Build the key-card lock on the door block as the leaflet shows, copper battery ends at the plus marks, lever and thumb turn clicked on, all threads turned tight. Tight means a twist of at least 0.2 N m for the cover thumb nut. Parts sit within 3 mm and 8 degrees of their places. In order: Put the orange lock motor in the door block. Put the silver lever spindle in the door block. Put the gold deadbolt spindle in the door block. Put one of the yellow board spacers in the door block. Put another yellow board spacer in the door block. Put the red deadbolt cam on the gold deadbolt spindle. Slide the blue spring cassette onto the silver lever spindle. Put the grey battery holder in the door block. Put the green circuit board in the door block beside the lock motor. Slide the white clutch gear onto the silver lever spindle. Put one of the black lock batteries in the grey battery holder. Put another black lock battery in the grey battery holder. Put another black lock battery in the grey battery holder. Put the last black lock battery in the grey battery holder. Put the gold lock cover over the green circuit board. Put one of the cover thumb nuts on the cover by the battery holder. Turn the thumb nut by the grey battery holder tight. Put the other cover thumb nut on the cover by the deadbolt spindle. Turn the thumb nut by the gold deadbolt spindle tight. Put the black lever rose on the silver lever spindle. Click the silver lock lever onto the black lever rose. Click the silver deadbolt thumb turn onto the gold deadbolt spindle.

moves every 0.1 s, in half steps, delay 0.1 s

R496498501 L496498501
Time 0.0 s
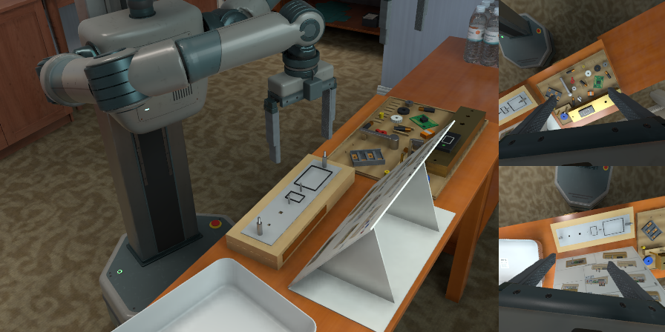C535 R517651484500600500582500558128e435596464 L595640600500600500582500558128e553585673

B500500506
B500500521
R498498502 L498498502 B500500540
B500500551
B500500550
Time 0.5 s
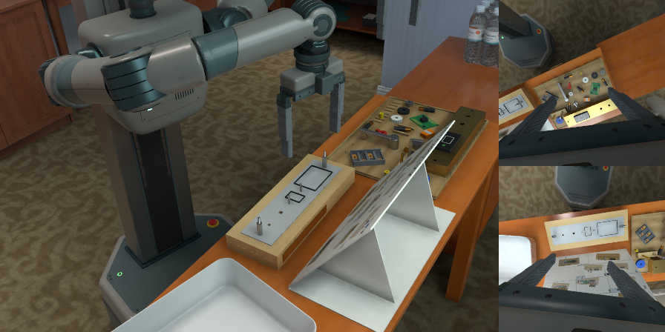C535 R525651492500600500577500564128e442596466 L594640613500600500577500564128e548585681

B500500537
B500500518
hold
hold
hold
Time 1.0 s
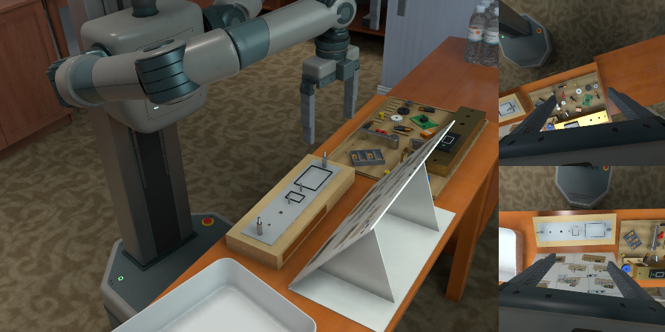C535 R533651502500600500571500570128e456596469 L592640629500600500571500570128e538585694

hold
hold
hold
hold
hold
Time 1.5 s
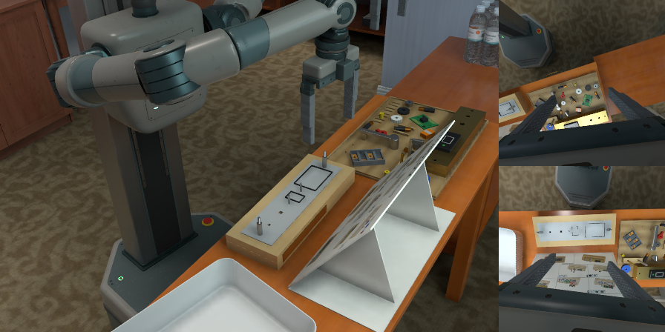C535 R534651502500600500571500570128e456596469 L592640629500600500571500570128e539585694

hold
L498500504
L497502506500498500500
L499504510498498500500
L498506514498496500500
L500508516498496502500
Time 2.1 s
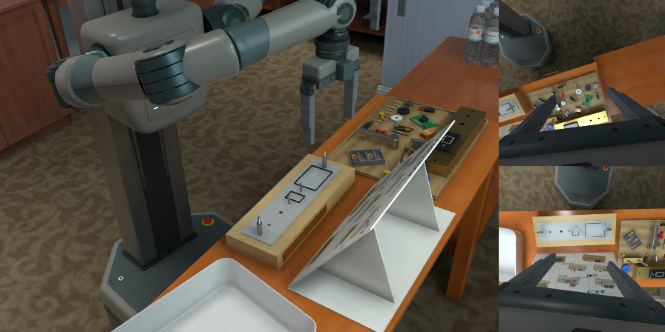C535 R534651502500600500571500570128e456596469 L592640629500600500571500570128e538586695

L499510520498496502500
L499512522496494501500e496516514
L499516524496494501500
L499520524496494501500
L499524526496494503500
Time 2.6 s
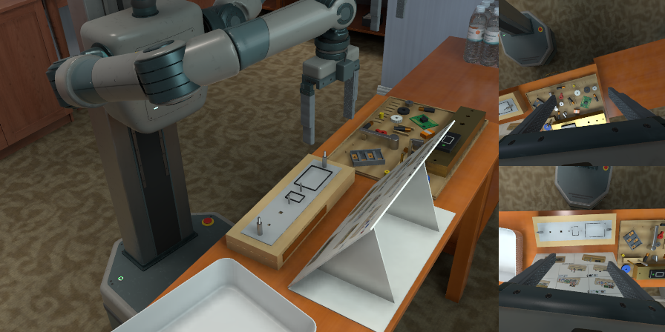C535 R534651502500600500571500570128e456596469 L592643633499600497569503573128e537590698

L501528526496494503500
L501530526494492503500
L499534524494492503500e499544520
L499538522493492505500e504550519
L498540518493494505500e506554517
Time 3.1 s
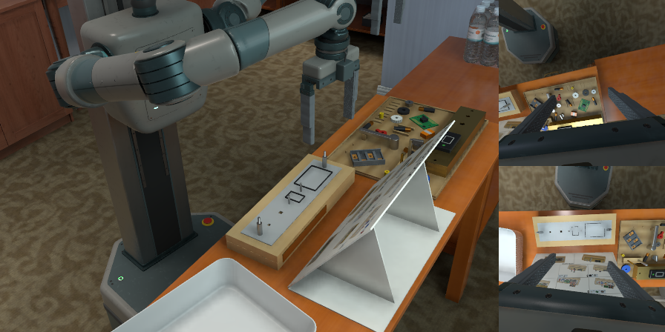C535 R534651502500600500571500570128e456597469 L593649638497600493565507576128e536596703

L500544516493496505500e508554515
L499546510493496505500e508556513
L499548506493496505500e511560511
L498548500493498505500e515560506
L499550496495498505500e518560502
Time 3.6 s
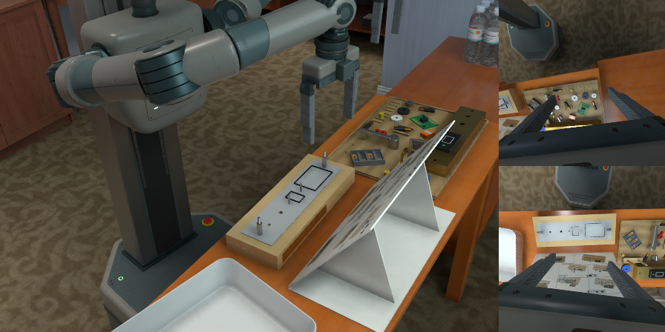C535 R534651502500600500571500570128e456597469 L593658641493599488562514577128e536606706

L499550490495500505500e520562499
L498550484495500505500e523558493
L499548478495502505500e526556489
L502546472495504505500e528554485
L502544468495506505500e531552482
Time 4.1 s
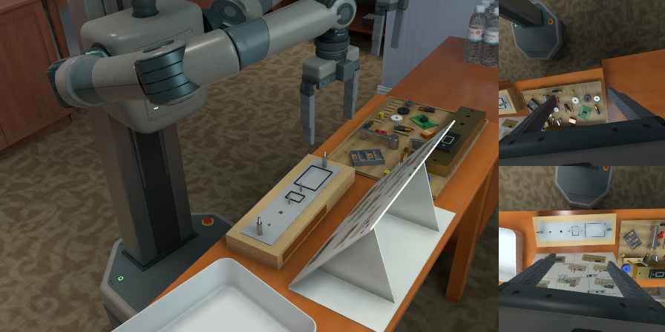C535 R534651502500600500571500570128e456597469 L594668639489598484561519577128e539617707

L503540462496506503500e533550478
L503536460498506504500e534544474
L502532456498508502500e536538472
L502528454500508502500e536530468
L504524452500510500500e537526466
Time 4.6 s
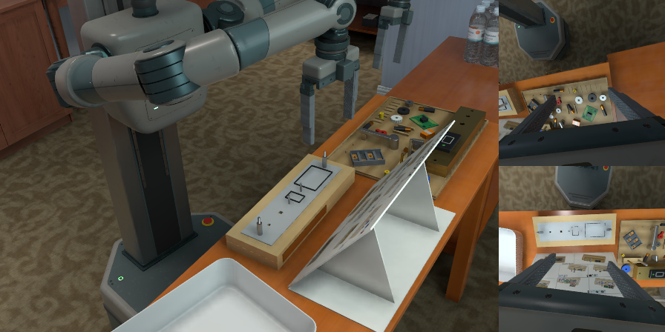C535 R534651502500600500571500570128e456597469 L595677632485597482563523574128e545626703

L506520452502510498500e537520464
L506516452502510498500
L506510452502510496500
L508506455504508497500
L508500457505508495500e531508460
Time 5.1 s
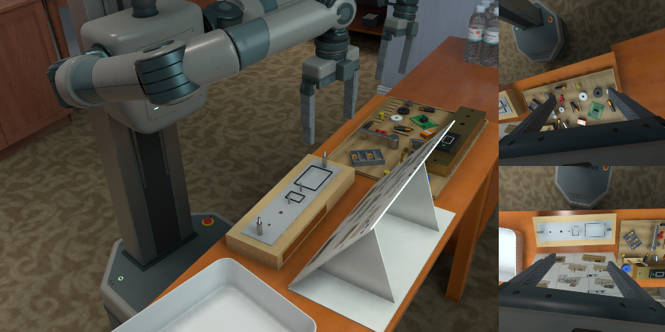C535 R534651502500600500571500570128e456597469 L596681622484597484568523570128e551630696

Re503500504 L509498459505508495500e531494462
L509494463505510493500e527488463
L511490463505510493500e525484465
L513484463507510491500e527476459
L514480466509510489500e527474459
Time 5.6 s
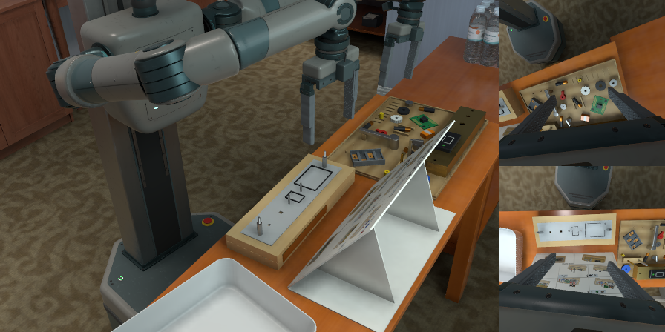C535 R534651502500600500571500570128e456596469 L598682615486598487572519567128e556631690

L514480471509508489500e523474465
L511480477507506491500e518478470
L510480481507504493500e516472472
L512480485505504493500e513472475
L512480487505504493500
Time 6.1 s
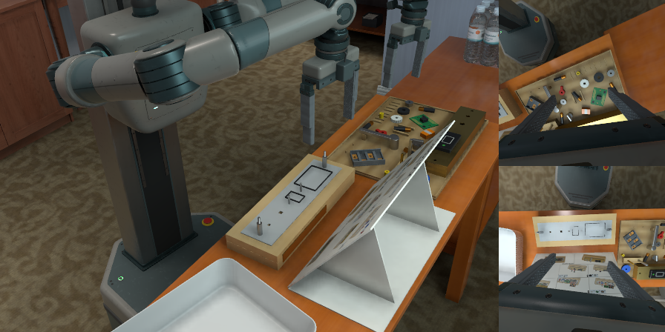C535 R534651502500600500571500570128e456596469 L601679609492599494577510563128e560626684

L509480489505504491500
L507482491505502493500
L507482493505502493500e508480483
L507484495505502495500e506480487
L506484497505502495500e506480487
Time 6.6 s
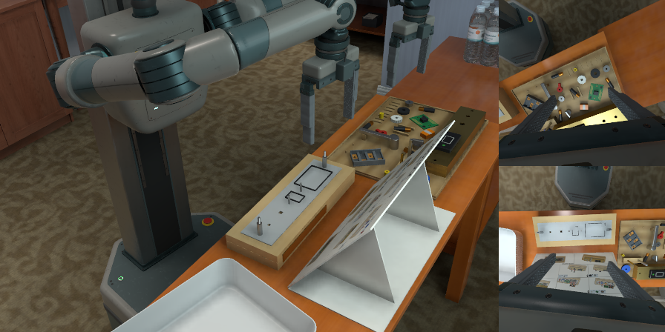C535 R534651502500600500571500570128e456596469 L603675607497600497578504562128e562622681

Le503484490
L502490498502500496500
hold
L500492500
hold
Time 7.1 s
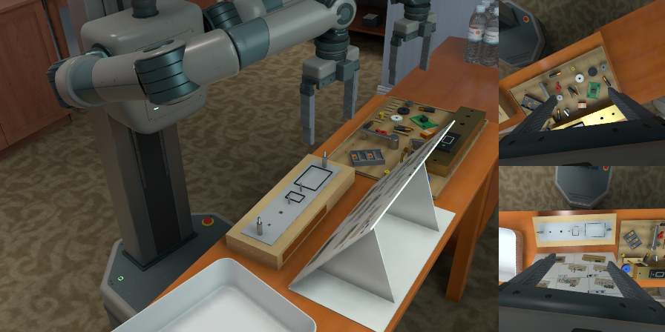C535 R534651502500600500571500570128e456596469 L605673607499600499579501562128e562619680

hold
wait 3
L496496499
L494496499
hold
L494496501
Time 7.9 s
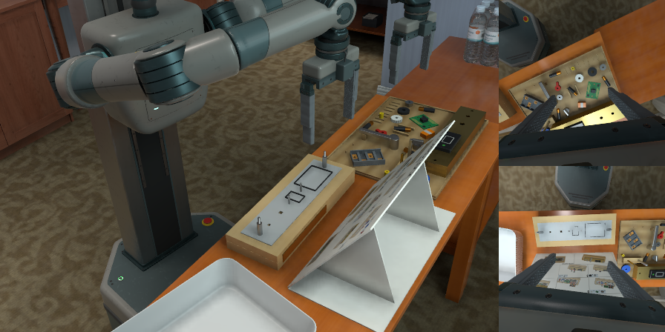C535 R534651502500600500571500570128e456596469 L605673607500600500579501562128e562619680

L496496501
hold
hold
R488498498 L501498494
R474498497 L504504486500502500500
R455498492 L514520471500504500500
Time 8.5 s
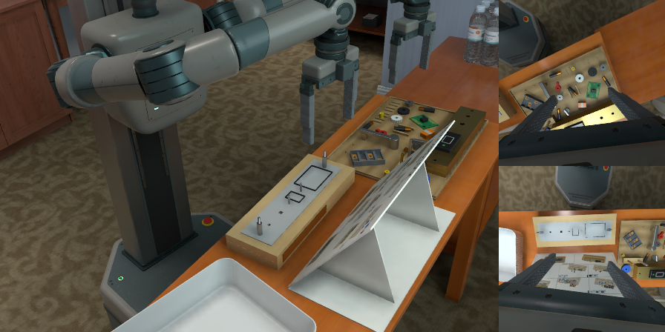C535 R533651502500600500571500570128e456596469 L605673607500600500579501562128e562619680

R433498485 L522538456502508500500
R408498480 L532562440502510498500
R384498473 L537580428500512498460
R367498469 L540592422498512498460
R357498468 L540598424498512498460e537502414
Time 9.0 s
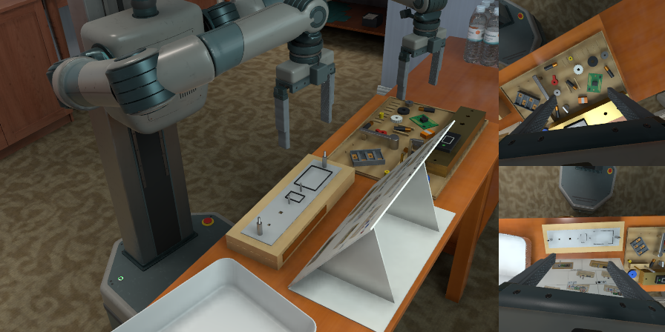C535 R518651499500600500571500570128e445596461 L610683596499600501582500557110e567617671

R353498467 L537596434498510498460
R351498469 L529588445500508498460
R351498469e376504446 L519570464
R351498469e375504454 L508550481
R351498467e368506459 L503528492
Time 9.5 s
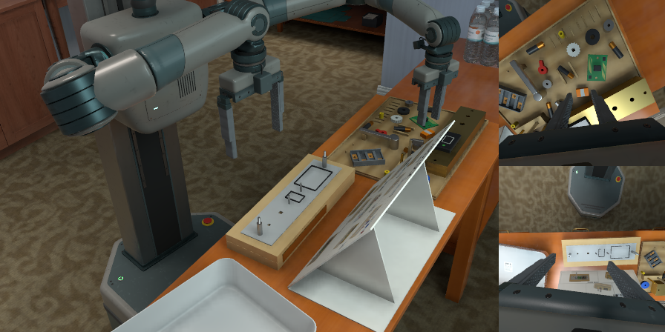C535 R490651492501600500571500570128e422596447 L616701585499600501585500552046e572619657

R351498467
R351498467 L498502500498500500500
R351498467
R351498467e355522484
R351498467e350524491
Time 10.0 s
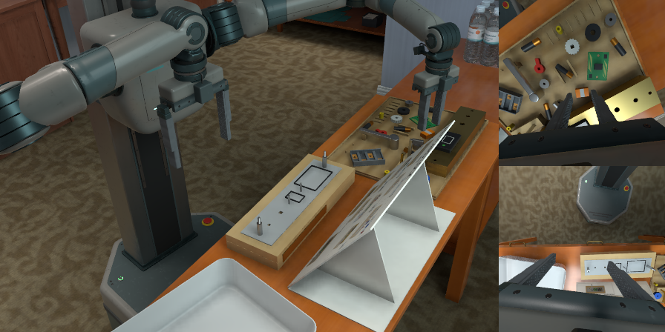C535 R461651486501600500571500570128e395599440 L617703585500600500585500552046e573620656

R351498467e345526500
R351498467
R353500467
R359498468
R377498472
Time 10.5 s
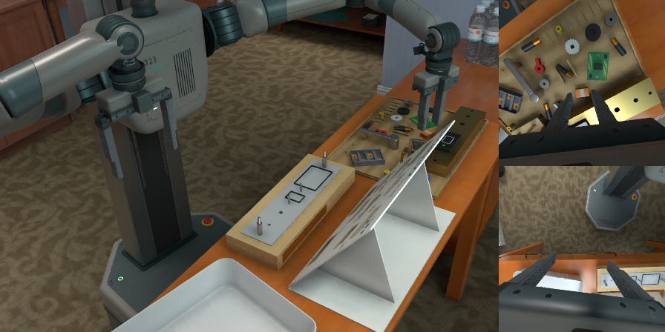C535 R433651480501600500571500570128e364604440 L617703585500600500585500552046e573620656

R396498477
R423498484
R447500489
R469500494
hold
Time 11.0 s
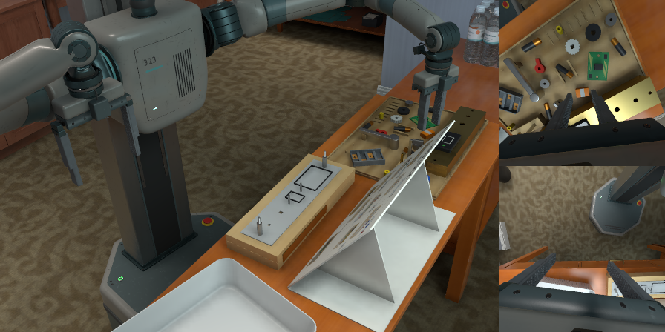C535 R416651476500600500571500570128e342612445 L617703585500600500585500552046e573620656

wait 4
R498498502
R496496501 L500498502
hold
hold
hold
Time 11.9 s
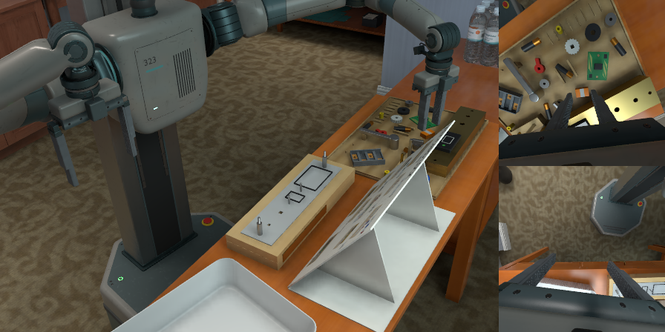C535 R414651475500600500571500570128e341613446 L617703585500600500585500552046e573620656

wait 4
L498504500
L498512500
L498524500
L498534502
L498534502
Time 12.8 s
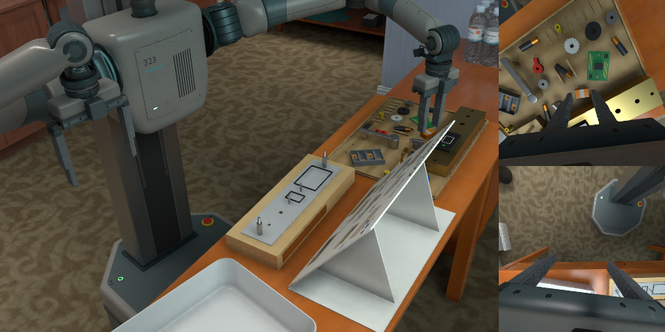C535 R414651475500600500571500570128e341613446 L617706584500600500585500552046e573621656

L498528502
hold
L498506500
hold
hold
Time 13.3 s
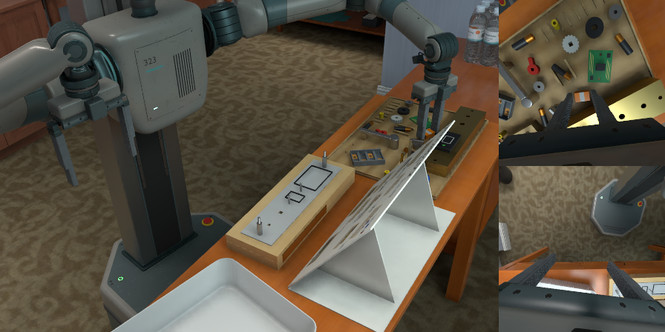C535 R414651475500600500571500570128e341613446 L617710585500600500585500552046e573623655

L500498500500500500460
L500498502500500500460
L498498502500500500460
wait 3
L498486500
L494472497500502500500
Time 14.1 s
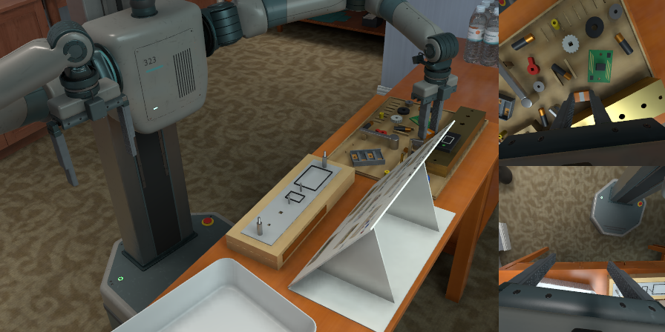C535 R414651475500600500571500570128e341613446 L617710585500600500585500552035e573623655

L480450485500506500500
L457436470500514500500e499472494
L430432449500522500500e500466486
L406434430500530500500e504466472
L390444417500534500500e505466464
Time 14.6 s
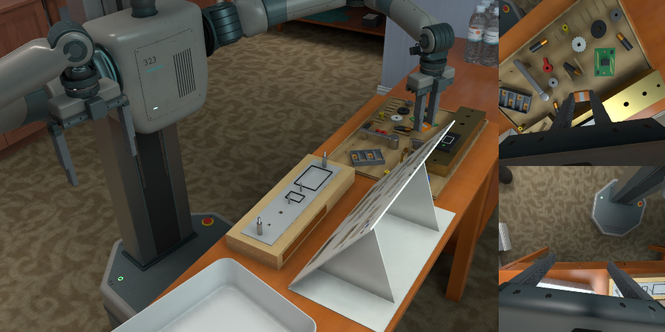C535 R414651476500600500571500570128e341613446 L610701579500600500589500545035e573620655

L382450412500538500500
L378460412500538500500
L378464410500540502500
L377470408500540502500e510472425
L377474408500540502500e507466412
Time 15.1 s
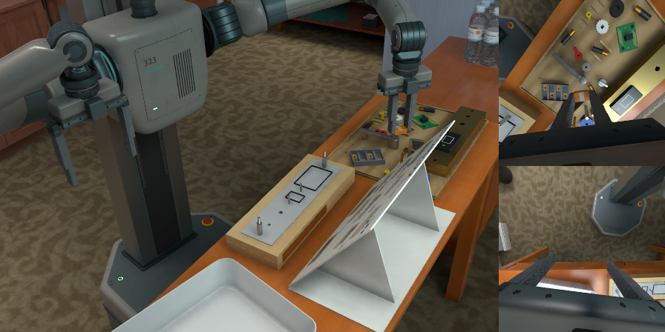C535 R414651475500600500571500570128e341613446 L588692562501600500598499521035e574614647

L377476408500540502500
L377478408500540502500
L377482408500540502500
L374486409500540500500e495476384
L375486407498540500500e489476380
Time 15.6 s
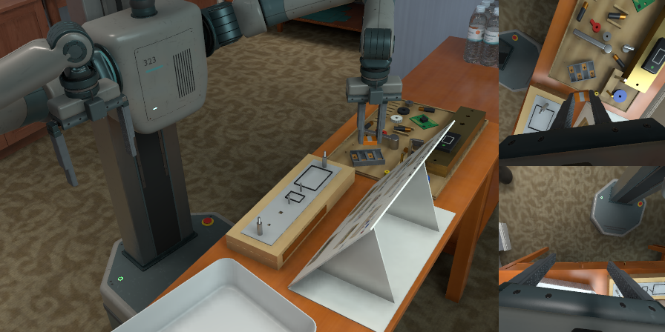C535 R414651475500600500571500570128e341613446 L564688543500600501600500494035e575608629

L375488407498540500500e483476377
L375488407498540502500e478480374
L375492407500540502500e472484369
L376494410500540502500e465490366
L376498410500540502500e459494366
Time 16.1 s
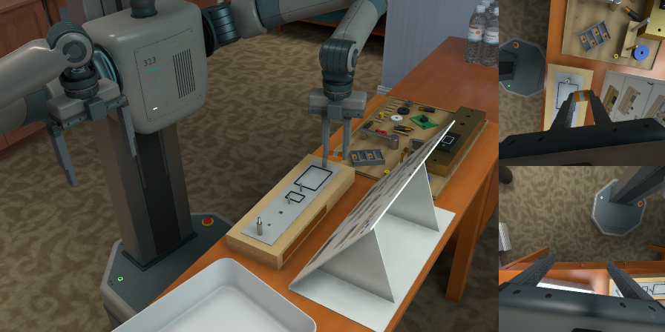C535 R414651475500600500571500570128e341613446 L539686525500600501594500467035e572603604

L382502412498538502500e456500373
L389506419498534500500e454504383
L411510436498528500500e460510404
L437516456498520500500e469512429
L465522475
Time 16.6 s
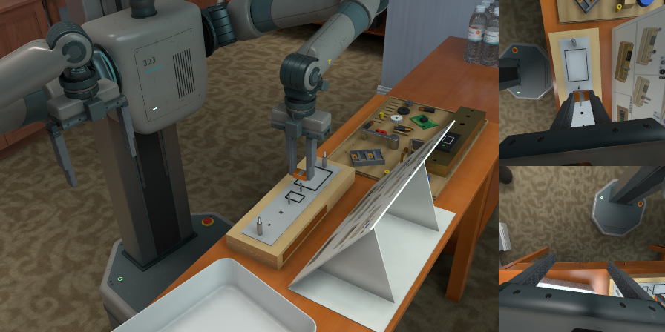C535 R414651475500600500571500570128e341613446 L517687509501600501584500446035e563602580

L483526490
L494522499
L498512502
hold
hold
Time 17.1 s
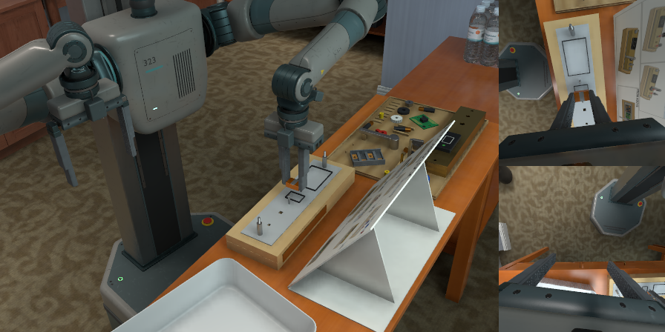C535 R414651475500600500571500570128e341612446 L514692506500600500582500443035e561604575

hold
hold
hold
L502498502
L503500504
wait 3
L500498502
hold
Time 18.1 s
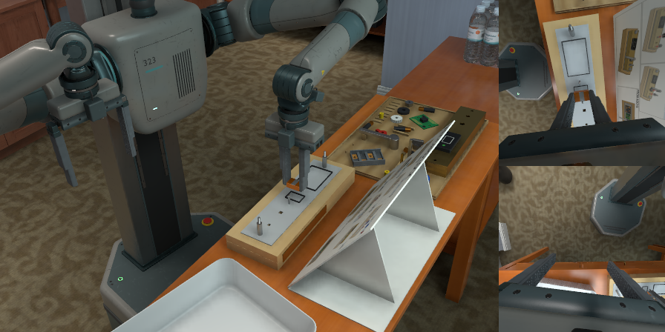C535 R414651475500600500571500570128e341613446 L515692507500600500582500443035e561605575

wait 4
L499506504
L499514506
L499526506
L499534506
L499534504
L499530504
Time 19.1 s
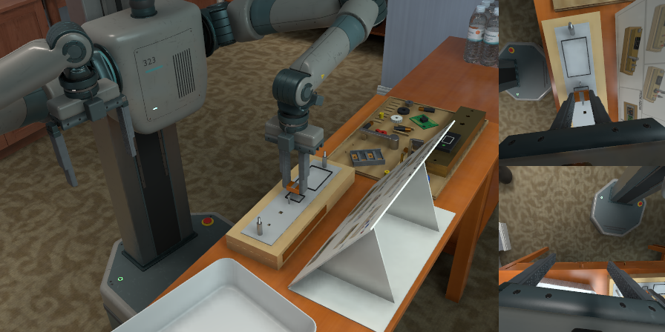C535 R414651475500600500571500570128e341613446 L515695507500600500582500443035e562607575

L500522502
L500516502
hold
L500504502
hold
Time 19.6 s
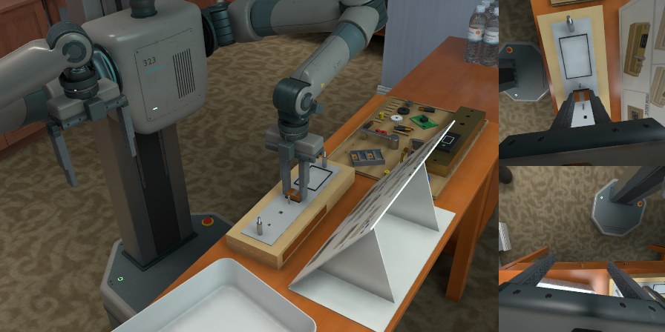C535 R414651475500600500571500570128e341613446 L515700507500600500582500443035e562610574

hold
hold
L500498502500500500510
L500498502500500500507
hold
hold
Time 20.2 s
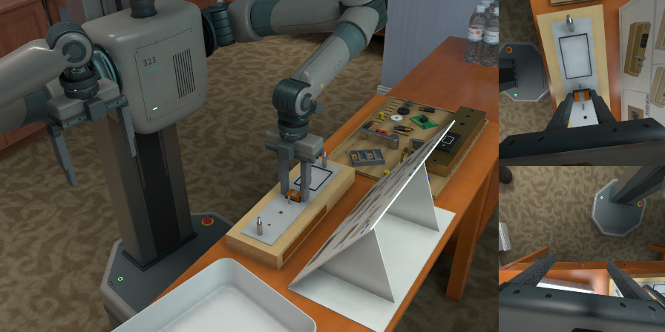C535 R414651475500600500571500570128e341613446 L515700507500600500582500443042e562610574

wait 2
L500486502
L503472504
L515456510e504474519
L532446520e510466535
L562444538
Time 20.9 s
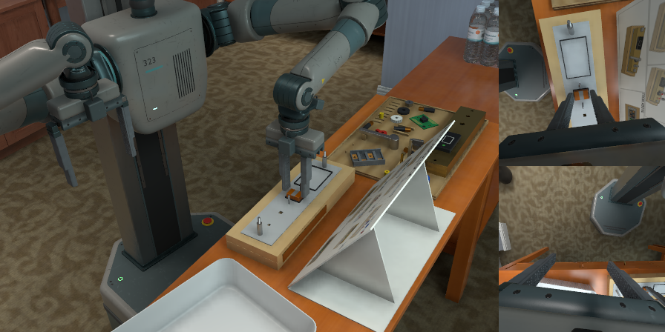C535 R414651475500600500571500570128e341613446 L516696507501600500582499443042e562608575

L592446552
L615452565
L628460571500502502476e542498616
L634470575e536500615
L634476575
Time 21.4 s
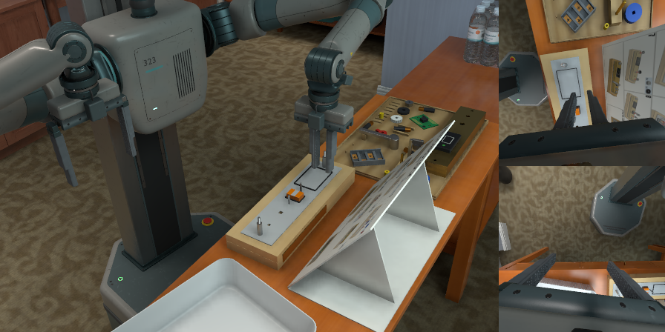C535 R414651475500600500571500570128e341613446 L535687518500600499582500443018e569604592

L636482576
L636484576
L638488576
L638492576e513518590
L638496576e508516580
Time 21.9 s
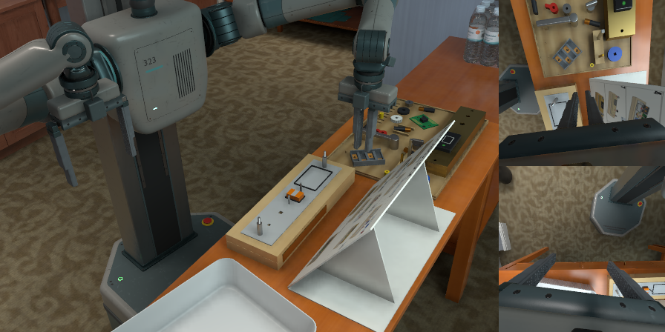C535 R414651475500600500571500570128e340613446 L562684532499600499582500442018e574607614

L636500576e505514571
L630504573
L620510570
L598516557
L571520541
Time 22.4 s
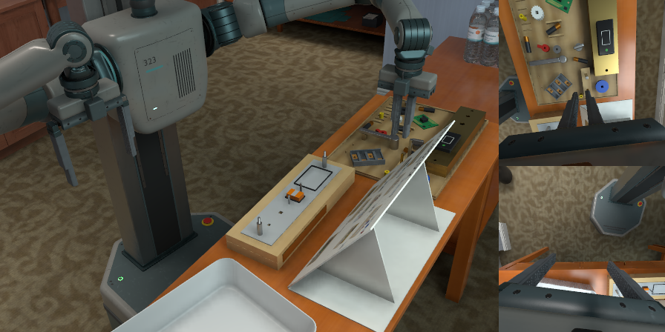C535 R414651475500600500571500570128e341613446 L587684546499600500582501442018e576610629

L541526523
L519528512
L505522505
hold
hold
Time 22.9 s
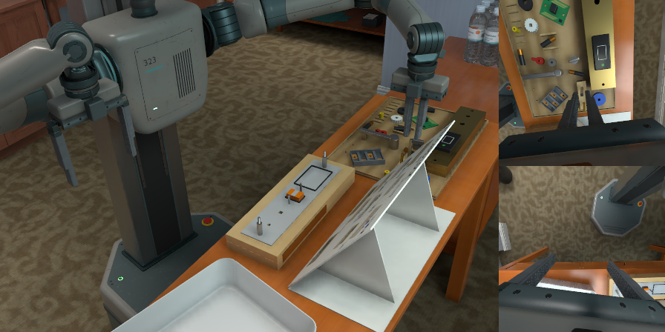C535 R414651475500600500571500570128e341613446 L595689550499600500582500442018e576614633

hold
hold
hold
hold
L496498499
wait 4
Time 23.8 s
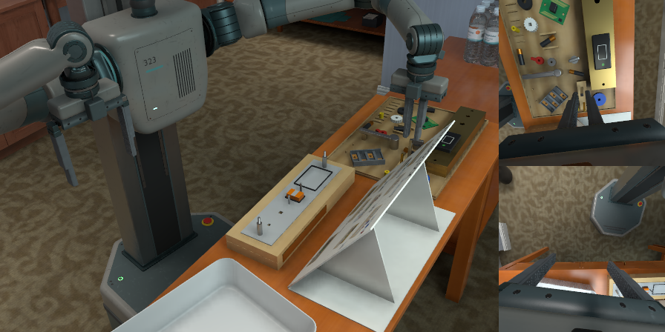C535 R414651475500600500571500570128e341613446 L594690550500600500582500442018e576614633

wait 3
L500504502500504500500
L500510502
L500526502500506498500e501504494
L498536502
L498538502
L498530502
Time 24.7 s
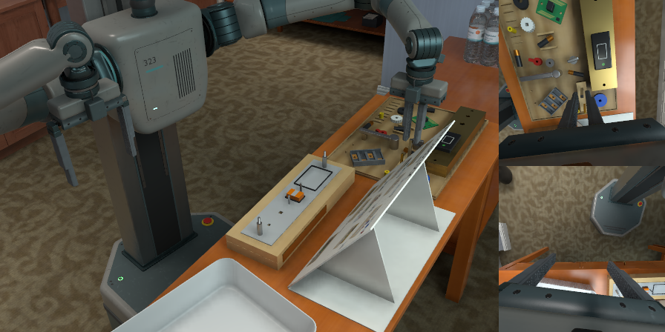C535 R414651475500600500571500570128e341613446 L595693550500600500580500440018e576615632

L500518502
hold
hold
hold
L498498502500500500482
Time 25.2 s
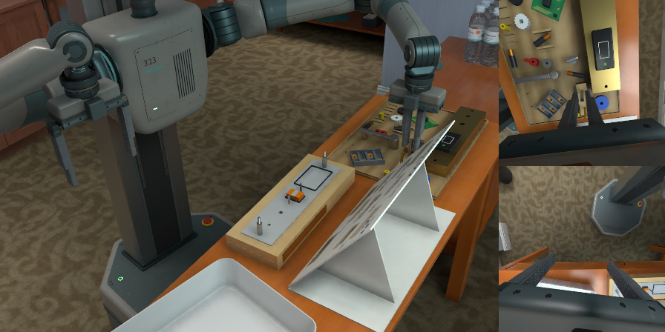C535 R414651475500600500571500570128e341613446 L595697550500600500580500440018e577616632

hold
hold
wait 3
L500486502
L500470500
L498442500
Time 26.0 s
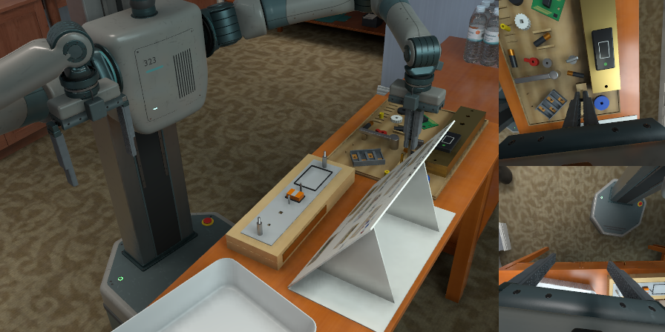C535 R414651475500600500571500570128e341613446 L594697550500600500580500440007e577616632

L491418495
L472404484
L451402472e491450475
Re500494502 L423410454
L401422441
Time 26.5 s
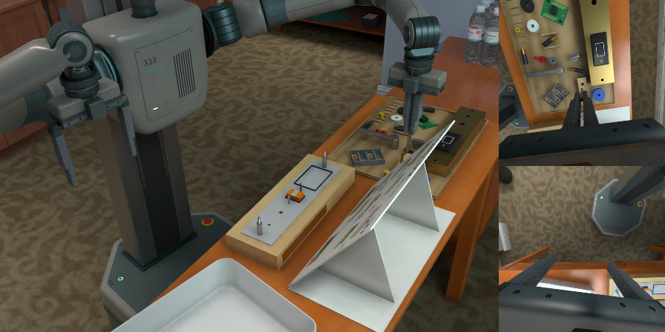C535 R414651475500600500571500570128e341613446 L592683548501600500580499440007e576611632

L384438431500498502500
L376452426
L373464423500498502500e485460413
L371472421
L369480421
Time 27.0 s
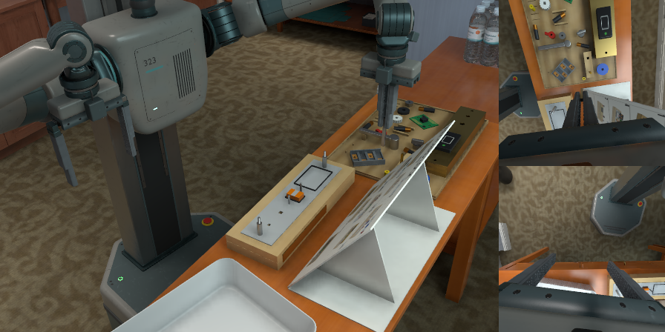C535 R414651475500600500571500570128e340612446 L570671534500600500580500441007e574602620

L369488421500498500500
L367494421e469476391
L367498419e464476389
L367502421e458478386
L369506421e454484385
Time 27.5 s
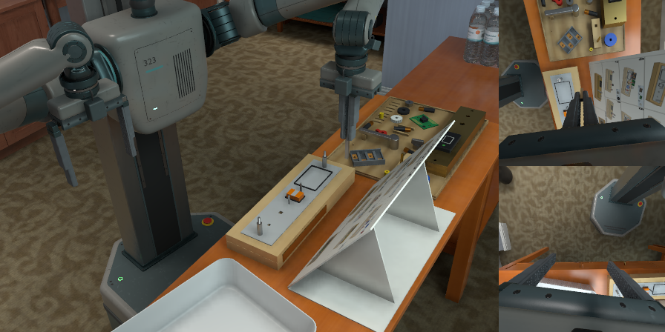C535 R414651475500600500571500570128e340612446 L545668518501600501581500441007e568595600

L369514421500498502500e450492383
L371520423e446498384
L375530424e442506384
L382538429e441512392
L403546441
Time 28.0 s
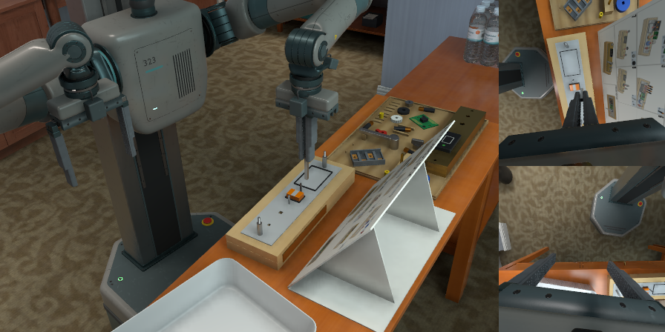C535 R414651475500600500571500570128e340612446 L519671502500600501582500442007e558593577

L429550459
L459550477
L481544492
L494528499498498500500
L498514502
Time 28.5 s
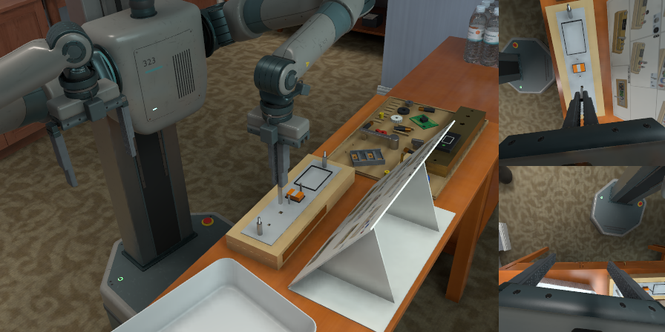C535 R414651475500600500571500570128e340612446 L505681494500600501582500442007e551597563

hold
hold
hold
hold
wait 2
L501498504
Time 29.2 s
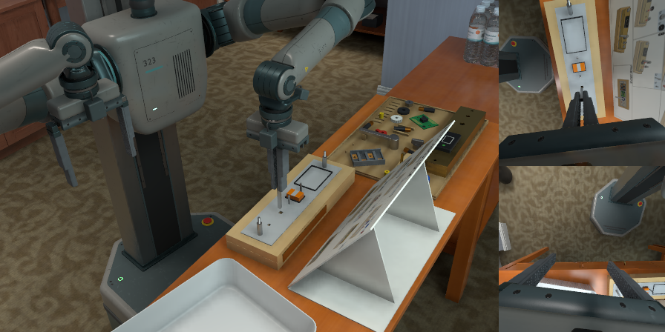C535 R414651475500600500571500570128e340612446 L505683493500600500582500443007e551598563

L503498504
hold
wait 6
L500504502
L498510502
L498516504
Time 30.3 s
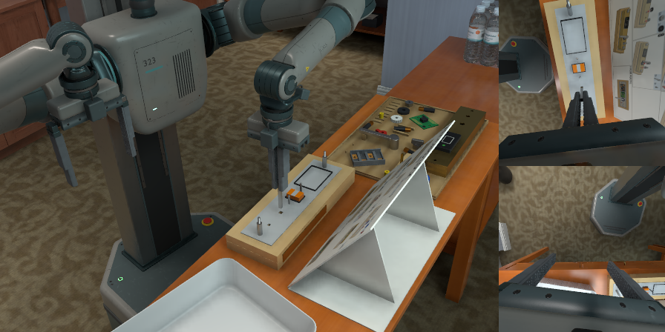C535 R414651475500600500571500570128e340612446 L505683494500600500582500443007e551598563

L499520504
L499518504
L500516502
L500512502
L500510502
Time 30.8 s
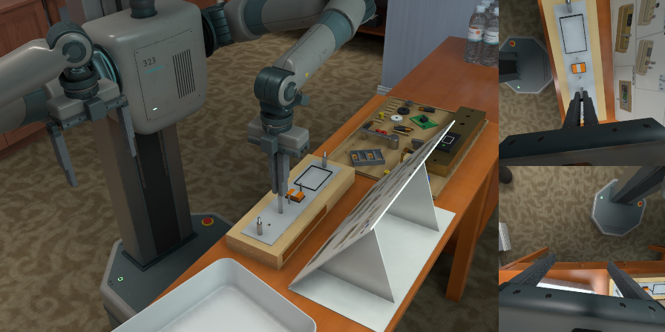C535 R414651475500600500571500570128e340612446 L505687494500600500582500443007e552601562

L500506502
hold
hold
hold
L500502502
L500508502
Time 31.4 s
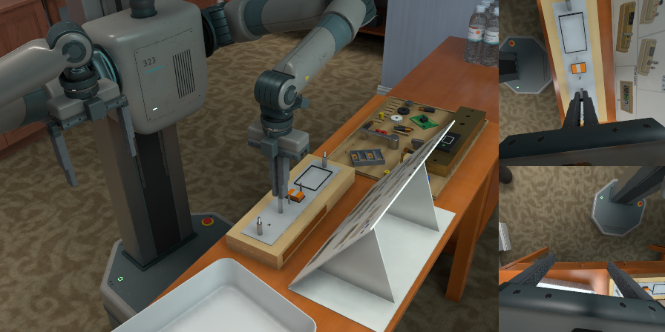C535 R414651475500600500571500570128e340612446 L505688494500600500582500443007e552602562

L500516502
L500522502e501512494
L500522502e501508496
L499516504
L499510504
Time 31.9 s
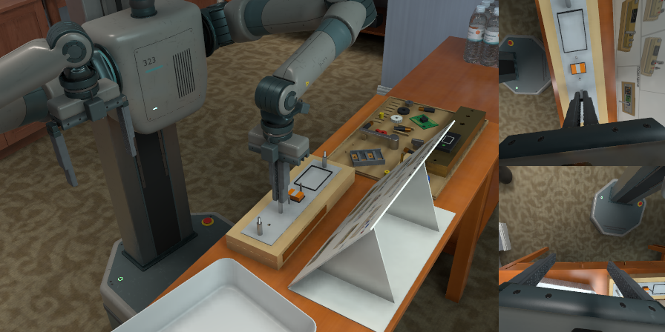C535 R414651475500600500571500570128e340612446 L505692494500600500582500443007e552603561

hold
hold
L500502502500500500510
L500502502500500500507
hold
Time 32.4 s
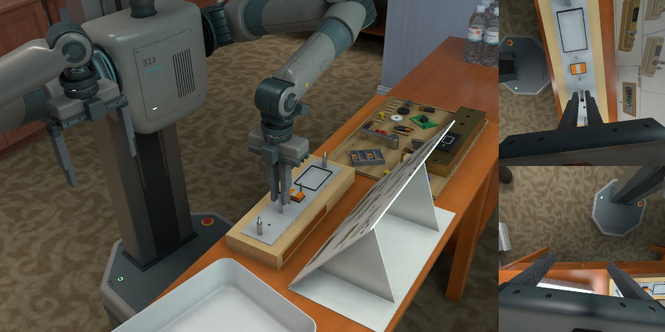C535 R414651475500600500571500570128e340612446 L505693494500600500582500443017e552603561

hold
hold
hold
hold
hold
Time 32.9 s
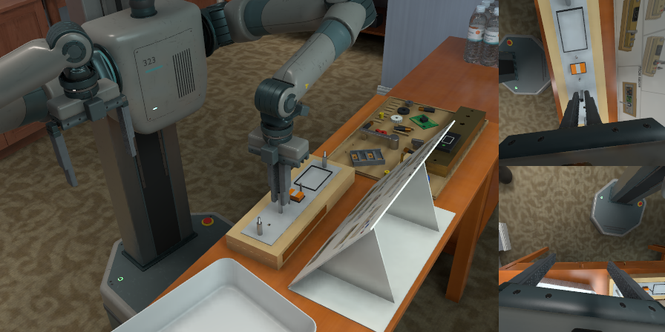C535 R414651475500600500571500570128e340612446 L505693494500600500582500443014e552603561

hold
hold
hold
hold
L500486502
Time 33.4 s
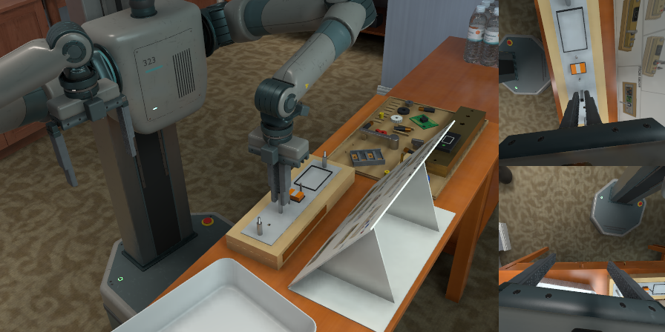C535 R414651475500600500571500570128e340612446 L505693494500600500582500443014e552603561

L499472504
L499456504
L505448507
L522452515
L545460526
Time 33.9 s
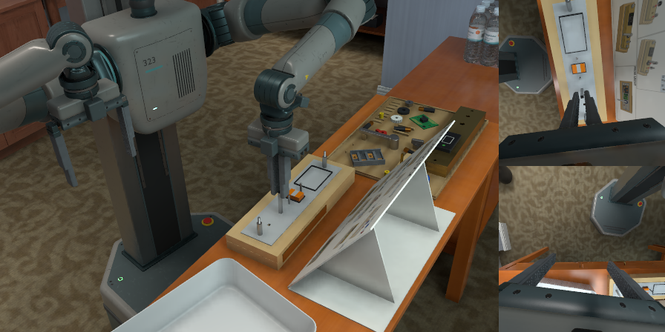C535 R414651475500600500571500570128e340612446 L505687494501600500582500443014e552601562

L575468544e542492566
L601474559500502502503e553494587
L620478570e560500602
L630482575e559506608
L633488577e555510610
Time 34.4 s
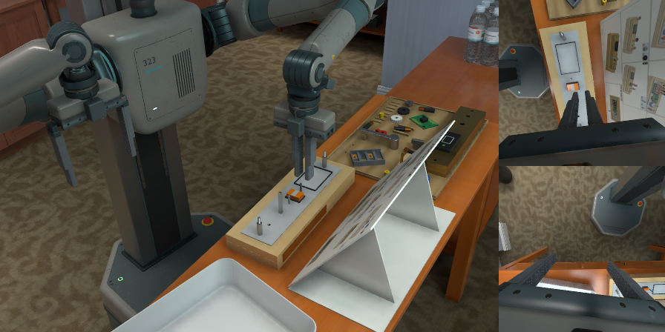C535 R414651475500600500571500570128e340612446 L522681503500600500582500442017e560598576

L633492577
L635494578
L633498577
L635500580e532520601
L635504580e526522594
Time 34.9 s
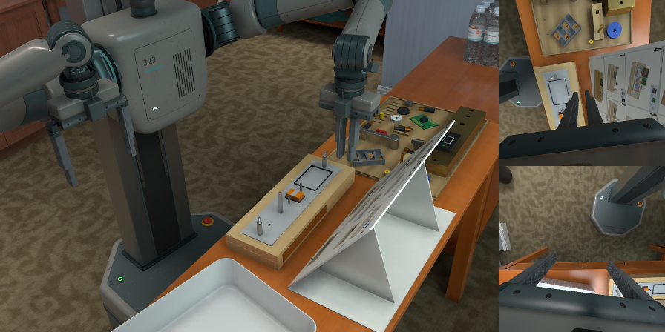C535 R414651475500600500571500570128e340612446 L549680517499600500582501442017e570601597

L635508578e521522587
L633514577e518526581
L630524575e515530572
L620532570
L598542557
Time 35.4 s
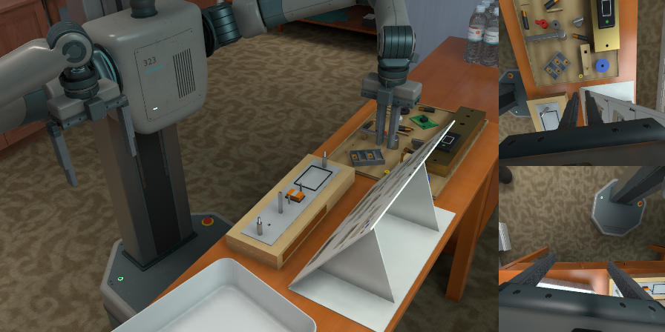C535 R414651475500600500571500570128e340612446 L575683532499600500582501442017e574606616

L573548544
L543548526
L521542513
L505528505
hold
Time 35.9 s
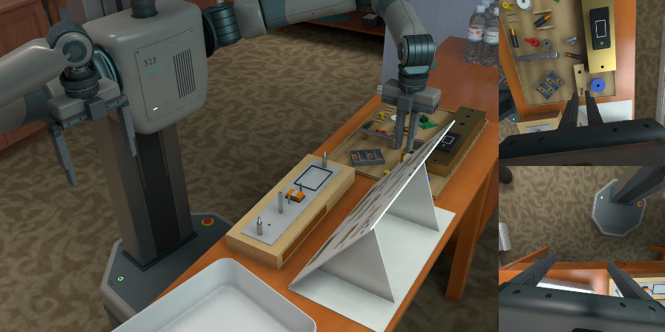C535 R414651475500600500571500570128e340612446 L587692539499600500582501442017e576612623

L498504502
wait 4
L498498500
hold
hold
hold
L498498502
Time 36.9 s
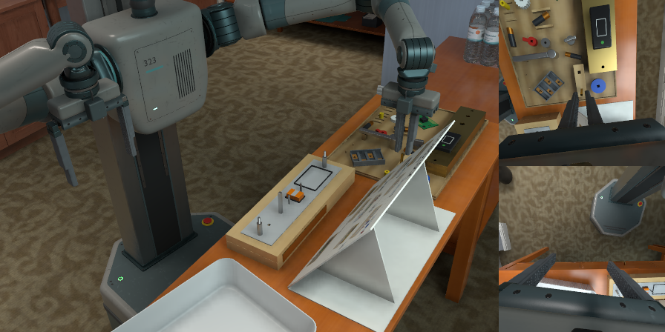C535 R414651475500600500571500570128e340612446 L587693539500600500582500442017e576613622

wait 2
L498504502500502500500
L498512502
L498526502
L498536502e503514494
L498536502e503514494
L498528502e501506494
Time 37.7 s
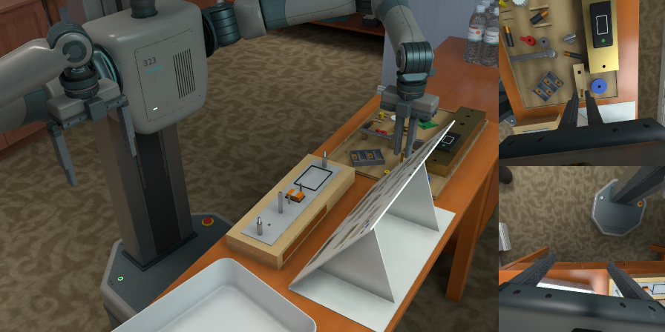C535 R414651475500600500571500570128e340612446 L587696539500600500581500441017e577615622

L498516502e501506494
hold
hold
hold
L500500502500500500483
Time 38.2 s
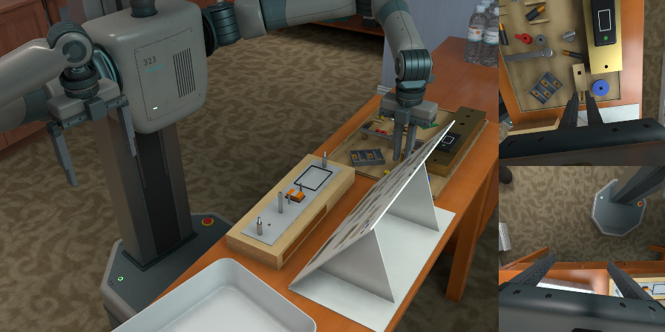C535 R414651475500600500571500570128e340612446 L586700539500600500581500441017e577616622

hold
hold
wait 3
L498488502
L498474502
L498448502
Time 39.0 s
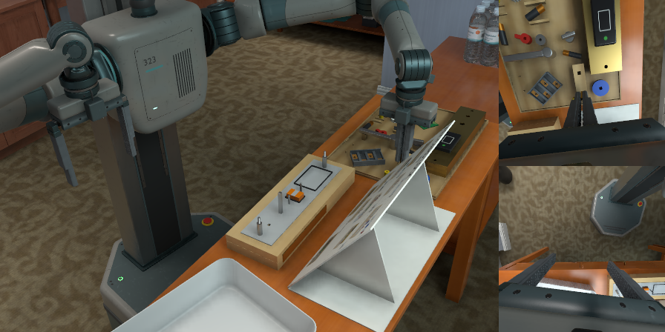C535 R414651475500600500571500570128e340612446 L586700539500600500581500441005e577616622

L494428499
L481416492
L462412479e490456481
L436416462e487450462
L414422447
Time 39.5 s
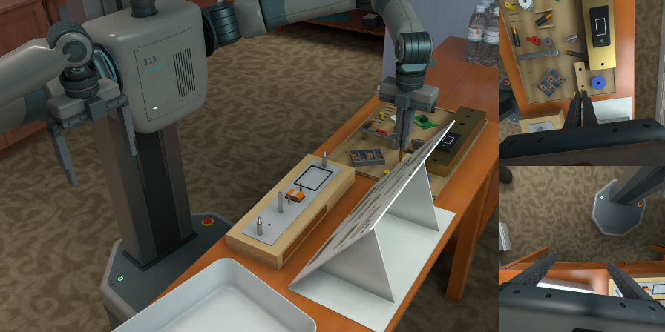C535 R414651475500600500571500570128e340612446 L584688538500600500581500442005e576611622

L397432437
L388440431
L382448429e478460421
L382456429e473460414
L378464428e469462409
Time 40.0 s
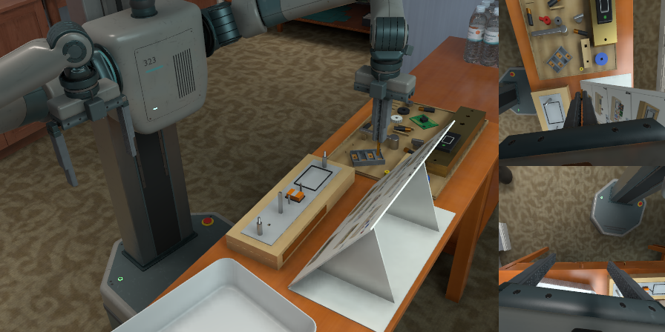C535 R414651475500600500571500570128e340612446 L565674525500600500581500441005e572601610

L378470426e465466407
L376474426498498500500
L376480426
L376486426
L376490426e447484394
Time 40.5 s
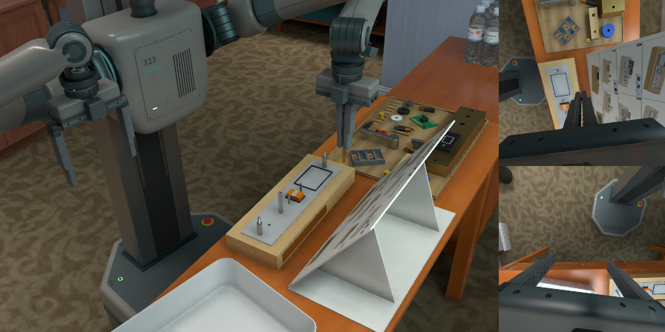C535 R414651475500600500571500570128e340612446 L542669510500600500582500442005e565594592

L376498426e441486394
L376504426e437490395
L376514426e435498395
L380524428e433508395
L389540434e436520401
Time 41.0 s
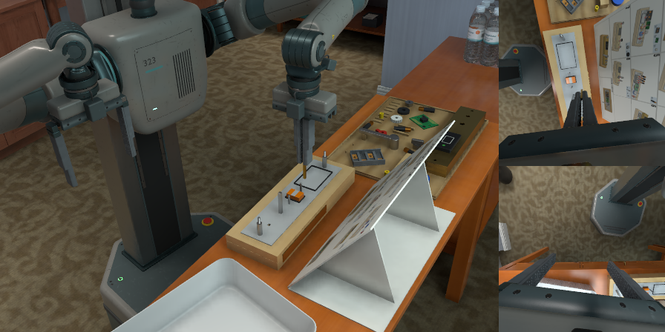C535 R414651475500600500571500570128e340612446 L517669495501600500582500442005e554591571

L401556441e441530410
L425570456e457540428
L449576471e473546446
L473568487e488542466
L488552497e496532481
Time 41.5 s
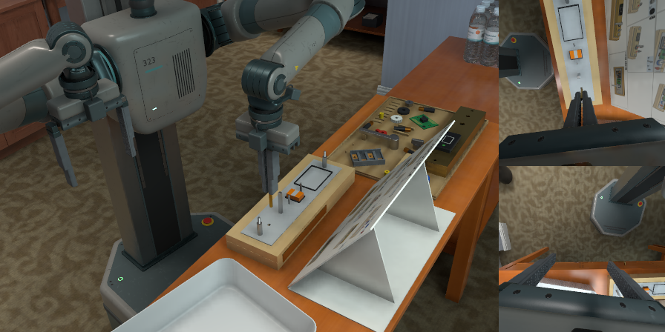C535 R414651475500600500571500570128e340612446 L499680484500600500582500442005e543596555

L496532501
L500514502
hold
hold
hold
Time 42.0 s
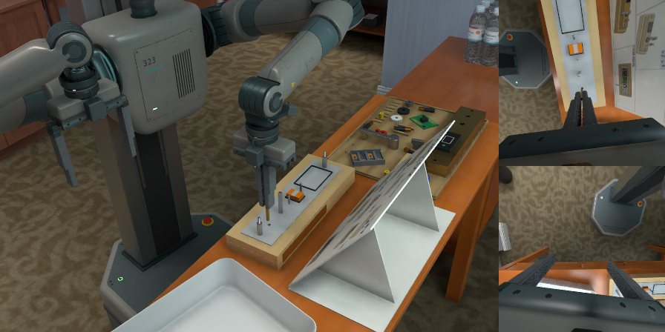C535 R414651475500600500571500570128e340612446 L497687483500600500582500442005e543600553

hold
hold
L501498504
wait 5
L500502502500498500500
L500508502
L500514502
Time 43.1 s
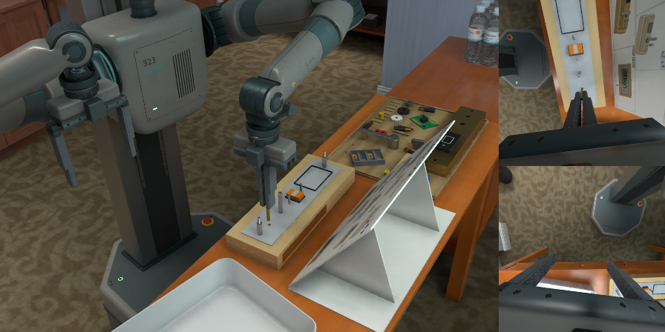C535 R414651475500600500571500570128e340612446 L498687483500600500582500442005e543600553

L502518502
L502518502
L501514504
L499510504
L499508504
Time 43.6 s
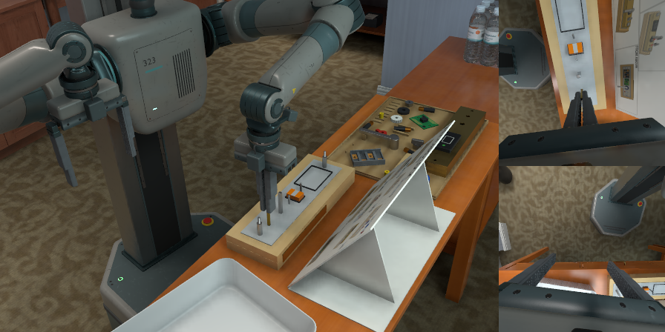C535 R414651475500600500571500570128e340612446 L498690483500600500582500443005e543602552

L500506502
hold
L500500502
hold
hold
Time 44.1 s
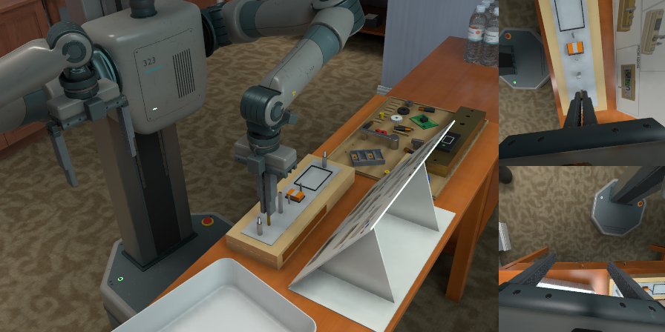C535 R414651475500600500571500570128e340612446 L498692483500600500582500443005e544603552

L500502502
L500508502
L500516502
L500522502
L499520504
L499516504
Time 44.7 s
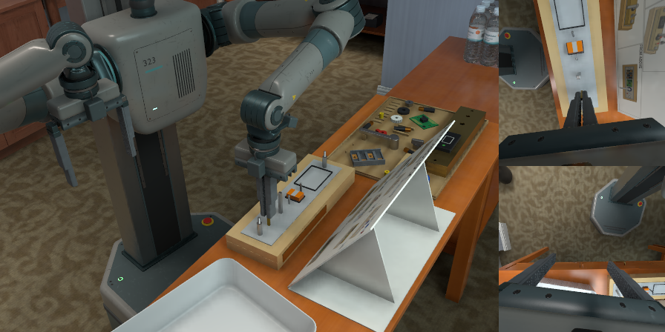C535 R414651475500600500571500570128e340612446 L498694483500600500582500443005e544604552

hold
hold
L500502502
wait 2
L500502502500500500510
L500502502500500500508
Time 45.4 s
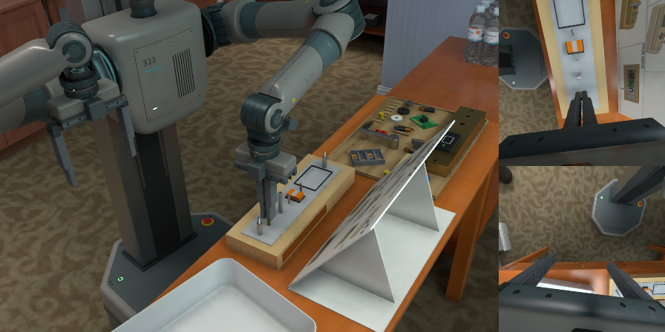C535 R414651475500600500571500570128e340612446 L498696483500600500582500443005e544606551

hold
hold
hold
hold
hold
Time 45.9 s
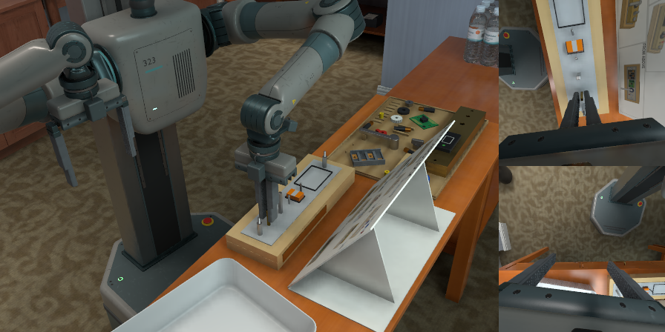C535 R414651475500600500571500570128e340612446 L498696483500600500582500443013e544606551

hold
hold
hold
hold
hold
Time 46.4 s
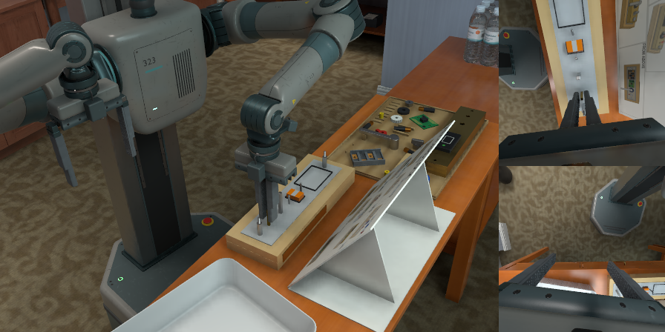C535 R414651475500600500571500570128e340612446 L498696483500600500582500443013e544606551

hold
hold
hold
L499486504
L499472504
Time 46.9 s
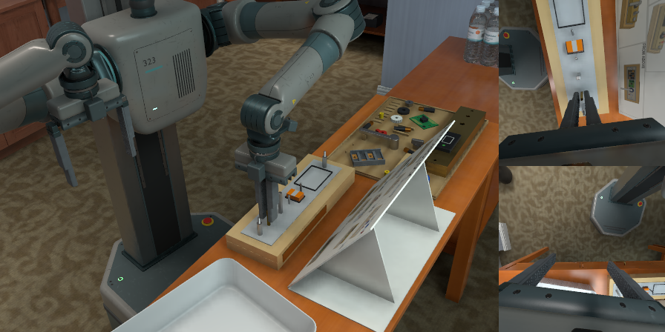C535 R414651475500600500571500570128e340612446 L498696483500600500582500443013e544606551

L501452506e497472508
L505440511e500464514
L519436529e514460532
L534442551e532464550
L554454579e551468575
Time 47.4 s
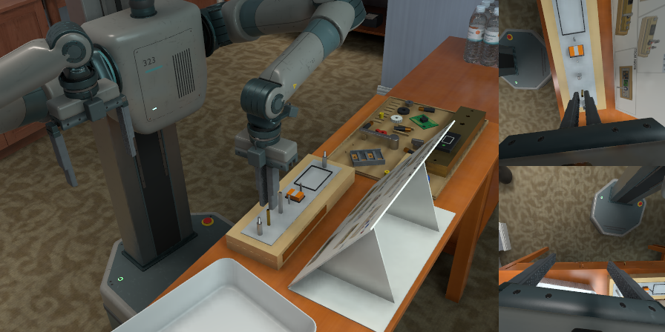C535 R414651475500600500571500570128e340612446 L499687485500600500582500443013e544601554

L570464602500500500510e566474597
L578476615e572482612
L583484623e573490620
L583492623e571498626
L583496625e564502629
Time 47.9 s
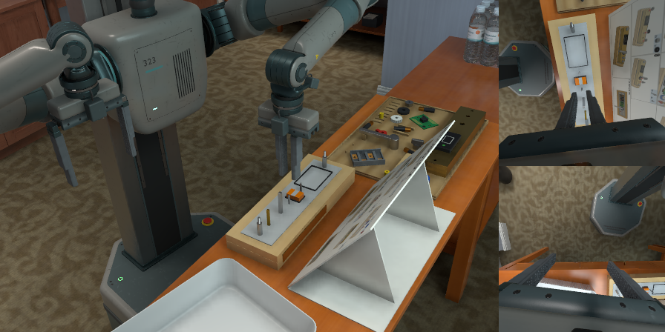C535 R414651475500600500571500570128e340612446 L513681505500600499582499443023e557595573

L583502625e560508633
L585502626e553514636
L585506626e547518639
L585510626e540522642
L583512625e532526645
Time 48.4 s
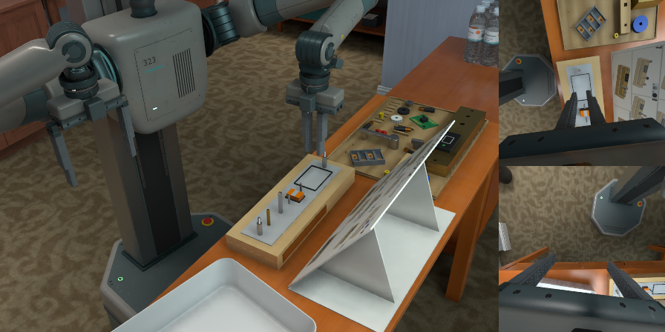C535 R414651475500600500571500570128e340612446 L530682529500600499582499443023e569596600

L583512625e526532648
L583514625e517536649
L583514623e509540648
L583516625e501544649
L583518623e493548648
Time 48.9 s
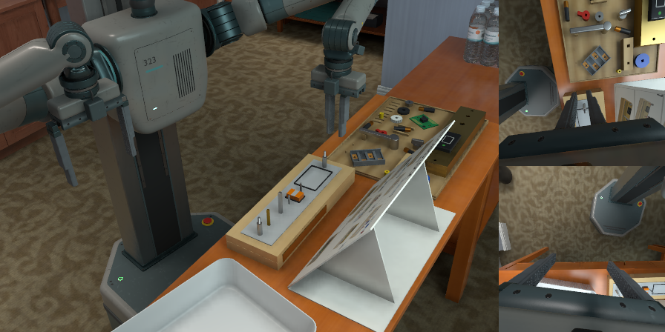C535 R414651475500600500571500570128e340612446 L547685553500600499582500443023e574602630

L583520623e484550643
L583522623e476552638
L583522623e469554633
L581522623502502500500e464554626
L581526623
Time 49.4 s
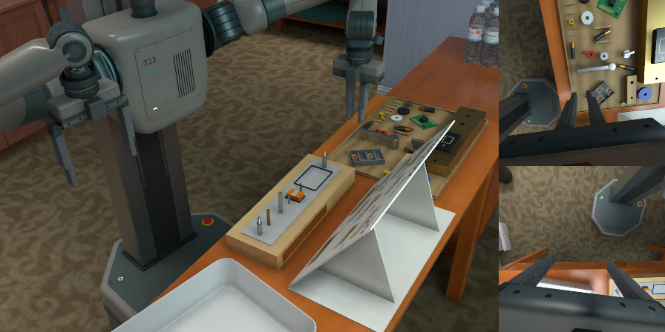C535 R414651475500600500571500570128e340612446 L563689577500600499582500443023e571612659

L581526621
L581530621
L582532619
L578536617
L571538608
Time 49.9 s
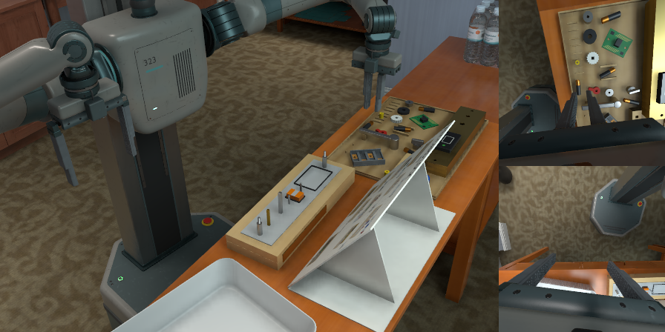C535 R414651475500600500571500570128e340612446 L580695601499600500582500442023e562624682

L556540586
L541538562
L524536535
L510532517
L503522506
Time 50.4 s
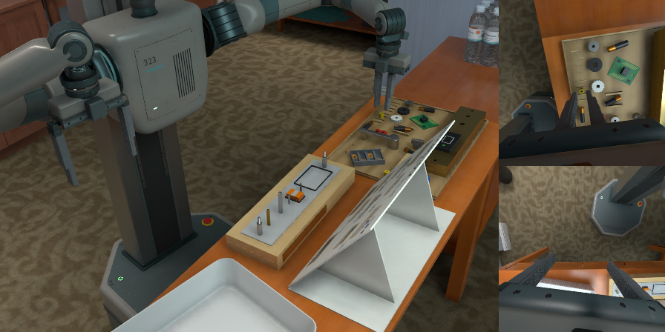C535 R414651476500600500571500570128e340612446 L589703615499600500582501442023e555631692

hold
hold
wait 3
L496498499
L494498497
hold
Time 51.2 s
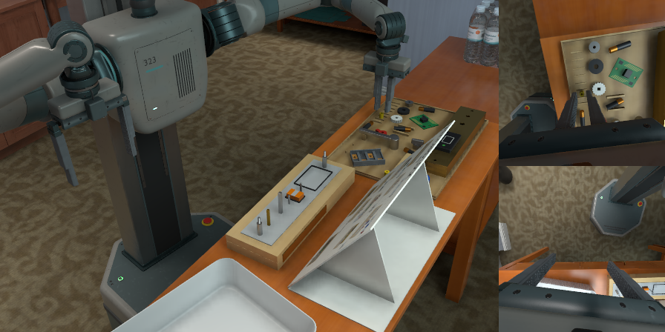C535 R414651475500600500571500570128e340612446 L590705615500600500582500442023e555632692

hold
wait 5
L500502502
L499506504
L499516504
L500522502
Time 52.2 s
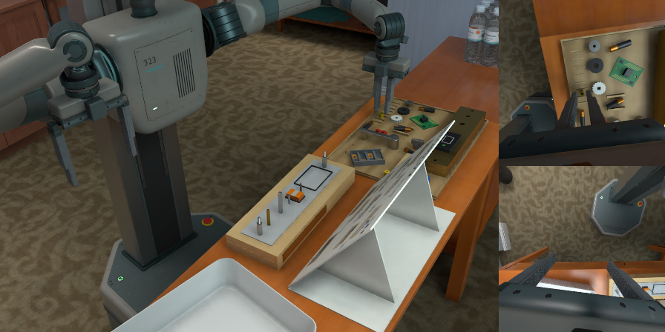C535 R414651475500600500571500570128e340612446 L589705615500600500582500442023e555632692

L498522502
L498516500
L498510500
hold
hold
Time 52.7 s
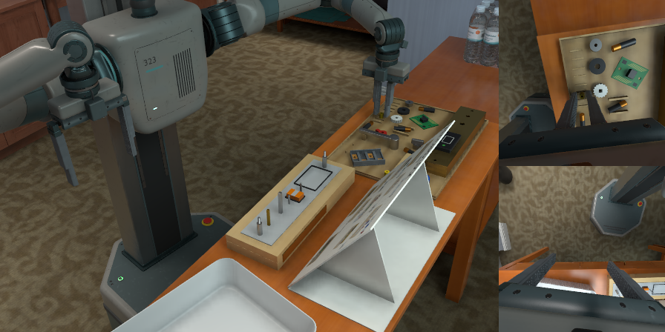C535 R414651475500600500571500570128e340612446 L589709615500600500582500442023e555632692

hold
L498498502500500500477
hold
hold
hold
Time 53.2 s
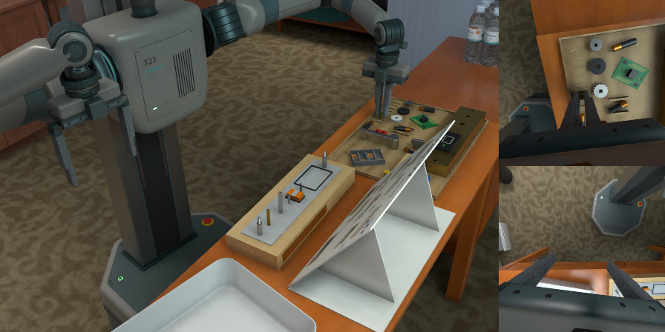C535 R414651475500600500571500570128e340612446 L589710615500600500582501442012e555632692

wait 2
L498486500
L495474495
L484456480
L469446458
L450440431e527466459
L435440409e540454443
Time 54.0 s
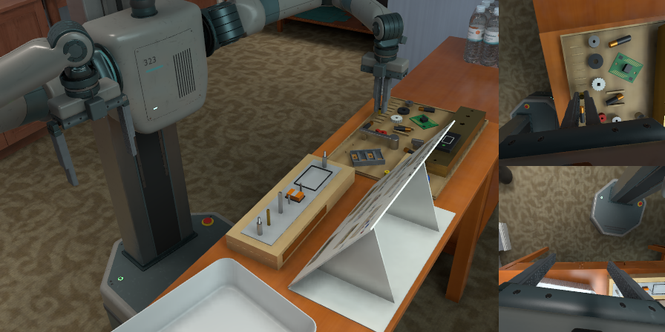C535 R414651476500600500571500570128e340612446 L587703611500600500582500442012e556631691

L425444394500500500500
L420450387
L416456384
L414460382
L414464380e545436381
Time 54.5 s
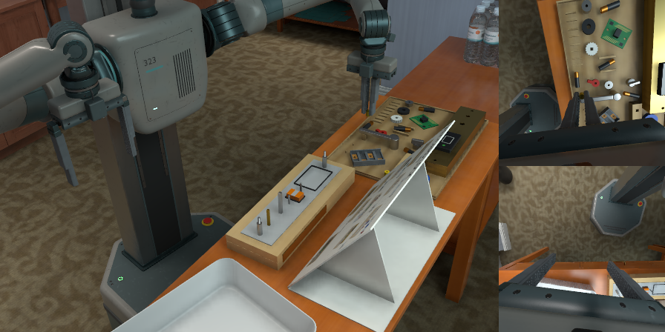C535 R414651475500600500571500570128e340612446 L573693590500600501582500442012e564621677

L414466380
L414468380
L412472380
L412474380e521448353
L412476380e513450350
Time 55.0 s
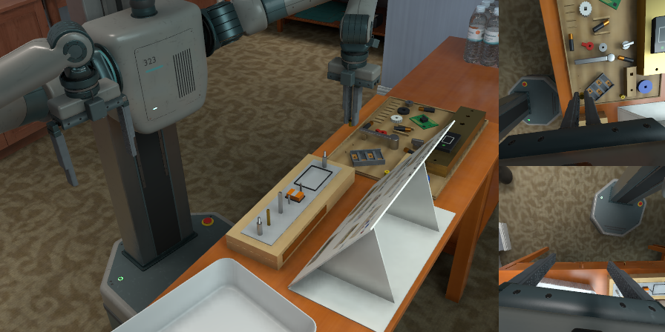C535 R414651475500600500571500570128e340612446 L556687567500600501582500442012e572609652

L413478378e504452345
L413480378e495458346
L413484378e487464345
L413486378e479470346
L413490378498498500500e473478347
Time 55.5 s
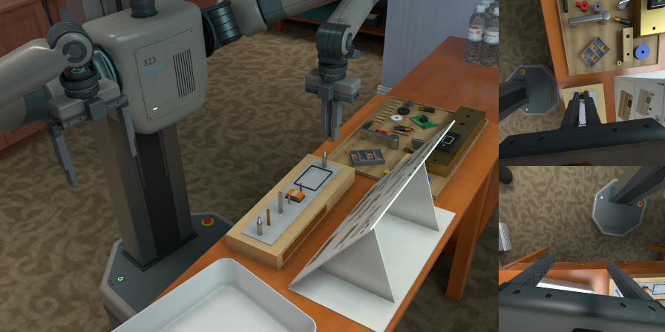C535 R414651475500600500571500570128e340612446 L539684542500600501582500442012e573600621

L414496380e467484351
L416504384e462492358
L423512393e458500368
L436524413e465512393
L455532438e474518420
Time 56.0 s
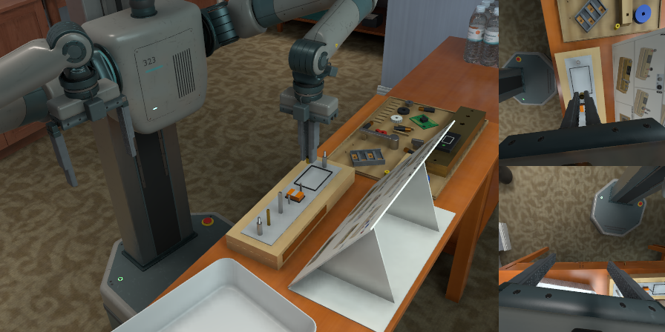C535 R414651475500600500571500570128e340612446 L523684519500600501582500443012e566596592

L474538464
L490538487
L496526498
hold
hold
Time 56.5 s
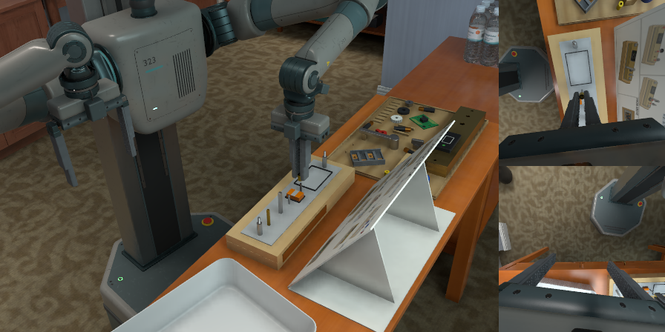C535 R414651475500600500571500570128e340612446 L518691513500600500582500443012e563600581

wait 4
L501500504
L503500504
hold
L501498504
hold
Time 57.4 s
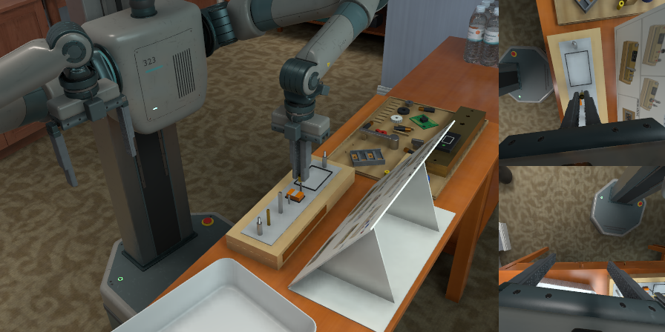C535 R414651475500600500571500570128e340612446 L519691513500600500582500443012e563600581

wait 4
L500504502
L500508502
L500512502
L500512502
L500512502
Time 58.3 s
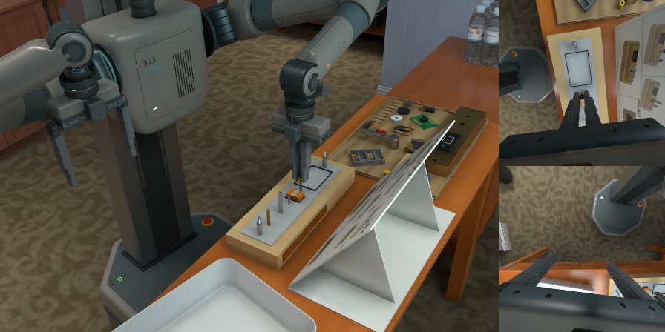C535 R414651475500600500571500570128e340612446 L519692513500600500582500443012e564601581

L500510502
L500508502
hold
hold
hold
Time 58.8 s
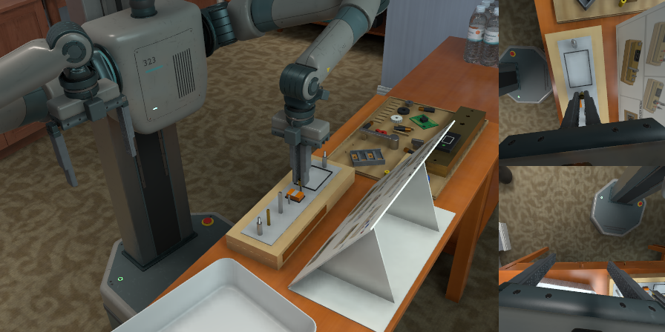C535 R414651475500600500571500570128e340612446 L519694513500600500582500443012e564602581

L500504502
L500510502
L500520502
L500526502
L499526504
L500520502
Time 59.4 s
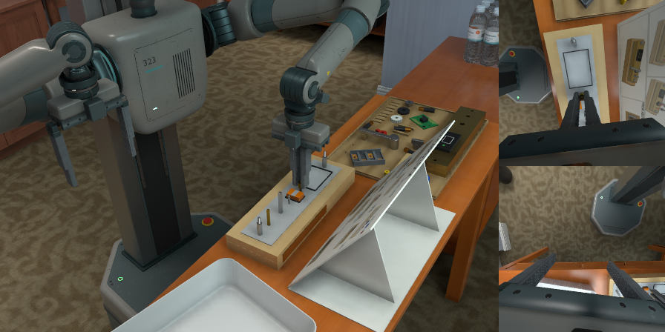C535 R414651475500600500571500570128e340612446 L519697513500600500582500443012e564604580

hold
hold
hold
L499500504500500500510
L499500504500500500507
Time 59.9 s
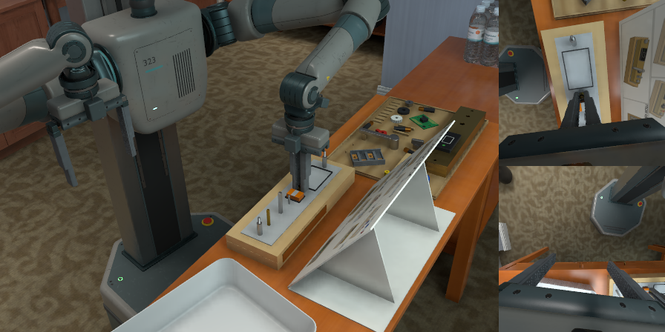C535 R414651475500600500571500570128e340612446 L519699513500600500582500443012e564605580

hold
hold
L502498502
hold
hold
hold
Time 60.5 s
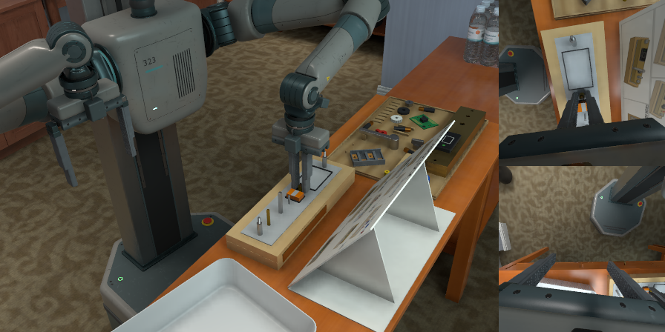C535 R414651475500600500571500570128e340612446 L519700513500600500582500443019e564606580

hold
L500486502
L501474504500502500500
L511456507500506500500e500474516
L527446513500514500500
L557444525498528500500
L588450539500542500500
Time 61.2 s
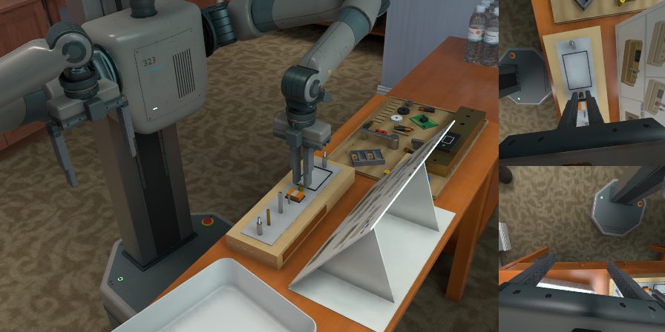C535 R414651475500600500571500570128e340612446 L520695514500600500581500441019e564602582

L615464551500554500500
L630478559500560500504e537516604
L633492561500564500500e535524603
L637502562500566500500e530528599
L635514562500568500500e527536592
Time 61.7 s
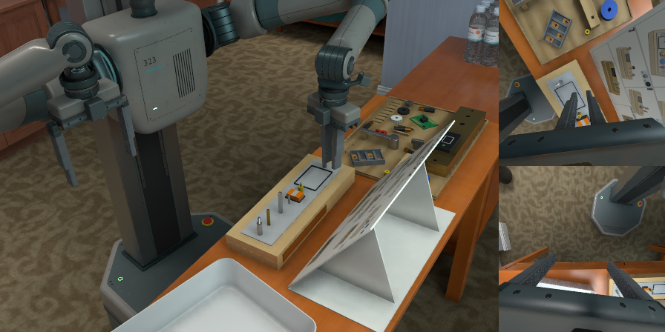C535 R414651475500600500571500570128e340612446 L541688522500600500556500417023e571603600

L638524560500568500500e522542581
L632536559500564498500e519544573
L622548556500560498500e515546558
L597558545500548498500
L570564533500534498500
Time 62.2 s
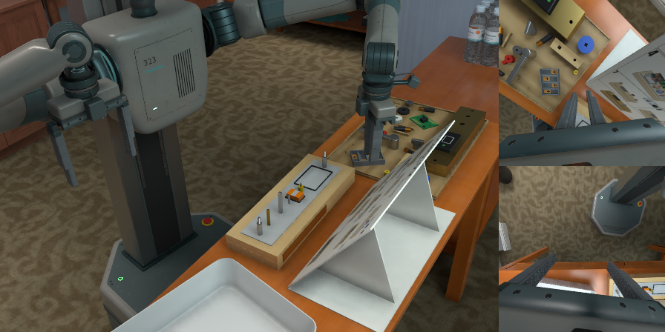C535 R414651475500600500571500570128e340612446 L567693533499600500515500401023e576611617

L540560519500520498500
L519548510
L505530505
L500514502
hold
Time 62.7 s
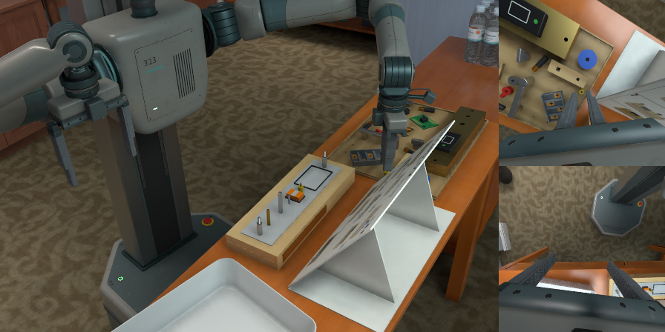C535 R414651475500600500571500570128e340612446 L577704538500600500500500400023e577618621

hold
hold
hold
hold
L498498500
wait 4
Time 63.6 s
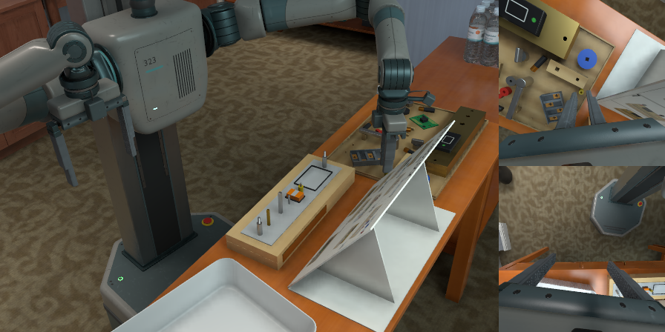C535 R414651475500600500571500570128e340612446 L576705537500600500500500400023e577618620

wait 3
L500502502
L499510504
L501520504
L499530504
L500530502
L500526502
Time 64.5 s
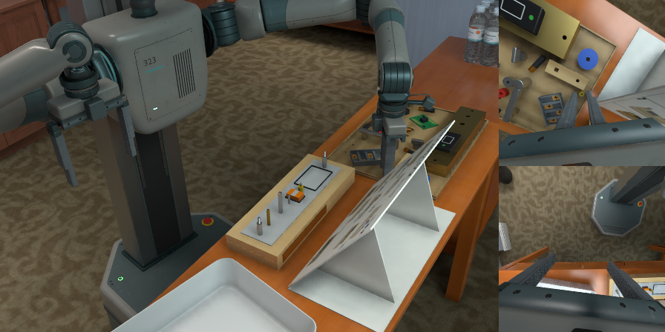C535 R414651475500600500571500570128e340612446 L577708538500600500500500400023e577620620

hold
L500506502
hold
L498500502500500500477
hold
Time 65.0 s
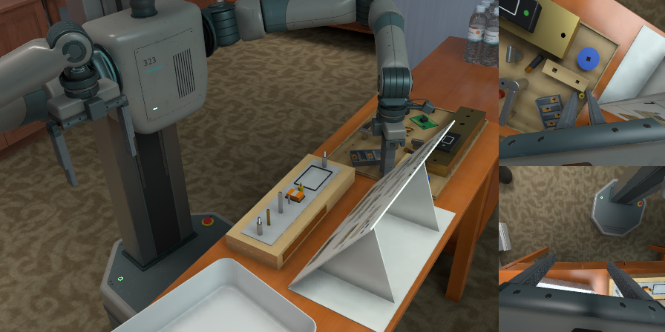C535 R414651475500600500571500570128e340612446 L577711538500600500500500400023e577621620

hold
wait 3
L500490502
L498476502e498484498
L490448497500496500500e496470498
L479424489498492500500e495458495
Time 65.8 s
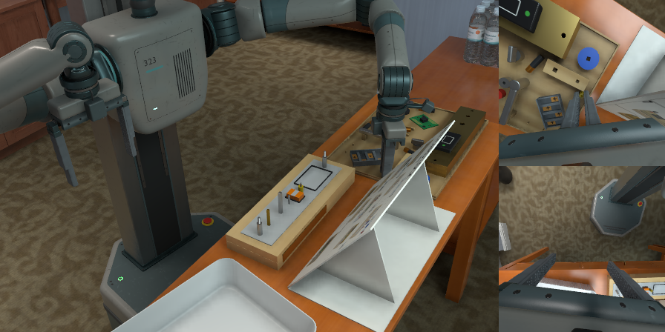C535 R414651475500600500571500570128e340612446 L576709538500600500500500400011e577621620

L455410476500482500500e492454481
L434404463500474500500e489448462
L411414452500464500500e485446444
L396424444500458500500
L387440439500454502500
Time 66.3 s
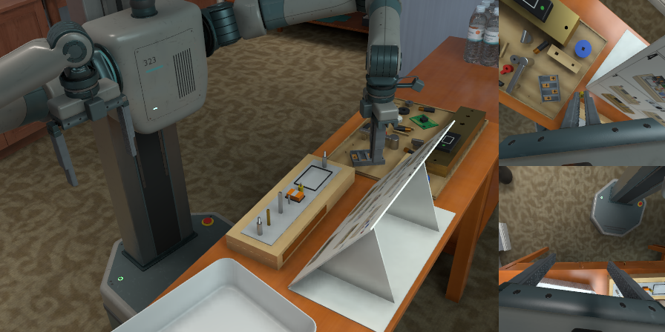C535 R414651475500600500571500570128e340612446 L566692531501600500515500401011e576612616

L383452437500452502500
L381464437500450502500e471462408
L381472437500450500500e466460403
L379480436500450500500e462464400
L379488436500450500500e459470398
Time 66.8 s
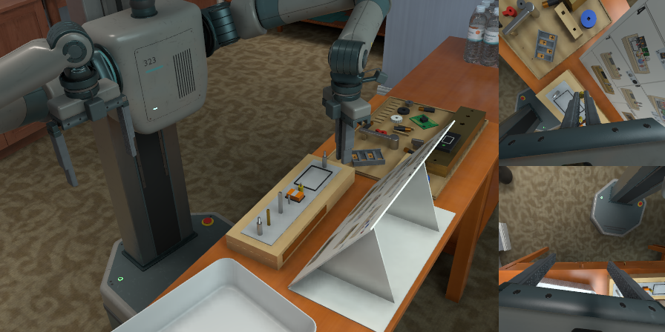C535 R414651475500600500571500570128e340612446 L543684519501600500546500411011e571603600

L379496438500450502500e455476397
L383502439500450502500
L387510439498452502500
L394518444498456500500
L415526455498464500500
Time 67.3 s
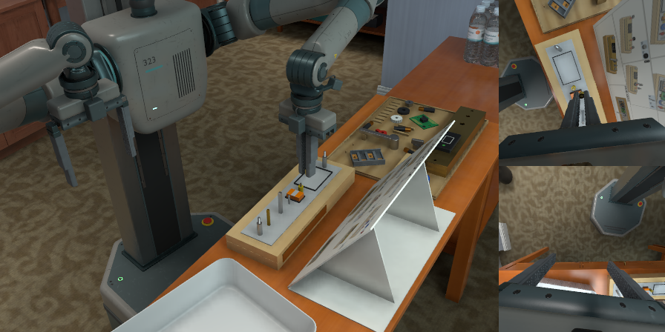C535 R414651475500600500571500570128e340612446 L520684506500600500573500432011e562597580

L439534470498474500500e467510441
L466536484e482516464
L485534494e493518479
L496524499500498502500e499516490
hold
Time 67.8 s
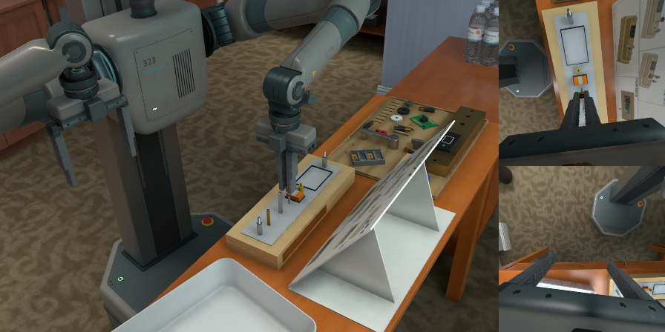C535 R414651475500600500571500570128e340612446 L510691501501600500582499443011e555599569

hold
hold
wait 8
L499502504
L499508504
L499512504
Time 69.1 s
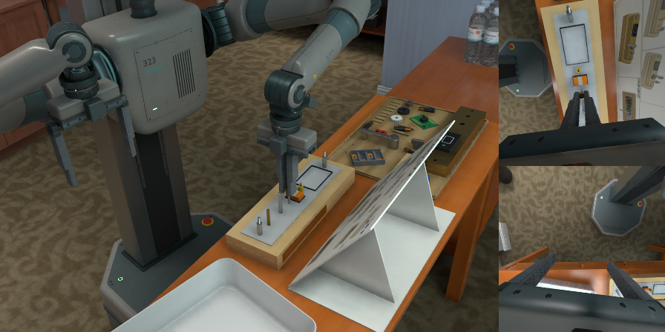C535 R414651475500600500571500570128e340612446 L510692501500600500582500443011e556600568

L501514504
L502512502
L500510502
L500508502
hold
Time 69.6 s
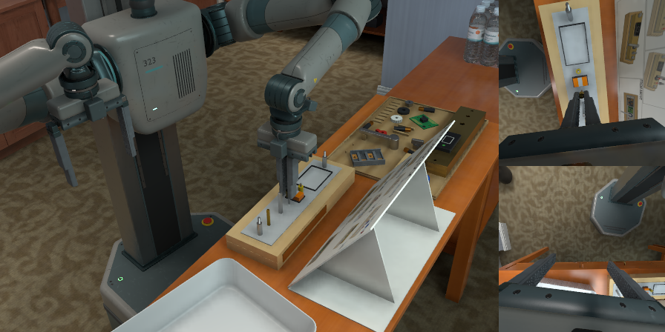C535 R414651475500600500571500570128e340612446 L510695501500600500582500443011e556601568

hold
hold
hold
L500504502
L500510502
L499520504
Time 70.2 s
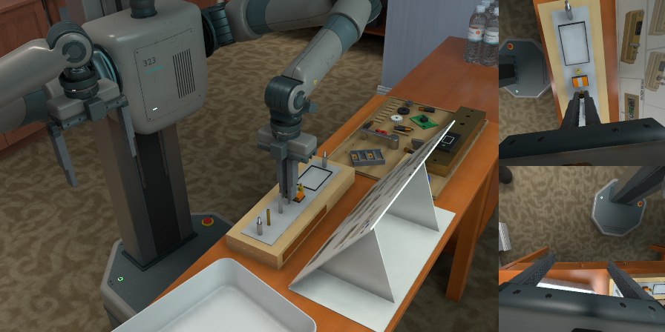C535 R414651475500600500571500570128e340612446 L510696501500600500582500443011e556602568

L499526504
L499524504
L500518502
L500510502
hold
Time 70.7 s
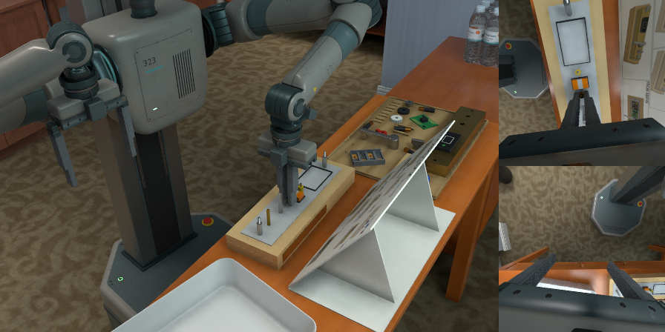C535 R414651475500600500571500570128e340612446 L510700501500600500582500443011e556605567

hold
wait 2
L500500502500500500510
L500500502500500500508
hold
hold
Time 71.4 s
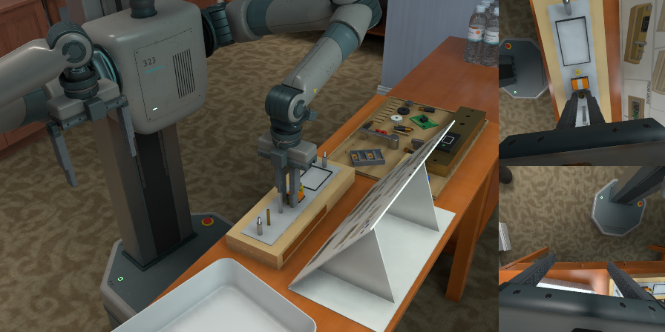C535 R414651475500600500571500570128e340612446 L510701501500600500582500443019e556605567

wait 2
L500488502
L501476504
L505460509500498500500
L514450520498494500500e507468527
L533446542500486500500e520460553
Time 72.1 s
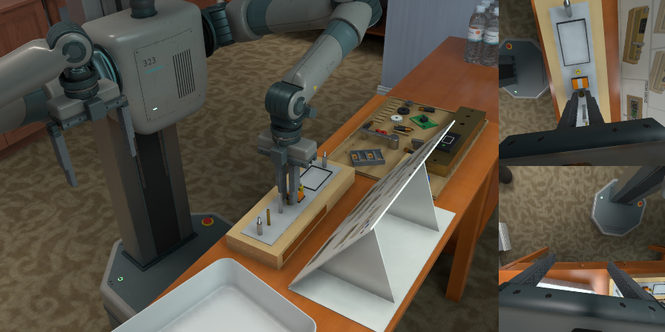C535 R414651475500600500571500570128e340612446 L510698501500600500582500443019e556604567

L554446567500476500500
L574454588500468500500
L584460601500464500515
L591470608500462500500e548484629
L591476612500460500500e543488635
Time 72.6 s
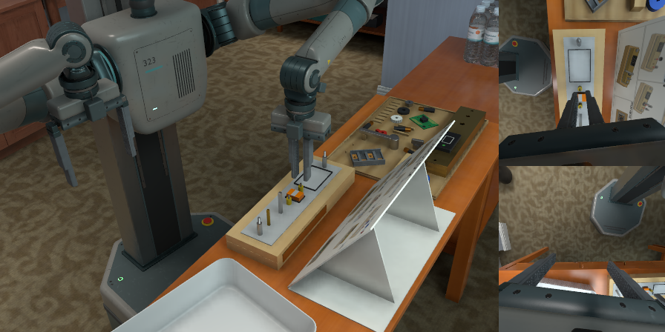C535 R414651475500600500571500570128e340612446 L520688513500600499590500456028e563597583

L592482615502458500500e537494636
L592486615502458500500e533502637
L594490615502458500500e527508638
L594492615502458500500e521514640
L594496615500458500500e514522641
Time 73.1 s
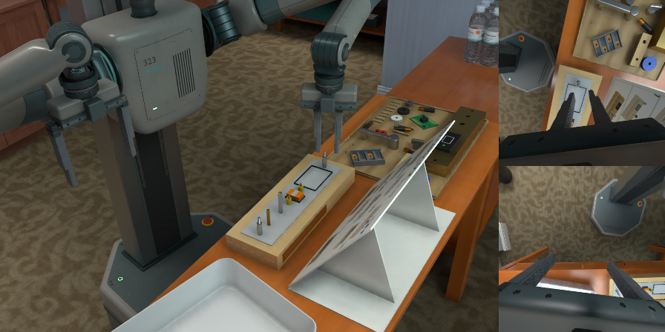C535 R414651475500600500571500570128e340612446 L539685534500600500599500483034e571596611

L592498615500458500500e508528640
L592502615500458498500e501530631
L595506613502458498500e498536629
L595510613502460498500e492540624
L593514613502460500500e487542619
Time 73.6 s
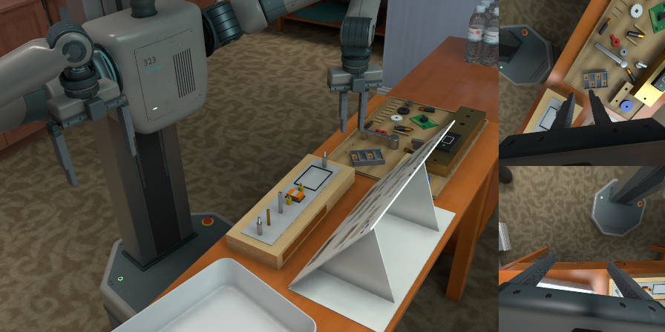C535 R414651475500600500571500570128e340612446 L558685557500600499599500512034e572601639

L593520613500460500500e481546615
L591526610500460500500e480560606
L587536606500460498500e480568596
L580548599502464498500
L563558579502472498500
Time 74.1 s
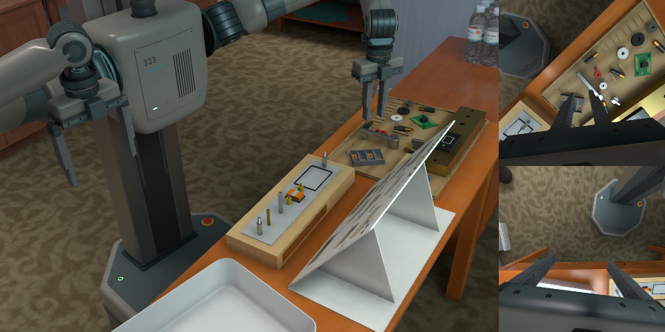C535 R414651475500600500571500570128e340612446 L576689578500600499592501538034e569611663

L543562556502480498500
L524556531
L510546515
L503528506
L498514502
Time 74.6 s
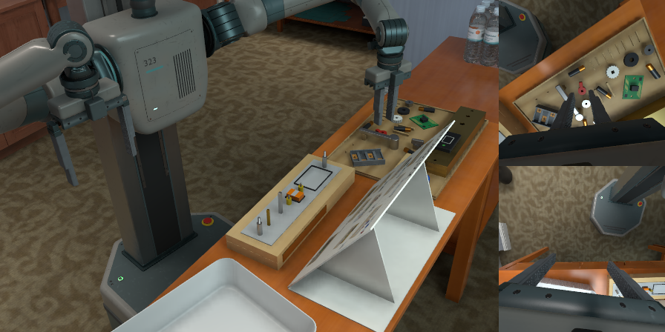C535 R414651475500600500571500570128e340612446 L585701589500600500586500551034e567619671

hold
hold
hold
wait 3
L498500500500502500500
L498504500500504500500
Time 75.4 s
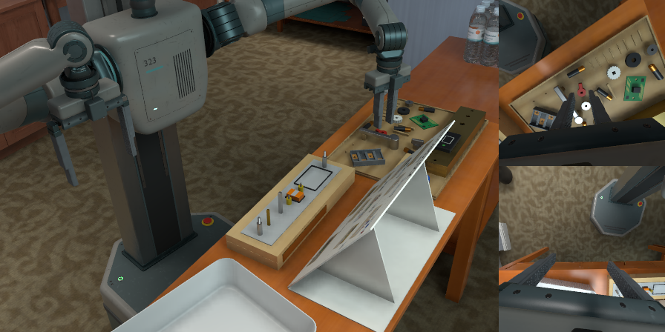C535 R414651475500600500571500570128e340612446 L585703589500600500586500551034e567620671

L498514500500506500500
L498524500500506500500
L498534500
L498540500e504518497
L500536502498502500500e505522495
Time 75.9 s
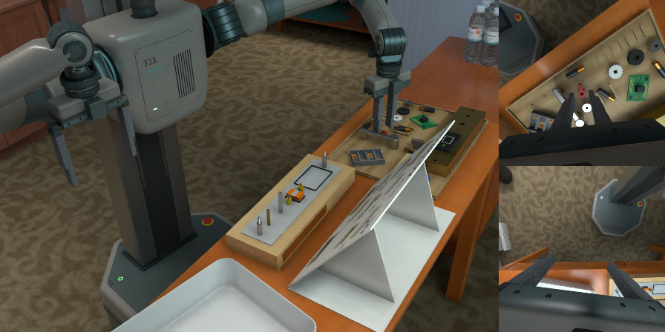C535 R414651475500600500571500570128e340612446 L585707589500600500588500548034e568621670

L500528502
hold
L498506502500500500500
L498500500
hold
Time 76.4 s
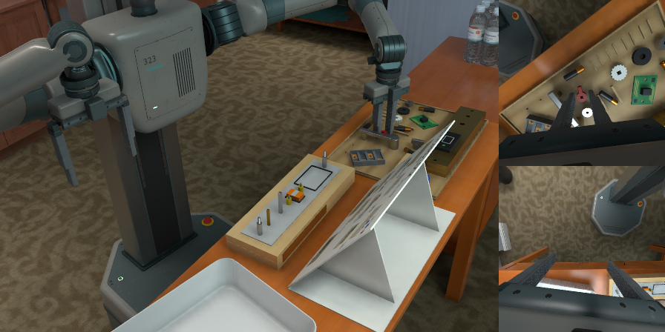C535 R414651476500600500571500570128e340611446 L585711589500600500588500547034e568624670

hold
L498498502500500500466
hold
hold
hold
hold
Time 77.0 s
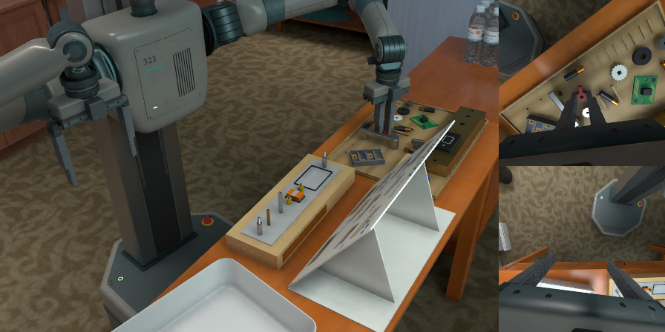C535 R414651475500600500571500570128e340612446 L585711589500600500588500547022e568624670

hold
L500486500
L498474500
L496454498
L491442493
L479436475500498500500
L461436455500494500500
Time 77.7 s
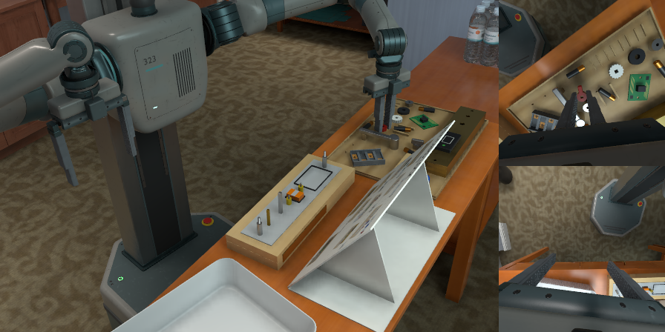C535 R414651475500600500571500570128e340611446 L585705588500600500588500547022e568623670

L440440430500490500500e520460438
L424444412500488500500e524452418
L414448398500488500500e527448401
L409452394500486500500e526450390
L405458391500486502500e522450378
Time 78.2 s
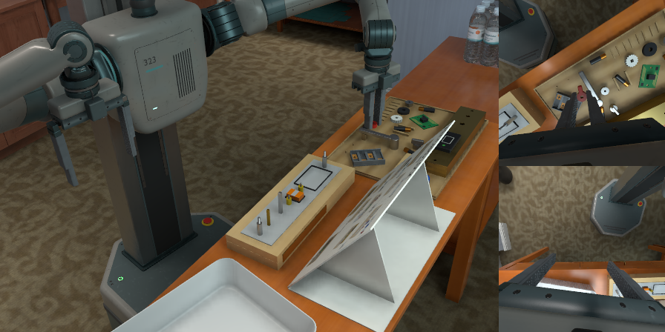C535 R414651475500600500571500570128e340612446 L572694573501600500585499553022e571615659

L405464389500486502500e516450371
L405466389500486502500
L405468389498486502500
L405470389498484500500
L405474389498484500500e490460360
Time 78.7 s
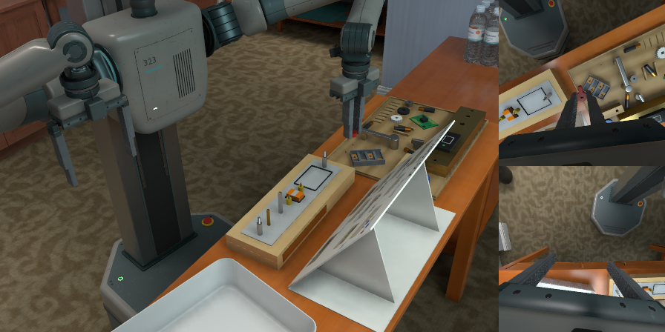C535 R414651475500600500571500570128e340612446 L554687551500600501579499561022e574605635

L405476387498484500500e482460357
L403476387498486502500e474462358
L403478389500486502500
L403480389498486502500
L405482389498486500500
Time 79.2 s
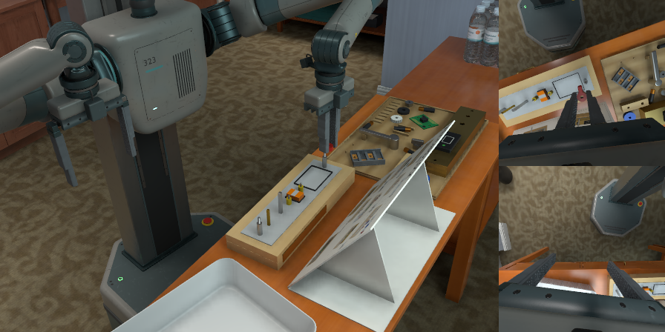C535 R414651475500600500571500570128e340612446 L535682529500600501572499569022e571598607

L405484389498486500500e447482364
L405488387498486500500e438484365
L403490387498484500500e432488368
L403494387498484500500e428494372
L405498389498484502500e425502378
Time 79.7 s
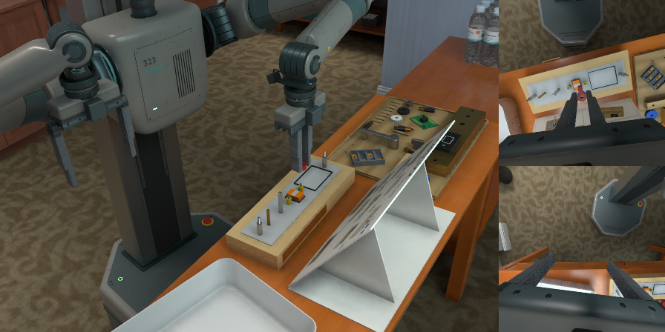C535 R414651475500600500571500570128e340612446 L517680506501600501565499576022e560593580

L409506394498486502500e422508383
L416514401498488502500
L431524421498490500500
L451532443
L472536470498496500500
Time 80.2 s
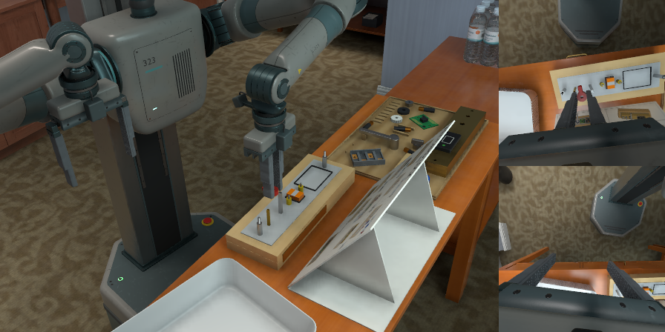C535 R414651475500600500571500570128e340612446 L500682486500600501558499582022e545595558

L487534488
L496524498
hold
hold
hold
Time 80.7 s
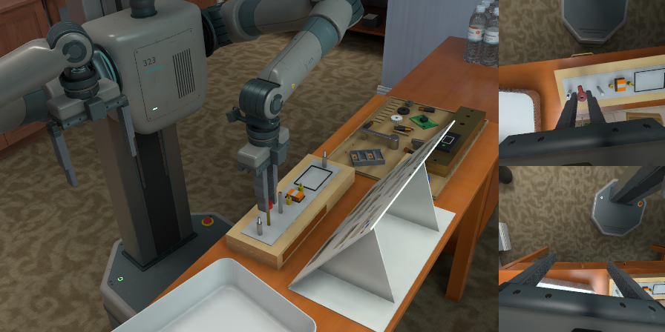C535 R414651475500600500571500570128e340612446 L498688483500600500557500582022e542599553

hold
hold
hold
hold
L501498504
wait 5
L502502502
L502508502
L502512502
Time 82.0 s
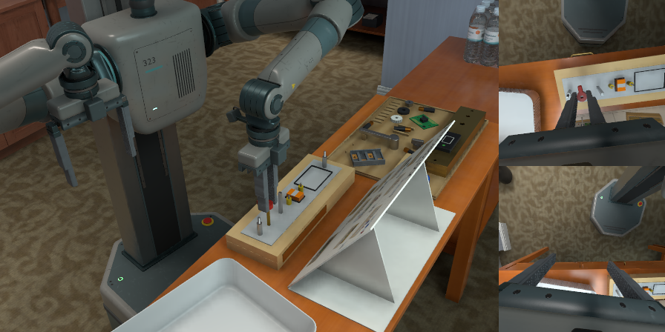C535 R414651475500600500571500570128e340612446 L498688483500600500557500582022e543599553

L502514502
L500512502
L499510504
L499506504
hold
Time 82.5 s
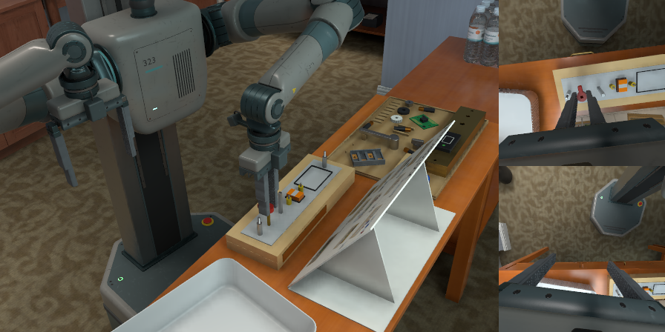C535 R414651475500600500571500570128e340612446 L498691483500600500557500582022e543600552

hold
hold
L500504502
L500512502
L500526502
L500536502
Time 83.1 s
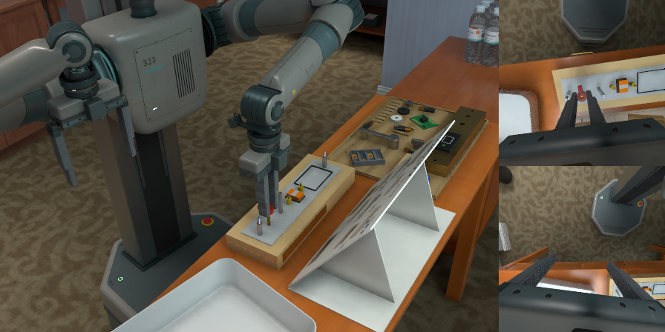C535 R414651475500600500571500570128e340612446 L498692483500600500557500582022e543601552

L500542502e497520490
L500540502e497522490
L500532502
L500524502
hold
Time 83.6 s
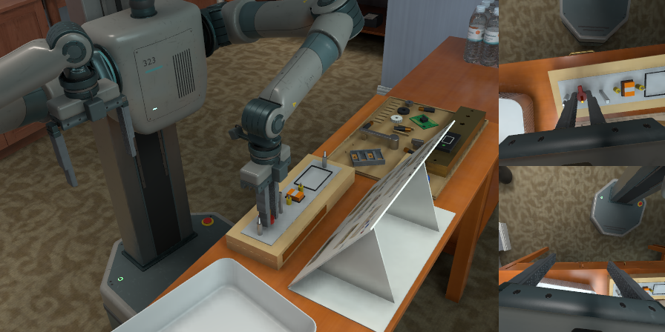C535 R414651475500600500571500570128e340612446 L498699483500600500557500582022e543605551

hold
hold
L500500502500500500510
L500500502500500500508
hold
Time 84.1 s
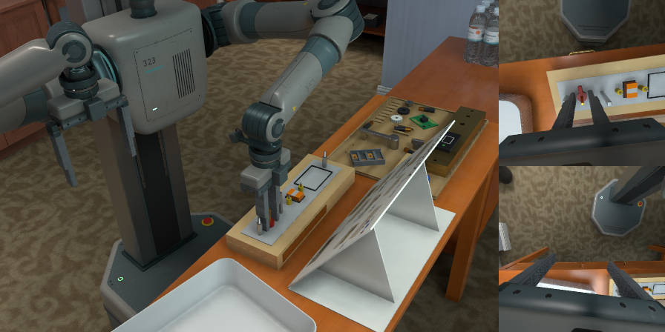C535 R414651475500600500571500570128e340612446 L498701483500600500557500582032e543606550

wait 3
L499486504
L499470504
L500442502
L502420502
L507414509e500454518
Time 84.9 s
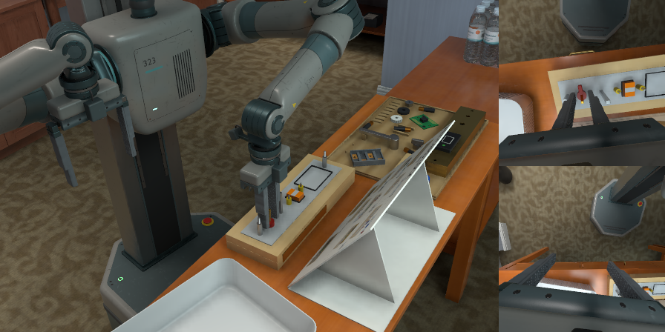C535 R414651475500600500571500570128e340612446 L498698483500600500557500582030e543604551

L516418518500502500500e507454527
L537428539500506500500e526458548
L561438560500510500500e546466570
L582448581500512500500e563474591
L599454593500516500528e571482606
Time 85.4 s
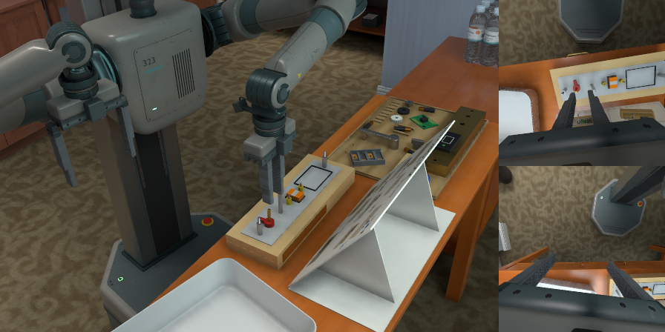C535 R414651475500600500571500570128e340612446 L503683487500600500559500581030e546595558

L608464600500518500500e574492614
L612470601500518500500e569498620
L614476599502520500500e565506621
L619482598502520500500e559512620
L621486594502522500500e554518618
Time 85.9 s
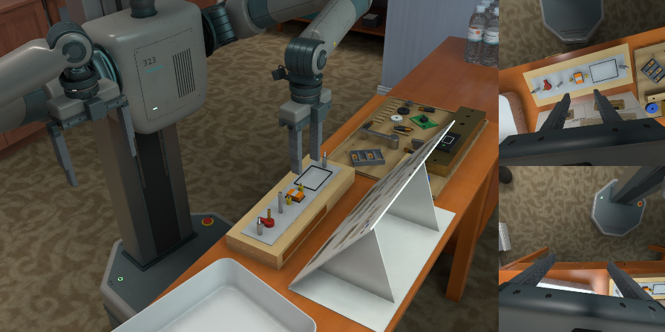C535 R414651475500600500571500570128e340612446 L523676506500600499568501574058e560593581

L623490592502522500500e548520617
L626492587500524498500e540524612
L631496583500524498500e533528603
L634502575500526498500e528532594
L636508570502528500500e524536584
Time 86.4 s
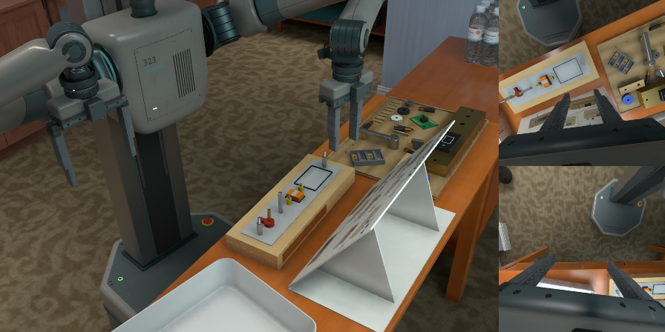C535 R414651475500600500571500570128e340612446 L548674523500600499578500562058e570597605

L640514558500530500500e520538567
L643522548500532498500e516540548
L643534532500534498500e513540524
L639546516500536498500
L629564498500534498500
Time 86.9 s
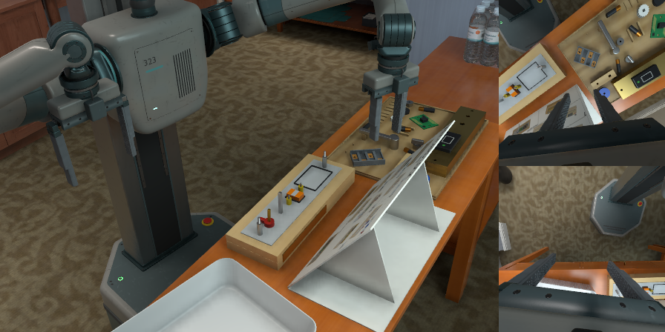C535 R414651475500600500571500570128e340612446 L575677534499600500589501545058e574604619

L613582486500530498500
L583596482500524498500
L555600483498516498500
L528584487e506546472
L511564493498504498500e502528482
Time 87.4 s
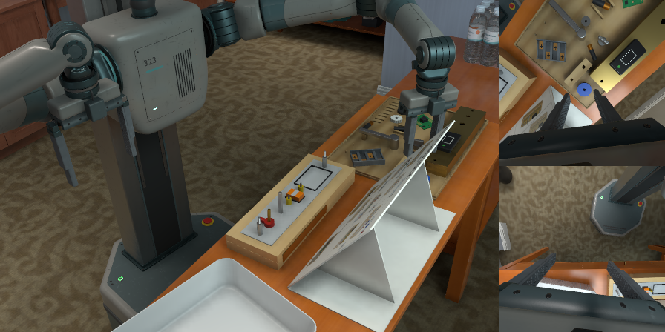C535 R414651475500600500571500570128e340612446 L596693532499600501596501527058e576615614

L504536499e502516488
hold
hold
hold
hold
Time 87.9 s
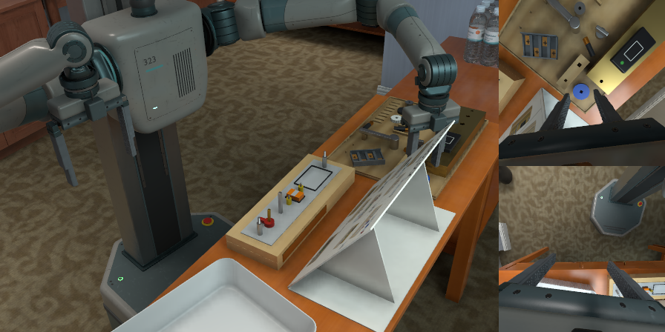C535 R414651475500600500571500570128e340612446 L598701531500600500597500525058e576619612

hold
hold
L498498502
hold
L496498499
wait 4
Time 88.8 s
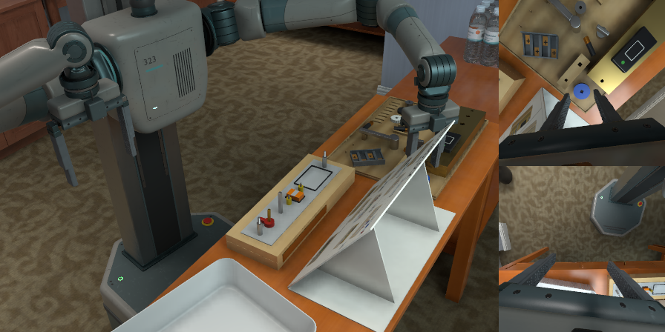C535 R414651475500600500571500570128e340612446 L598701531500600500597500525058e576619612

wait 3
L498504502500502500500
L498510504
L498522504500504500500
L498532502
L500542502
L500544502
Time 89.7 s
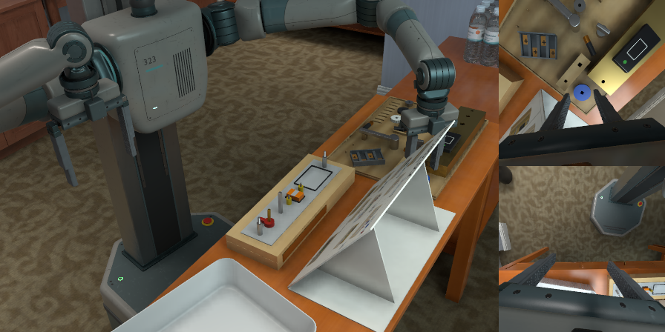C535 R414651475500600500571500570128e340612446 L597704531500600500597500523058e577620612

L500538502
L498526502
L498514502
hold
hold
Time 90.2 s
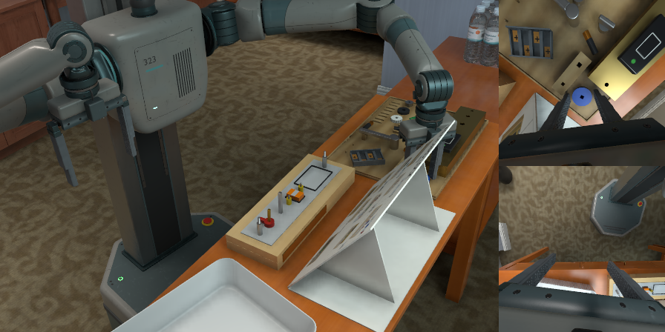C535 R414651475500600500571500570128e340612446 L597711531500600500597500523058e577624612

hold
L500498502500500498460
L500498502500500498460
L500498502500500500460
L498498502500500500490
L498498502500500500490
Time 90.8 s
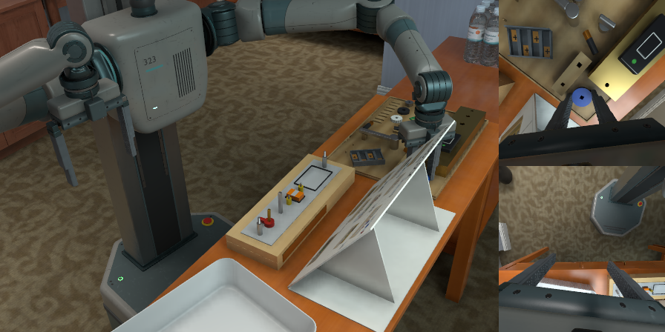C535 R414651475500600500571500570128e340612446 L597711531500600500597500523046e577624612

L498498502500500500490
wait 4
L500486502
L498470502e498484500
L489440507e497464510
L476416515500502500500
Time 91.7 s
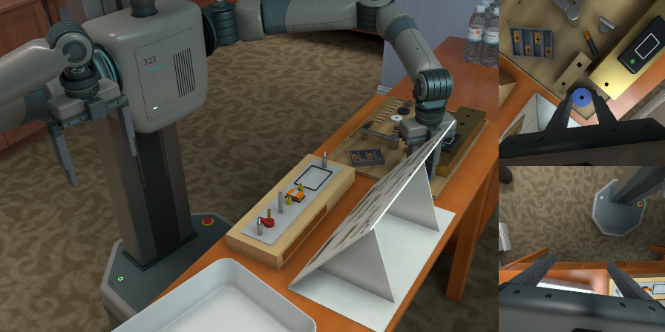C535 R414651475500600500571500570128e340612446 L597709531500600500597500523046e577623612

L453396524500506500500
L430390529500508500500
L404396528500510500500
L387408520500510500500e492450529
L372424504502512502500e490450503
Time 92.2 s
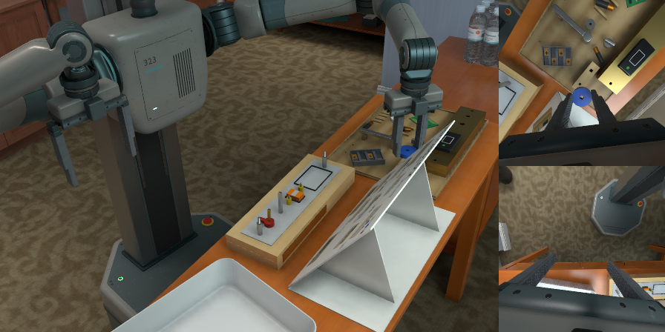C535 R414651475500600500571500570128e340612446 L586690535501600499598499519046e576613619

L364436491502512502500
L358448474502512502500
L358458460500510502500
L359466448500510502500e482466421
L363472438500508502500e478468406
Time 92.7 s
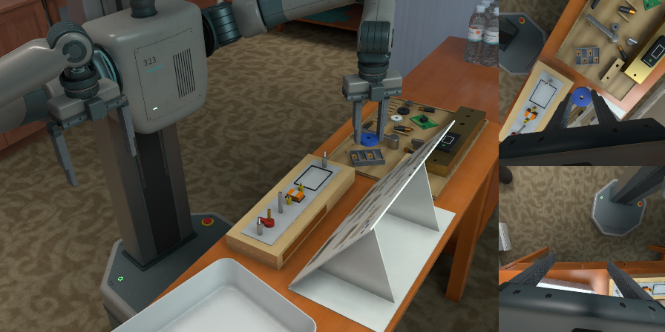C535 R414651475500600500571500570128e340612446 L560679532501600500599499512046e574604617

L366478431500508502500e471466396
L368484425500508502500e466472387
L373490419500508502500e461480380
L376494416500508500500e453484375
L378500412500508500500e448490372
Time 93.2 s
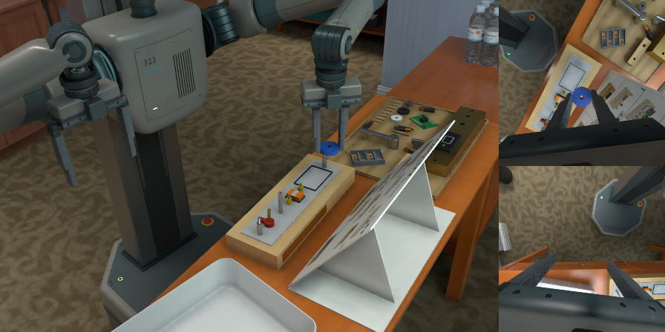C535 R414651475500600500571500570128e340612446 L534675517500600500600500506046e568598597

L380504410498508500500e441494374
L385510409e439502379
L394518414498506502500e438508387
L416528431
L440534450
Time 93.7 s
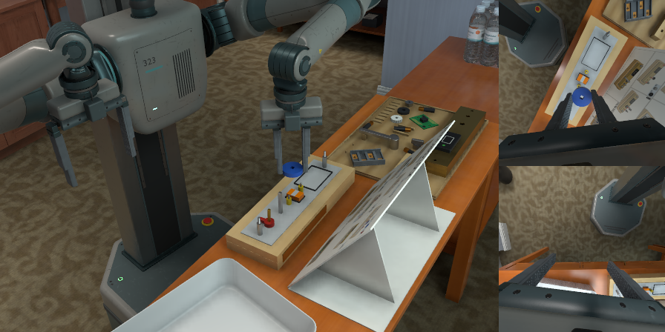C535 R414651475500600500571500570128e340612446 L511677499500600500600500502046e557596572

L465536471
L483536488
L494524497
hold
hold
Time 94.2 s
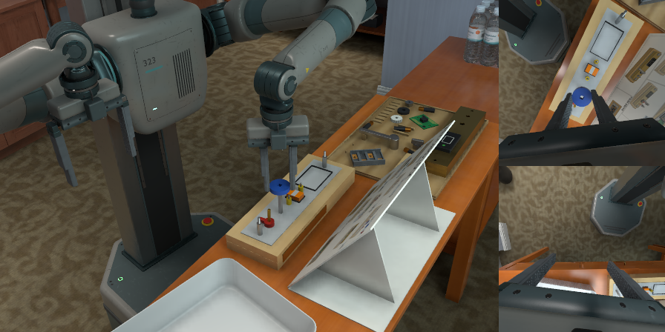C535 R414651475500600500571500570128e340612446 L505684494500600500600500501046e552600563

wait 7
L501498504
hold
hold
hold
hold
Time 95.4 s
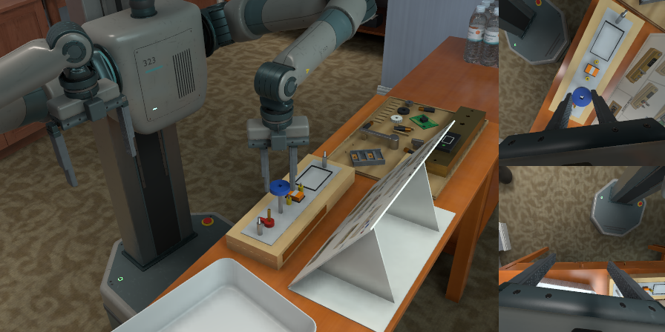C535 R414651475500600500571500570128e340612446 L505684494500600500600500501046e552601563

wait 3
L500504502500502500500
L500510502
L500514502
L502514502
L502512502
L500510502
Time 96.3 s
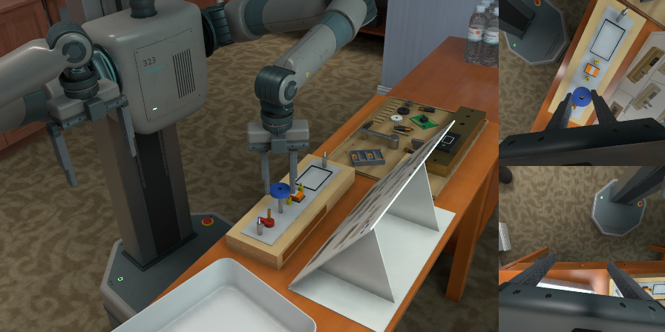C535 R414651475500600500571500570128e340612446 L505686494500600500600500500046e552602563

L500506502
hold
hold
hold
L499508504
L499518504
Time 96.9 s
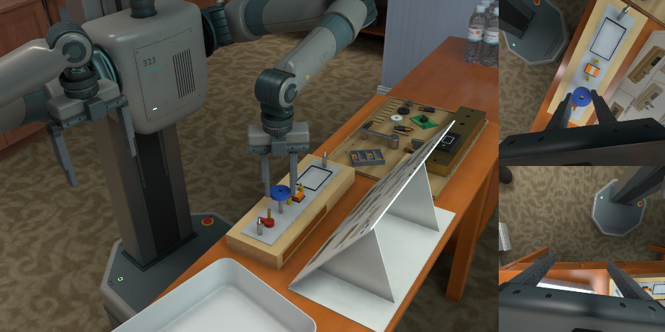C535 R414651475500600500571500570128e340612446 L505688494500600500600500500046e553603562

L499534504
L500548502
L500558502e502532488
L500558502
L500546502
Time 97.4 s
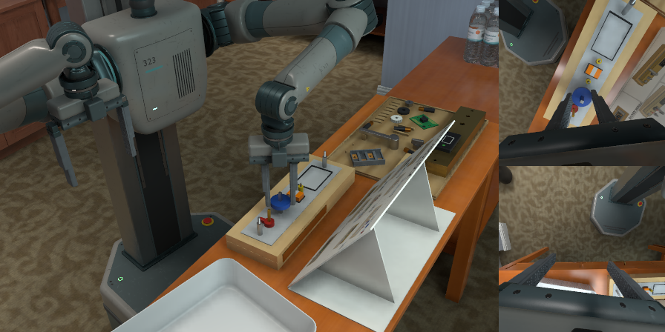C535 R414651475500600500571500570128e340612446 L505696494500600500600500500046e553607561

L499534504
hold
hold
hold
L502502502500500500510
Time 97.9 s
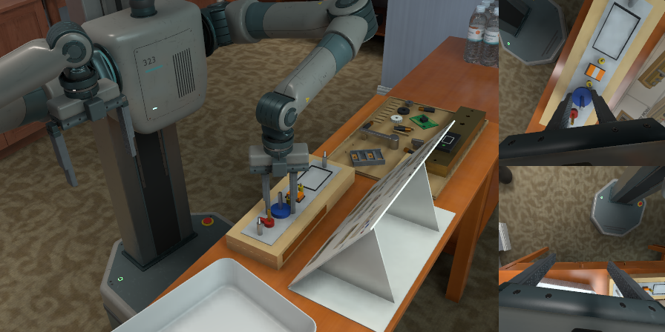C535 R414651475500600500571500570128e340612446 L505701494500600500600500500046e553610560

L502502502500500500508
hold
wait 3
L500488502
L499476504
L503460510498504500500
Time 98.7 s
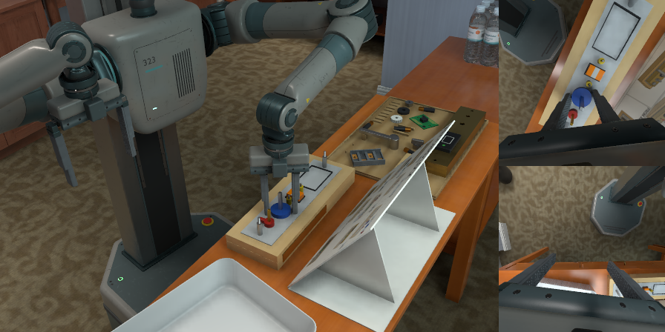C535 R414651475500600500571500570128e340612446 L505701494500600500600500500054e553610560

L509450523498510500500
L524448549500524500500
L541452576500538500500e541472574
L556462600500554500500e552478595
L569470612500562500513
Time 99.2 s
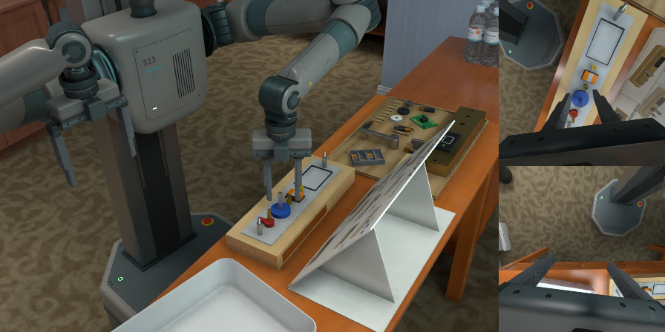C535 R414651475500600500571500570128e340612446 L508693500500600500600500490054e557606567

L576478618500568500500
L582486617502570500500
L586492616502570500500
L591498612502570500500e547520637
L595504609502572500500e541526638
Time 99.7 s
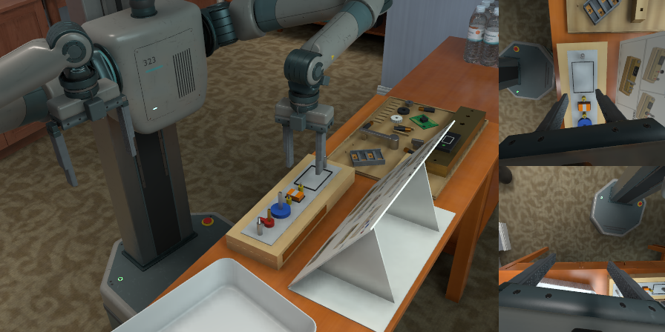C535 R414651475500600500571500570128e340612446 L523689521500600499585500448067e569605592

L602508606500572498500e531526637
L604512600500572498500e525532634
L609516594500570498500e518534629
L610522589502570500500e512536625
L612528585502570500500e506538614
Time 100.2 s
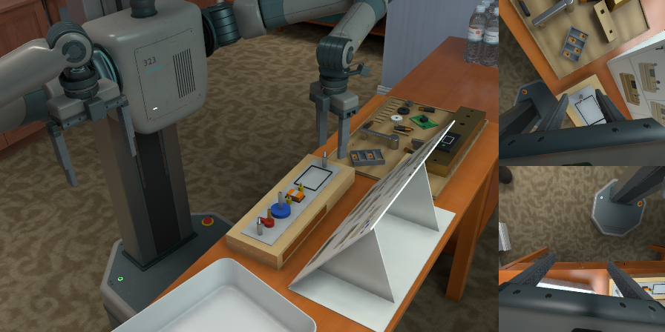C535 R414651475500600500571500570128e340612446 L543691541500600499551499414067e576611619

L611536577500566500500e501540603
L604542568500562498500e499540587
L584550553500548498500e498536560
L560552538500534498500
L534550520
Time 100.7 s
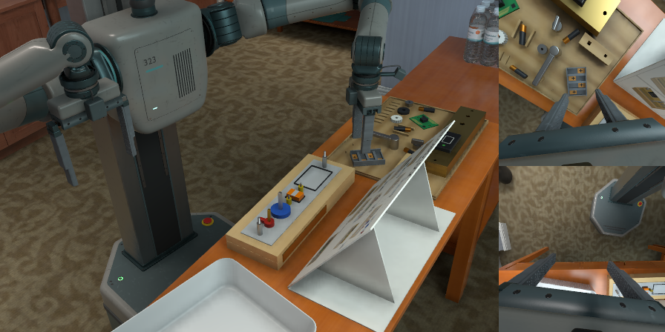C535 R414651475500600500571500570128e340612446 L564698556499600500510500401067e576618639

L515540510
L503526504
L502512502
hold
hold
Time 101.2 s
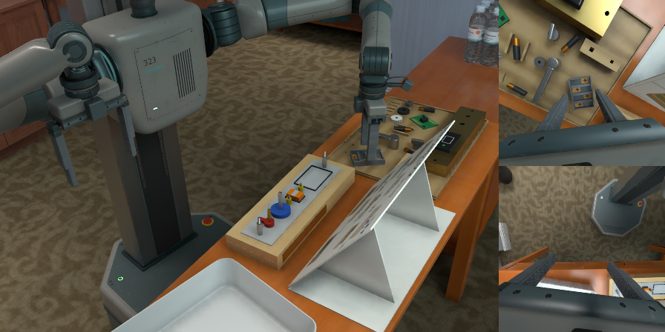C535 R414651475500600500571500570128e340612446 L568705558500600500502500400067e576622642

hold
hold
hold
L498498500
hold
L496498499
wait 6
L500508502
L502516502
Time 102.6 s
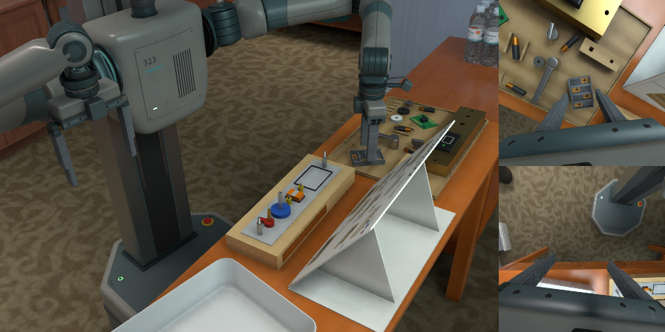C535 R414651475500600500571500570128e340612446 L568706558500600500502500400067e576622641

L502524502
L502524502
L500518502
hold
hold
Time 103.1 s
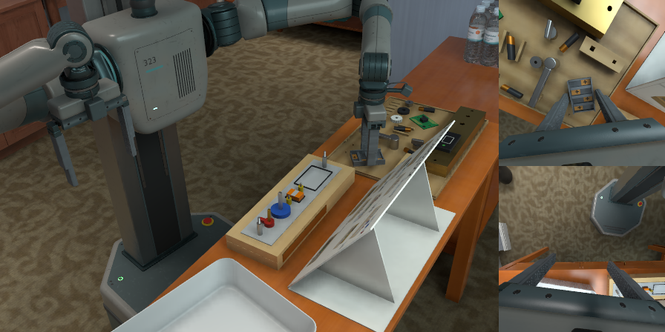C535 R414651475500600500571500570128e340612446 L569710558500600500502500400067e577624641

hold
L498498500500500500460
L498498500500500500460
L498498500500500500460
L500498502500500500490
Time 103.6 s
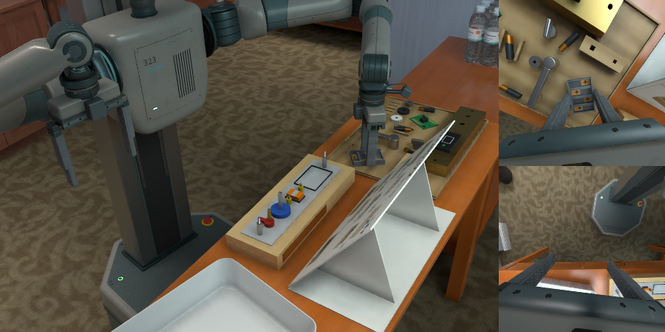C535 R414651475500600500571500570128e340612446 L568710558500600500502500400056e577625641

L500498502500500500490
L500498502500500500490
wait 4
L498486502
L498472500
L489446493500494500500
L478424485500486500500e498462482
L456408466500472500500e499448462
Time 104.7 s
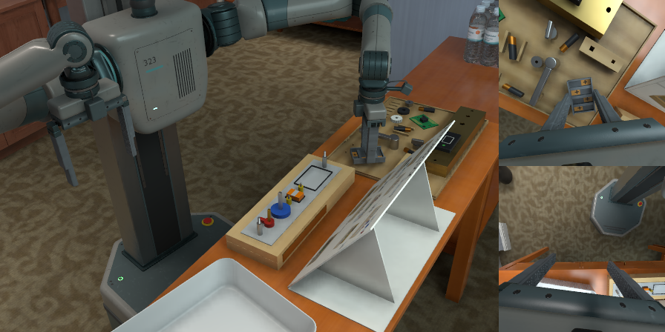C535 R414651475500600500571500570128e340612446 L568707558500600500503500400056e577623641

L436400452500458500500
L415406437500446500500
L404414427500438500500
L397426420500434500500e492442392
L391440418500430500500e485442381
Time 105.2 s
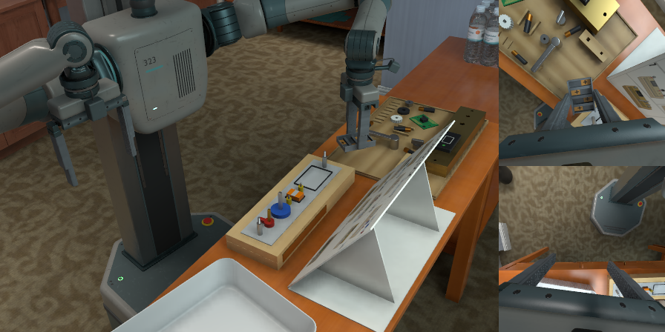C535 R414651475500600500571500570128e340612446 L556689548500600500530500405056e576613631

L390458415500428500500e481448379
L391482418500428502500e477462378
L404510427500436502500e478480388
L421536442500448502500
L443562460500462502500
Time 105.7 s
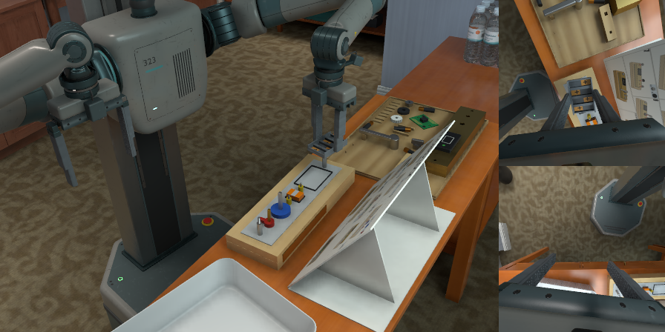C535 R414651475500600500571500570128e340612446 L535682532500600500570500429056e572603607

L463578475498476500500
L479574487
L490560497
L496534499
L500516502
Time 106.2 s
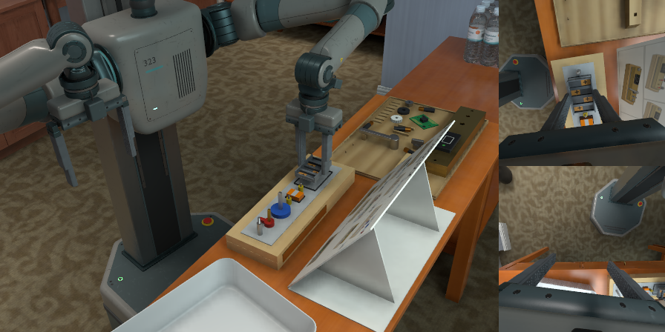C535 R414651475500600500571500570128e340612446 L527695526500600500582500442056e571609596

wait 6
L502498502
hold
hold
hold
hold
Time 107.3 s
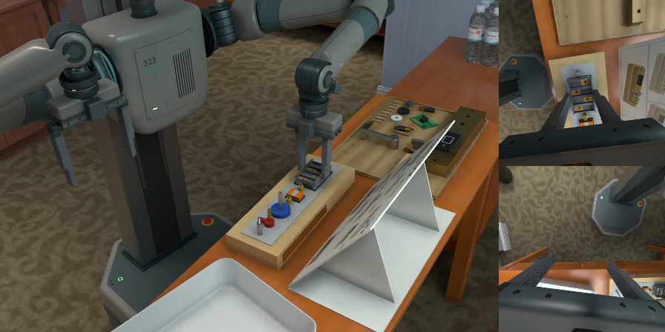C535 R414651475500600500571500570128e340612446 L528697526500600500582500442056e572610596

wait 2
L499502504
L499508504
L500512502500498500500
L500512502
L500510502
L500508502
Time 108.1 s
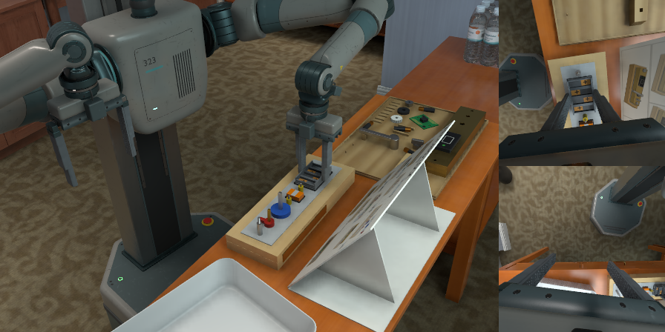C535 R414651475500600500571500570128e340612446 L528699526500600500582500443056e572611596

L500506502
hold
hold
L500502502500500500510
L500502502500500500507
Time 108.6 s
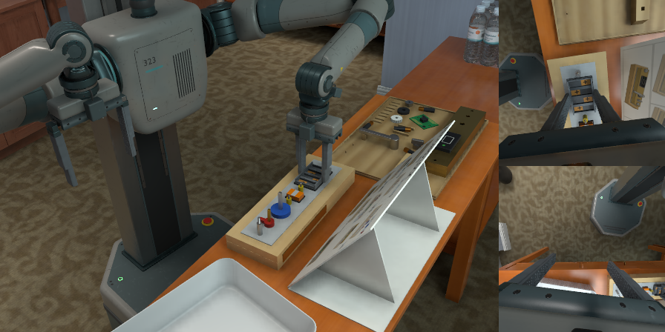C535 R414651475500600500571500570128e340612446 L528700526500600500582500443056e572612596

hold
hold
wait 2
L500486502
L501470504e497478506
L507446509
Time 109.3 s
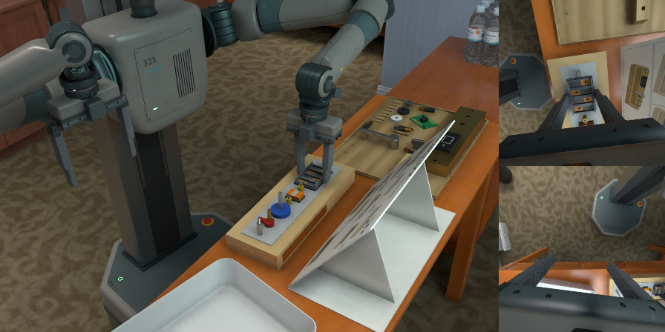C535 R414651475500600500571500570128e340612446 L528700526500600500582500443063e572612596

L518430518500496500500
L540422537500488500500
L563426556500480500500
L585438575500474500500e516480615
L599454591500470500467e514490629
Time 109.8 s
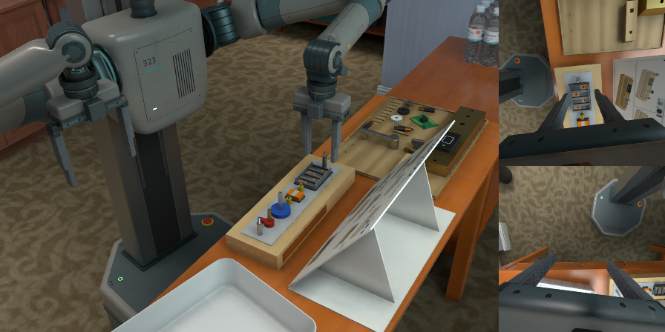C535 R414651475500600500571500570128e340612446 L534687531500600500586500449063e572605604

L608468598500466500500e511502634
L612482601500464500500e507514634
L614490601500464500500e502522629
L616498601502464500500e497524621
L616504603502464498500
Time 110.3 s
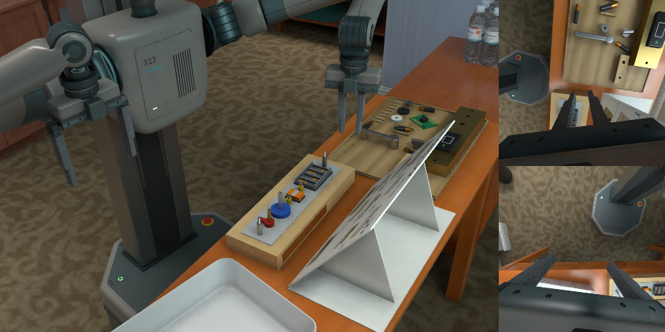C535 R414651475500600500571500570128e340612446 L556682550500600499595500469030e575606630

L614508603502464498500
L614514603500464498500
L614516601500464498500
L614520601500464500500e481530584
L612524599500464498500
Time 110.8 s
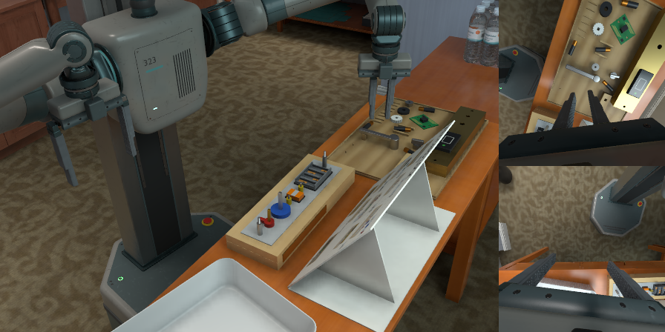C535 R414651475500600500571500570128e340612446 L579684570500600499600500494030e573612653

L612528599502464498500
L610530599502464498500
L610536599502466498500
L610540599500466498500
L607548596500466498500e490522529
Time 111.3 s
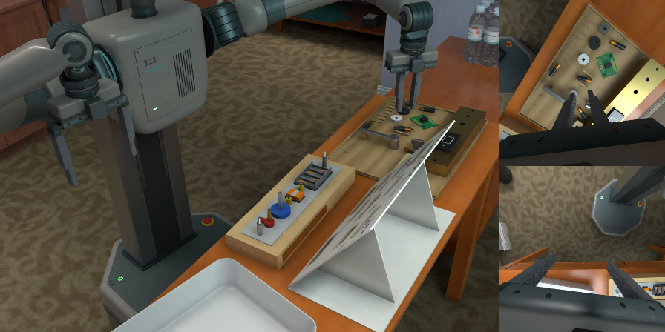C535 R414651475500600500571500570128e340612446 L601690589499600500598501518030e569619666

L602554589500468498500
L581558575500474498500
L560560554500482498500
L534554533
L516544516
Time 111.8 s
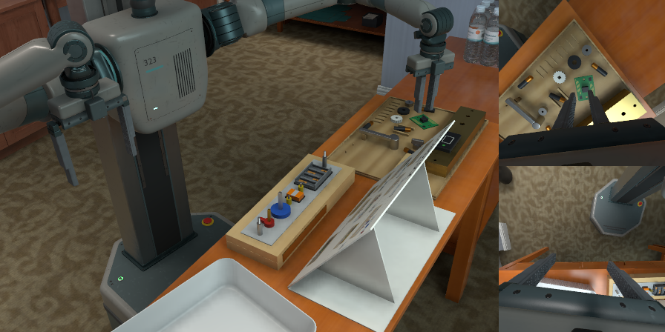C535 R414651476500600500571500570128e340612446 L618701604499600500593501536030e567623671

L505528505500498498500
hold
hold
hold
hold
hold
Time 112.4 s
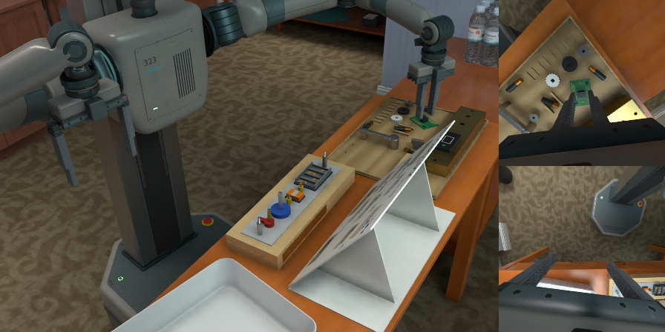C535 R414651475500600500571500570128e340612446 L620706605500600500593500537030e568625671

hold
L496496499
hold
L496496499
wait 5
L498506500
L498514500
L498522500
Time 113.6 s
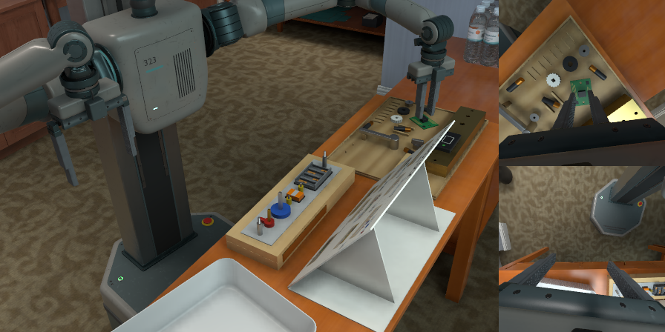C535 R414651475500600500571500570128e340612446 L620706605500600500593500537030e568625671

L498524502
L498518502
hold
hold
hold
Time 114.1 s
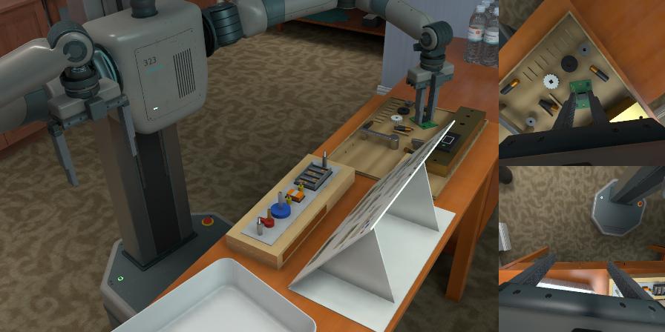C535 R414651475500600500571500570128e340612446 L619710605500600500593500537030e568626671

L498498500500500500470
hold
hold
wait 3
L498486500
L494474497
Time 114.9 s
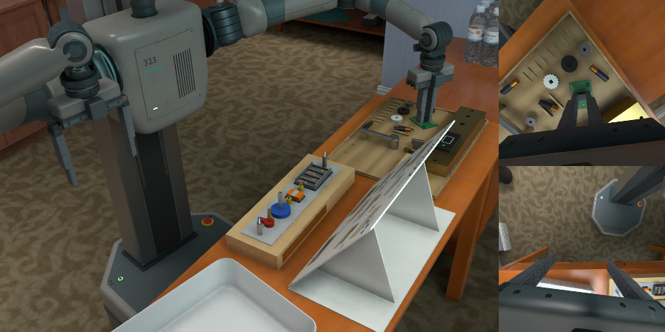C535 R414651475500600500571500570128e340612446 L619710605500600500593500537019e568626671

L484454486500504500500
L465440471500508500500
L442432448500516500500e503474488
L422434430500520500500e506470481
L408438416500524500500
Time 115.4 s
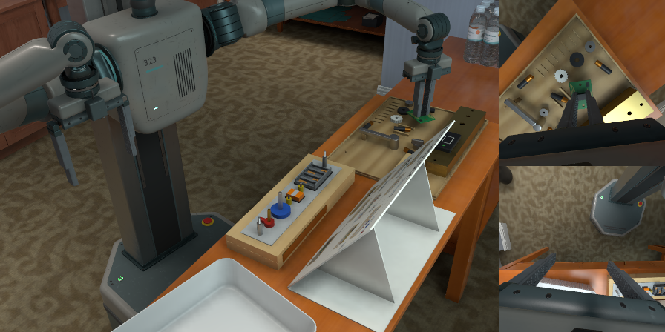C535 R414651476500600500571500570128e340612446 L614701600500600500595500532019e568624671

L399446409500526500500
L395454406500528502500
L393460404500528502500e519472442
L393464404500530502500e521470432
L393468404500530502500e519464428
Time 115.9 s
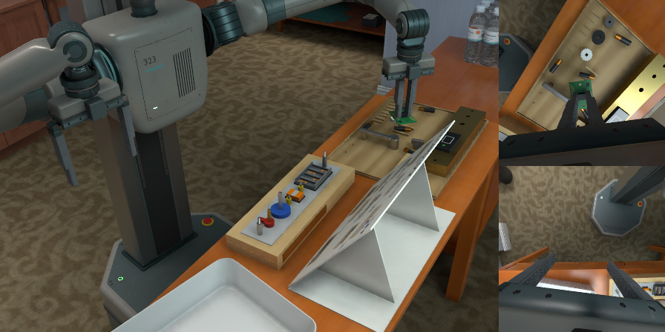C535 R414651475500600500571500570128e340612446 L595692581500600500599500515019e570619664

L393470404500530500500e518464420
L391474404500528502500e517464411
L392476402500528502500
L392476402498528502500
L392480402498530502500
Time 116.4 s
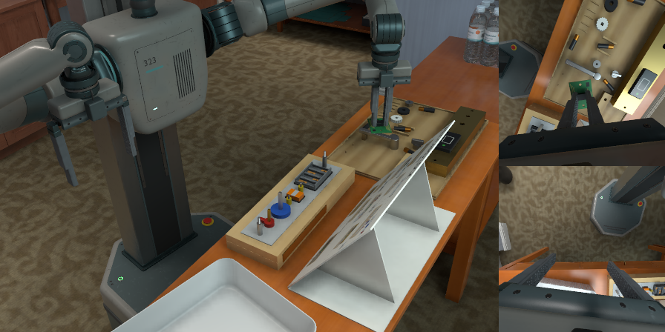C535 R414651475500600500571500570128e340612446 L574687562500600501600500495019e574612649

L391482404498530500500e506468386
L391484404500530500500e503468381
L392486402500528500500e496466372
L392488402500528502500
L392490402500528502500
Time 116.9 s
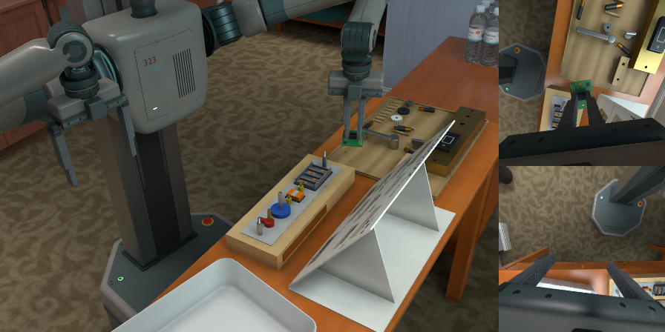C535 R414651475500600500571500570128e340612446 L553683543501600500597499475019e575606626

L391494404500530502500
L391496404498530502500e473488365
L392500402498530500500e465486364
L392504402498528500500e459492364
L395512406498528500500e456502369
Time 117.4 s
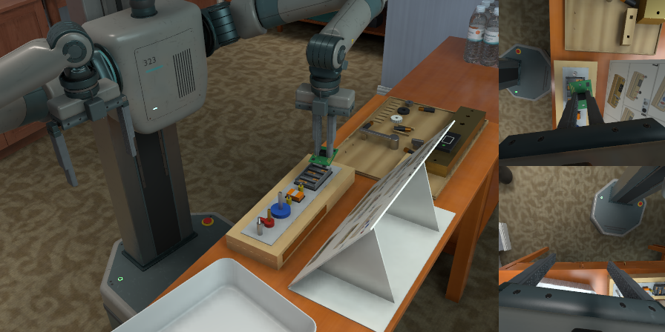C535 R414651475500600500571500570128e340612446 L532683523500600501590500456019e571602600

L404520413498526502500e457512382
L424528432498520502500
L446534453498514502500
L469538476
L485536490
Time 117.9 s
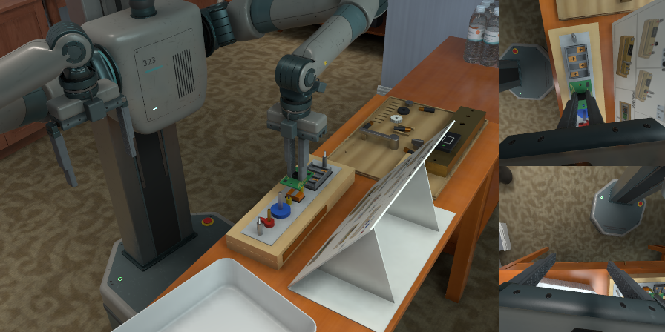C535 R414651475500600500571500570128e340612446 L515688508500600500583500444019e563603578

hold
L500512502
hold
hold
hold
hold
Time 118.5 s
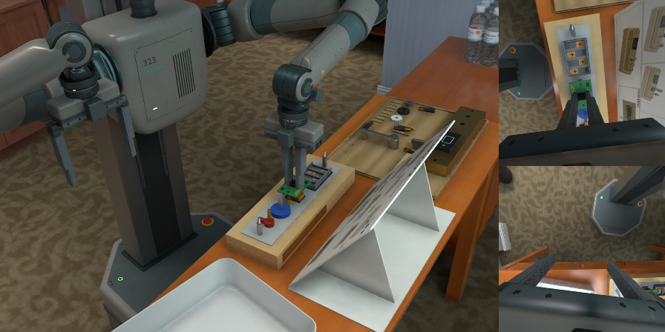C535 R414651475500600500571500570128e340612446 L514692507500600500582500443019e562606575

hold
L501500504
hold
hold
hold
L502498502
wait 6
L500504502
L498508502
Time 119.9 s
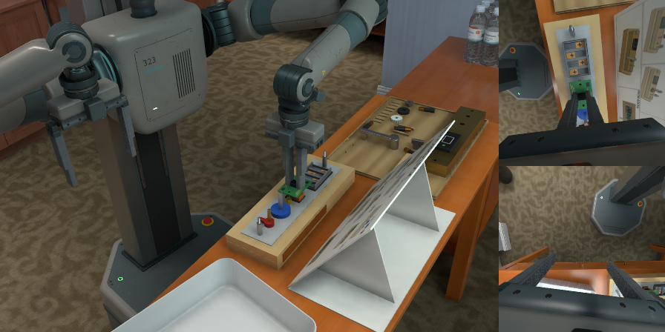C535 R414651475500600500571500570128e340612446 L515692507500600500582500443019e562606576

L498512502
L500512502
L500512502
L500512502
hold
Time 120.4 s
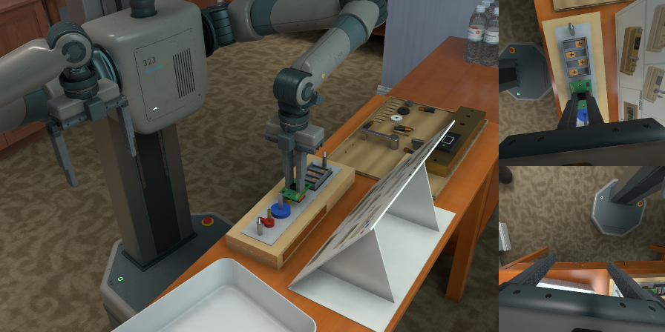C535 R414651475500600500571500570128e340612446 L515694507500600500582500443019e562608575

hold
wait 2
L499500504
L499504504
L500506502
L500506502
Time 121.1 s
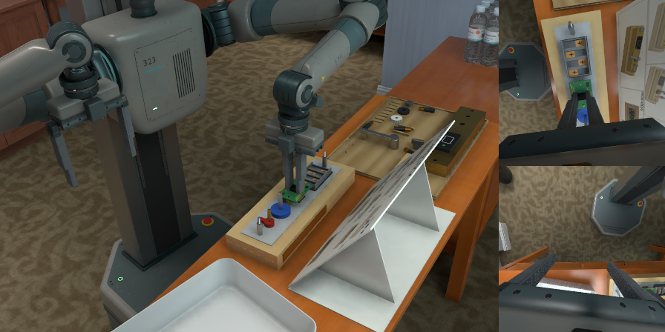C535 R414651475500600500571500570128e340612446 L515696507500600500582500443019e563609575

hold
hold
L500502502500500500510
L500502502500500500507
hold
hold
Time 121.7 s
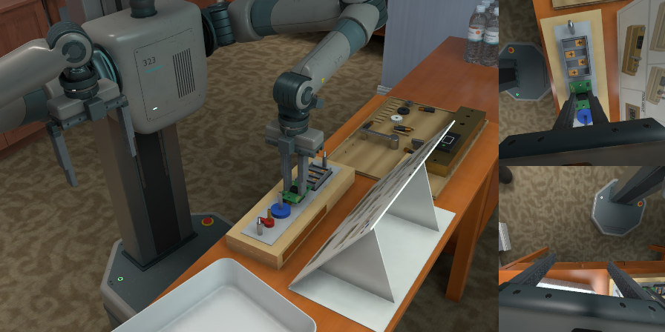C535 R414651475500600500571500570128e340612446 L515697507500600500582500443026e563609575

hold
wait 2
L500486502
L501474504
L508460513e500474514
L519452527500502500500
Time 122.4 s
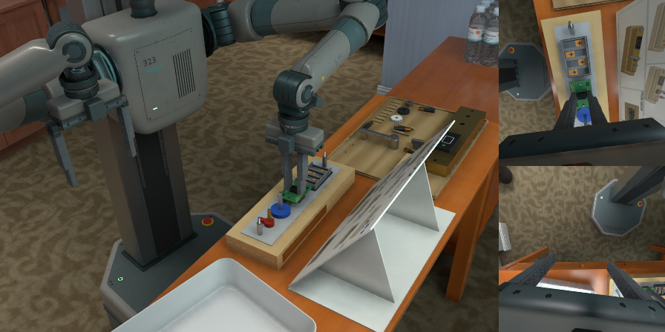C535 R414651475500600500571500570128e340612446 L515695507500600500582500443026e562609575

L540452551
L559456574500504500500
L578464597
L589472608500504500520e544492633
L594480615
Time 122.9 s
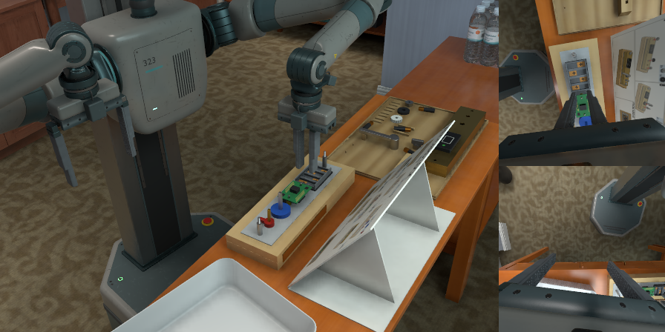C535 R414651475500600500571500570128e340612446 L524686519500600500581500442026e567604588

L594486619500504500500
L594490619502504500500
L594494619e522520646
L596498619502504498500e512520643
L596500619500504498500e504524644
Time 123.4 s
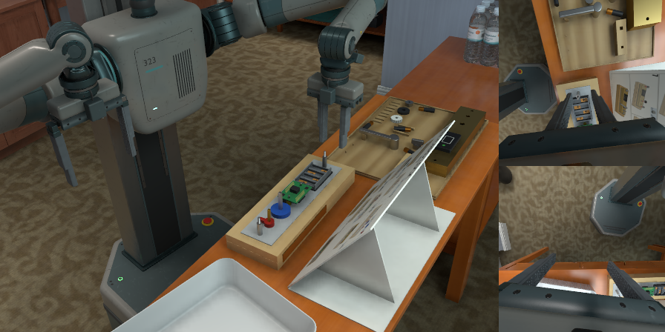C535 R414651475500600500571500570128e340612446 L543684541500600500580500439046e574606617

L596502619500504498500e498532645
L594504619500504500500e490534640
L594508617502504500500
L594512617502504500500
L594514617502504498500
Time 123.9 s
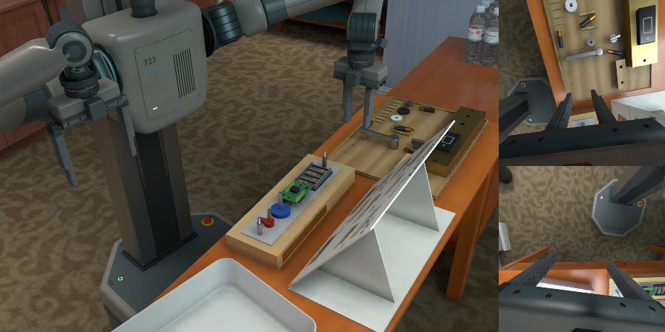C535 R414651475500600500571500570128e340612446 L562685564500600499578500437046e574611646

L594516619500504498500
L594518617500504498500
L594522617500504498500e464536596
L592528615502504498500
L592534615502504498500
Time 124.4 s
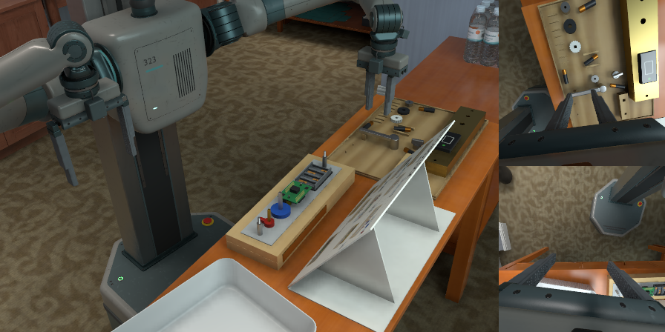C535 R414651476500600500571500570128e340612446 L581689587500600499576500435046e568620669

L589542610
L581552605500504500500
L566560585
L547564562
L528558536
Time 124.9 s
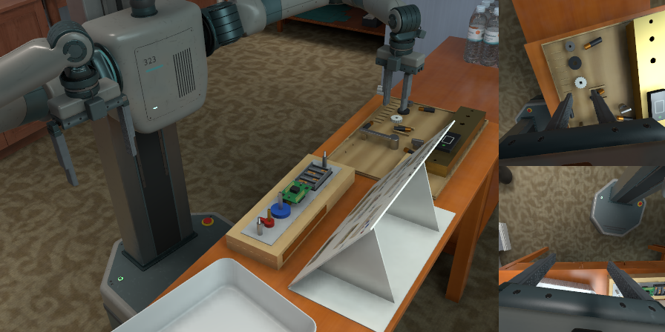C535 R414651476500600500571500570128e340612446 L597699607499600499574500433046e561627683

L512546516
L503528504
hold
L498504500500500498500
hold
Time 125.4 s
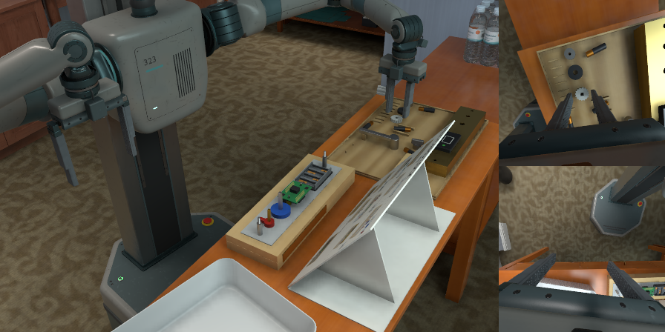C535 R414651475500600500571500570128e340612446 L600706610500600500574500433046e560629684

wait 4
L496496499
hold
hold
hold
L498498500
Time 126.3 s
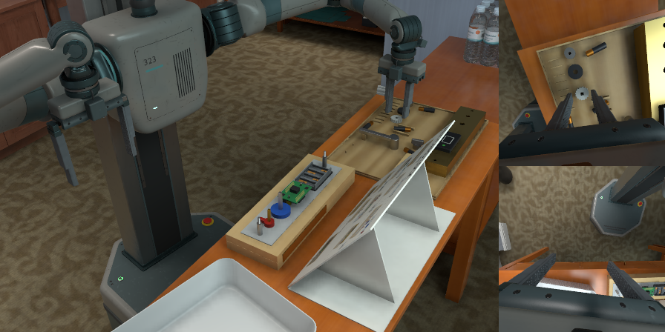C535 R414651475500600500571500570128e340612446 L600706609500600500574500433046e560629684

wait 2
L498506500500502500500
L500516502
L500522502
L500524502
L498518500
hold
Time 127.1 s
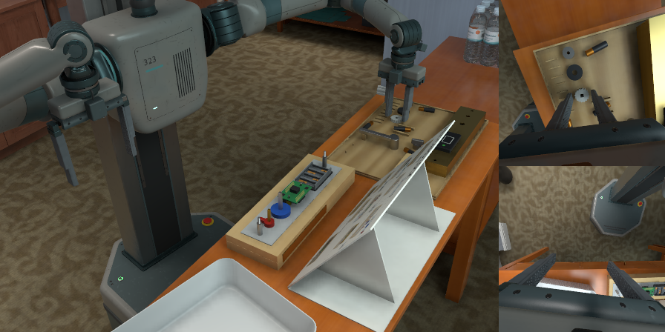C535 R414651475500600500571500570128e340612446 L600710609500600500574500432046e561630684

hold
hold
L498498502500500500460
L498498502500500500460
L500498502500500500465
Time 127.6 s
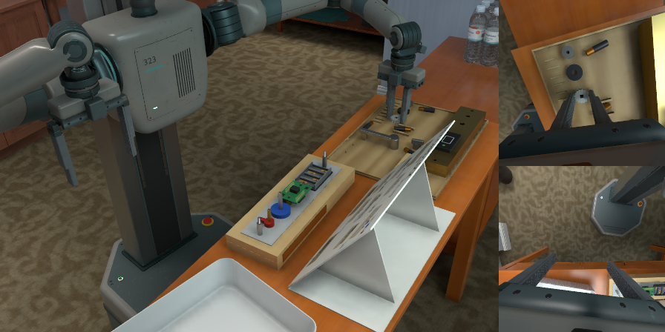C535 R414651475500600500571500570128e340612446 L600711609500600500574500432034e561630684

hold
hold
L498498500
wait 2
L496488499
L495476495
L482458480
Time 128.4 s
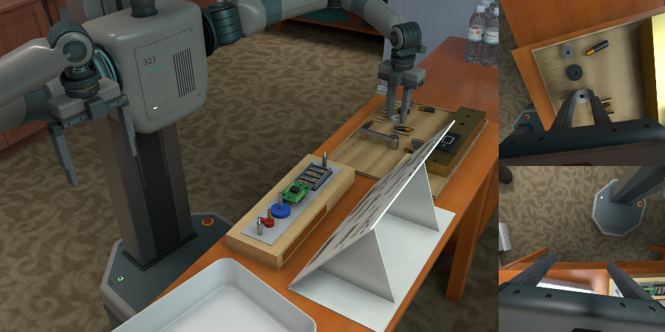C535 R414651475500600500571500570128e340612446 L600711609500600500574500432034e561630684

L465448459e511480479
L442442432500498500500
L424442412
L414444398500496500500
L409448392
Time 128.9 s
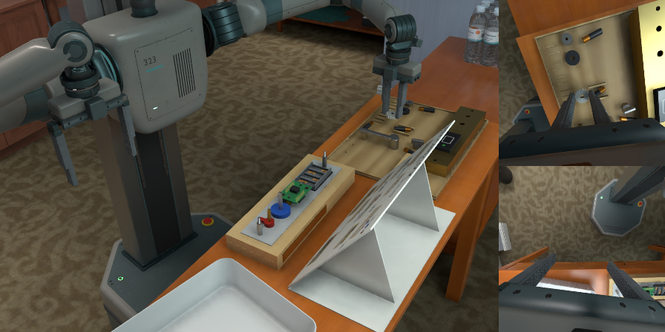C535 R414651476500600500571500570128e340612446 L593702601500600500574500433034e563627680

L405454389500496502500e540458410
L403458387e539452400
L404462385500496502500
L403464387
L403466387500496500500
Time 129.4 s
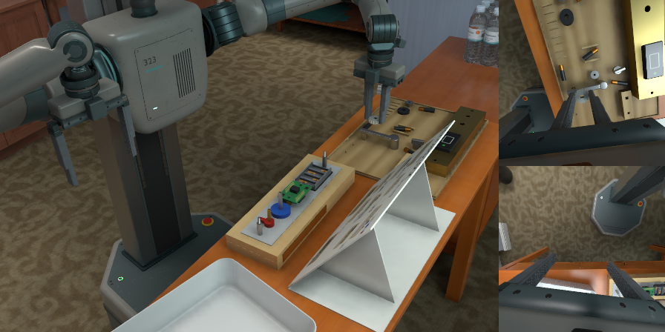C535 R414651475500600500571500570128e340612446 L575693579500600500576500435034e570619663

L403466387
L404468385498496500500e519458367
L404470385498496502500e511456364
L404472385498496502500e502452357
L404474385500496502500
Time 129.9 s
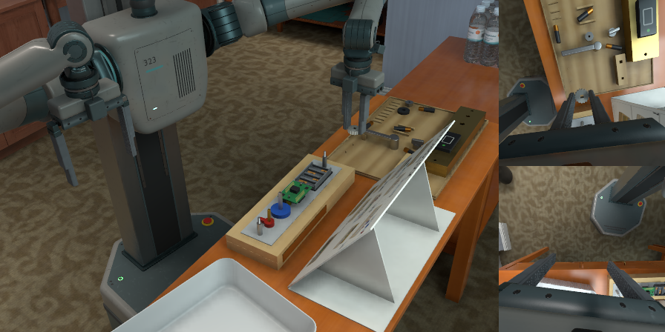C535 R414651475500600500571500570128e340612446 L556687556501600500577500437034e575610638

L404474385
L402476385500496500500
L402476385498496500500e472470353
L402478385498496500500e464472354
L404480385498496500500e456474357
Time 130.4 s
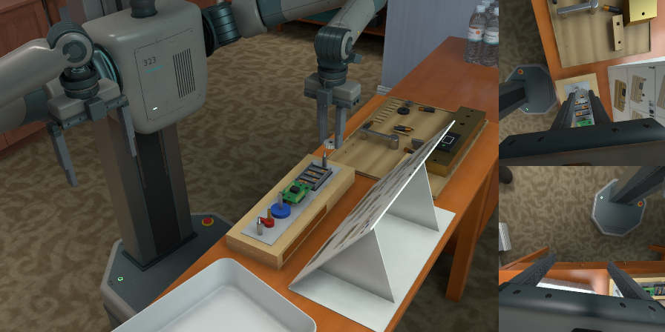C535 R414651475500600500571500570128e340612446 L537682533500600501579500439034e573603609

L404482385498496502500e449480360
L404486385e443486364
L404488385498496500500e436490367
L407492389498496500500e434498373
L414498398e434502385
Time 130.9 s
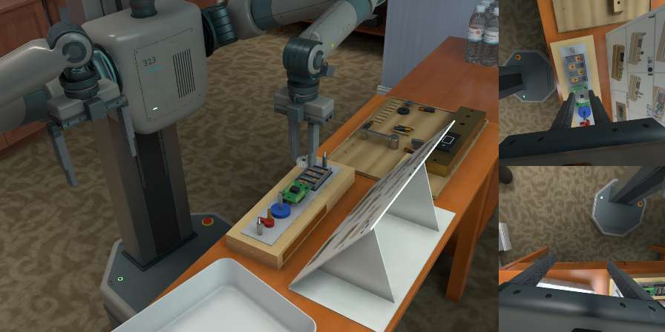C535 R414651475500600500571500570128e340612446 L518679510500600501581500441034e562598581

L431508421e445508408
L451518443498498500500
L472526468
L486528486
L494522497
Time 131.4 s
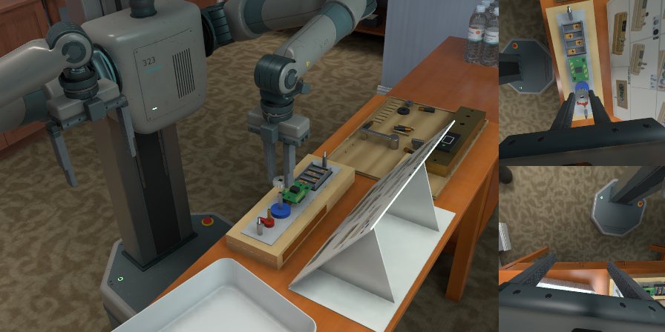C535 R414651475500600500571500570128e340612446 L505681494501600501582500442034e552599563

hold
hold
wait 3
L502498502
L503498504
hold
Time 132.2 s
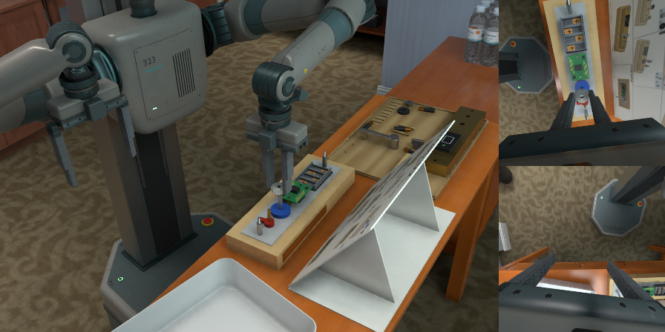C535 R414651475500600500571500570128e340612446 L505684493501600500582500442034e552601562

hold
L501498504
hold
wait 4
L500504502
L500508502
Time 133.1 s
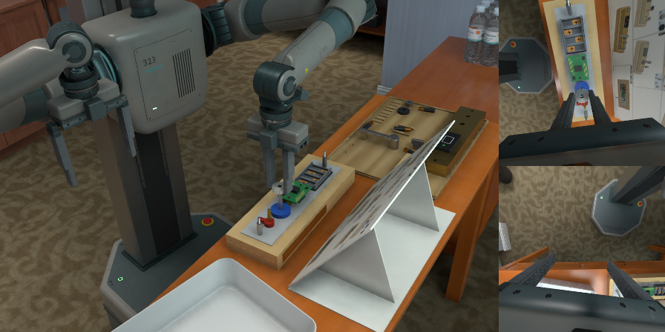C535 R414651475500600500571500570128e340612446 L505684494501600500582500442034e552601563

L500512502
L500512502
L500512502
L498510502
hold
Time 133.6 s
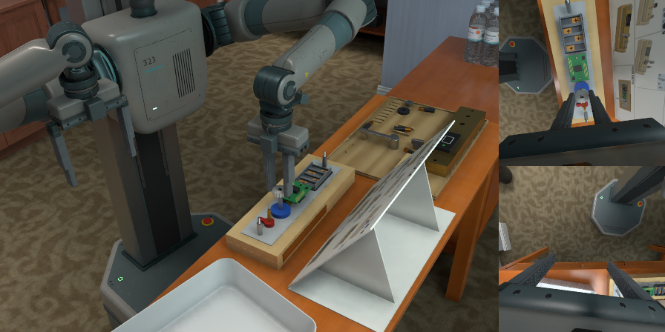C535 R414651475500600500571500570128e340612446 L505686494501600500582500442034e552602562

hold
L500500502
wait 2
L502504502
L501512504
L501528504
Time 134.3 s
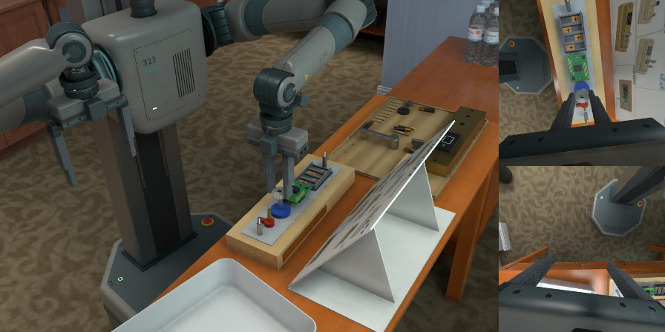C535 R414651475500600500571500570128e340612446 L505687493501600500582500442034e552603562

L499540504
L500548502e501524492
L500546502
L499538504
L499526504
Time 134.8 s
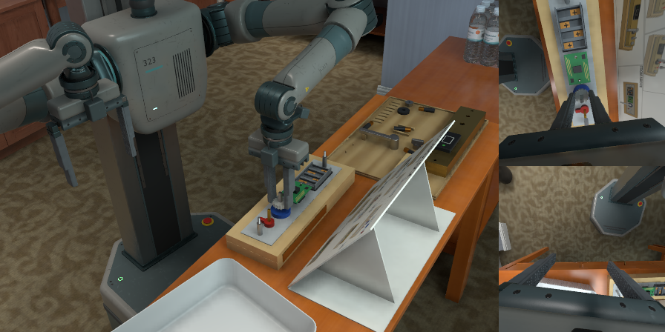C535 R414651475500600500571500570128e340612446 L505695494500600500582500442034e553607561

hold
hold
hold
L500500502500500500510
L500500502500500500508
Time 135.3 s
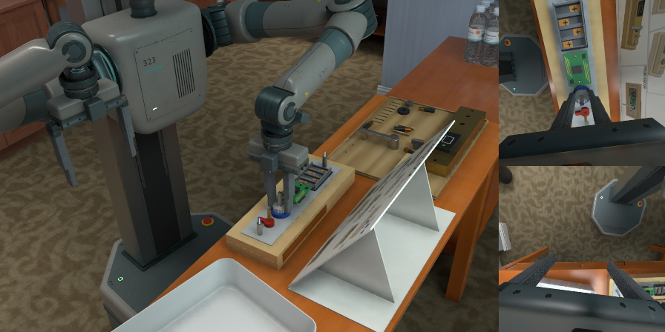C535 R414651475500600500571500570128e340612446 L505698494501600500582500442034e553608560

hold
hold
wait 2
L500486502
L501474504
L512460516
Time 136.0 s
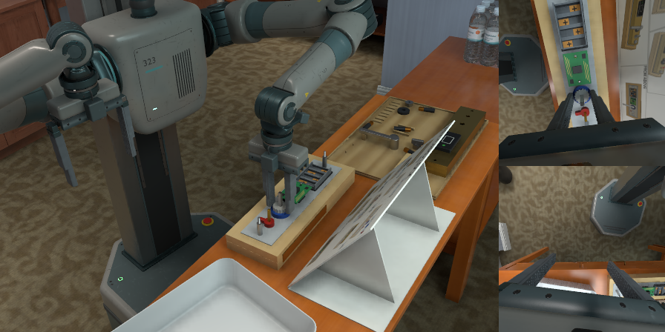C535 R414651475500600500571500570128e340612446 L505697494500600500582500442042e553608560

L528454532500498500500
L553454557500494500500
L575456580500492502500e553476593
L590464598500490502500e560476614
L599472607500490500518
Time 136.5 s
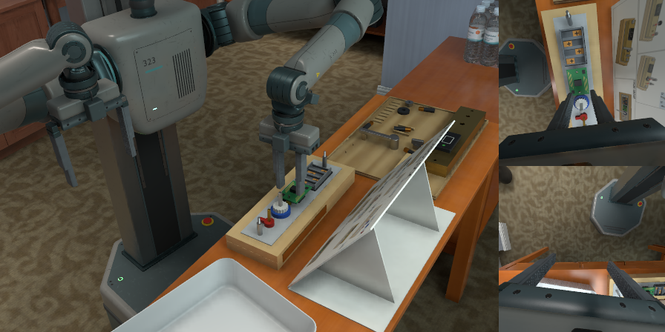C535 R414651475500600500571500570128e340612446 L513689502500600500583500445042e558604569

L603478612500488500500
L604482614500488500500
L604488614502488500500
L604490614502488500500e539508640
L604494614502488500500e531510639
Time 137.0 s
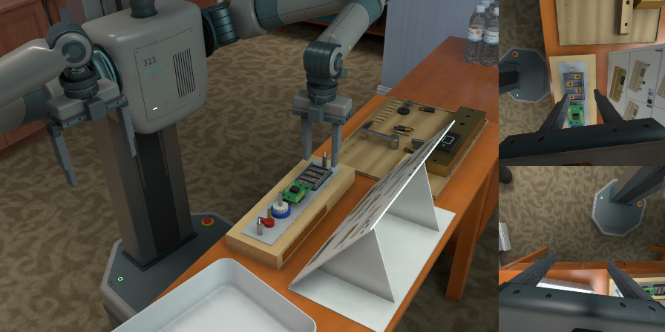C535 R414651475500600500571500570128e340612446 L534685523500600499587500451060e570602596

L604496614500488500500e523514640
L604498614500488500500e517520639
L604502614500488498500
L607504612502488498500
L606506614502488498500
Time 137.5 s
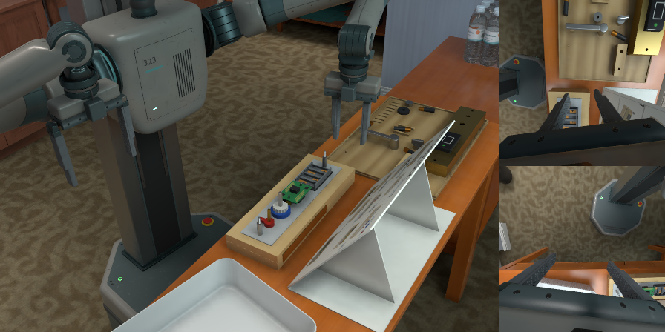C535 R414651475500600500571500570128e340612446 L555685545500600499591500459060e575605625

L605508612502488500500e493532622
L604510614500488500500e487534619
L603514612500488500500e482532611
L605518612500488498500e479534604
L603524612502488498500
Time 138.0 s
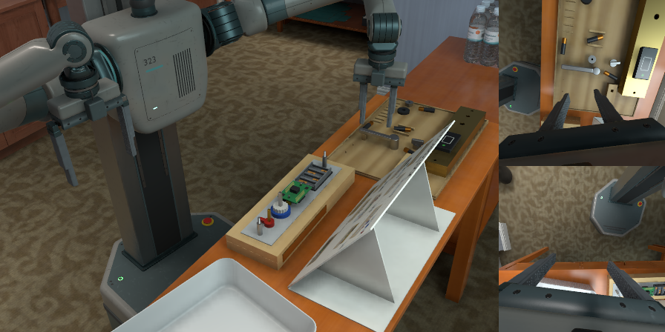C535 R414651475500600500571500570128e340612446 L576687567499600499594501466060e573612650

L603528610502488498500
L599538607502490498500
L592548600500490498500
L574558582500492498500
L555562561e491522527
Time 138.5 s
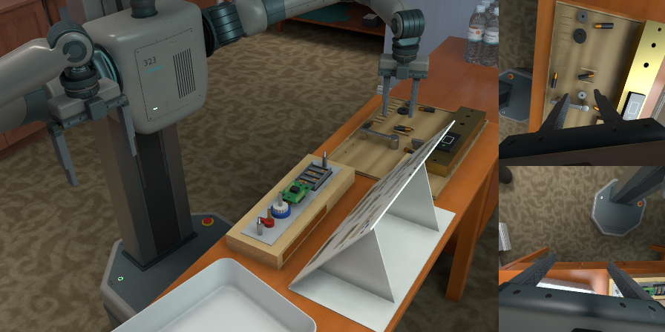C535 R414651475500600500571500570128e340612446 L595694588499600500596500473060e569620667

L532558536
L516546518500498498500
L503530506
hold
hold
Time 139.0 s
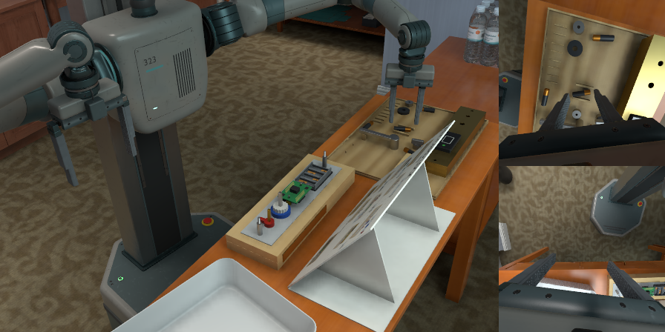C535 R414651475500600500571500570128e340612446 L601705594500600500597500475060e567624671

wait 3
L498498500
L496498499
hold
L496498498
hold
hold
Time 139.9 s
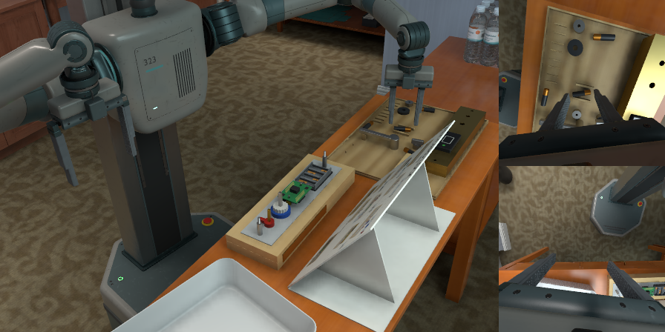C535 R414651475500600500571500570128e340612446 L601705594500600500597500475060e568624671

hold
hold
hold
hold
L498498502
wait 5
L498506502
L498514502500498500500
L498522502
L498524502
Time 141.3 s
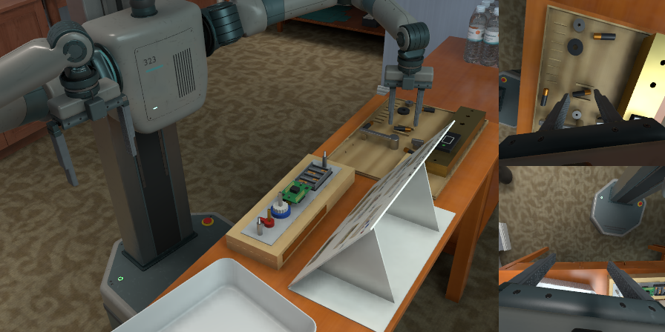C535 R414651475500600500571500570128e340612446 L601706594500600500597500475060e568624671

L498518500
hold
hold
hold
L498498502500500500460
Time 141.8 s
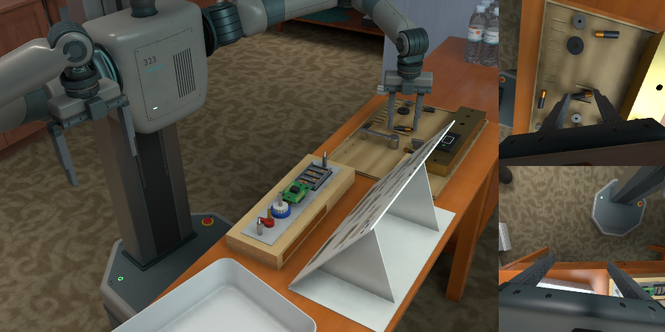C535 R414651475500600500571500570128e340612446 L601709594500600500597500476060e568625670

L498498502500500500460
L498498502500500500460
L498498502500500500490
L498498502500500500490
L498498502500500500490
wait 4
L498488500
L496478498
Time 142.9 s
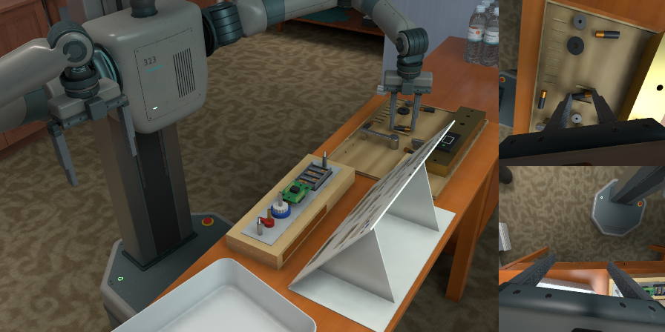C535 R414651475500600500571500570128e340612446 L601709594500600500597500476049e568625671

L487466488500502500500
L473460476500504500500
L449452455500508500500
L429446439500510500500e512472465
L413444424500512500500e516464454
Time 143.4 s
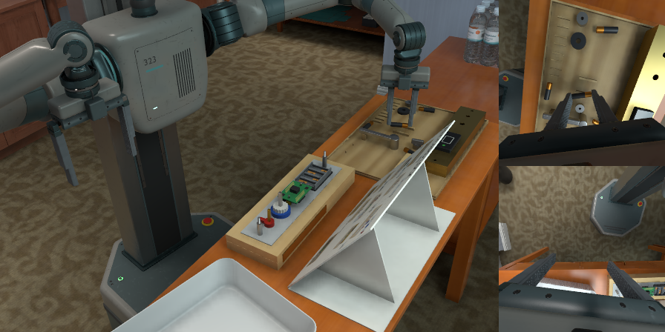C535 R414651476500600500571500570128e340612446 L596703589500600500596500474049e568624670

L404444417500514500500
L398446412500516502500
L396450410500516502500
L394454410500516502500
L393456408500516502500e518456404
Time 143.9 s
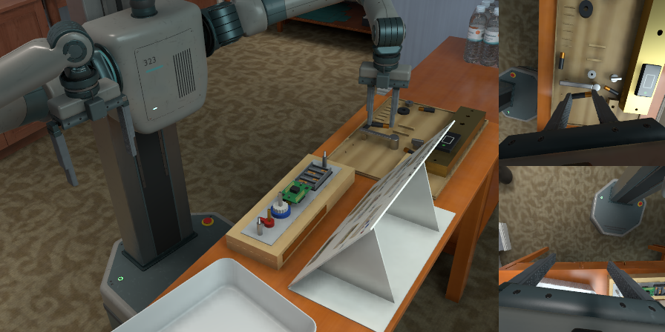C535 R414651475500600500571500570128e340612446 L577692573500600500593500464049e572617659

L393458408500516500500e515452397
L393462408500516500500e512452391
L393466408500516500500e509458384
L391470408500516502500e503460379
L391478406500516502500e498464373
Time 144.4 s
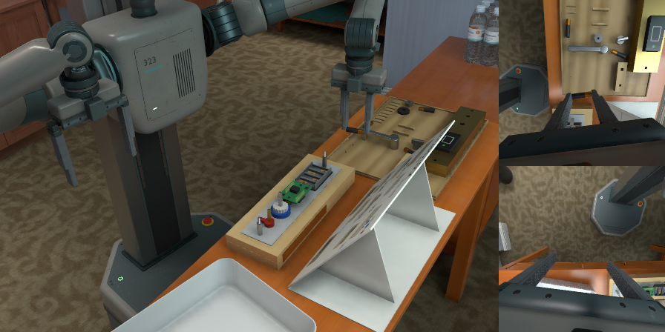C535 R414651475500600500571500570128e340612446 L557685554501600501589500455049e574608639

L391486406498516502500e492470370
L398500412498516502500e490480376
L407514422498514502500
L431532441500510502500
L453544460500506502500
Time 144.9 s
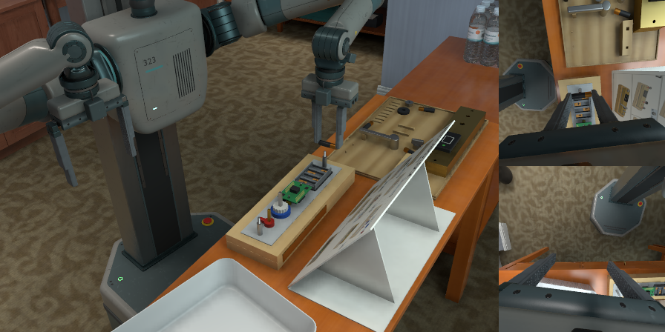C535 R414651475500600500571500570128e340612446 L537684537500600500584500445049e573602614

L474548479
L489542493498502500500
L496528499
hold
hold
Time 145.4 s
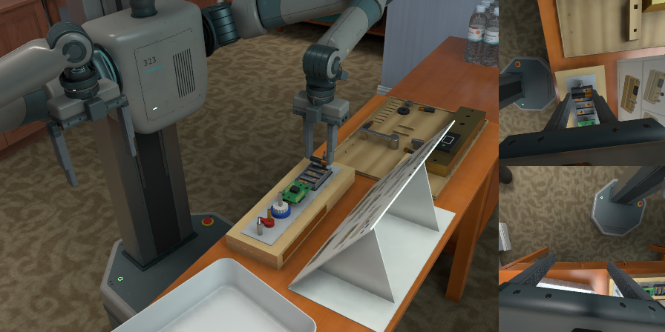C535 R414651475500600500571500570128e340612446 L532692533500600500583500444049e573606605

hold
hold
hold
hold
L501500504
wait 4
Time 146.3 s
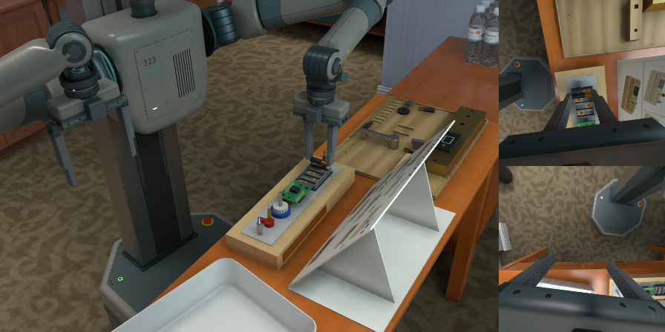C535 R414651475500600500571500570128e340612446 L532693533500600500583500444049e573607605

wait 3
L500502502
L500506500
L500510500
L500512500
L500512500
L500512502
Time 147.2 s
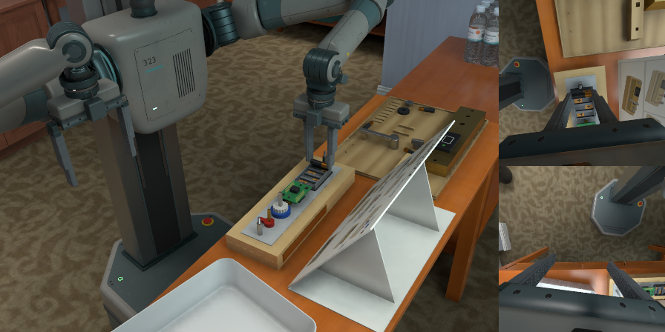C535 R414651475500600500571500570128e340612446 L532695533500600500583500443049e573607605

L500510502
L500510502
hold
hold
hold
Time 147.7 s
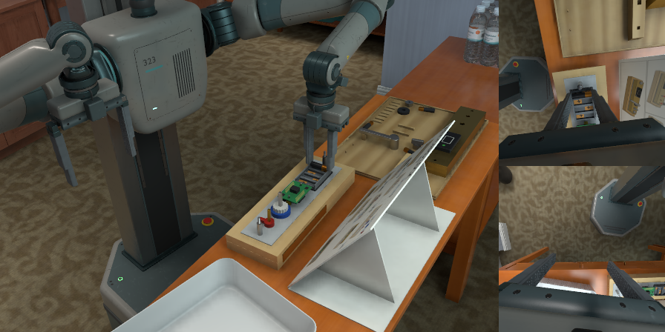C535 R414651475500600500571500570128e340612446 L532696532500600500583500443049e573609604

hold
L499504504500502500510
L499504504500502500507
hold
hold
L498494502
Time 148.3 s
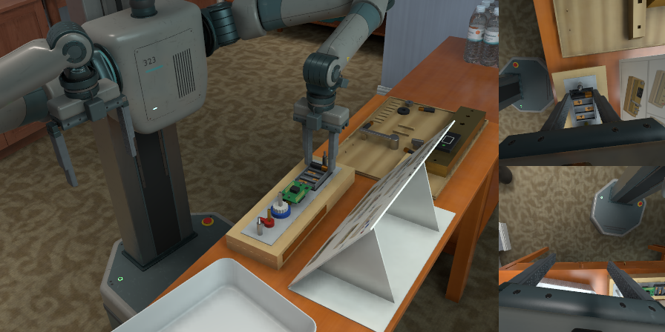C535 R414651475500600500571500570128e340612446 L532697533500600500582500443056e573609604

L498484502
L500472502
L500474502
hold
hold
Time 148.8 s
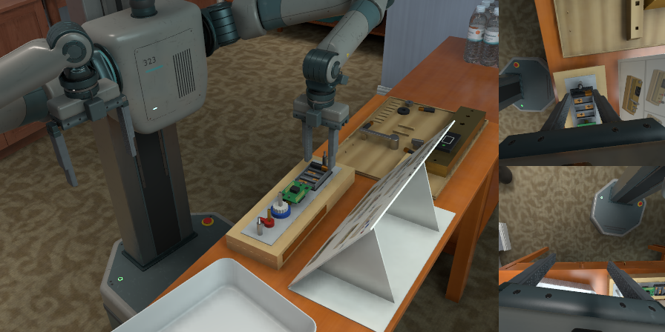C535 R414651475500600500571500570128e340612446 L532694533500600500582500443056e573608605

hold
L502498502500500500470
Le498494498
hold
hold
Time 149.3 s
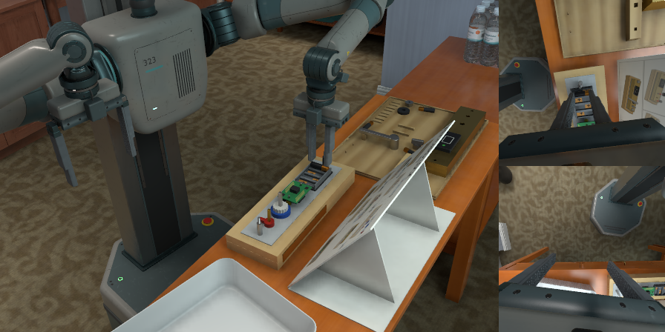C535 R414651475500600500571500570128e340612446 L532693533500600500582500443026e573607605

L498500502
L498508502
L498518502
L500526502
L500530502
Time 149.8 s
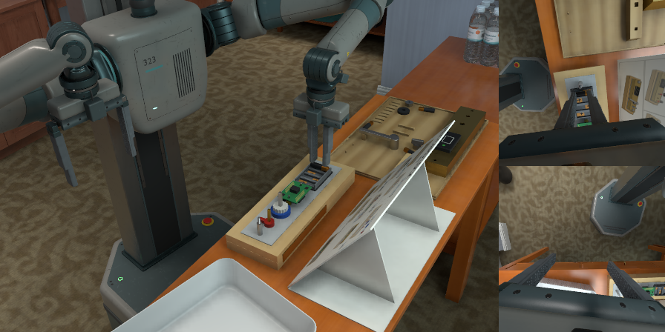C535 R414651475500600500571500570128e340612446 L532694533500600500582500443026e573607604

L499530504
L499534504
L499528504
L501530504
hold
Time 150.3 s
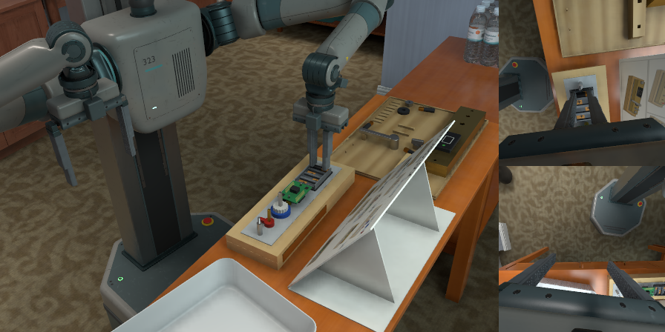C535 R414651476500600500571500570128e340612446 L532697532500600500582500443026e573609604

hold
L501518504
L501502504
L503476506
L509446511
L523424525500498500500e497458542
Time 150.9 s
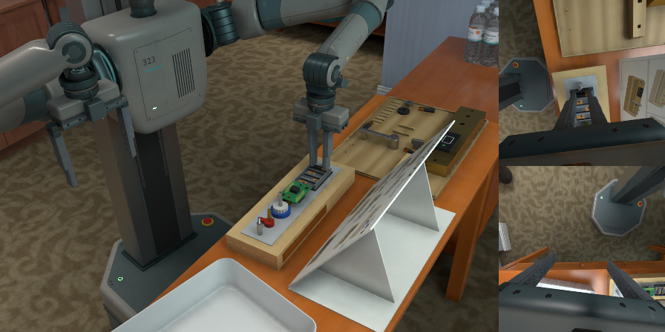C535 R414651475500600500571500570128e340612446 L532697532500600500582500443026e573609604

L539418543
L564432567500496500500
L586450585500494500534
L603468598500494500500e507510634
L607482606500494500500e503520637
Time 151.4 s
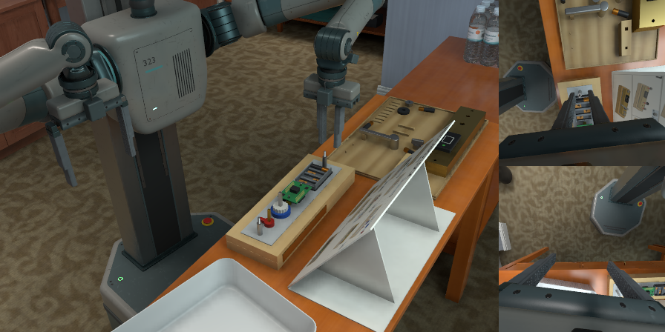C535 R414651475500600500571500570128e340612446 L541684541500600500583500444047e574603618

L609492607500494500500e497526635
L609500607500494500500e492532626
L609506607500494498500
L611510607500494498500
L609514607500492498500
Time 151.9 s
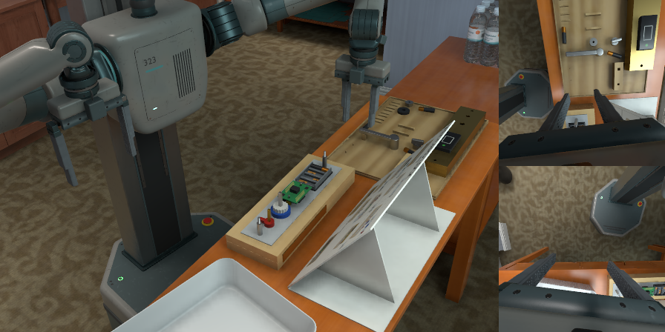C535 R414651475500600500571500570128e340612446 L563682561499600500585501448060e573608646

L609518607
L609522607502494498500e477538584
L609524607502494498500e477534574
L608528604502494498500e475528569
L608528604500494498500
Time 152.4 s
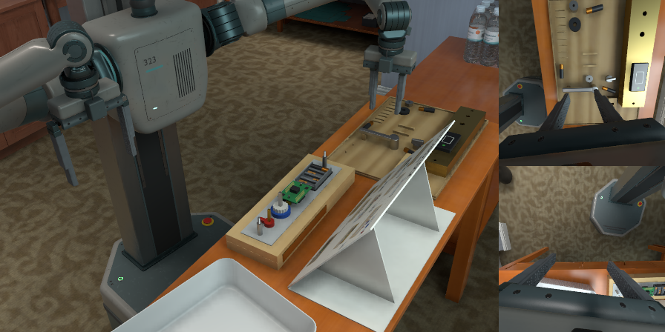C535 R414651475500600500571500570128e340612446 L585686582499600500587500451060e569617665

L606530604500494498500
L606532604500492498500
L606536604
L606538602500494498500
L601542597500494498500
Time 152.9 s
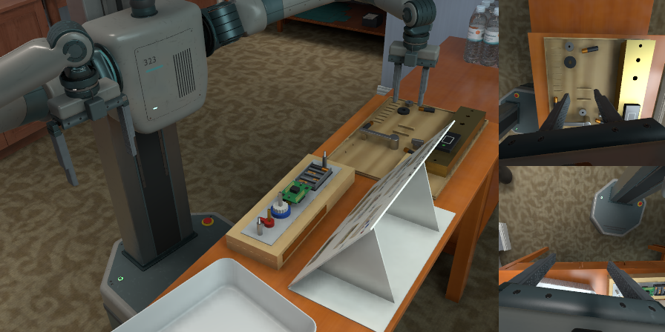C535 R414651476500600500571500570128e340612446 L606692602499600500589500455060e565623676

L594542588500494498500e497510506
L574540572
L554536551
L530534530502498498500
L514530514
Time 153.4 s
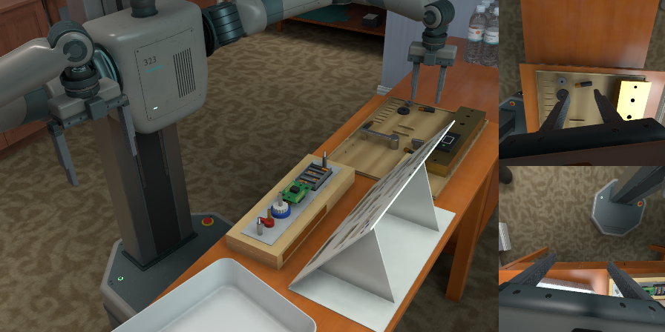C535 R414651476500600500571500570128e340612446 L624700618499600499591501458060e564626679

L503522504
hold
hold
hold
hold
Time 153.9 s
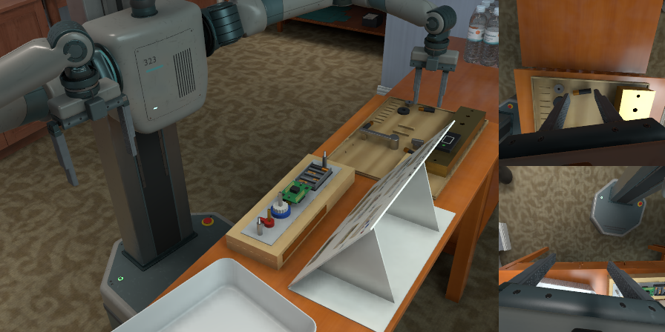C535 R414651476500600500571500570128e340612446 L626705620499600500591501459060e564627678

hold
hold
L496496498
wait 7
L498506502
L498516502
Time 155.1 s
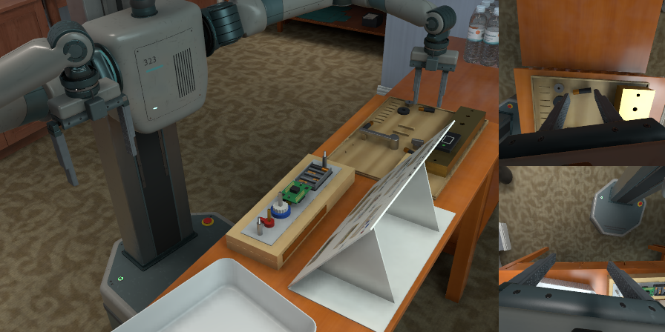C535 R414651476500600500571500570128e340612446 L625705620500600500591500459060e564627678

L498524502
L500524502
L500516500
L498508500
hold
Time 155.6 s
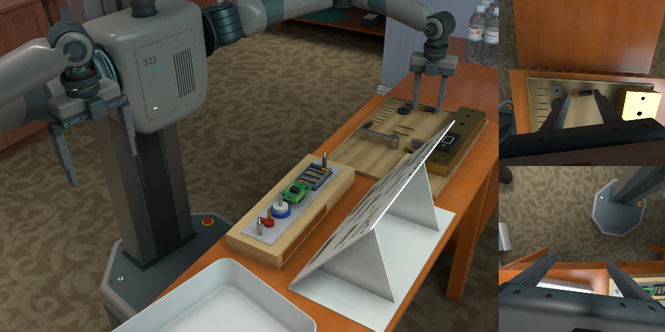C535 R414651476500600500571500570128e340612446 L625709620499600500591501459060e565627677

hold
hold
L498498502498500500460
L498498502498500500460
L498498502500500500460
L498498500500500498490
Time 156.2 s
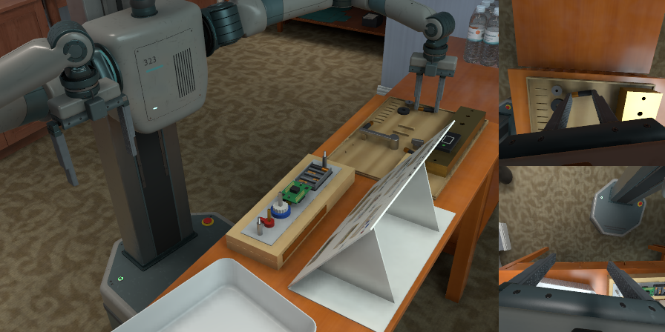C535 R414651475500600500571500570128e340612446 L625709620500600500591500459049e564628678

L498498500500500498490
L500498500500500500490
L500498500500500500500
hold
hold
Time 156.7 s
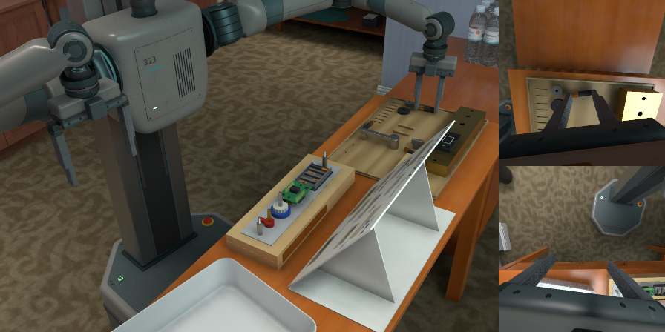C535 R414651476500600500571500570128e340612446 L625709620500600500591500459049e564628677

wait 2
L496488499
L492478497
L480464483
L462456467500502500500
L439450442500504500500
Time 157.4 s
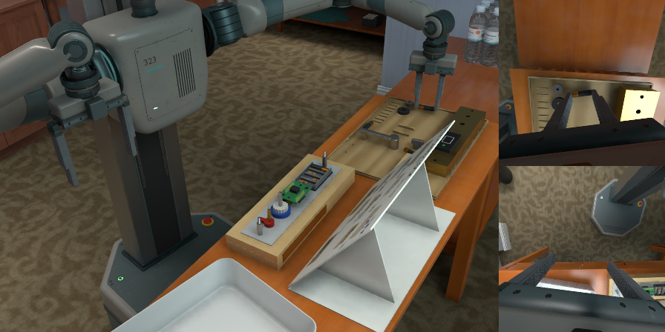C535 R414651476500600500571500570128e340612446 L625707619500600500591500459049e564627678

L419448423500506500500e503478490
L404450411
L397452406500506502500
L395456404500506502500
L394458402500506502500
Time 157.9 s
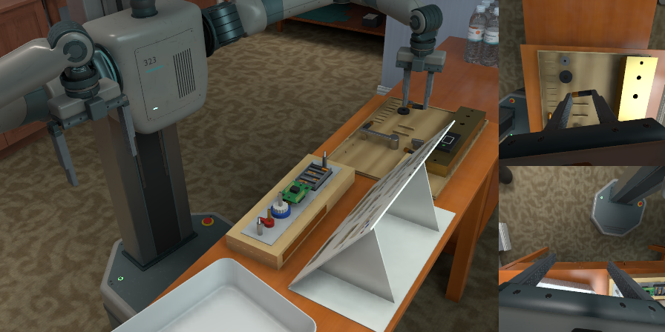C535 R414651475500600500571500570128e340612446 L610698605501600500590499456049e564624677

L394462400500506502500
L392464400e523468444
L392466400500506502500e524462435
L392466400
L392470400500506502500
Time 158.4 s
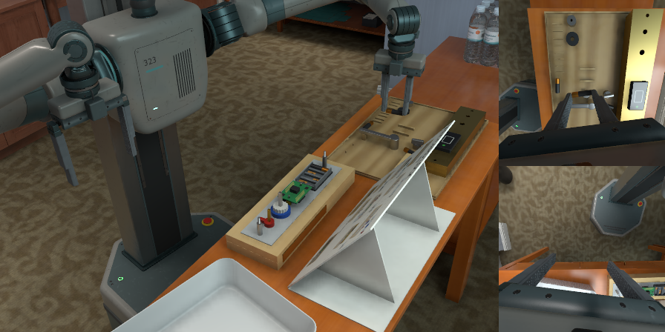C535 R414651475500600500571500570128e340612446 L590691585501600500588500453049e568619668

L392472400498506502500
L392474400498506502500e522462404
L392476400498506500500e520458394
L392478400500506500500e517456385
L390480399500506500500e512460376
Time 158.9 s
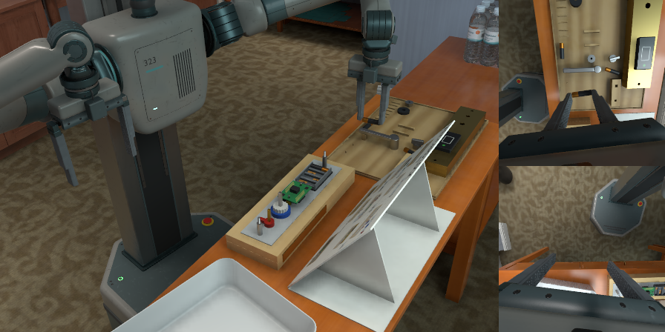C535 R414651475500600500571500570128e340612446 L569685565500600500586500450049e573611650

L392484400500506502500e506464372
L390488399500506502500e501466367
L392494400500506502500e495470362
L392500400498506502500e489478362
L395510404498506502500e483484363
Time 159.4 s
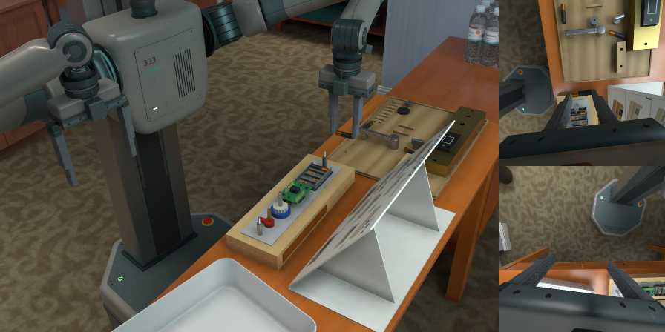C535 R414651475500600500571500570128e340612446 L548683545500600501584500446049e574603625

L402520411
L424534430498504500500
L446544451
L469546474
L485542490
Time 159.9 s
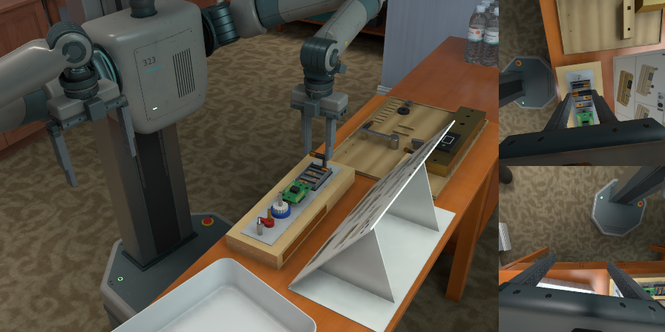C535 R414651475500600500571500570128e340612446 L530687529500600500582500443049e571602601

L496528499
L500514502
hold
hold
hold
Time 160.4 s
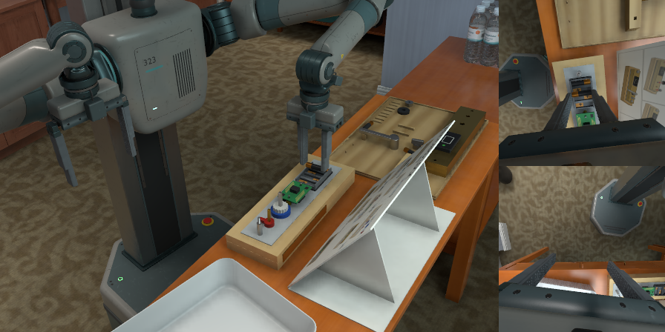C535 R414651475500600500571500570128e340612446 L528693527500600500582500443049e571605598

hold
hold
L501500504
L503500504
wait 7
L498502502
L498506502
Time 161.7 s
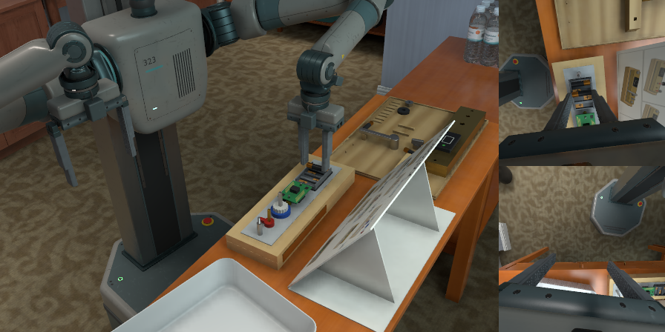C535 R414651475500600500571500570128e340612446 L529693527500600500582500443049e571606598

L498510502
L500512502
L500512502
L500512502
L500510502
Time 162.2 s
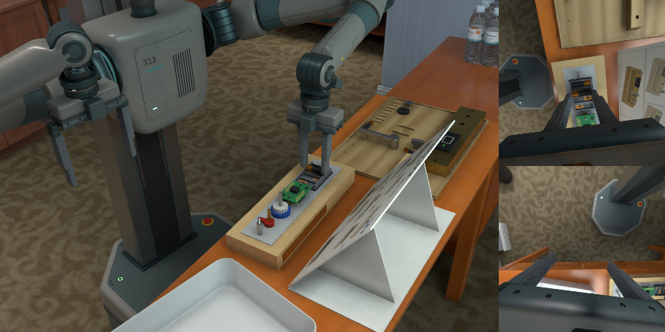C535 R414651475500600500571500570128e340612446 L528695527500600500582500443049e571607598

L500510502
L500510502
hold
hold
hold
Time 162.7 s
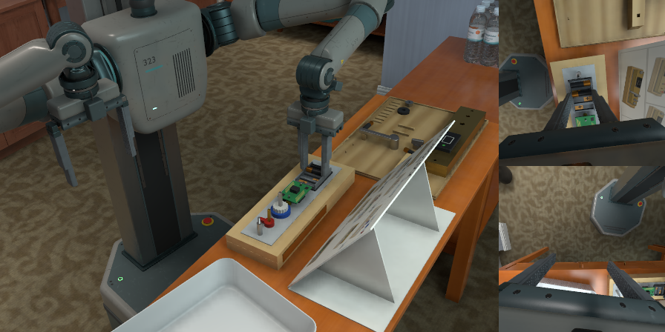C535 R414651475500600500571500570128e340612446 L528696527500600500582499443049e571608597

L499504504500500500510
L499504504500500500507
L500498502
L500484502
L499472504
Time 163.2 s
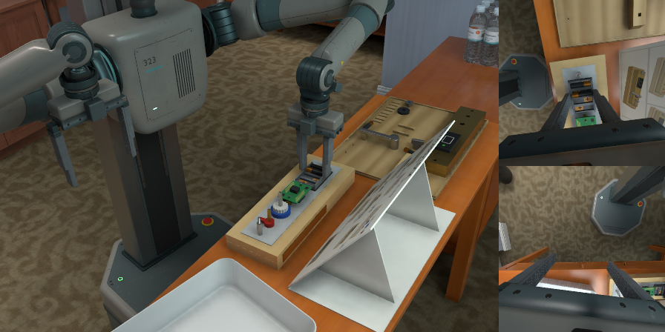C535 R414651475500600500571500570128e340612446 L528697527500600500582500443056e572608597

L503474506
L505482511
hold
hold
L501498504
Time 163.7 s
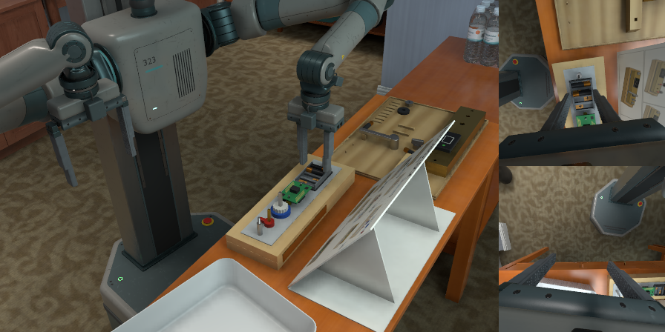C535 R414651475500600500571500570128e340612446 L529693528500600500582500443056e572606599

L502498502500500500470e498496498
Le498496498
L500500502
hold
hold
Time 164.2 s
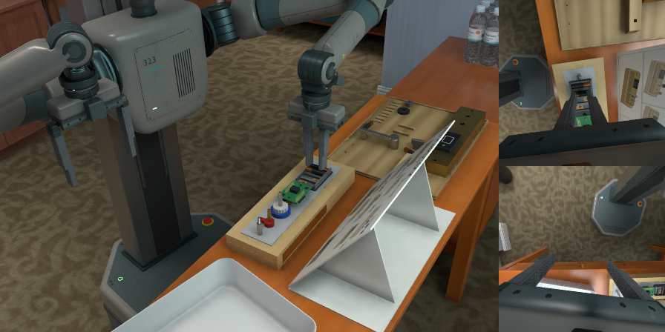C535 R414651475500600500571500570128e340612446 L529693528500600500582500443026e571606599

L500508502
L500518502
L500526502
L500528502
L499528504
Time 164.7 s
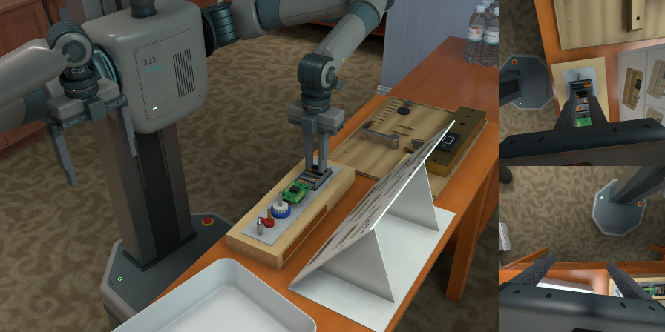C535 R414651475500600500571500570128e340612446 L529696528500600500582500443026e572607599

L499534504
L500532502
hold
L500530502
hold
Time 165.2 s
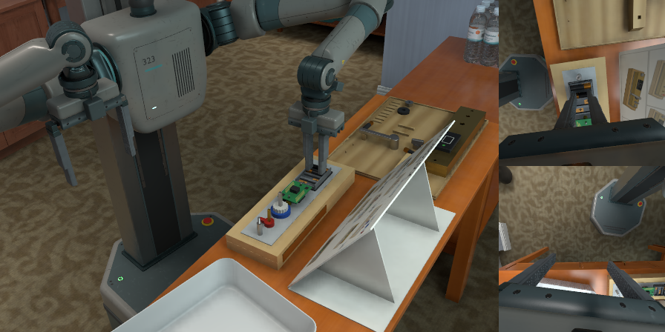C535 R414651476500600500571500570128e340612446 L529697528500600500582500443026e572608598

hold
L500518502
L500504502
L501482504
L503456508500496500500e496472514
L513434524500488500500e499460538
L524426545498476500500e502456563
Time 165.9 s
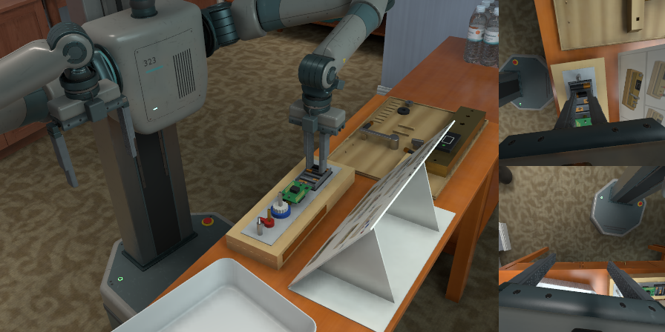C535 R414651475500600500572500570128e340612446 L530694528500600500583500444026e572608599

L543438574500460500500e510468596
L560454596500446500534e513482621
L572470614500436500500e512498641
L575482620500430500500e509510650
L577494625500428500500e503520652
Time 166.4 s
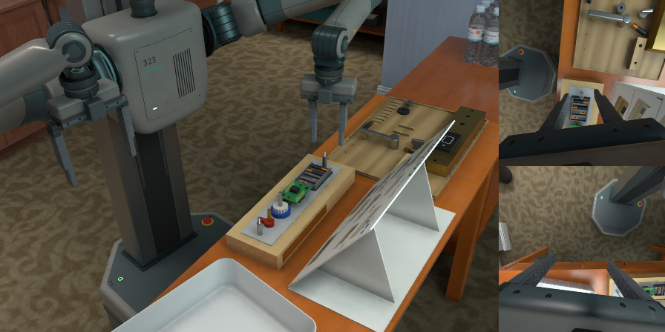C535 R414651475500600500571500570128e340612446 L540684544500600499596500472060e573601618

L577502625502428500500e497528651
L577510625502428500500e490536646
L577516623502428500500e484546643
L577520623500428500500e474548640
L575526622502430500500
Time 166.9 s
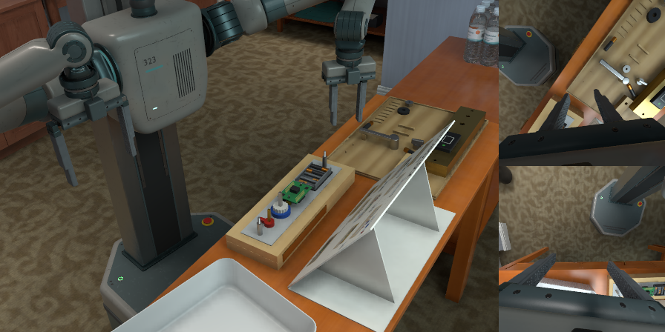C535 R414651475500600500571500570128e340612446 L555685568500600500598500521060e573607648

L575532620500430500500
L574538618502432500500
L570548616502434498500
L565556607502438498500
L551562587502450498500
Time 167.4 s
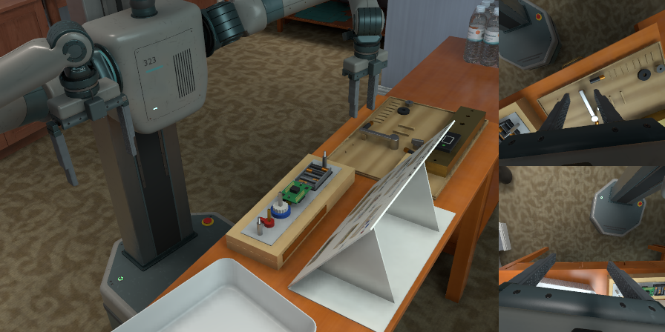C535 R414651475500600500571500570128e340612446 L570692591499600500578501563060e566619674

L537562561500466498500
L522556535500480498500
L510546517
hold
L498514502500500500500
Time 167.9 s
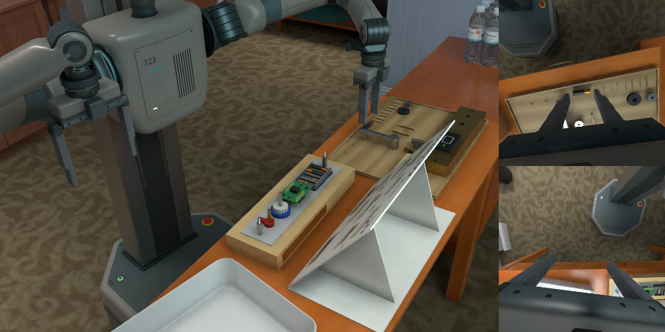C535 R414651475500600500571500570128e340612446 L576704601500600500564500577060e560627684

hold
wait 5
L498496500
hold
hold
L498498500
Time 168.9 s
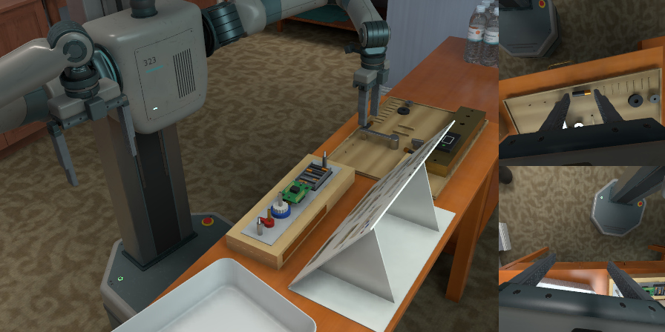C535 R414651475500600500571500570128e340612446 L576705601500600500564500577060e560627684

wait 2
L498508500
L498516500500502500500
L498524500
L498524500e505498489
L498518500e505496491
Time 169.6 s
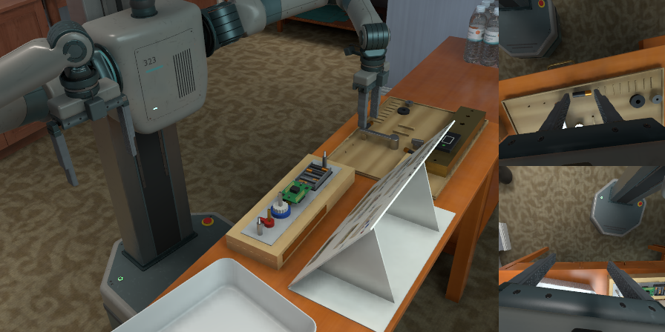C535 R414651475500600500571500570128e340612446 L576707601500600500564500577060e561628683

Le503494494
hold
hold
hold
L498498502500500500460
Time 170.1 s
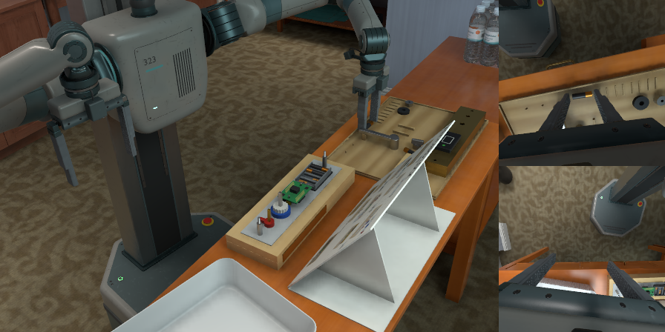C535 R414651475500600500571500570128e340612446 L576709600500600500564500577060e561627683

L498498502500500500460
L498498502500500500460
L498498500500500500490
L500498500500500500490
L500498500500500500490
hold
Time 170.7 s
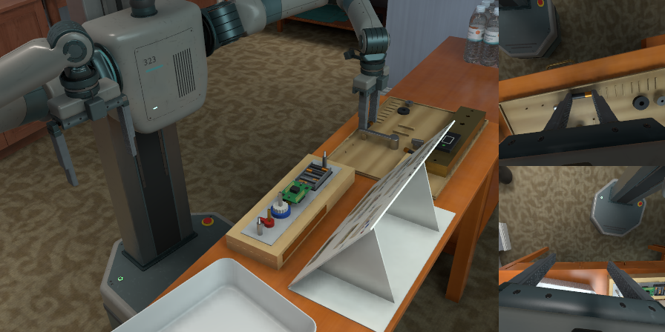C535 R414651475500600500571500570128e340612446 L576709600500600500564500576049e561627683

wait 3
L498488502
L496474499
L493452493500504500500
L486434480500510500500
L471422456500524500500
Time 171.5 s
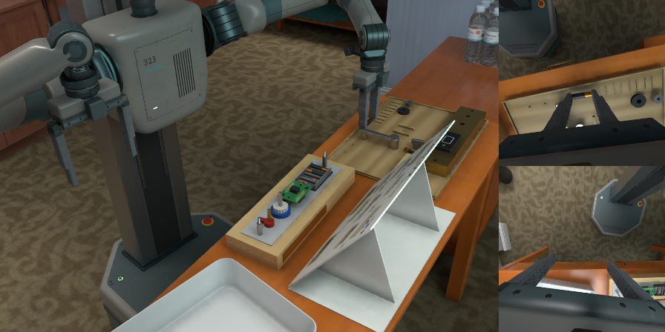C535 R414651476500600500571500570128e340612446 L576705600500600500565500576049e561627683

L454420432500536500500
L439426410500550500500e539438414
L430436396500558500500
L425446390500562500500
L422454385500564500500
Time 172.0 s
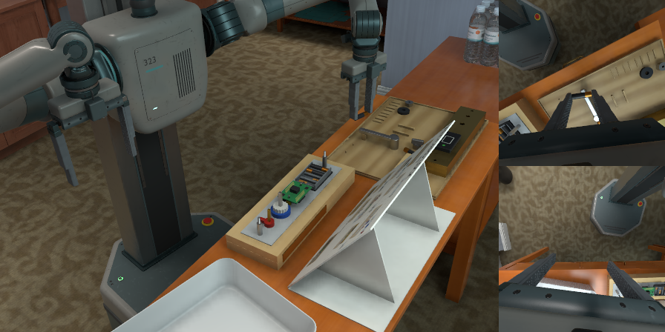C535 R414651475500600500571500570128e340612446 L566691585500600500584500555049e566618672

L420462383500564500500
L420468381500566502500e528442360
L418474381498566502500e520450357
L419478379498566502500e513454352
L418484381498566502500e505464349
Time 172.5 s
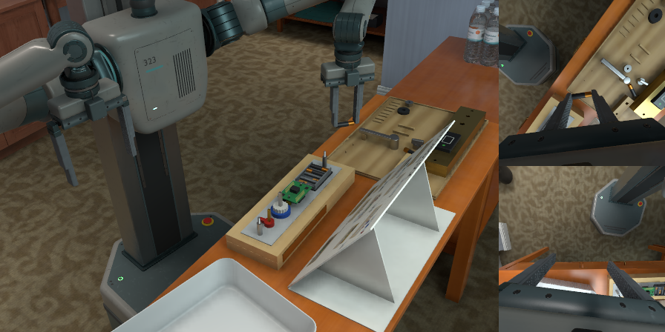C535 R414651475500600500571500570128e340612446 L551684562500600501599500513049e573606645

L419488379498568500500e499470347
L421494379498568500500e491480346
L420502381498568500500e485488347
L422512385498564502500e480500352
L429522394498558502500
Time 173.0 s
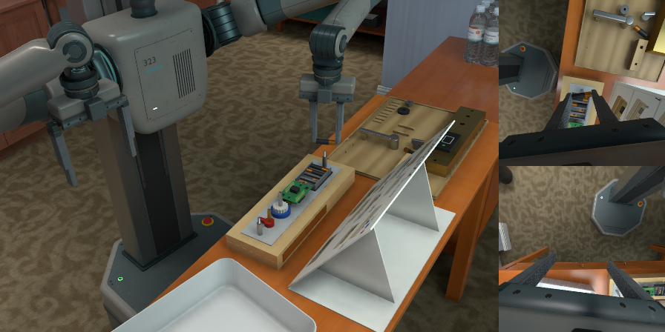C535 R414651475500600500571500570128e340612446 L535683538500600501595500468049e573600615

L442534416498546502500
L461542441498532500500
L478544469498518500500
L489540489
hold
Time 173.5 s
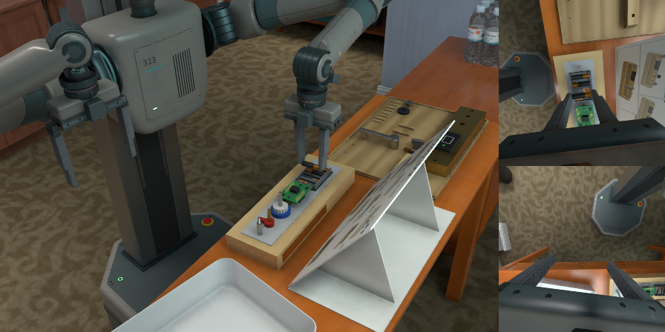C535 R414651475500600500571500570128e340612446 L526690523500600500583500444049e569603594

L498514502
L500504502
hold
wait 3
L501498504
hold
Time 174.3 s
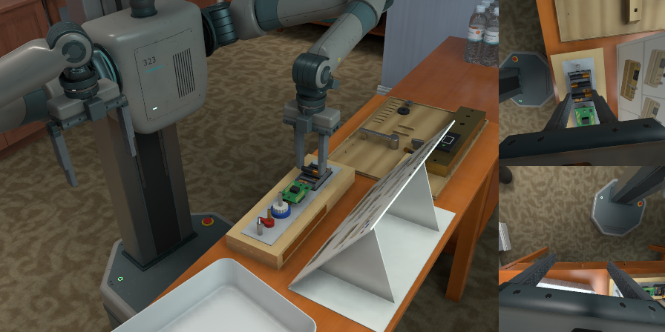C535 R414651475500600500571500570128e340612446 L526693523500600500583500444049e570605593

L501498504
hold
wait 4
L500504502
L500508502
L499512504
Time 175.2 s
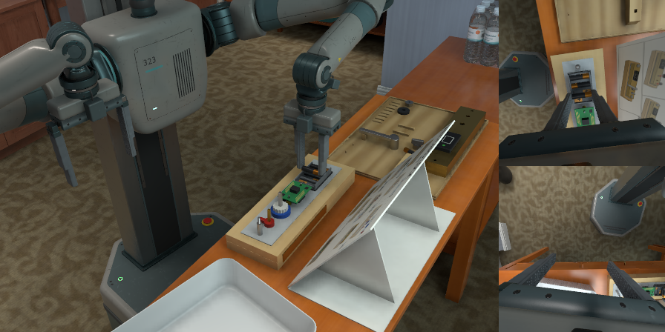C535 R414651475500600500571500570128e340612446 L526693523500600500583500444049e570605594

L499512504
L499512504
L500510502
L502510502
L500508502
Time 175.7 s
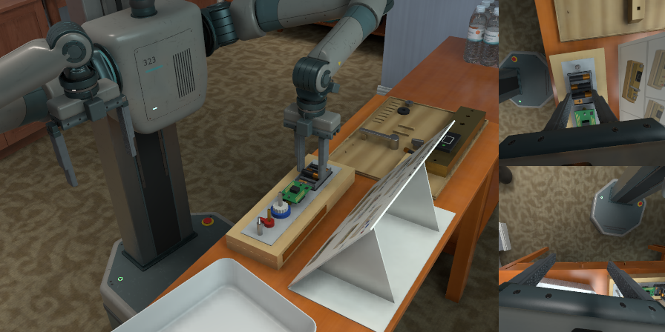C535 R414651475500600500571500570128e340612446 L526696524500600500583500444049e570607593

L500508502
hold
hold
hold
L502504502500500500510
L502504502500500500507
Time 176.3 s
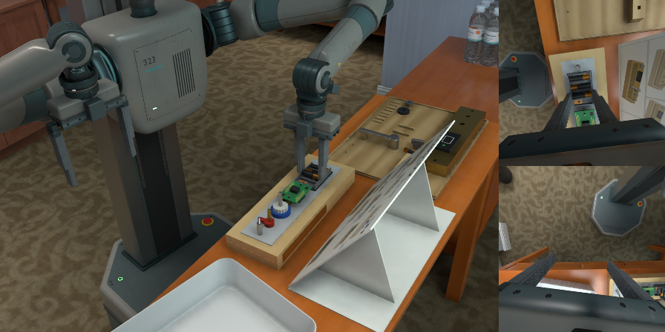C535 R414651475500600500571500570128e340612446 L526696524500600500583500444049e570607593

hold
hold
L498490504
L498478504
L500472502e496484501
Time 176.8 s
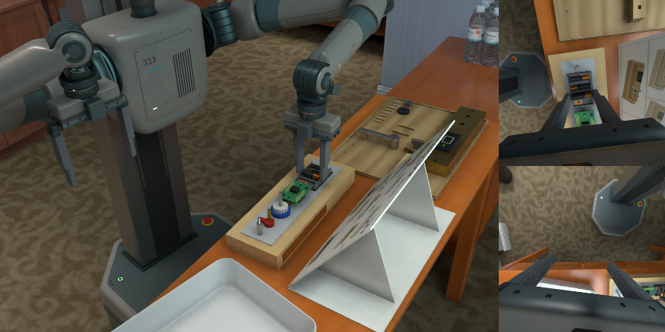C535 R414651475500600500571500570128e340612446 L526697524500600500583500444056e570608593

Le496484501
hold
hold
hold
L499498504
L499498504500500500470
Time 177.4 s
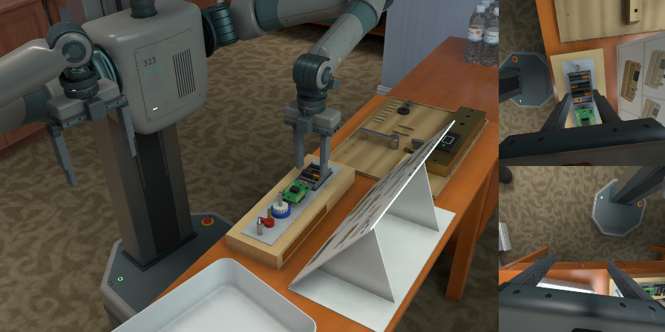C535 R414651475500600500571500570128e340612446 L526694523500600500583500444056e570605594

hold
hold
hold
L500504502
L500514502
L500522502
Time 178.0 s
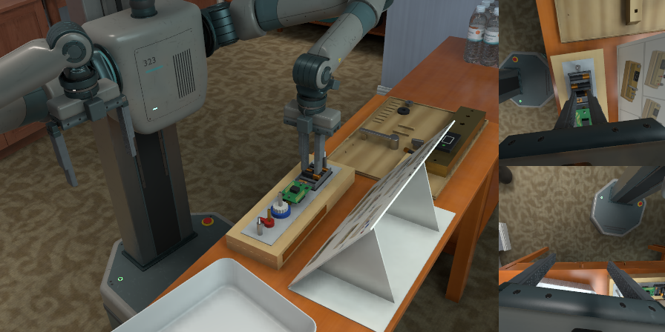C535 R414651475500600500571500570128e340612446 L526694524500600500583500444026e570605594

L500528502
L500528502
L500534502
L499534504
L499530504
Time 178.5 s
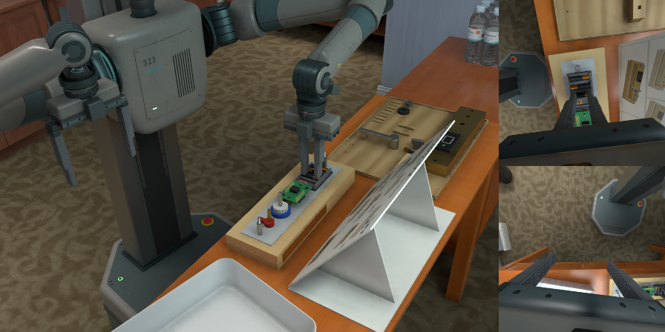C535 R414651475500600500571500570128e340612446 L526697524500600500583500444026e570608593

hold
hold
hold
L499518504
L501504504
L503480504
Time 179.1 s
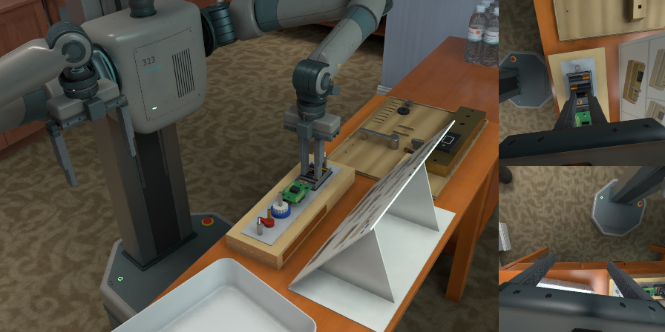C535 R414651475500600500571500570128e340612446 L526697524500600500583500444026e570608593

L511454509500502500500
L532432520500506500500e503464541
L556426533498510500500e510464568
L586438549500514500500
L609454560500516500529
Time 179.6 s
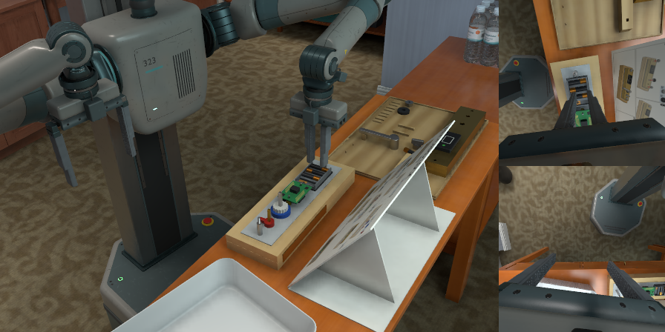C535 R414651475500600500571500570128e340612446 L531688526500600500581500441026e571604598

L627470566500518500500
L632482571500520500500e518518611
L634492571500520500500e513522602
L632500573500522500500e510526596
L632508571500520498500e507530588
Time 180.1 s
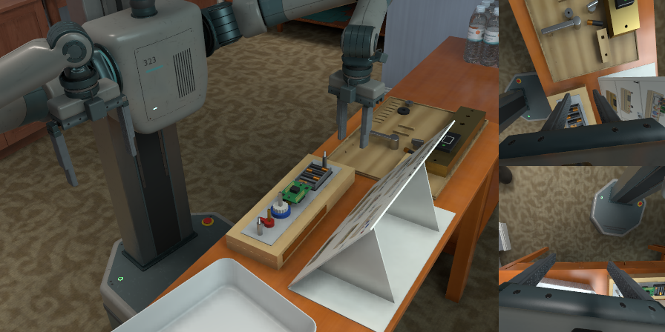C535 R414651475500600500571500570128e340612446 L556683539499600500572500431055e574605620

L632516573500520498500e504530577
L632522571500520498500
L630530571500520498500
L626540568500520498500
L619550565500518498500
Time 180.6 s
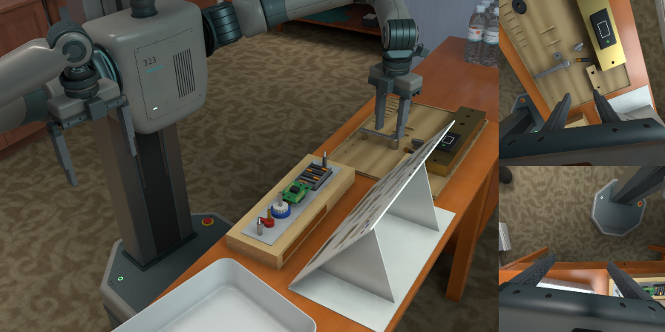C535 R414651475500600500571500570128e340612446 L582687552499600500562500422055e575611636

L598558553500516498500e503534523
L570562539e502528512
L539556523500506498500
L517546510
L506528503
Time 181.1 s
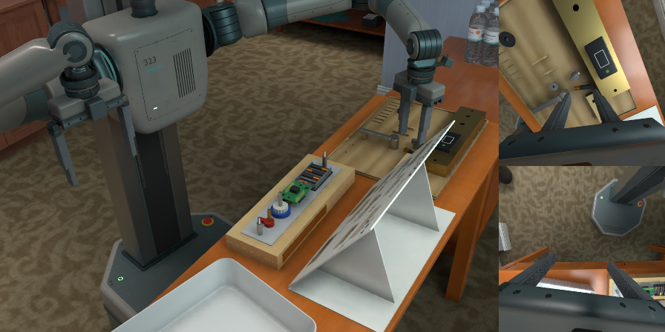C535 R414651475500600500571500570128e340612446 L598698561499600500555501417055e576618642

hold
hold
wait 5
L496498499
hold
hold
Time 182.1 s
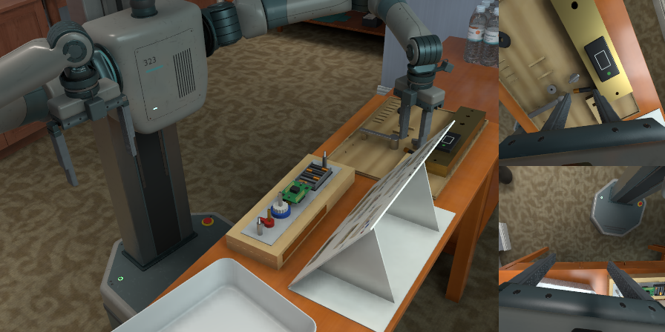C535 R414651475500600500571500570128e340612446 L599701561500600500555500417055e576619642

hold
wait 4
L503504504
L505510505500502500500
L505526507
L503538504
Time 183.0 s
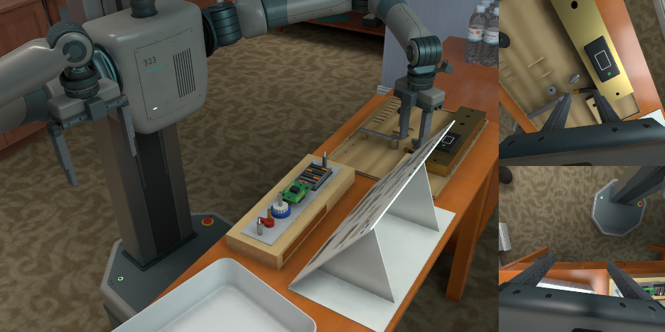C535 R414651475500600500571500570128e340612446 L599702561500600500555500416055e576620642

L502542502
L500536502
hold
hold
hold
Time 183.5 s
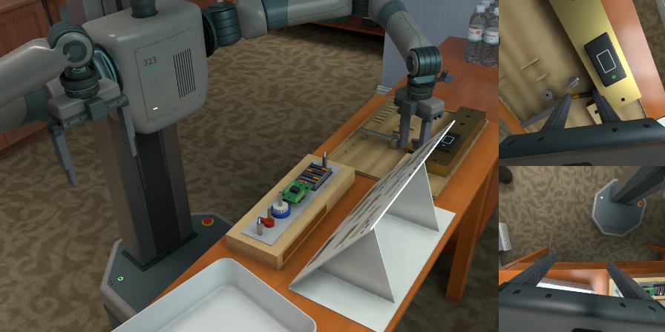C535 R414651475500600500571500570128e340612446 L600709561500600500554500416055e576623641

hold
L498500500500500500460
L498500500500500500460
L498498500500500500460
L498498502500500500490
L498498502500500500490
L500498502500500500490
hold
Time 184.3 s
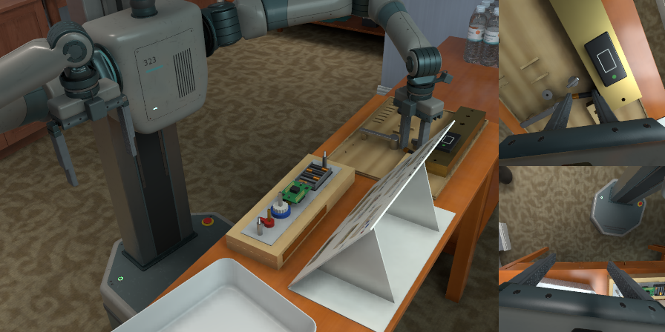C535 R414651475500600500571500570128e340612446 L599709561500600500554500416049e576623641

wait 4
L498486500
L496472499
L489448495
L475430489500498500500e496466498
L449418473500492500500
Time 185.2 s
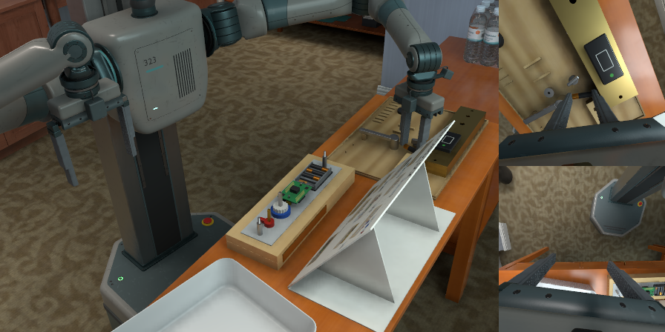C535 R414651475500600500571500570128e340612446 L599705561500600500554500416049e576622642

L423418458500488500500
L396428444500484500500
L381440437500482500500e500462450
L372452431500482500500e500462437
L368460429500480502500e498460423
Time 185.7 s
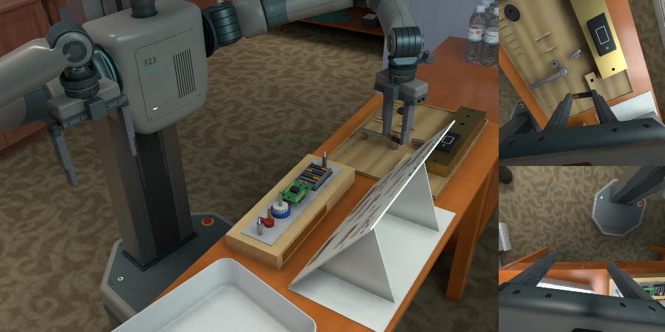C535 R414651475500600500571500570128e340612446 L582691552501600500562500421049e576615637

L366470429500480502500e496464417
L364474428500480502500e494468406
L364480428500480502500e491470400
L362486428500480502500e486472391
L362492426500480502500e482474387
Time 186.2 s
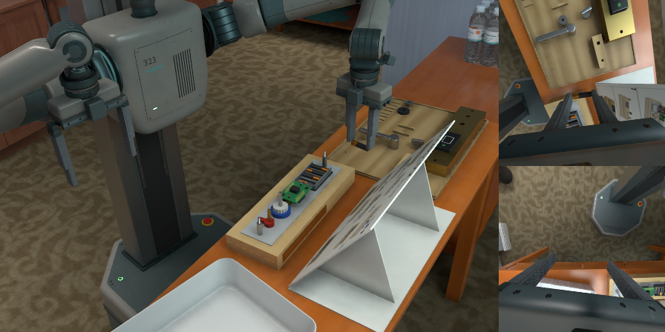C535 R414651475500600500571500570128e340612446 L556685537500600500572500430049e575607621

L364498426500480502500e475476380
L368506429500480500500
L375514436500482500500
L398522449498486500500
L426530462498490502500
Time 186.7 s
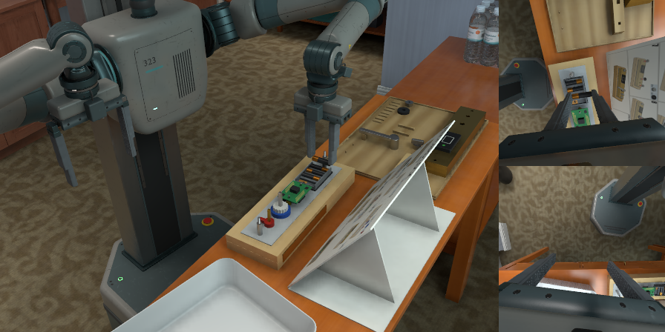C535 R414651475500600500571500570128e340612446 L530686523501600501580500441049e570602598

L458536479
L481534492
L494526499
hold
hold
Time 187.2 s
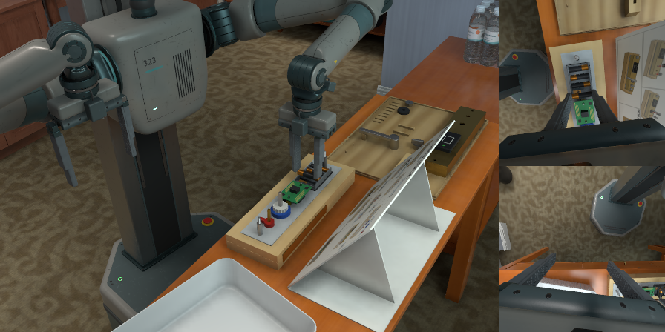C535 R414651475500600500571500570128e340612446 L523693519500600500582500443049e568605589

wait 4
L501498504
hold
hold
L502498502
hold
hold
hold
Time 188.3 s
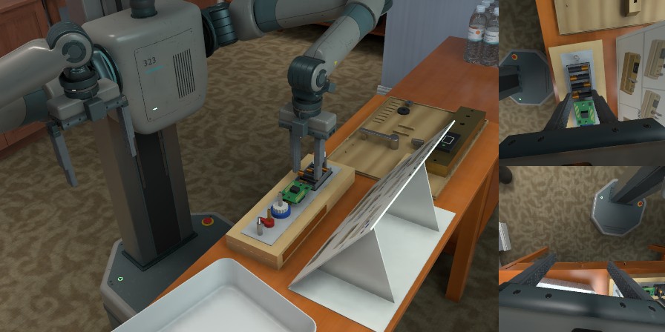C535 R414651475500600500571500570128e340612446 L523693519500600500582500443049e568605589

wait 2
L500504502500498500500
L500508502e499498496
L500512502e499502494
L500512502
L500512502
L500512502
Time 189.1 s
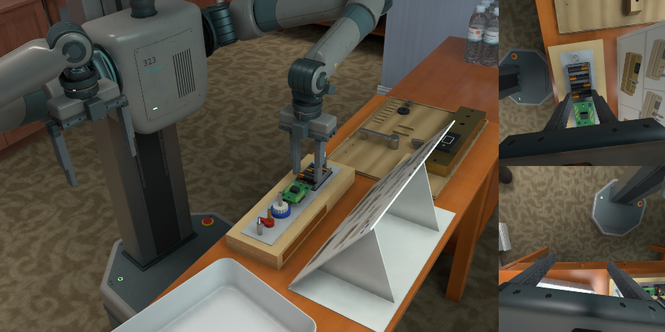C535 R414651475500600500571500570128e340612446 L523695519500600500583500444049e568605588

L500510502
L500510502
hold
hold
hold
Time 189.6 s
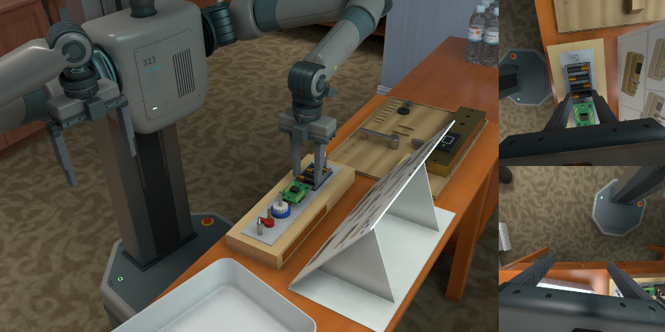C535 R414651475500600500571500570128e340612446 L523696519500600500583500444049e568606588

hold
L499504504500500500510
L499504504500500500507
hold
L500498502
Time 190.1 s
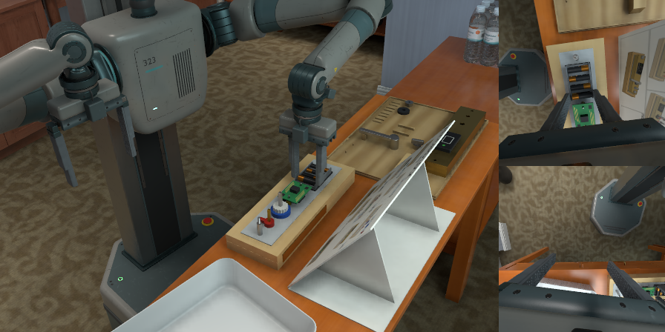C535 R414651475500600500571500570128e340612446 L523697519500600500583500444056e568607588

L500496502
L500484502
L500474502
L500474502
hold
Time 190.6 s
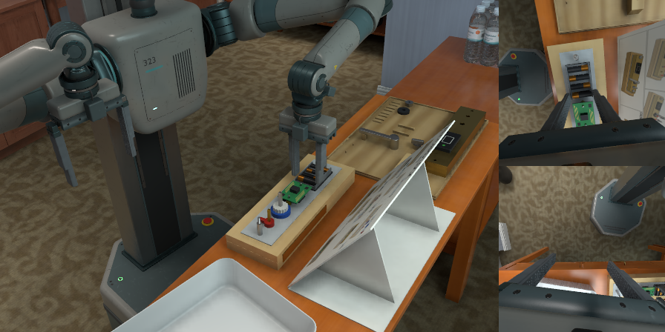C535 R414651475500600500571500570128e340612446 L523695519500600500583500444056e568606588

hold
hold
L502498502500498500470
hold
hold
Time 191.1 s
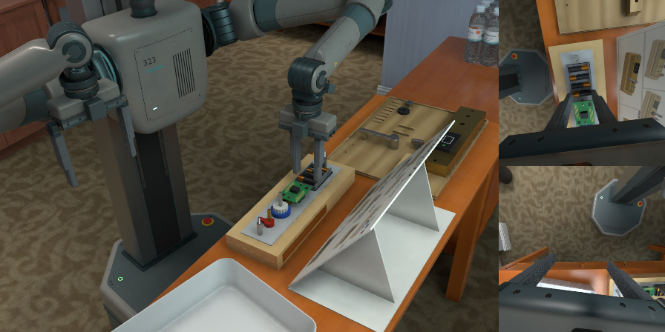C535 R414651475500600500571500570128e340612446 L523694519500600500583500444032e568605588

hold
L499500504
L499508504
L499518504
L500526502
L500528502
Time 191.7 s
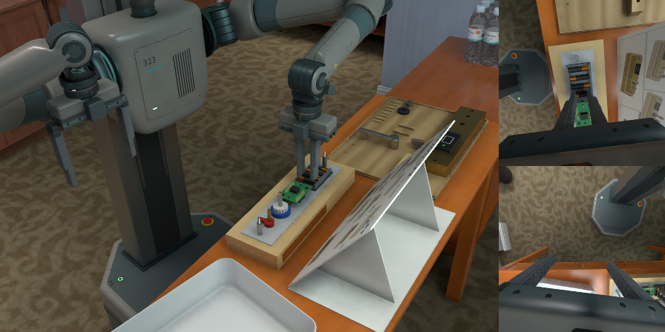C535 R414651475500600500571500570128e340612446 L523695519500600500583500445026e568606588

L500530502
L500534502
L500530502
L500530502
hold
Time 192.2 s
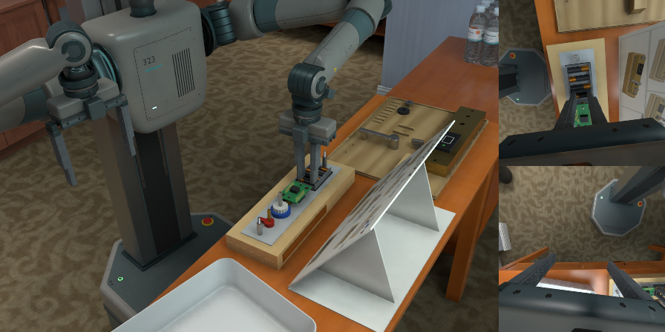C535 R414651476500600500571500570128e340612446 L523697519500600500583500445026e568608588

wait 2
L500518502
L500506502
L500488502e498488502
L503470504500498500500e497478508
L519460510498486500500e501472524
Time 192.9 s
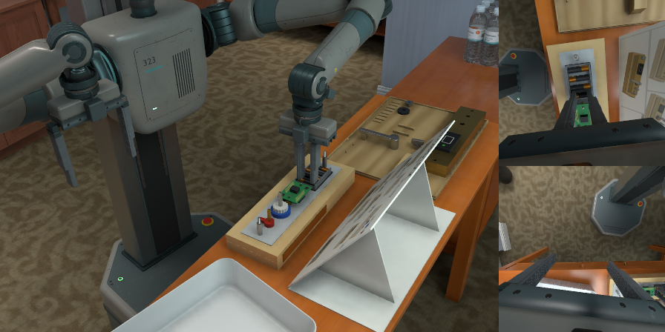C535 R414651475500600500571500570128e340612446 L523697519500600501583500445026e568608588

L537458523498470500500
L568466539500446500500
L594476550500424500540
L614482559500406500540
L625488562500398500540e521496601
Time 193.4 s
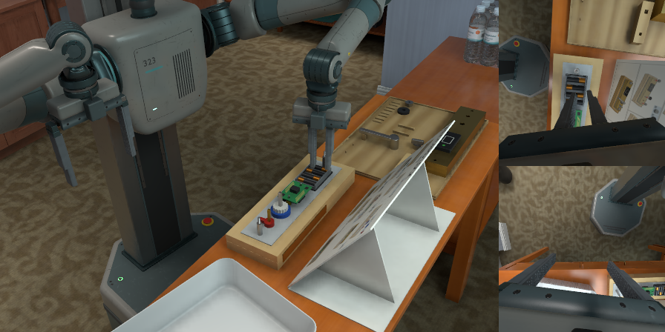C535 R414651475500600500571500570128e340612446 L534690524500600500596500472040e570604597

L629492567500394500530
L629494567500392500500
L631496567500392500500
L631498567500392498500e508508582
L631500567502392498500e505508575
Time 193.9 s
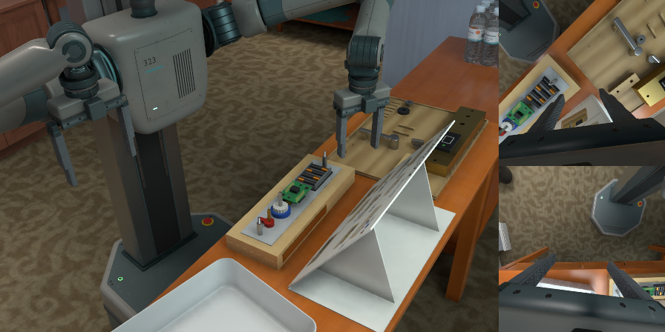C535 R414651475500600500571500570128e340612446 L559689537499600500590501543086e574604617

L629500567500392498500e502506567
L629502567500392498500e500508561
L631504567500392498500
L631506567500392500500
L631506567500392500500
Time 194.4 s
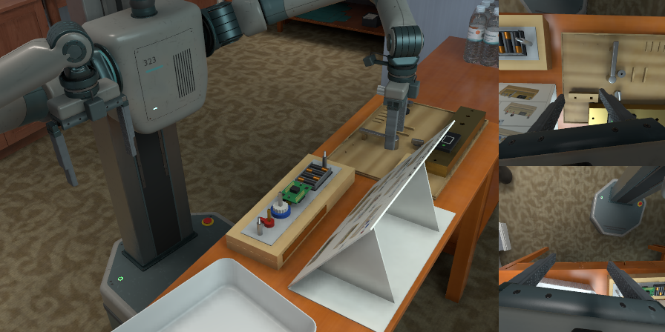C535 R414651475500600500571500570128e340612446 L585690549500600500538500593086e575606632

L631508567500392498500e501514526
L629510567500392498500e502512514
L629514567502392498500e501512506
L629516565500394498500e504516497
L623522562500398498500e507528491
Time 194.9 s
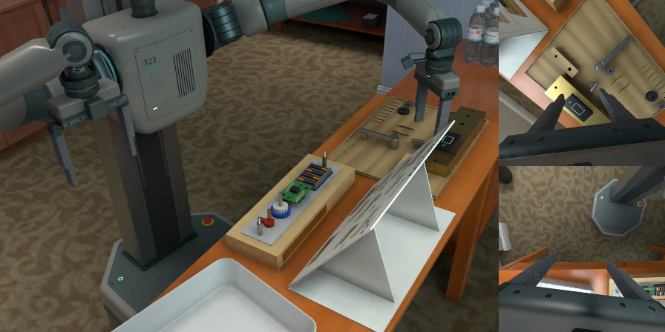C535 R414651475500600500571500570128e340612446 L611692562499600500465500594086e575609638

L614524557500406498500e510540485
L589528546500424498500
L564532534500448498500
L536534519500470498500
L517532510
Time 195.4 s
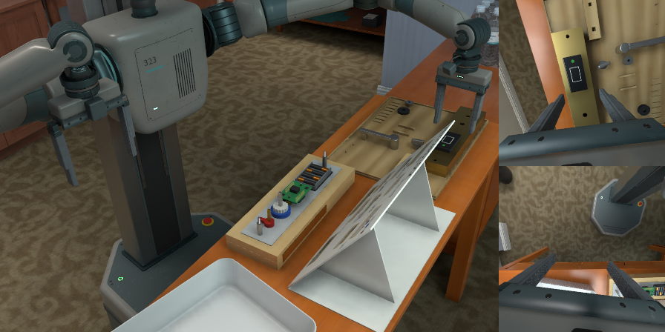C535 R414651475500600500571500570128e340612446 L630697572499600500421499562086e576615636

L504522502
L500512502
hold
hold
hold
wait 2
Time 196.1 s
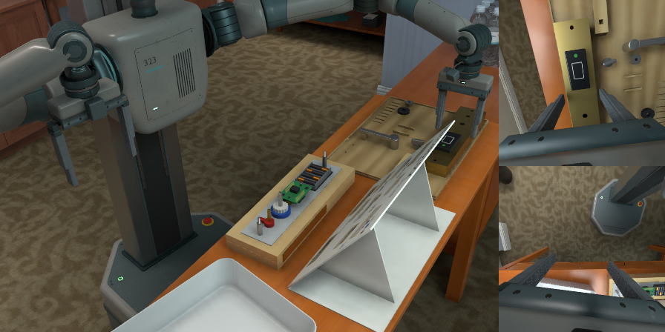C535 R414651475500600500571500570128e340612446 L632701572500600500419500559086e577617635

L496498499
hold
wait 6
L496504499
L496512498
L496526498
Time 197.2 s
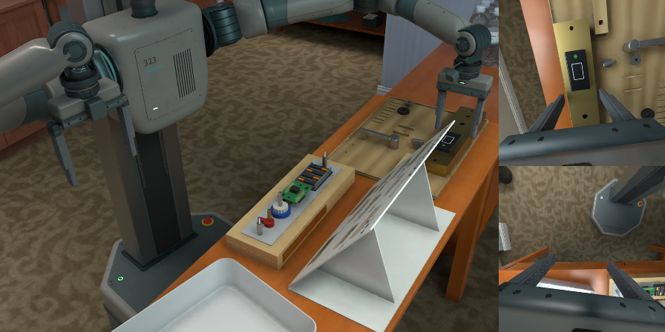C535 R414651475500600500571500570128e340612446 L632702572500600500419500559086e577617635

L498536498
L498536500
L498530502
hold
hold
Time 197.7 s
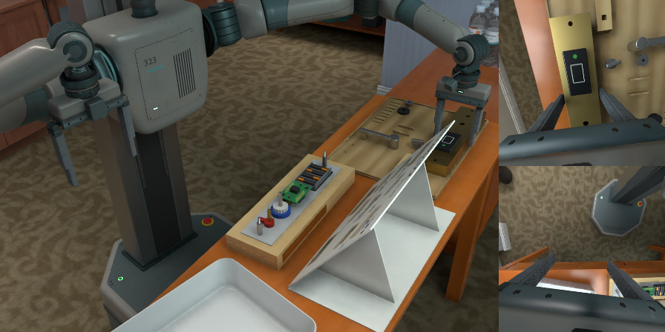C535 R414651475500600500571500570128e340612446 L631708571500600500419500559086e577620634

hold
hold
L500498502500500500460
L500498502500500500460
L498498500500500500460
L498498500500500500490
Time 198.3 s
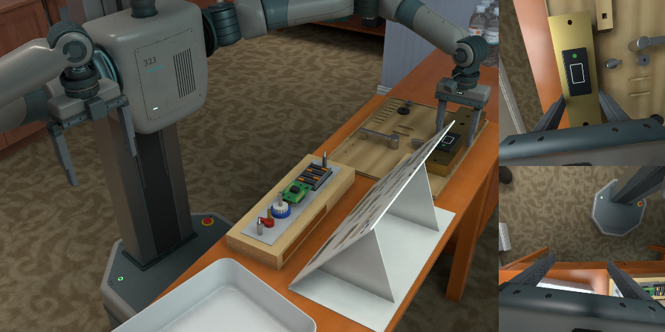C535 R414651475500600500571500570128e340612446 L631709572500600500419500559075e577621634

L498498500500500500490
L498498500500500500490
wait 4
L498486500
L494470501500502500500
L482444500500506500500e495470509
L462418497500512500500
L430404495500524500500
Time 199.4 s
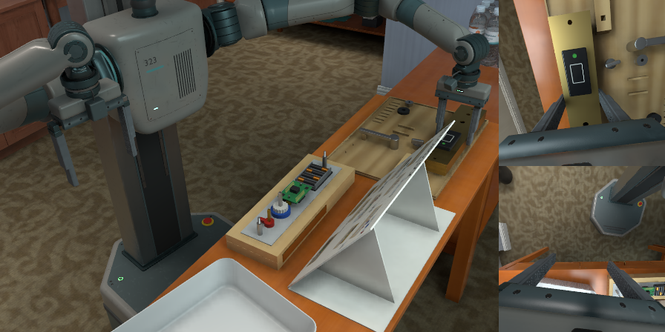C535 R415651475500600500571500570128e340612446 L631706572500600500420500560076e577620635

L402402494500536500500
L378412491500548500500
L367424487500554500500e486468549
L359436484500558502500e487472539
L355444482500562502500e488472529
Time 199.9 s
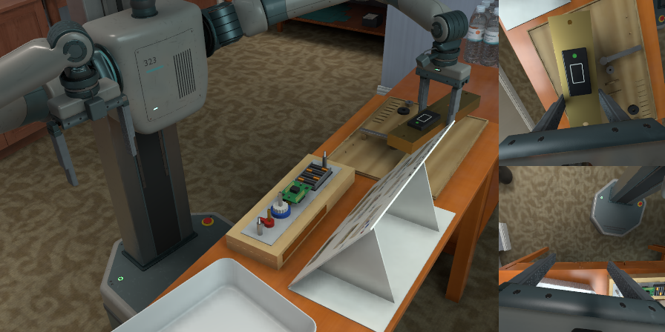C535 R414651475500600500571500570128e340612446 L613689570501600500436500577076e574611645

L352452477499566504500e490474519
L350456475500568502500e493476505
L350462473500572502500e495476491
L351464469500574502500
L349468465500578502500
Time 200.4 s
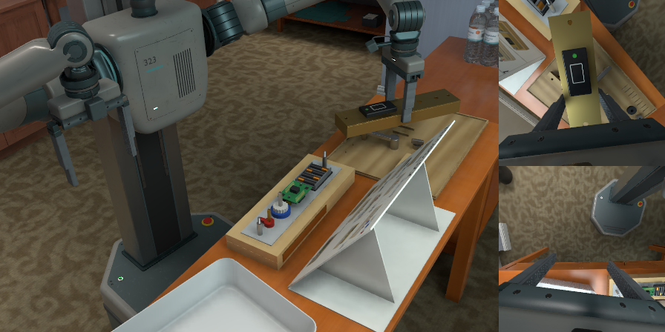C535 R414651475500600500571500570128e340612446 L585680565501600500475500597076e572606650

L350468459500580502500
L353472453502584502500e503466432
L353476447502588502500e502464418
L356478439502594502500e500462401
L359480434500600502500e496464387
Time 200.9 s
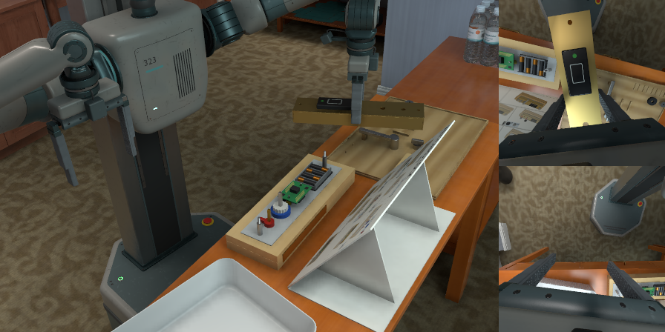C535 R414651475500600500571500570128e340612446 L557675557501600500530500595076e572600640

L366482425500604502500e494470374
L371486417500608502500e489474364
L383490408500610502500e486486357
L394494402502612502500e480494352
L410496396500612502500e476504356
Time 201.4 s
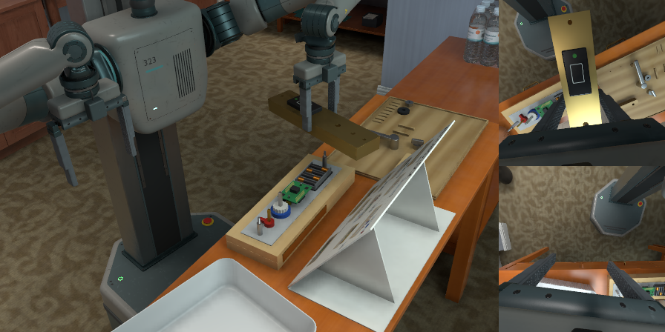C535 R414651475500600500571500570128e340612446 L531672542501600500585499553076e571594616

L425498390500612502500e471514359
L440502386498610502500e470522369
L454508383500608502500e467530375
L469512391498598500500e469536391
L482516405498582500500e473536412
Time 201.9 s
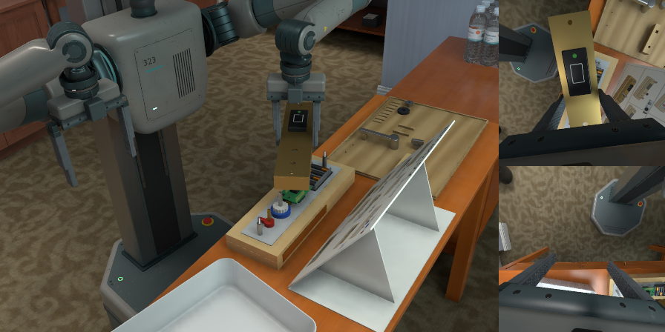C535 R414651475500600500571500570128e340612446 L516673520500600500598500479076e565596589

L492524434498556500500e482532439
L499536462498532500500
L502554484
L501572496
L500570502
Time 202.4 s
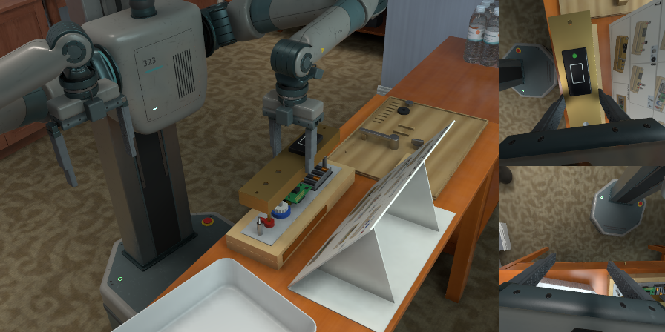C535 R414651475500600500571500570128e340612446 L514679507500600500582500443076e562603577

L499556504
L500532502
hold
hold
hold
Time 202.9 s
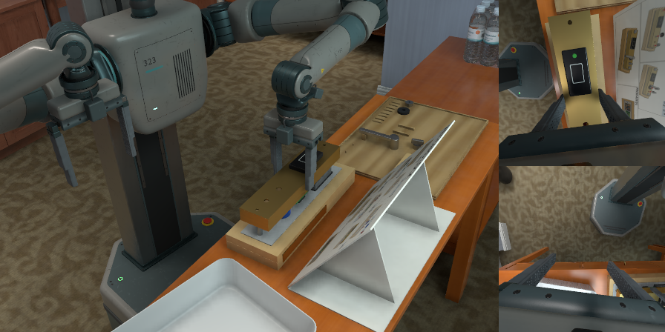C535 R414651475500600500571500570128e340612446 L514690507500600500582500443076e563609575

hold
hold
L501496504
hold
L503496506
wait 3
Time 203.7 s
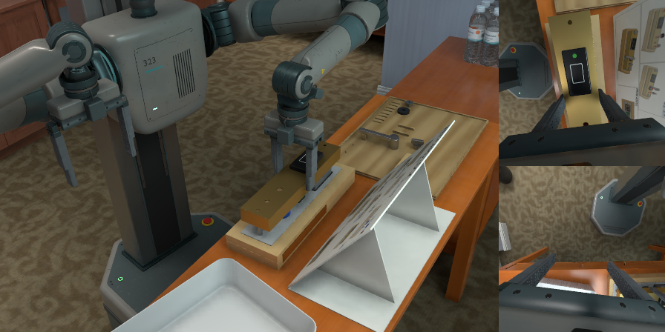C535 R414651475500600500571500570128e340612446 L514690507500600500582500443076e563610576

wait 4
L500500502
L500506502
L500514502
L500520502
L499520504
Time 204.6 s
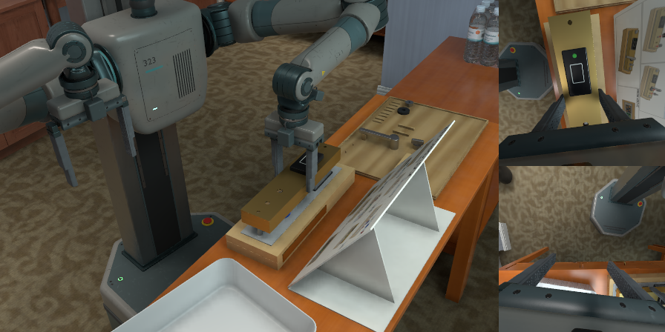C535 R414651475500600500571500570128e340612446 L514692507500600500582500443076e563610576

L499516504
L499510504
L500506502
hold
hold
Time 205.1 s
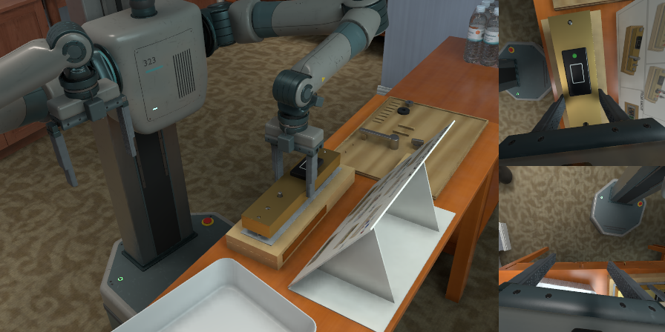C535 R414651475500600500571500570128e340612446 L514695507500600500582500443076e564613575

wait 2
L499502504e497498496
L499510504
L500514502
L500514502
hold
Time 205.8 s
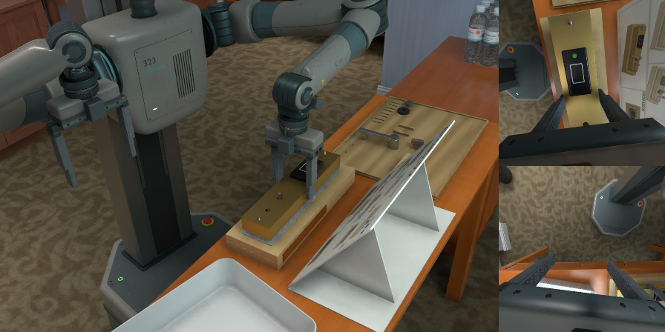C535 R414651475500600500571500570128e340612446 L514697507500600500582500443076e564613575

hold
hold
hold
L499500504500500500510
L499500504500500500506
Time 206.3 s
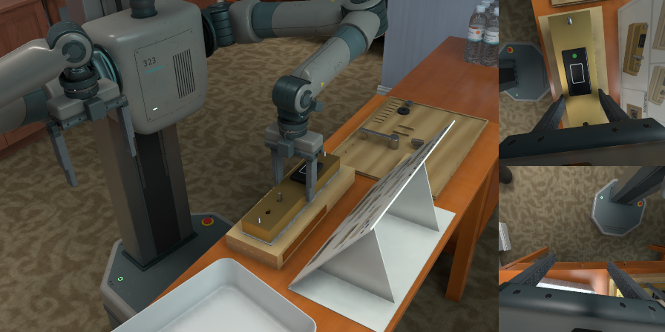C535 R414651475500600500571500570128e340612446 L514698507500600500582500443078e563614574

hold
L500500502
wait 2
L500486502
L500472502
L502450502
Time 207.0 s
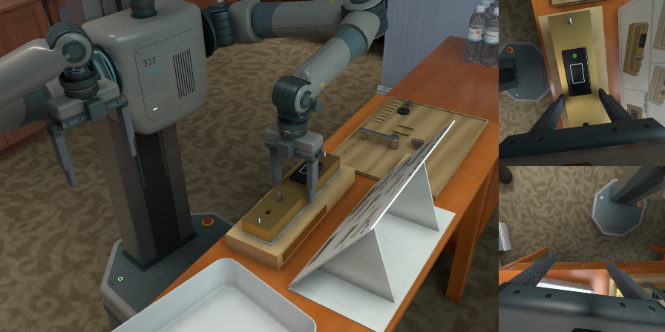C535 R414651475500600500571500570128e340612446 L514698507500600500582500443082e563614574

L501436504
L508436513
L519448527
L540464551500498500500e524476562
L559474576
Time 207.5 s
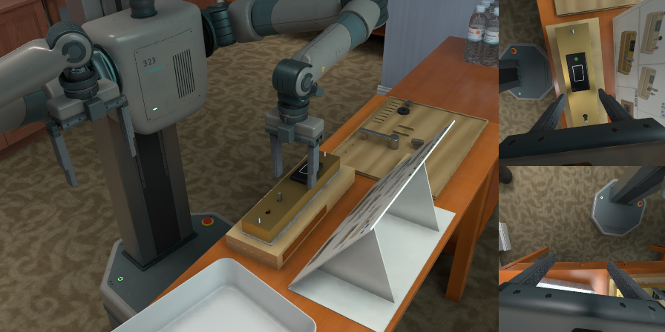C535 R414651475500600500571500570128e340612446 L515688508500600500582500443082e564608577

L576480598
L587486612500498500460
L592492618500498500460
L594496621502498500460e536514646
L596500621502498500500e528516649
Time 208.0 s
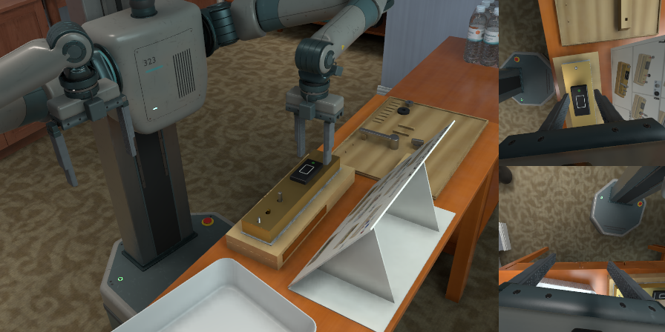C535 R414651475500600500571500570128e340612446 L529684526500600499583499444045e572607599

L596502621e519518650
L594502621500498500500e511522651
L596504621e503526650
L593506623e495530649
L596508621502498500500e488532642
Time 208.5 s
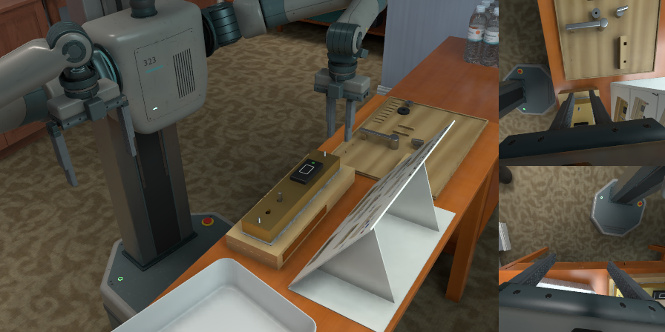C535 R414651475500600500571500570128e340612446 L548685549500600499583500445036e576611630

L594508621502496500500e481534635
L594508621e475536630
L594510621e470538623
L594512621500498498500e465536615
L594514621500498498500e460532608
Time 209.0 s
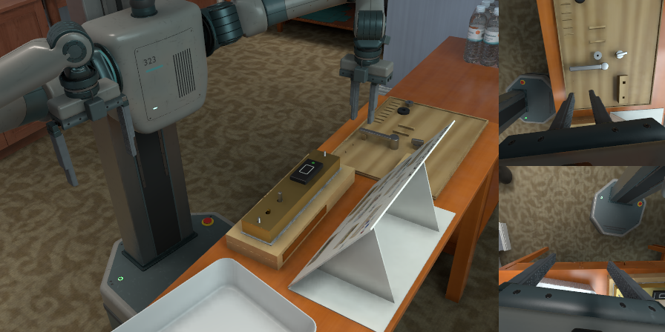C535 R414651475500600500571500570128e340612446 L567687572499600500584501446036e572618658

L594514619
L594516619502498498500
L594516619
L594520619502498498500
L592522620500496498500
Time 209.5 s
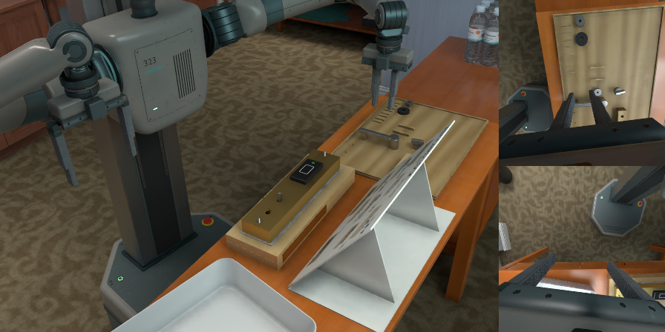C535 R414651475500600500571500570128e340612446 L586690595499600500585500447036e564625678

L592524618
L592526617
L588532614
L583538607502498498500
L568544587
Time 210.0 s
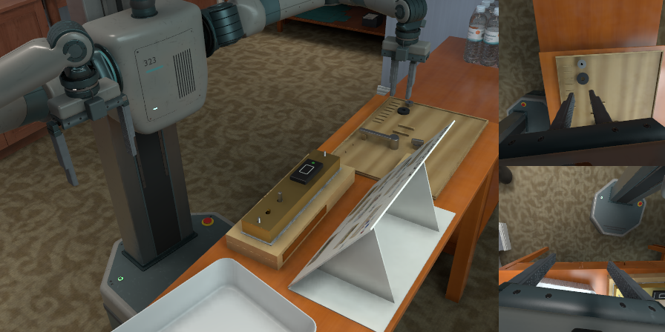C535 R414651476500600500571500570128e340612446 L605695618499600499586500449036e557630689

L550546565
L529544538
L514538520
L503526506
hold
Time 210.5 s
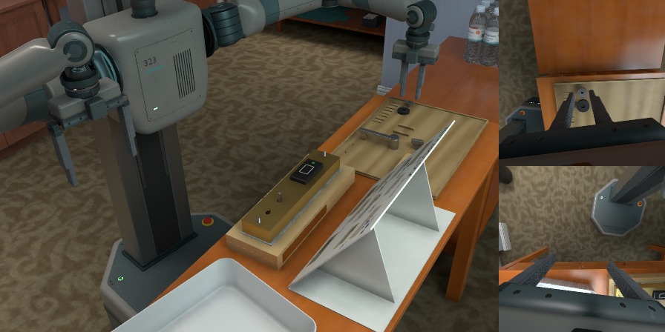C535 R414651476500600500571500570128e340612446 L615704631499600500586501449036e555632691

hold
hold
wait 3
L496496498
hold
hold
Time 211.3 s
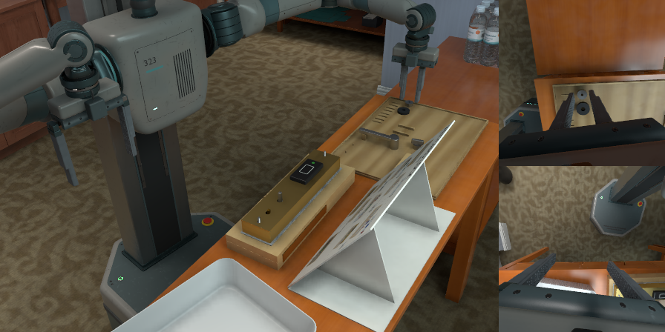C535 R414651476500600500571500570128e340612446 L615706631500600500586500449036e555632691

hold
L496498499
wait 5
L500506500
L500514502
L500522502
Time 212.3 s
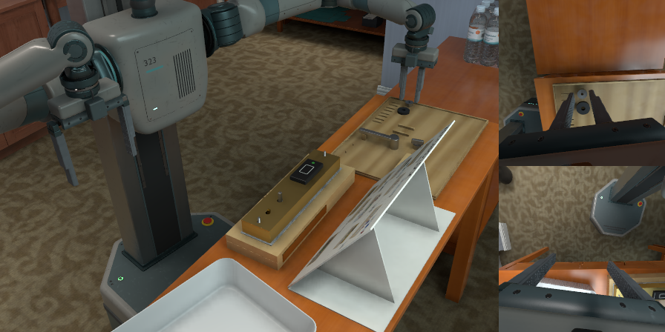C535 R414651476500600500571500570128e340612446 L614707631500600500586500449036e555632691

L498524502
L498518502
hold
hold
hold
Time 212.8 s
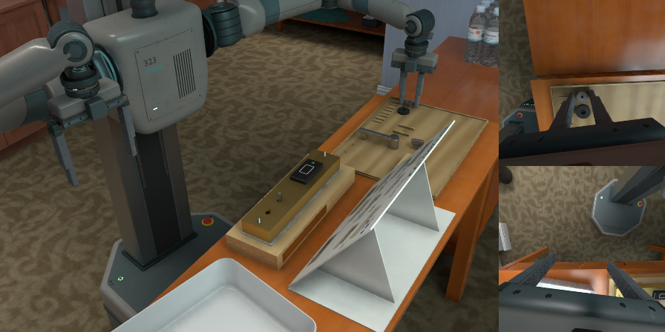C535 R414651476500600500571500570128e340612446 L615710631500600500586500449036e556633691

L498498500498500500464
hold
hold
hold
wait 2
L498486500
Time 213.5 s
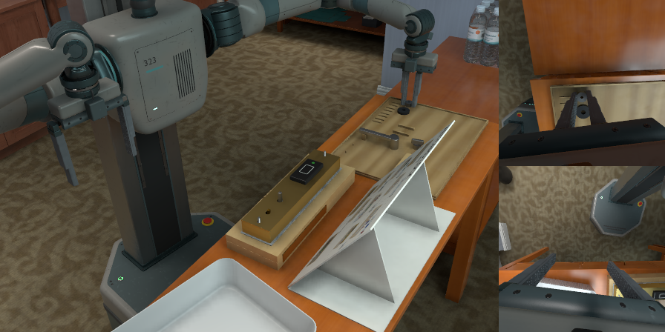C535 R414651476500600500571500570128e340612446 L615711631500600500586500449023e555633691

L495474495500498500500
L482458482500486500500
L467446461500472500500
L446440437500452500500
L428440416502434500500e515482478
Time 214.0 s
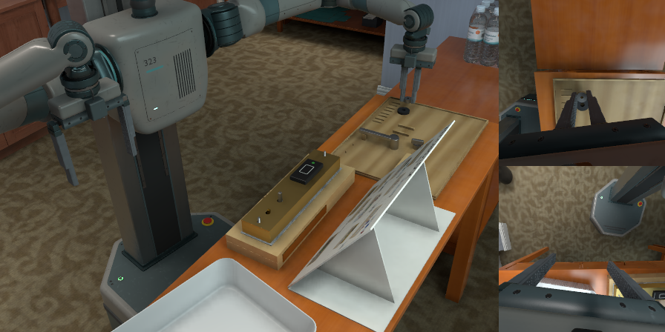C535 R414651476500600500571500570128e340612446 L612705628500600499590500457023e555632692

L416444403502422500500e520480470
L408450396500416500500e525476461
L405456393500414502500e530474455
L405458391498412502500
L405462389500412502500
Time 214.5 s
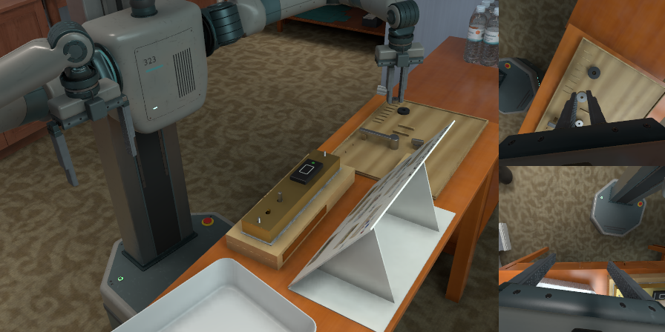C535 R414651475500600500571500570128e340612446 L596695608501600500600499508023e559629686

L403466389500412502500
L403468389500412502500
L401470389498412502500e542464409
L403470389498410500500e541460402
L403472389498410500500e538452392
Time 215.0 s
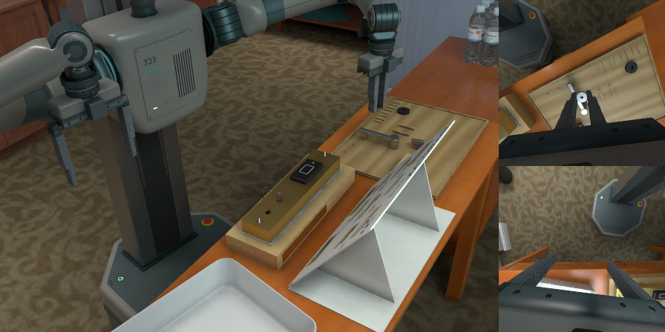C535 R414651475500600500571500570128e340612446 L577688586501600500578499563023e567623672

L403474389498410502500
L403476389498410502500
L401478389500410502500
L401480389500410500500
L401482389500410500500e512452354
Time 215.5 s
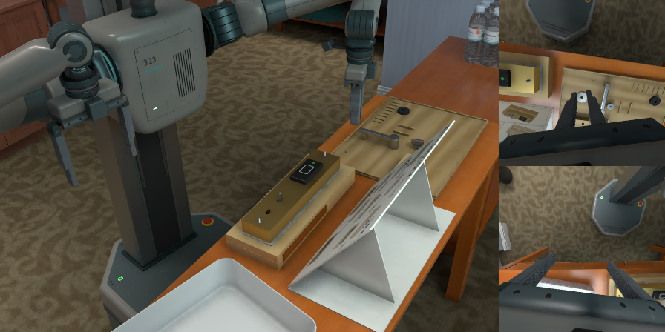C535 R414651475500600500571500570128e340612446 L558684564500600500528499596023e574614650

L403484389498410500500e504452357
L408488396498414502500e495456362
L417494405498422502500
L435502427498440502500
L454510448498458500500
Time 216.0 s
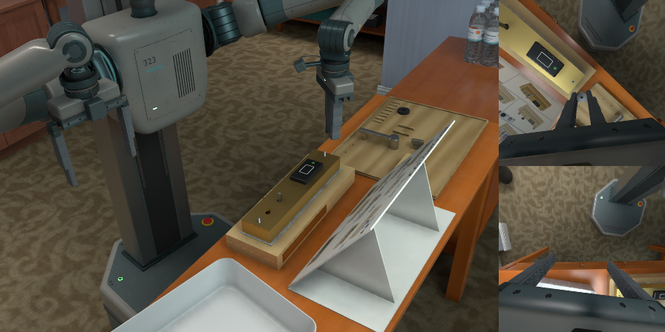C535 R414651475500600500571500570128e340612446 L540682543500600501471499596023e575605622

L473518472498476500500
L487524488
L494520497
hold
hold
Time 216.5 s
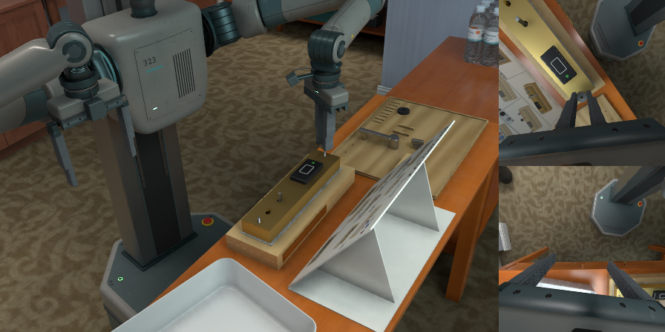C535 R414651475500600500571500570128e340612446 L536686538500600500457500591023e574605613

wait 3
L501498504
hold
L503500504
L501500504
hold
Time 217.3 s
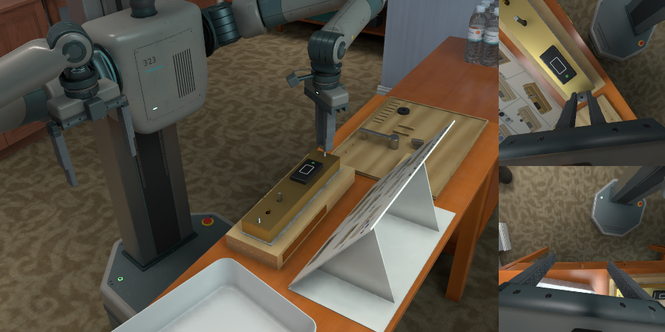C535 R414651475500600500571500570128e340612446 L536686538500600500458500591023e574605613

hold
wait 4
L500502500
L498506498
L498512498
L498512500
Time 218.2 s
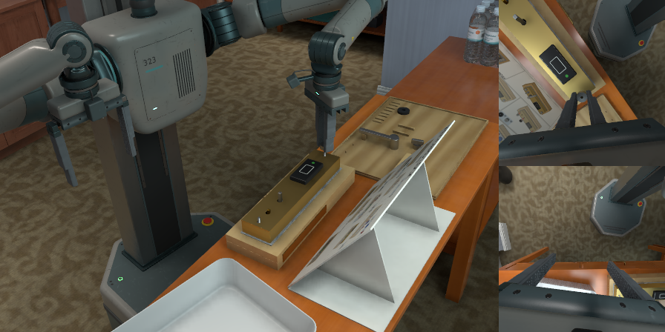C535 R414651475500600500571500570128e340612446 L536687538500600500458500591023e574606613

L500512502
L500510502
L500508502
hold
hold
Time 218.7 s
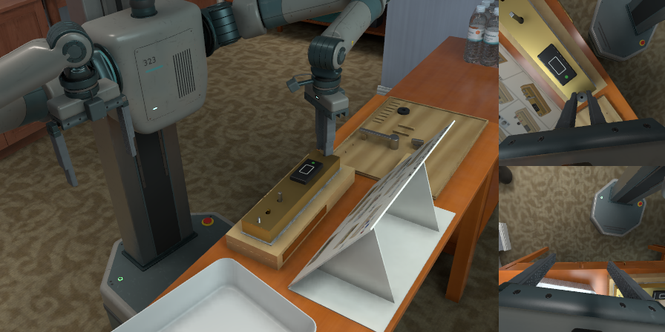C535 R414651475500600500571500570128e340612446 L536689538500600500458500591023e574607612

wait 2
L500502502
L500506502
L500510502
L500508502500506500500
L500504502500544500500
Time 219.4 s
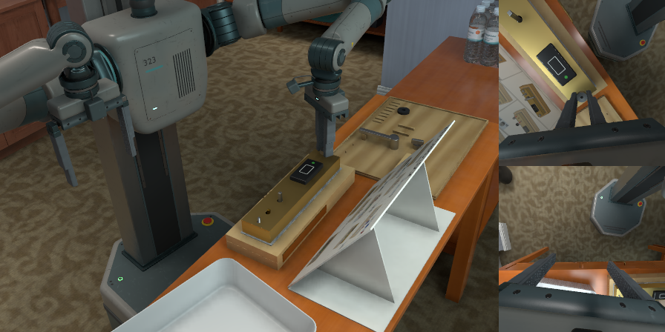C535 R414651475500600500571500570128e340612446 L536690538500600500458500591023e574608612

L500504502500586500500e501508496
L500504502500622500500
L500504502500638500500
L500504502500644500500
L500504500500646500500e502516496
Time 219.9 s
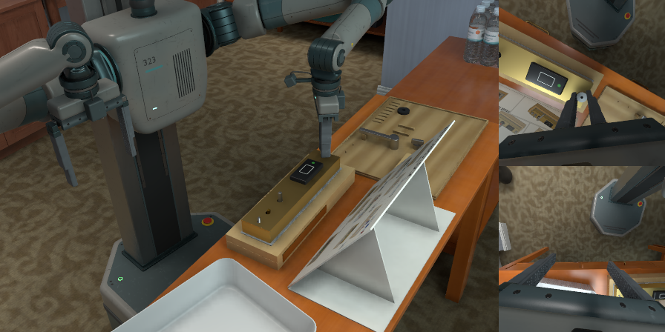C535 R414651475500600500571500570128e340612446 L536690538500600500509500600023e575609612

L500504500500646500500
L500504500500646500500
L500504500500646500500e502518496
L500504500500646500500
L500504500500646500500e501514494
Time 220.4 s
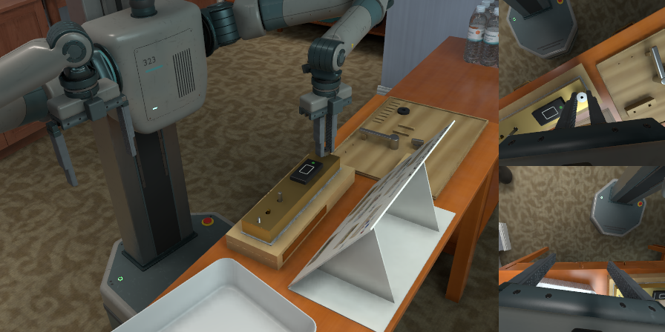C535 R414651475500600500571500570128e340612446 L536690538500600500588500548023e575612612

L500504500500646500500
L500504500500646500500
L498504500500646500500e502516496
L498504500500646500500
L498504500500646500500
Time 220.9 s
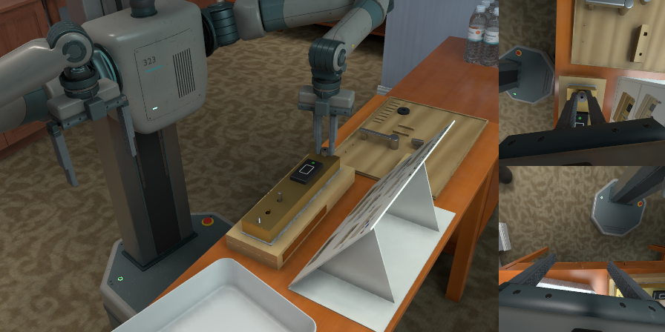C535 R414651475500600500571500570128e340612446 L536690538500600500589500453023e576615613

L498504500500646500500e502512498
L498504500500646500500
L498504500500648500500
L498504500500648500500e502512498
L498504502500646500500
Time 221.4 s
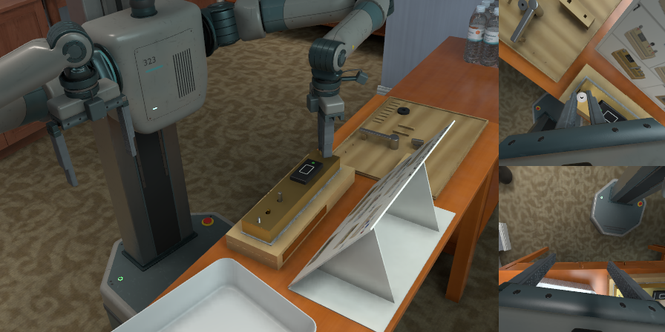C535 R414651475500600500571500570128e340612446 L536690538500600500510500401023e576617612

L498504502500646500500
L498504502500646500500e502514498
L498504502500646500500
L498504502500646500500
L498504502500646500500e501512496
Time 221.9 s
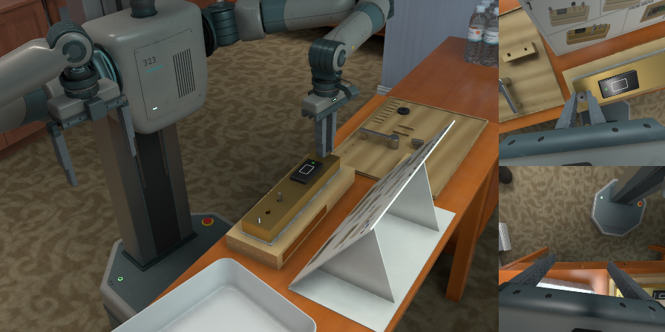C535 R414651475500600500571500570128e340612446 L536691538500600500423500436023e576619612

L498504502500648500500
L498504502500640500500
L500504502500604500500
hold
hold
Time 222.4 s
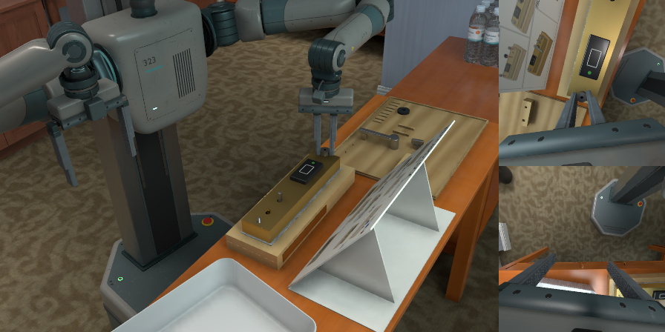C535 R414651475500600500571500570128e340612446 L536691538500600500403500524023e577621612

hold
hold
hold
L500504502500456500510e500494500
L500504502500410500509
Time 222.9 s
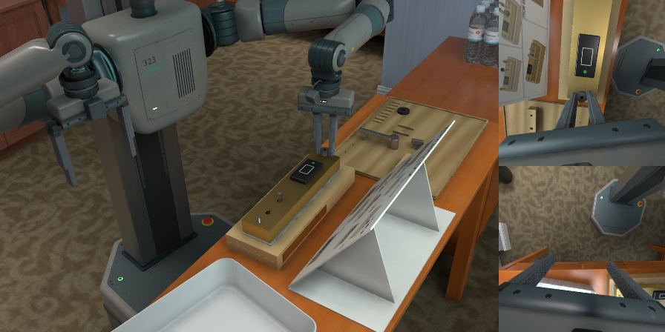C535 R414651475500600500571500570128e340612446 L536691538500600500406500534023e577621612

L500500502500370500500
L498496502500354500500e498488498
L498496502500348500500
L500498502500348500500
L500498502500348500500e498492498
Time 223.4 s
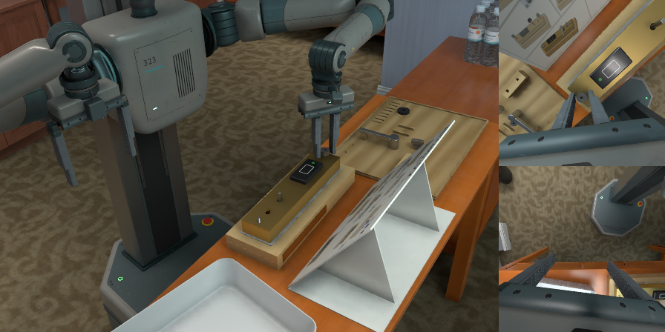C535 R414651475500600500571500570128e340612446 L536691538500600500408500460032e576619612

L500498502500348500500
L500498502500346500500e498486500
L500498502500346498500
L500498502500348498500
L500498502500348498500
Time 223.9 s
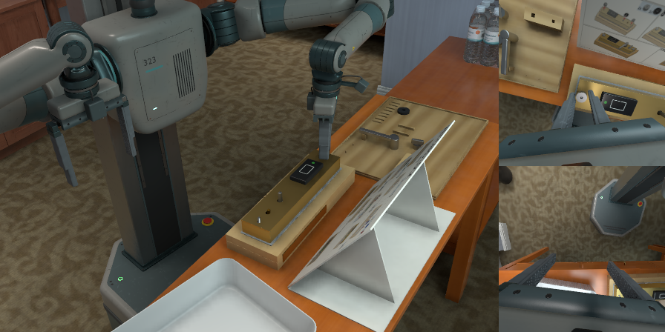C535 R414651475500600500571500570128e340612446 L536691538499600500488500401032e576617612

L500498502500348500500e498486500
L500498502500348500500
L500498502500348500500
L500498502500348500500
L500498502500346500500e498486500
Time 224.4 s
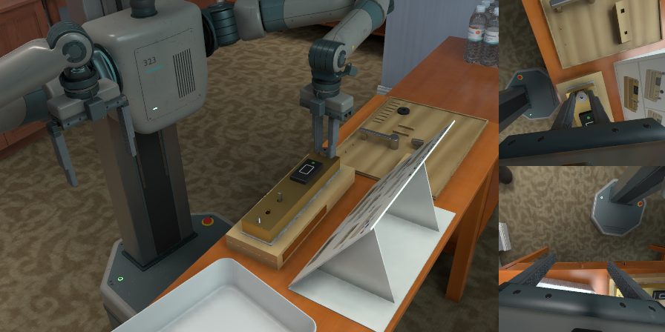C535 R414651475500600500571500570128e340612446 L536691538500600500579500439032e576615612

L500498502500346500500
L500498502500346500500
L498498502500348500500
L498498502500348500500e497486496
L500498502500348500500
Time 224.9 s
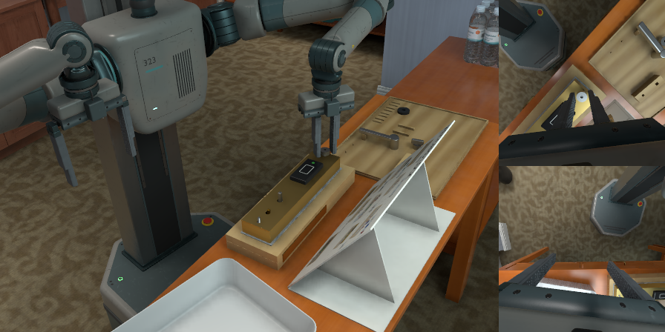C535 R414651475500600500571500570128e340612446 L536691538500600500593500537032e575613612

L500498502500348500500
L500498502500348500500e496484498
L500498502500348500500
L500498502500348500500
L500498502500346500500
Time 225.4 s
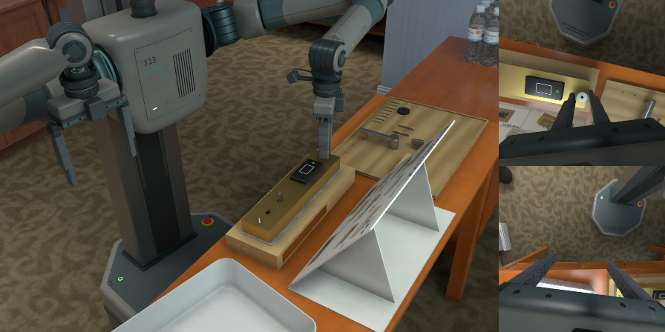C535 R414651475500600500571500570128e340612446 L536691538500600500516500599032e575609612

L500498502500354500500e496484498
L500498502500392500500
L498498502500446500468
L498498504500522500500
L500500502498584500500
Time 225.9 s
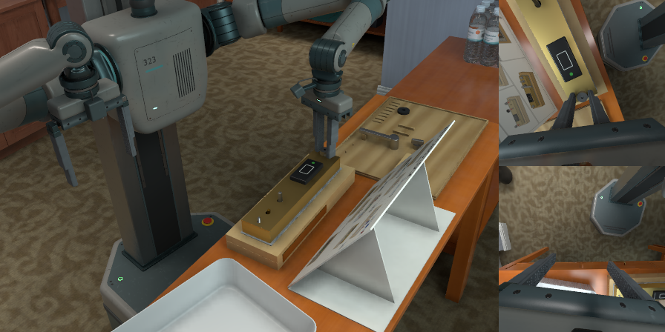C535 R414651475500600500571500570128e340612446 L536691538500600501436499577025e574607612

L500500502498626500500
L500500502498646500500e504516502
L500500502500652500500
L500500500500652500500
L500500500498652500500e502516498
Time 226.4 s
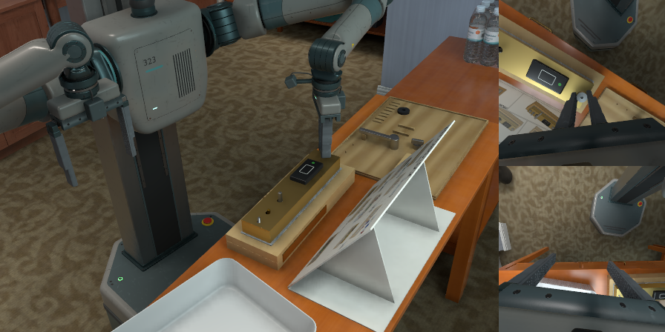C535 R414651475500600500571500570128e340612446 L536691538500600500504500600024e575609612

L500500500498654500500
L500500500498654500500
L500500500500654500500e504516501
L500500500500654500500
L500500500500654500500
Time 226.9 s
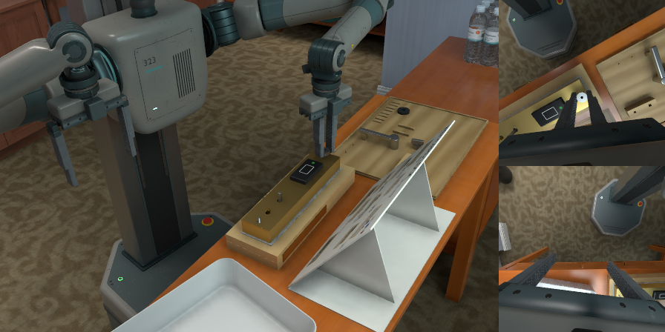C535 R414651475500600500571500570128e340612446 L536691538500600500588500547024e575612612

L500500500500654502500e502514498
L498500500500654502500
L498500500500652502500
L498500500498652502500e502510502
L498500500498652502500
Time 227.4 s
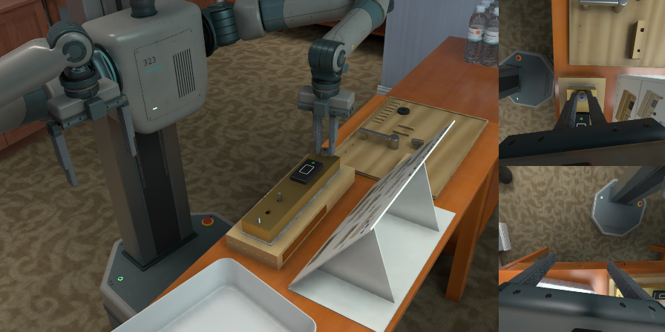C535 R414651475500600500571500570128e340612446 L536691538500600501585500447024e576615612

L498500500500654502500
L498500500500654502500
L498500500500654502500e502514498
L498500500500654502500
L498500502500654500500
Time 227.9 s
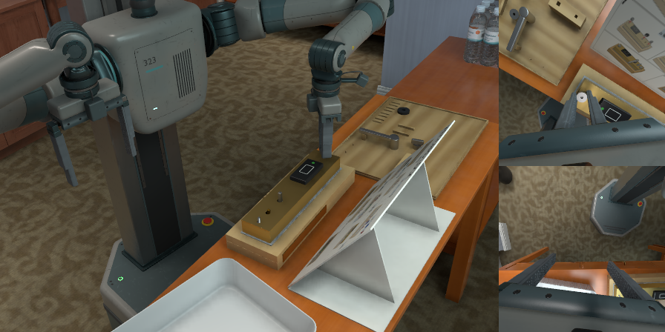C535 R414651475500600500571500570128e340612446 L536691538500600500498500400024e576617612

L498500502500654500500
L498500502500654500500e502510500
L498500502500654502500
L498500502500654502500
L498500502500652500500e502510500
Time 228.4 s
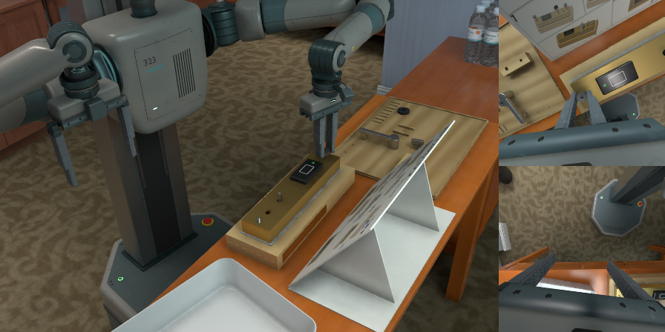C535 R414651475500600500571500570128e340612446 L536691538500600500412500452024e576619612

L498500502500646500500
L500500502500606500500
L500500502500562500500
hold
hold
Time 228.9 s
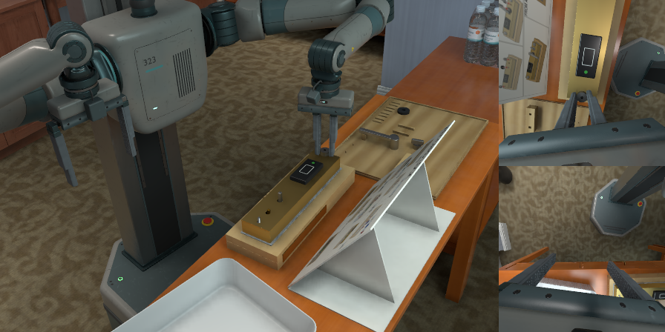C535 R414651475500600500571500570128e340612446 L536691538500600500406500534024e577621612

hold
hold
L500500502500454500510
L500500502500408500508e500494500
L500498502500368500500
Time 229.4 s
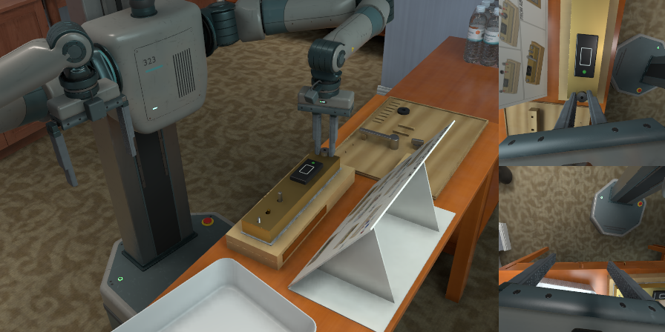C535 R414651475500600500571500570128e340612446 L536691538500600500406500534034e577621612

L498498502500354500500
L498496502500350500500e498488498
L500498502500348500500
L500498502500346500500
L500498502500346500500e498492498
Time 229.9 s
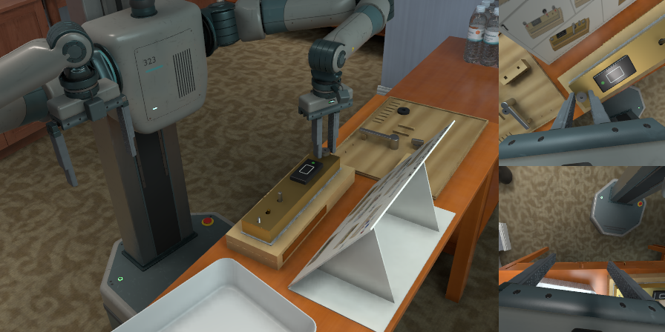C535 R414651475500600500571500570128e340612446 L536691538500600500417500444032e576619612

L500498502500346500500
L500498502500346500500e498486500
L500498502500346500500
L500498502500346498500
L500498502500348498500e498488498
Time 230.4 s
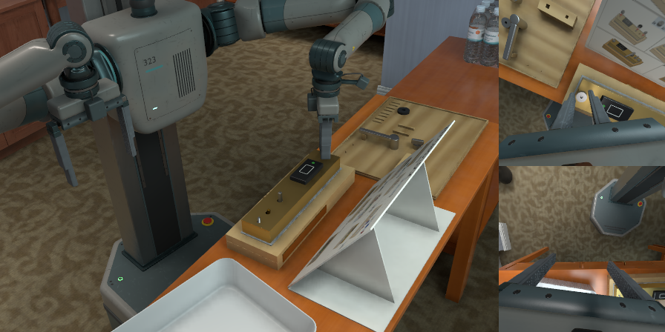C535 R414651475500600500571500570128e340612446 L536691538499600500507500400032e576617613

L500500502500348500500
L500500502500348500500
L500498502500346500500e498484500
L500498502500346500500
L500498502500346500500
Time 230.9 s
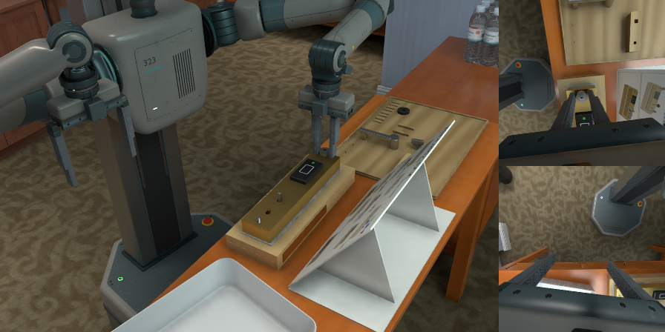C535 R414651475500600500571500570128e340612446 L536691538500600500589500455032e576615612

L498500502500346500500
L500498502500346500500e497486496
L500498502500346500500
L500498502500348500500
L498498504500348500500e497488496
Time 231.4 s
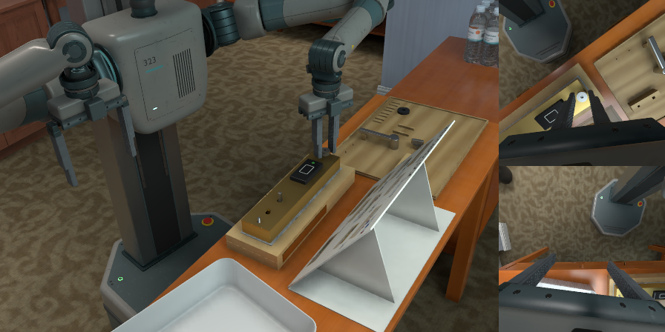C535 R414651475500600500571500570128e340612446 L536691538500600500584500555032e575612612

L500498502500348500500
L500498502500346500500e496482498
L500498502500346500500
L500498502500346500500
L500498502500354500500
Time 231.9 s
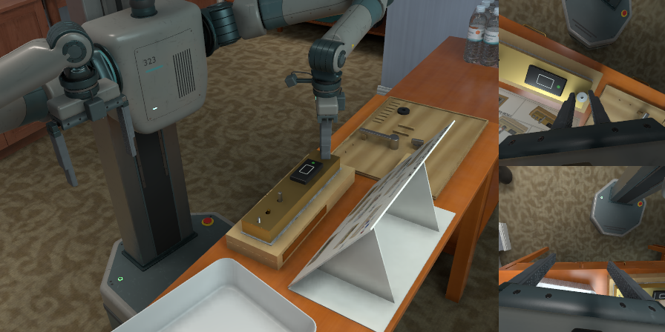C535 R414651475500600500571500570128e340612446 L536691538500600500495500600032e575609612

L500500502500392500500e496488498
L500500502498446500468
L498498502498522500500
L500498502498584500500
L500498502500626500500
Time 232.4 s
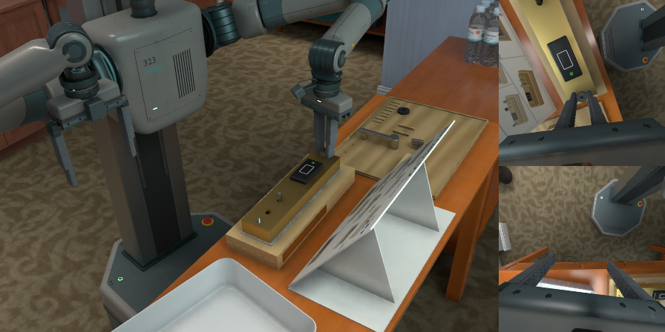C535 R414651475500600500571500570128e340612446 L536691538500600500438500578024e574607612

L500498502500644500500e502514496
L500498502500652500500
L500498500500654500500
L500498500500654500500e504514501
L500498500500654500500
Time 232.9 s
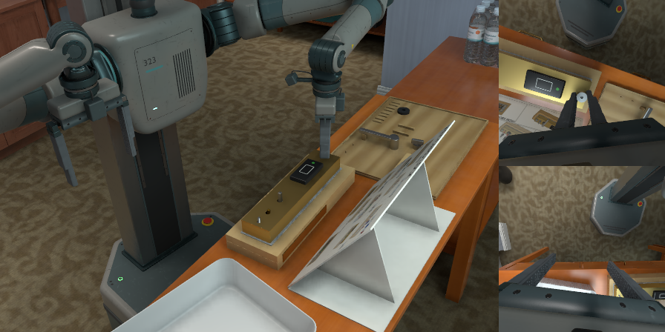C535 R414651475500600500571500570128e340612446 L536691538500600500525500597024e575610612

L500498500500652500500
L500498500500652500500e502512498
L500498500500654500500
L500498500500654500500
L500498500500654502500
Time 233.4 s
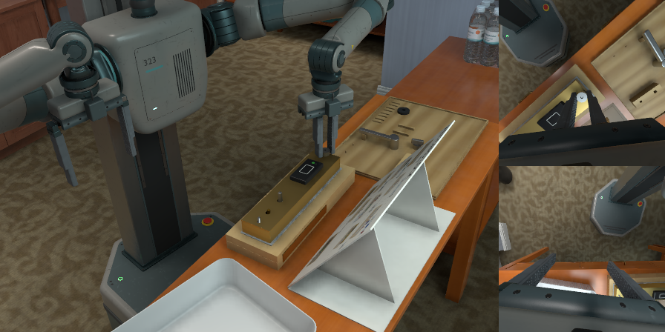C535 R414651475500600500571500570128e340612446 L536691538500600500596500528024e575613612

L498498500500654502500e502510500
L498498500500654502500
L498498500500654500500
L498498500500652500500
L498498500500652502500e502516498
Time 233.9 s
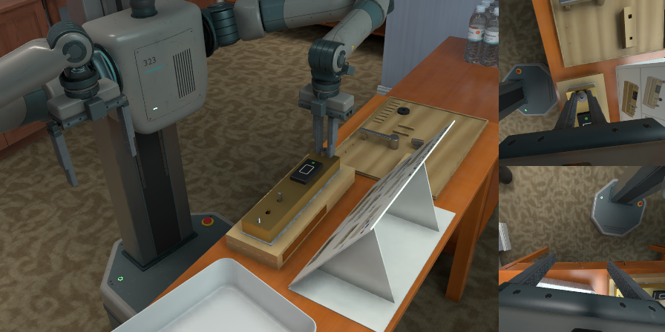C535 R414651475500600500571500570128e340612446 L536691538500600500572500431024e576615612

L498498502500652502500
L498498502500654502500e502512500
L498498502500654500500
L498498502500654500500e501510496
L498498502500654500500
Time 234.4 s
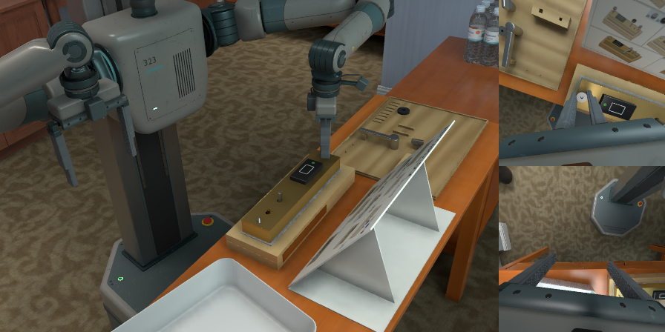C535 R414651475500600500571500570128e340612446 L536691538500600500477500403024e576618612

L498498502500654500500e502508500
L498498502500654500500
L498498502500654500500
L498498502500654500500e501512496
L500498502500646500500
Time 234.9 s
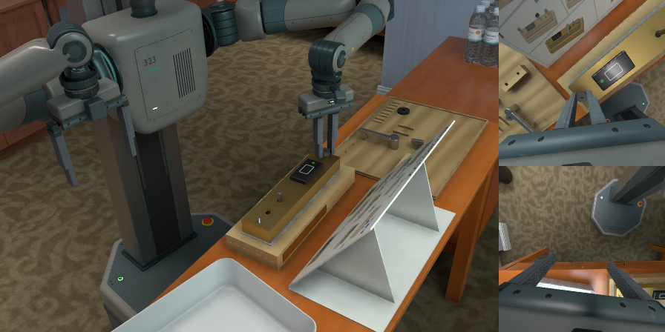C535 R414651475500600500571500570128e340612446 L536691538500600500404500471024e577620612

L500498502500606500500
L500498502500562500500
hold
hold
hold
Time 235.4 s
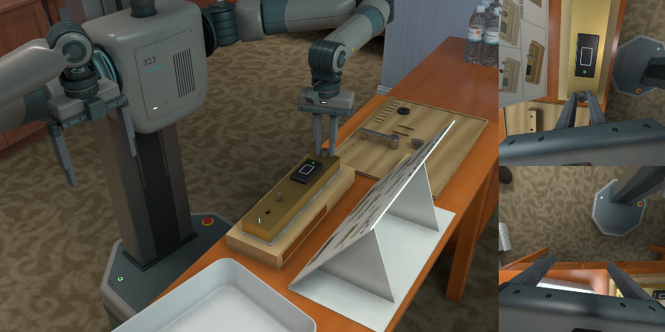C535 R414651475500600500571500570128e340612446 L536691538500600500407500537024e577622612

hold
L500498502500454500510e497492494
L500498502500408500507
L498498502500368500500
L498498502500352500500e498488498
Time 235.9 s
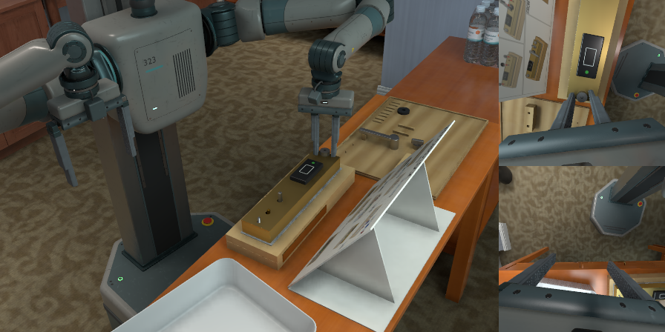C535 R414651475500600500571500570128e340612446 L536691538500600500402500521031e577621612

L500498502500348500500
L500498502500346500500
L500498502500346500500
L500498502500346500500e498490498
L500498502500348500500
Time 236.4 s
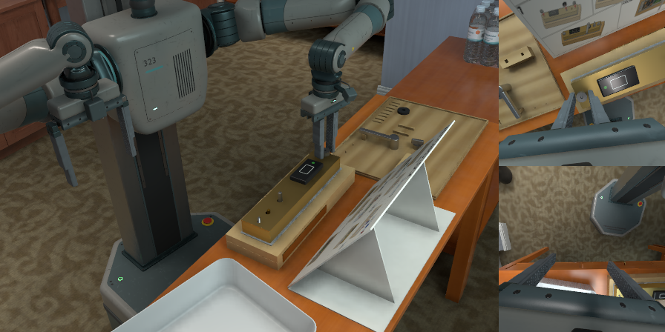C535 R414651475500600500571500570128e340612446 L536691538500600500431500428031e576619612

L500498502500348500500
L500498502500348500500e498486500
L500500502500346500500
L500500502500346500500
L498500502500346500500
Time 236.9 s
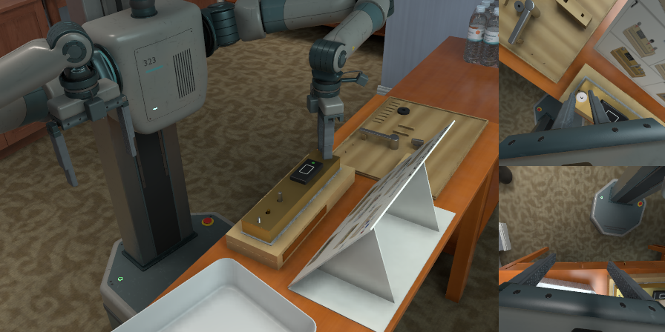C535 R414651475500600500571500570128e340612446 L536691538500600500527500404031e576617613

L500498502500346500500e497486496
L500498502500346500500
L500498502500346500500
L500498502500346500500
L500498502500348500500e497486496
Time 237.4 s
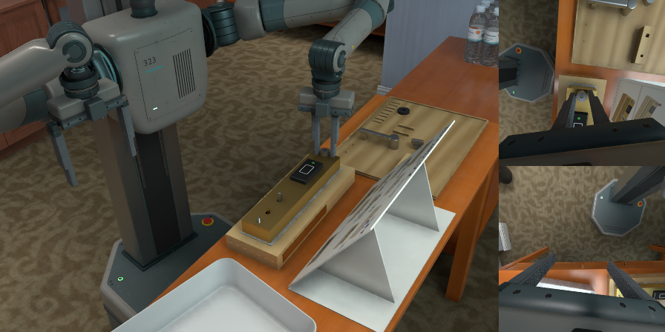C535 R414651475500600500571500570128e340612446 L536691538500600500597500475031e576614613

L500498502500348500500
L500498502500348500500
L498498502500346500500e497488494
L500500502500346500500
L500498502500346500500e497484496
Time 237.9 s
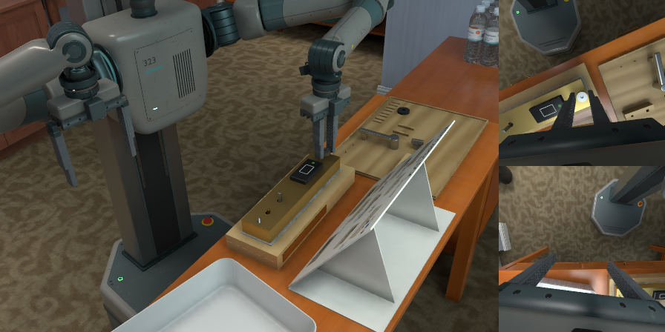C535 R414651475500600500571500570128e340612446 L536691538500600500571500571031e575612612

L500498502500346500500
L500498502500346500500
L500498502500346500500e496484498
L500498502498354500500
L500498502498394500500
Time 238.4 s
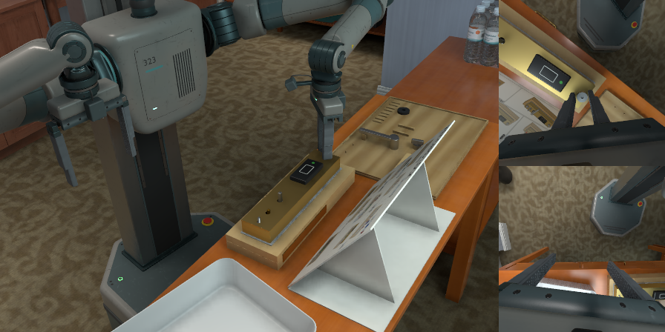C535 R414651475500600500571500570128e340612446 L536691538500600501474499597031e575609612

L498498502498446500468
L500498502500522500500
L500500502500584500500e502508498
L500500502500626500500
L500500502500646500500
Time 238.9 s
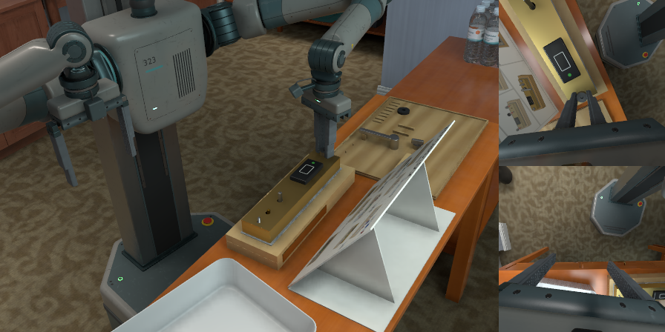C535 R414651475500600500571500570128e340612446 L536691538500600500448500585023e574608612

L500500502500652500500
L500500502500652500500e502516498
L500500500500652500500
L500500500500652500500
L500500500500654500500e502512498
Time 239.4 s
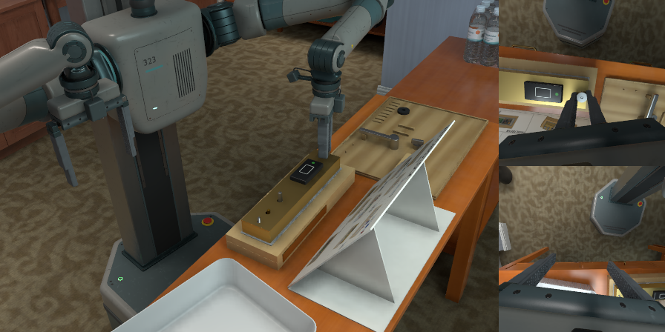C535 R414651475500600500571500570128e340612446 L536691538500600500544500590023e575611612

L500500500500654500500
L500500500500654500500
L500500500500654500500
L500500500500654500500e501510496
L498500500500654500500
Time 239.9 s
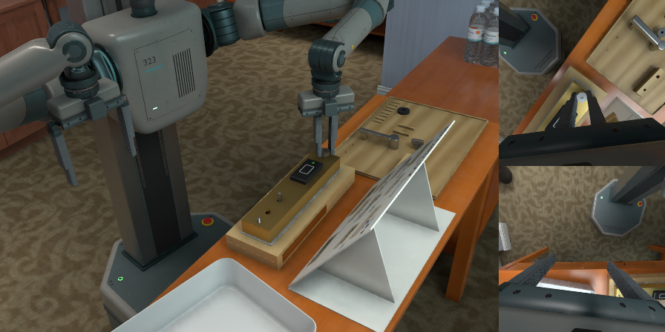C535 R414651475500600500571500570128e340612446 L536691538500600500600500507023e576614613

L498500500500654500500
L498500500500654500500
L498500500500654500500e502512498
L498500500500652500500
L498500500500652500500
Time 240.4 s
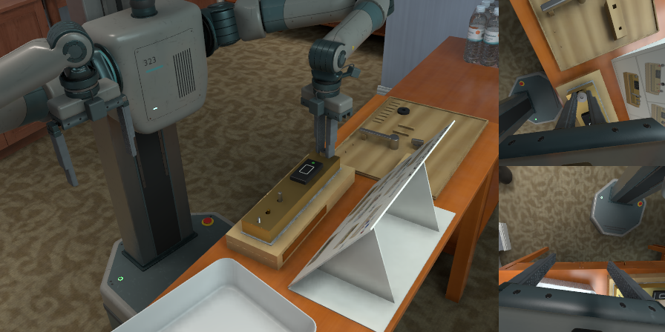C535 R414651475500600500571500570128e340612446 L536691538500600500557500418023e576616613

L498500500500652500500
L498500500500654500500e501514494
L498500502500654500500
L498500502500654500500
L498500502500654500500e501510496
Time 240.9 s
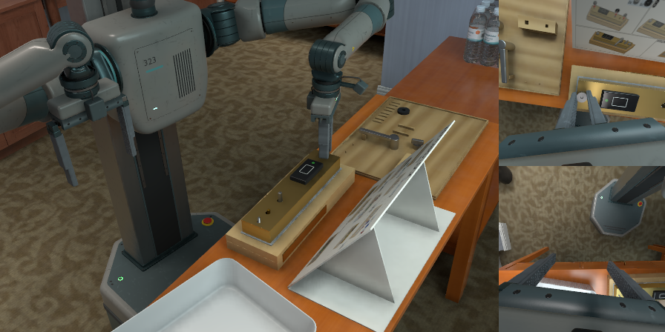C535 R414651475500600500571500570128e340612446 L536691538500600500458500409023e576619612

L498500502500654500500
L498500502500654500500
L498500502500654500500e501510496
L498500502500646500500
L498500502500608500500
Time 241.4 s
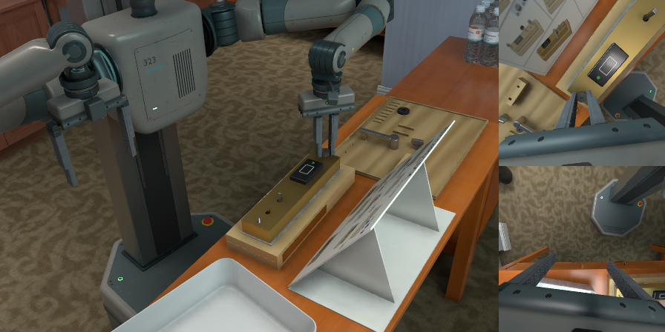C535 R414651475500600500571500570128e340612446 L536691538500600500400500491023e577621612

hold
hold
hold
hold
hold
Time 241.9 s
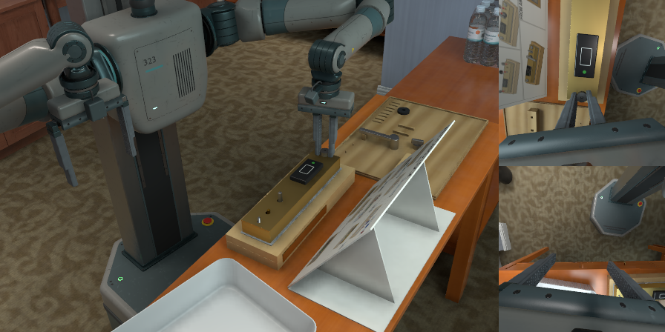C535 R414651475500600500571500570128e340612446 L536691538500600500407500537023e577622612

L500500502500458500510
L500500502500416500509e498492498
L500498502500380500500
L500496502500368500500
L500496502500364500500
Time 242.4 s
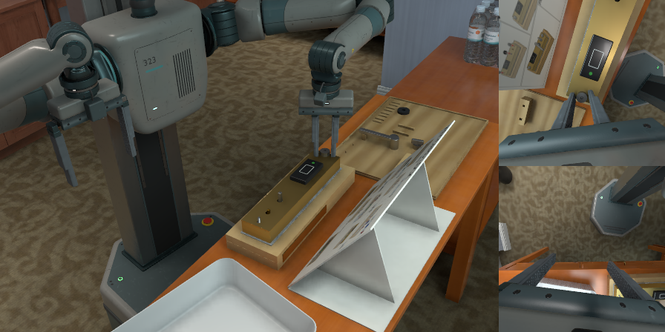C535 R414651475500600500571500570128e340612446 L536692538500600500400500505032e577621612

L500498502500362500500e498488498
L500498502500362500500
L500498502500362500500
L500498502500362500500
L500500502500360500500e498492498
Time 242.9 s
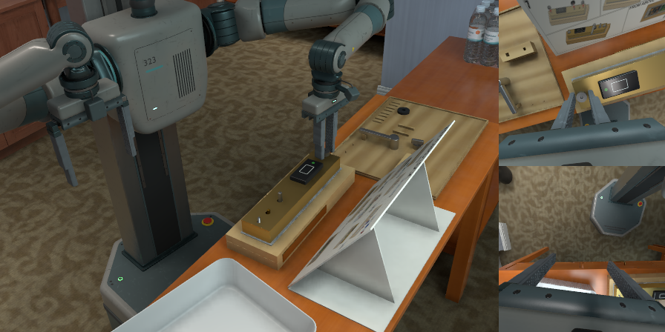C535 R414651475500600500571500570128e340612446 L536691538500600500436500423032e576619612

L500500502500360500500
L500498502500360500500
L500498502500362500500e498486500
L500498502500362500500
L500498502500362500500
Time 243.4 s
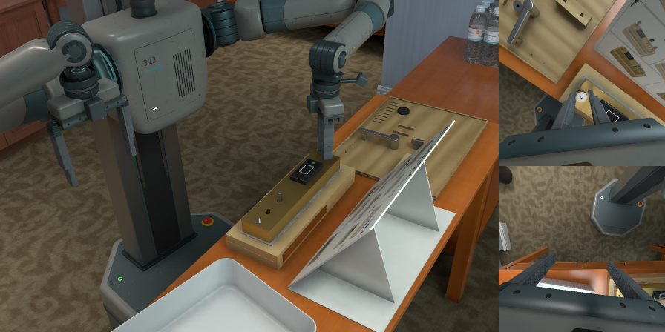C535 R414651475500600500571500570128e340612446 L536691538499600500526500403032e576617613

L500498502500362500500
L500498502500362500500
L500498502500368500500e498490498
L500498502500402500500
L500498502500450500468
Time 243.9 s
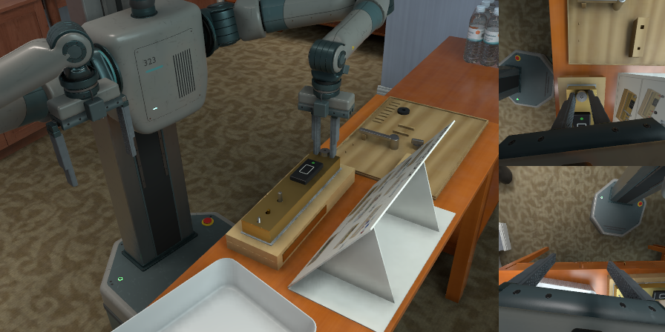C535 R414651475500600500571500570128e340612446 L536691538500600499593500463032e576615613

L498500502500516500500
L500500502500572500500
L500500502500610500500e501508496
L500498502500626500500
L500498502500630500500
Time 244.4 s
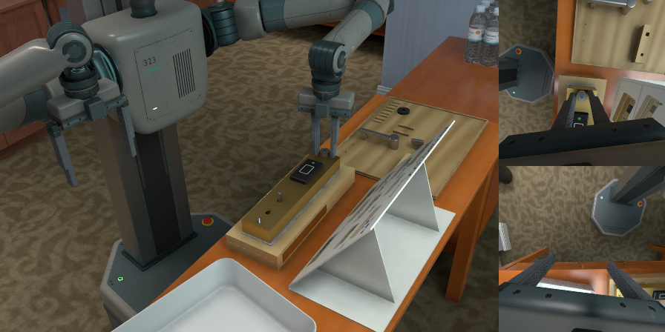C535 R414651475500600500571500570128e340612446 L536691538500600500590500456032e576615612

L500498502500632500500
L500498502500632500500e501510496
L500498502500632500500
L500498502500632500500
L500498502500632500500e502508500
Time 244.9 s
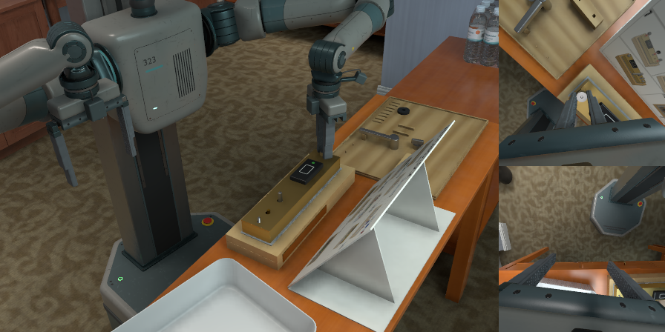C535 R414651475500600500571500570128e340612446 L536691538500600500523500403024e576617612

L500498502500634500500
L500498500500634500500
L500498500500634500500
L500498500500626500500e502506500
L500498500500592500500
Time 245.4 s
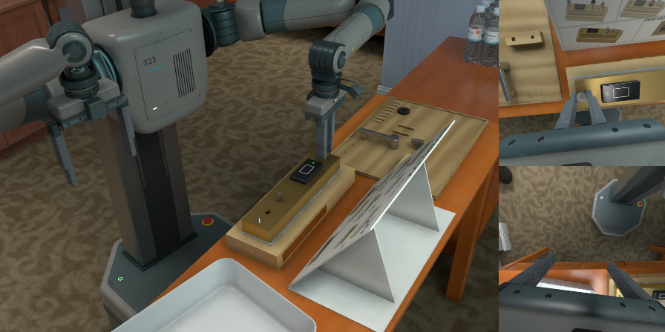C535 R414651475500600500571500570128e340612446 L536692538500600500438500422024e576619612

hold
L500498500500522500500
hold
hold
hold
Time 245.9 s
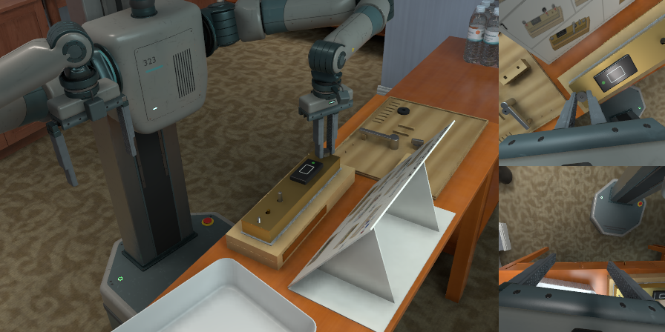C535 R414651475500600500571500570128e340612446 L536692538500600501412500453024e577620612

hold
L500498500498528500500
L500498500498552500500
L500498500498552500500
L500498500498534500500
hold
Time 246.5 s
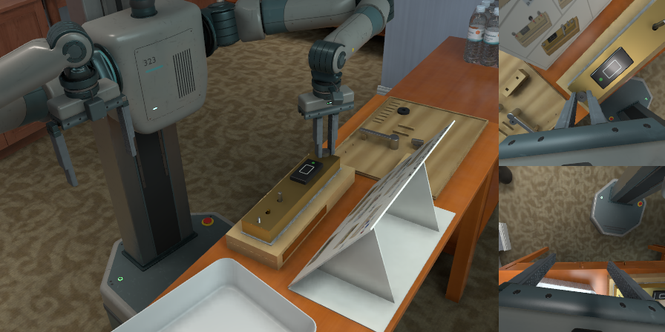C535 R414651475500600500571500570128e340612446 L536692538500600501404500471024e577620612

hold
hold
hold
L498498500500528500500
L498498500500552500500
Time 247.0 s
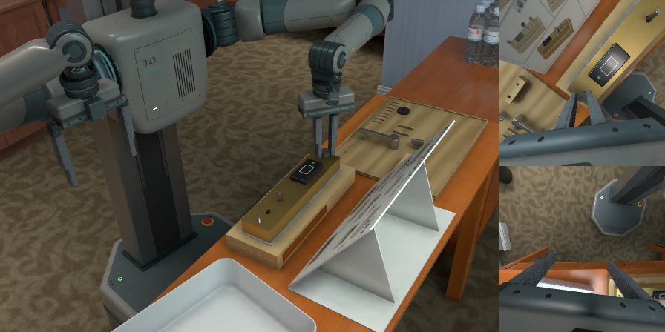C535 R414651475500600500571500570128e340612446 L536692538500600500402500478024e577621612

L498498500500554500500
hold
hold
hold
hold
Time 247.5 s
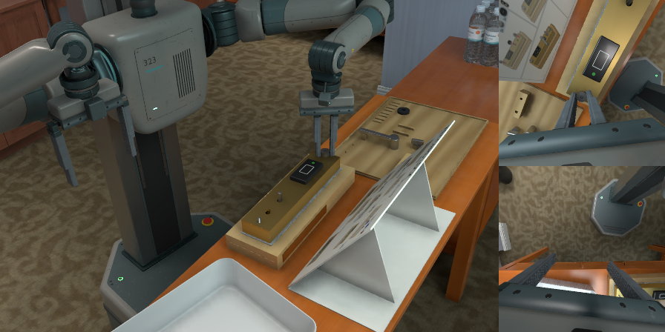C535 R414651475500600500571500570128e340612446 L536692538500600501400500502024e577621612

hold
L498498500498502500510
L498498500498502500508
hold
hold
hold
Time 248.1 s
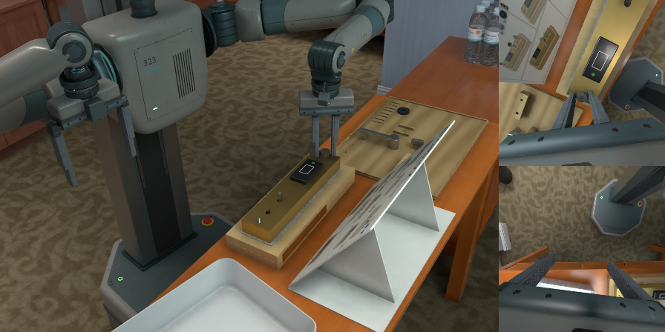C535 R414651475500600500571500570128e340612446 L536691538500600500400500503032e577621612

hold
L500488502e498490498
L500476502e498482500
L503464504500498500500
L507460509500492500500
L522464519500474500500
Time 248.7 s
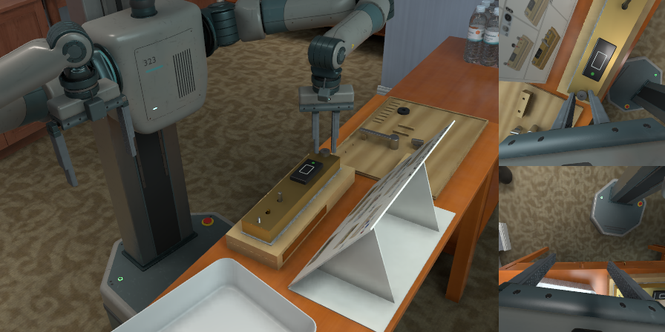C535 R414651475500600500571500570128e340612446 L536688538500600500400500503032e576619612

L538474533500454500500
L558484548500430500500
L573494560500414500504e503500585
L582504567500402500500e501504591
L586510569500398500500e498506595
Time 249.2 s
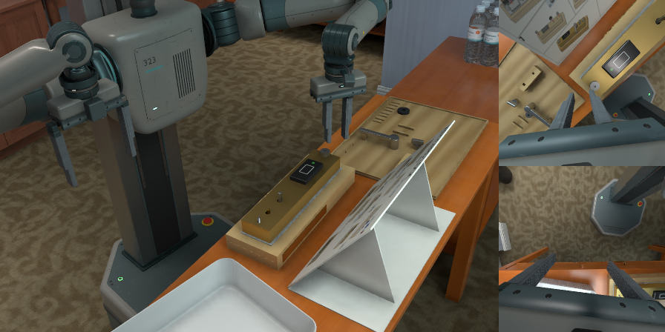C535 R414651475500600500571500570128e340612446 L546684545500600500406500465036e577617622

L588514570500396500500
L588518570500394500500
L588520570500394500500
L586524571500394498500
L588526572500394498500
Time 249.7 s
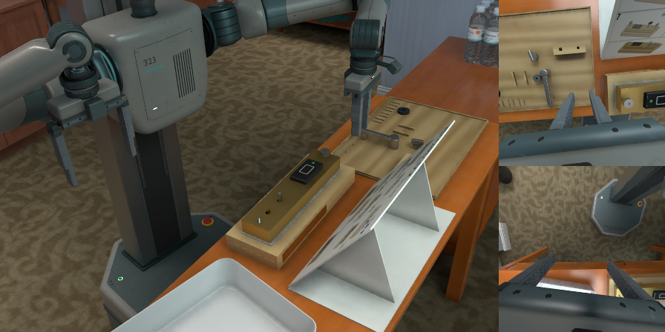C535 R414651475500600500571500570128e340612446 L563688558499600500452499412036e576620641

L588528572500394498500e485514569
L588532572500394500500
L586534569500396500500
L584540567500398500500
L579546564502404498500
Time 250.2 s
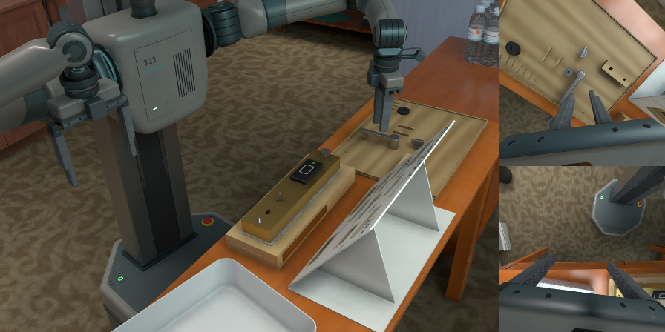C535 R414651475500600500571500570128e340612446 L580694572499600499522500403036e573624656

L564550552502422498500
L547550540502442498500
L529546524500466498500
L513538512
L503524506
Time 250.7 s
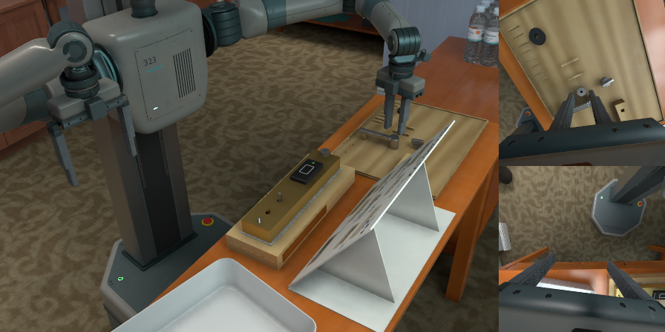C535 R414651475500600500571500570128e340612446 L591704581500600500563500422036e571628663

L500512502
hold
hold
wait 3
L496498499
L496496498
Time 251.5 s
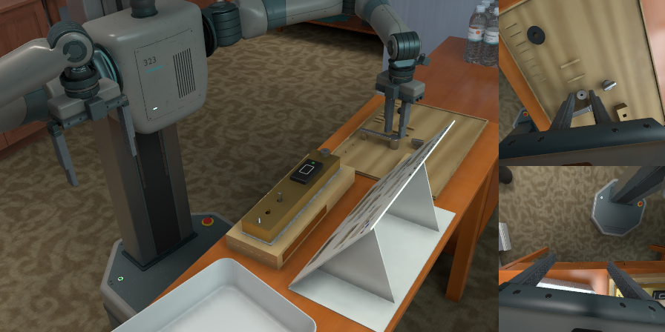C535 R414651475500600500571500570128e340612446 L592706581500600500564500423036e571629663

hold
hold
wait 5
L498502504
L498508504
L498516504
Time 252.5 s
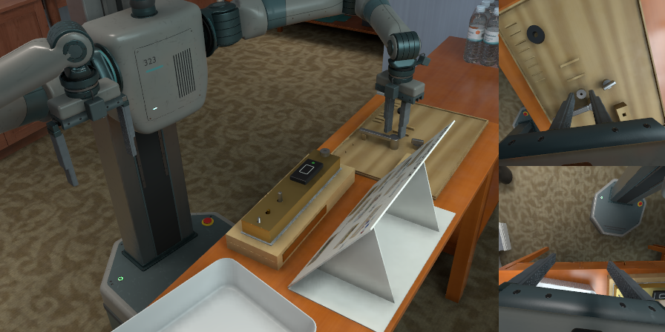C535 R414651475500600500571500570128e340612446 L592706580500600500564500423036e571629663

L499522504
L500522502
L500516502
L498510500
hold
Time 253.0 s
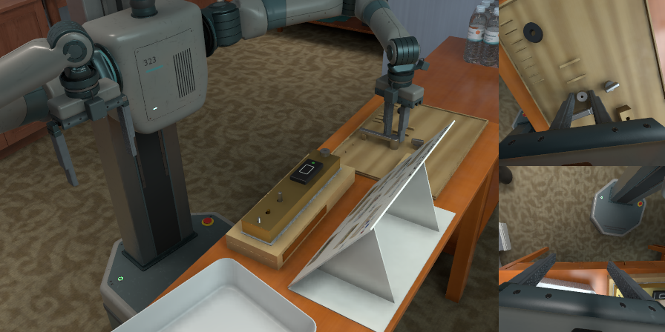C535 R414651475500600500571500570128e340612446 L592710581500600500564500423036e571631663

hold
hold
L500498502500500500464
hold
hold
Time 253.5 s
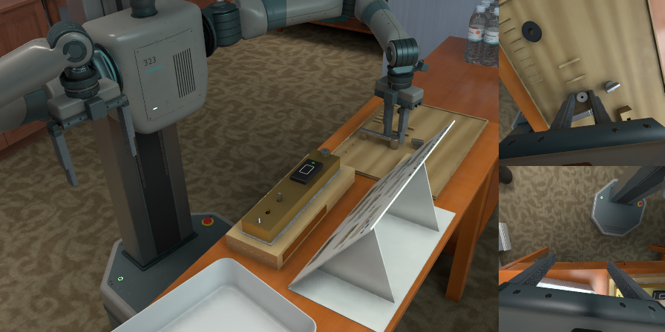C535 R414651475500600500571500570128e340612446 L591711581500600500564500423024e571631663

hold
hold
L498498500
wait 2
L498486500e500490498
L498472502e500486498
L498454500e500482498
L494440497500498500500e501480496
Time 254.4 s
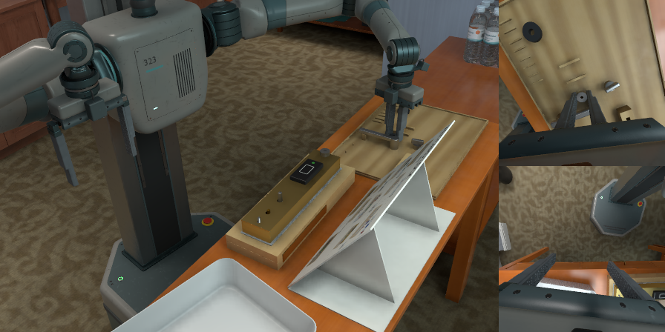C535 R414651475500600500571500570128e340612446 L592709581500600500564500423024e571630663

L484436484500488500500
L468438468500474500500
L445444443500456500500
L425448422500440500500
L409454406500428500500e523472414
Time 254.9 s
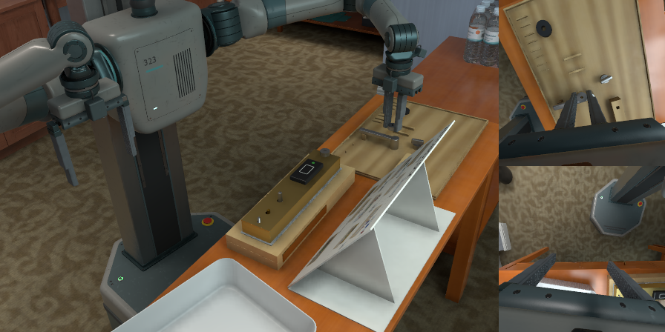C535 R414651475500600500571500570128e340612446 L588698577500600500572500430024e572626660

L404458399500420500500e523468402
L400462397500418502500e520464392
L398466396500416502500
L400468397500416502500
L398472396498416500500
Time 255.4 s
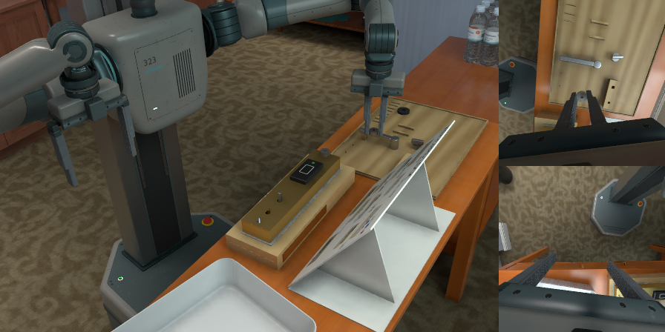C535 R414651475500600500571500570128e340612446 L570690557500600500597500475024e576620642

L398474394498414500500
L398476394498414500500e494468370
L398476394500414502500e487462367
L398478394500414502500
L398480394500414500500
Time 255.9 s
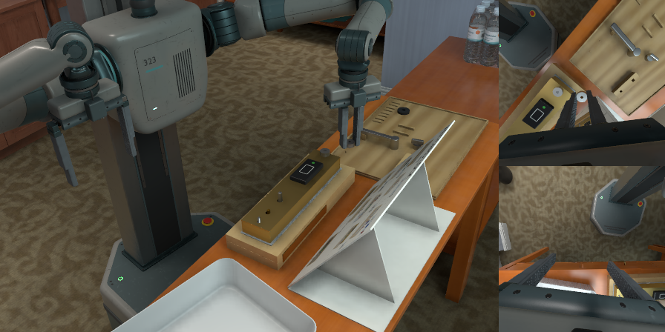C535 R414651475500600500571500570128e340612446 L550685536500600500595499532024e576614617

L398482394498414500500
L398482394498416500500
L398484396498416500500e450470371
L398484396498414500500e440468369
L398486394498414500500e434470373
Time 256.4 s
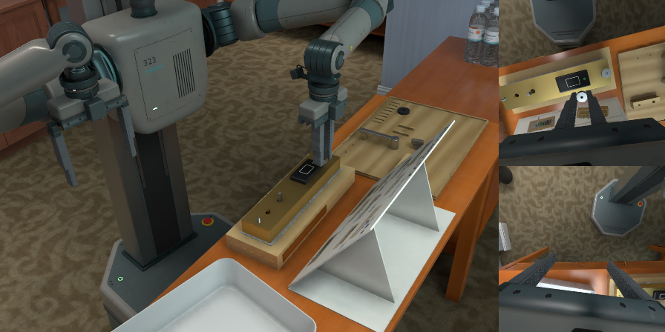C535 R414651475500600500571500570128e340612446 L530682515500600501562499579024e569607590

L398486394498414500500e427476376
L398490394498414500500e422480381
L398492394498414500500e416484384
L400496397498416500500e409488388
L404500401498420500500e408494396
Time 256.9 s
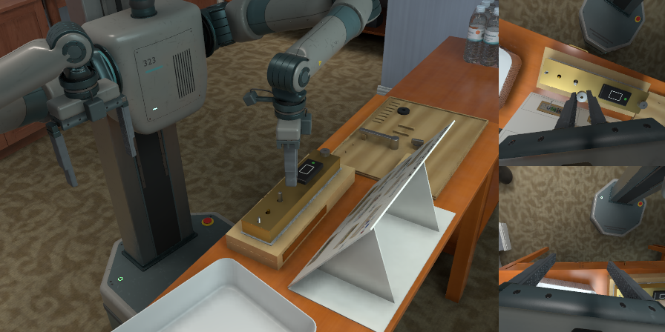C535 R414651475500600500571500570128e340612446 L510680494500600501508499600024e554602565

L413506408498426500500e413502406
L430514429498442500500e429506426
L450520449498458500500
L471526472
L487528488
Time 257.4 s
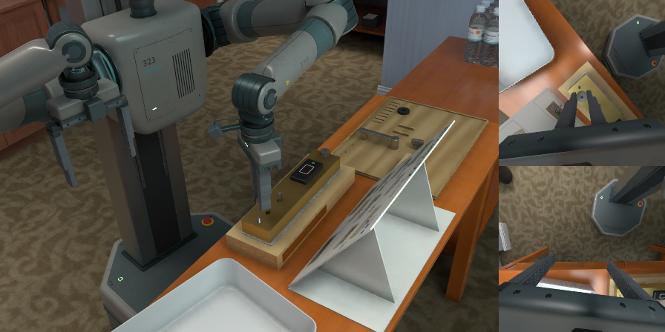C535 R414651475500600500571500570128e340611446 L494682477500600501462499593024e538601548

L496522498498496502500
hold
hold
hold
hold
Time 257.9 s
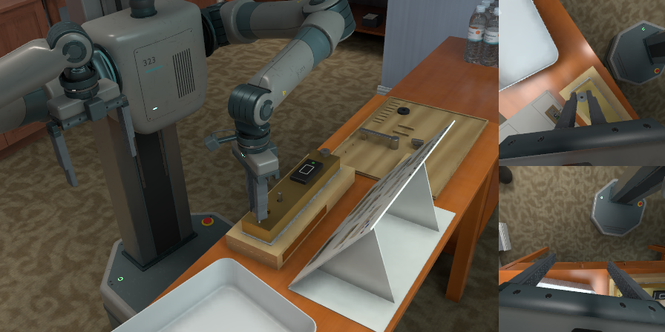C535 R414651475500600500571500570128e340611446 L492686475500600500457500590024e537604546

hold
hold
L501498504
hold
hold
L501498504
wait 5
L499502504
L499508506
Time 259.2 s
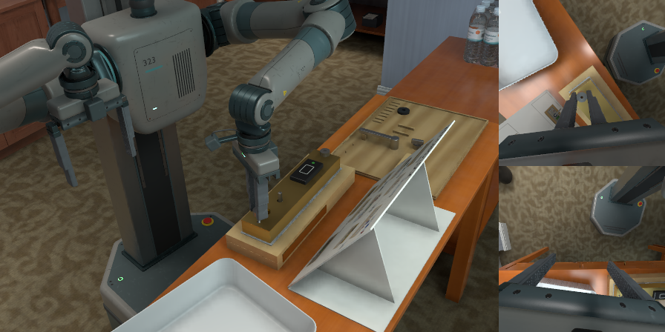C535 R414651475500600500571500570128e340612446 L493686475500600500457500591024e538604546

L499512506
L501512504
L502512502
L500510502
hold
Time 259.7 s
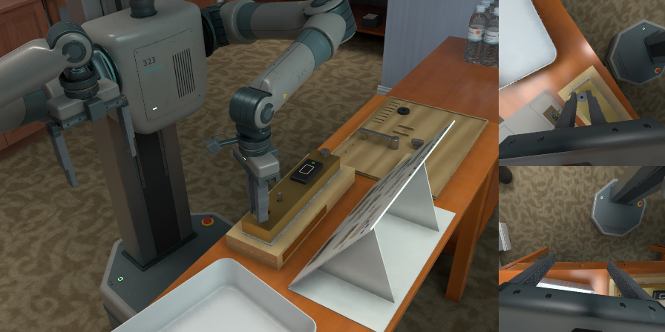C535 R414651475500600500571500570128e340612446 L493688476500600500457500591024e538605546

hold
hold
hold
L499502504
L499506504
L499508504
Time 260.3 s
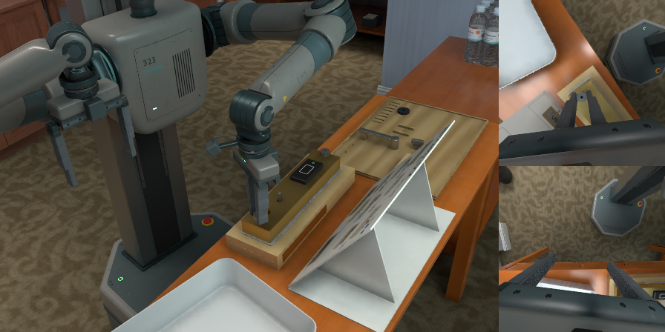C535 R414651475500600500571500570128e340612446 L493690476500600500457500591024e538606546

L500508502500508500500
L500504502500544500500
L500504502500588500500e502520496
L500504502500624500500
L500504502500640500500
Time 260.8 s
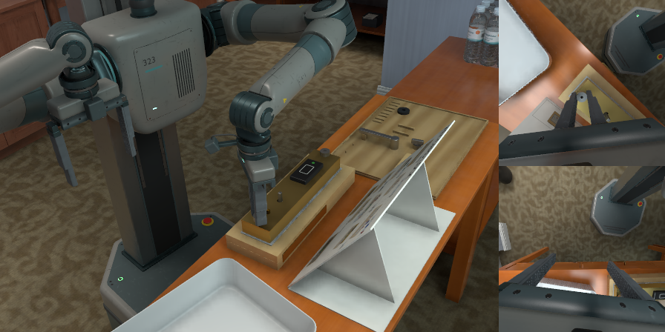C535 R414651475500600500571500570128e340612446 L493690476500600500482500598024e538607546

L502504502500646500500e504528497
L502504502500648500500
L502504502500648500500
L500504502500648500500e506530499
L500504502500648500500
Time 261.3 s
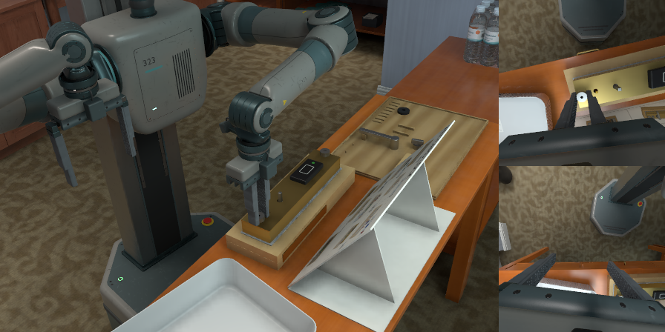C535 R414651475500600500571500570128e340612446 L493690476500600500572500570024e540612546

L500504502500648500500e504524499
L499504504500650500500
L501504504500650502500
L501504504500650502500e504524499
L501504504500648500500
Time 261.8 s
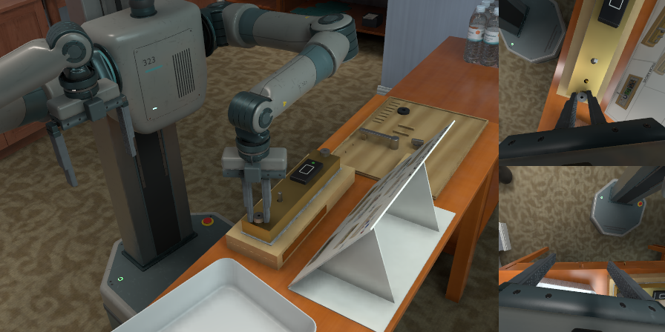C535 R414651475500600500571500570128e340612446 L493690476500600500597500477024e541616545

L501504504500648500500
L501504504500648500500e500516498
L500504502500648500500
L500504502500648500500
L500504502500648500500
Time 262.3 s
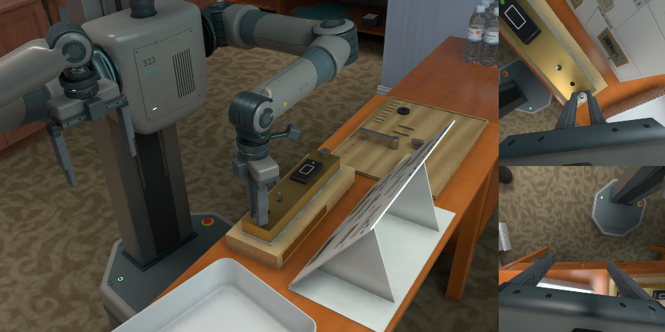C535 R414651475500600500571500570128e340612446 L493691476500600500534500406023e541619546

L500504502500650500500e500518498
L500504502500650500500
L500504502500650500500
L500504502500648500500e500516498
L499504504500648500500
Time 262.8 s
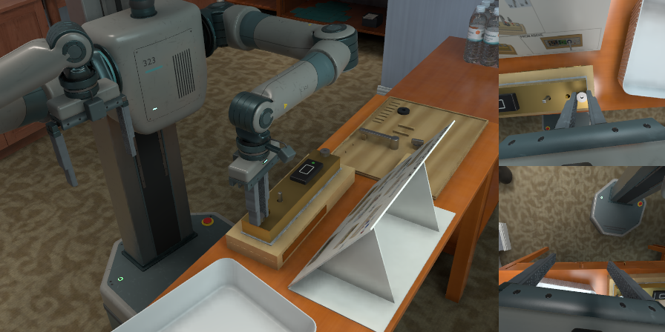C535 R414651475500600500571500570128e340612446 L493691476500600500439500421023e542622545

L501504504500648500500
L501504504500648500500e498510498
L501504504500648500500
L499504504500642500500
L500504502500604500500
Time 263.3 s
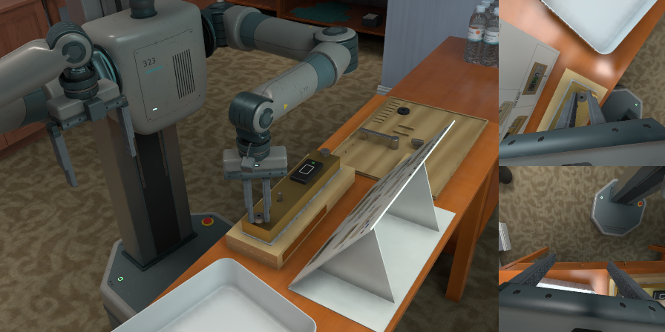C535 R414651475500600500571500570128e340612446 L493691476500600500400500508023e542623545

L500504502500562500500
hold
hold
hold
hold
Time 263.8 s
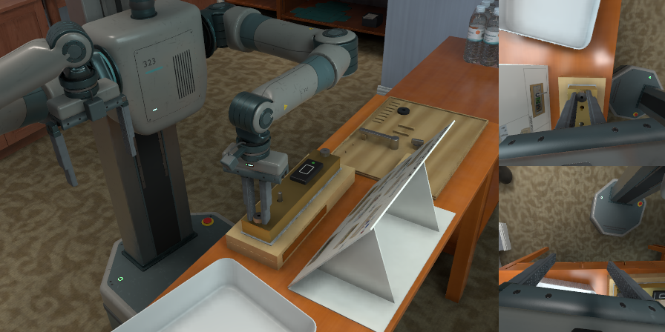C535 R414651475500600500571500570128e341612446 L493691476500600500410500543023e542625545

L501504504500454500510e498496498
L501504504500408500509
L501504504500370500500
L500498502500354500500
L500496502500350500500e496490498
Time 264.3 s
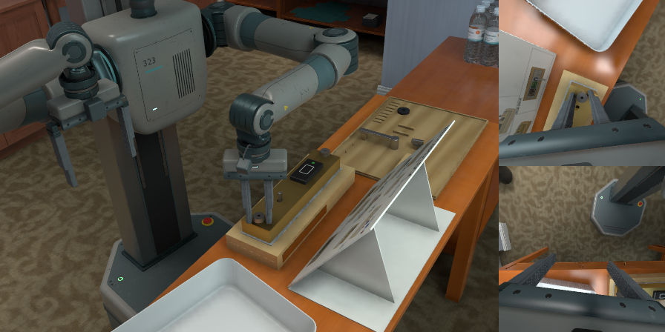C535 R414651475500600500571500570128e340612446 L493692476500600500400500499032e542624545

L500496502500348500500
L500496502500348500500
L500498502500348500500e498490500
L500498502500348500500
L501498504500348500500
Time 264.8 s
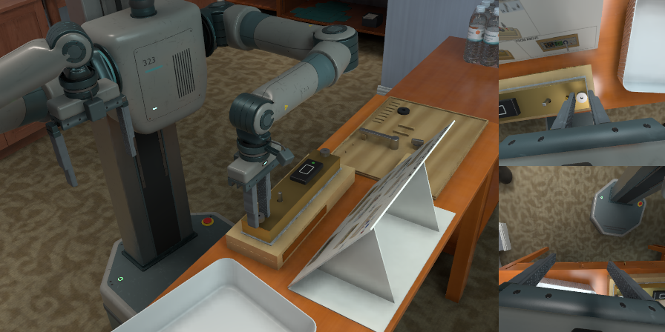C535 R414651475500600500571500570128e340612446 L493691476500600500450500414032e542622545

L499498504500348500500e498488500
L499498504500348500500
L500496502500348500500
L500496502500348500500e494486497
L500496502500348500500
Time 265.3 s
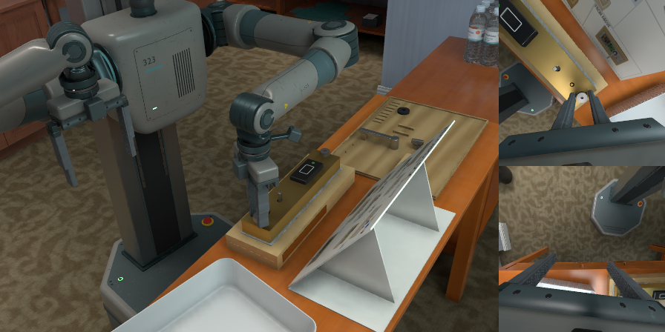C535 R414651475500600500571500570128e340611446 L493691476500600500548500412032e542620546

L500498502500348500500e492480497
L499498504500348500500
L502498502500348500500
L502498502500348500500e492480497
L500498502500348500500
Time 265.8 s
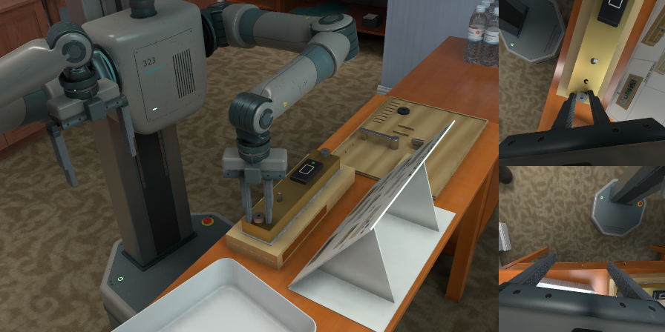C535 R414651475500600500571500570128e340612446 L493691476500600500600500496032e541616546

L499498504500348500500
L499498504500348500500
L500496502500348500500e492480499
L500496502500348500500
L500496502500348500500
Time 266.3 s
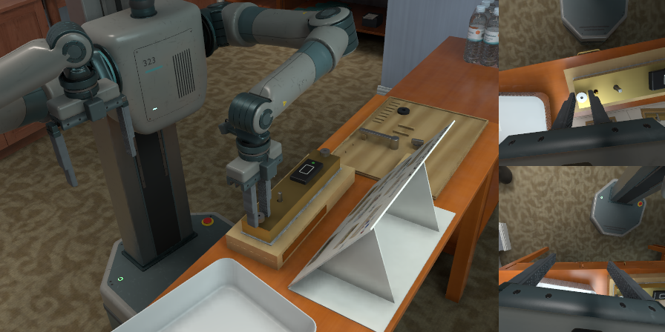C535 R414651475500600500571500570128e340612446 L493691476500600500554500584032e540612546

L500496502498348500500e492478499
L499498504500348500500
L499498504500356500500e488472498
L499498504500394500500
L500498502498446500468
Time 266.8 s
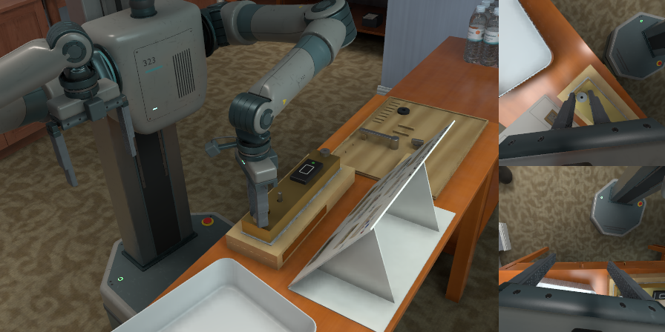C535 R414651475500600500571500570128e340612446 L493691476500600501458499591032e538607546

L500498502498520500500
L500498502500584500500
L502498502500626500500e508526499
L500498502500646500500
L500498502500650502500
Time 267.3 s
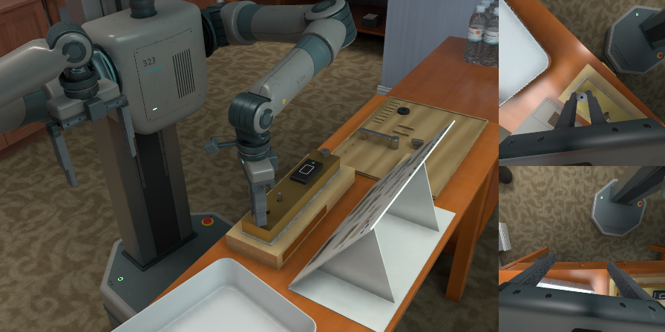C535 R414651475500600500571500570128e340612446 L493691476500600500485500599024e538608546

L500498502500652500500e506532497
L500498502500652502500
L500498502500654500500e504524499
L500498502500654500500
L502498502500654500500
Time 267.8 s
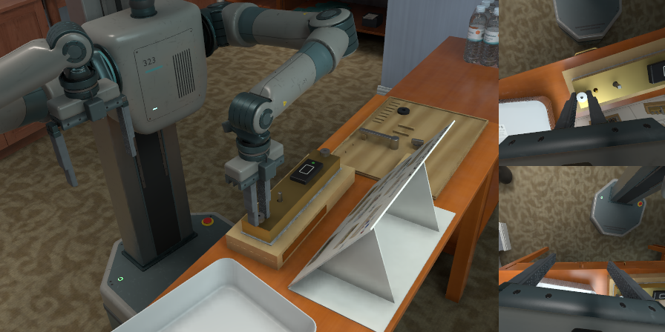C535 R414651475500600500571500570128e340612446 L493691476500600500577500564024e540613546

L502498502500654500500e502518498
L502498502500654500500
L502498502500654500500
L500498502500652500500
L500498502500652500500e500516498
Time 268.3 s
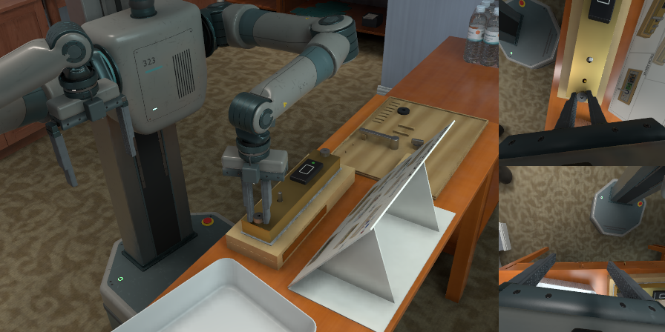C535 R414651475500600500571500570128e340612446 L493691476500600500594500465024e541617546

L500498502500654500500
L500498502500654500500
L500498502500654500500e500514498
L502498502500654500500
L502498502500654500500
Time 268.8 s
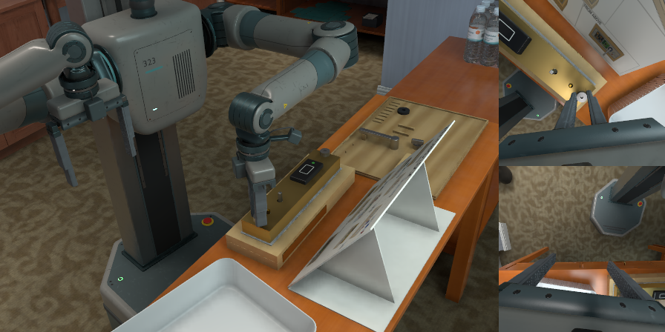C535 R414651475500600500571500570128e340612446 L493691476500600500518500402024e541620545

L502498502500654500500
L502498502500652500500e500514498
L502498502500652500500
L500498502500654500500
L500498502500654500500e498512498
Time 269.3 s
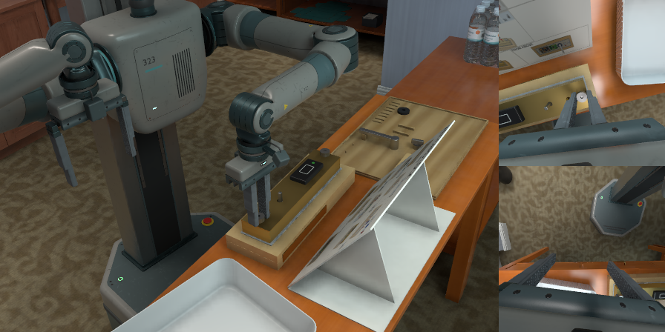C535 R414651475500600500571500570128e340611446 L493691476500600500424500435024e542623545

L500498502500654500500
L500498502500654500500e496504498
L502498502500646500500
L502498502500608500500
hold
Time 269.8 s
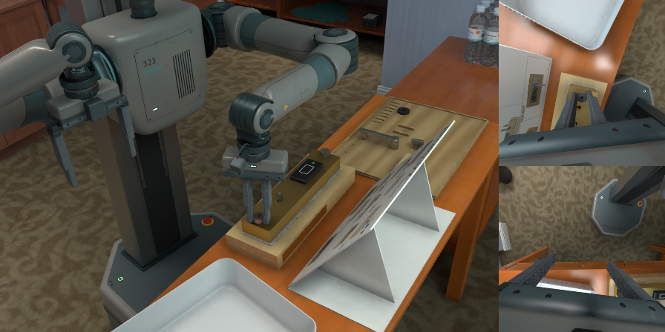C535 R414651475500600500571500570128e340612446 L493691476500600500405500531024e542624545

hold
hold
hold
hold
L500498502500454500510
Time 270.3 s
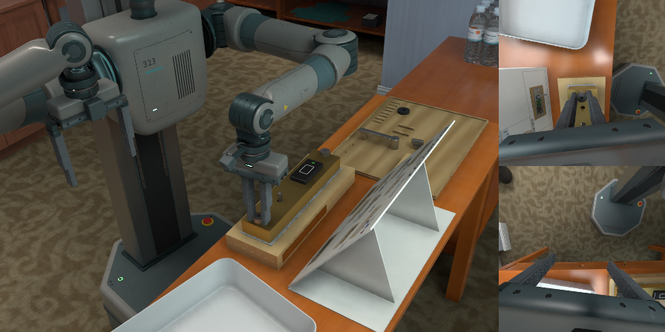C535 R414651475500600500571500570128e341612446 L493691476500600500412500548024e542625545

L500498502500408500508
L499498504500368500500e498494498
L499498504500352500500
L499498504500348500500e498486500
L499500504500346500500
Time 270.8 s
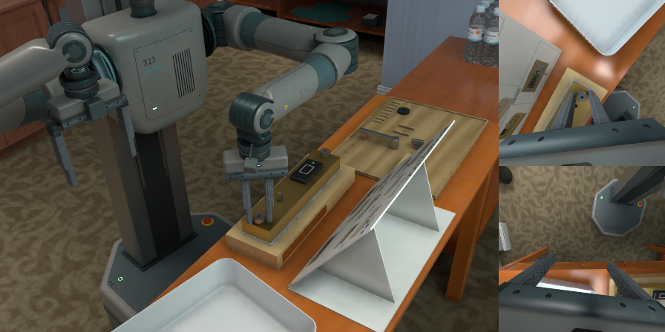C535 R414651475500600500571500570128e340611446 L493691476500600500402500483032e542624545

L500498502500346500500
L500496502500346500500
L500496502500348500500e496488498
L499498504500348500500
L499498504500346500500
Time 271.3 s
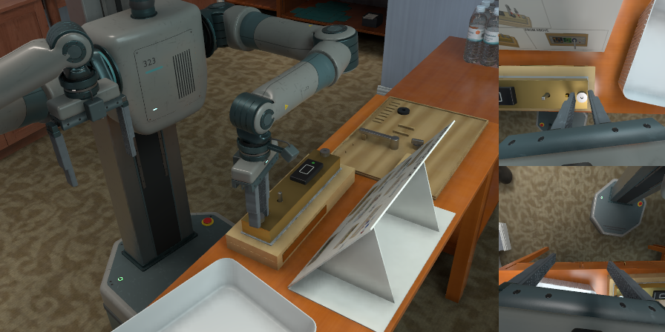C535 R414651475500600500571500570128e340612446 L493691476500600500465500406032e542622545

L499500504500346500500e496490498
L500498502500346500500
L500498502500346498500
L500498502500346500500e494484497
L500498502500346500500
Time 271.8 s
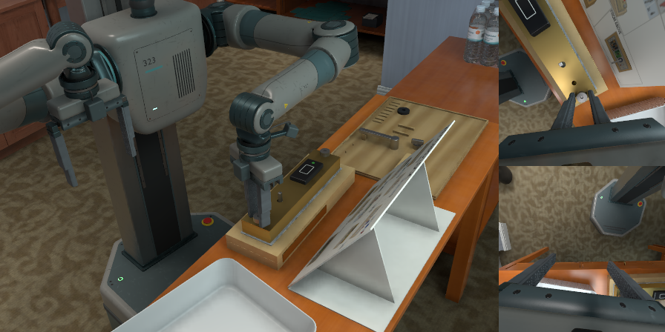C535 R414651475500600500571500570128e340612446 L493691476500600500563500423032e541620546

L502498502500348500500
L499498504500348500500e494486497
L500498502500348500500
L500498502500346500500e494480499
L500496502500346500500
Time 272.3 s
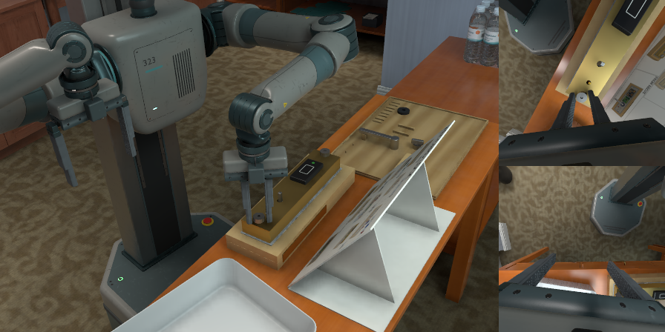C535 R414651475500600500571500570128e340612446 L493691476500600500599500515032e541616546

L501498504500346500500
L501498504500346500500e494482499
L500498502500346500500
L500496502500346500500e490474499
L500498502500346500500
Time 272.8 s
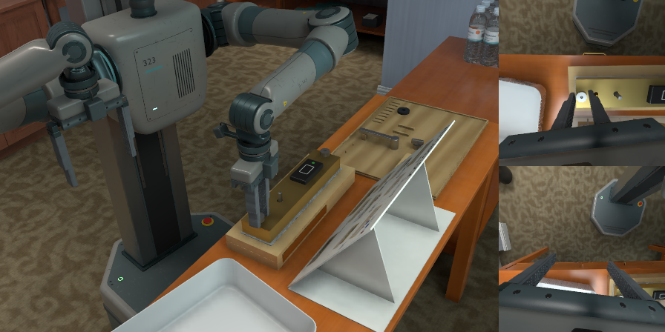C535 R414651475500600500571500570128e340612446 L493691476500600501536499593032e540612546

L500496502498348500500
L499498504498354500500e490474499
L499498504498394500500
L499498504500446500468
L500498502500522500500
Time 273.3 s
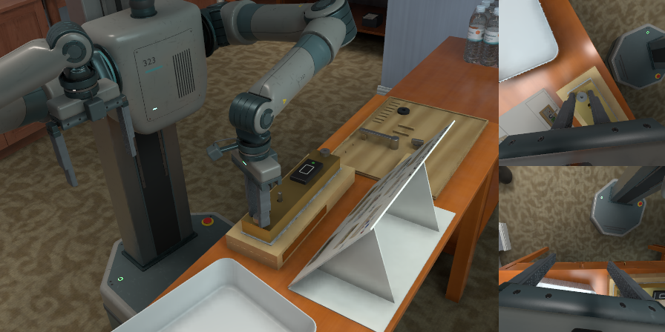C535 R414651475500600500571500570128e340612446 L493691476500600500447500585031e538607546

L500498502500584500500
L500498502500626500500e506528497
L500498502500644500500
L500498502500650500500
L500498502500652500500e504528497
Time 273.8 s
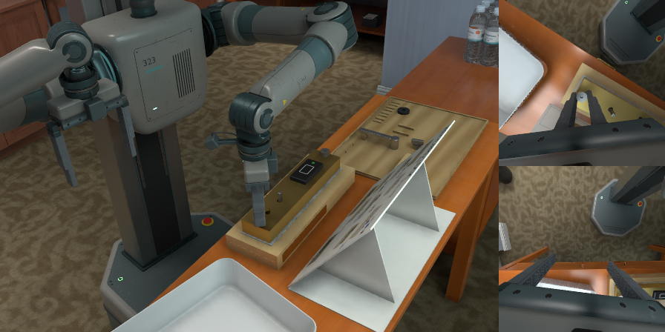C535 R414651475500600500571500570128e340612446 L493691476500600500505500600024e539609546

L499498504500654500500
L499498504500654500500e502524496
L499498504500654500500
L499498504500654500500e501518496
L499498504500654500500
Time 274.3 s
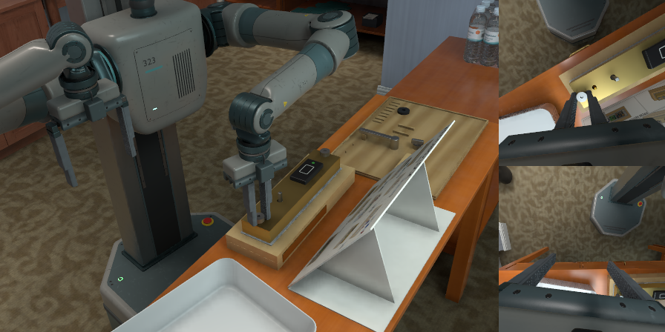C535 R414651475500600500571500570128e340612446 L493691475500600500589500546024e541614546

L499498504500654500500
L499498504500652500500
L501498504500652500500e501520496
L501498504500654500500
L501498504500654500500
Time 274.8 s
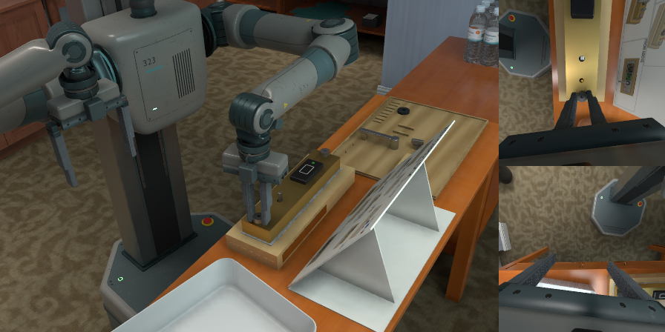C535 R414651475500600500571500570128e340612446 L492691475500600500585500447024e541618546

L501498504500654500500e499516496
L501498504500654500500
L501498504500654500500
L502498502500654500500e498512498
L502498502500652500500
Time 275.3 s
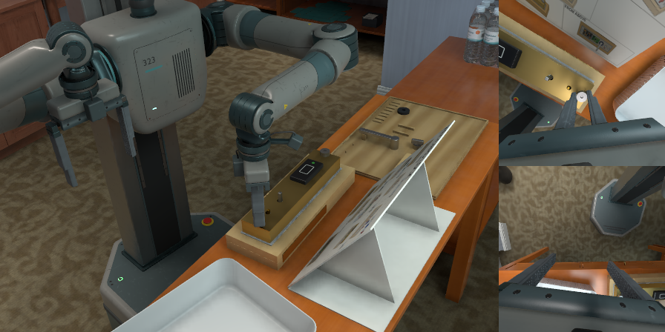C535 R414651475500600500571500570128e340611446 L492691476500600500497500400024e542621545

L502498502500652500500
L502498502500652500500e498510498
L502498502500654500500
L502498502500654500500
L502498502500654500500e498510498
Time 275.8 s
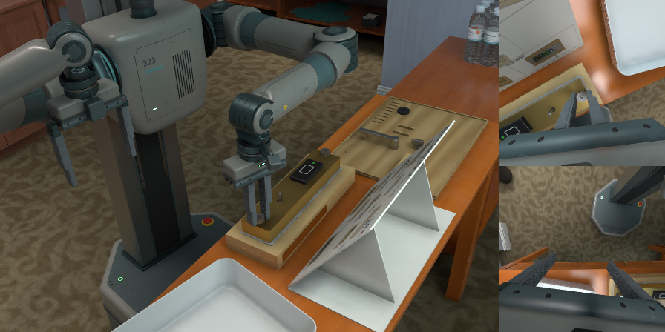C535 R414651475500600500571500570128e340612446 L492691476500600500412500452024e542623545

L502498502500654500500
L502498502500646500500
L500498502500608500500
hold
L500498502
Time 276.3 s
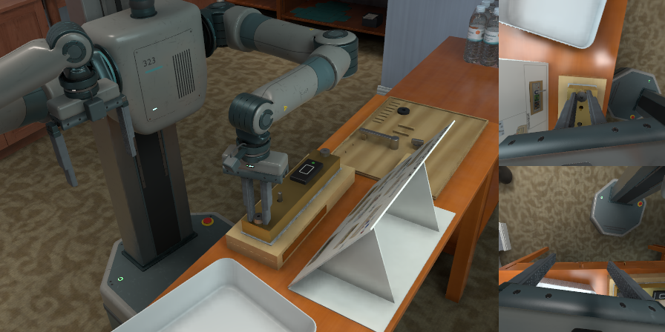C535 R414651475500600500571500570128e340612446 L493691476500600500409500542024e542625545

hold
hold
hold
L500498502500454500510e498492500
L500498502500408500507
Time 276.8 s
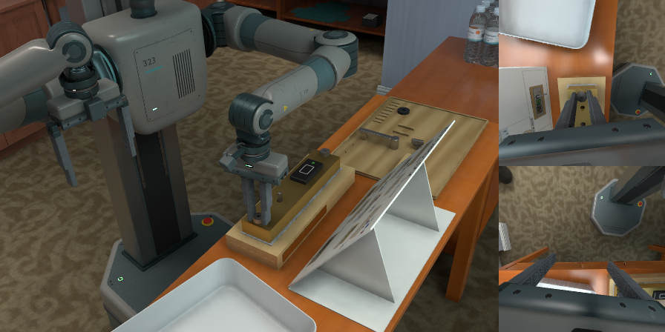C535 R414651475500600500571500570128e340612446 L493691476500600500412500547026e542626545

L500498502500368500500
L499498504500354500500e498490500
L500498502500350500500
L502498502498348500500
L500498502498346500500
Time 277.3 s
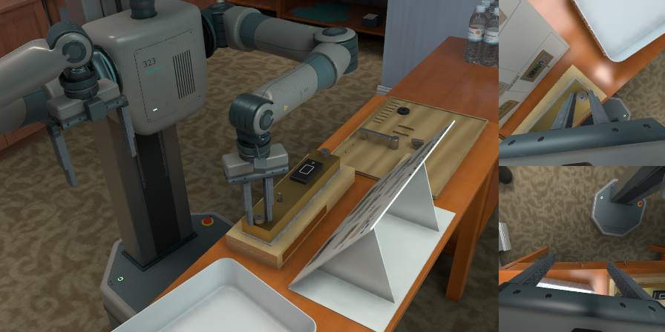C535 R414651475500600500571500570128e341612446 L493691476500600501407500463031e541624545

L499498504500346500500e500494500
L499498504500346500500
L500498502500348500500e496488498
L500498502500348500500
L500498502500348500500e494484497
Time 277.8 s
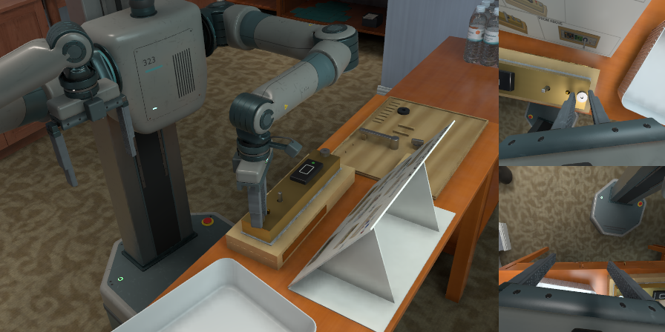C535 R414651475500600500571500570128e340611446 L493691476500600500485500401031e542622545

L500498502500346500500
L499498504500346500500
L500498502500346500500e494486497
L499498504500346500500
L502498502500346500500
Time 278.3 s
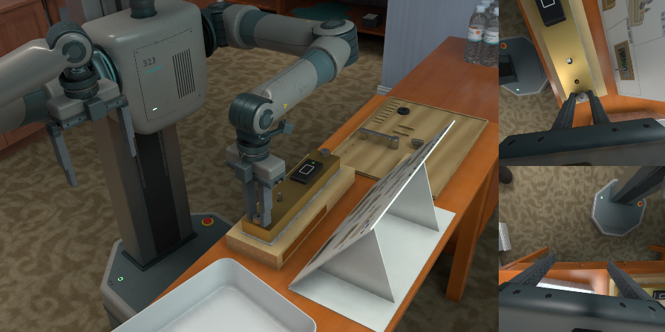C535 R414651475500600500571500570128e340612446 L493691476500600500578500437031e541619546

L499498504500346500500e494486497
L502498502500348500500
L500498502500348500500
L500498502500348500500e492482497
L499498504500346500500
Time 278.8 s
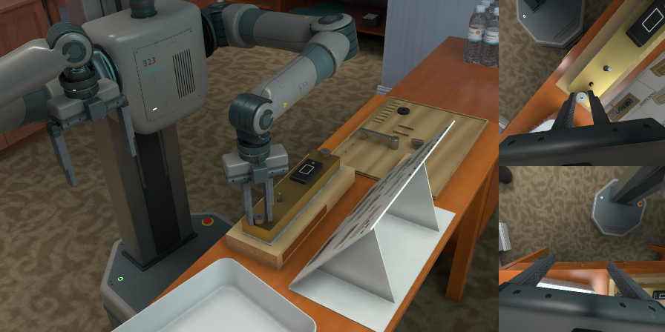C535 R414651475500600500571500570128e340612446 L493691476500600500594500535031e541616546

L501498504500346500500
L500496502500346500500e494476501
L500496502500346500500
L500498502500346500500
L500498502498348500500
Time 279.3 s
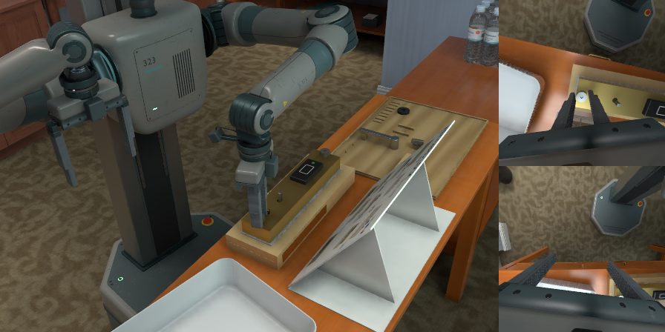C535 R414651475500600500571500570128e340612446 L493691476500600501516499599031e539611546

L499498504498356500500e492478499
L499498504498394500500
L499498504500446500468
L500498502500520500500
L500498502500584500500
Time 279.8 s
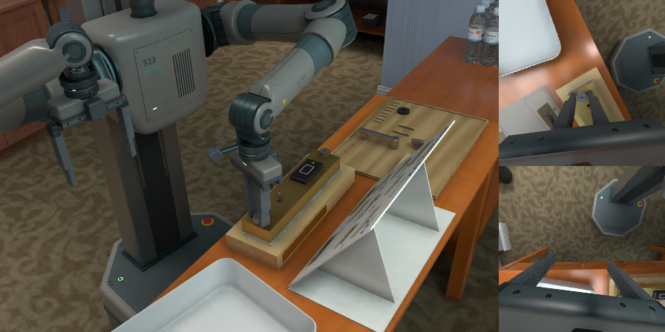C535 R414651475500600500571500570128e340612446 L493691476500600500445500584023e538607546

L500498502500626500500e504526497
L500498502500646500500
L500498502500650500500e502522496
L500498502500652500500
L499498504500654500500
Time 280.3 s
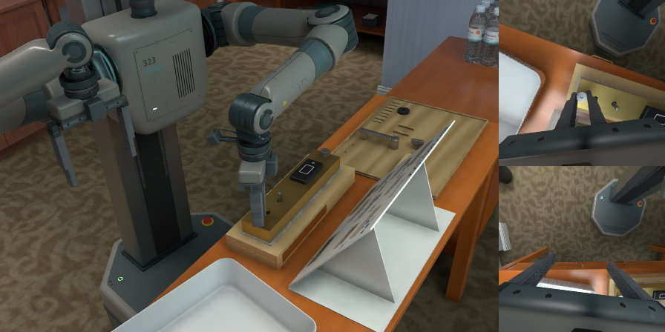C535 R414651475500600500571500570128e340612446 L493691476500600500526500597023e540611546

L499498504500654500500
L499498504500654500500e502524496
L499498504500654500500
L499498504500654500500
L499498504500654500500e501520496
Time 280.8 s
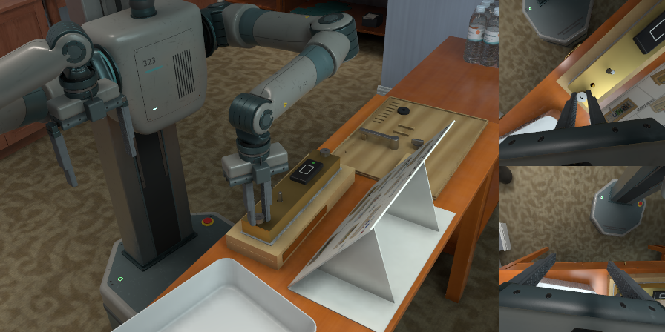C535 R414651475500600500571500570128e340612446 L493691475500600500596500526023e541616546

L499498504500652500500
L501498504500652500500
L501498504500652500500e499514496
L501498504500654500500
L501498504500654500500
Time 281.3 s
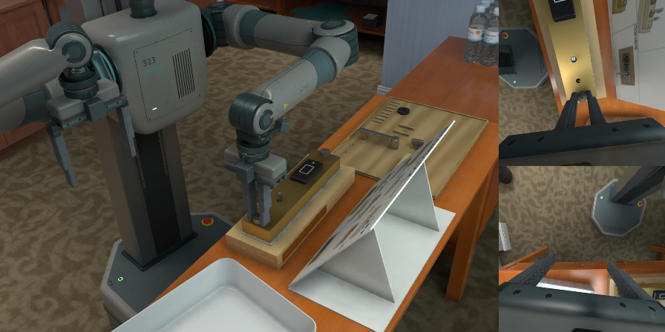C535 R414651475500600500571500570128e340612446 L492691475500600500572500430023e541619546

L501498504500654500500
L501498504500654500500e499516496
L502498502500654500500
L502498502500654500500e497508496
L502498502500652500500
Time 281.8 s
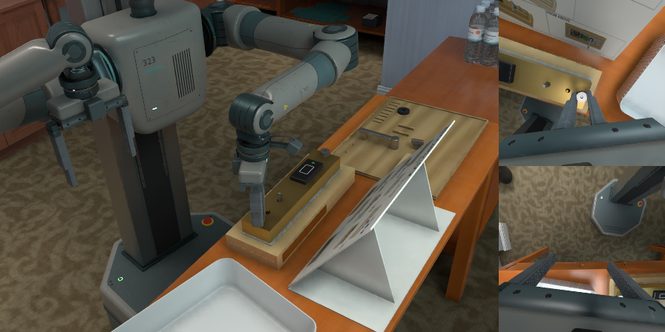C535 R414651475500600500571500570128e340611446 L492691476500600500476500403023e542622545

L502498502500652500500
L502498502500652500500e498510498
L502498502500654500500
L502498502500654500500
L502498502500654500500e498510498
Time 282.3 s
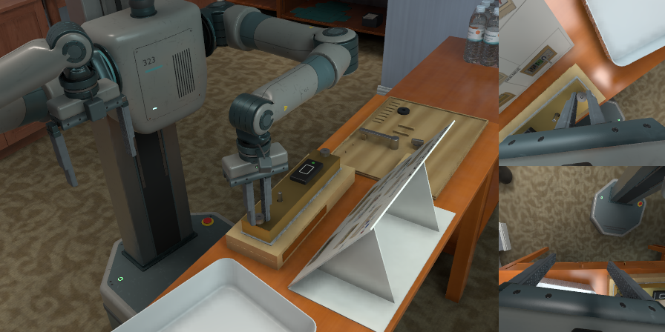C535 R414651475500600500571500570128e340611446 L492692476500600500404500471023e542624545

L502498502500646500500
L502498502500608500500
hold
L500498502500526500500
hold
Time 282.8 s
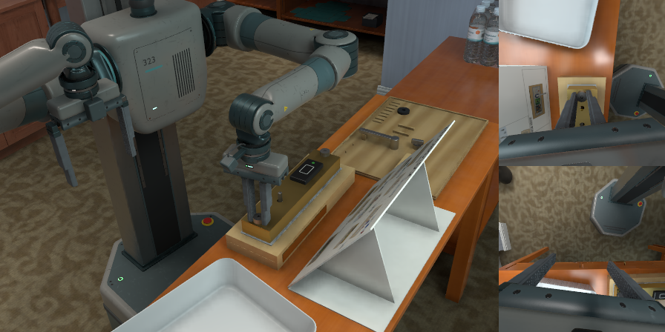C535 R414651475500600500571500570128e340611446 L493692476500600500411500546023e542626545

hold
hold
hold
L500498502500454500510
L500498502500408500509e498492500
L500498502500368500500
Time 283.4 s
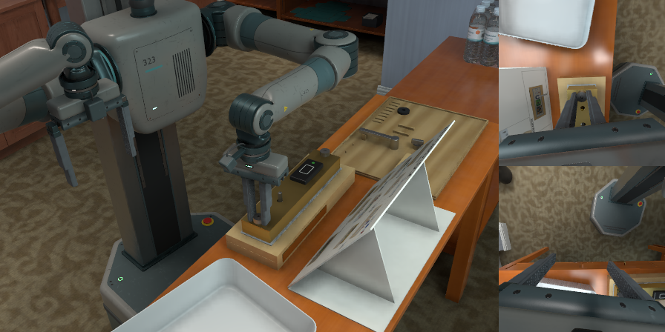C535 R414651475500600500571500570128e340611446 L493692476500600500411500545028e542626545

L500498502500354500500
L500498502500350500500e498490500
L500498502500348500500
L502498502500348500500
L499498504500348500500
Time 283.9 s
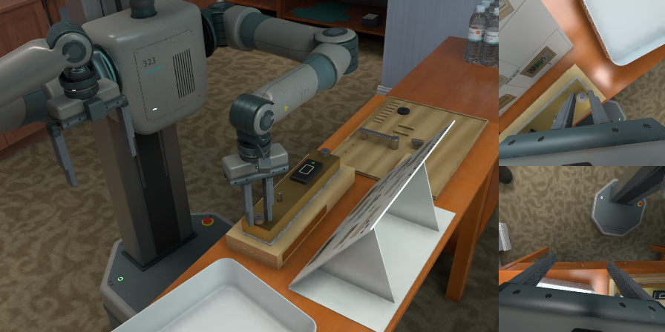C535 R414651475500600500571500570128e340612446 L493692476500600500411500454032e542624545

L499498504500348500500e498488500
L499498504500348498500
L500496502500348498500
L500498502500348500500
L500498502500348500500e498490500
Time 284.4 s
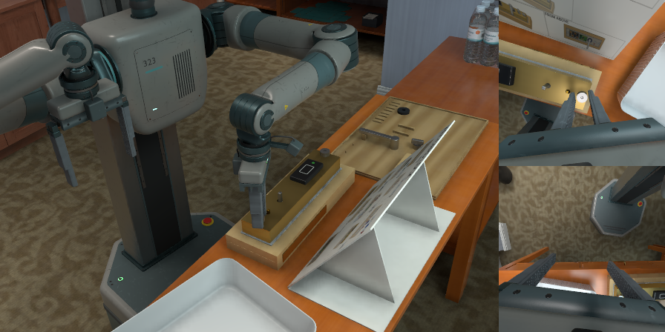C535 R414651475500600500571500570128e340612446 L493692476500600500494500400032e541621545

L502498502500348500500
L499498504500348500500
L500498502500354500500e494486497
L500498502500392500500
L500498502500446500468
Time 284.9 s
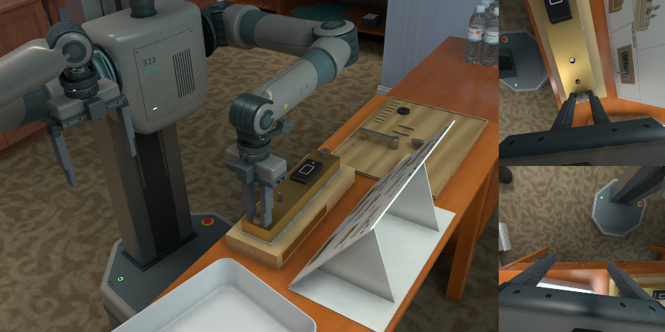C535 R414651475500600500571500570128e340612446 L493692476500600500582500443032e541619546

L499498504500520500500
L501498504500582500500
L501498504500622500500
L501498504500640500500e500514498
L501498504500646500500
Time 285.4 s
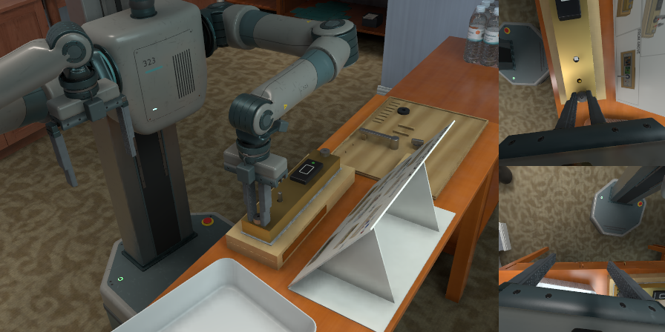C535 R414651475500600500571500570128e340612446 L493692476500600500577500436023e541620545

L502498502500648500500
L502498502500650500500e500516498
L502498502500650500500
L502498502500650500500e498508498
L502498502500650500500
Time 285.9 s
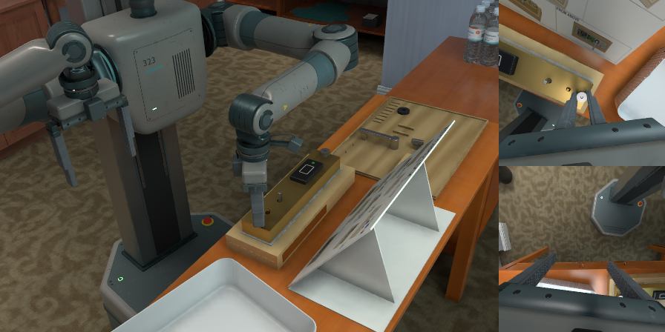C535 R414651475500600500571500570128e340611446 L492692476500600500488500401023e542622545

L502498502500648500500
L502498502500642500500
L502498502500604500500
L502498502500560500500
hold
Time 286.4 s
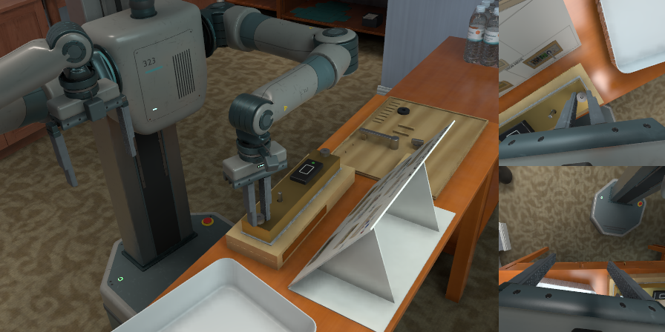C535 R414651475500600500571500570128e340612446 L493692476500600500412500453023e542624545

hold
L502498502500502500500
hold
hold
L502498502500528500500e496494498
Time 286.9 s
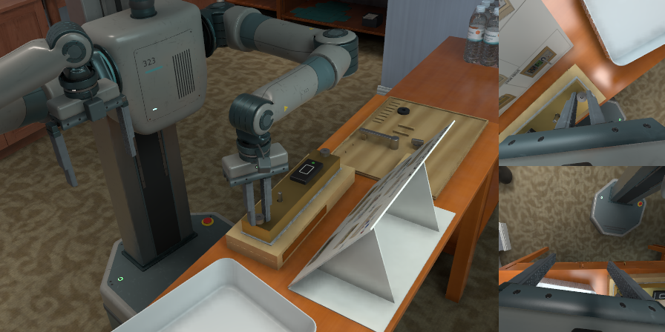C535 R414651475500600500571500570128e340612446 L493692476500600500407500463023e542625545

L502498502500552500500
L502498502500554500500
hold
hold
hold
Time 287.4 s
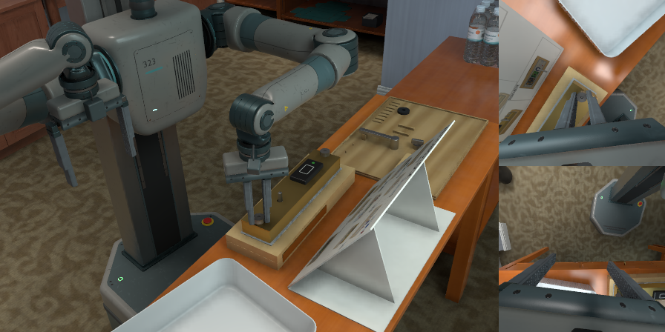C535 R414651475500600500571500570128e341612446 L493692476500600500401500487023e542624545

hold
hold
L502498502500530500500
L502498502500554500500
L502498502500554500500
L500498502500536500500
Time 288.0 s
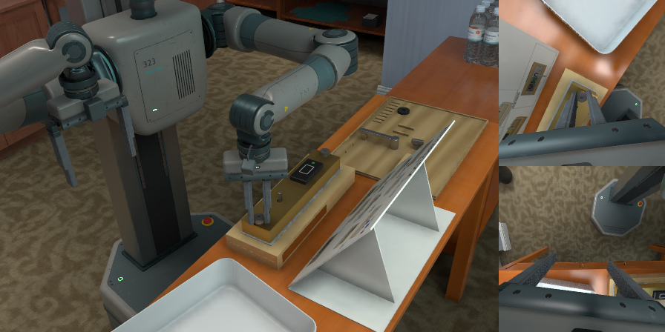C535 R414651475500600500571500570128e341612446 L493692476500600500400500503023e542625545

hold
hold
hold
hold
L501498504498504500510
L501498504498504500509
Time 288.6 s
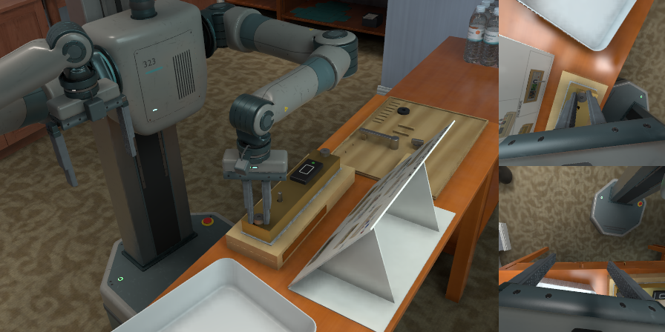C535 R414651475500600500571500570128e341612446 L493692476500600501401500513023e542625545

hold
hold
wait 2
L500486502
L500474502
L503460506
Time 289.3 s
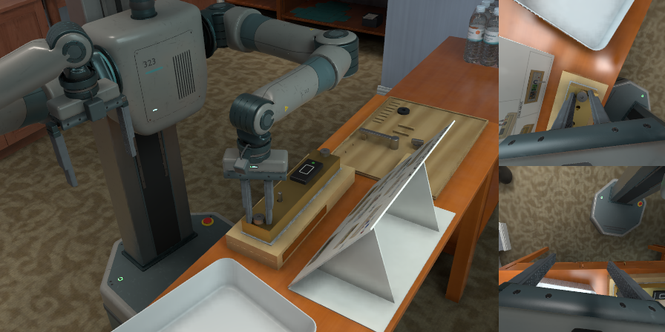C535 R414651475500600500571500570128e341612446 L493691476500600500401500515032e542625545

L508454515500498500500
L526456536500492500500e527472528
L545462558500488500500e546474548
L566472585500482500500e567478573
L580480603500478500516
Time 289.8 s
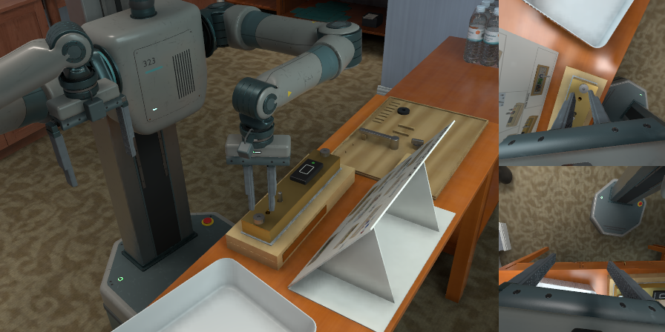C535 R414651475500600500571500570128e340612446 L496684479500600500401500512032e545620549

L586486614500476500500
L590490618502474500500
L592496620502476500500
L592498620502474500500e569502622
L592502620502476500500e564502629
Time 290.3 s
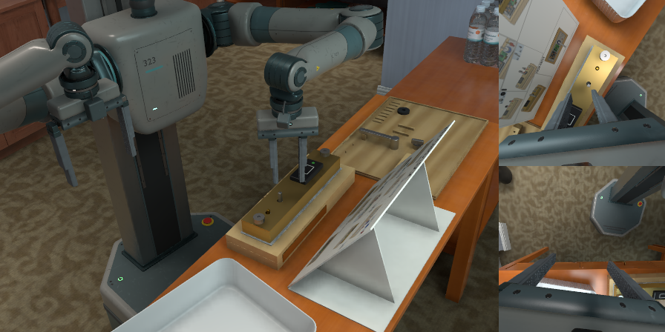C535 R414651475500600500571500570128e340612446 L512681500500600499400500496048e562619570

L592502620502474500500e559502637
L592504620502474500500e551508638
L592506620502474500500e543510639
L592508620502474500500
L590508620502476500500
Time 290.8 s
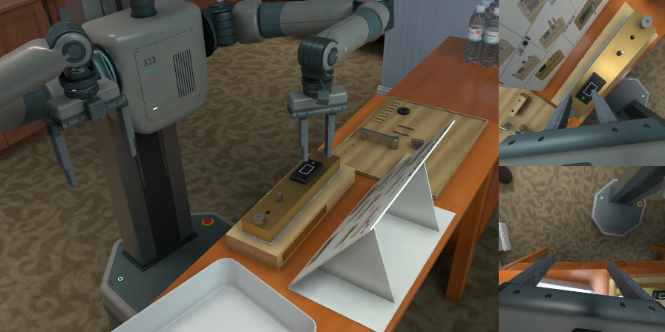C535 R414651475500600500571500570128e340612446 L531682523500600500402500479048e573620597

L590508620500476500500
L590510620500476500500
L592510618500474498500e504516646
L590512618502474498500e496512643
L590512618502474500500e488512642
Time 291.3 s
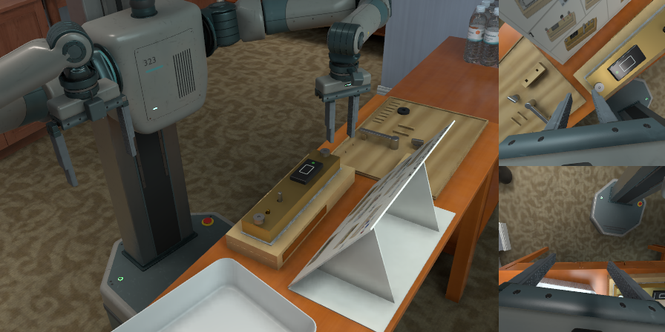C535 R414651475500600500571500570128e340612446 L549684546500600499407499463048e578624627

L590514618502476500500
L590514618500476500500
L592516618500476498500
L590518618500474498500
L590518618502474498500
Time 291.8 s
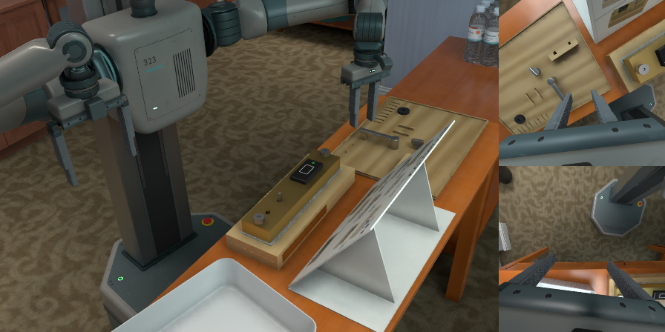C535 R414651475500600500571500570128e340612446 L567687569499600499415499447048e574627654

L590520618502474500500
L590520618502476500500
L590524618500476500500
L588524616500476498500
L588526616500474498500
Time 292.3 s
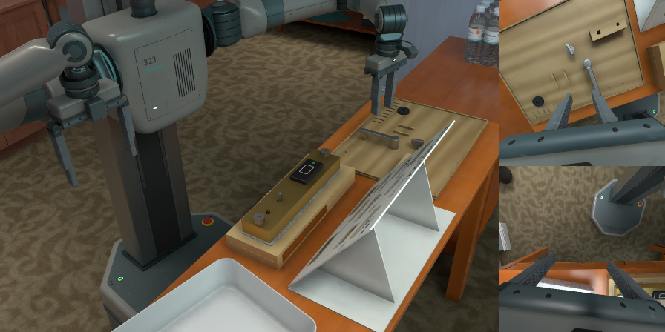C535 R414651475500600500571500570128e340612446 L585691592499600500425499434048e566630675

L588530614500474498500
L585534612500476498500
L579540605502478498500
L564544585502482498500
L547546562
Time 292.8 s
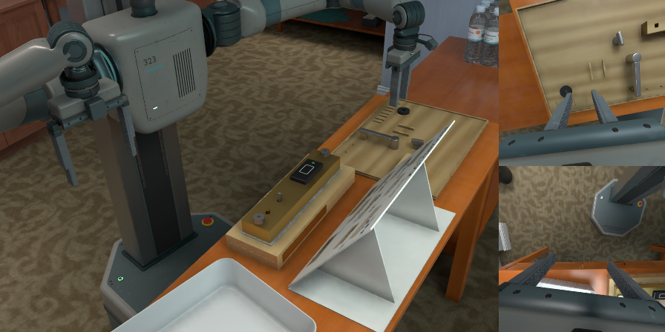C535 R414651476500600500571500570128e340612446 L602698614499600499438499422048e558632687

L525542538500492498500
L512536518
L501524506
hold
L498504500
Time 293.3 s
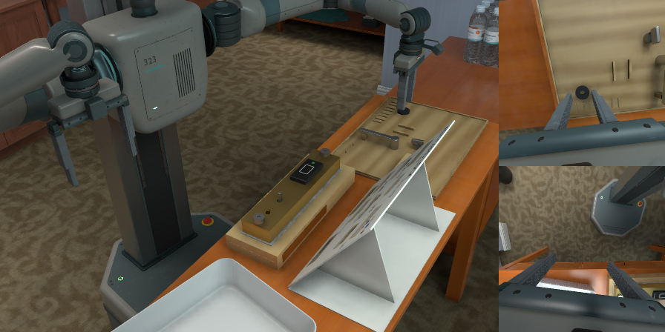C535 R414651476500600500571500570128e340612446 L608706622499600500442500418048e557633689

hold
hold
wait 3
L496496498
hold
hold
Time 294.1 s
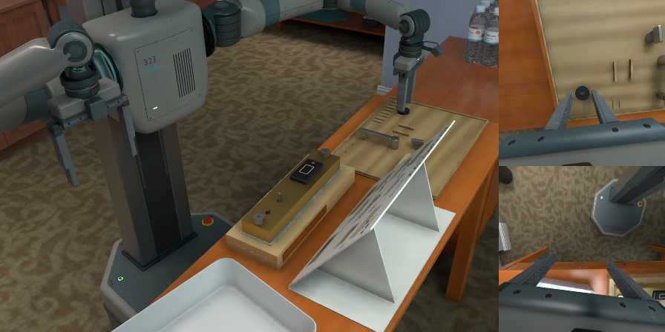C535 R414651476500600500571500570128e340612446 L608707622500600500442500418048e557633690

hold
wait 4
L498506500
L498516500
L500524500
L500526500
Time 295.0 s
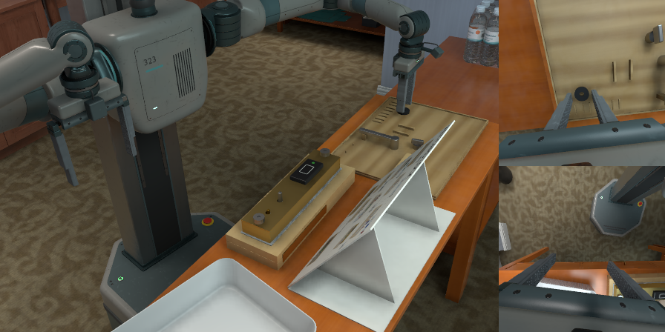C535 R414651476500600500571500570128e340612446 L608708622500600500442500418048e557633689

hold
hold
L498502502
hold
L498498502500500500460
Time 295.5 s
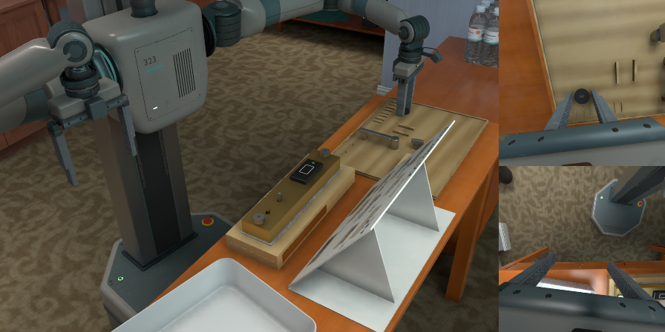C535 R414651476500600500571500570128e340612446 L608711622500600500442500418048e557634689

L498498500500500500460
L498496500500500500463
hold
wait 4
L496488499
L493476495
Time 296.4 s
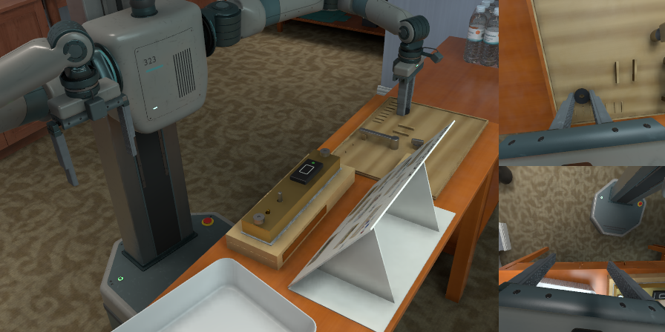C535 R414651476500600500571500570128e340612446 L608711622500600500442500418037e557634689

L481460477
L463450457
Re500500500 L443444428e517488476
L425444408
L415446394
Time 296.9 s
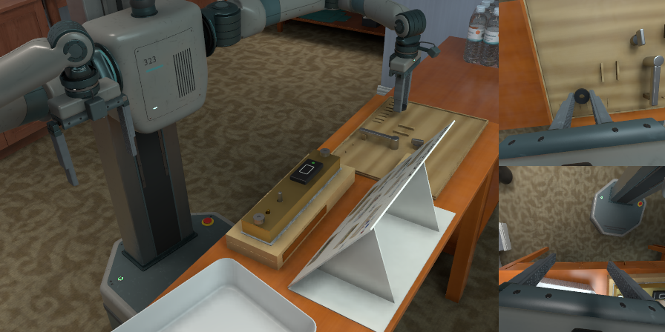C535 R414651476500600500571500570128e340612446 L603704614500600500442500418037e558633688

L407452387
L403456387
L404460385
Re502498500 L404462385e545484413
L404466383e544478405
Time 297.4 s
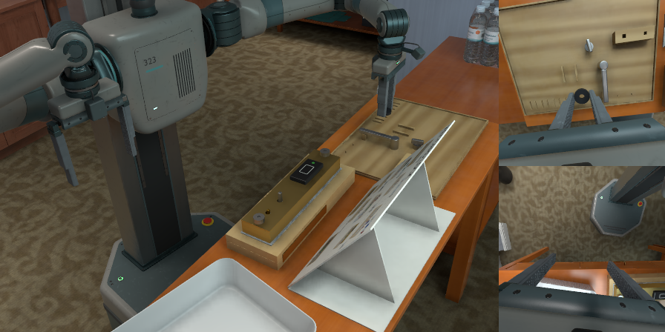C535 R414651475500600500571500570128e340612446 L585695592500600500442500418037e565631677

L402466383e544476391
L402468383e543482386
L402468383e540484376
Re502500498 L402472383e537480368
L402474383
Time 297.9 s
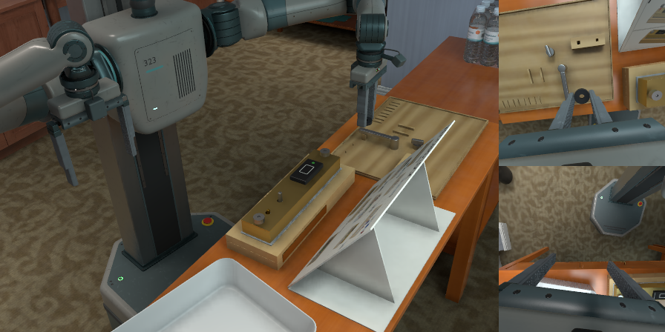C535 R414651475500600500571500570128e340612446 L566688569500600500442500418037e574627656

L402476383
L402474383
L404474383e504476345
L404476383e495474346
L402478383e487474347
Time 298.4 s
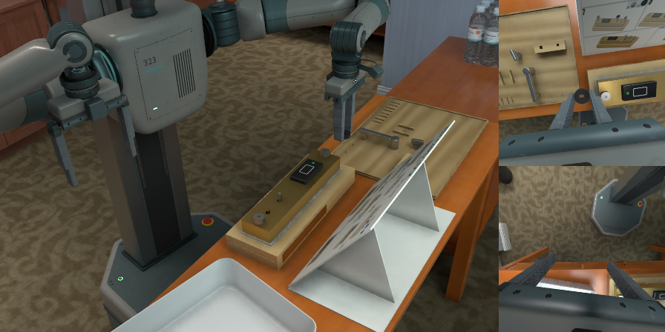C535 R414651475500600500571500570128e340612446 L547684546500600501442500418037e578623627

L402480383e479478348
L402482383e469480347
L404482383
L402484383
L402486383
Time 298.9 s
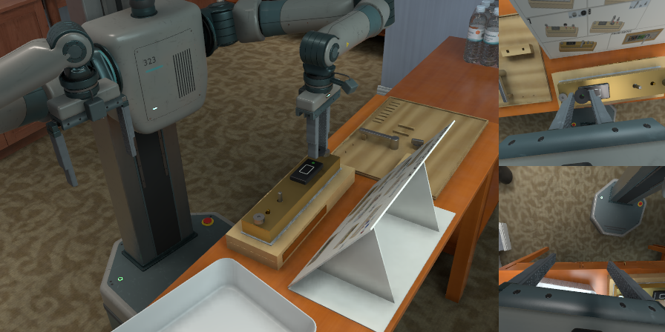C535 R414651475500600500571500570128e340612446 L528680522500600501442501418037e573618597

L404490383
L407494387e432488370
L413500394
L430508417
L449516439
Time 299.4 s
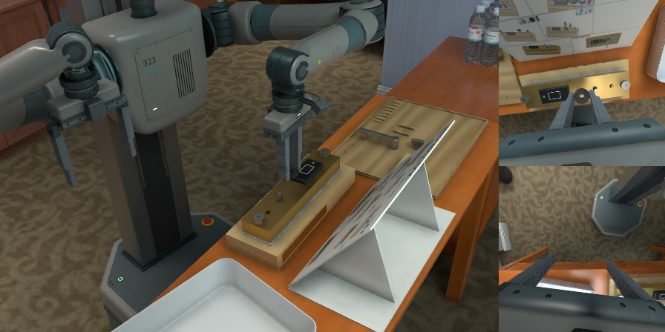C535 R414651475500600500571500570128e340612446 L510679499500600501442501418037e561615570

L470524466
L486528486
L496522498
hold
hold
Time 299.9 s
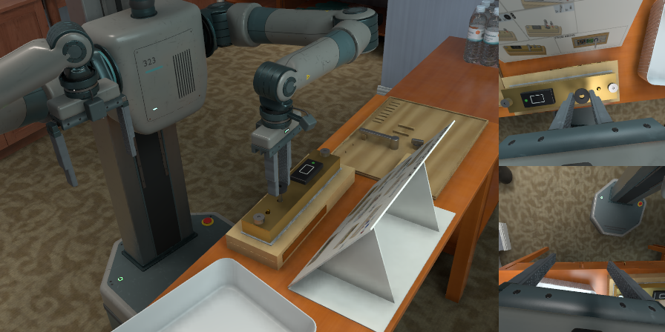C535 R414651475500600500571500570128e341612446 L505684493500600500442500418037e556618561

hold
hold
hold
hold
L501498504
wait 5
L501504504
L501508504
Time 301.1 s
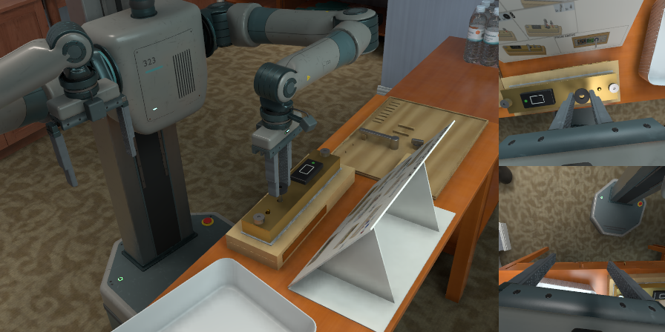C535 R414651475500600500571500570128e340612446 L505684493500600500442500418037e556618562

L501512504
L502514502
L500512502
L500510502
L500506502
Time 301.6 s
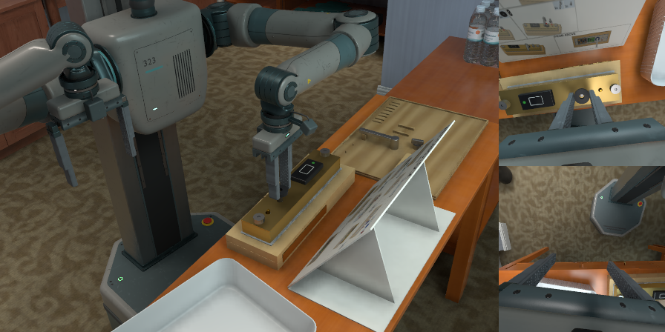C535 R414651475500600500571500570128e340612446 L505687494500600500442500418037e556620562

hold
hold
hold
L499504504
L501508504
L501518504
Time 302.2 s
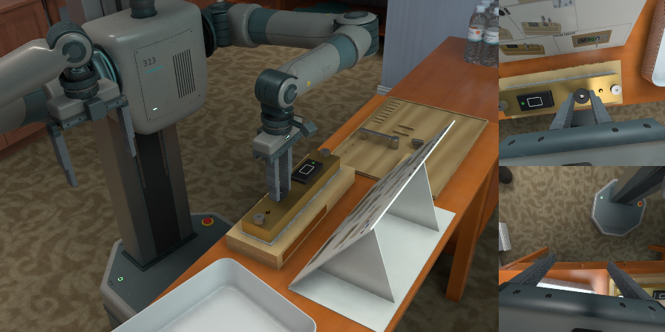C535 R414651475500600500571500570128e340612446 L505688493500600500442500418037e556621562

L501522504
L499522504
L500518502
hold
hold
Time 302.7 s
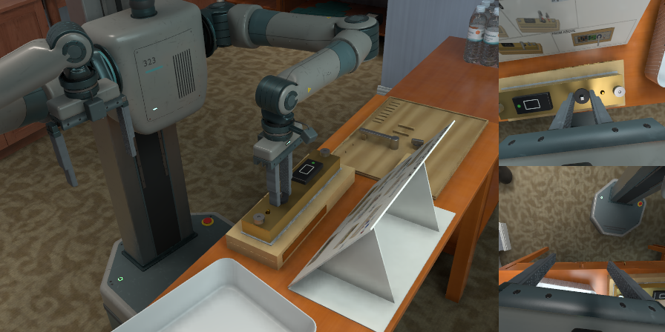C535 R414651475500600500571500570128e340612446 L505692494500600500442500418037e557623562

hold
L499500504500500500510
L499500504500500500507
hold
hold
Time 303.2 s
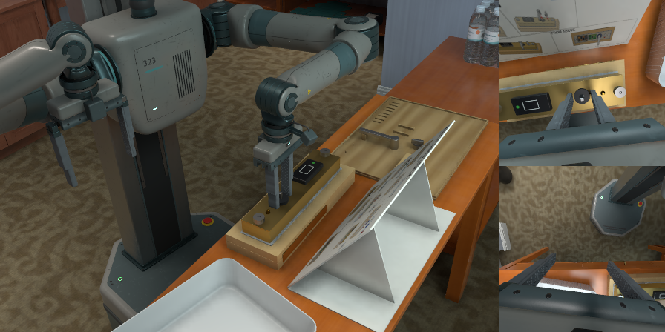C535 R414651475500600500571500570128e340612446 L505692494500600500442500418044e557624562

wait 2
L500486502
L503472504
L513452512
L527442526e515462528
L552442551
L575448574
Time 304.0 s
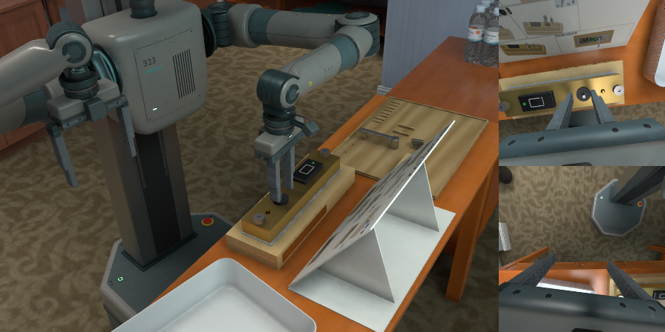C535 R414651475500600500571500570128e340612446 L507687495500600500442500418044e558621563

L595460593
L606472602500500500490
L612484605e560500633
L613494607e553504636
L613500609
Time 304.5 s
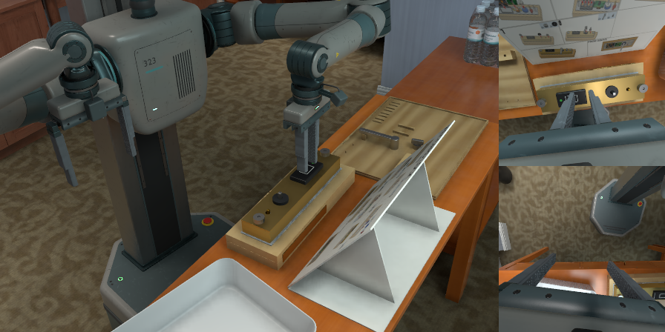C535 R414651475500600500571500570128e340612446 L524680511500600499442499418034e569617584

L613504609
L613510609
L613512607
L613518607e515520633
L611520607e508516628
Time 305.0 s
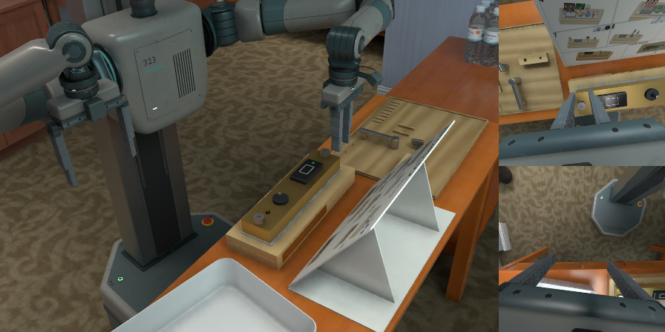C535 R414651475500600500571500570128e340612446 L547681532500600500442499418034e577620612

L611524607
L609526607
L610532605
L610536605
L608542600
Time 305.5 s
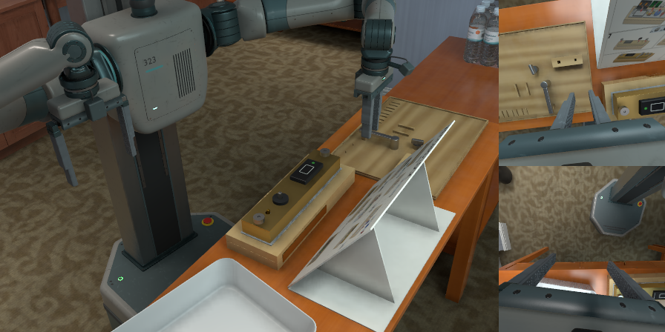C535 R414651475500600500571500570128e340612446 L569686552499600500442499418034e577625637

L601550595
L583556579e486522565
L561560560e488518549
L536554537
L518546518
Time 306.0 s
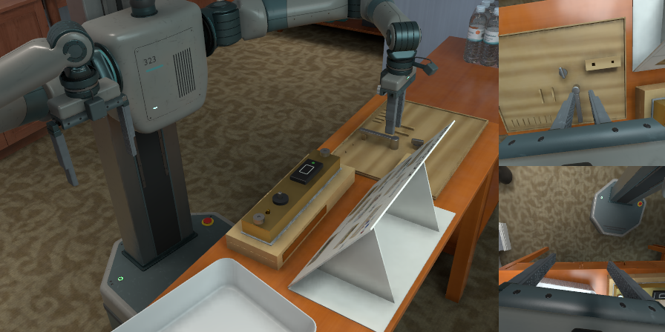C535 R414651476500600500571500570128e340612446 L588696569499600500442499418034e574630653

L505528507
hold
L498504502
hold
hold
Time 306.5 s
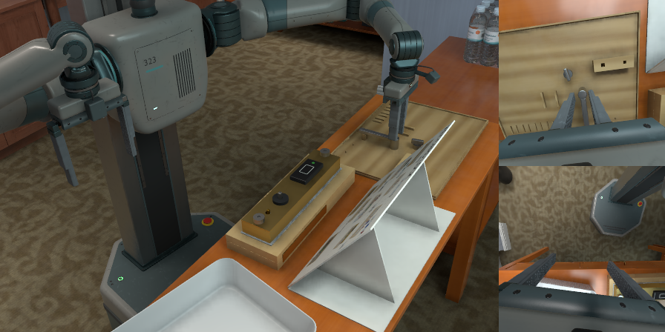C535 R414651475500600500571500570128e340612446 L590702572500600500442500418034e574632655

hold
hold
hold
L496498499
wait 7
L500504500500502500500
L500512500500504500500
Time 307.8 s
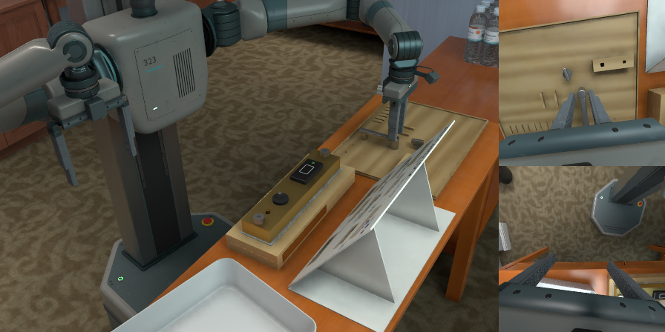C535 R414651475500600500571500570128e340612446 L590702572500600500442500418034e574632655

L500526500
L498536502
L498536502
L498530502
hold
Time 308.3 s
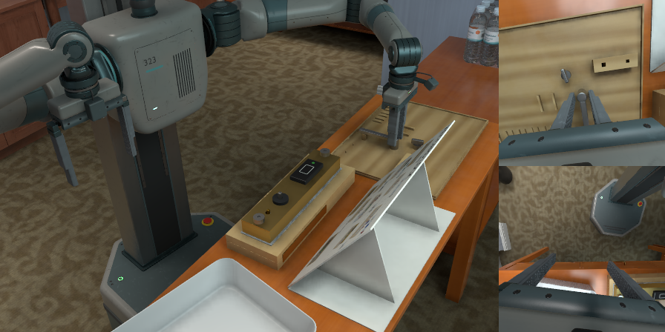C535 R414651475500600500571500570128e340612446 L590707571500600500441500419034e574634655

hold
hold
hold
L500498502500500500466
hold
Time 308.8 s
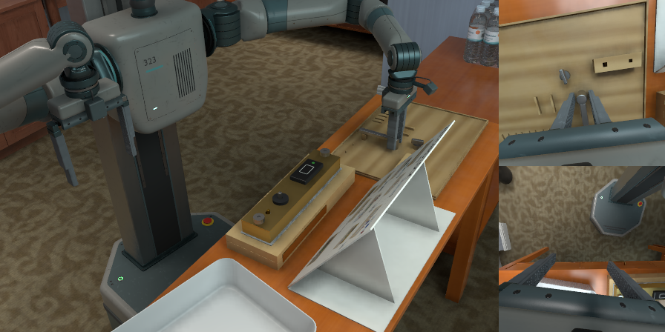C535 R414651475500600500571500570128e340612446 L590709571500600500441500419034e574634655

hold
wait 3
L498486500
L494474497
L478454481
L458440464
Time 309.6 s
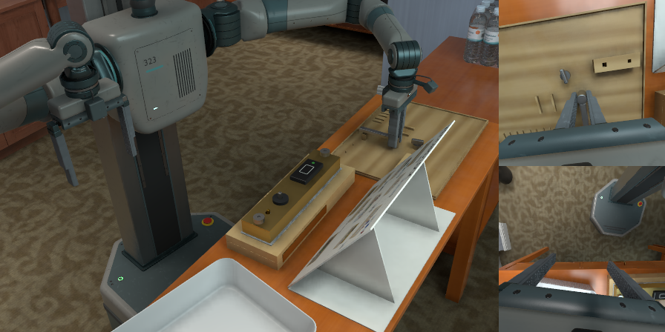C535 R414651475500600500571500570128e340612446 L590708571500600500441500419023e574634655

L433432439
Re502502498 L415432423e515470427
L400436411500500500500
L393442406
L391446404
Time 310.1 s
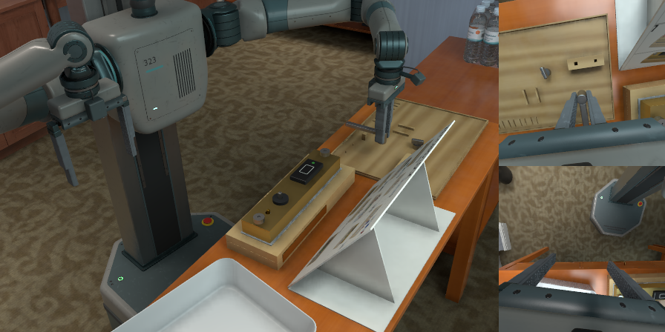C535 R414651475500600500571500570128e340612446 L576695558500600500441500419023e576630645

L390450401
L390456401e503470377
L388458401
L388460401500498500500
L388462401
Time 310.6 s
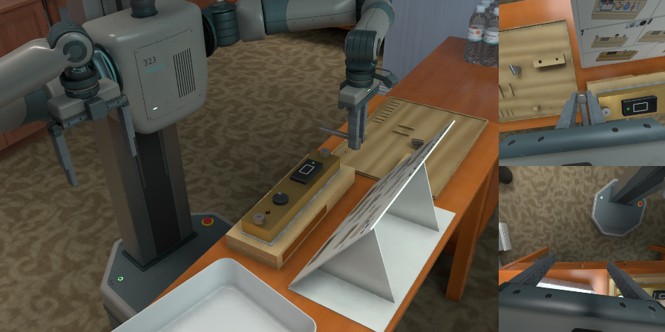C535 R414651475500600500571500570128e340612446 L554686539500600500441500419023e578624623

L388464399
L388466399e469474363
L388470399e461472364
L386472399e453472365
L388476399e444474366
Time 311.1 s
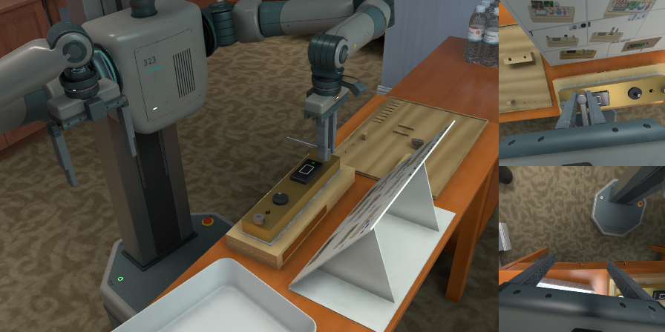C535 R414651475500600500571500570128e340612446 L532680518500600501442501419023e573619596

L388478399
L391486404
L398492411498498500500
L417504427
L440514448
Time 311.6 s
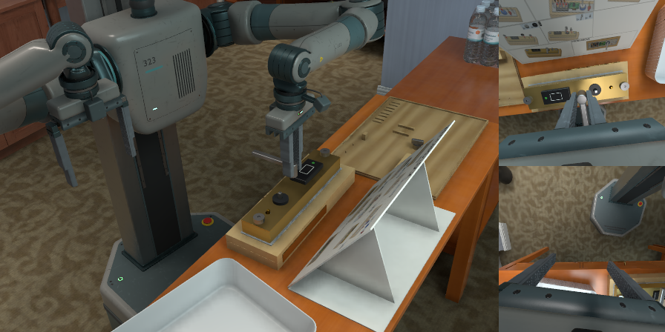C535 R414651475500600500571500570128e340612446 L511677499501600501442501418023e561615570

L465524471498500502500
L483528490
L494522499
L498512502
hold
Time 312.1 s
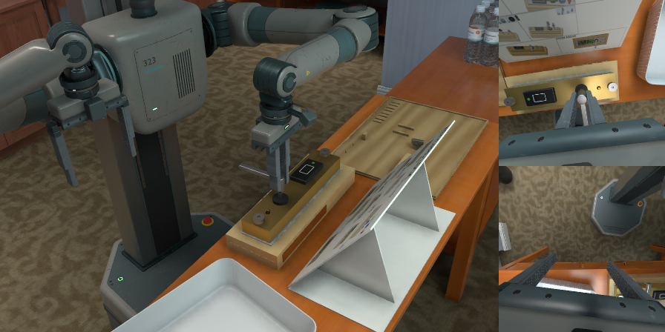C535 R414651475500600500571500570128e341612446 L505682494500600500442500418023e556617562

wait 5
L501498504
hold
hold
L501498504
hold
hold
L500502502
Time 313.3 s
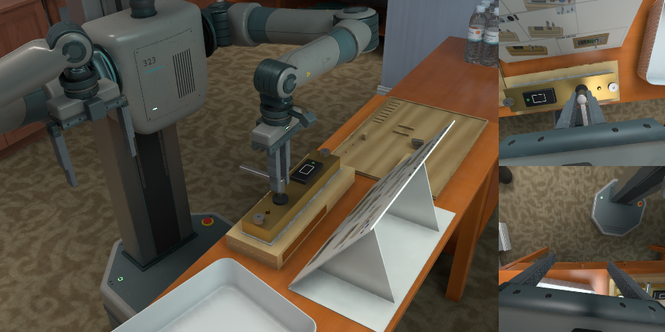C535 R414651475500600500571500570128e340612446 L505682494500600500442500418023e556618562

L500508502
L500512502
L500512502
L500510502e498500498
L499508504e498500498
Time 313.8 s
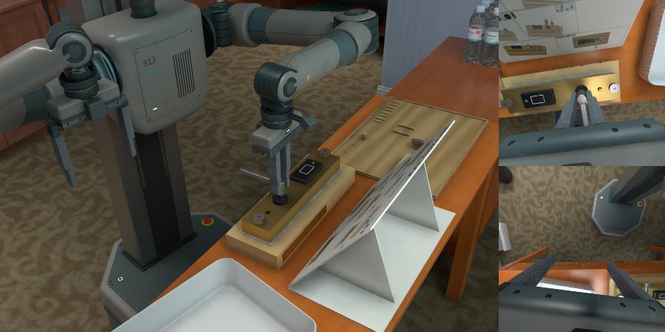C535 R414651475500600500571500570128e340612446 L505684494500600500442500418023e556619562

L499506504
L499502504
hold
L502498502
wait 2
L500502502
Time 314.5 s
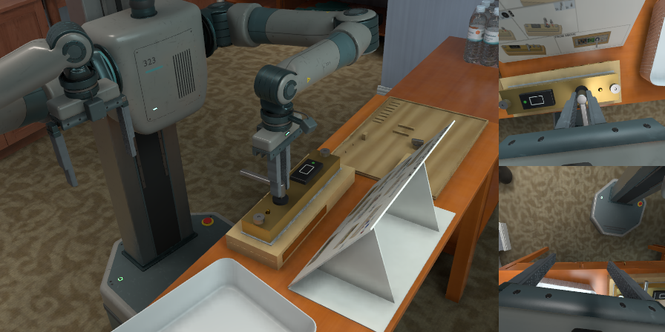C535 R414651475500600500571500570128e340612446 L505686494500600500442500418023e556619562

L500508502
L500516502
L500522502
L499524504
L499524504
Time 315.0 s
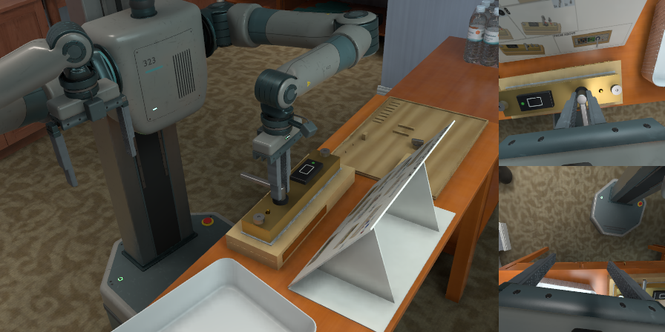C535 R414651475500600500571500570128e340612446 L505688494500600500442500418023e556620562

L500528502
L500534502
hold
hold
hold
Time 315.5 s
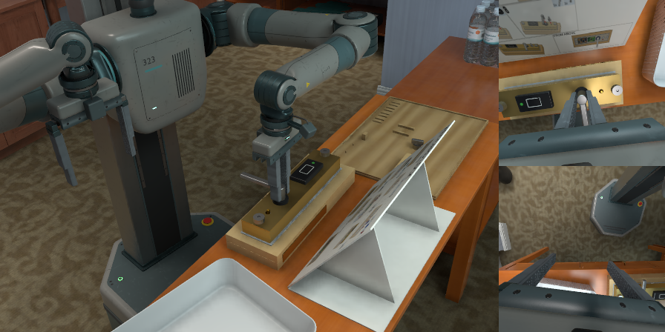C535 R414651476500600500571500570128e341612446 L505689494500600499442500418024e556621562

hold
hold
L499514504
L499504504
L499498504
L499494504
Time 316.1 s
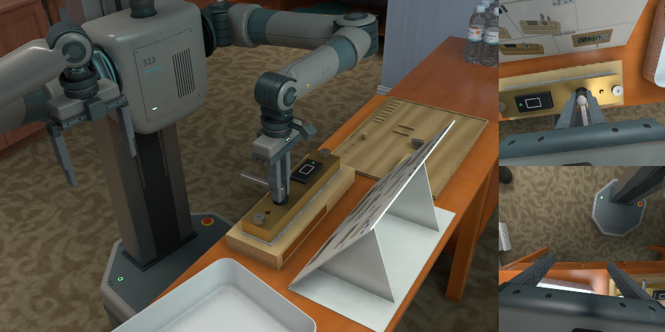C535 R414651475500600500571500570128e340612446 L505689494500600500442500418023e556622562

hold
L500492502
hold
hold
L500494502500500500510
L500494502500500500507
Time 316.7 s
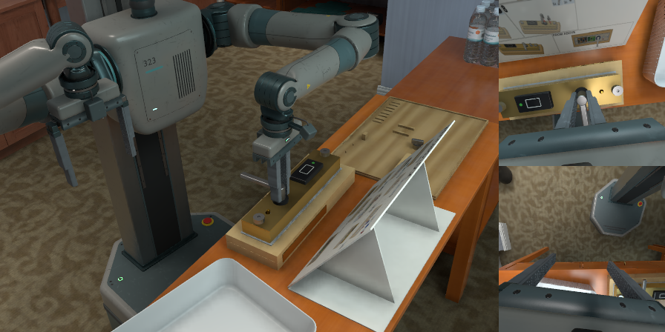C535 R414651475500600500571500570128e340612446 L505689494500600500442500418024e557622562

L499496504
hold
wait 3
L499486504
L500472502
L500452502
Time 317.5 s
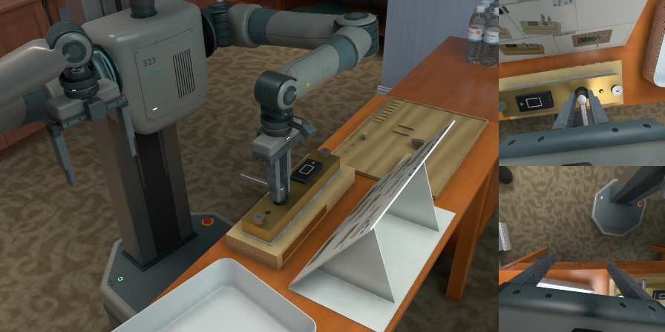C535 R414651475500600500571500570128e340612446 L505689494500600500442500418030e556621562

L503442504
L514444514
L533456528500498500500e516472530
L560472548500496500500
L586482567500494500500
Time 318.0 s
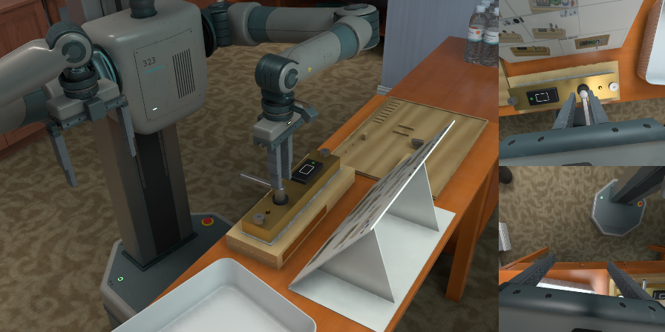C535 R414651475500600500571500570128e340612446 L507679495500600500442500418030e557616564

L605492582500492500500
L615498591500492500488
L619504596502492500500e557510622
L621508596502492500500
L621510596502492500500
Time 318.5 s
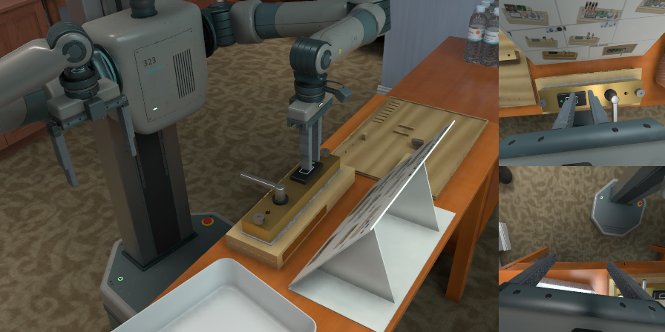C535 R414651475500600500571500570128e340612446 L526678510500600499446500416030e568616584

L621512596500492500500
L621516596500492500500
L621516596500492500500e525520624
L621520596500492498500e517518617
L621520596500492498500e512518614
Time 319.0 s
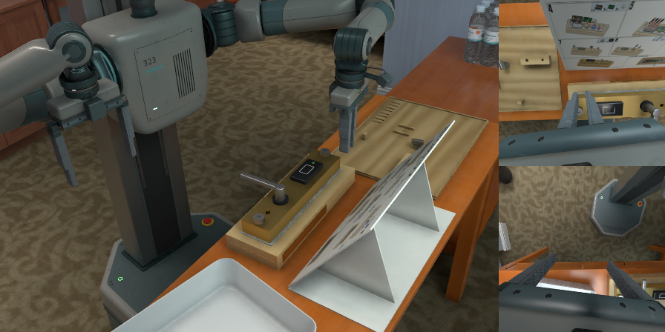C535 R414651475500600500571500570128e340612446 L550680528499600499451499413018e576620609

L619522594500492498500e507520608
L619524594500492500500e502520599
L619526594500492500500
L619530594500492500500
L619532594500492498500
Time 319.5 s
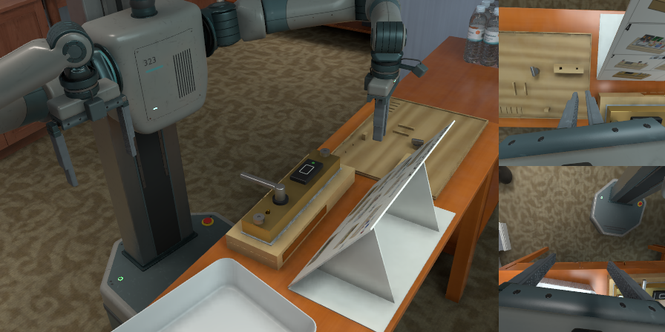C535 R414651475500600500571500570128e340612446 L574685546499600499456499410018e578624631

L617536592500492498500
L614542589502492498500e490518563
L606548584502492498500
L590554572
L566554553500496498500
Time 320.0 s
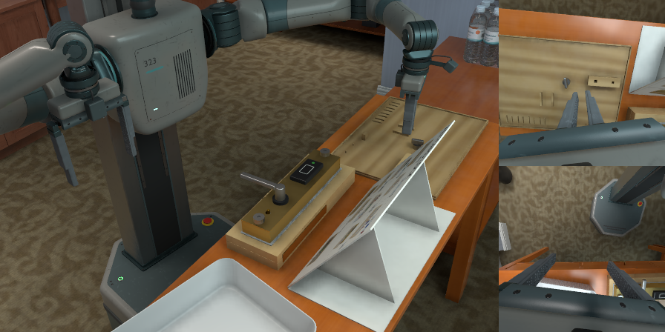C535 R414651475500600500571500570128e340613446 L597693563499600500461500408018e576628646

L538552533
L518544516
L505528507
hold
hold
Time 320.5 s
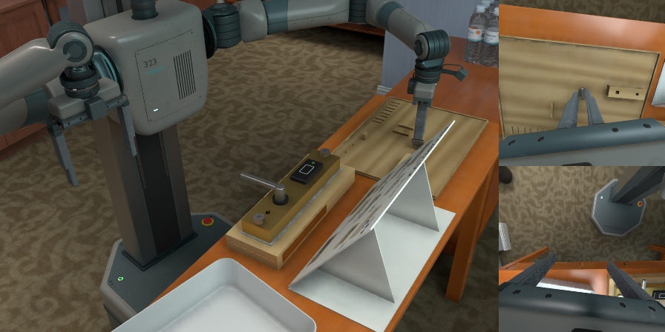C535 R414651475500600500571500570128e341613446 L606703570500600500462500407018e575632650

hold
hold
hold
L498498500
L496498498
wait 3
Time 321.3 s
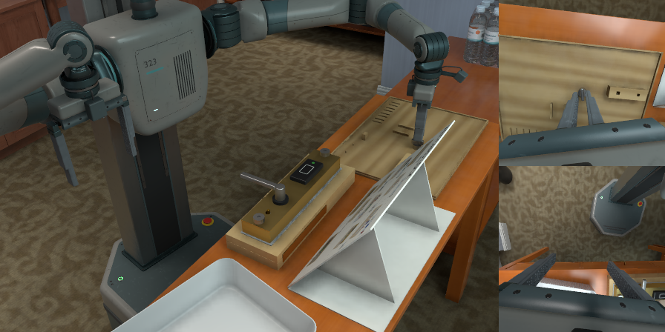C535 R414651475500600500571500570128e341613446 L606703570500600500462500407018e575632650

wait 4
L500506502
L500516502
L498524502
L498524502
L498518502
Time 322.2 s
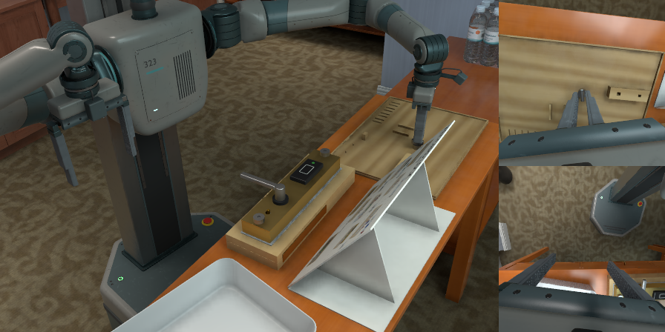C535 R414651475500600500571500570128e341613446 L606705570500600500462500407018e575633649

hold
hold
hold
L498498502500500500482
hold
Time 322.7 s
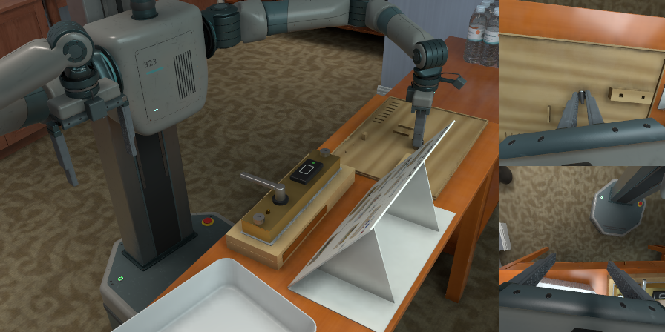C535 R414651475500600500571500570128e341613446 L606708570500600500462500407018e575634649

hold
L500498500
hold
hold
hold
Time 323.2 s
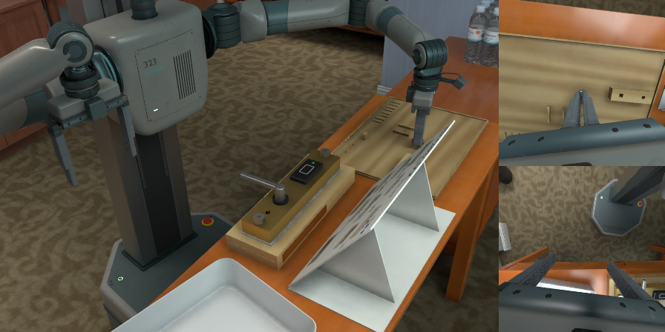C535 R414651475500600500571500570128e341613446 L606708570500600500462500407008e575634649

L498486500
L494472497
L478448485
L458432468500502500500
L432422449500504500500
L414422431500506500500e508466453
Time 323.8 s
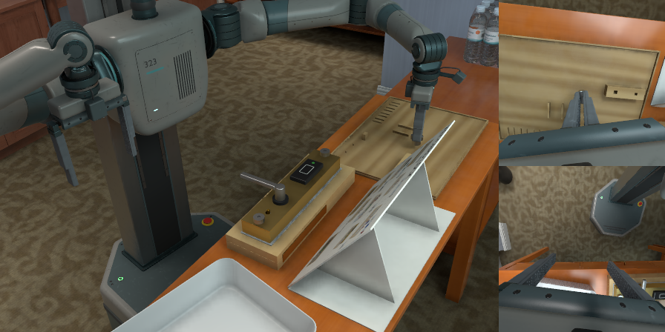C535 R414651475500600500571500570128e341613446 L603702568500600500462500407008e575632649

L399430421500506500500
L392436414500508500500
L386444411
L384450411500508502500
L383454408500506502500e504474404
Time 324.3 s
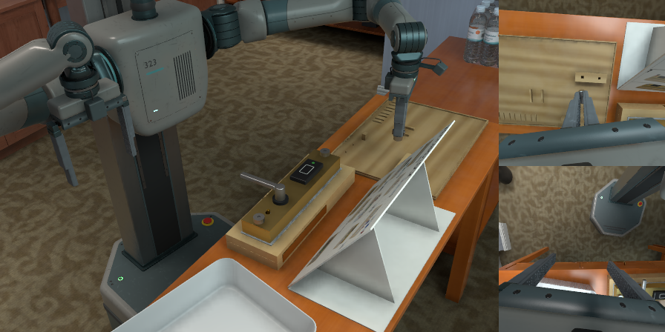C535 R414651475500600500571500570128e341613446 L585689553501600500458500409008e577626638

L385458409500508502500e501472399
L383460408500506500500e496468391
L383464408500508500500e491472384
L381466408e485472381
L381468406500508502500e479474378
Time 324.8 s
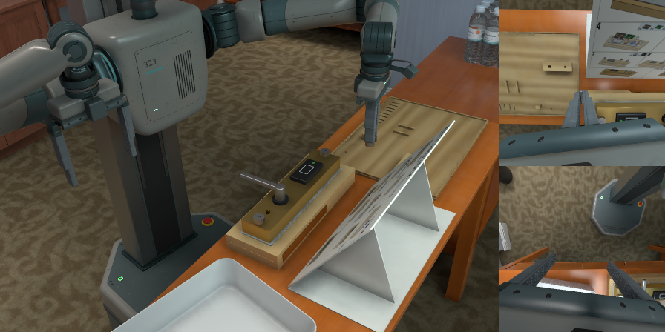C535 R414651475500600500571500570128e341613446 L562681535501600500454501411008e577621618

L381472406e473474378
L381474406498508502500
L381478406498508500500
L381480406498508500500
L381486406500508500500
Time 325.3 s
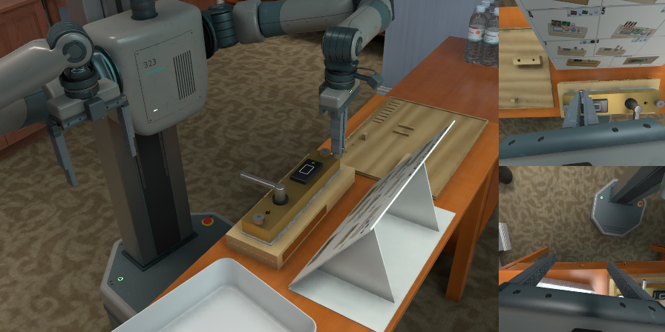C535 R414651475500600500571500570128e341613446 L539675516500600500450500413008e572616594

L381488406e439484375
L381494406500506500500e431486376
L381500406498506500500e426490382
L384512411498508500500e424500387
L392522416
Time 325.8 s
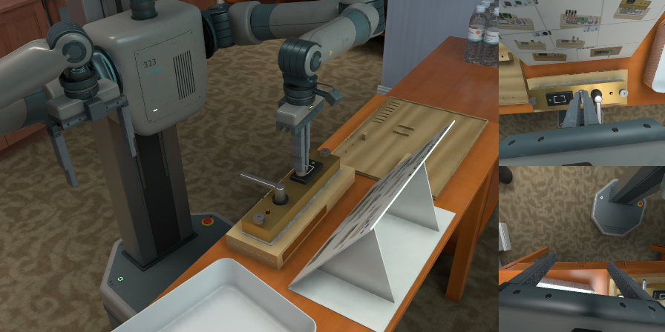C535 R414651475500600500571500570128e341613446 L515674497500600501446501416008e559612569

L414536433498506502500
L437546454
L465548475
L483542490
L494528497
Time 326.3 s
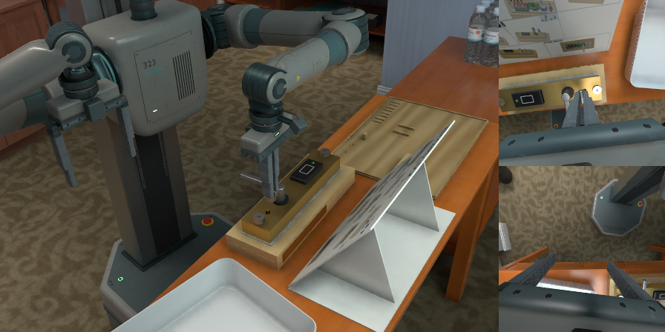C535 R414651475500600500571500570128e341613446 L499681484500600500443500418008e548616553

L498514502
L500504502
hold
hold
hold
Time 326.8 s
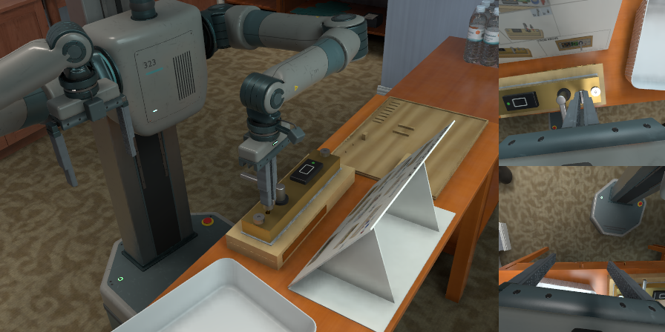C535 R414651475500600500571500570128e341613446 L498685483500600500443500418008e548619552

hold
hold
L501498504
hold
hold
L501498504
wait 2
L499502504
L499508504
L499512504
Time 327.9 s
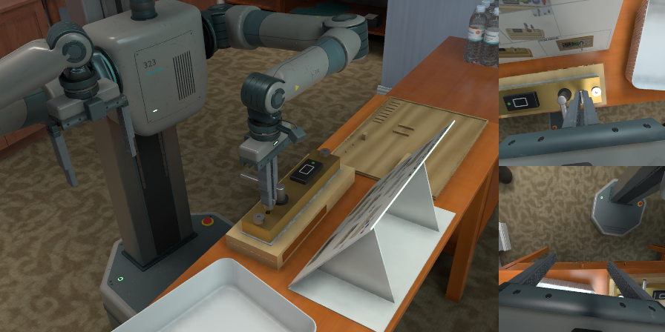C535 R414651475500600500571500570128e341613446 L499685483500600500443500418008e548619553

L500512502
L500512502
L500510502
hold
hold
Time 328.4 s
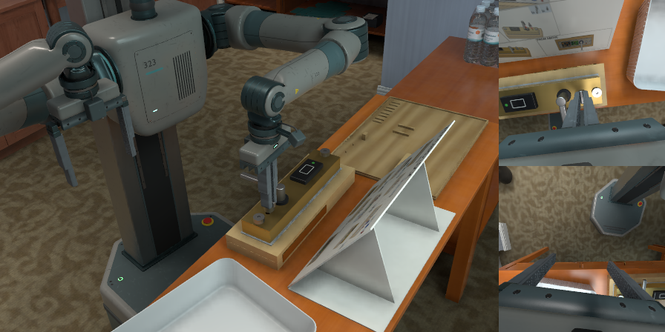C535 R414651475500600500571500570128e341613446 L498687483500600500443500418008e548620553

hold
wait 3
L501504504
L501500504
L501496504
L502494502
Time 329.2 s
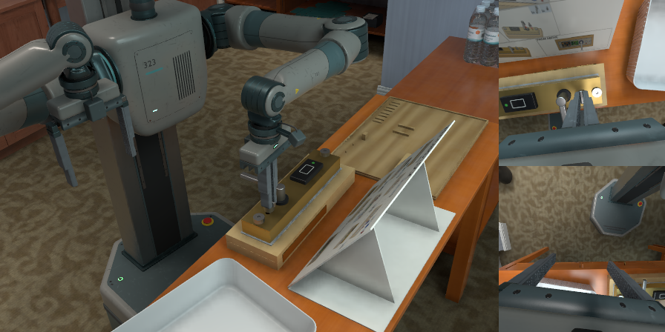C535 R414651475500600500571500570128e341613446 L499686483500600500443500418008e549620553

hold
L502496500
L502500500
L502506502
L500508502
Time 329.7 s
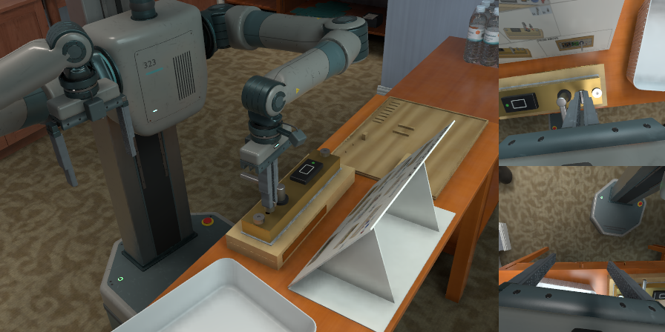C535 R414651475500600500571500570128e341613446 L499686483500600500443500418008e548620553

L500508502
hold
hold
hold
hold
hold
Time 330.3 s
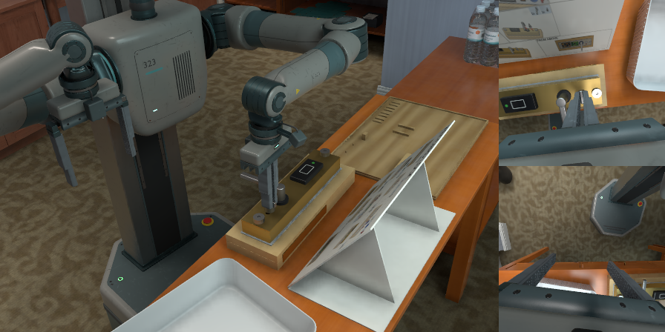C535 R414651475500600500571500570128e341613446 L499687483500600500443500418008e548620552

L499504504
L499500504
L501496504
L499494504
hold
L495496505
L495500505
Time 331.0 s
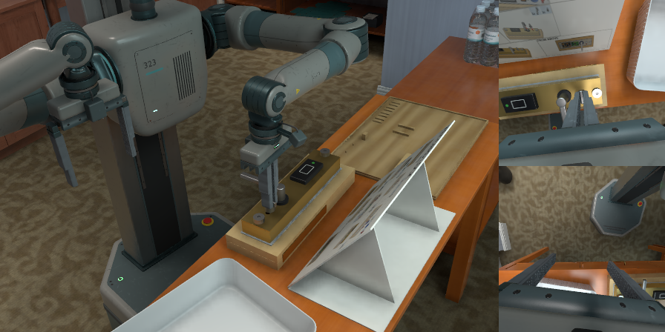C535 R414651475500600500571500570128e341613446 L499686483500600500443500418008e548620553

L495506505
L498508504
L500508502
Le498500498
L500502502
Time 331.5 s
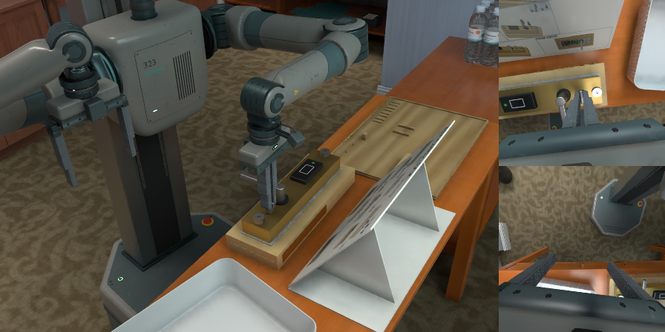C535 R414651475500600500571500570128e341613446 L498687484500600500443500418008e548621552

hold
hold
hold
hold
L501504504
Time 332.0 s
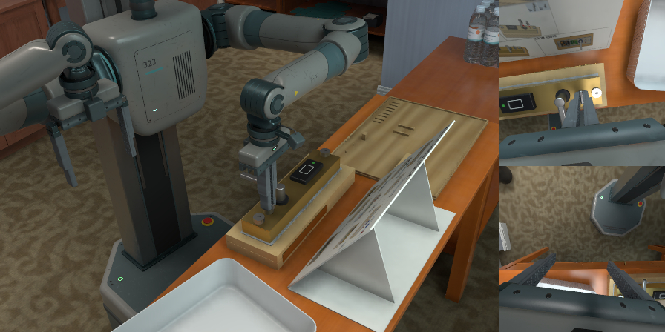C535 R414651475500600500571500570128e341613446 L498688483500600499443499418008e549620552

L501510504
L501518504
L501524504
L501530504
L501536504
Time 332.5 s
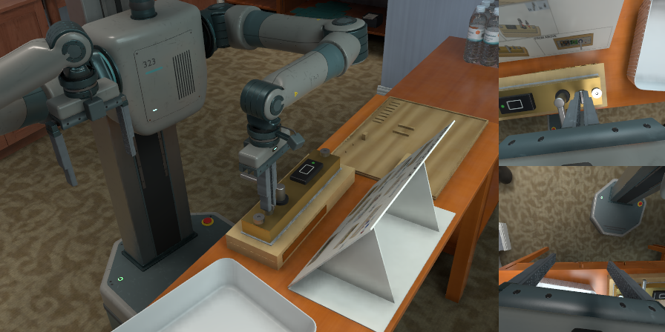C535 R414651475500600500571500570128e341612446 L498688483500600499443499418008e549621552

hold
hold
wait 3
L501520506
L501506506
L501500506
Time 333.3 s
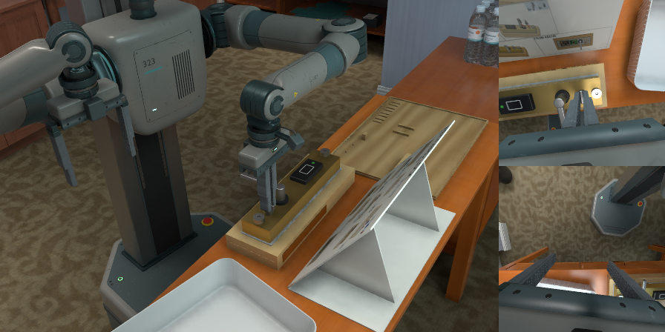C535 R414651475500600500571500570128e341613446 L498689483500600499443499418008e548622552

L501494506
hold
hold
hold
L501494506500502500510
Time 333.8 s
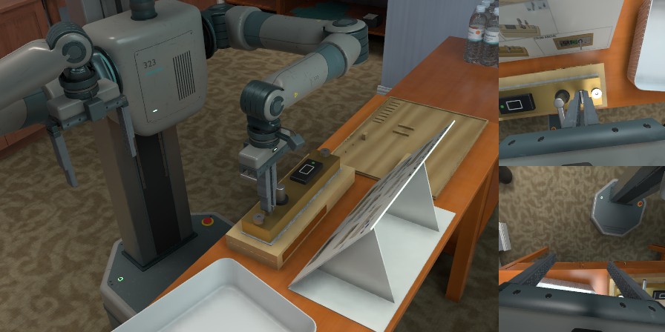C535 R414651475500600500571500570128e341613446 L498689483500600499443499418008e549621552

L501494506502502500506
hold
hold
hold
hold
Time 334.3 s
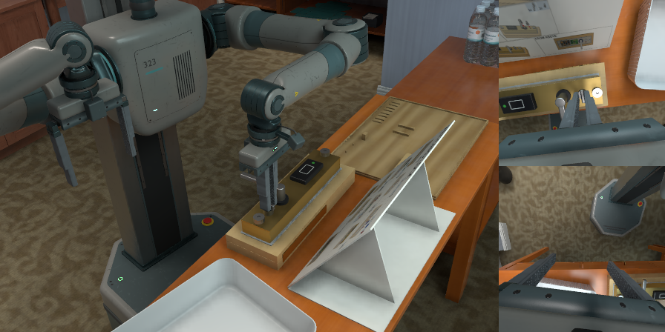C535 R414651475500600500571500570128e341612446 L498688484500600500442500418014e549621552

hold
L500488502
L500474502
L500446502e494464501
L499422504
L499406506
L497400508
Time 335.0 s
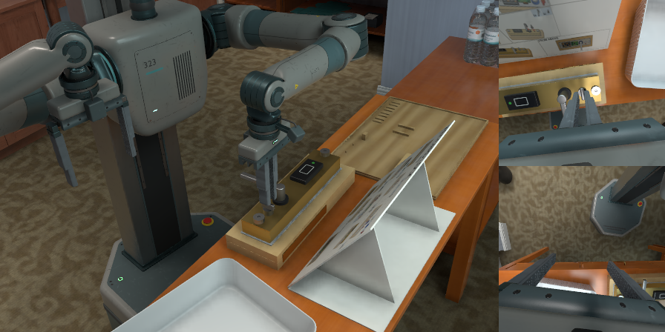C535 R414651475500600500571500570128e341613446 L498682483500600500442500418014e548617553

L492408513
L487418521500500500540
L478426533500500500540
L468434546500500500538e496454514
L460442557
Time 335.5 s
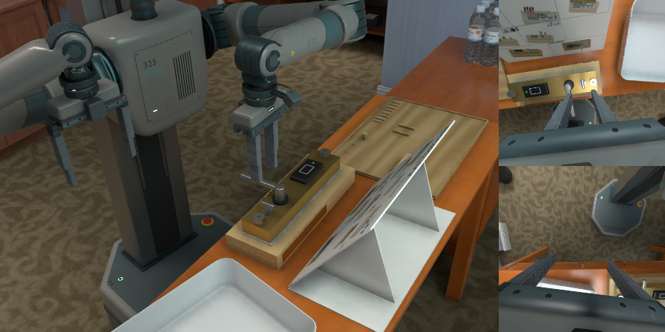C535 R414651475500600500571500570128e341613446 L496665486500600500442500418054e547607554

L456454563
L461468555500500500500
L470480545
L482490528
hold
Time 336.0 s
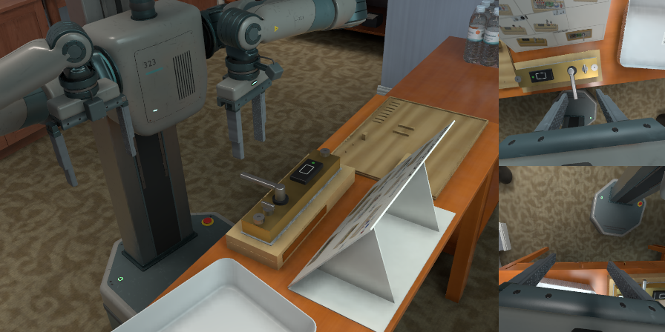C535 R414651475500600500571500570128e341613446 L489656496500600499442500418070e547600557

hold
hold
hold
hold
hold
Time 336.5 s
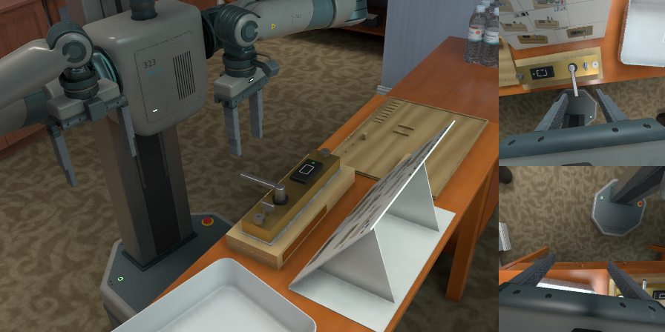C535 R414651475500600500571500570128e341613446 L488656498500600500442500418070e547600558

hold
hold
hold
hold
hold
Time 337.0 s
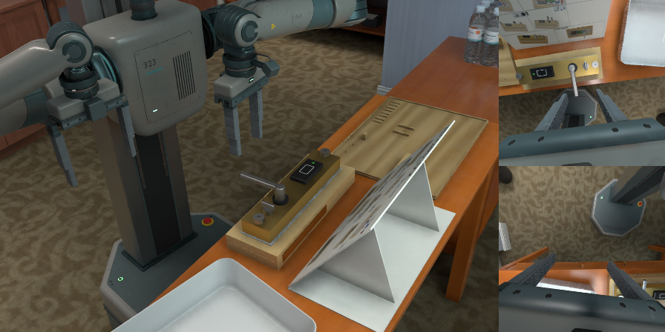C535 R414651475500600500571500570128e341613446 L488656498500600500442500418070e547600558

done
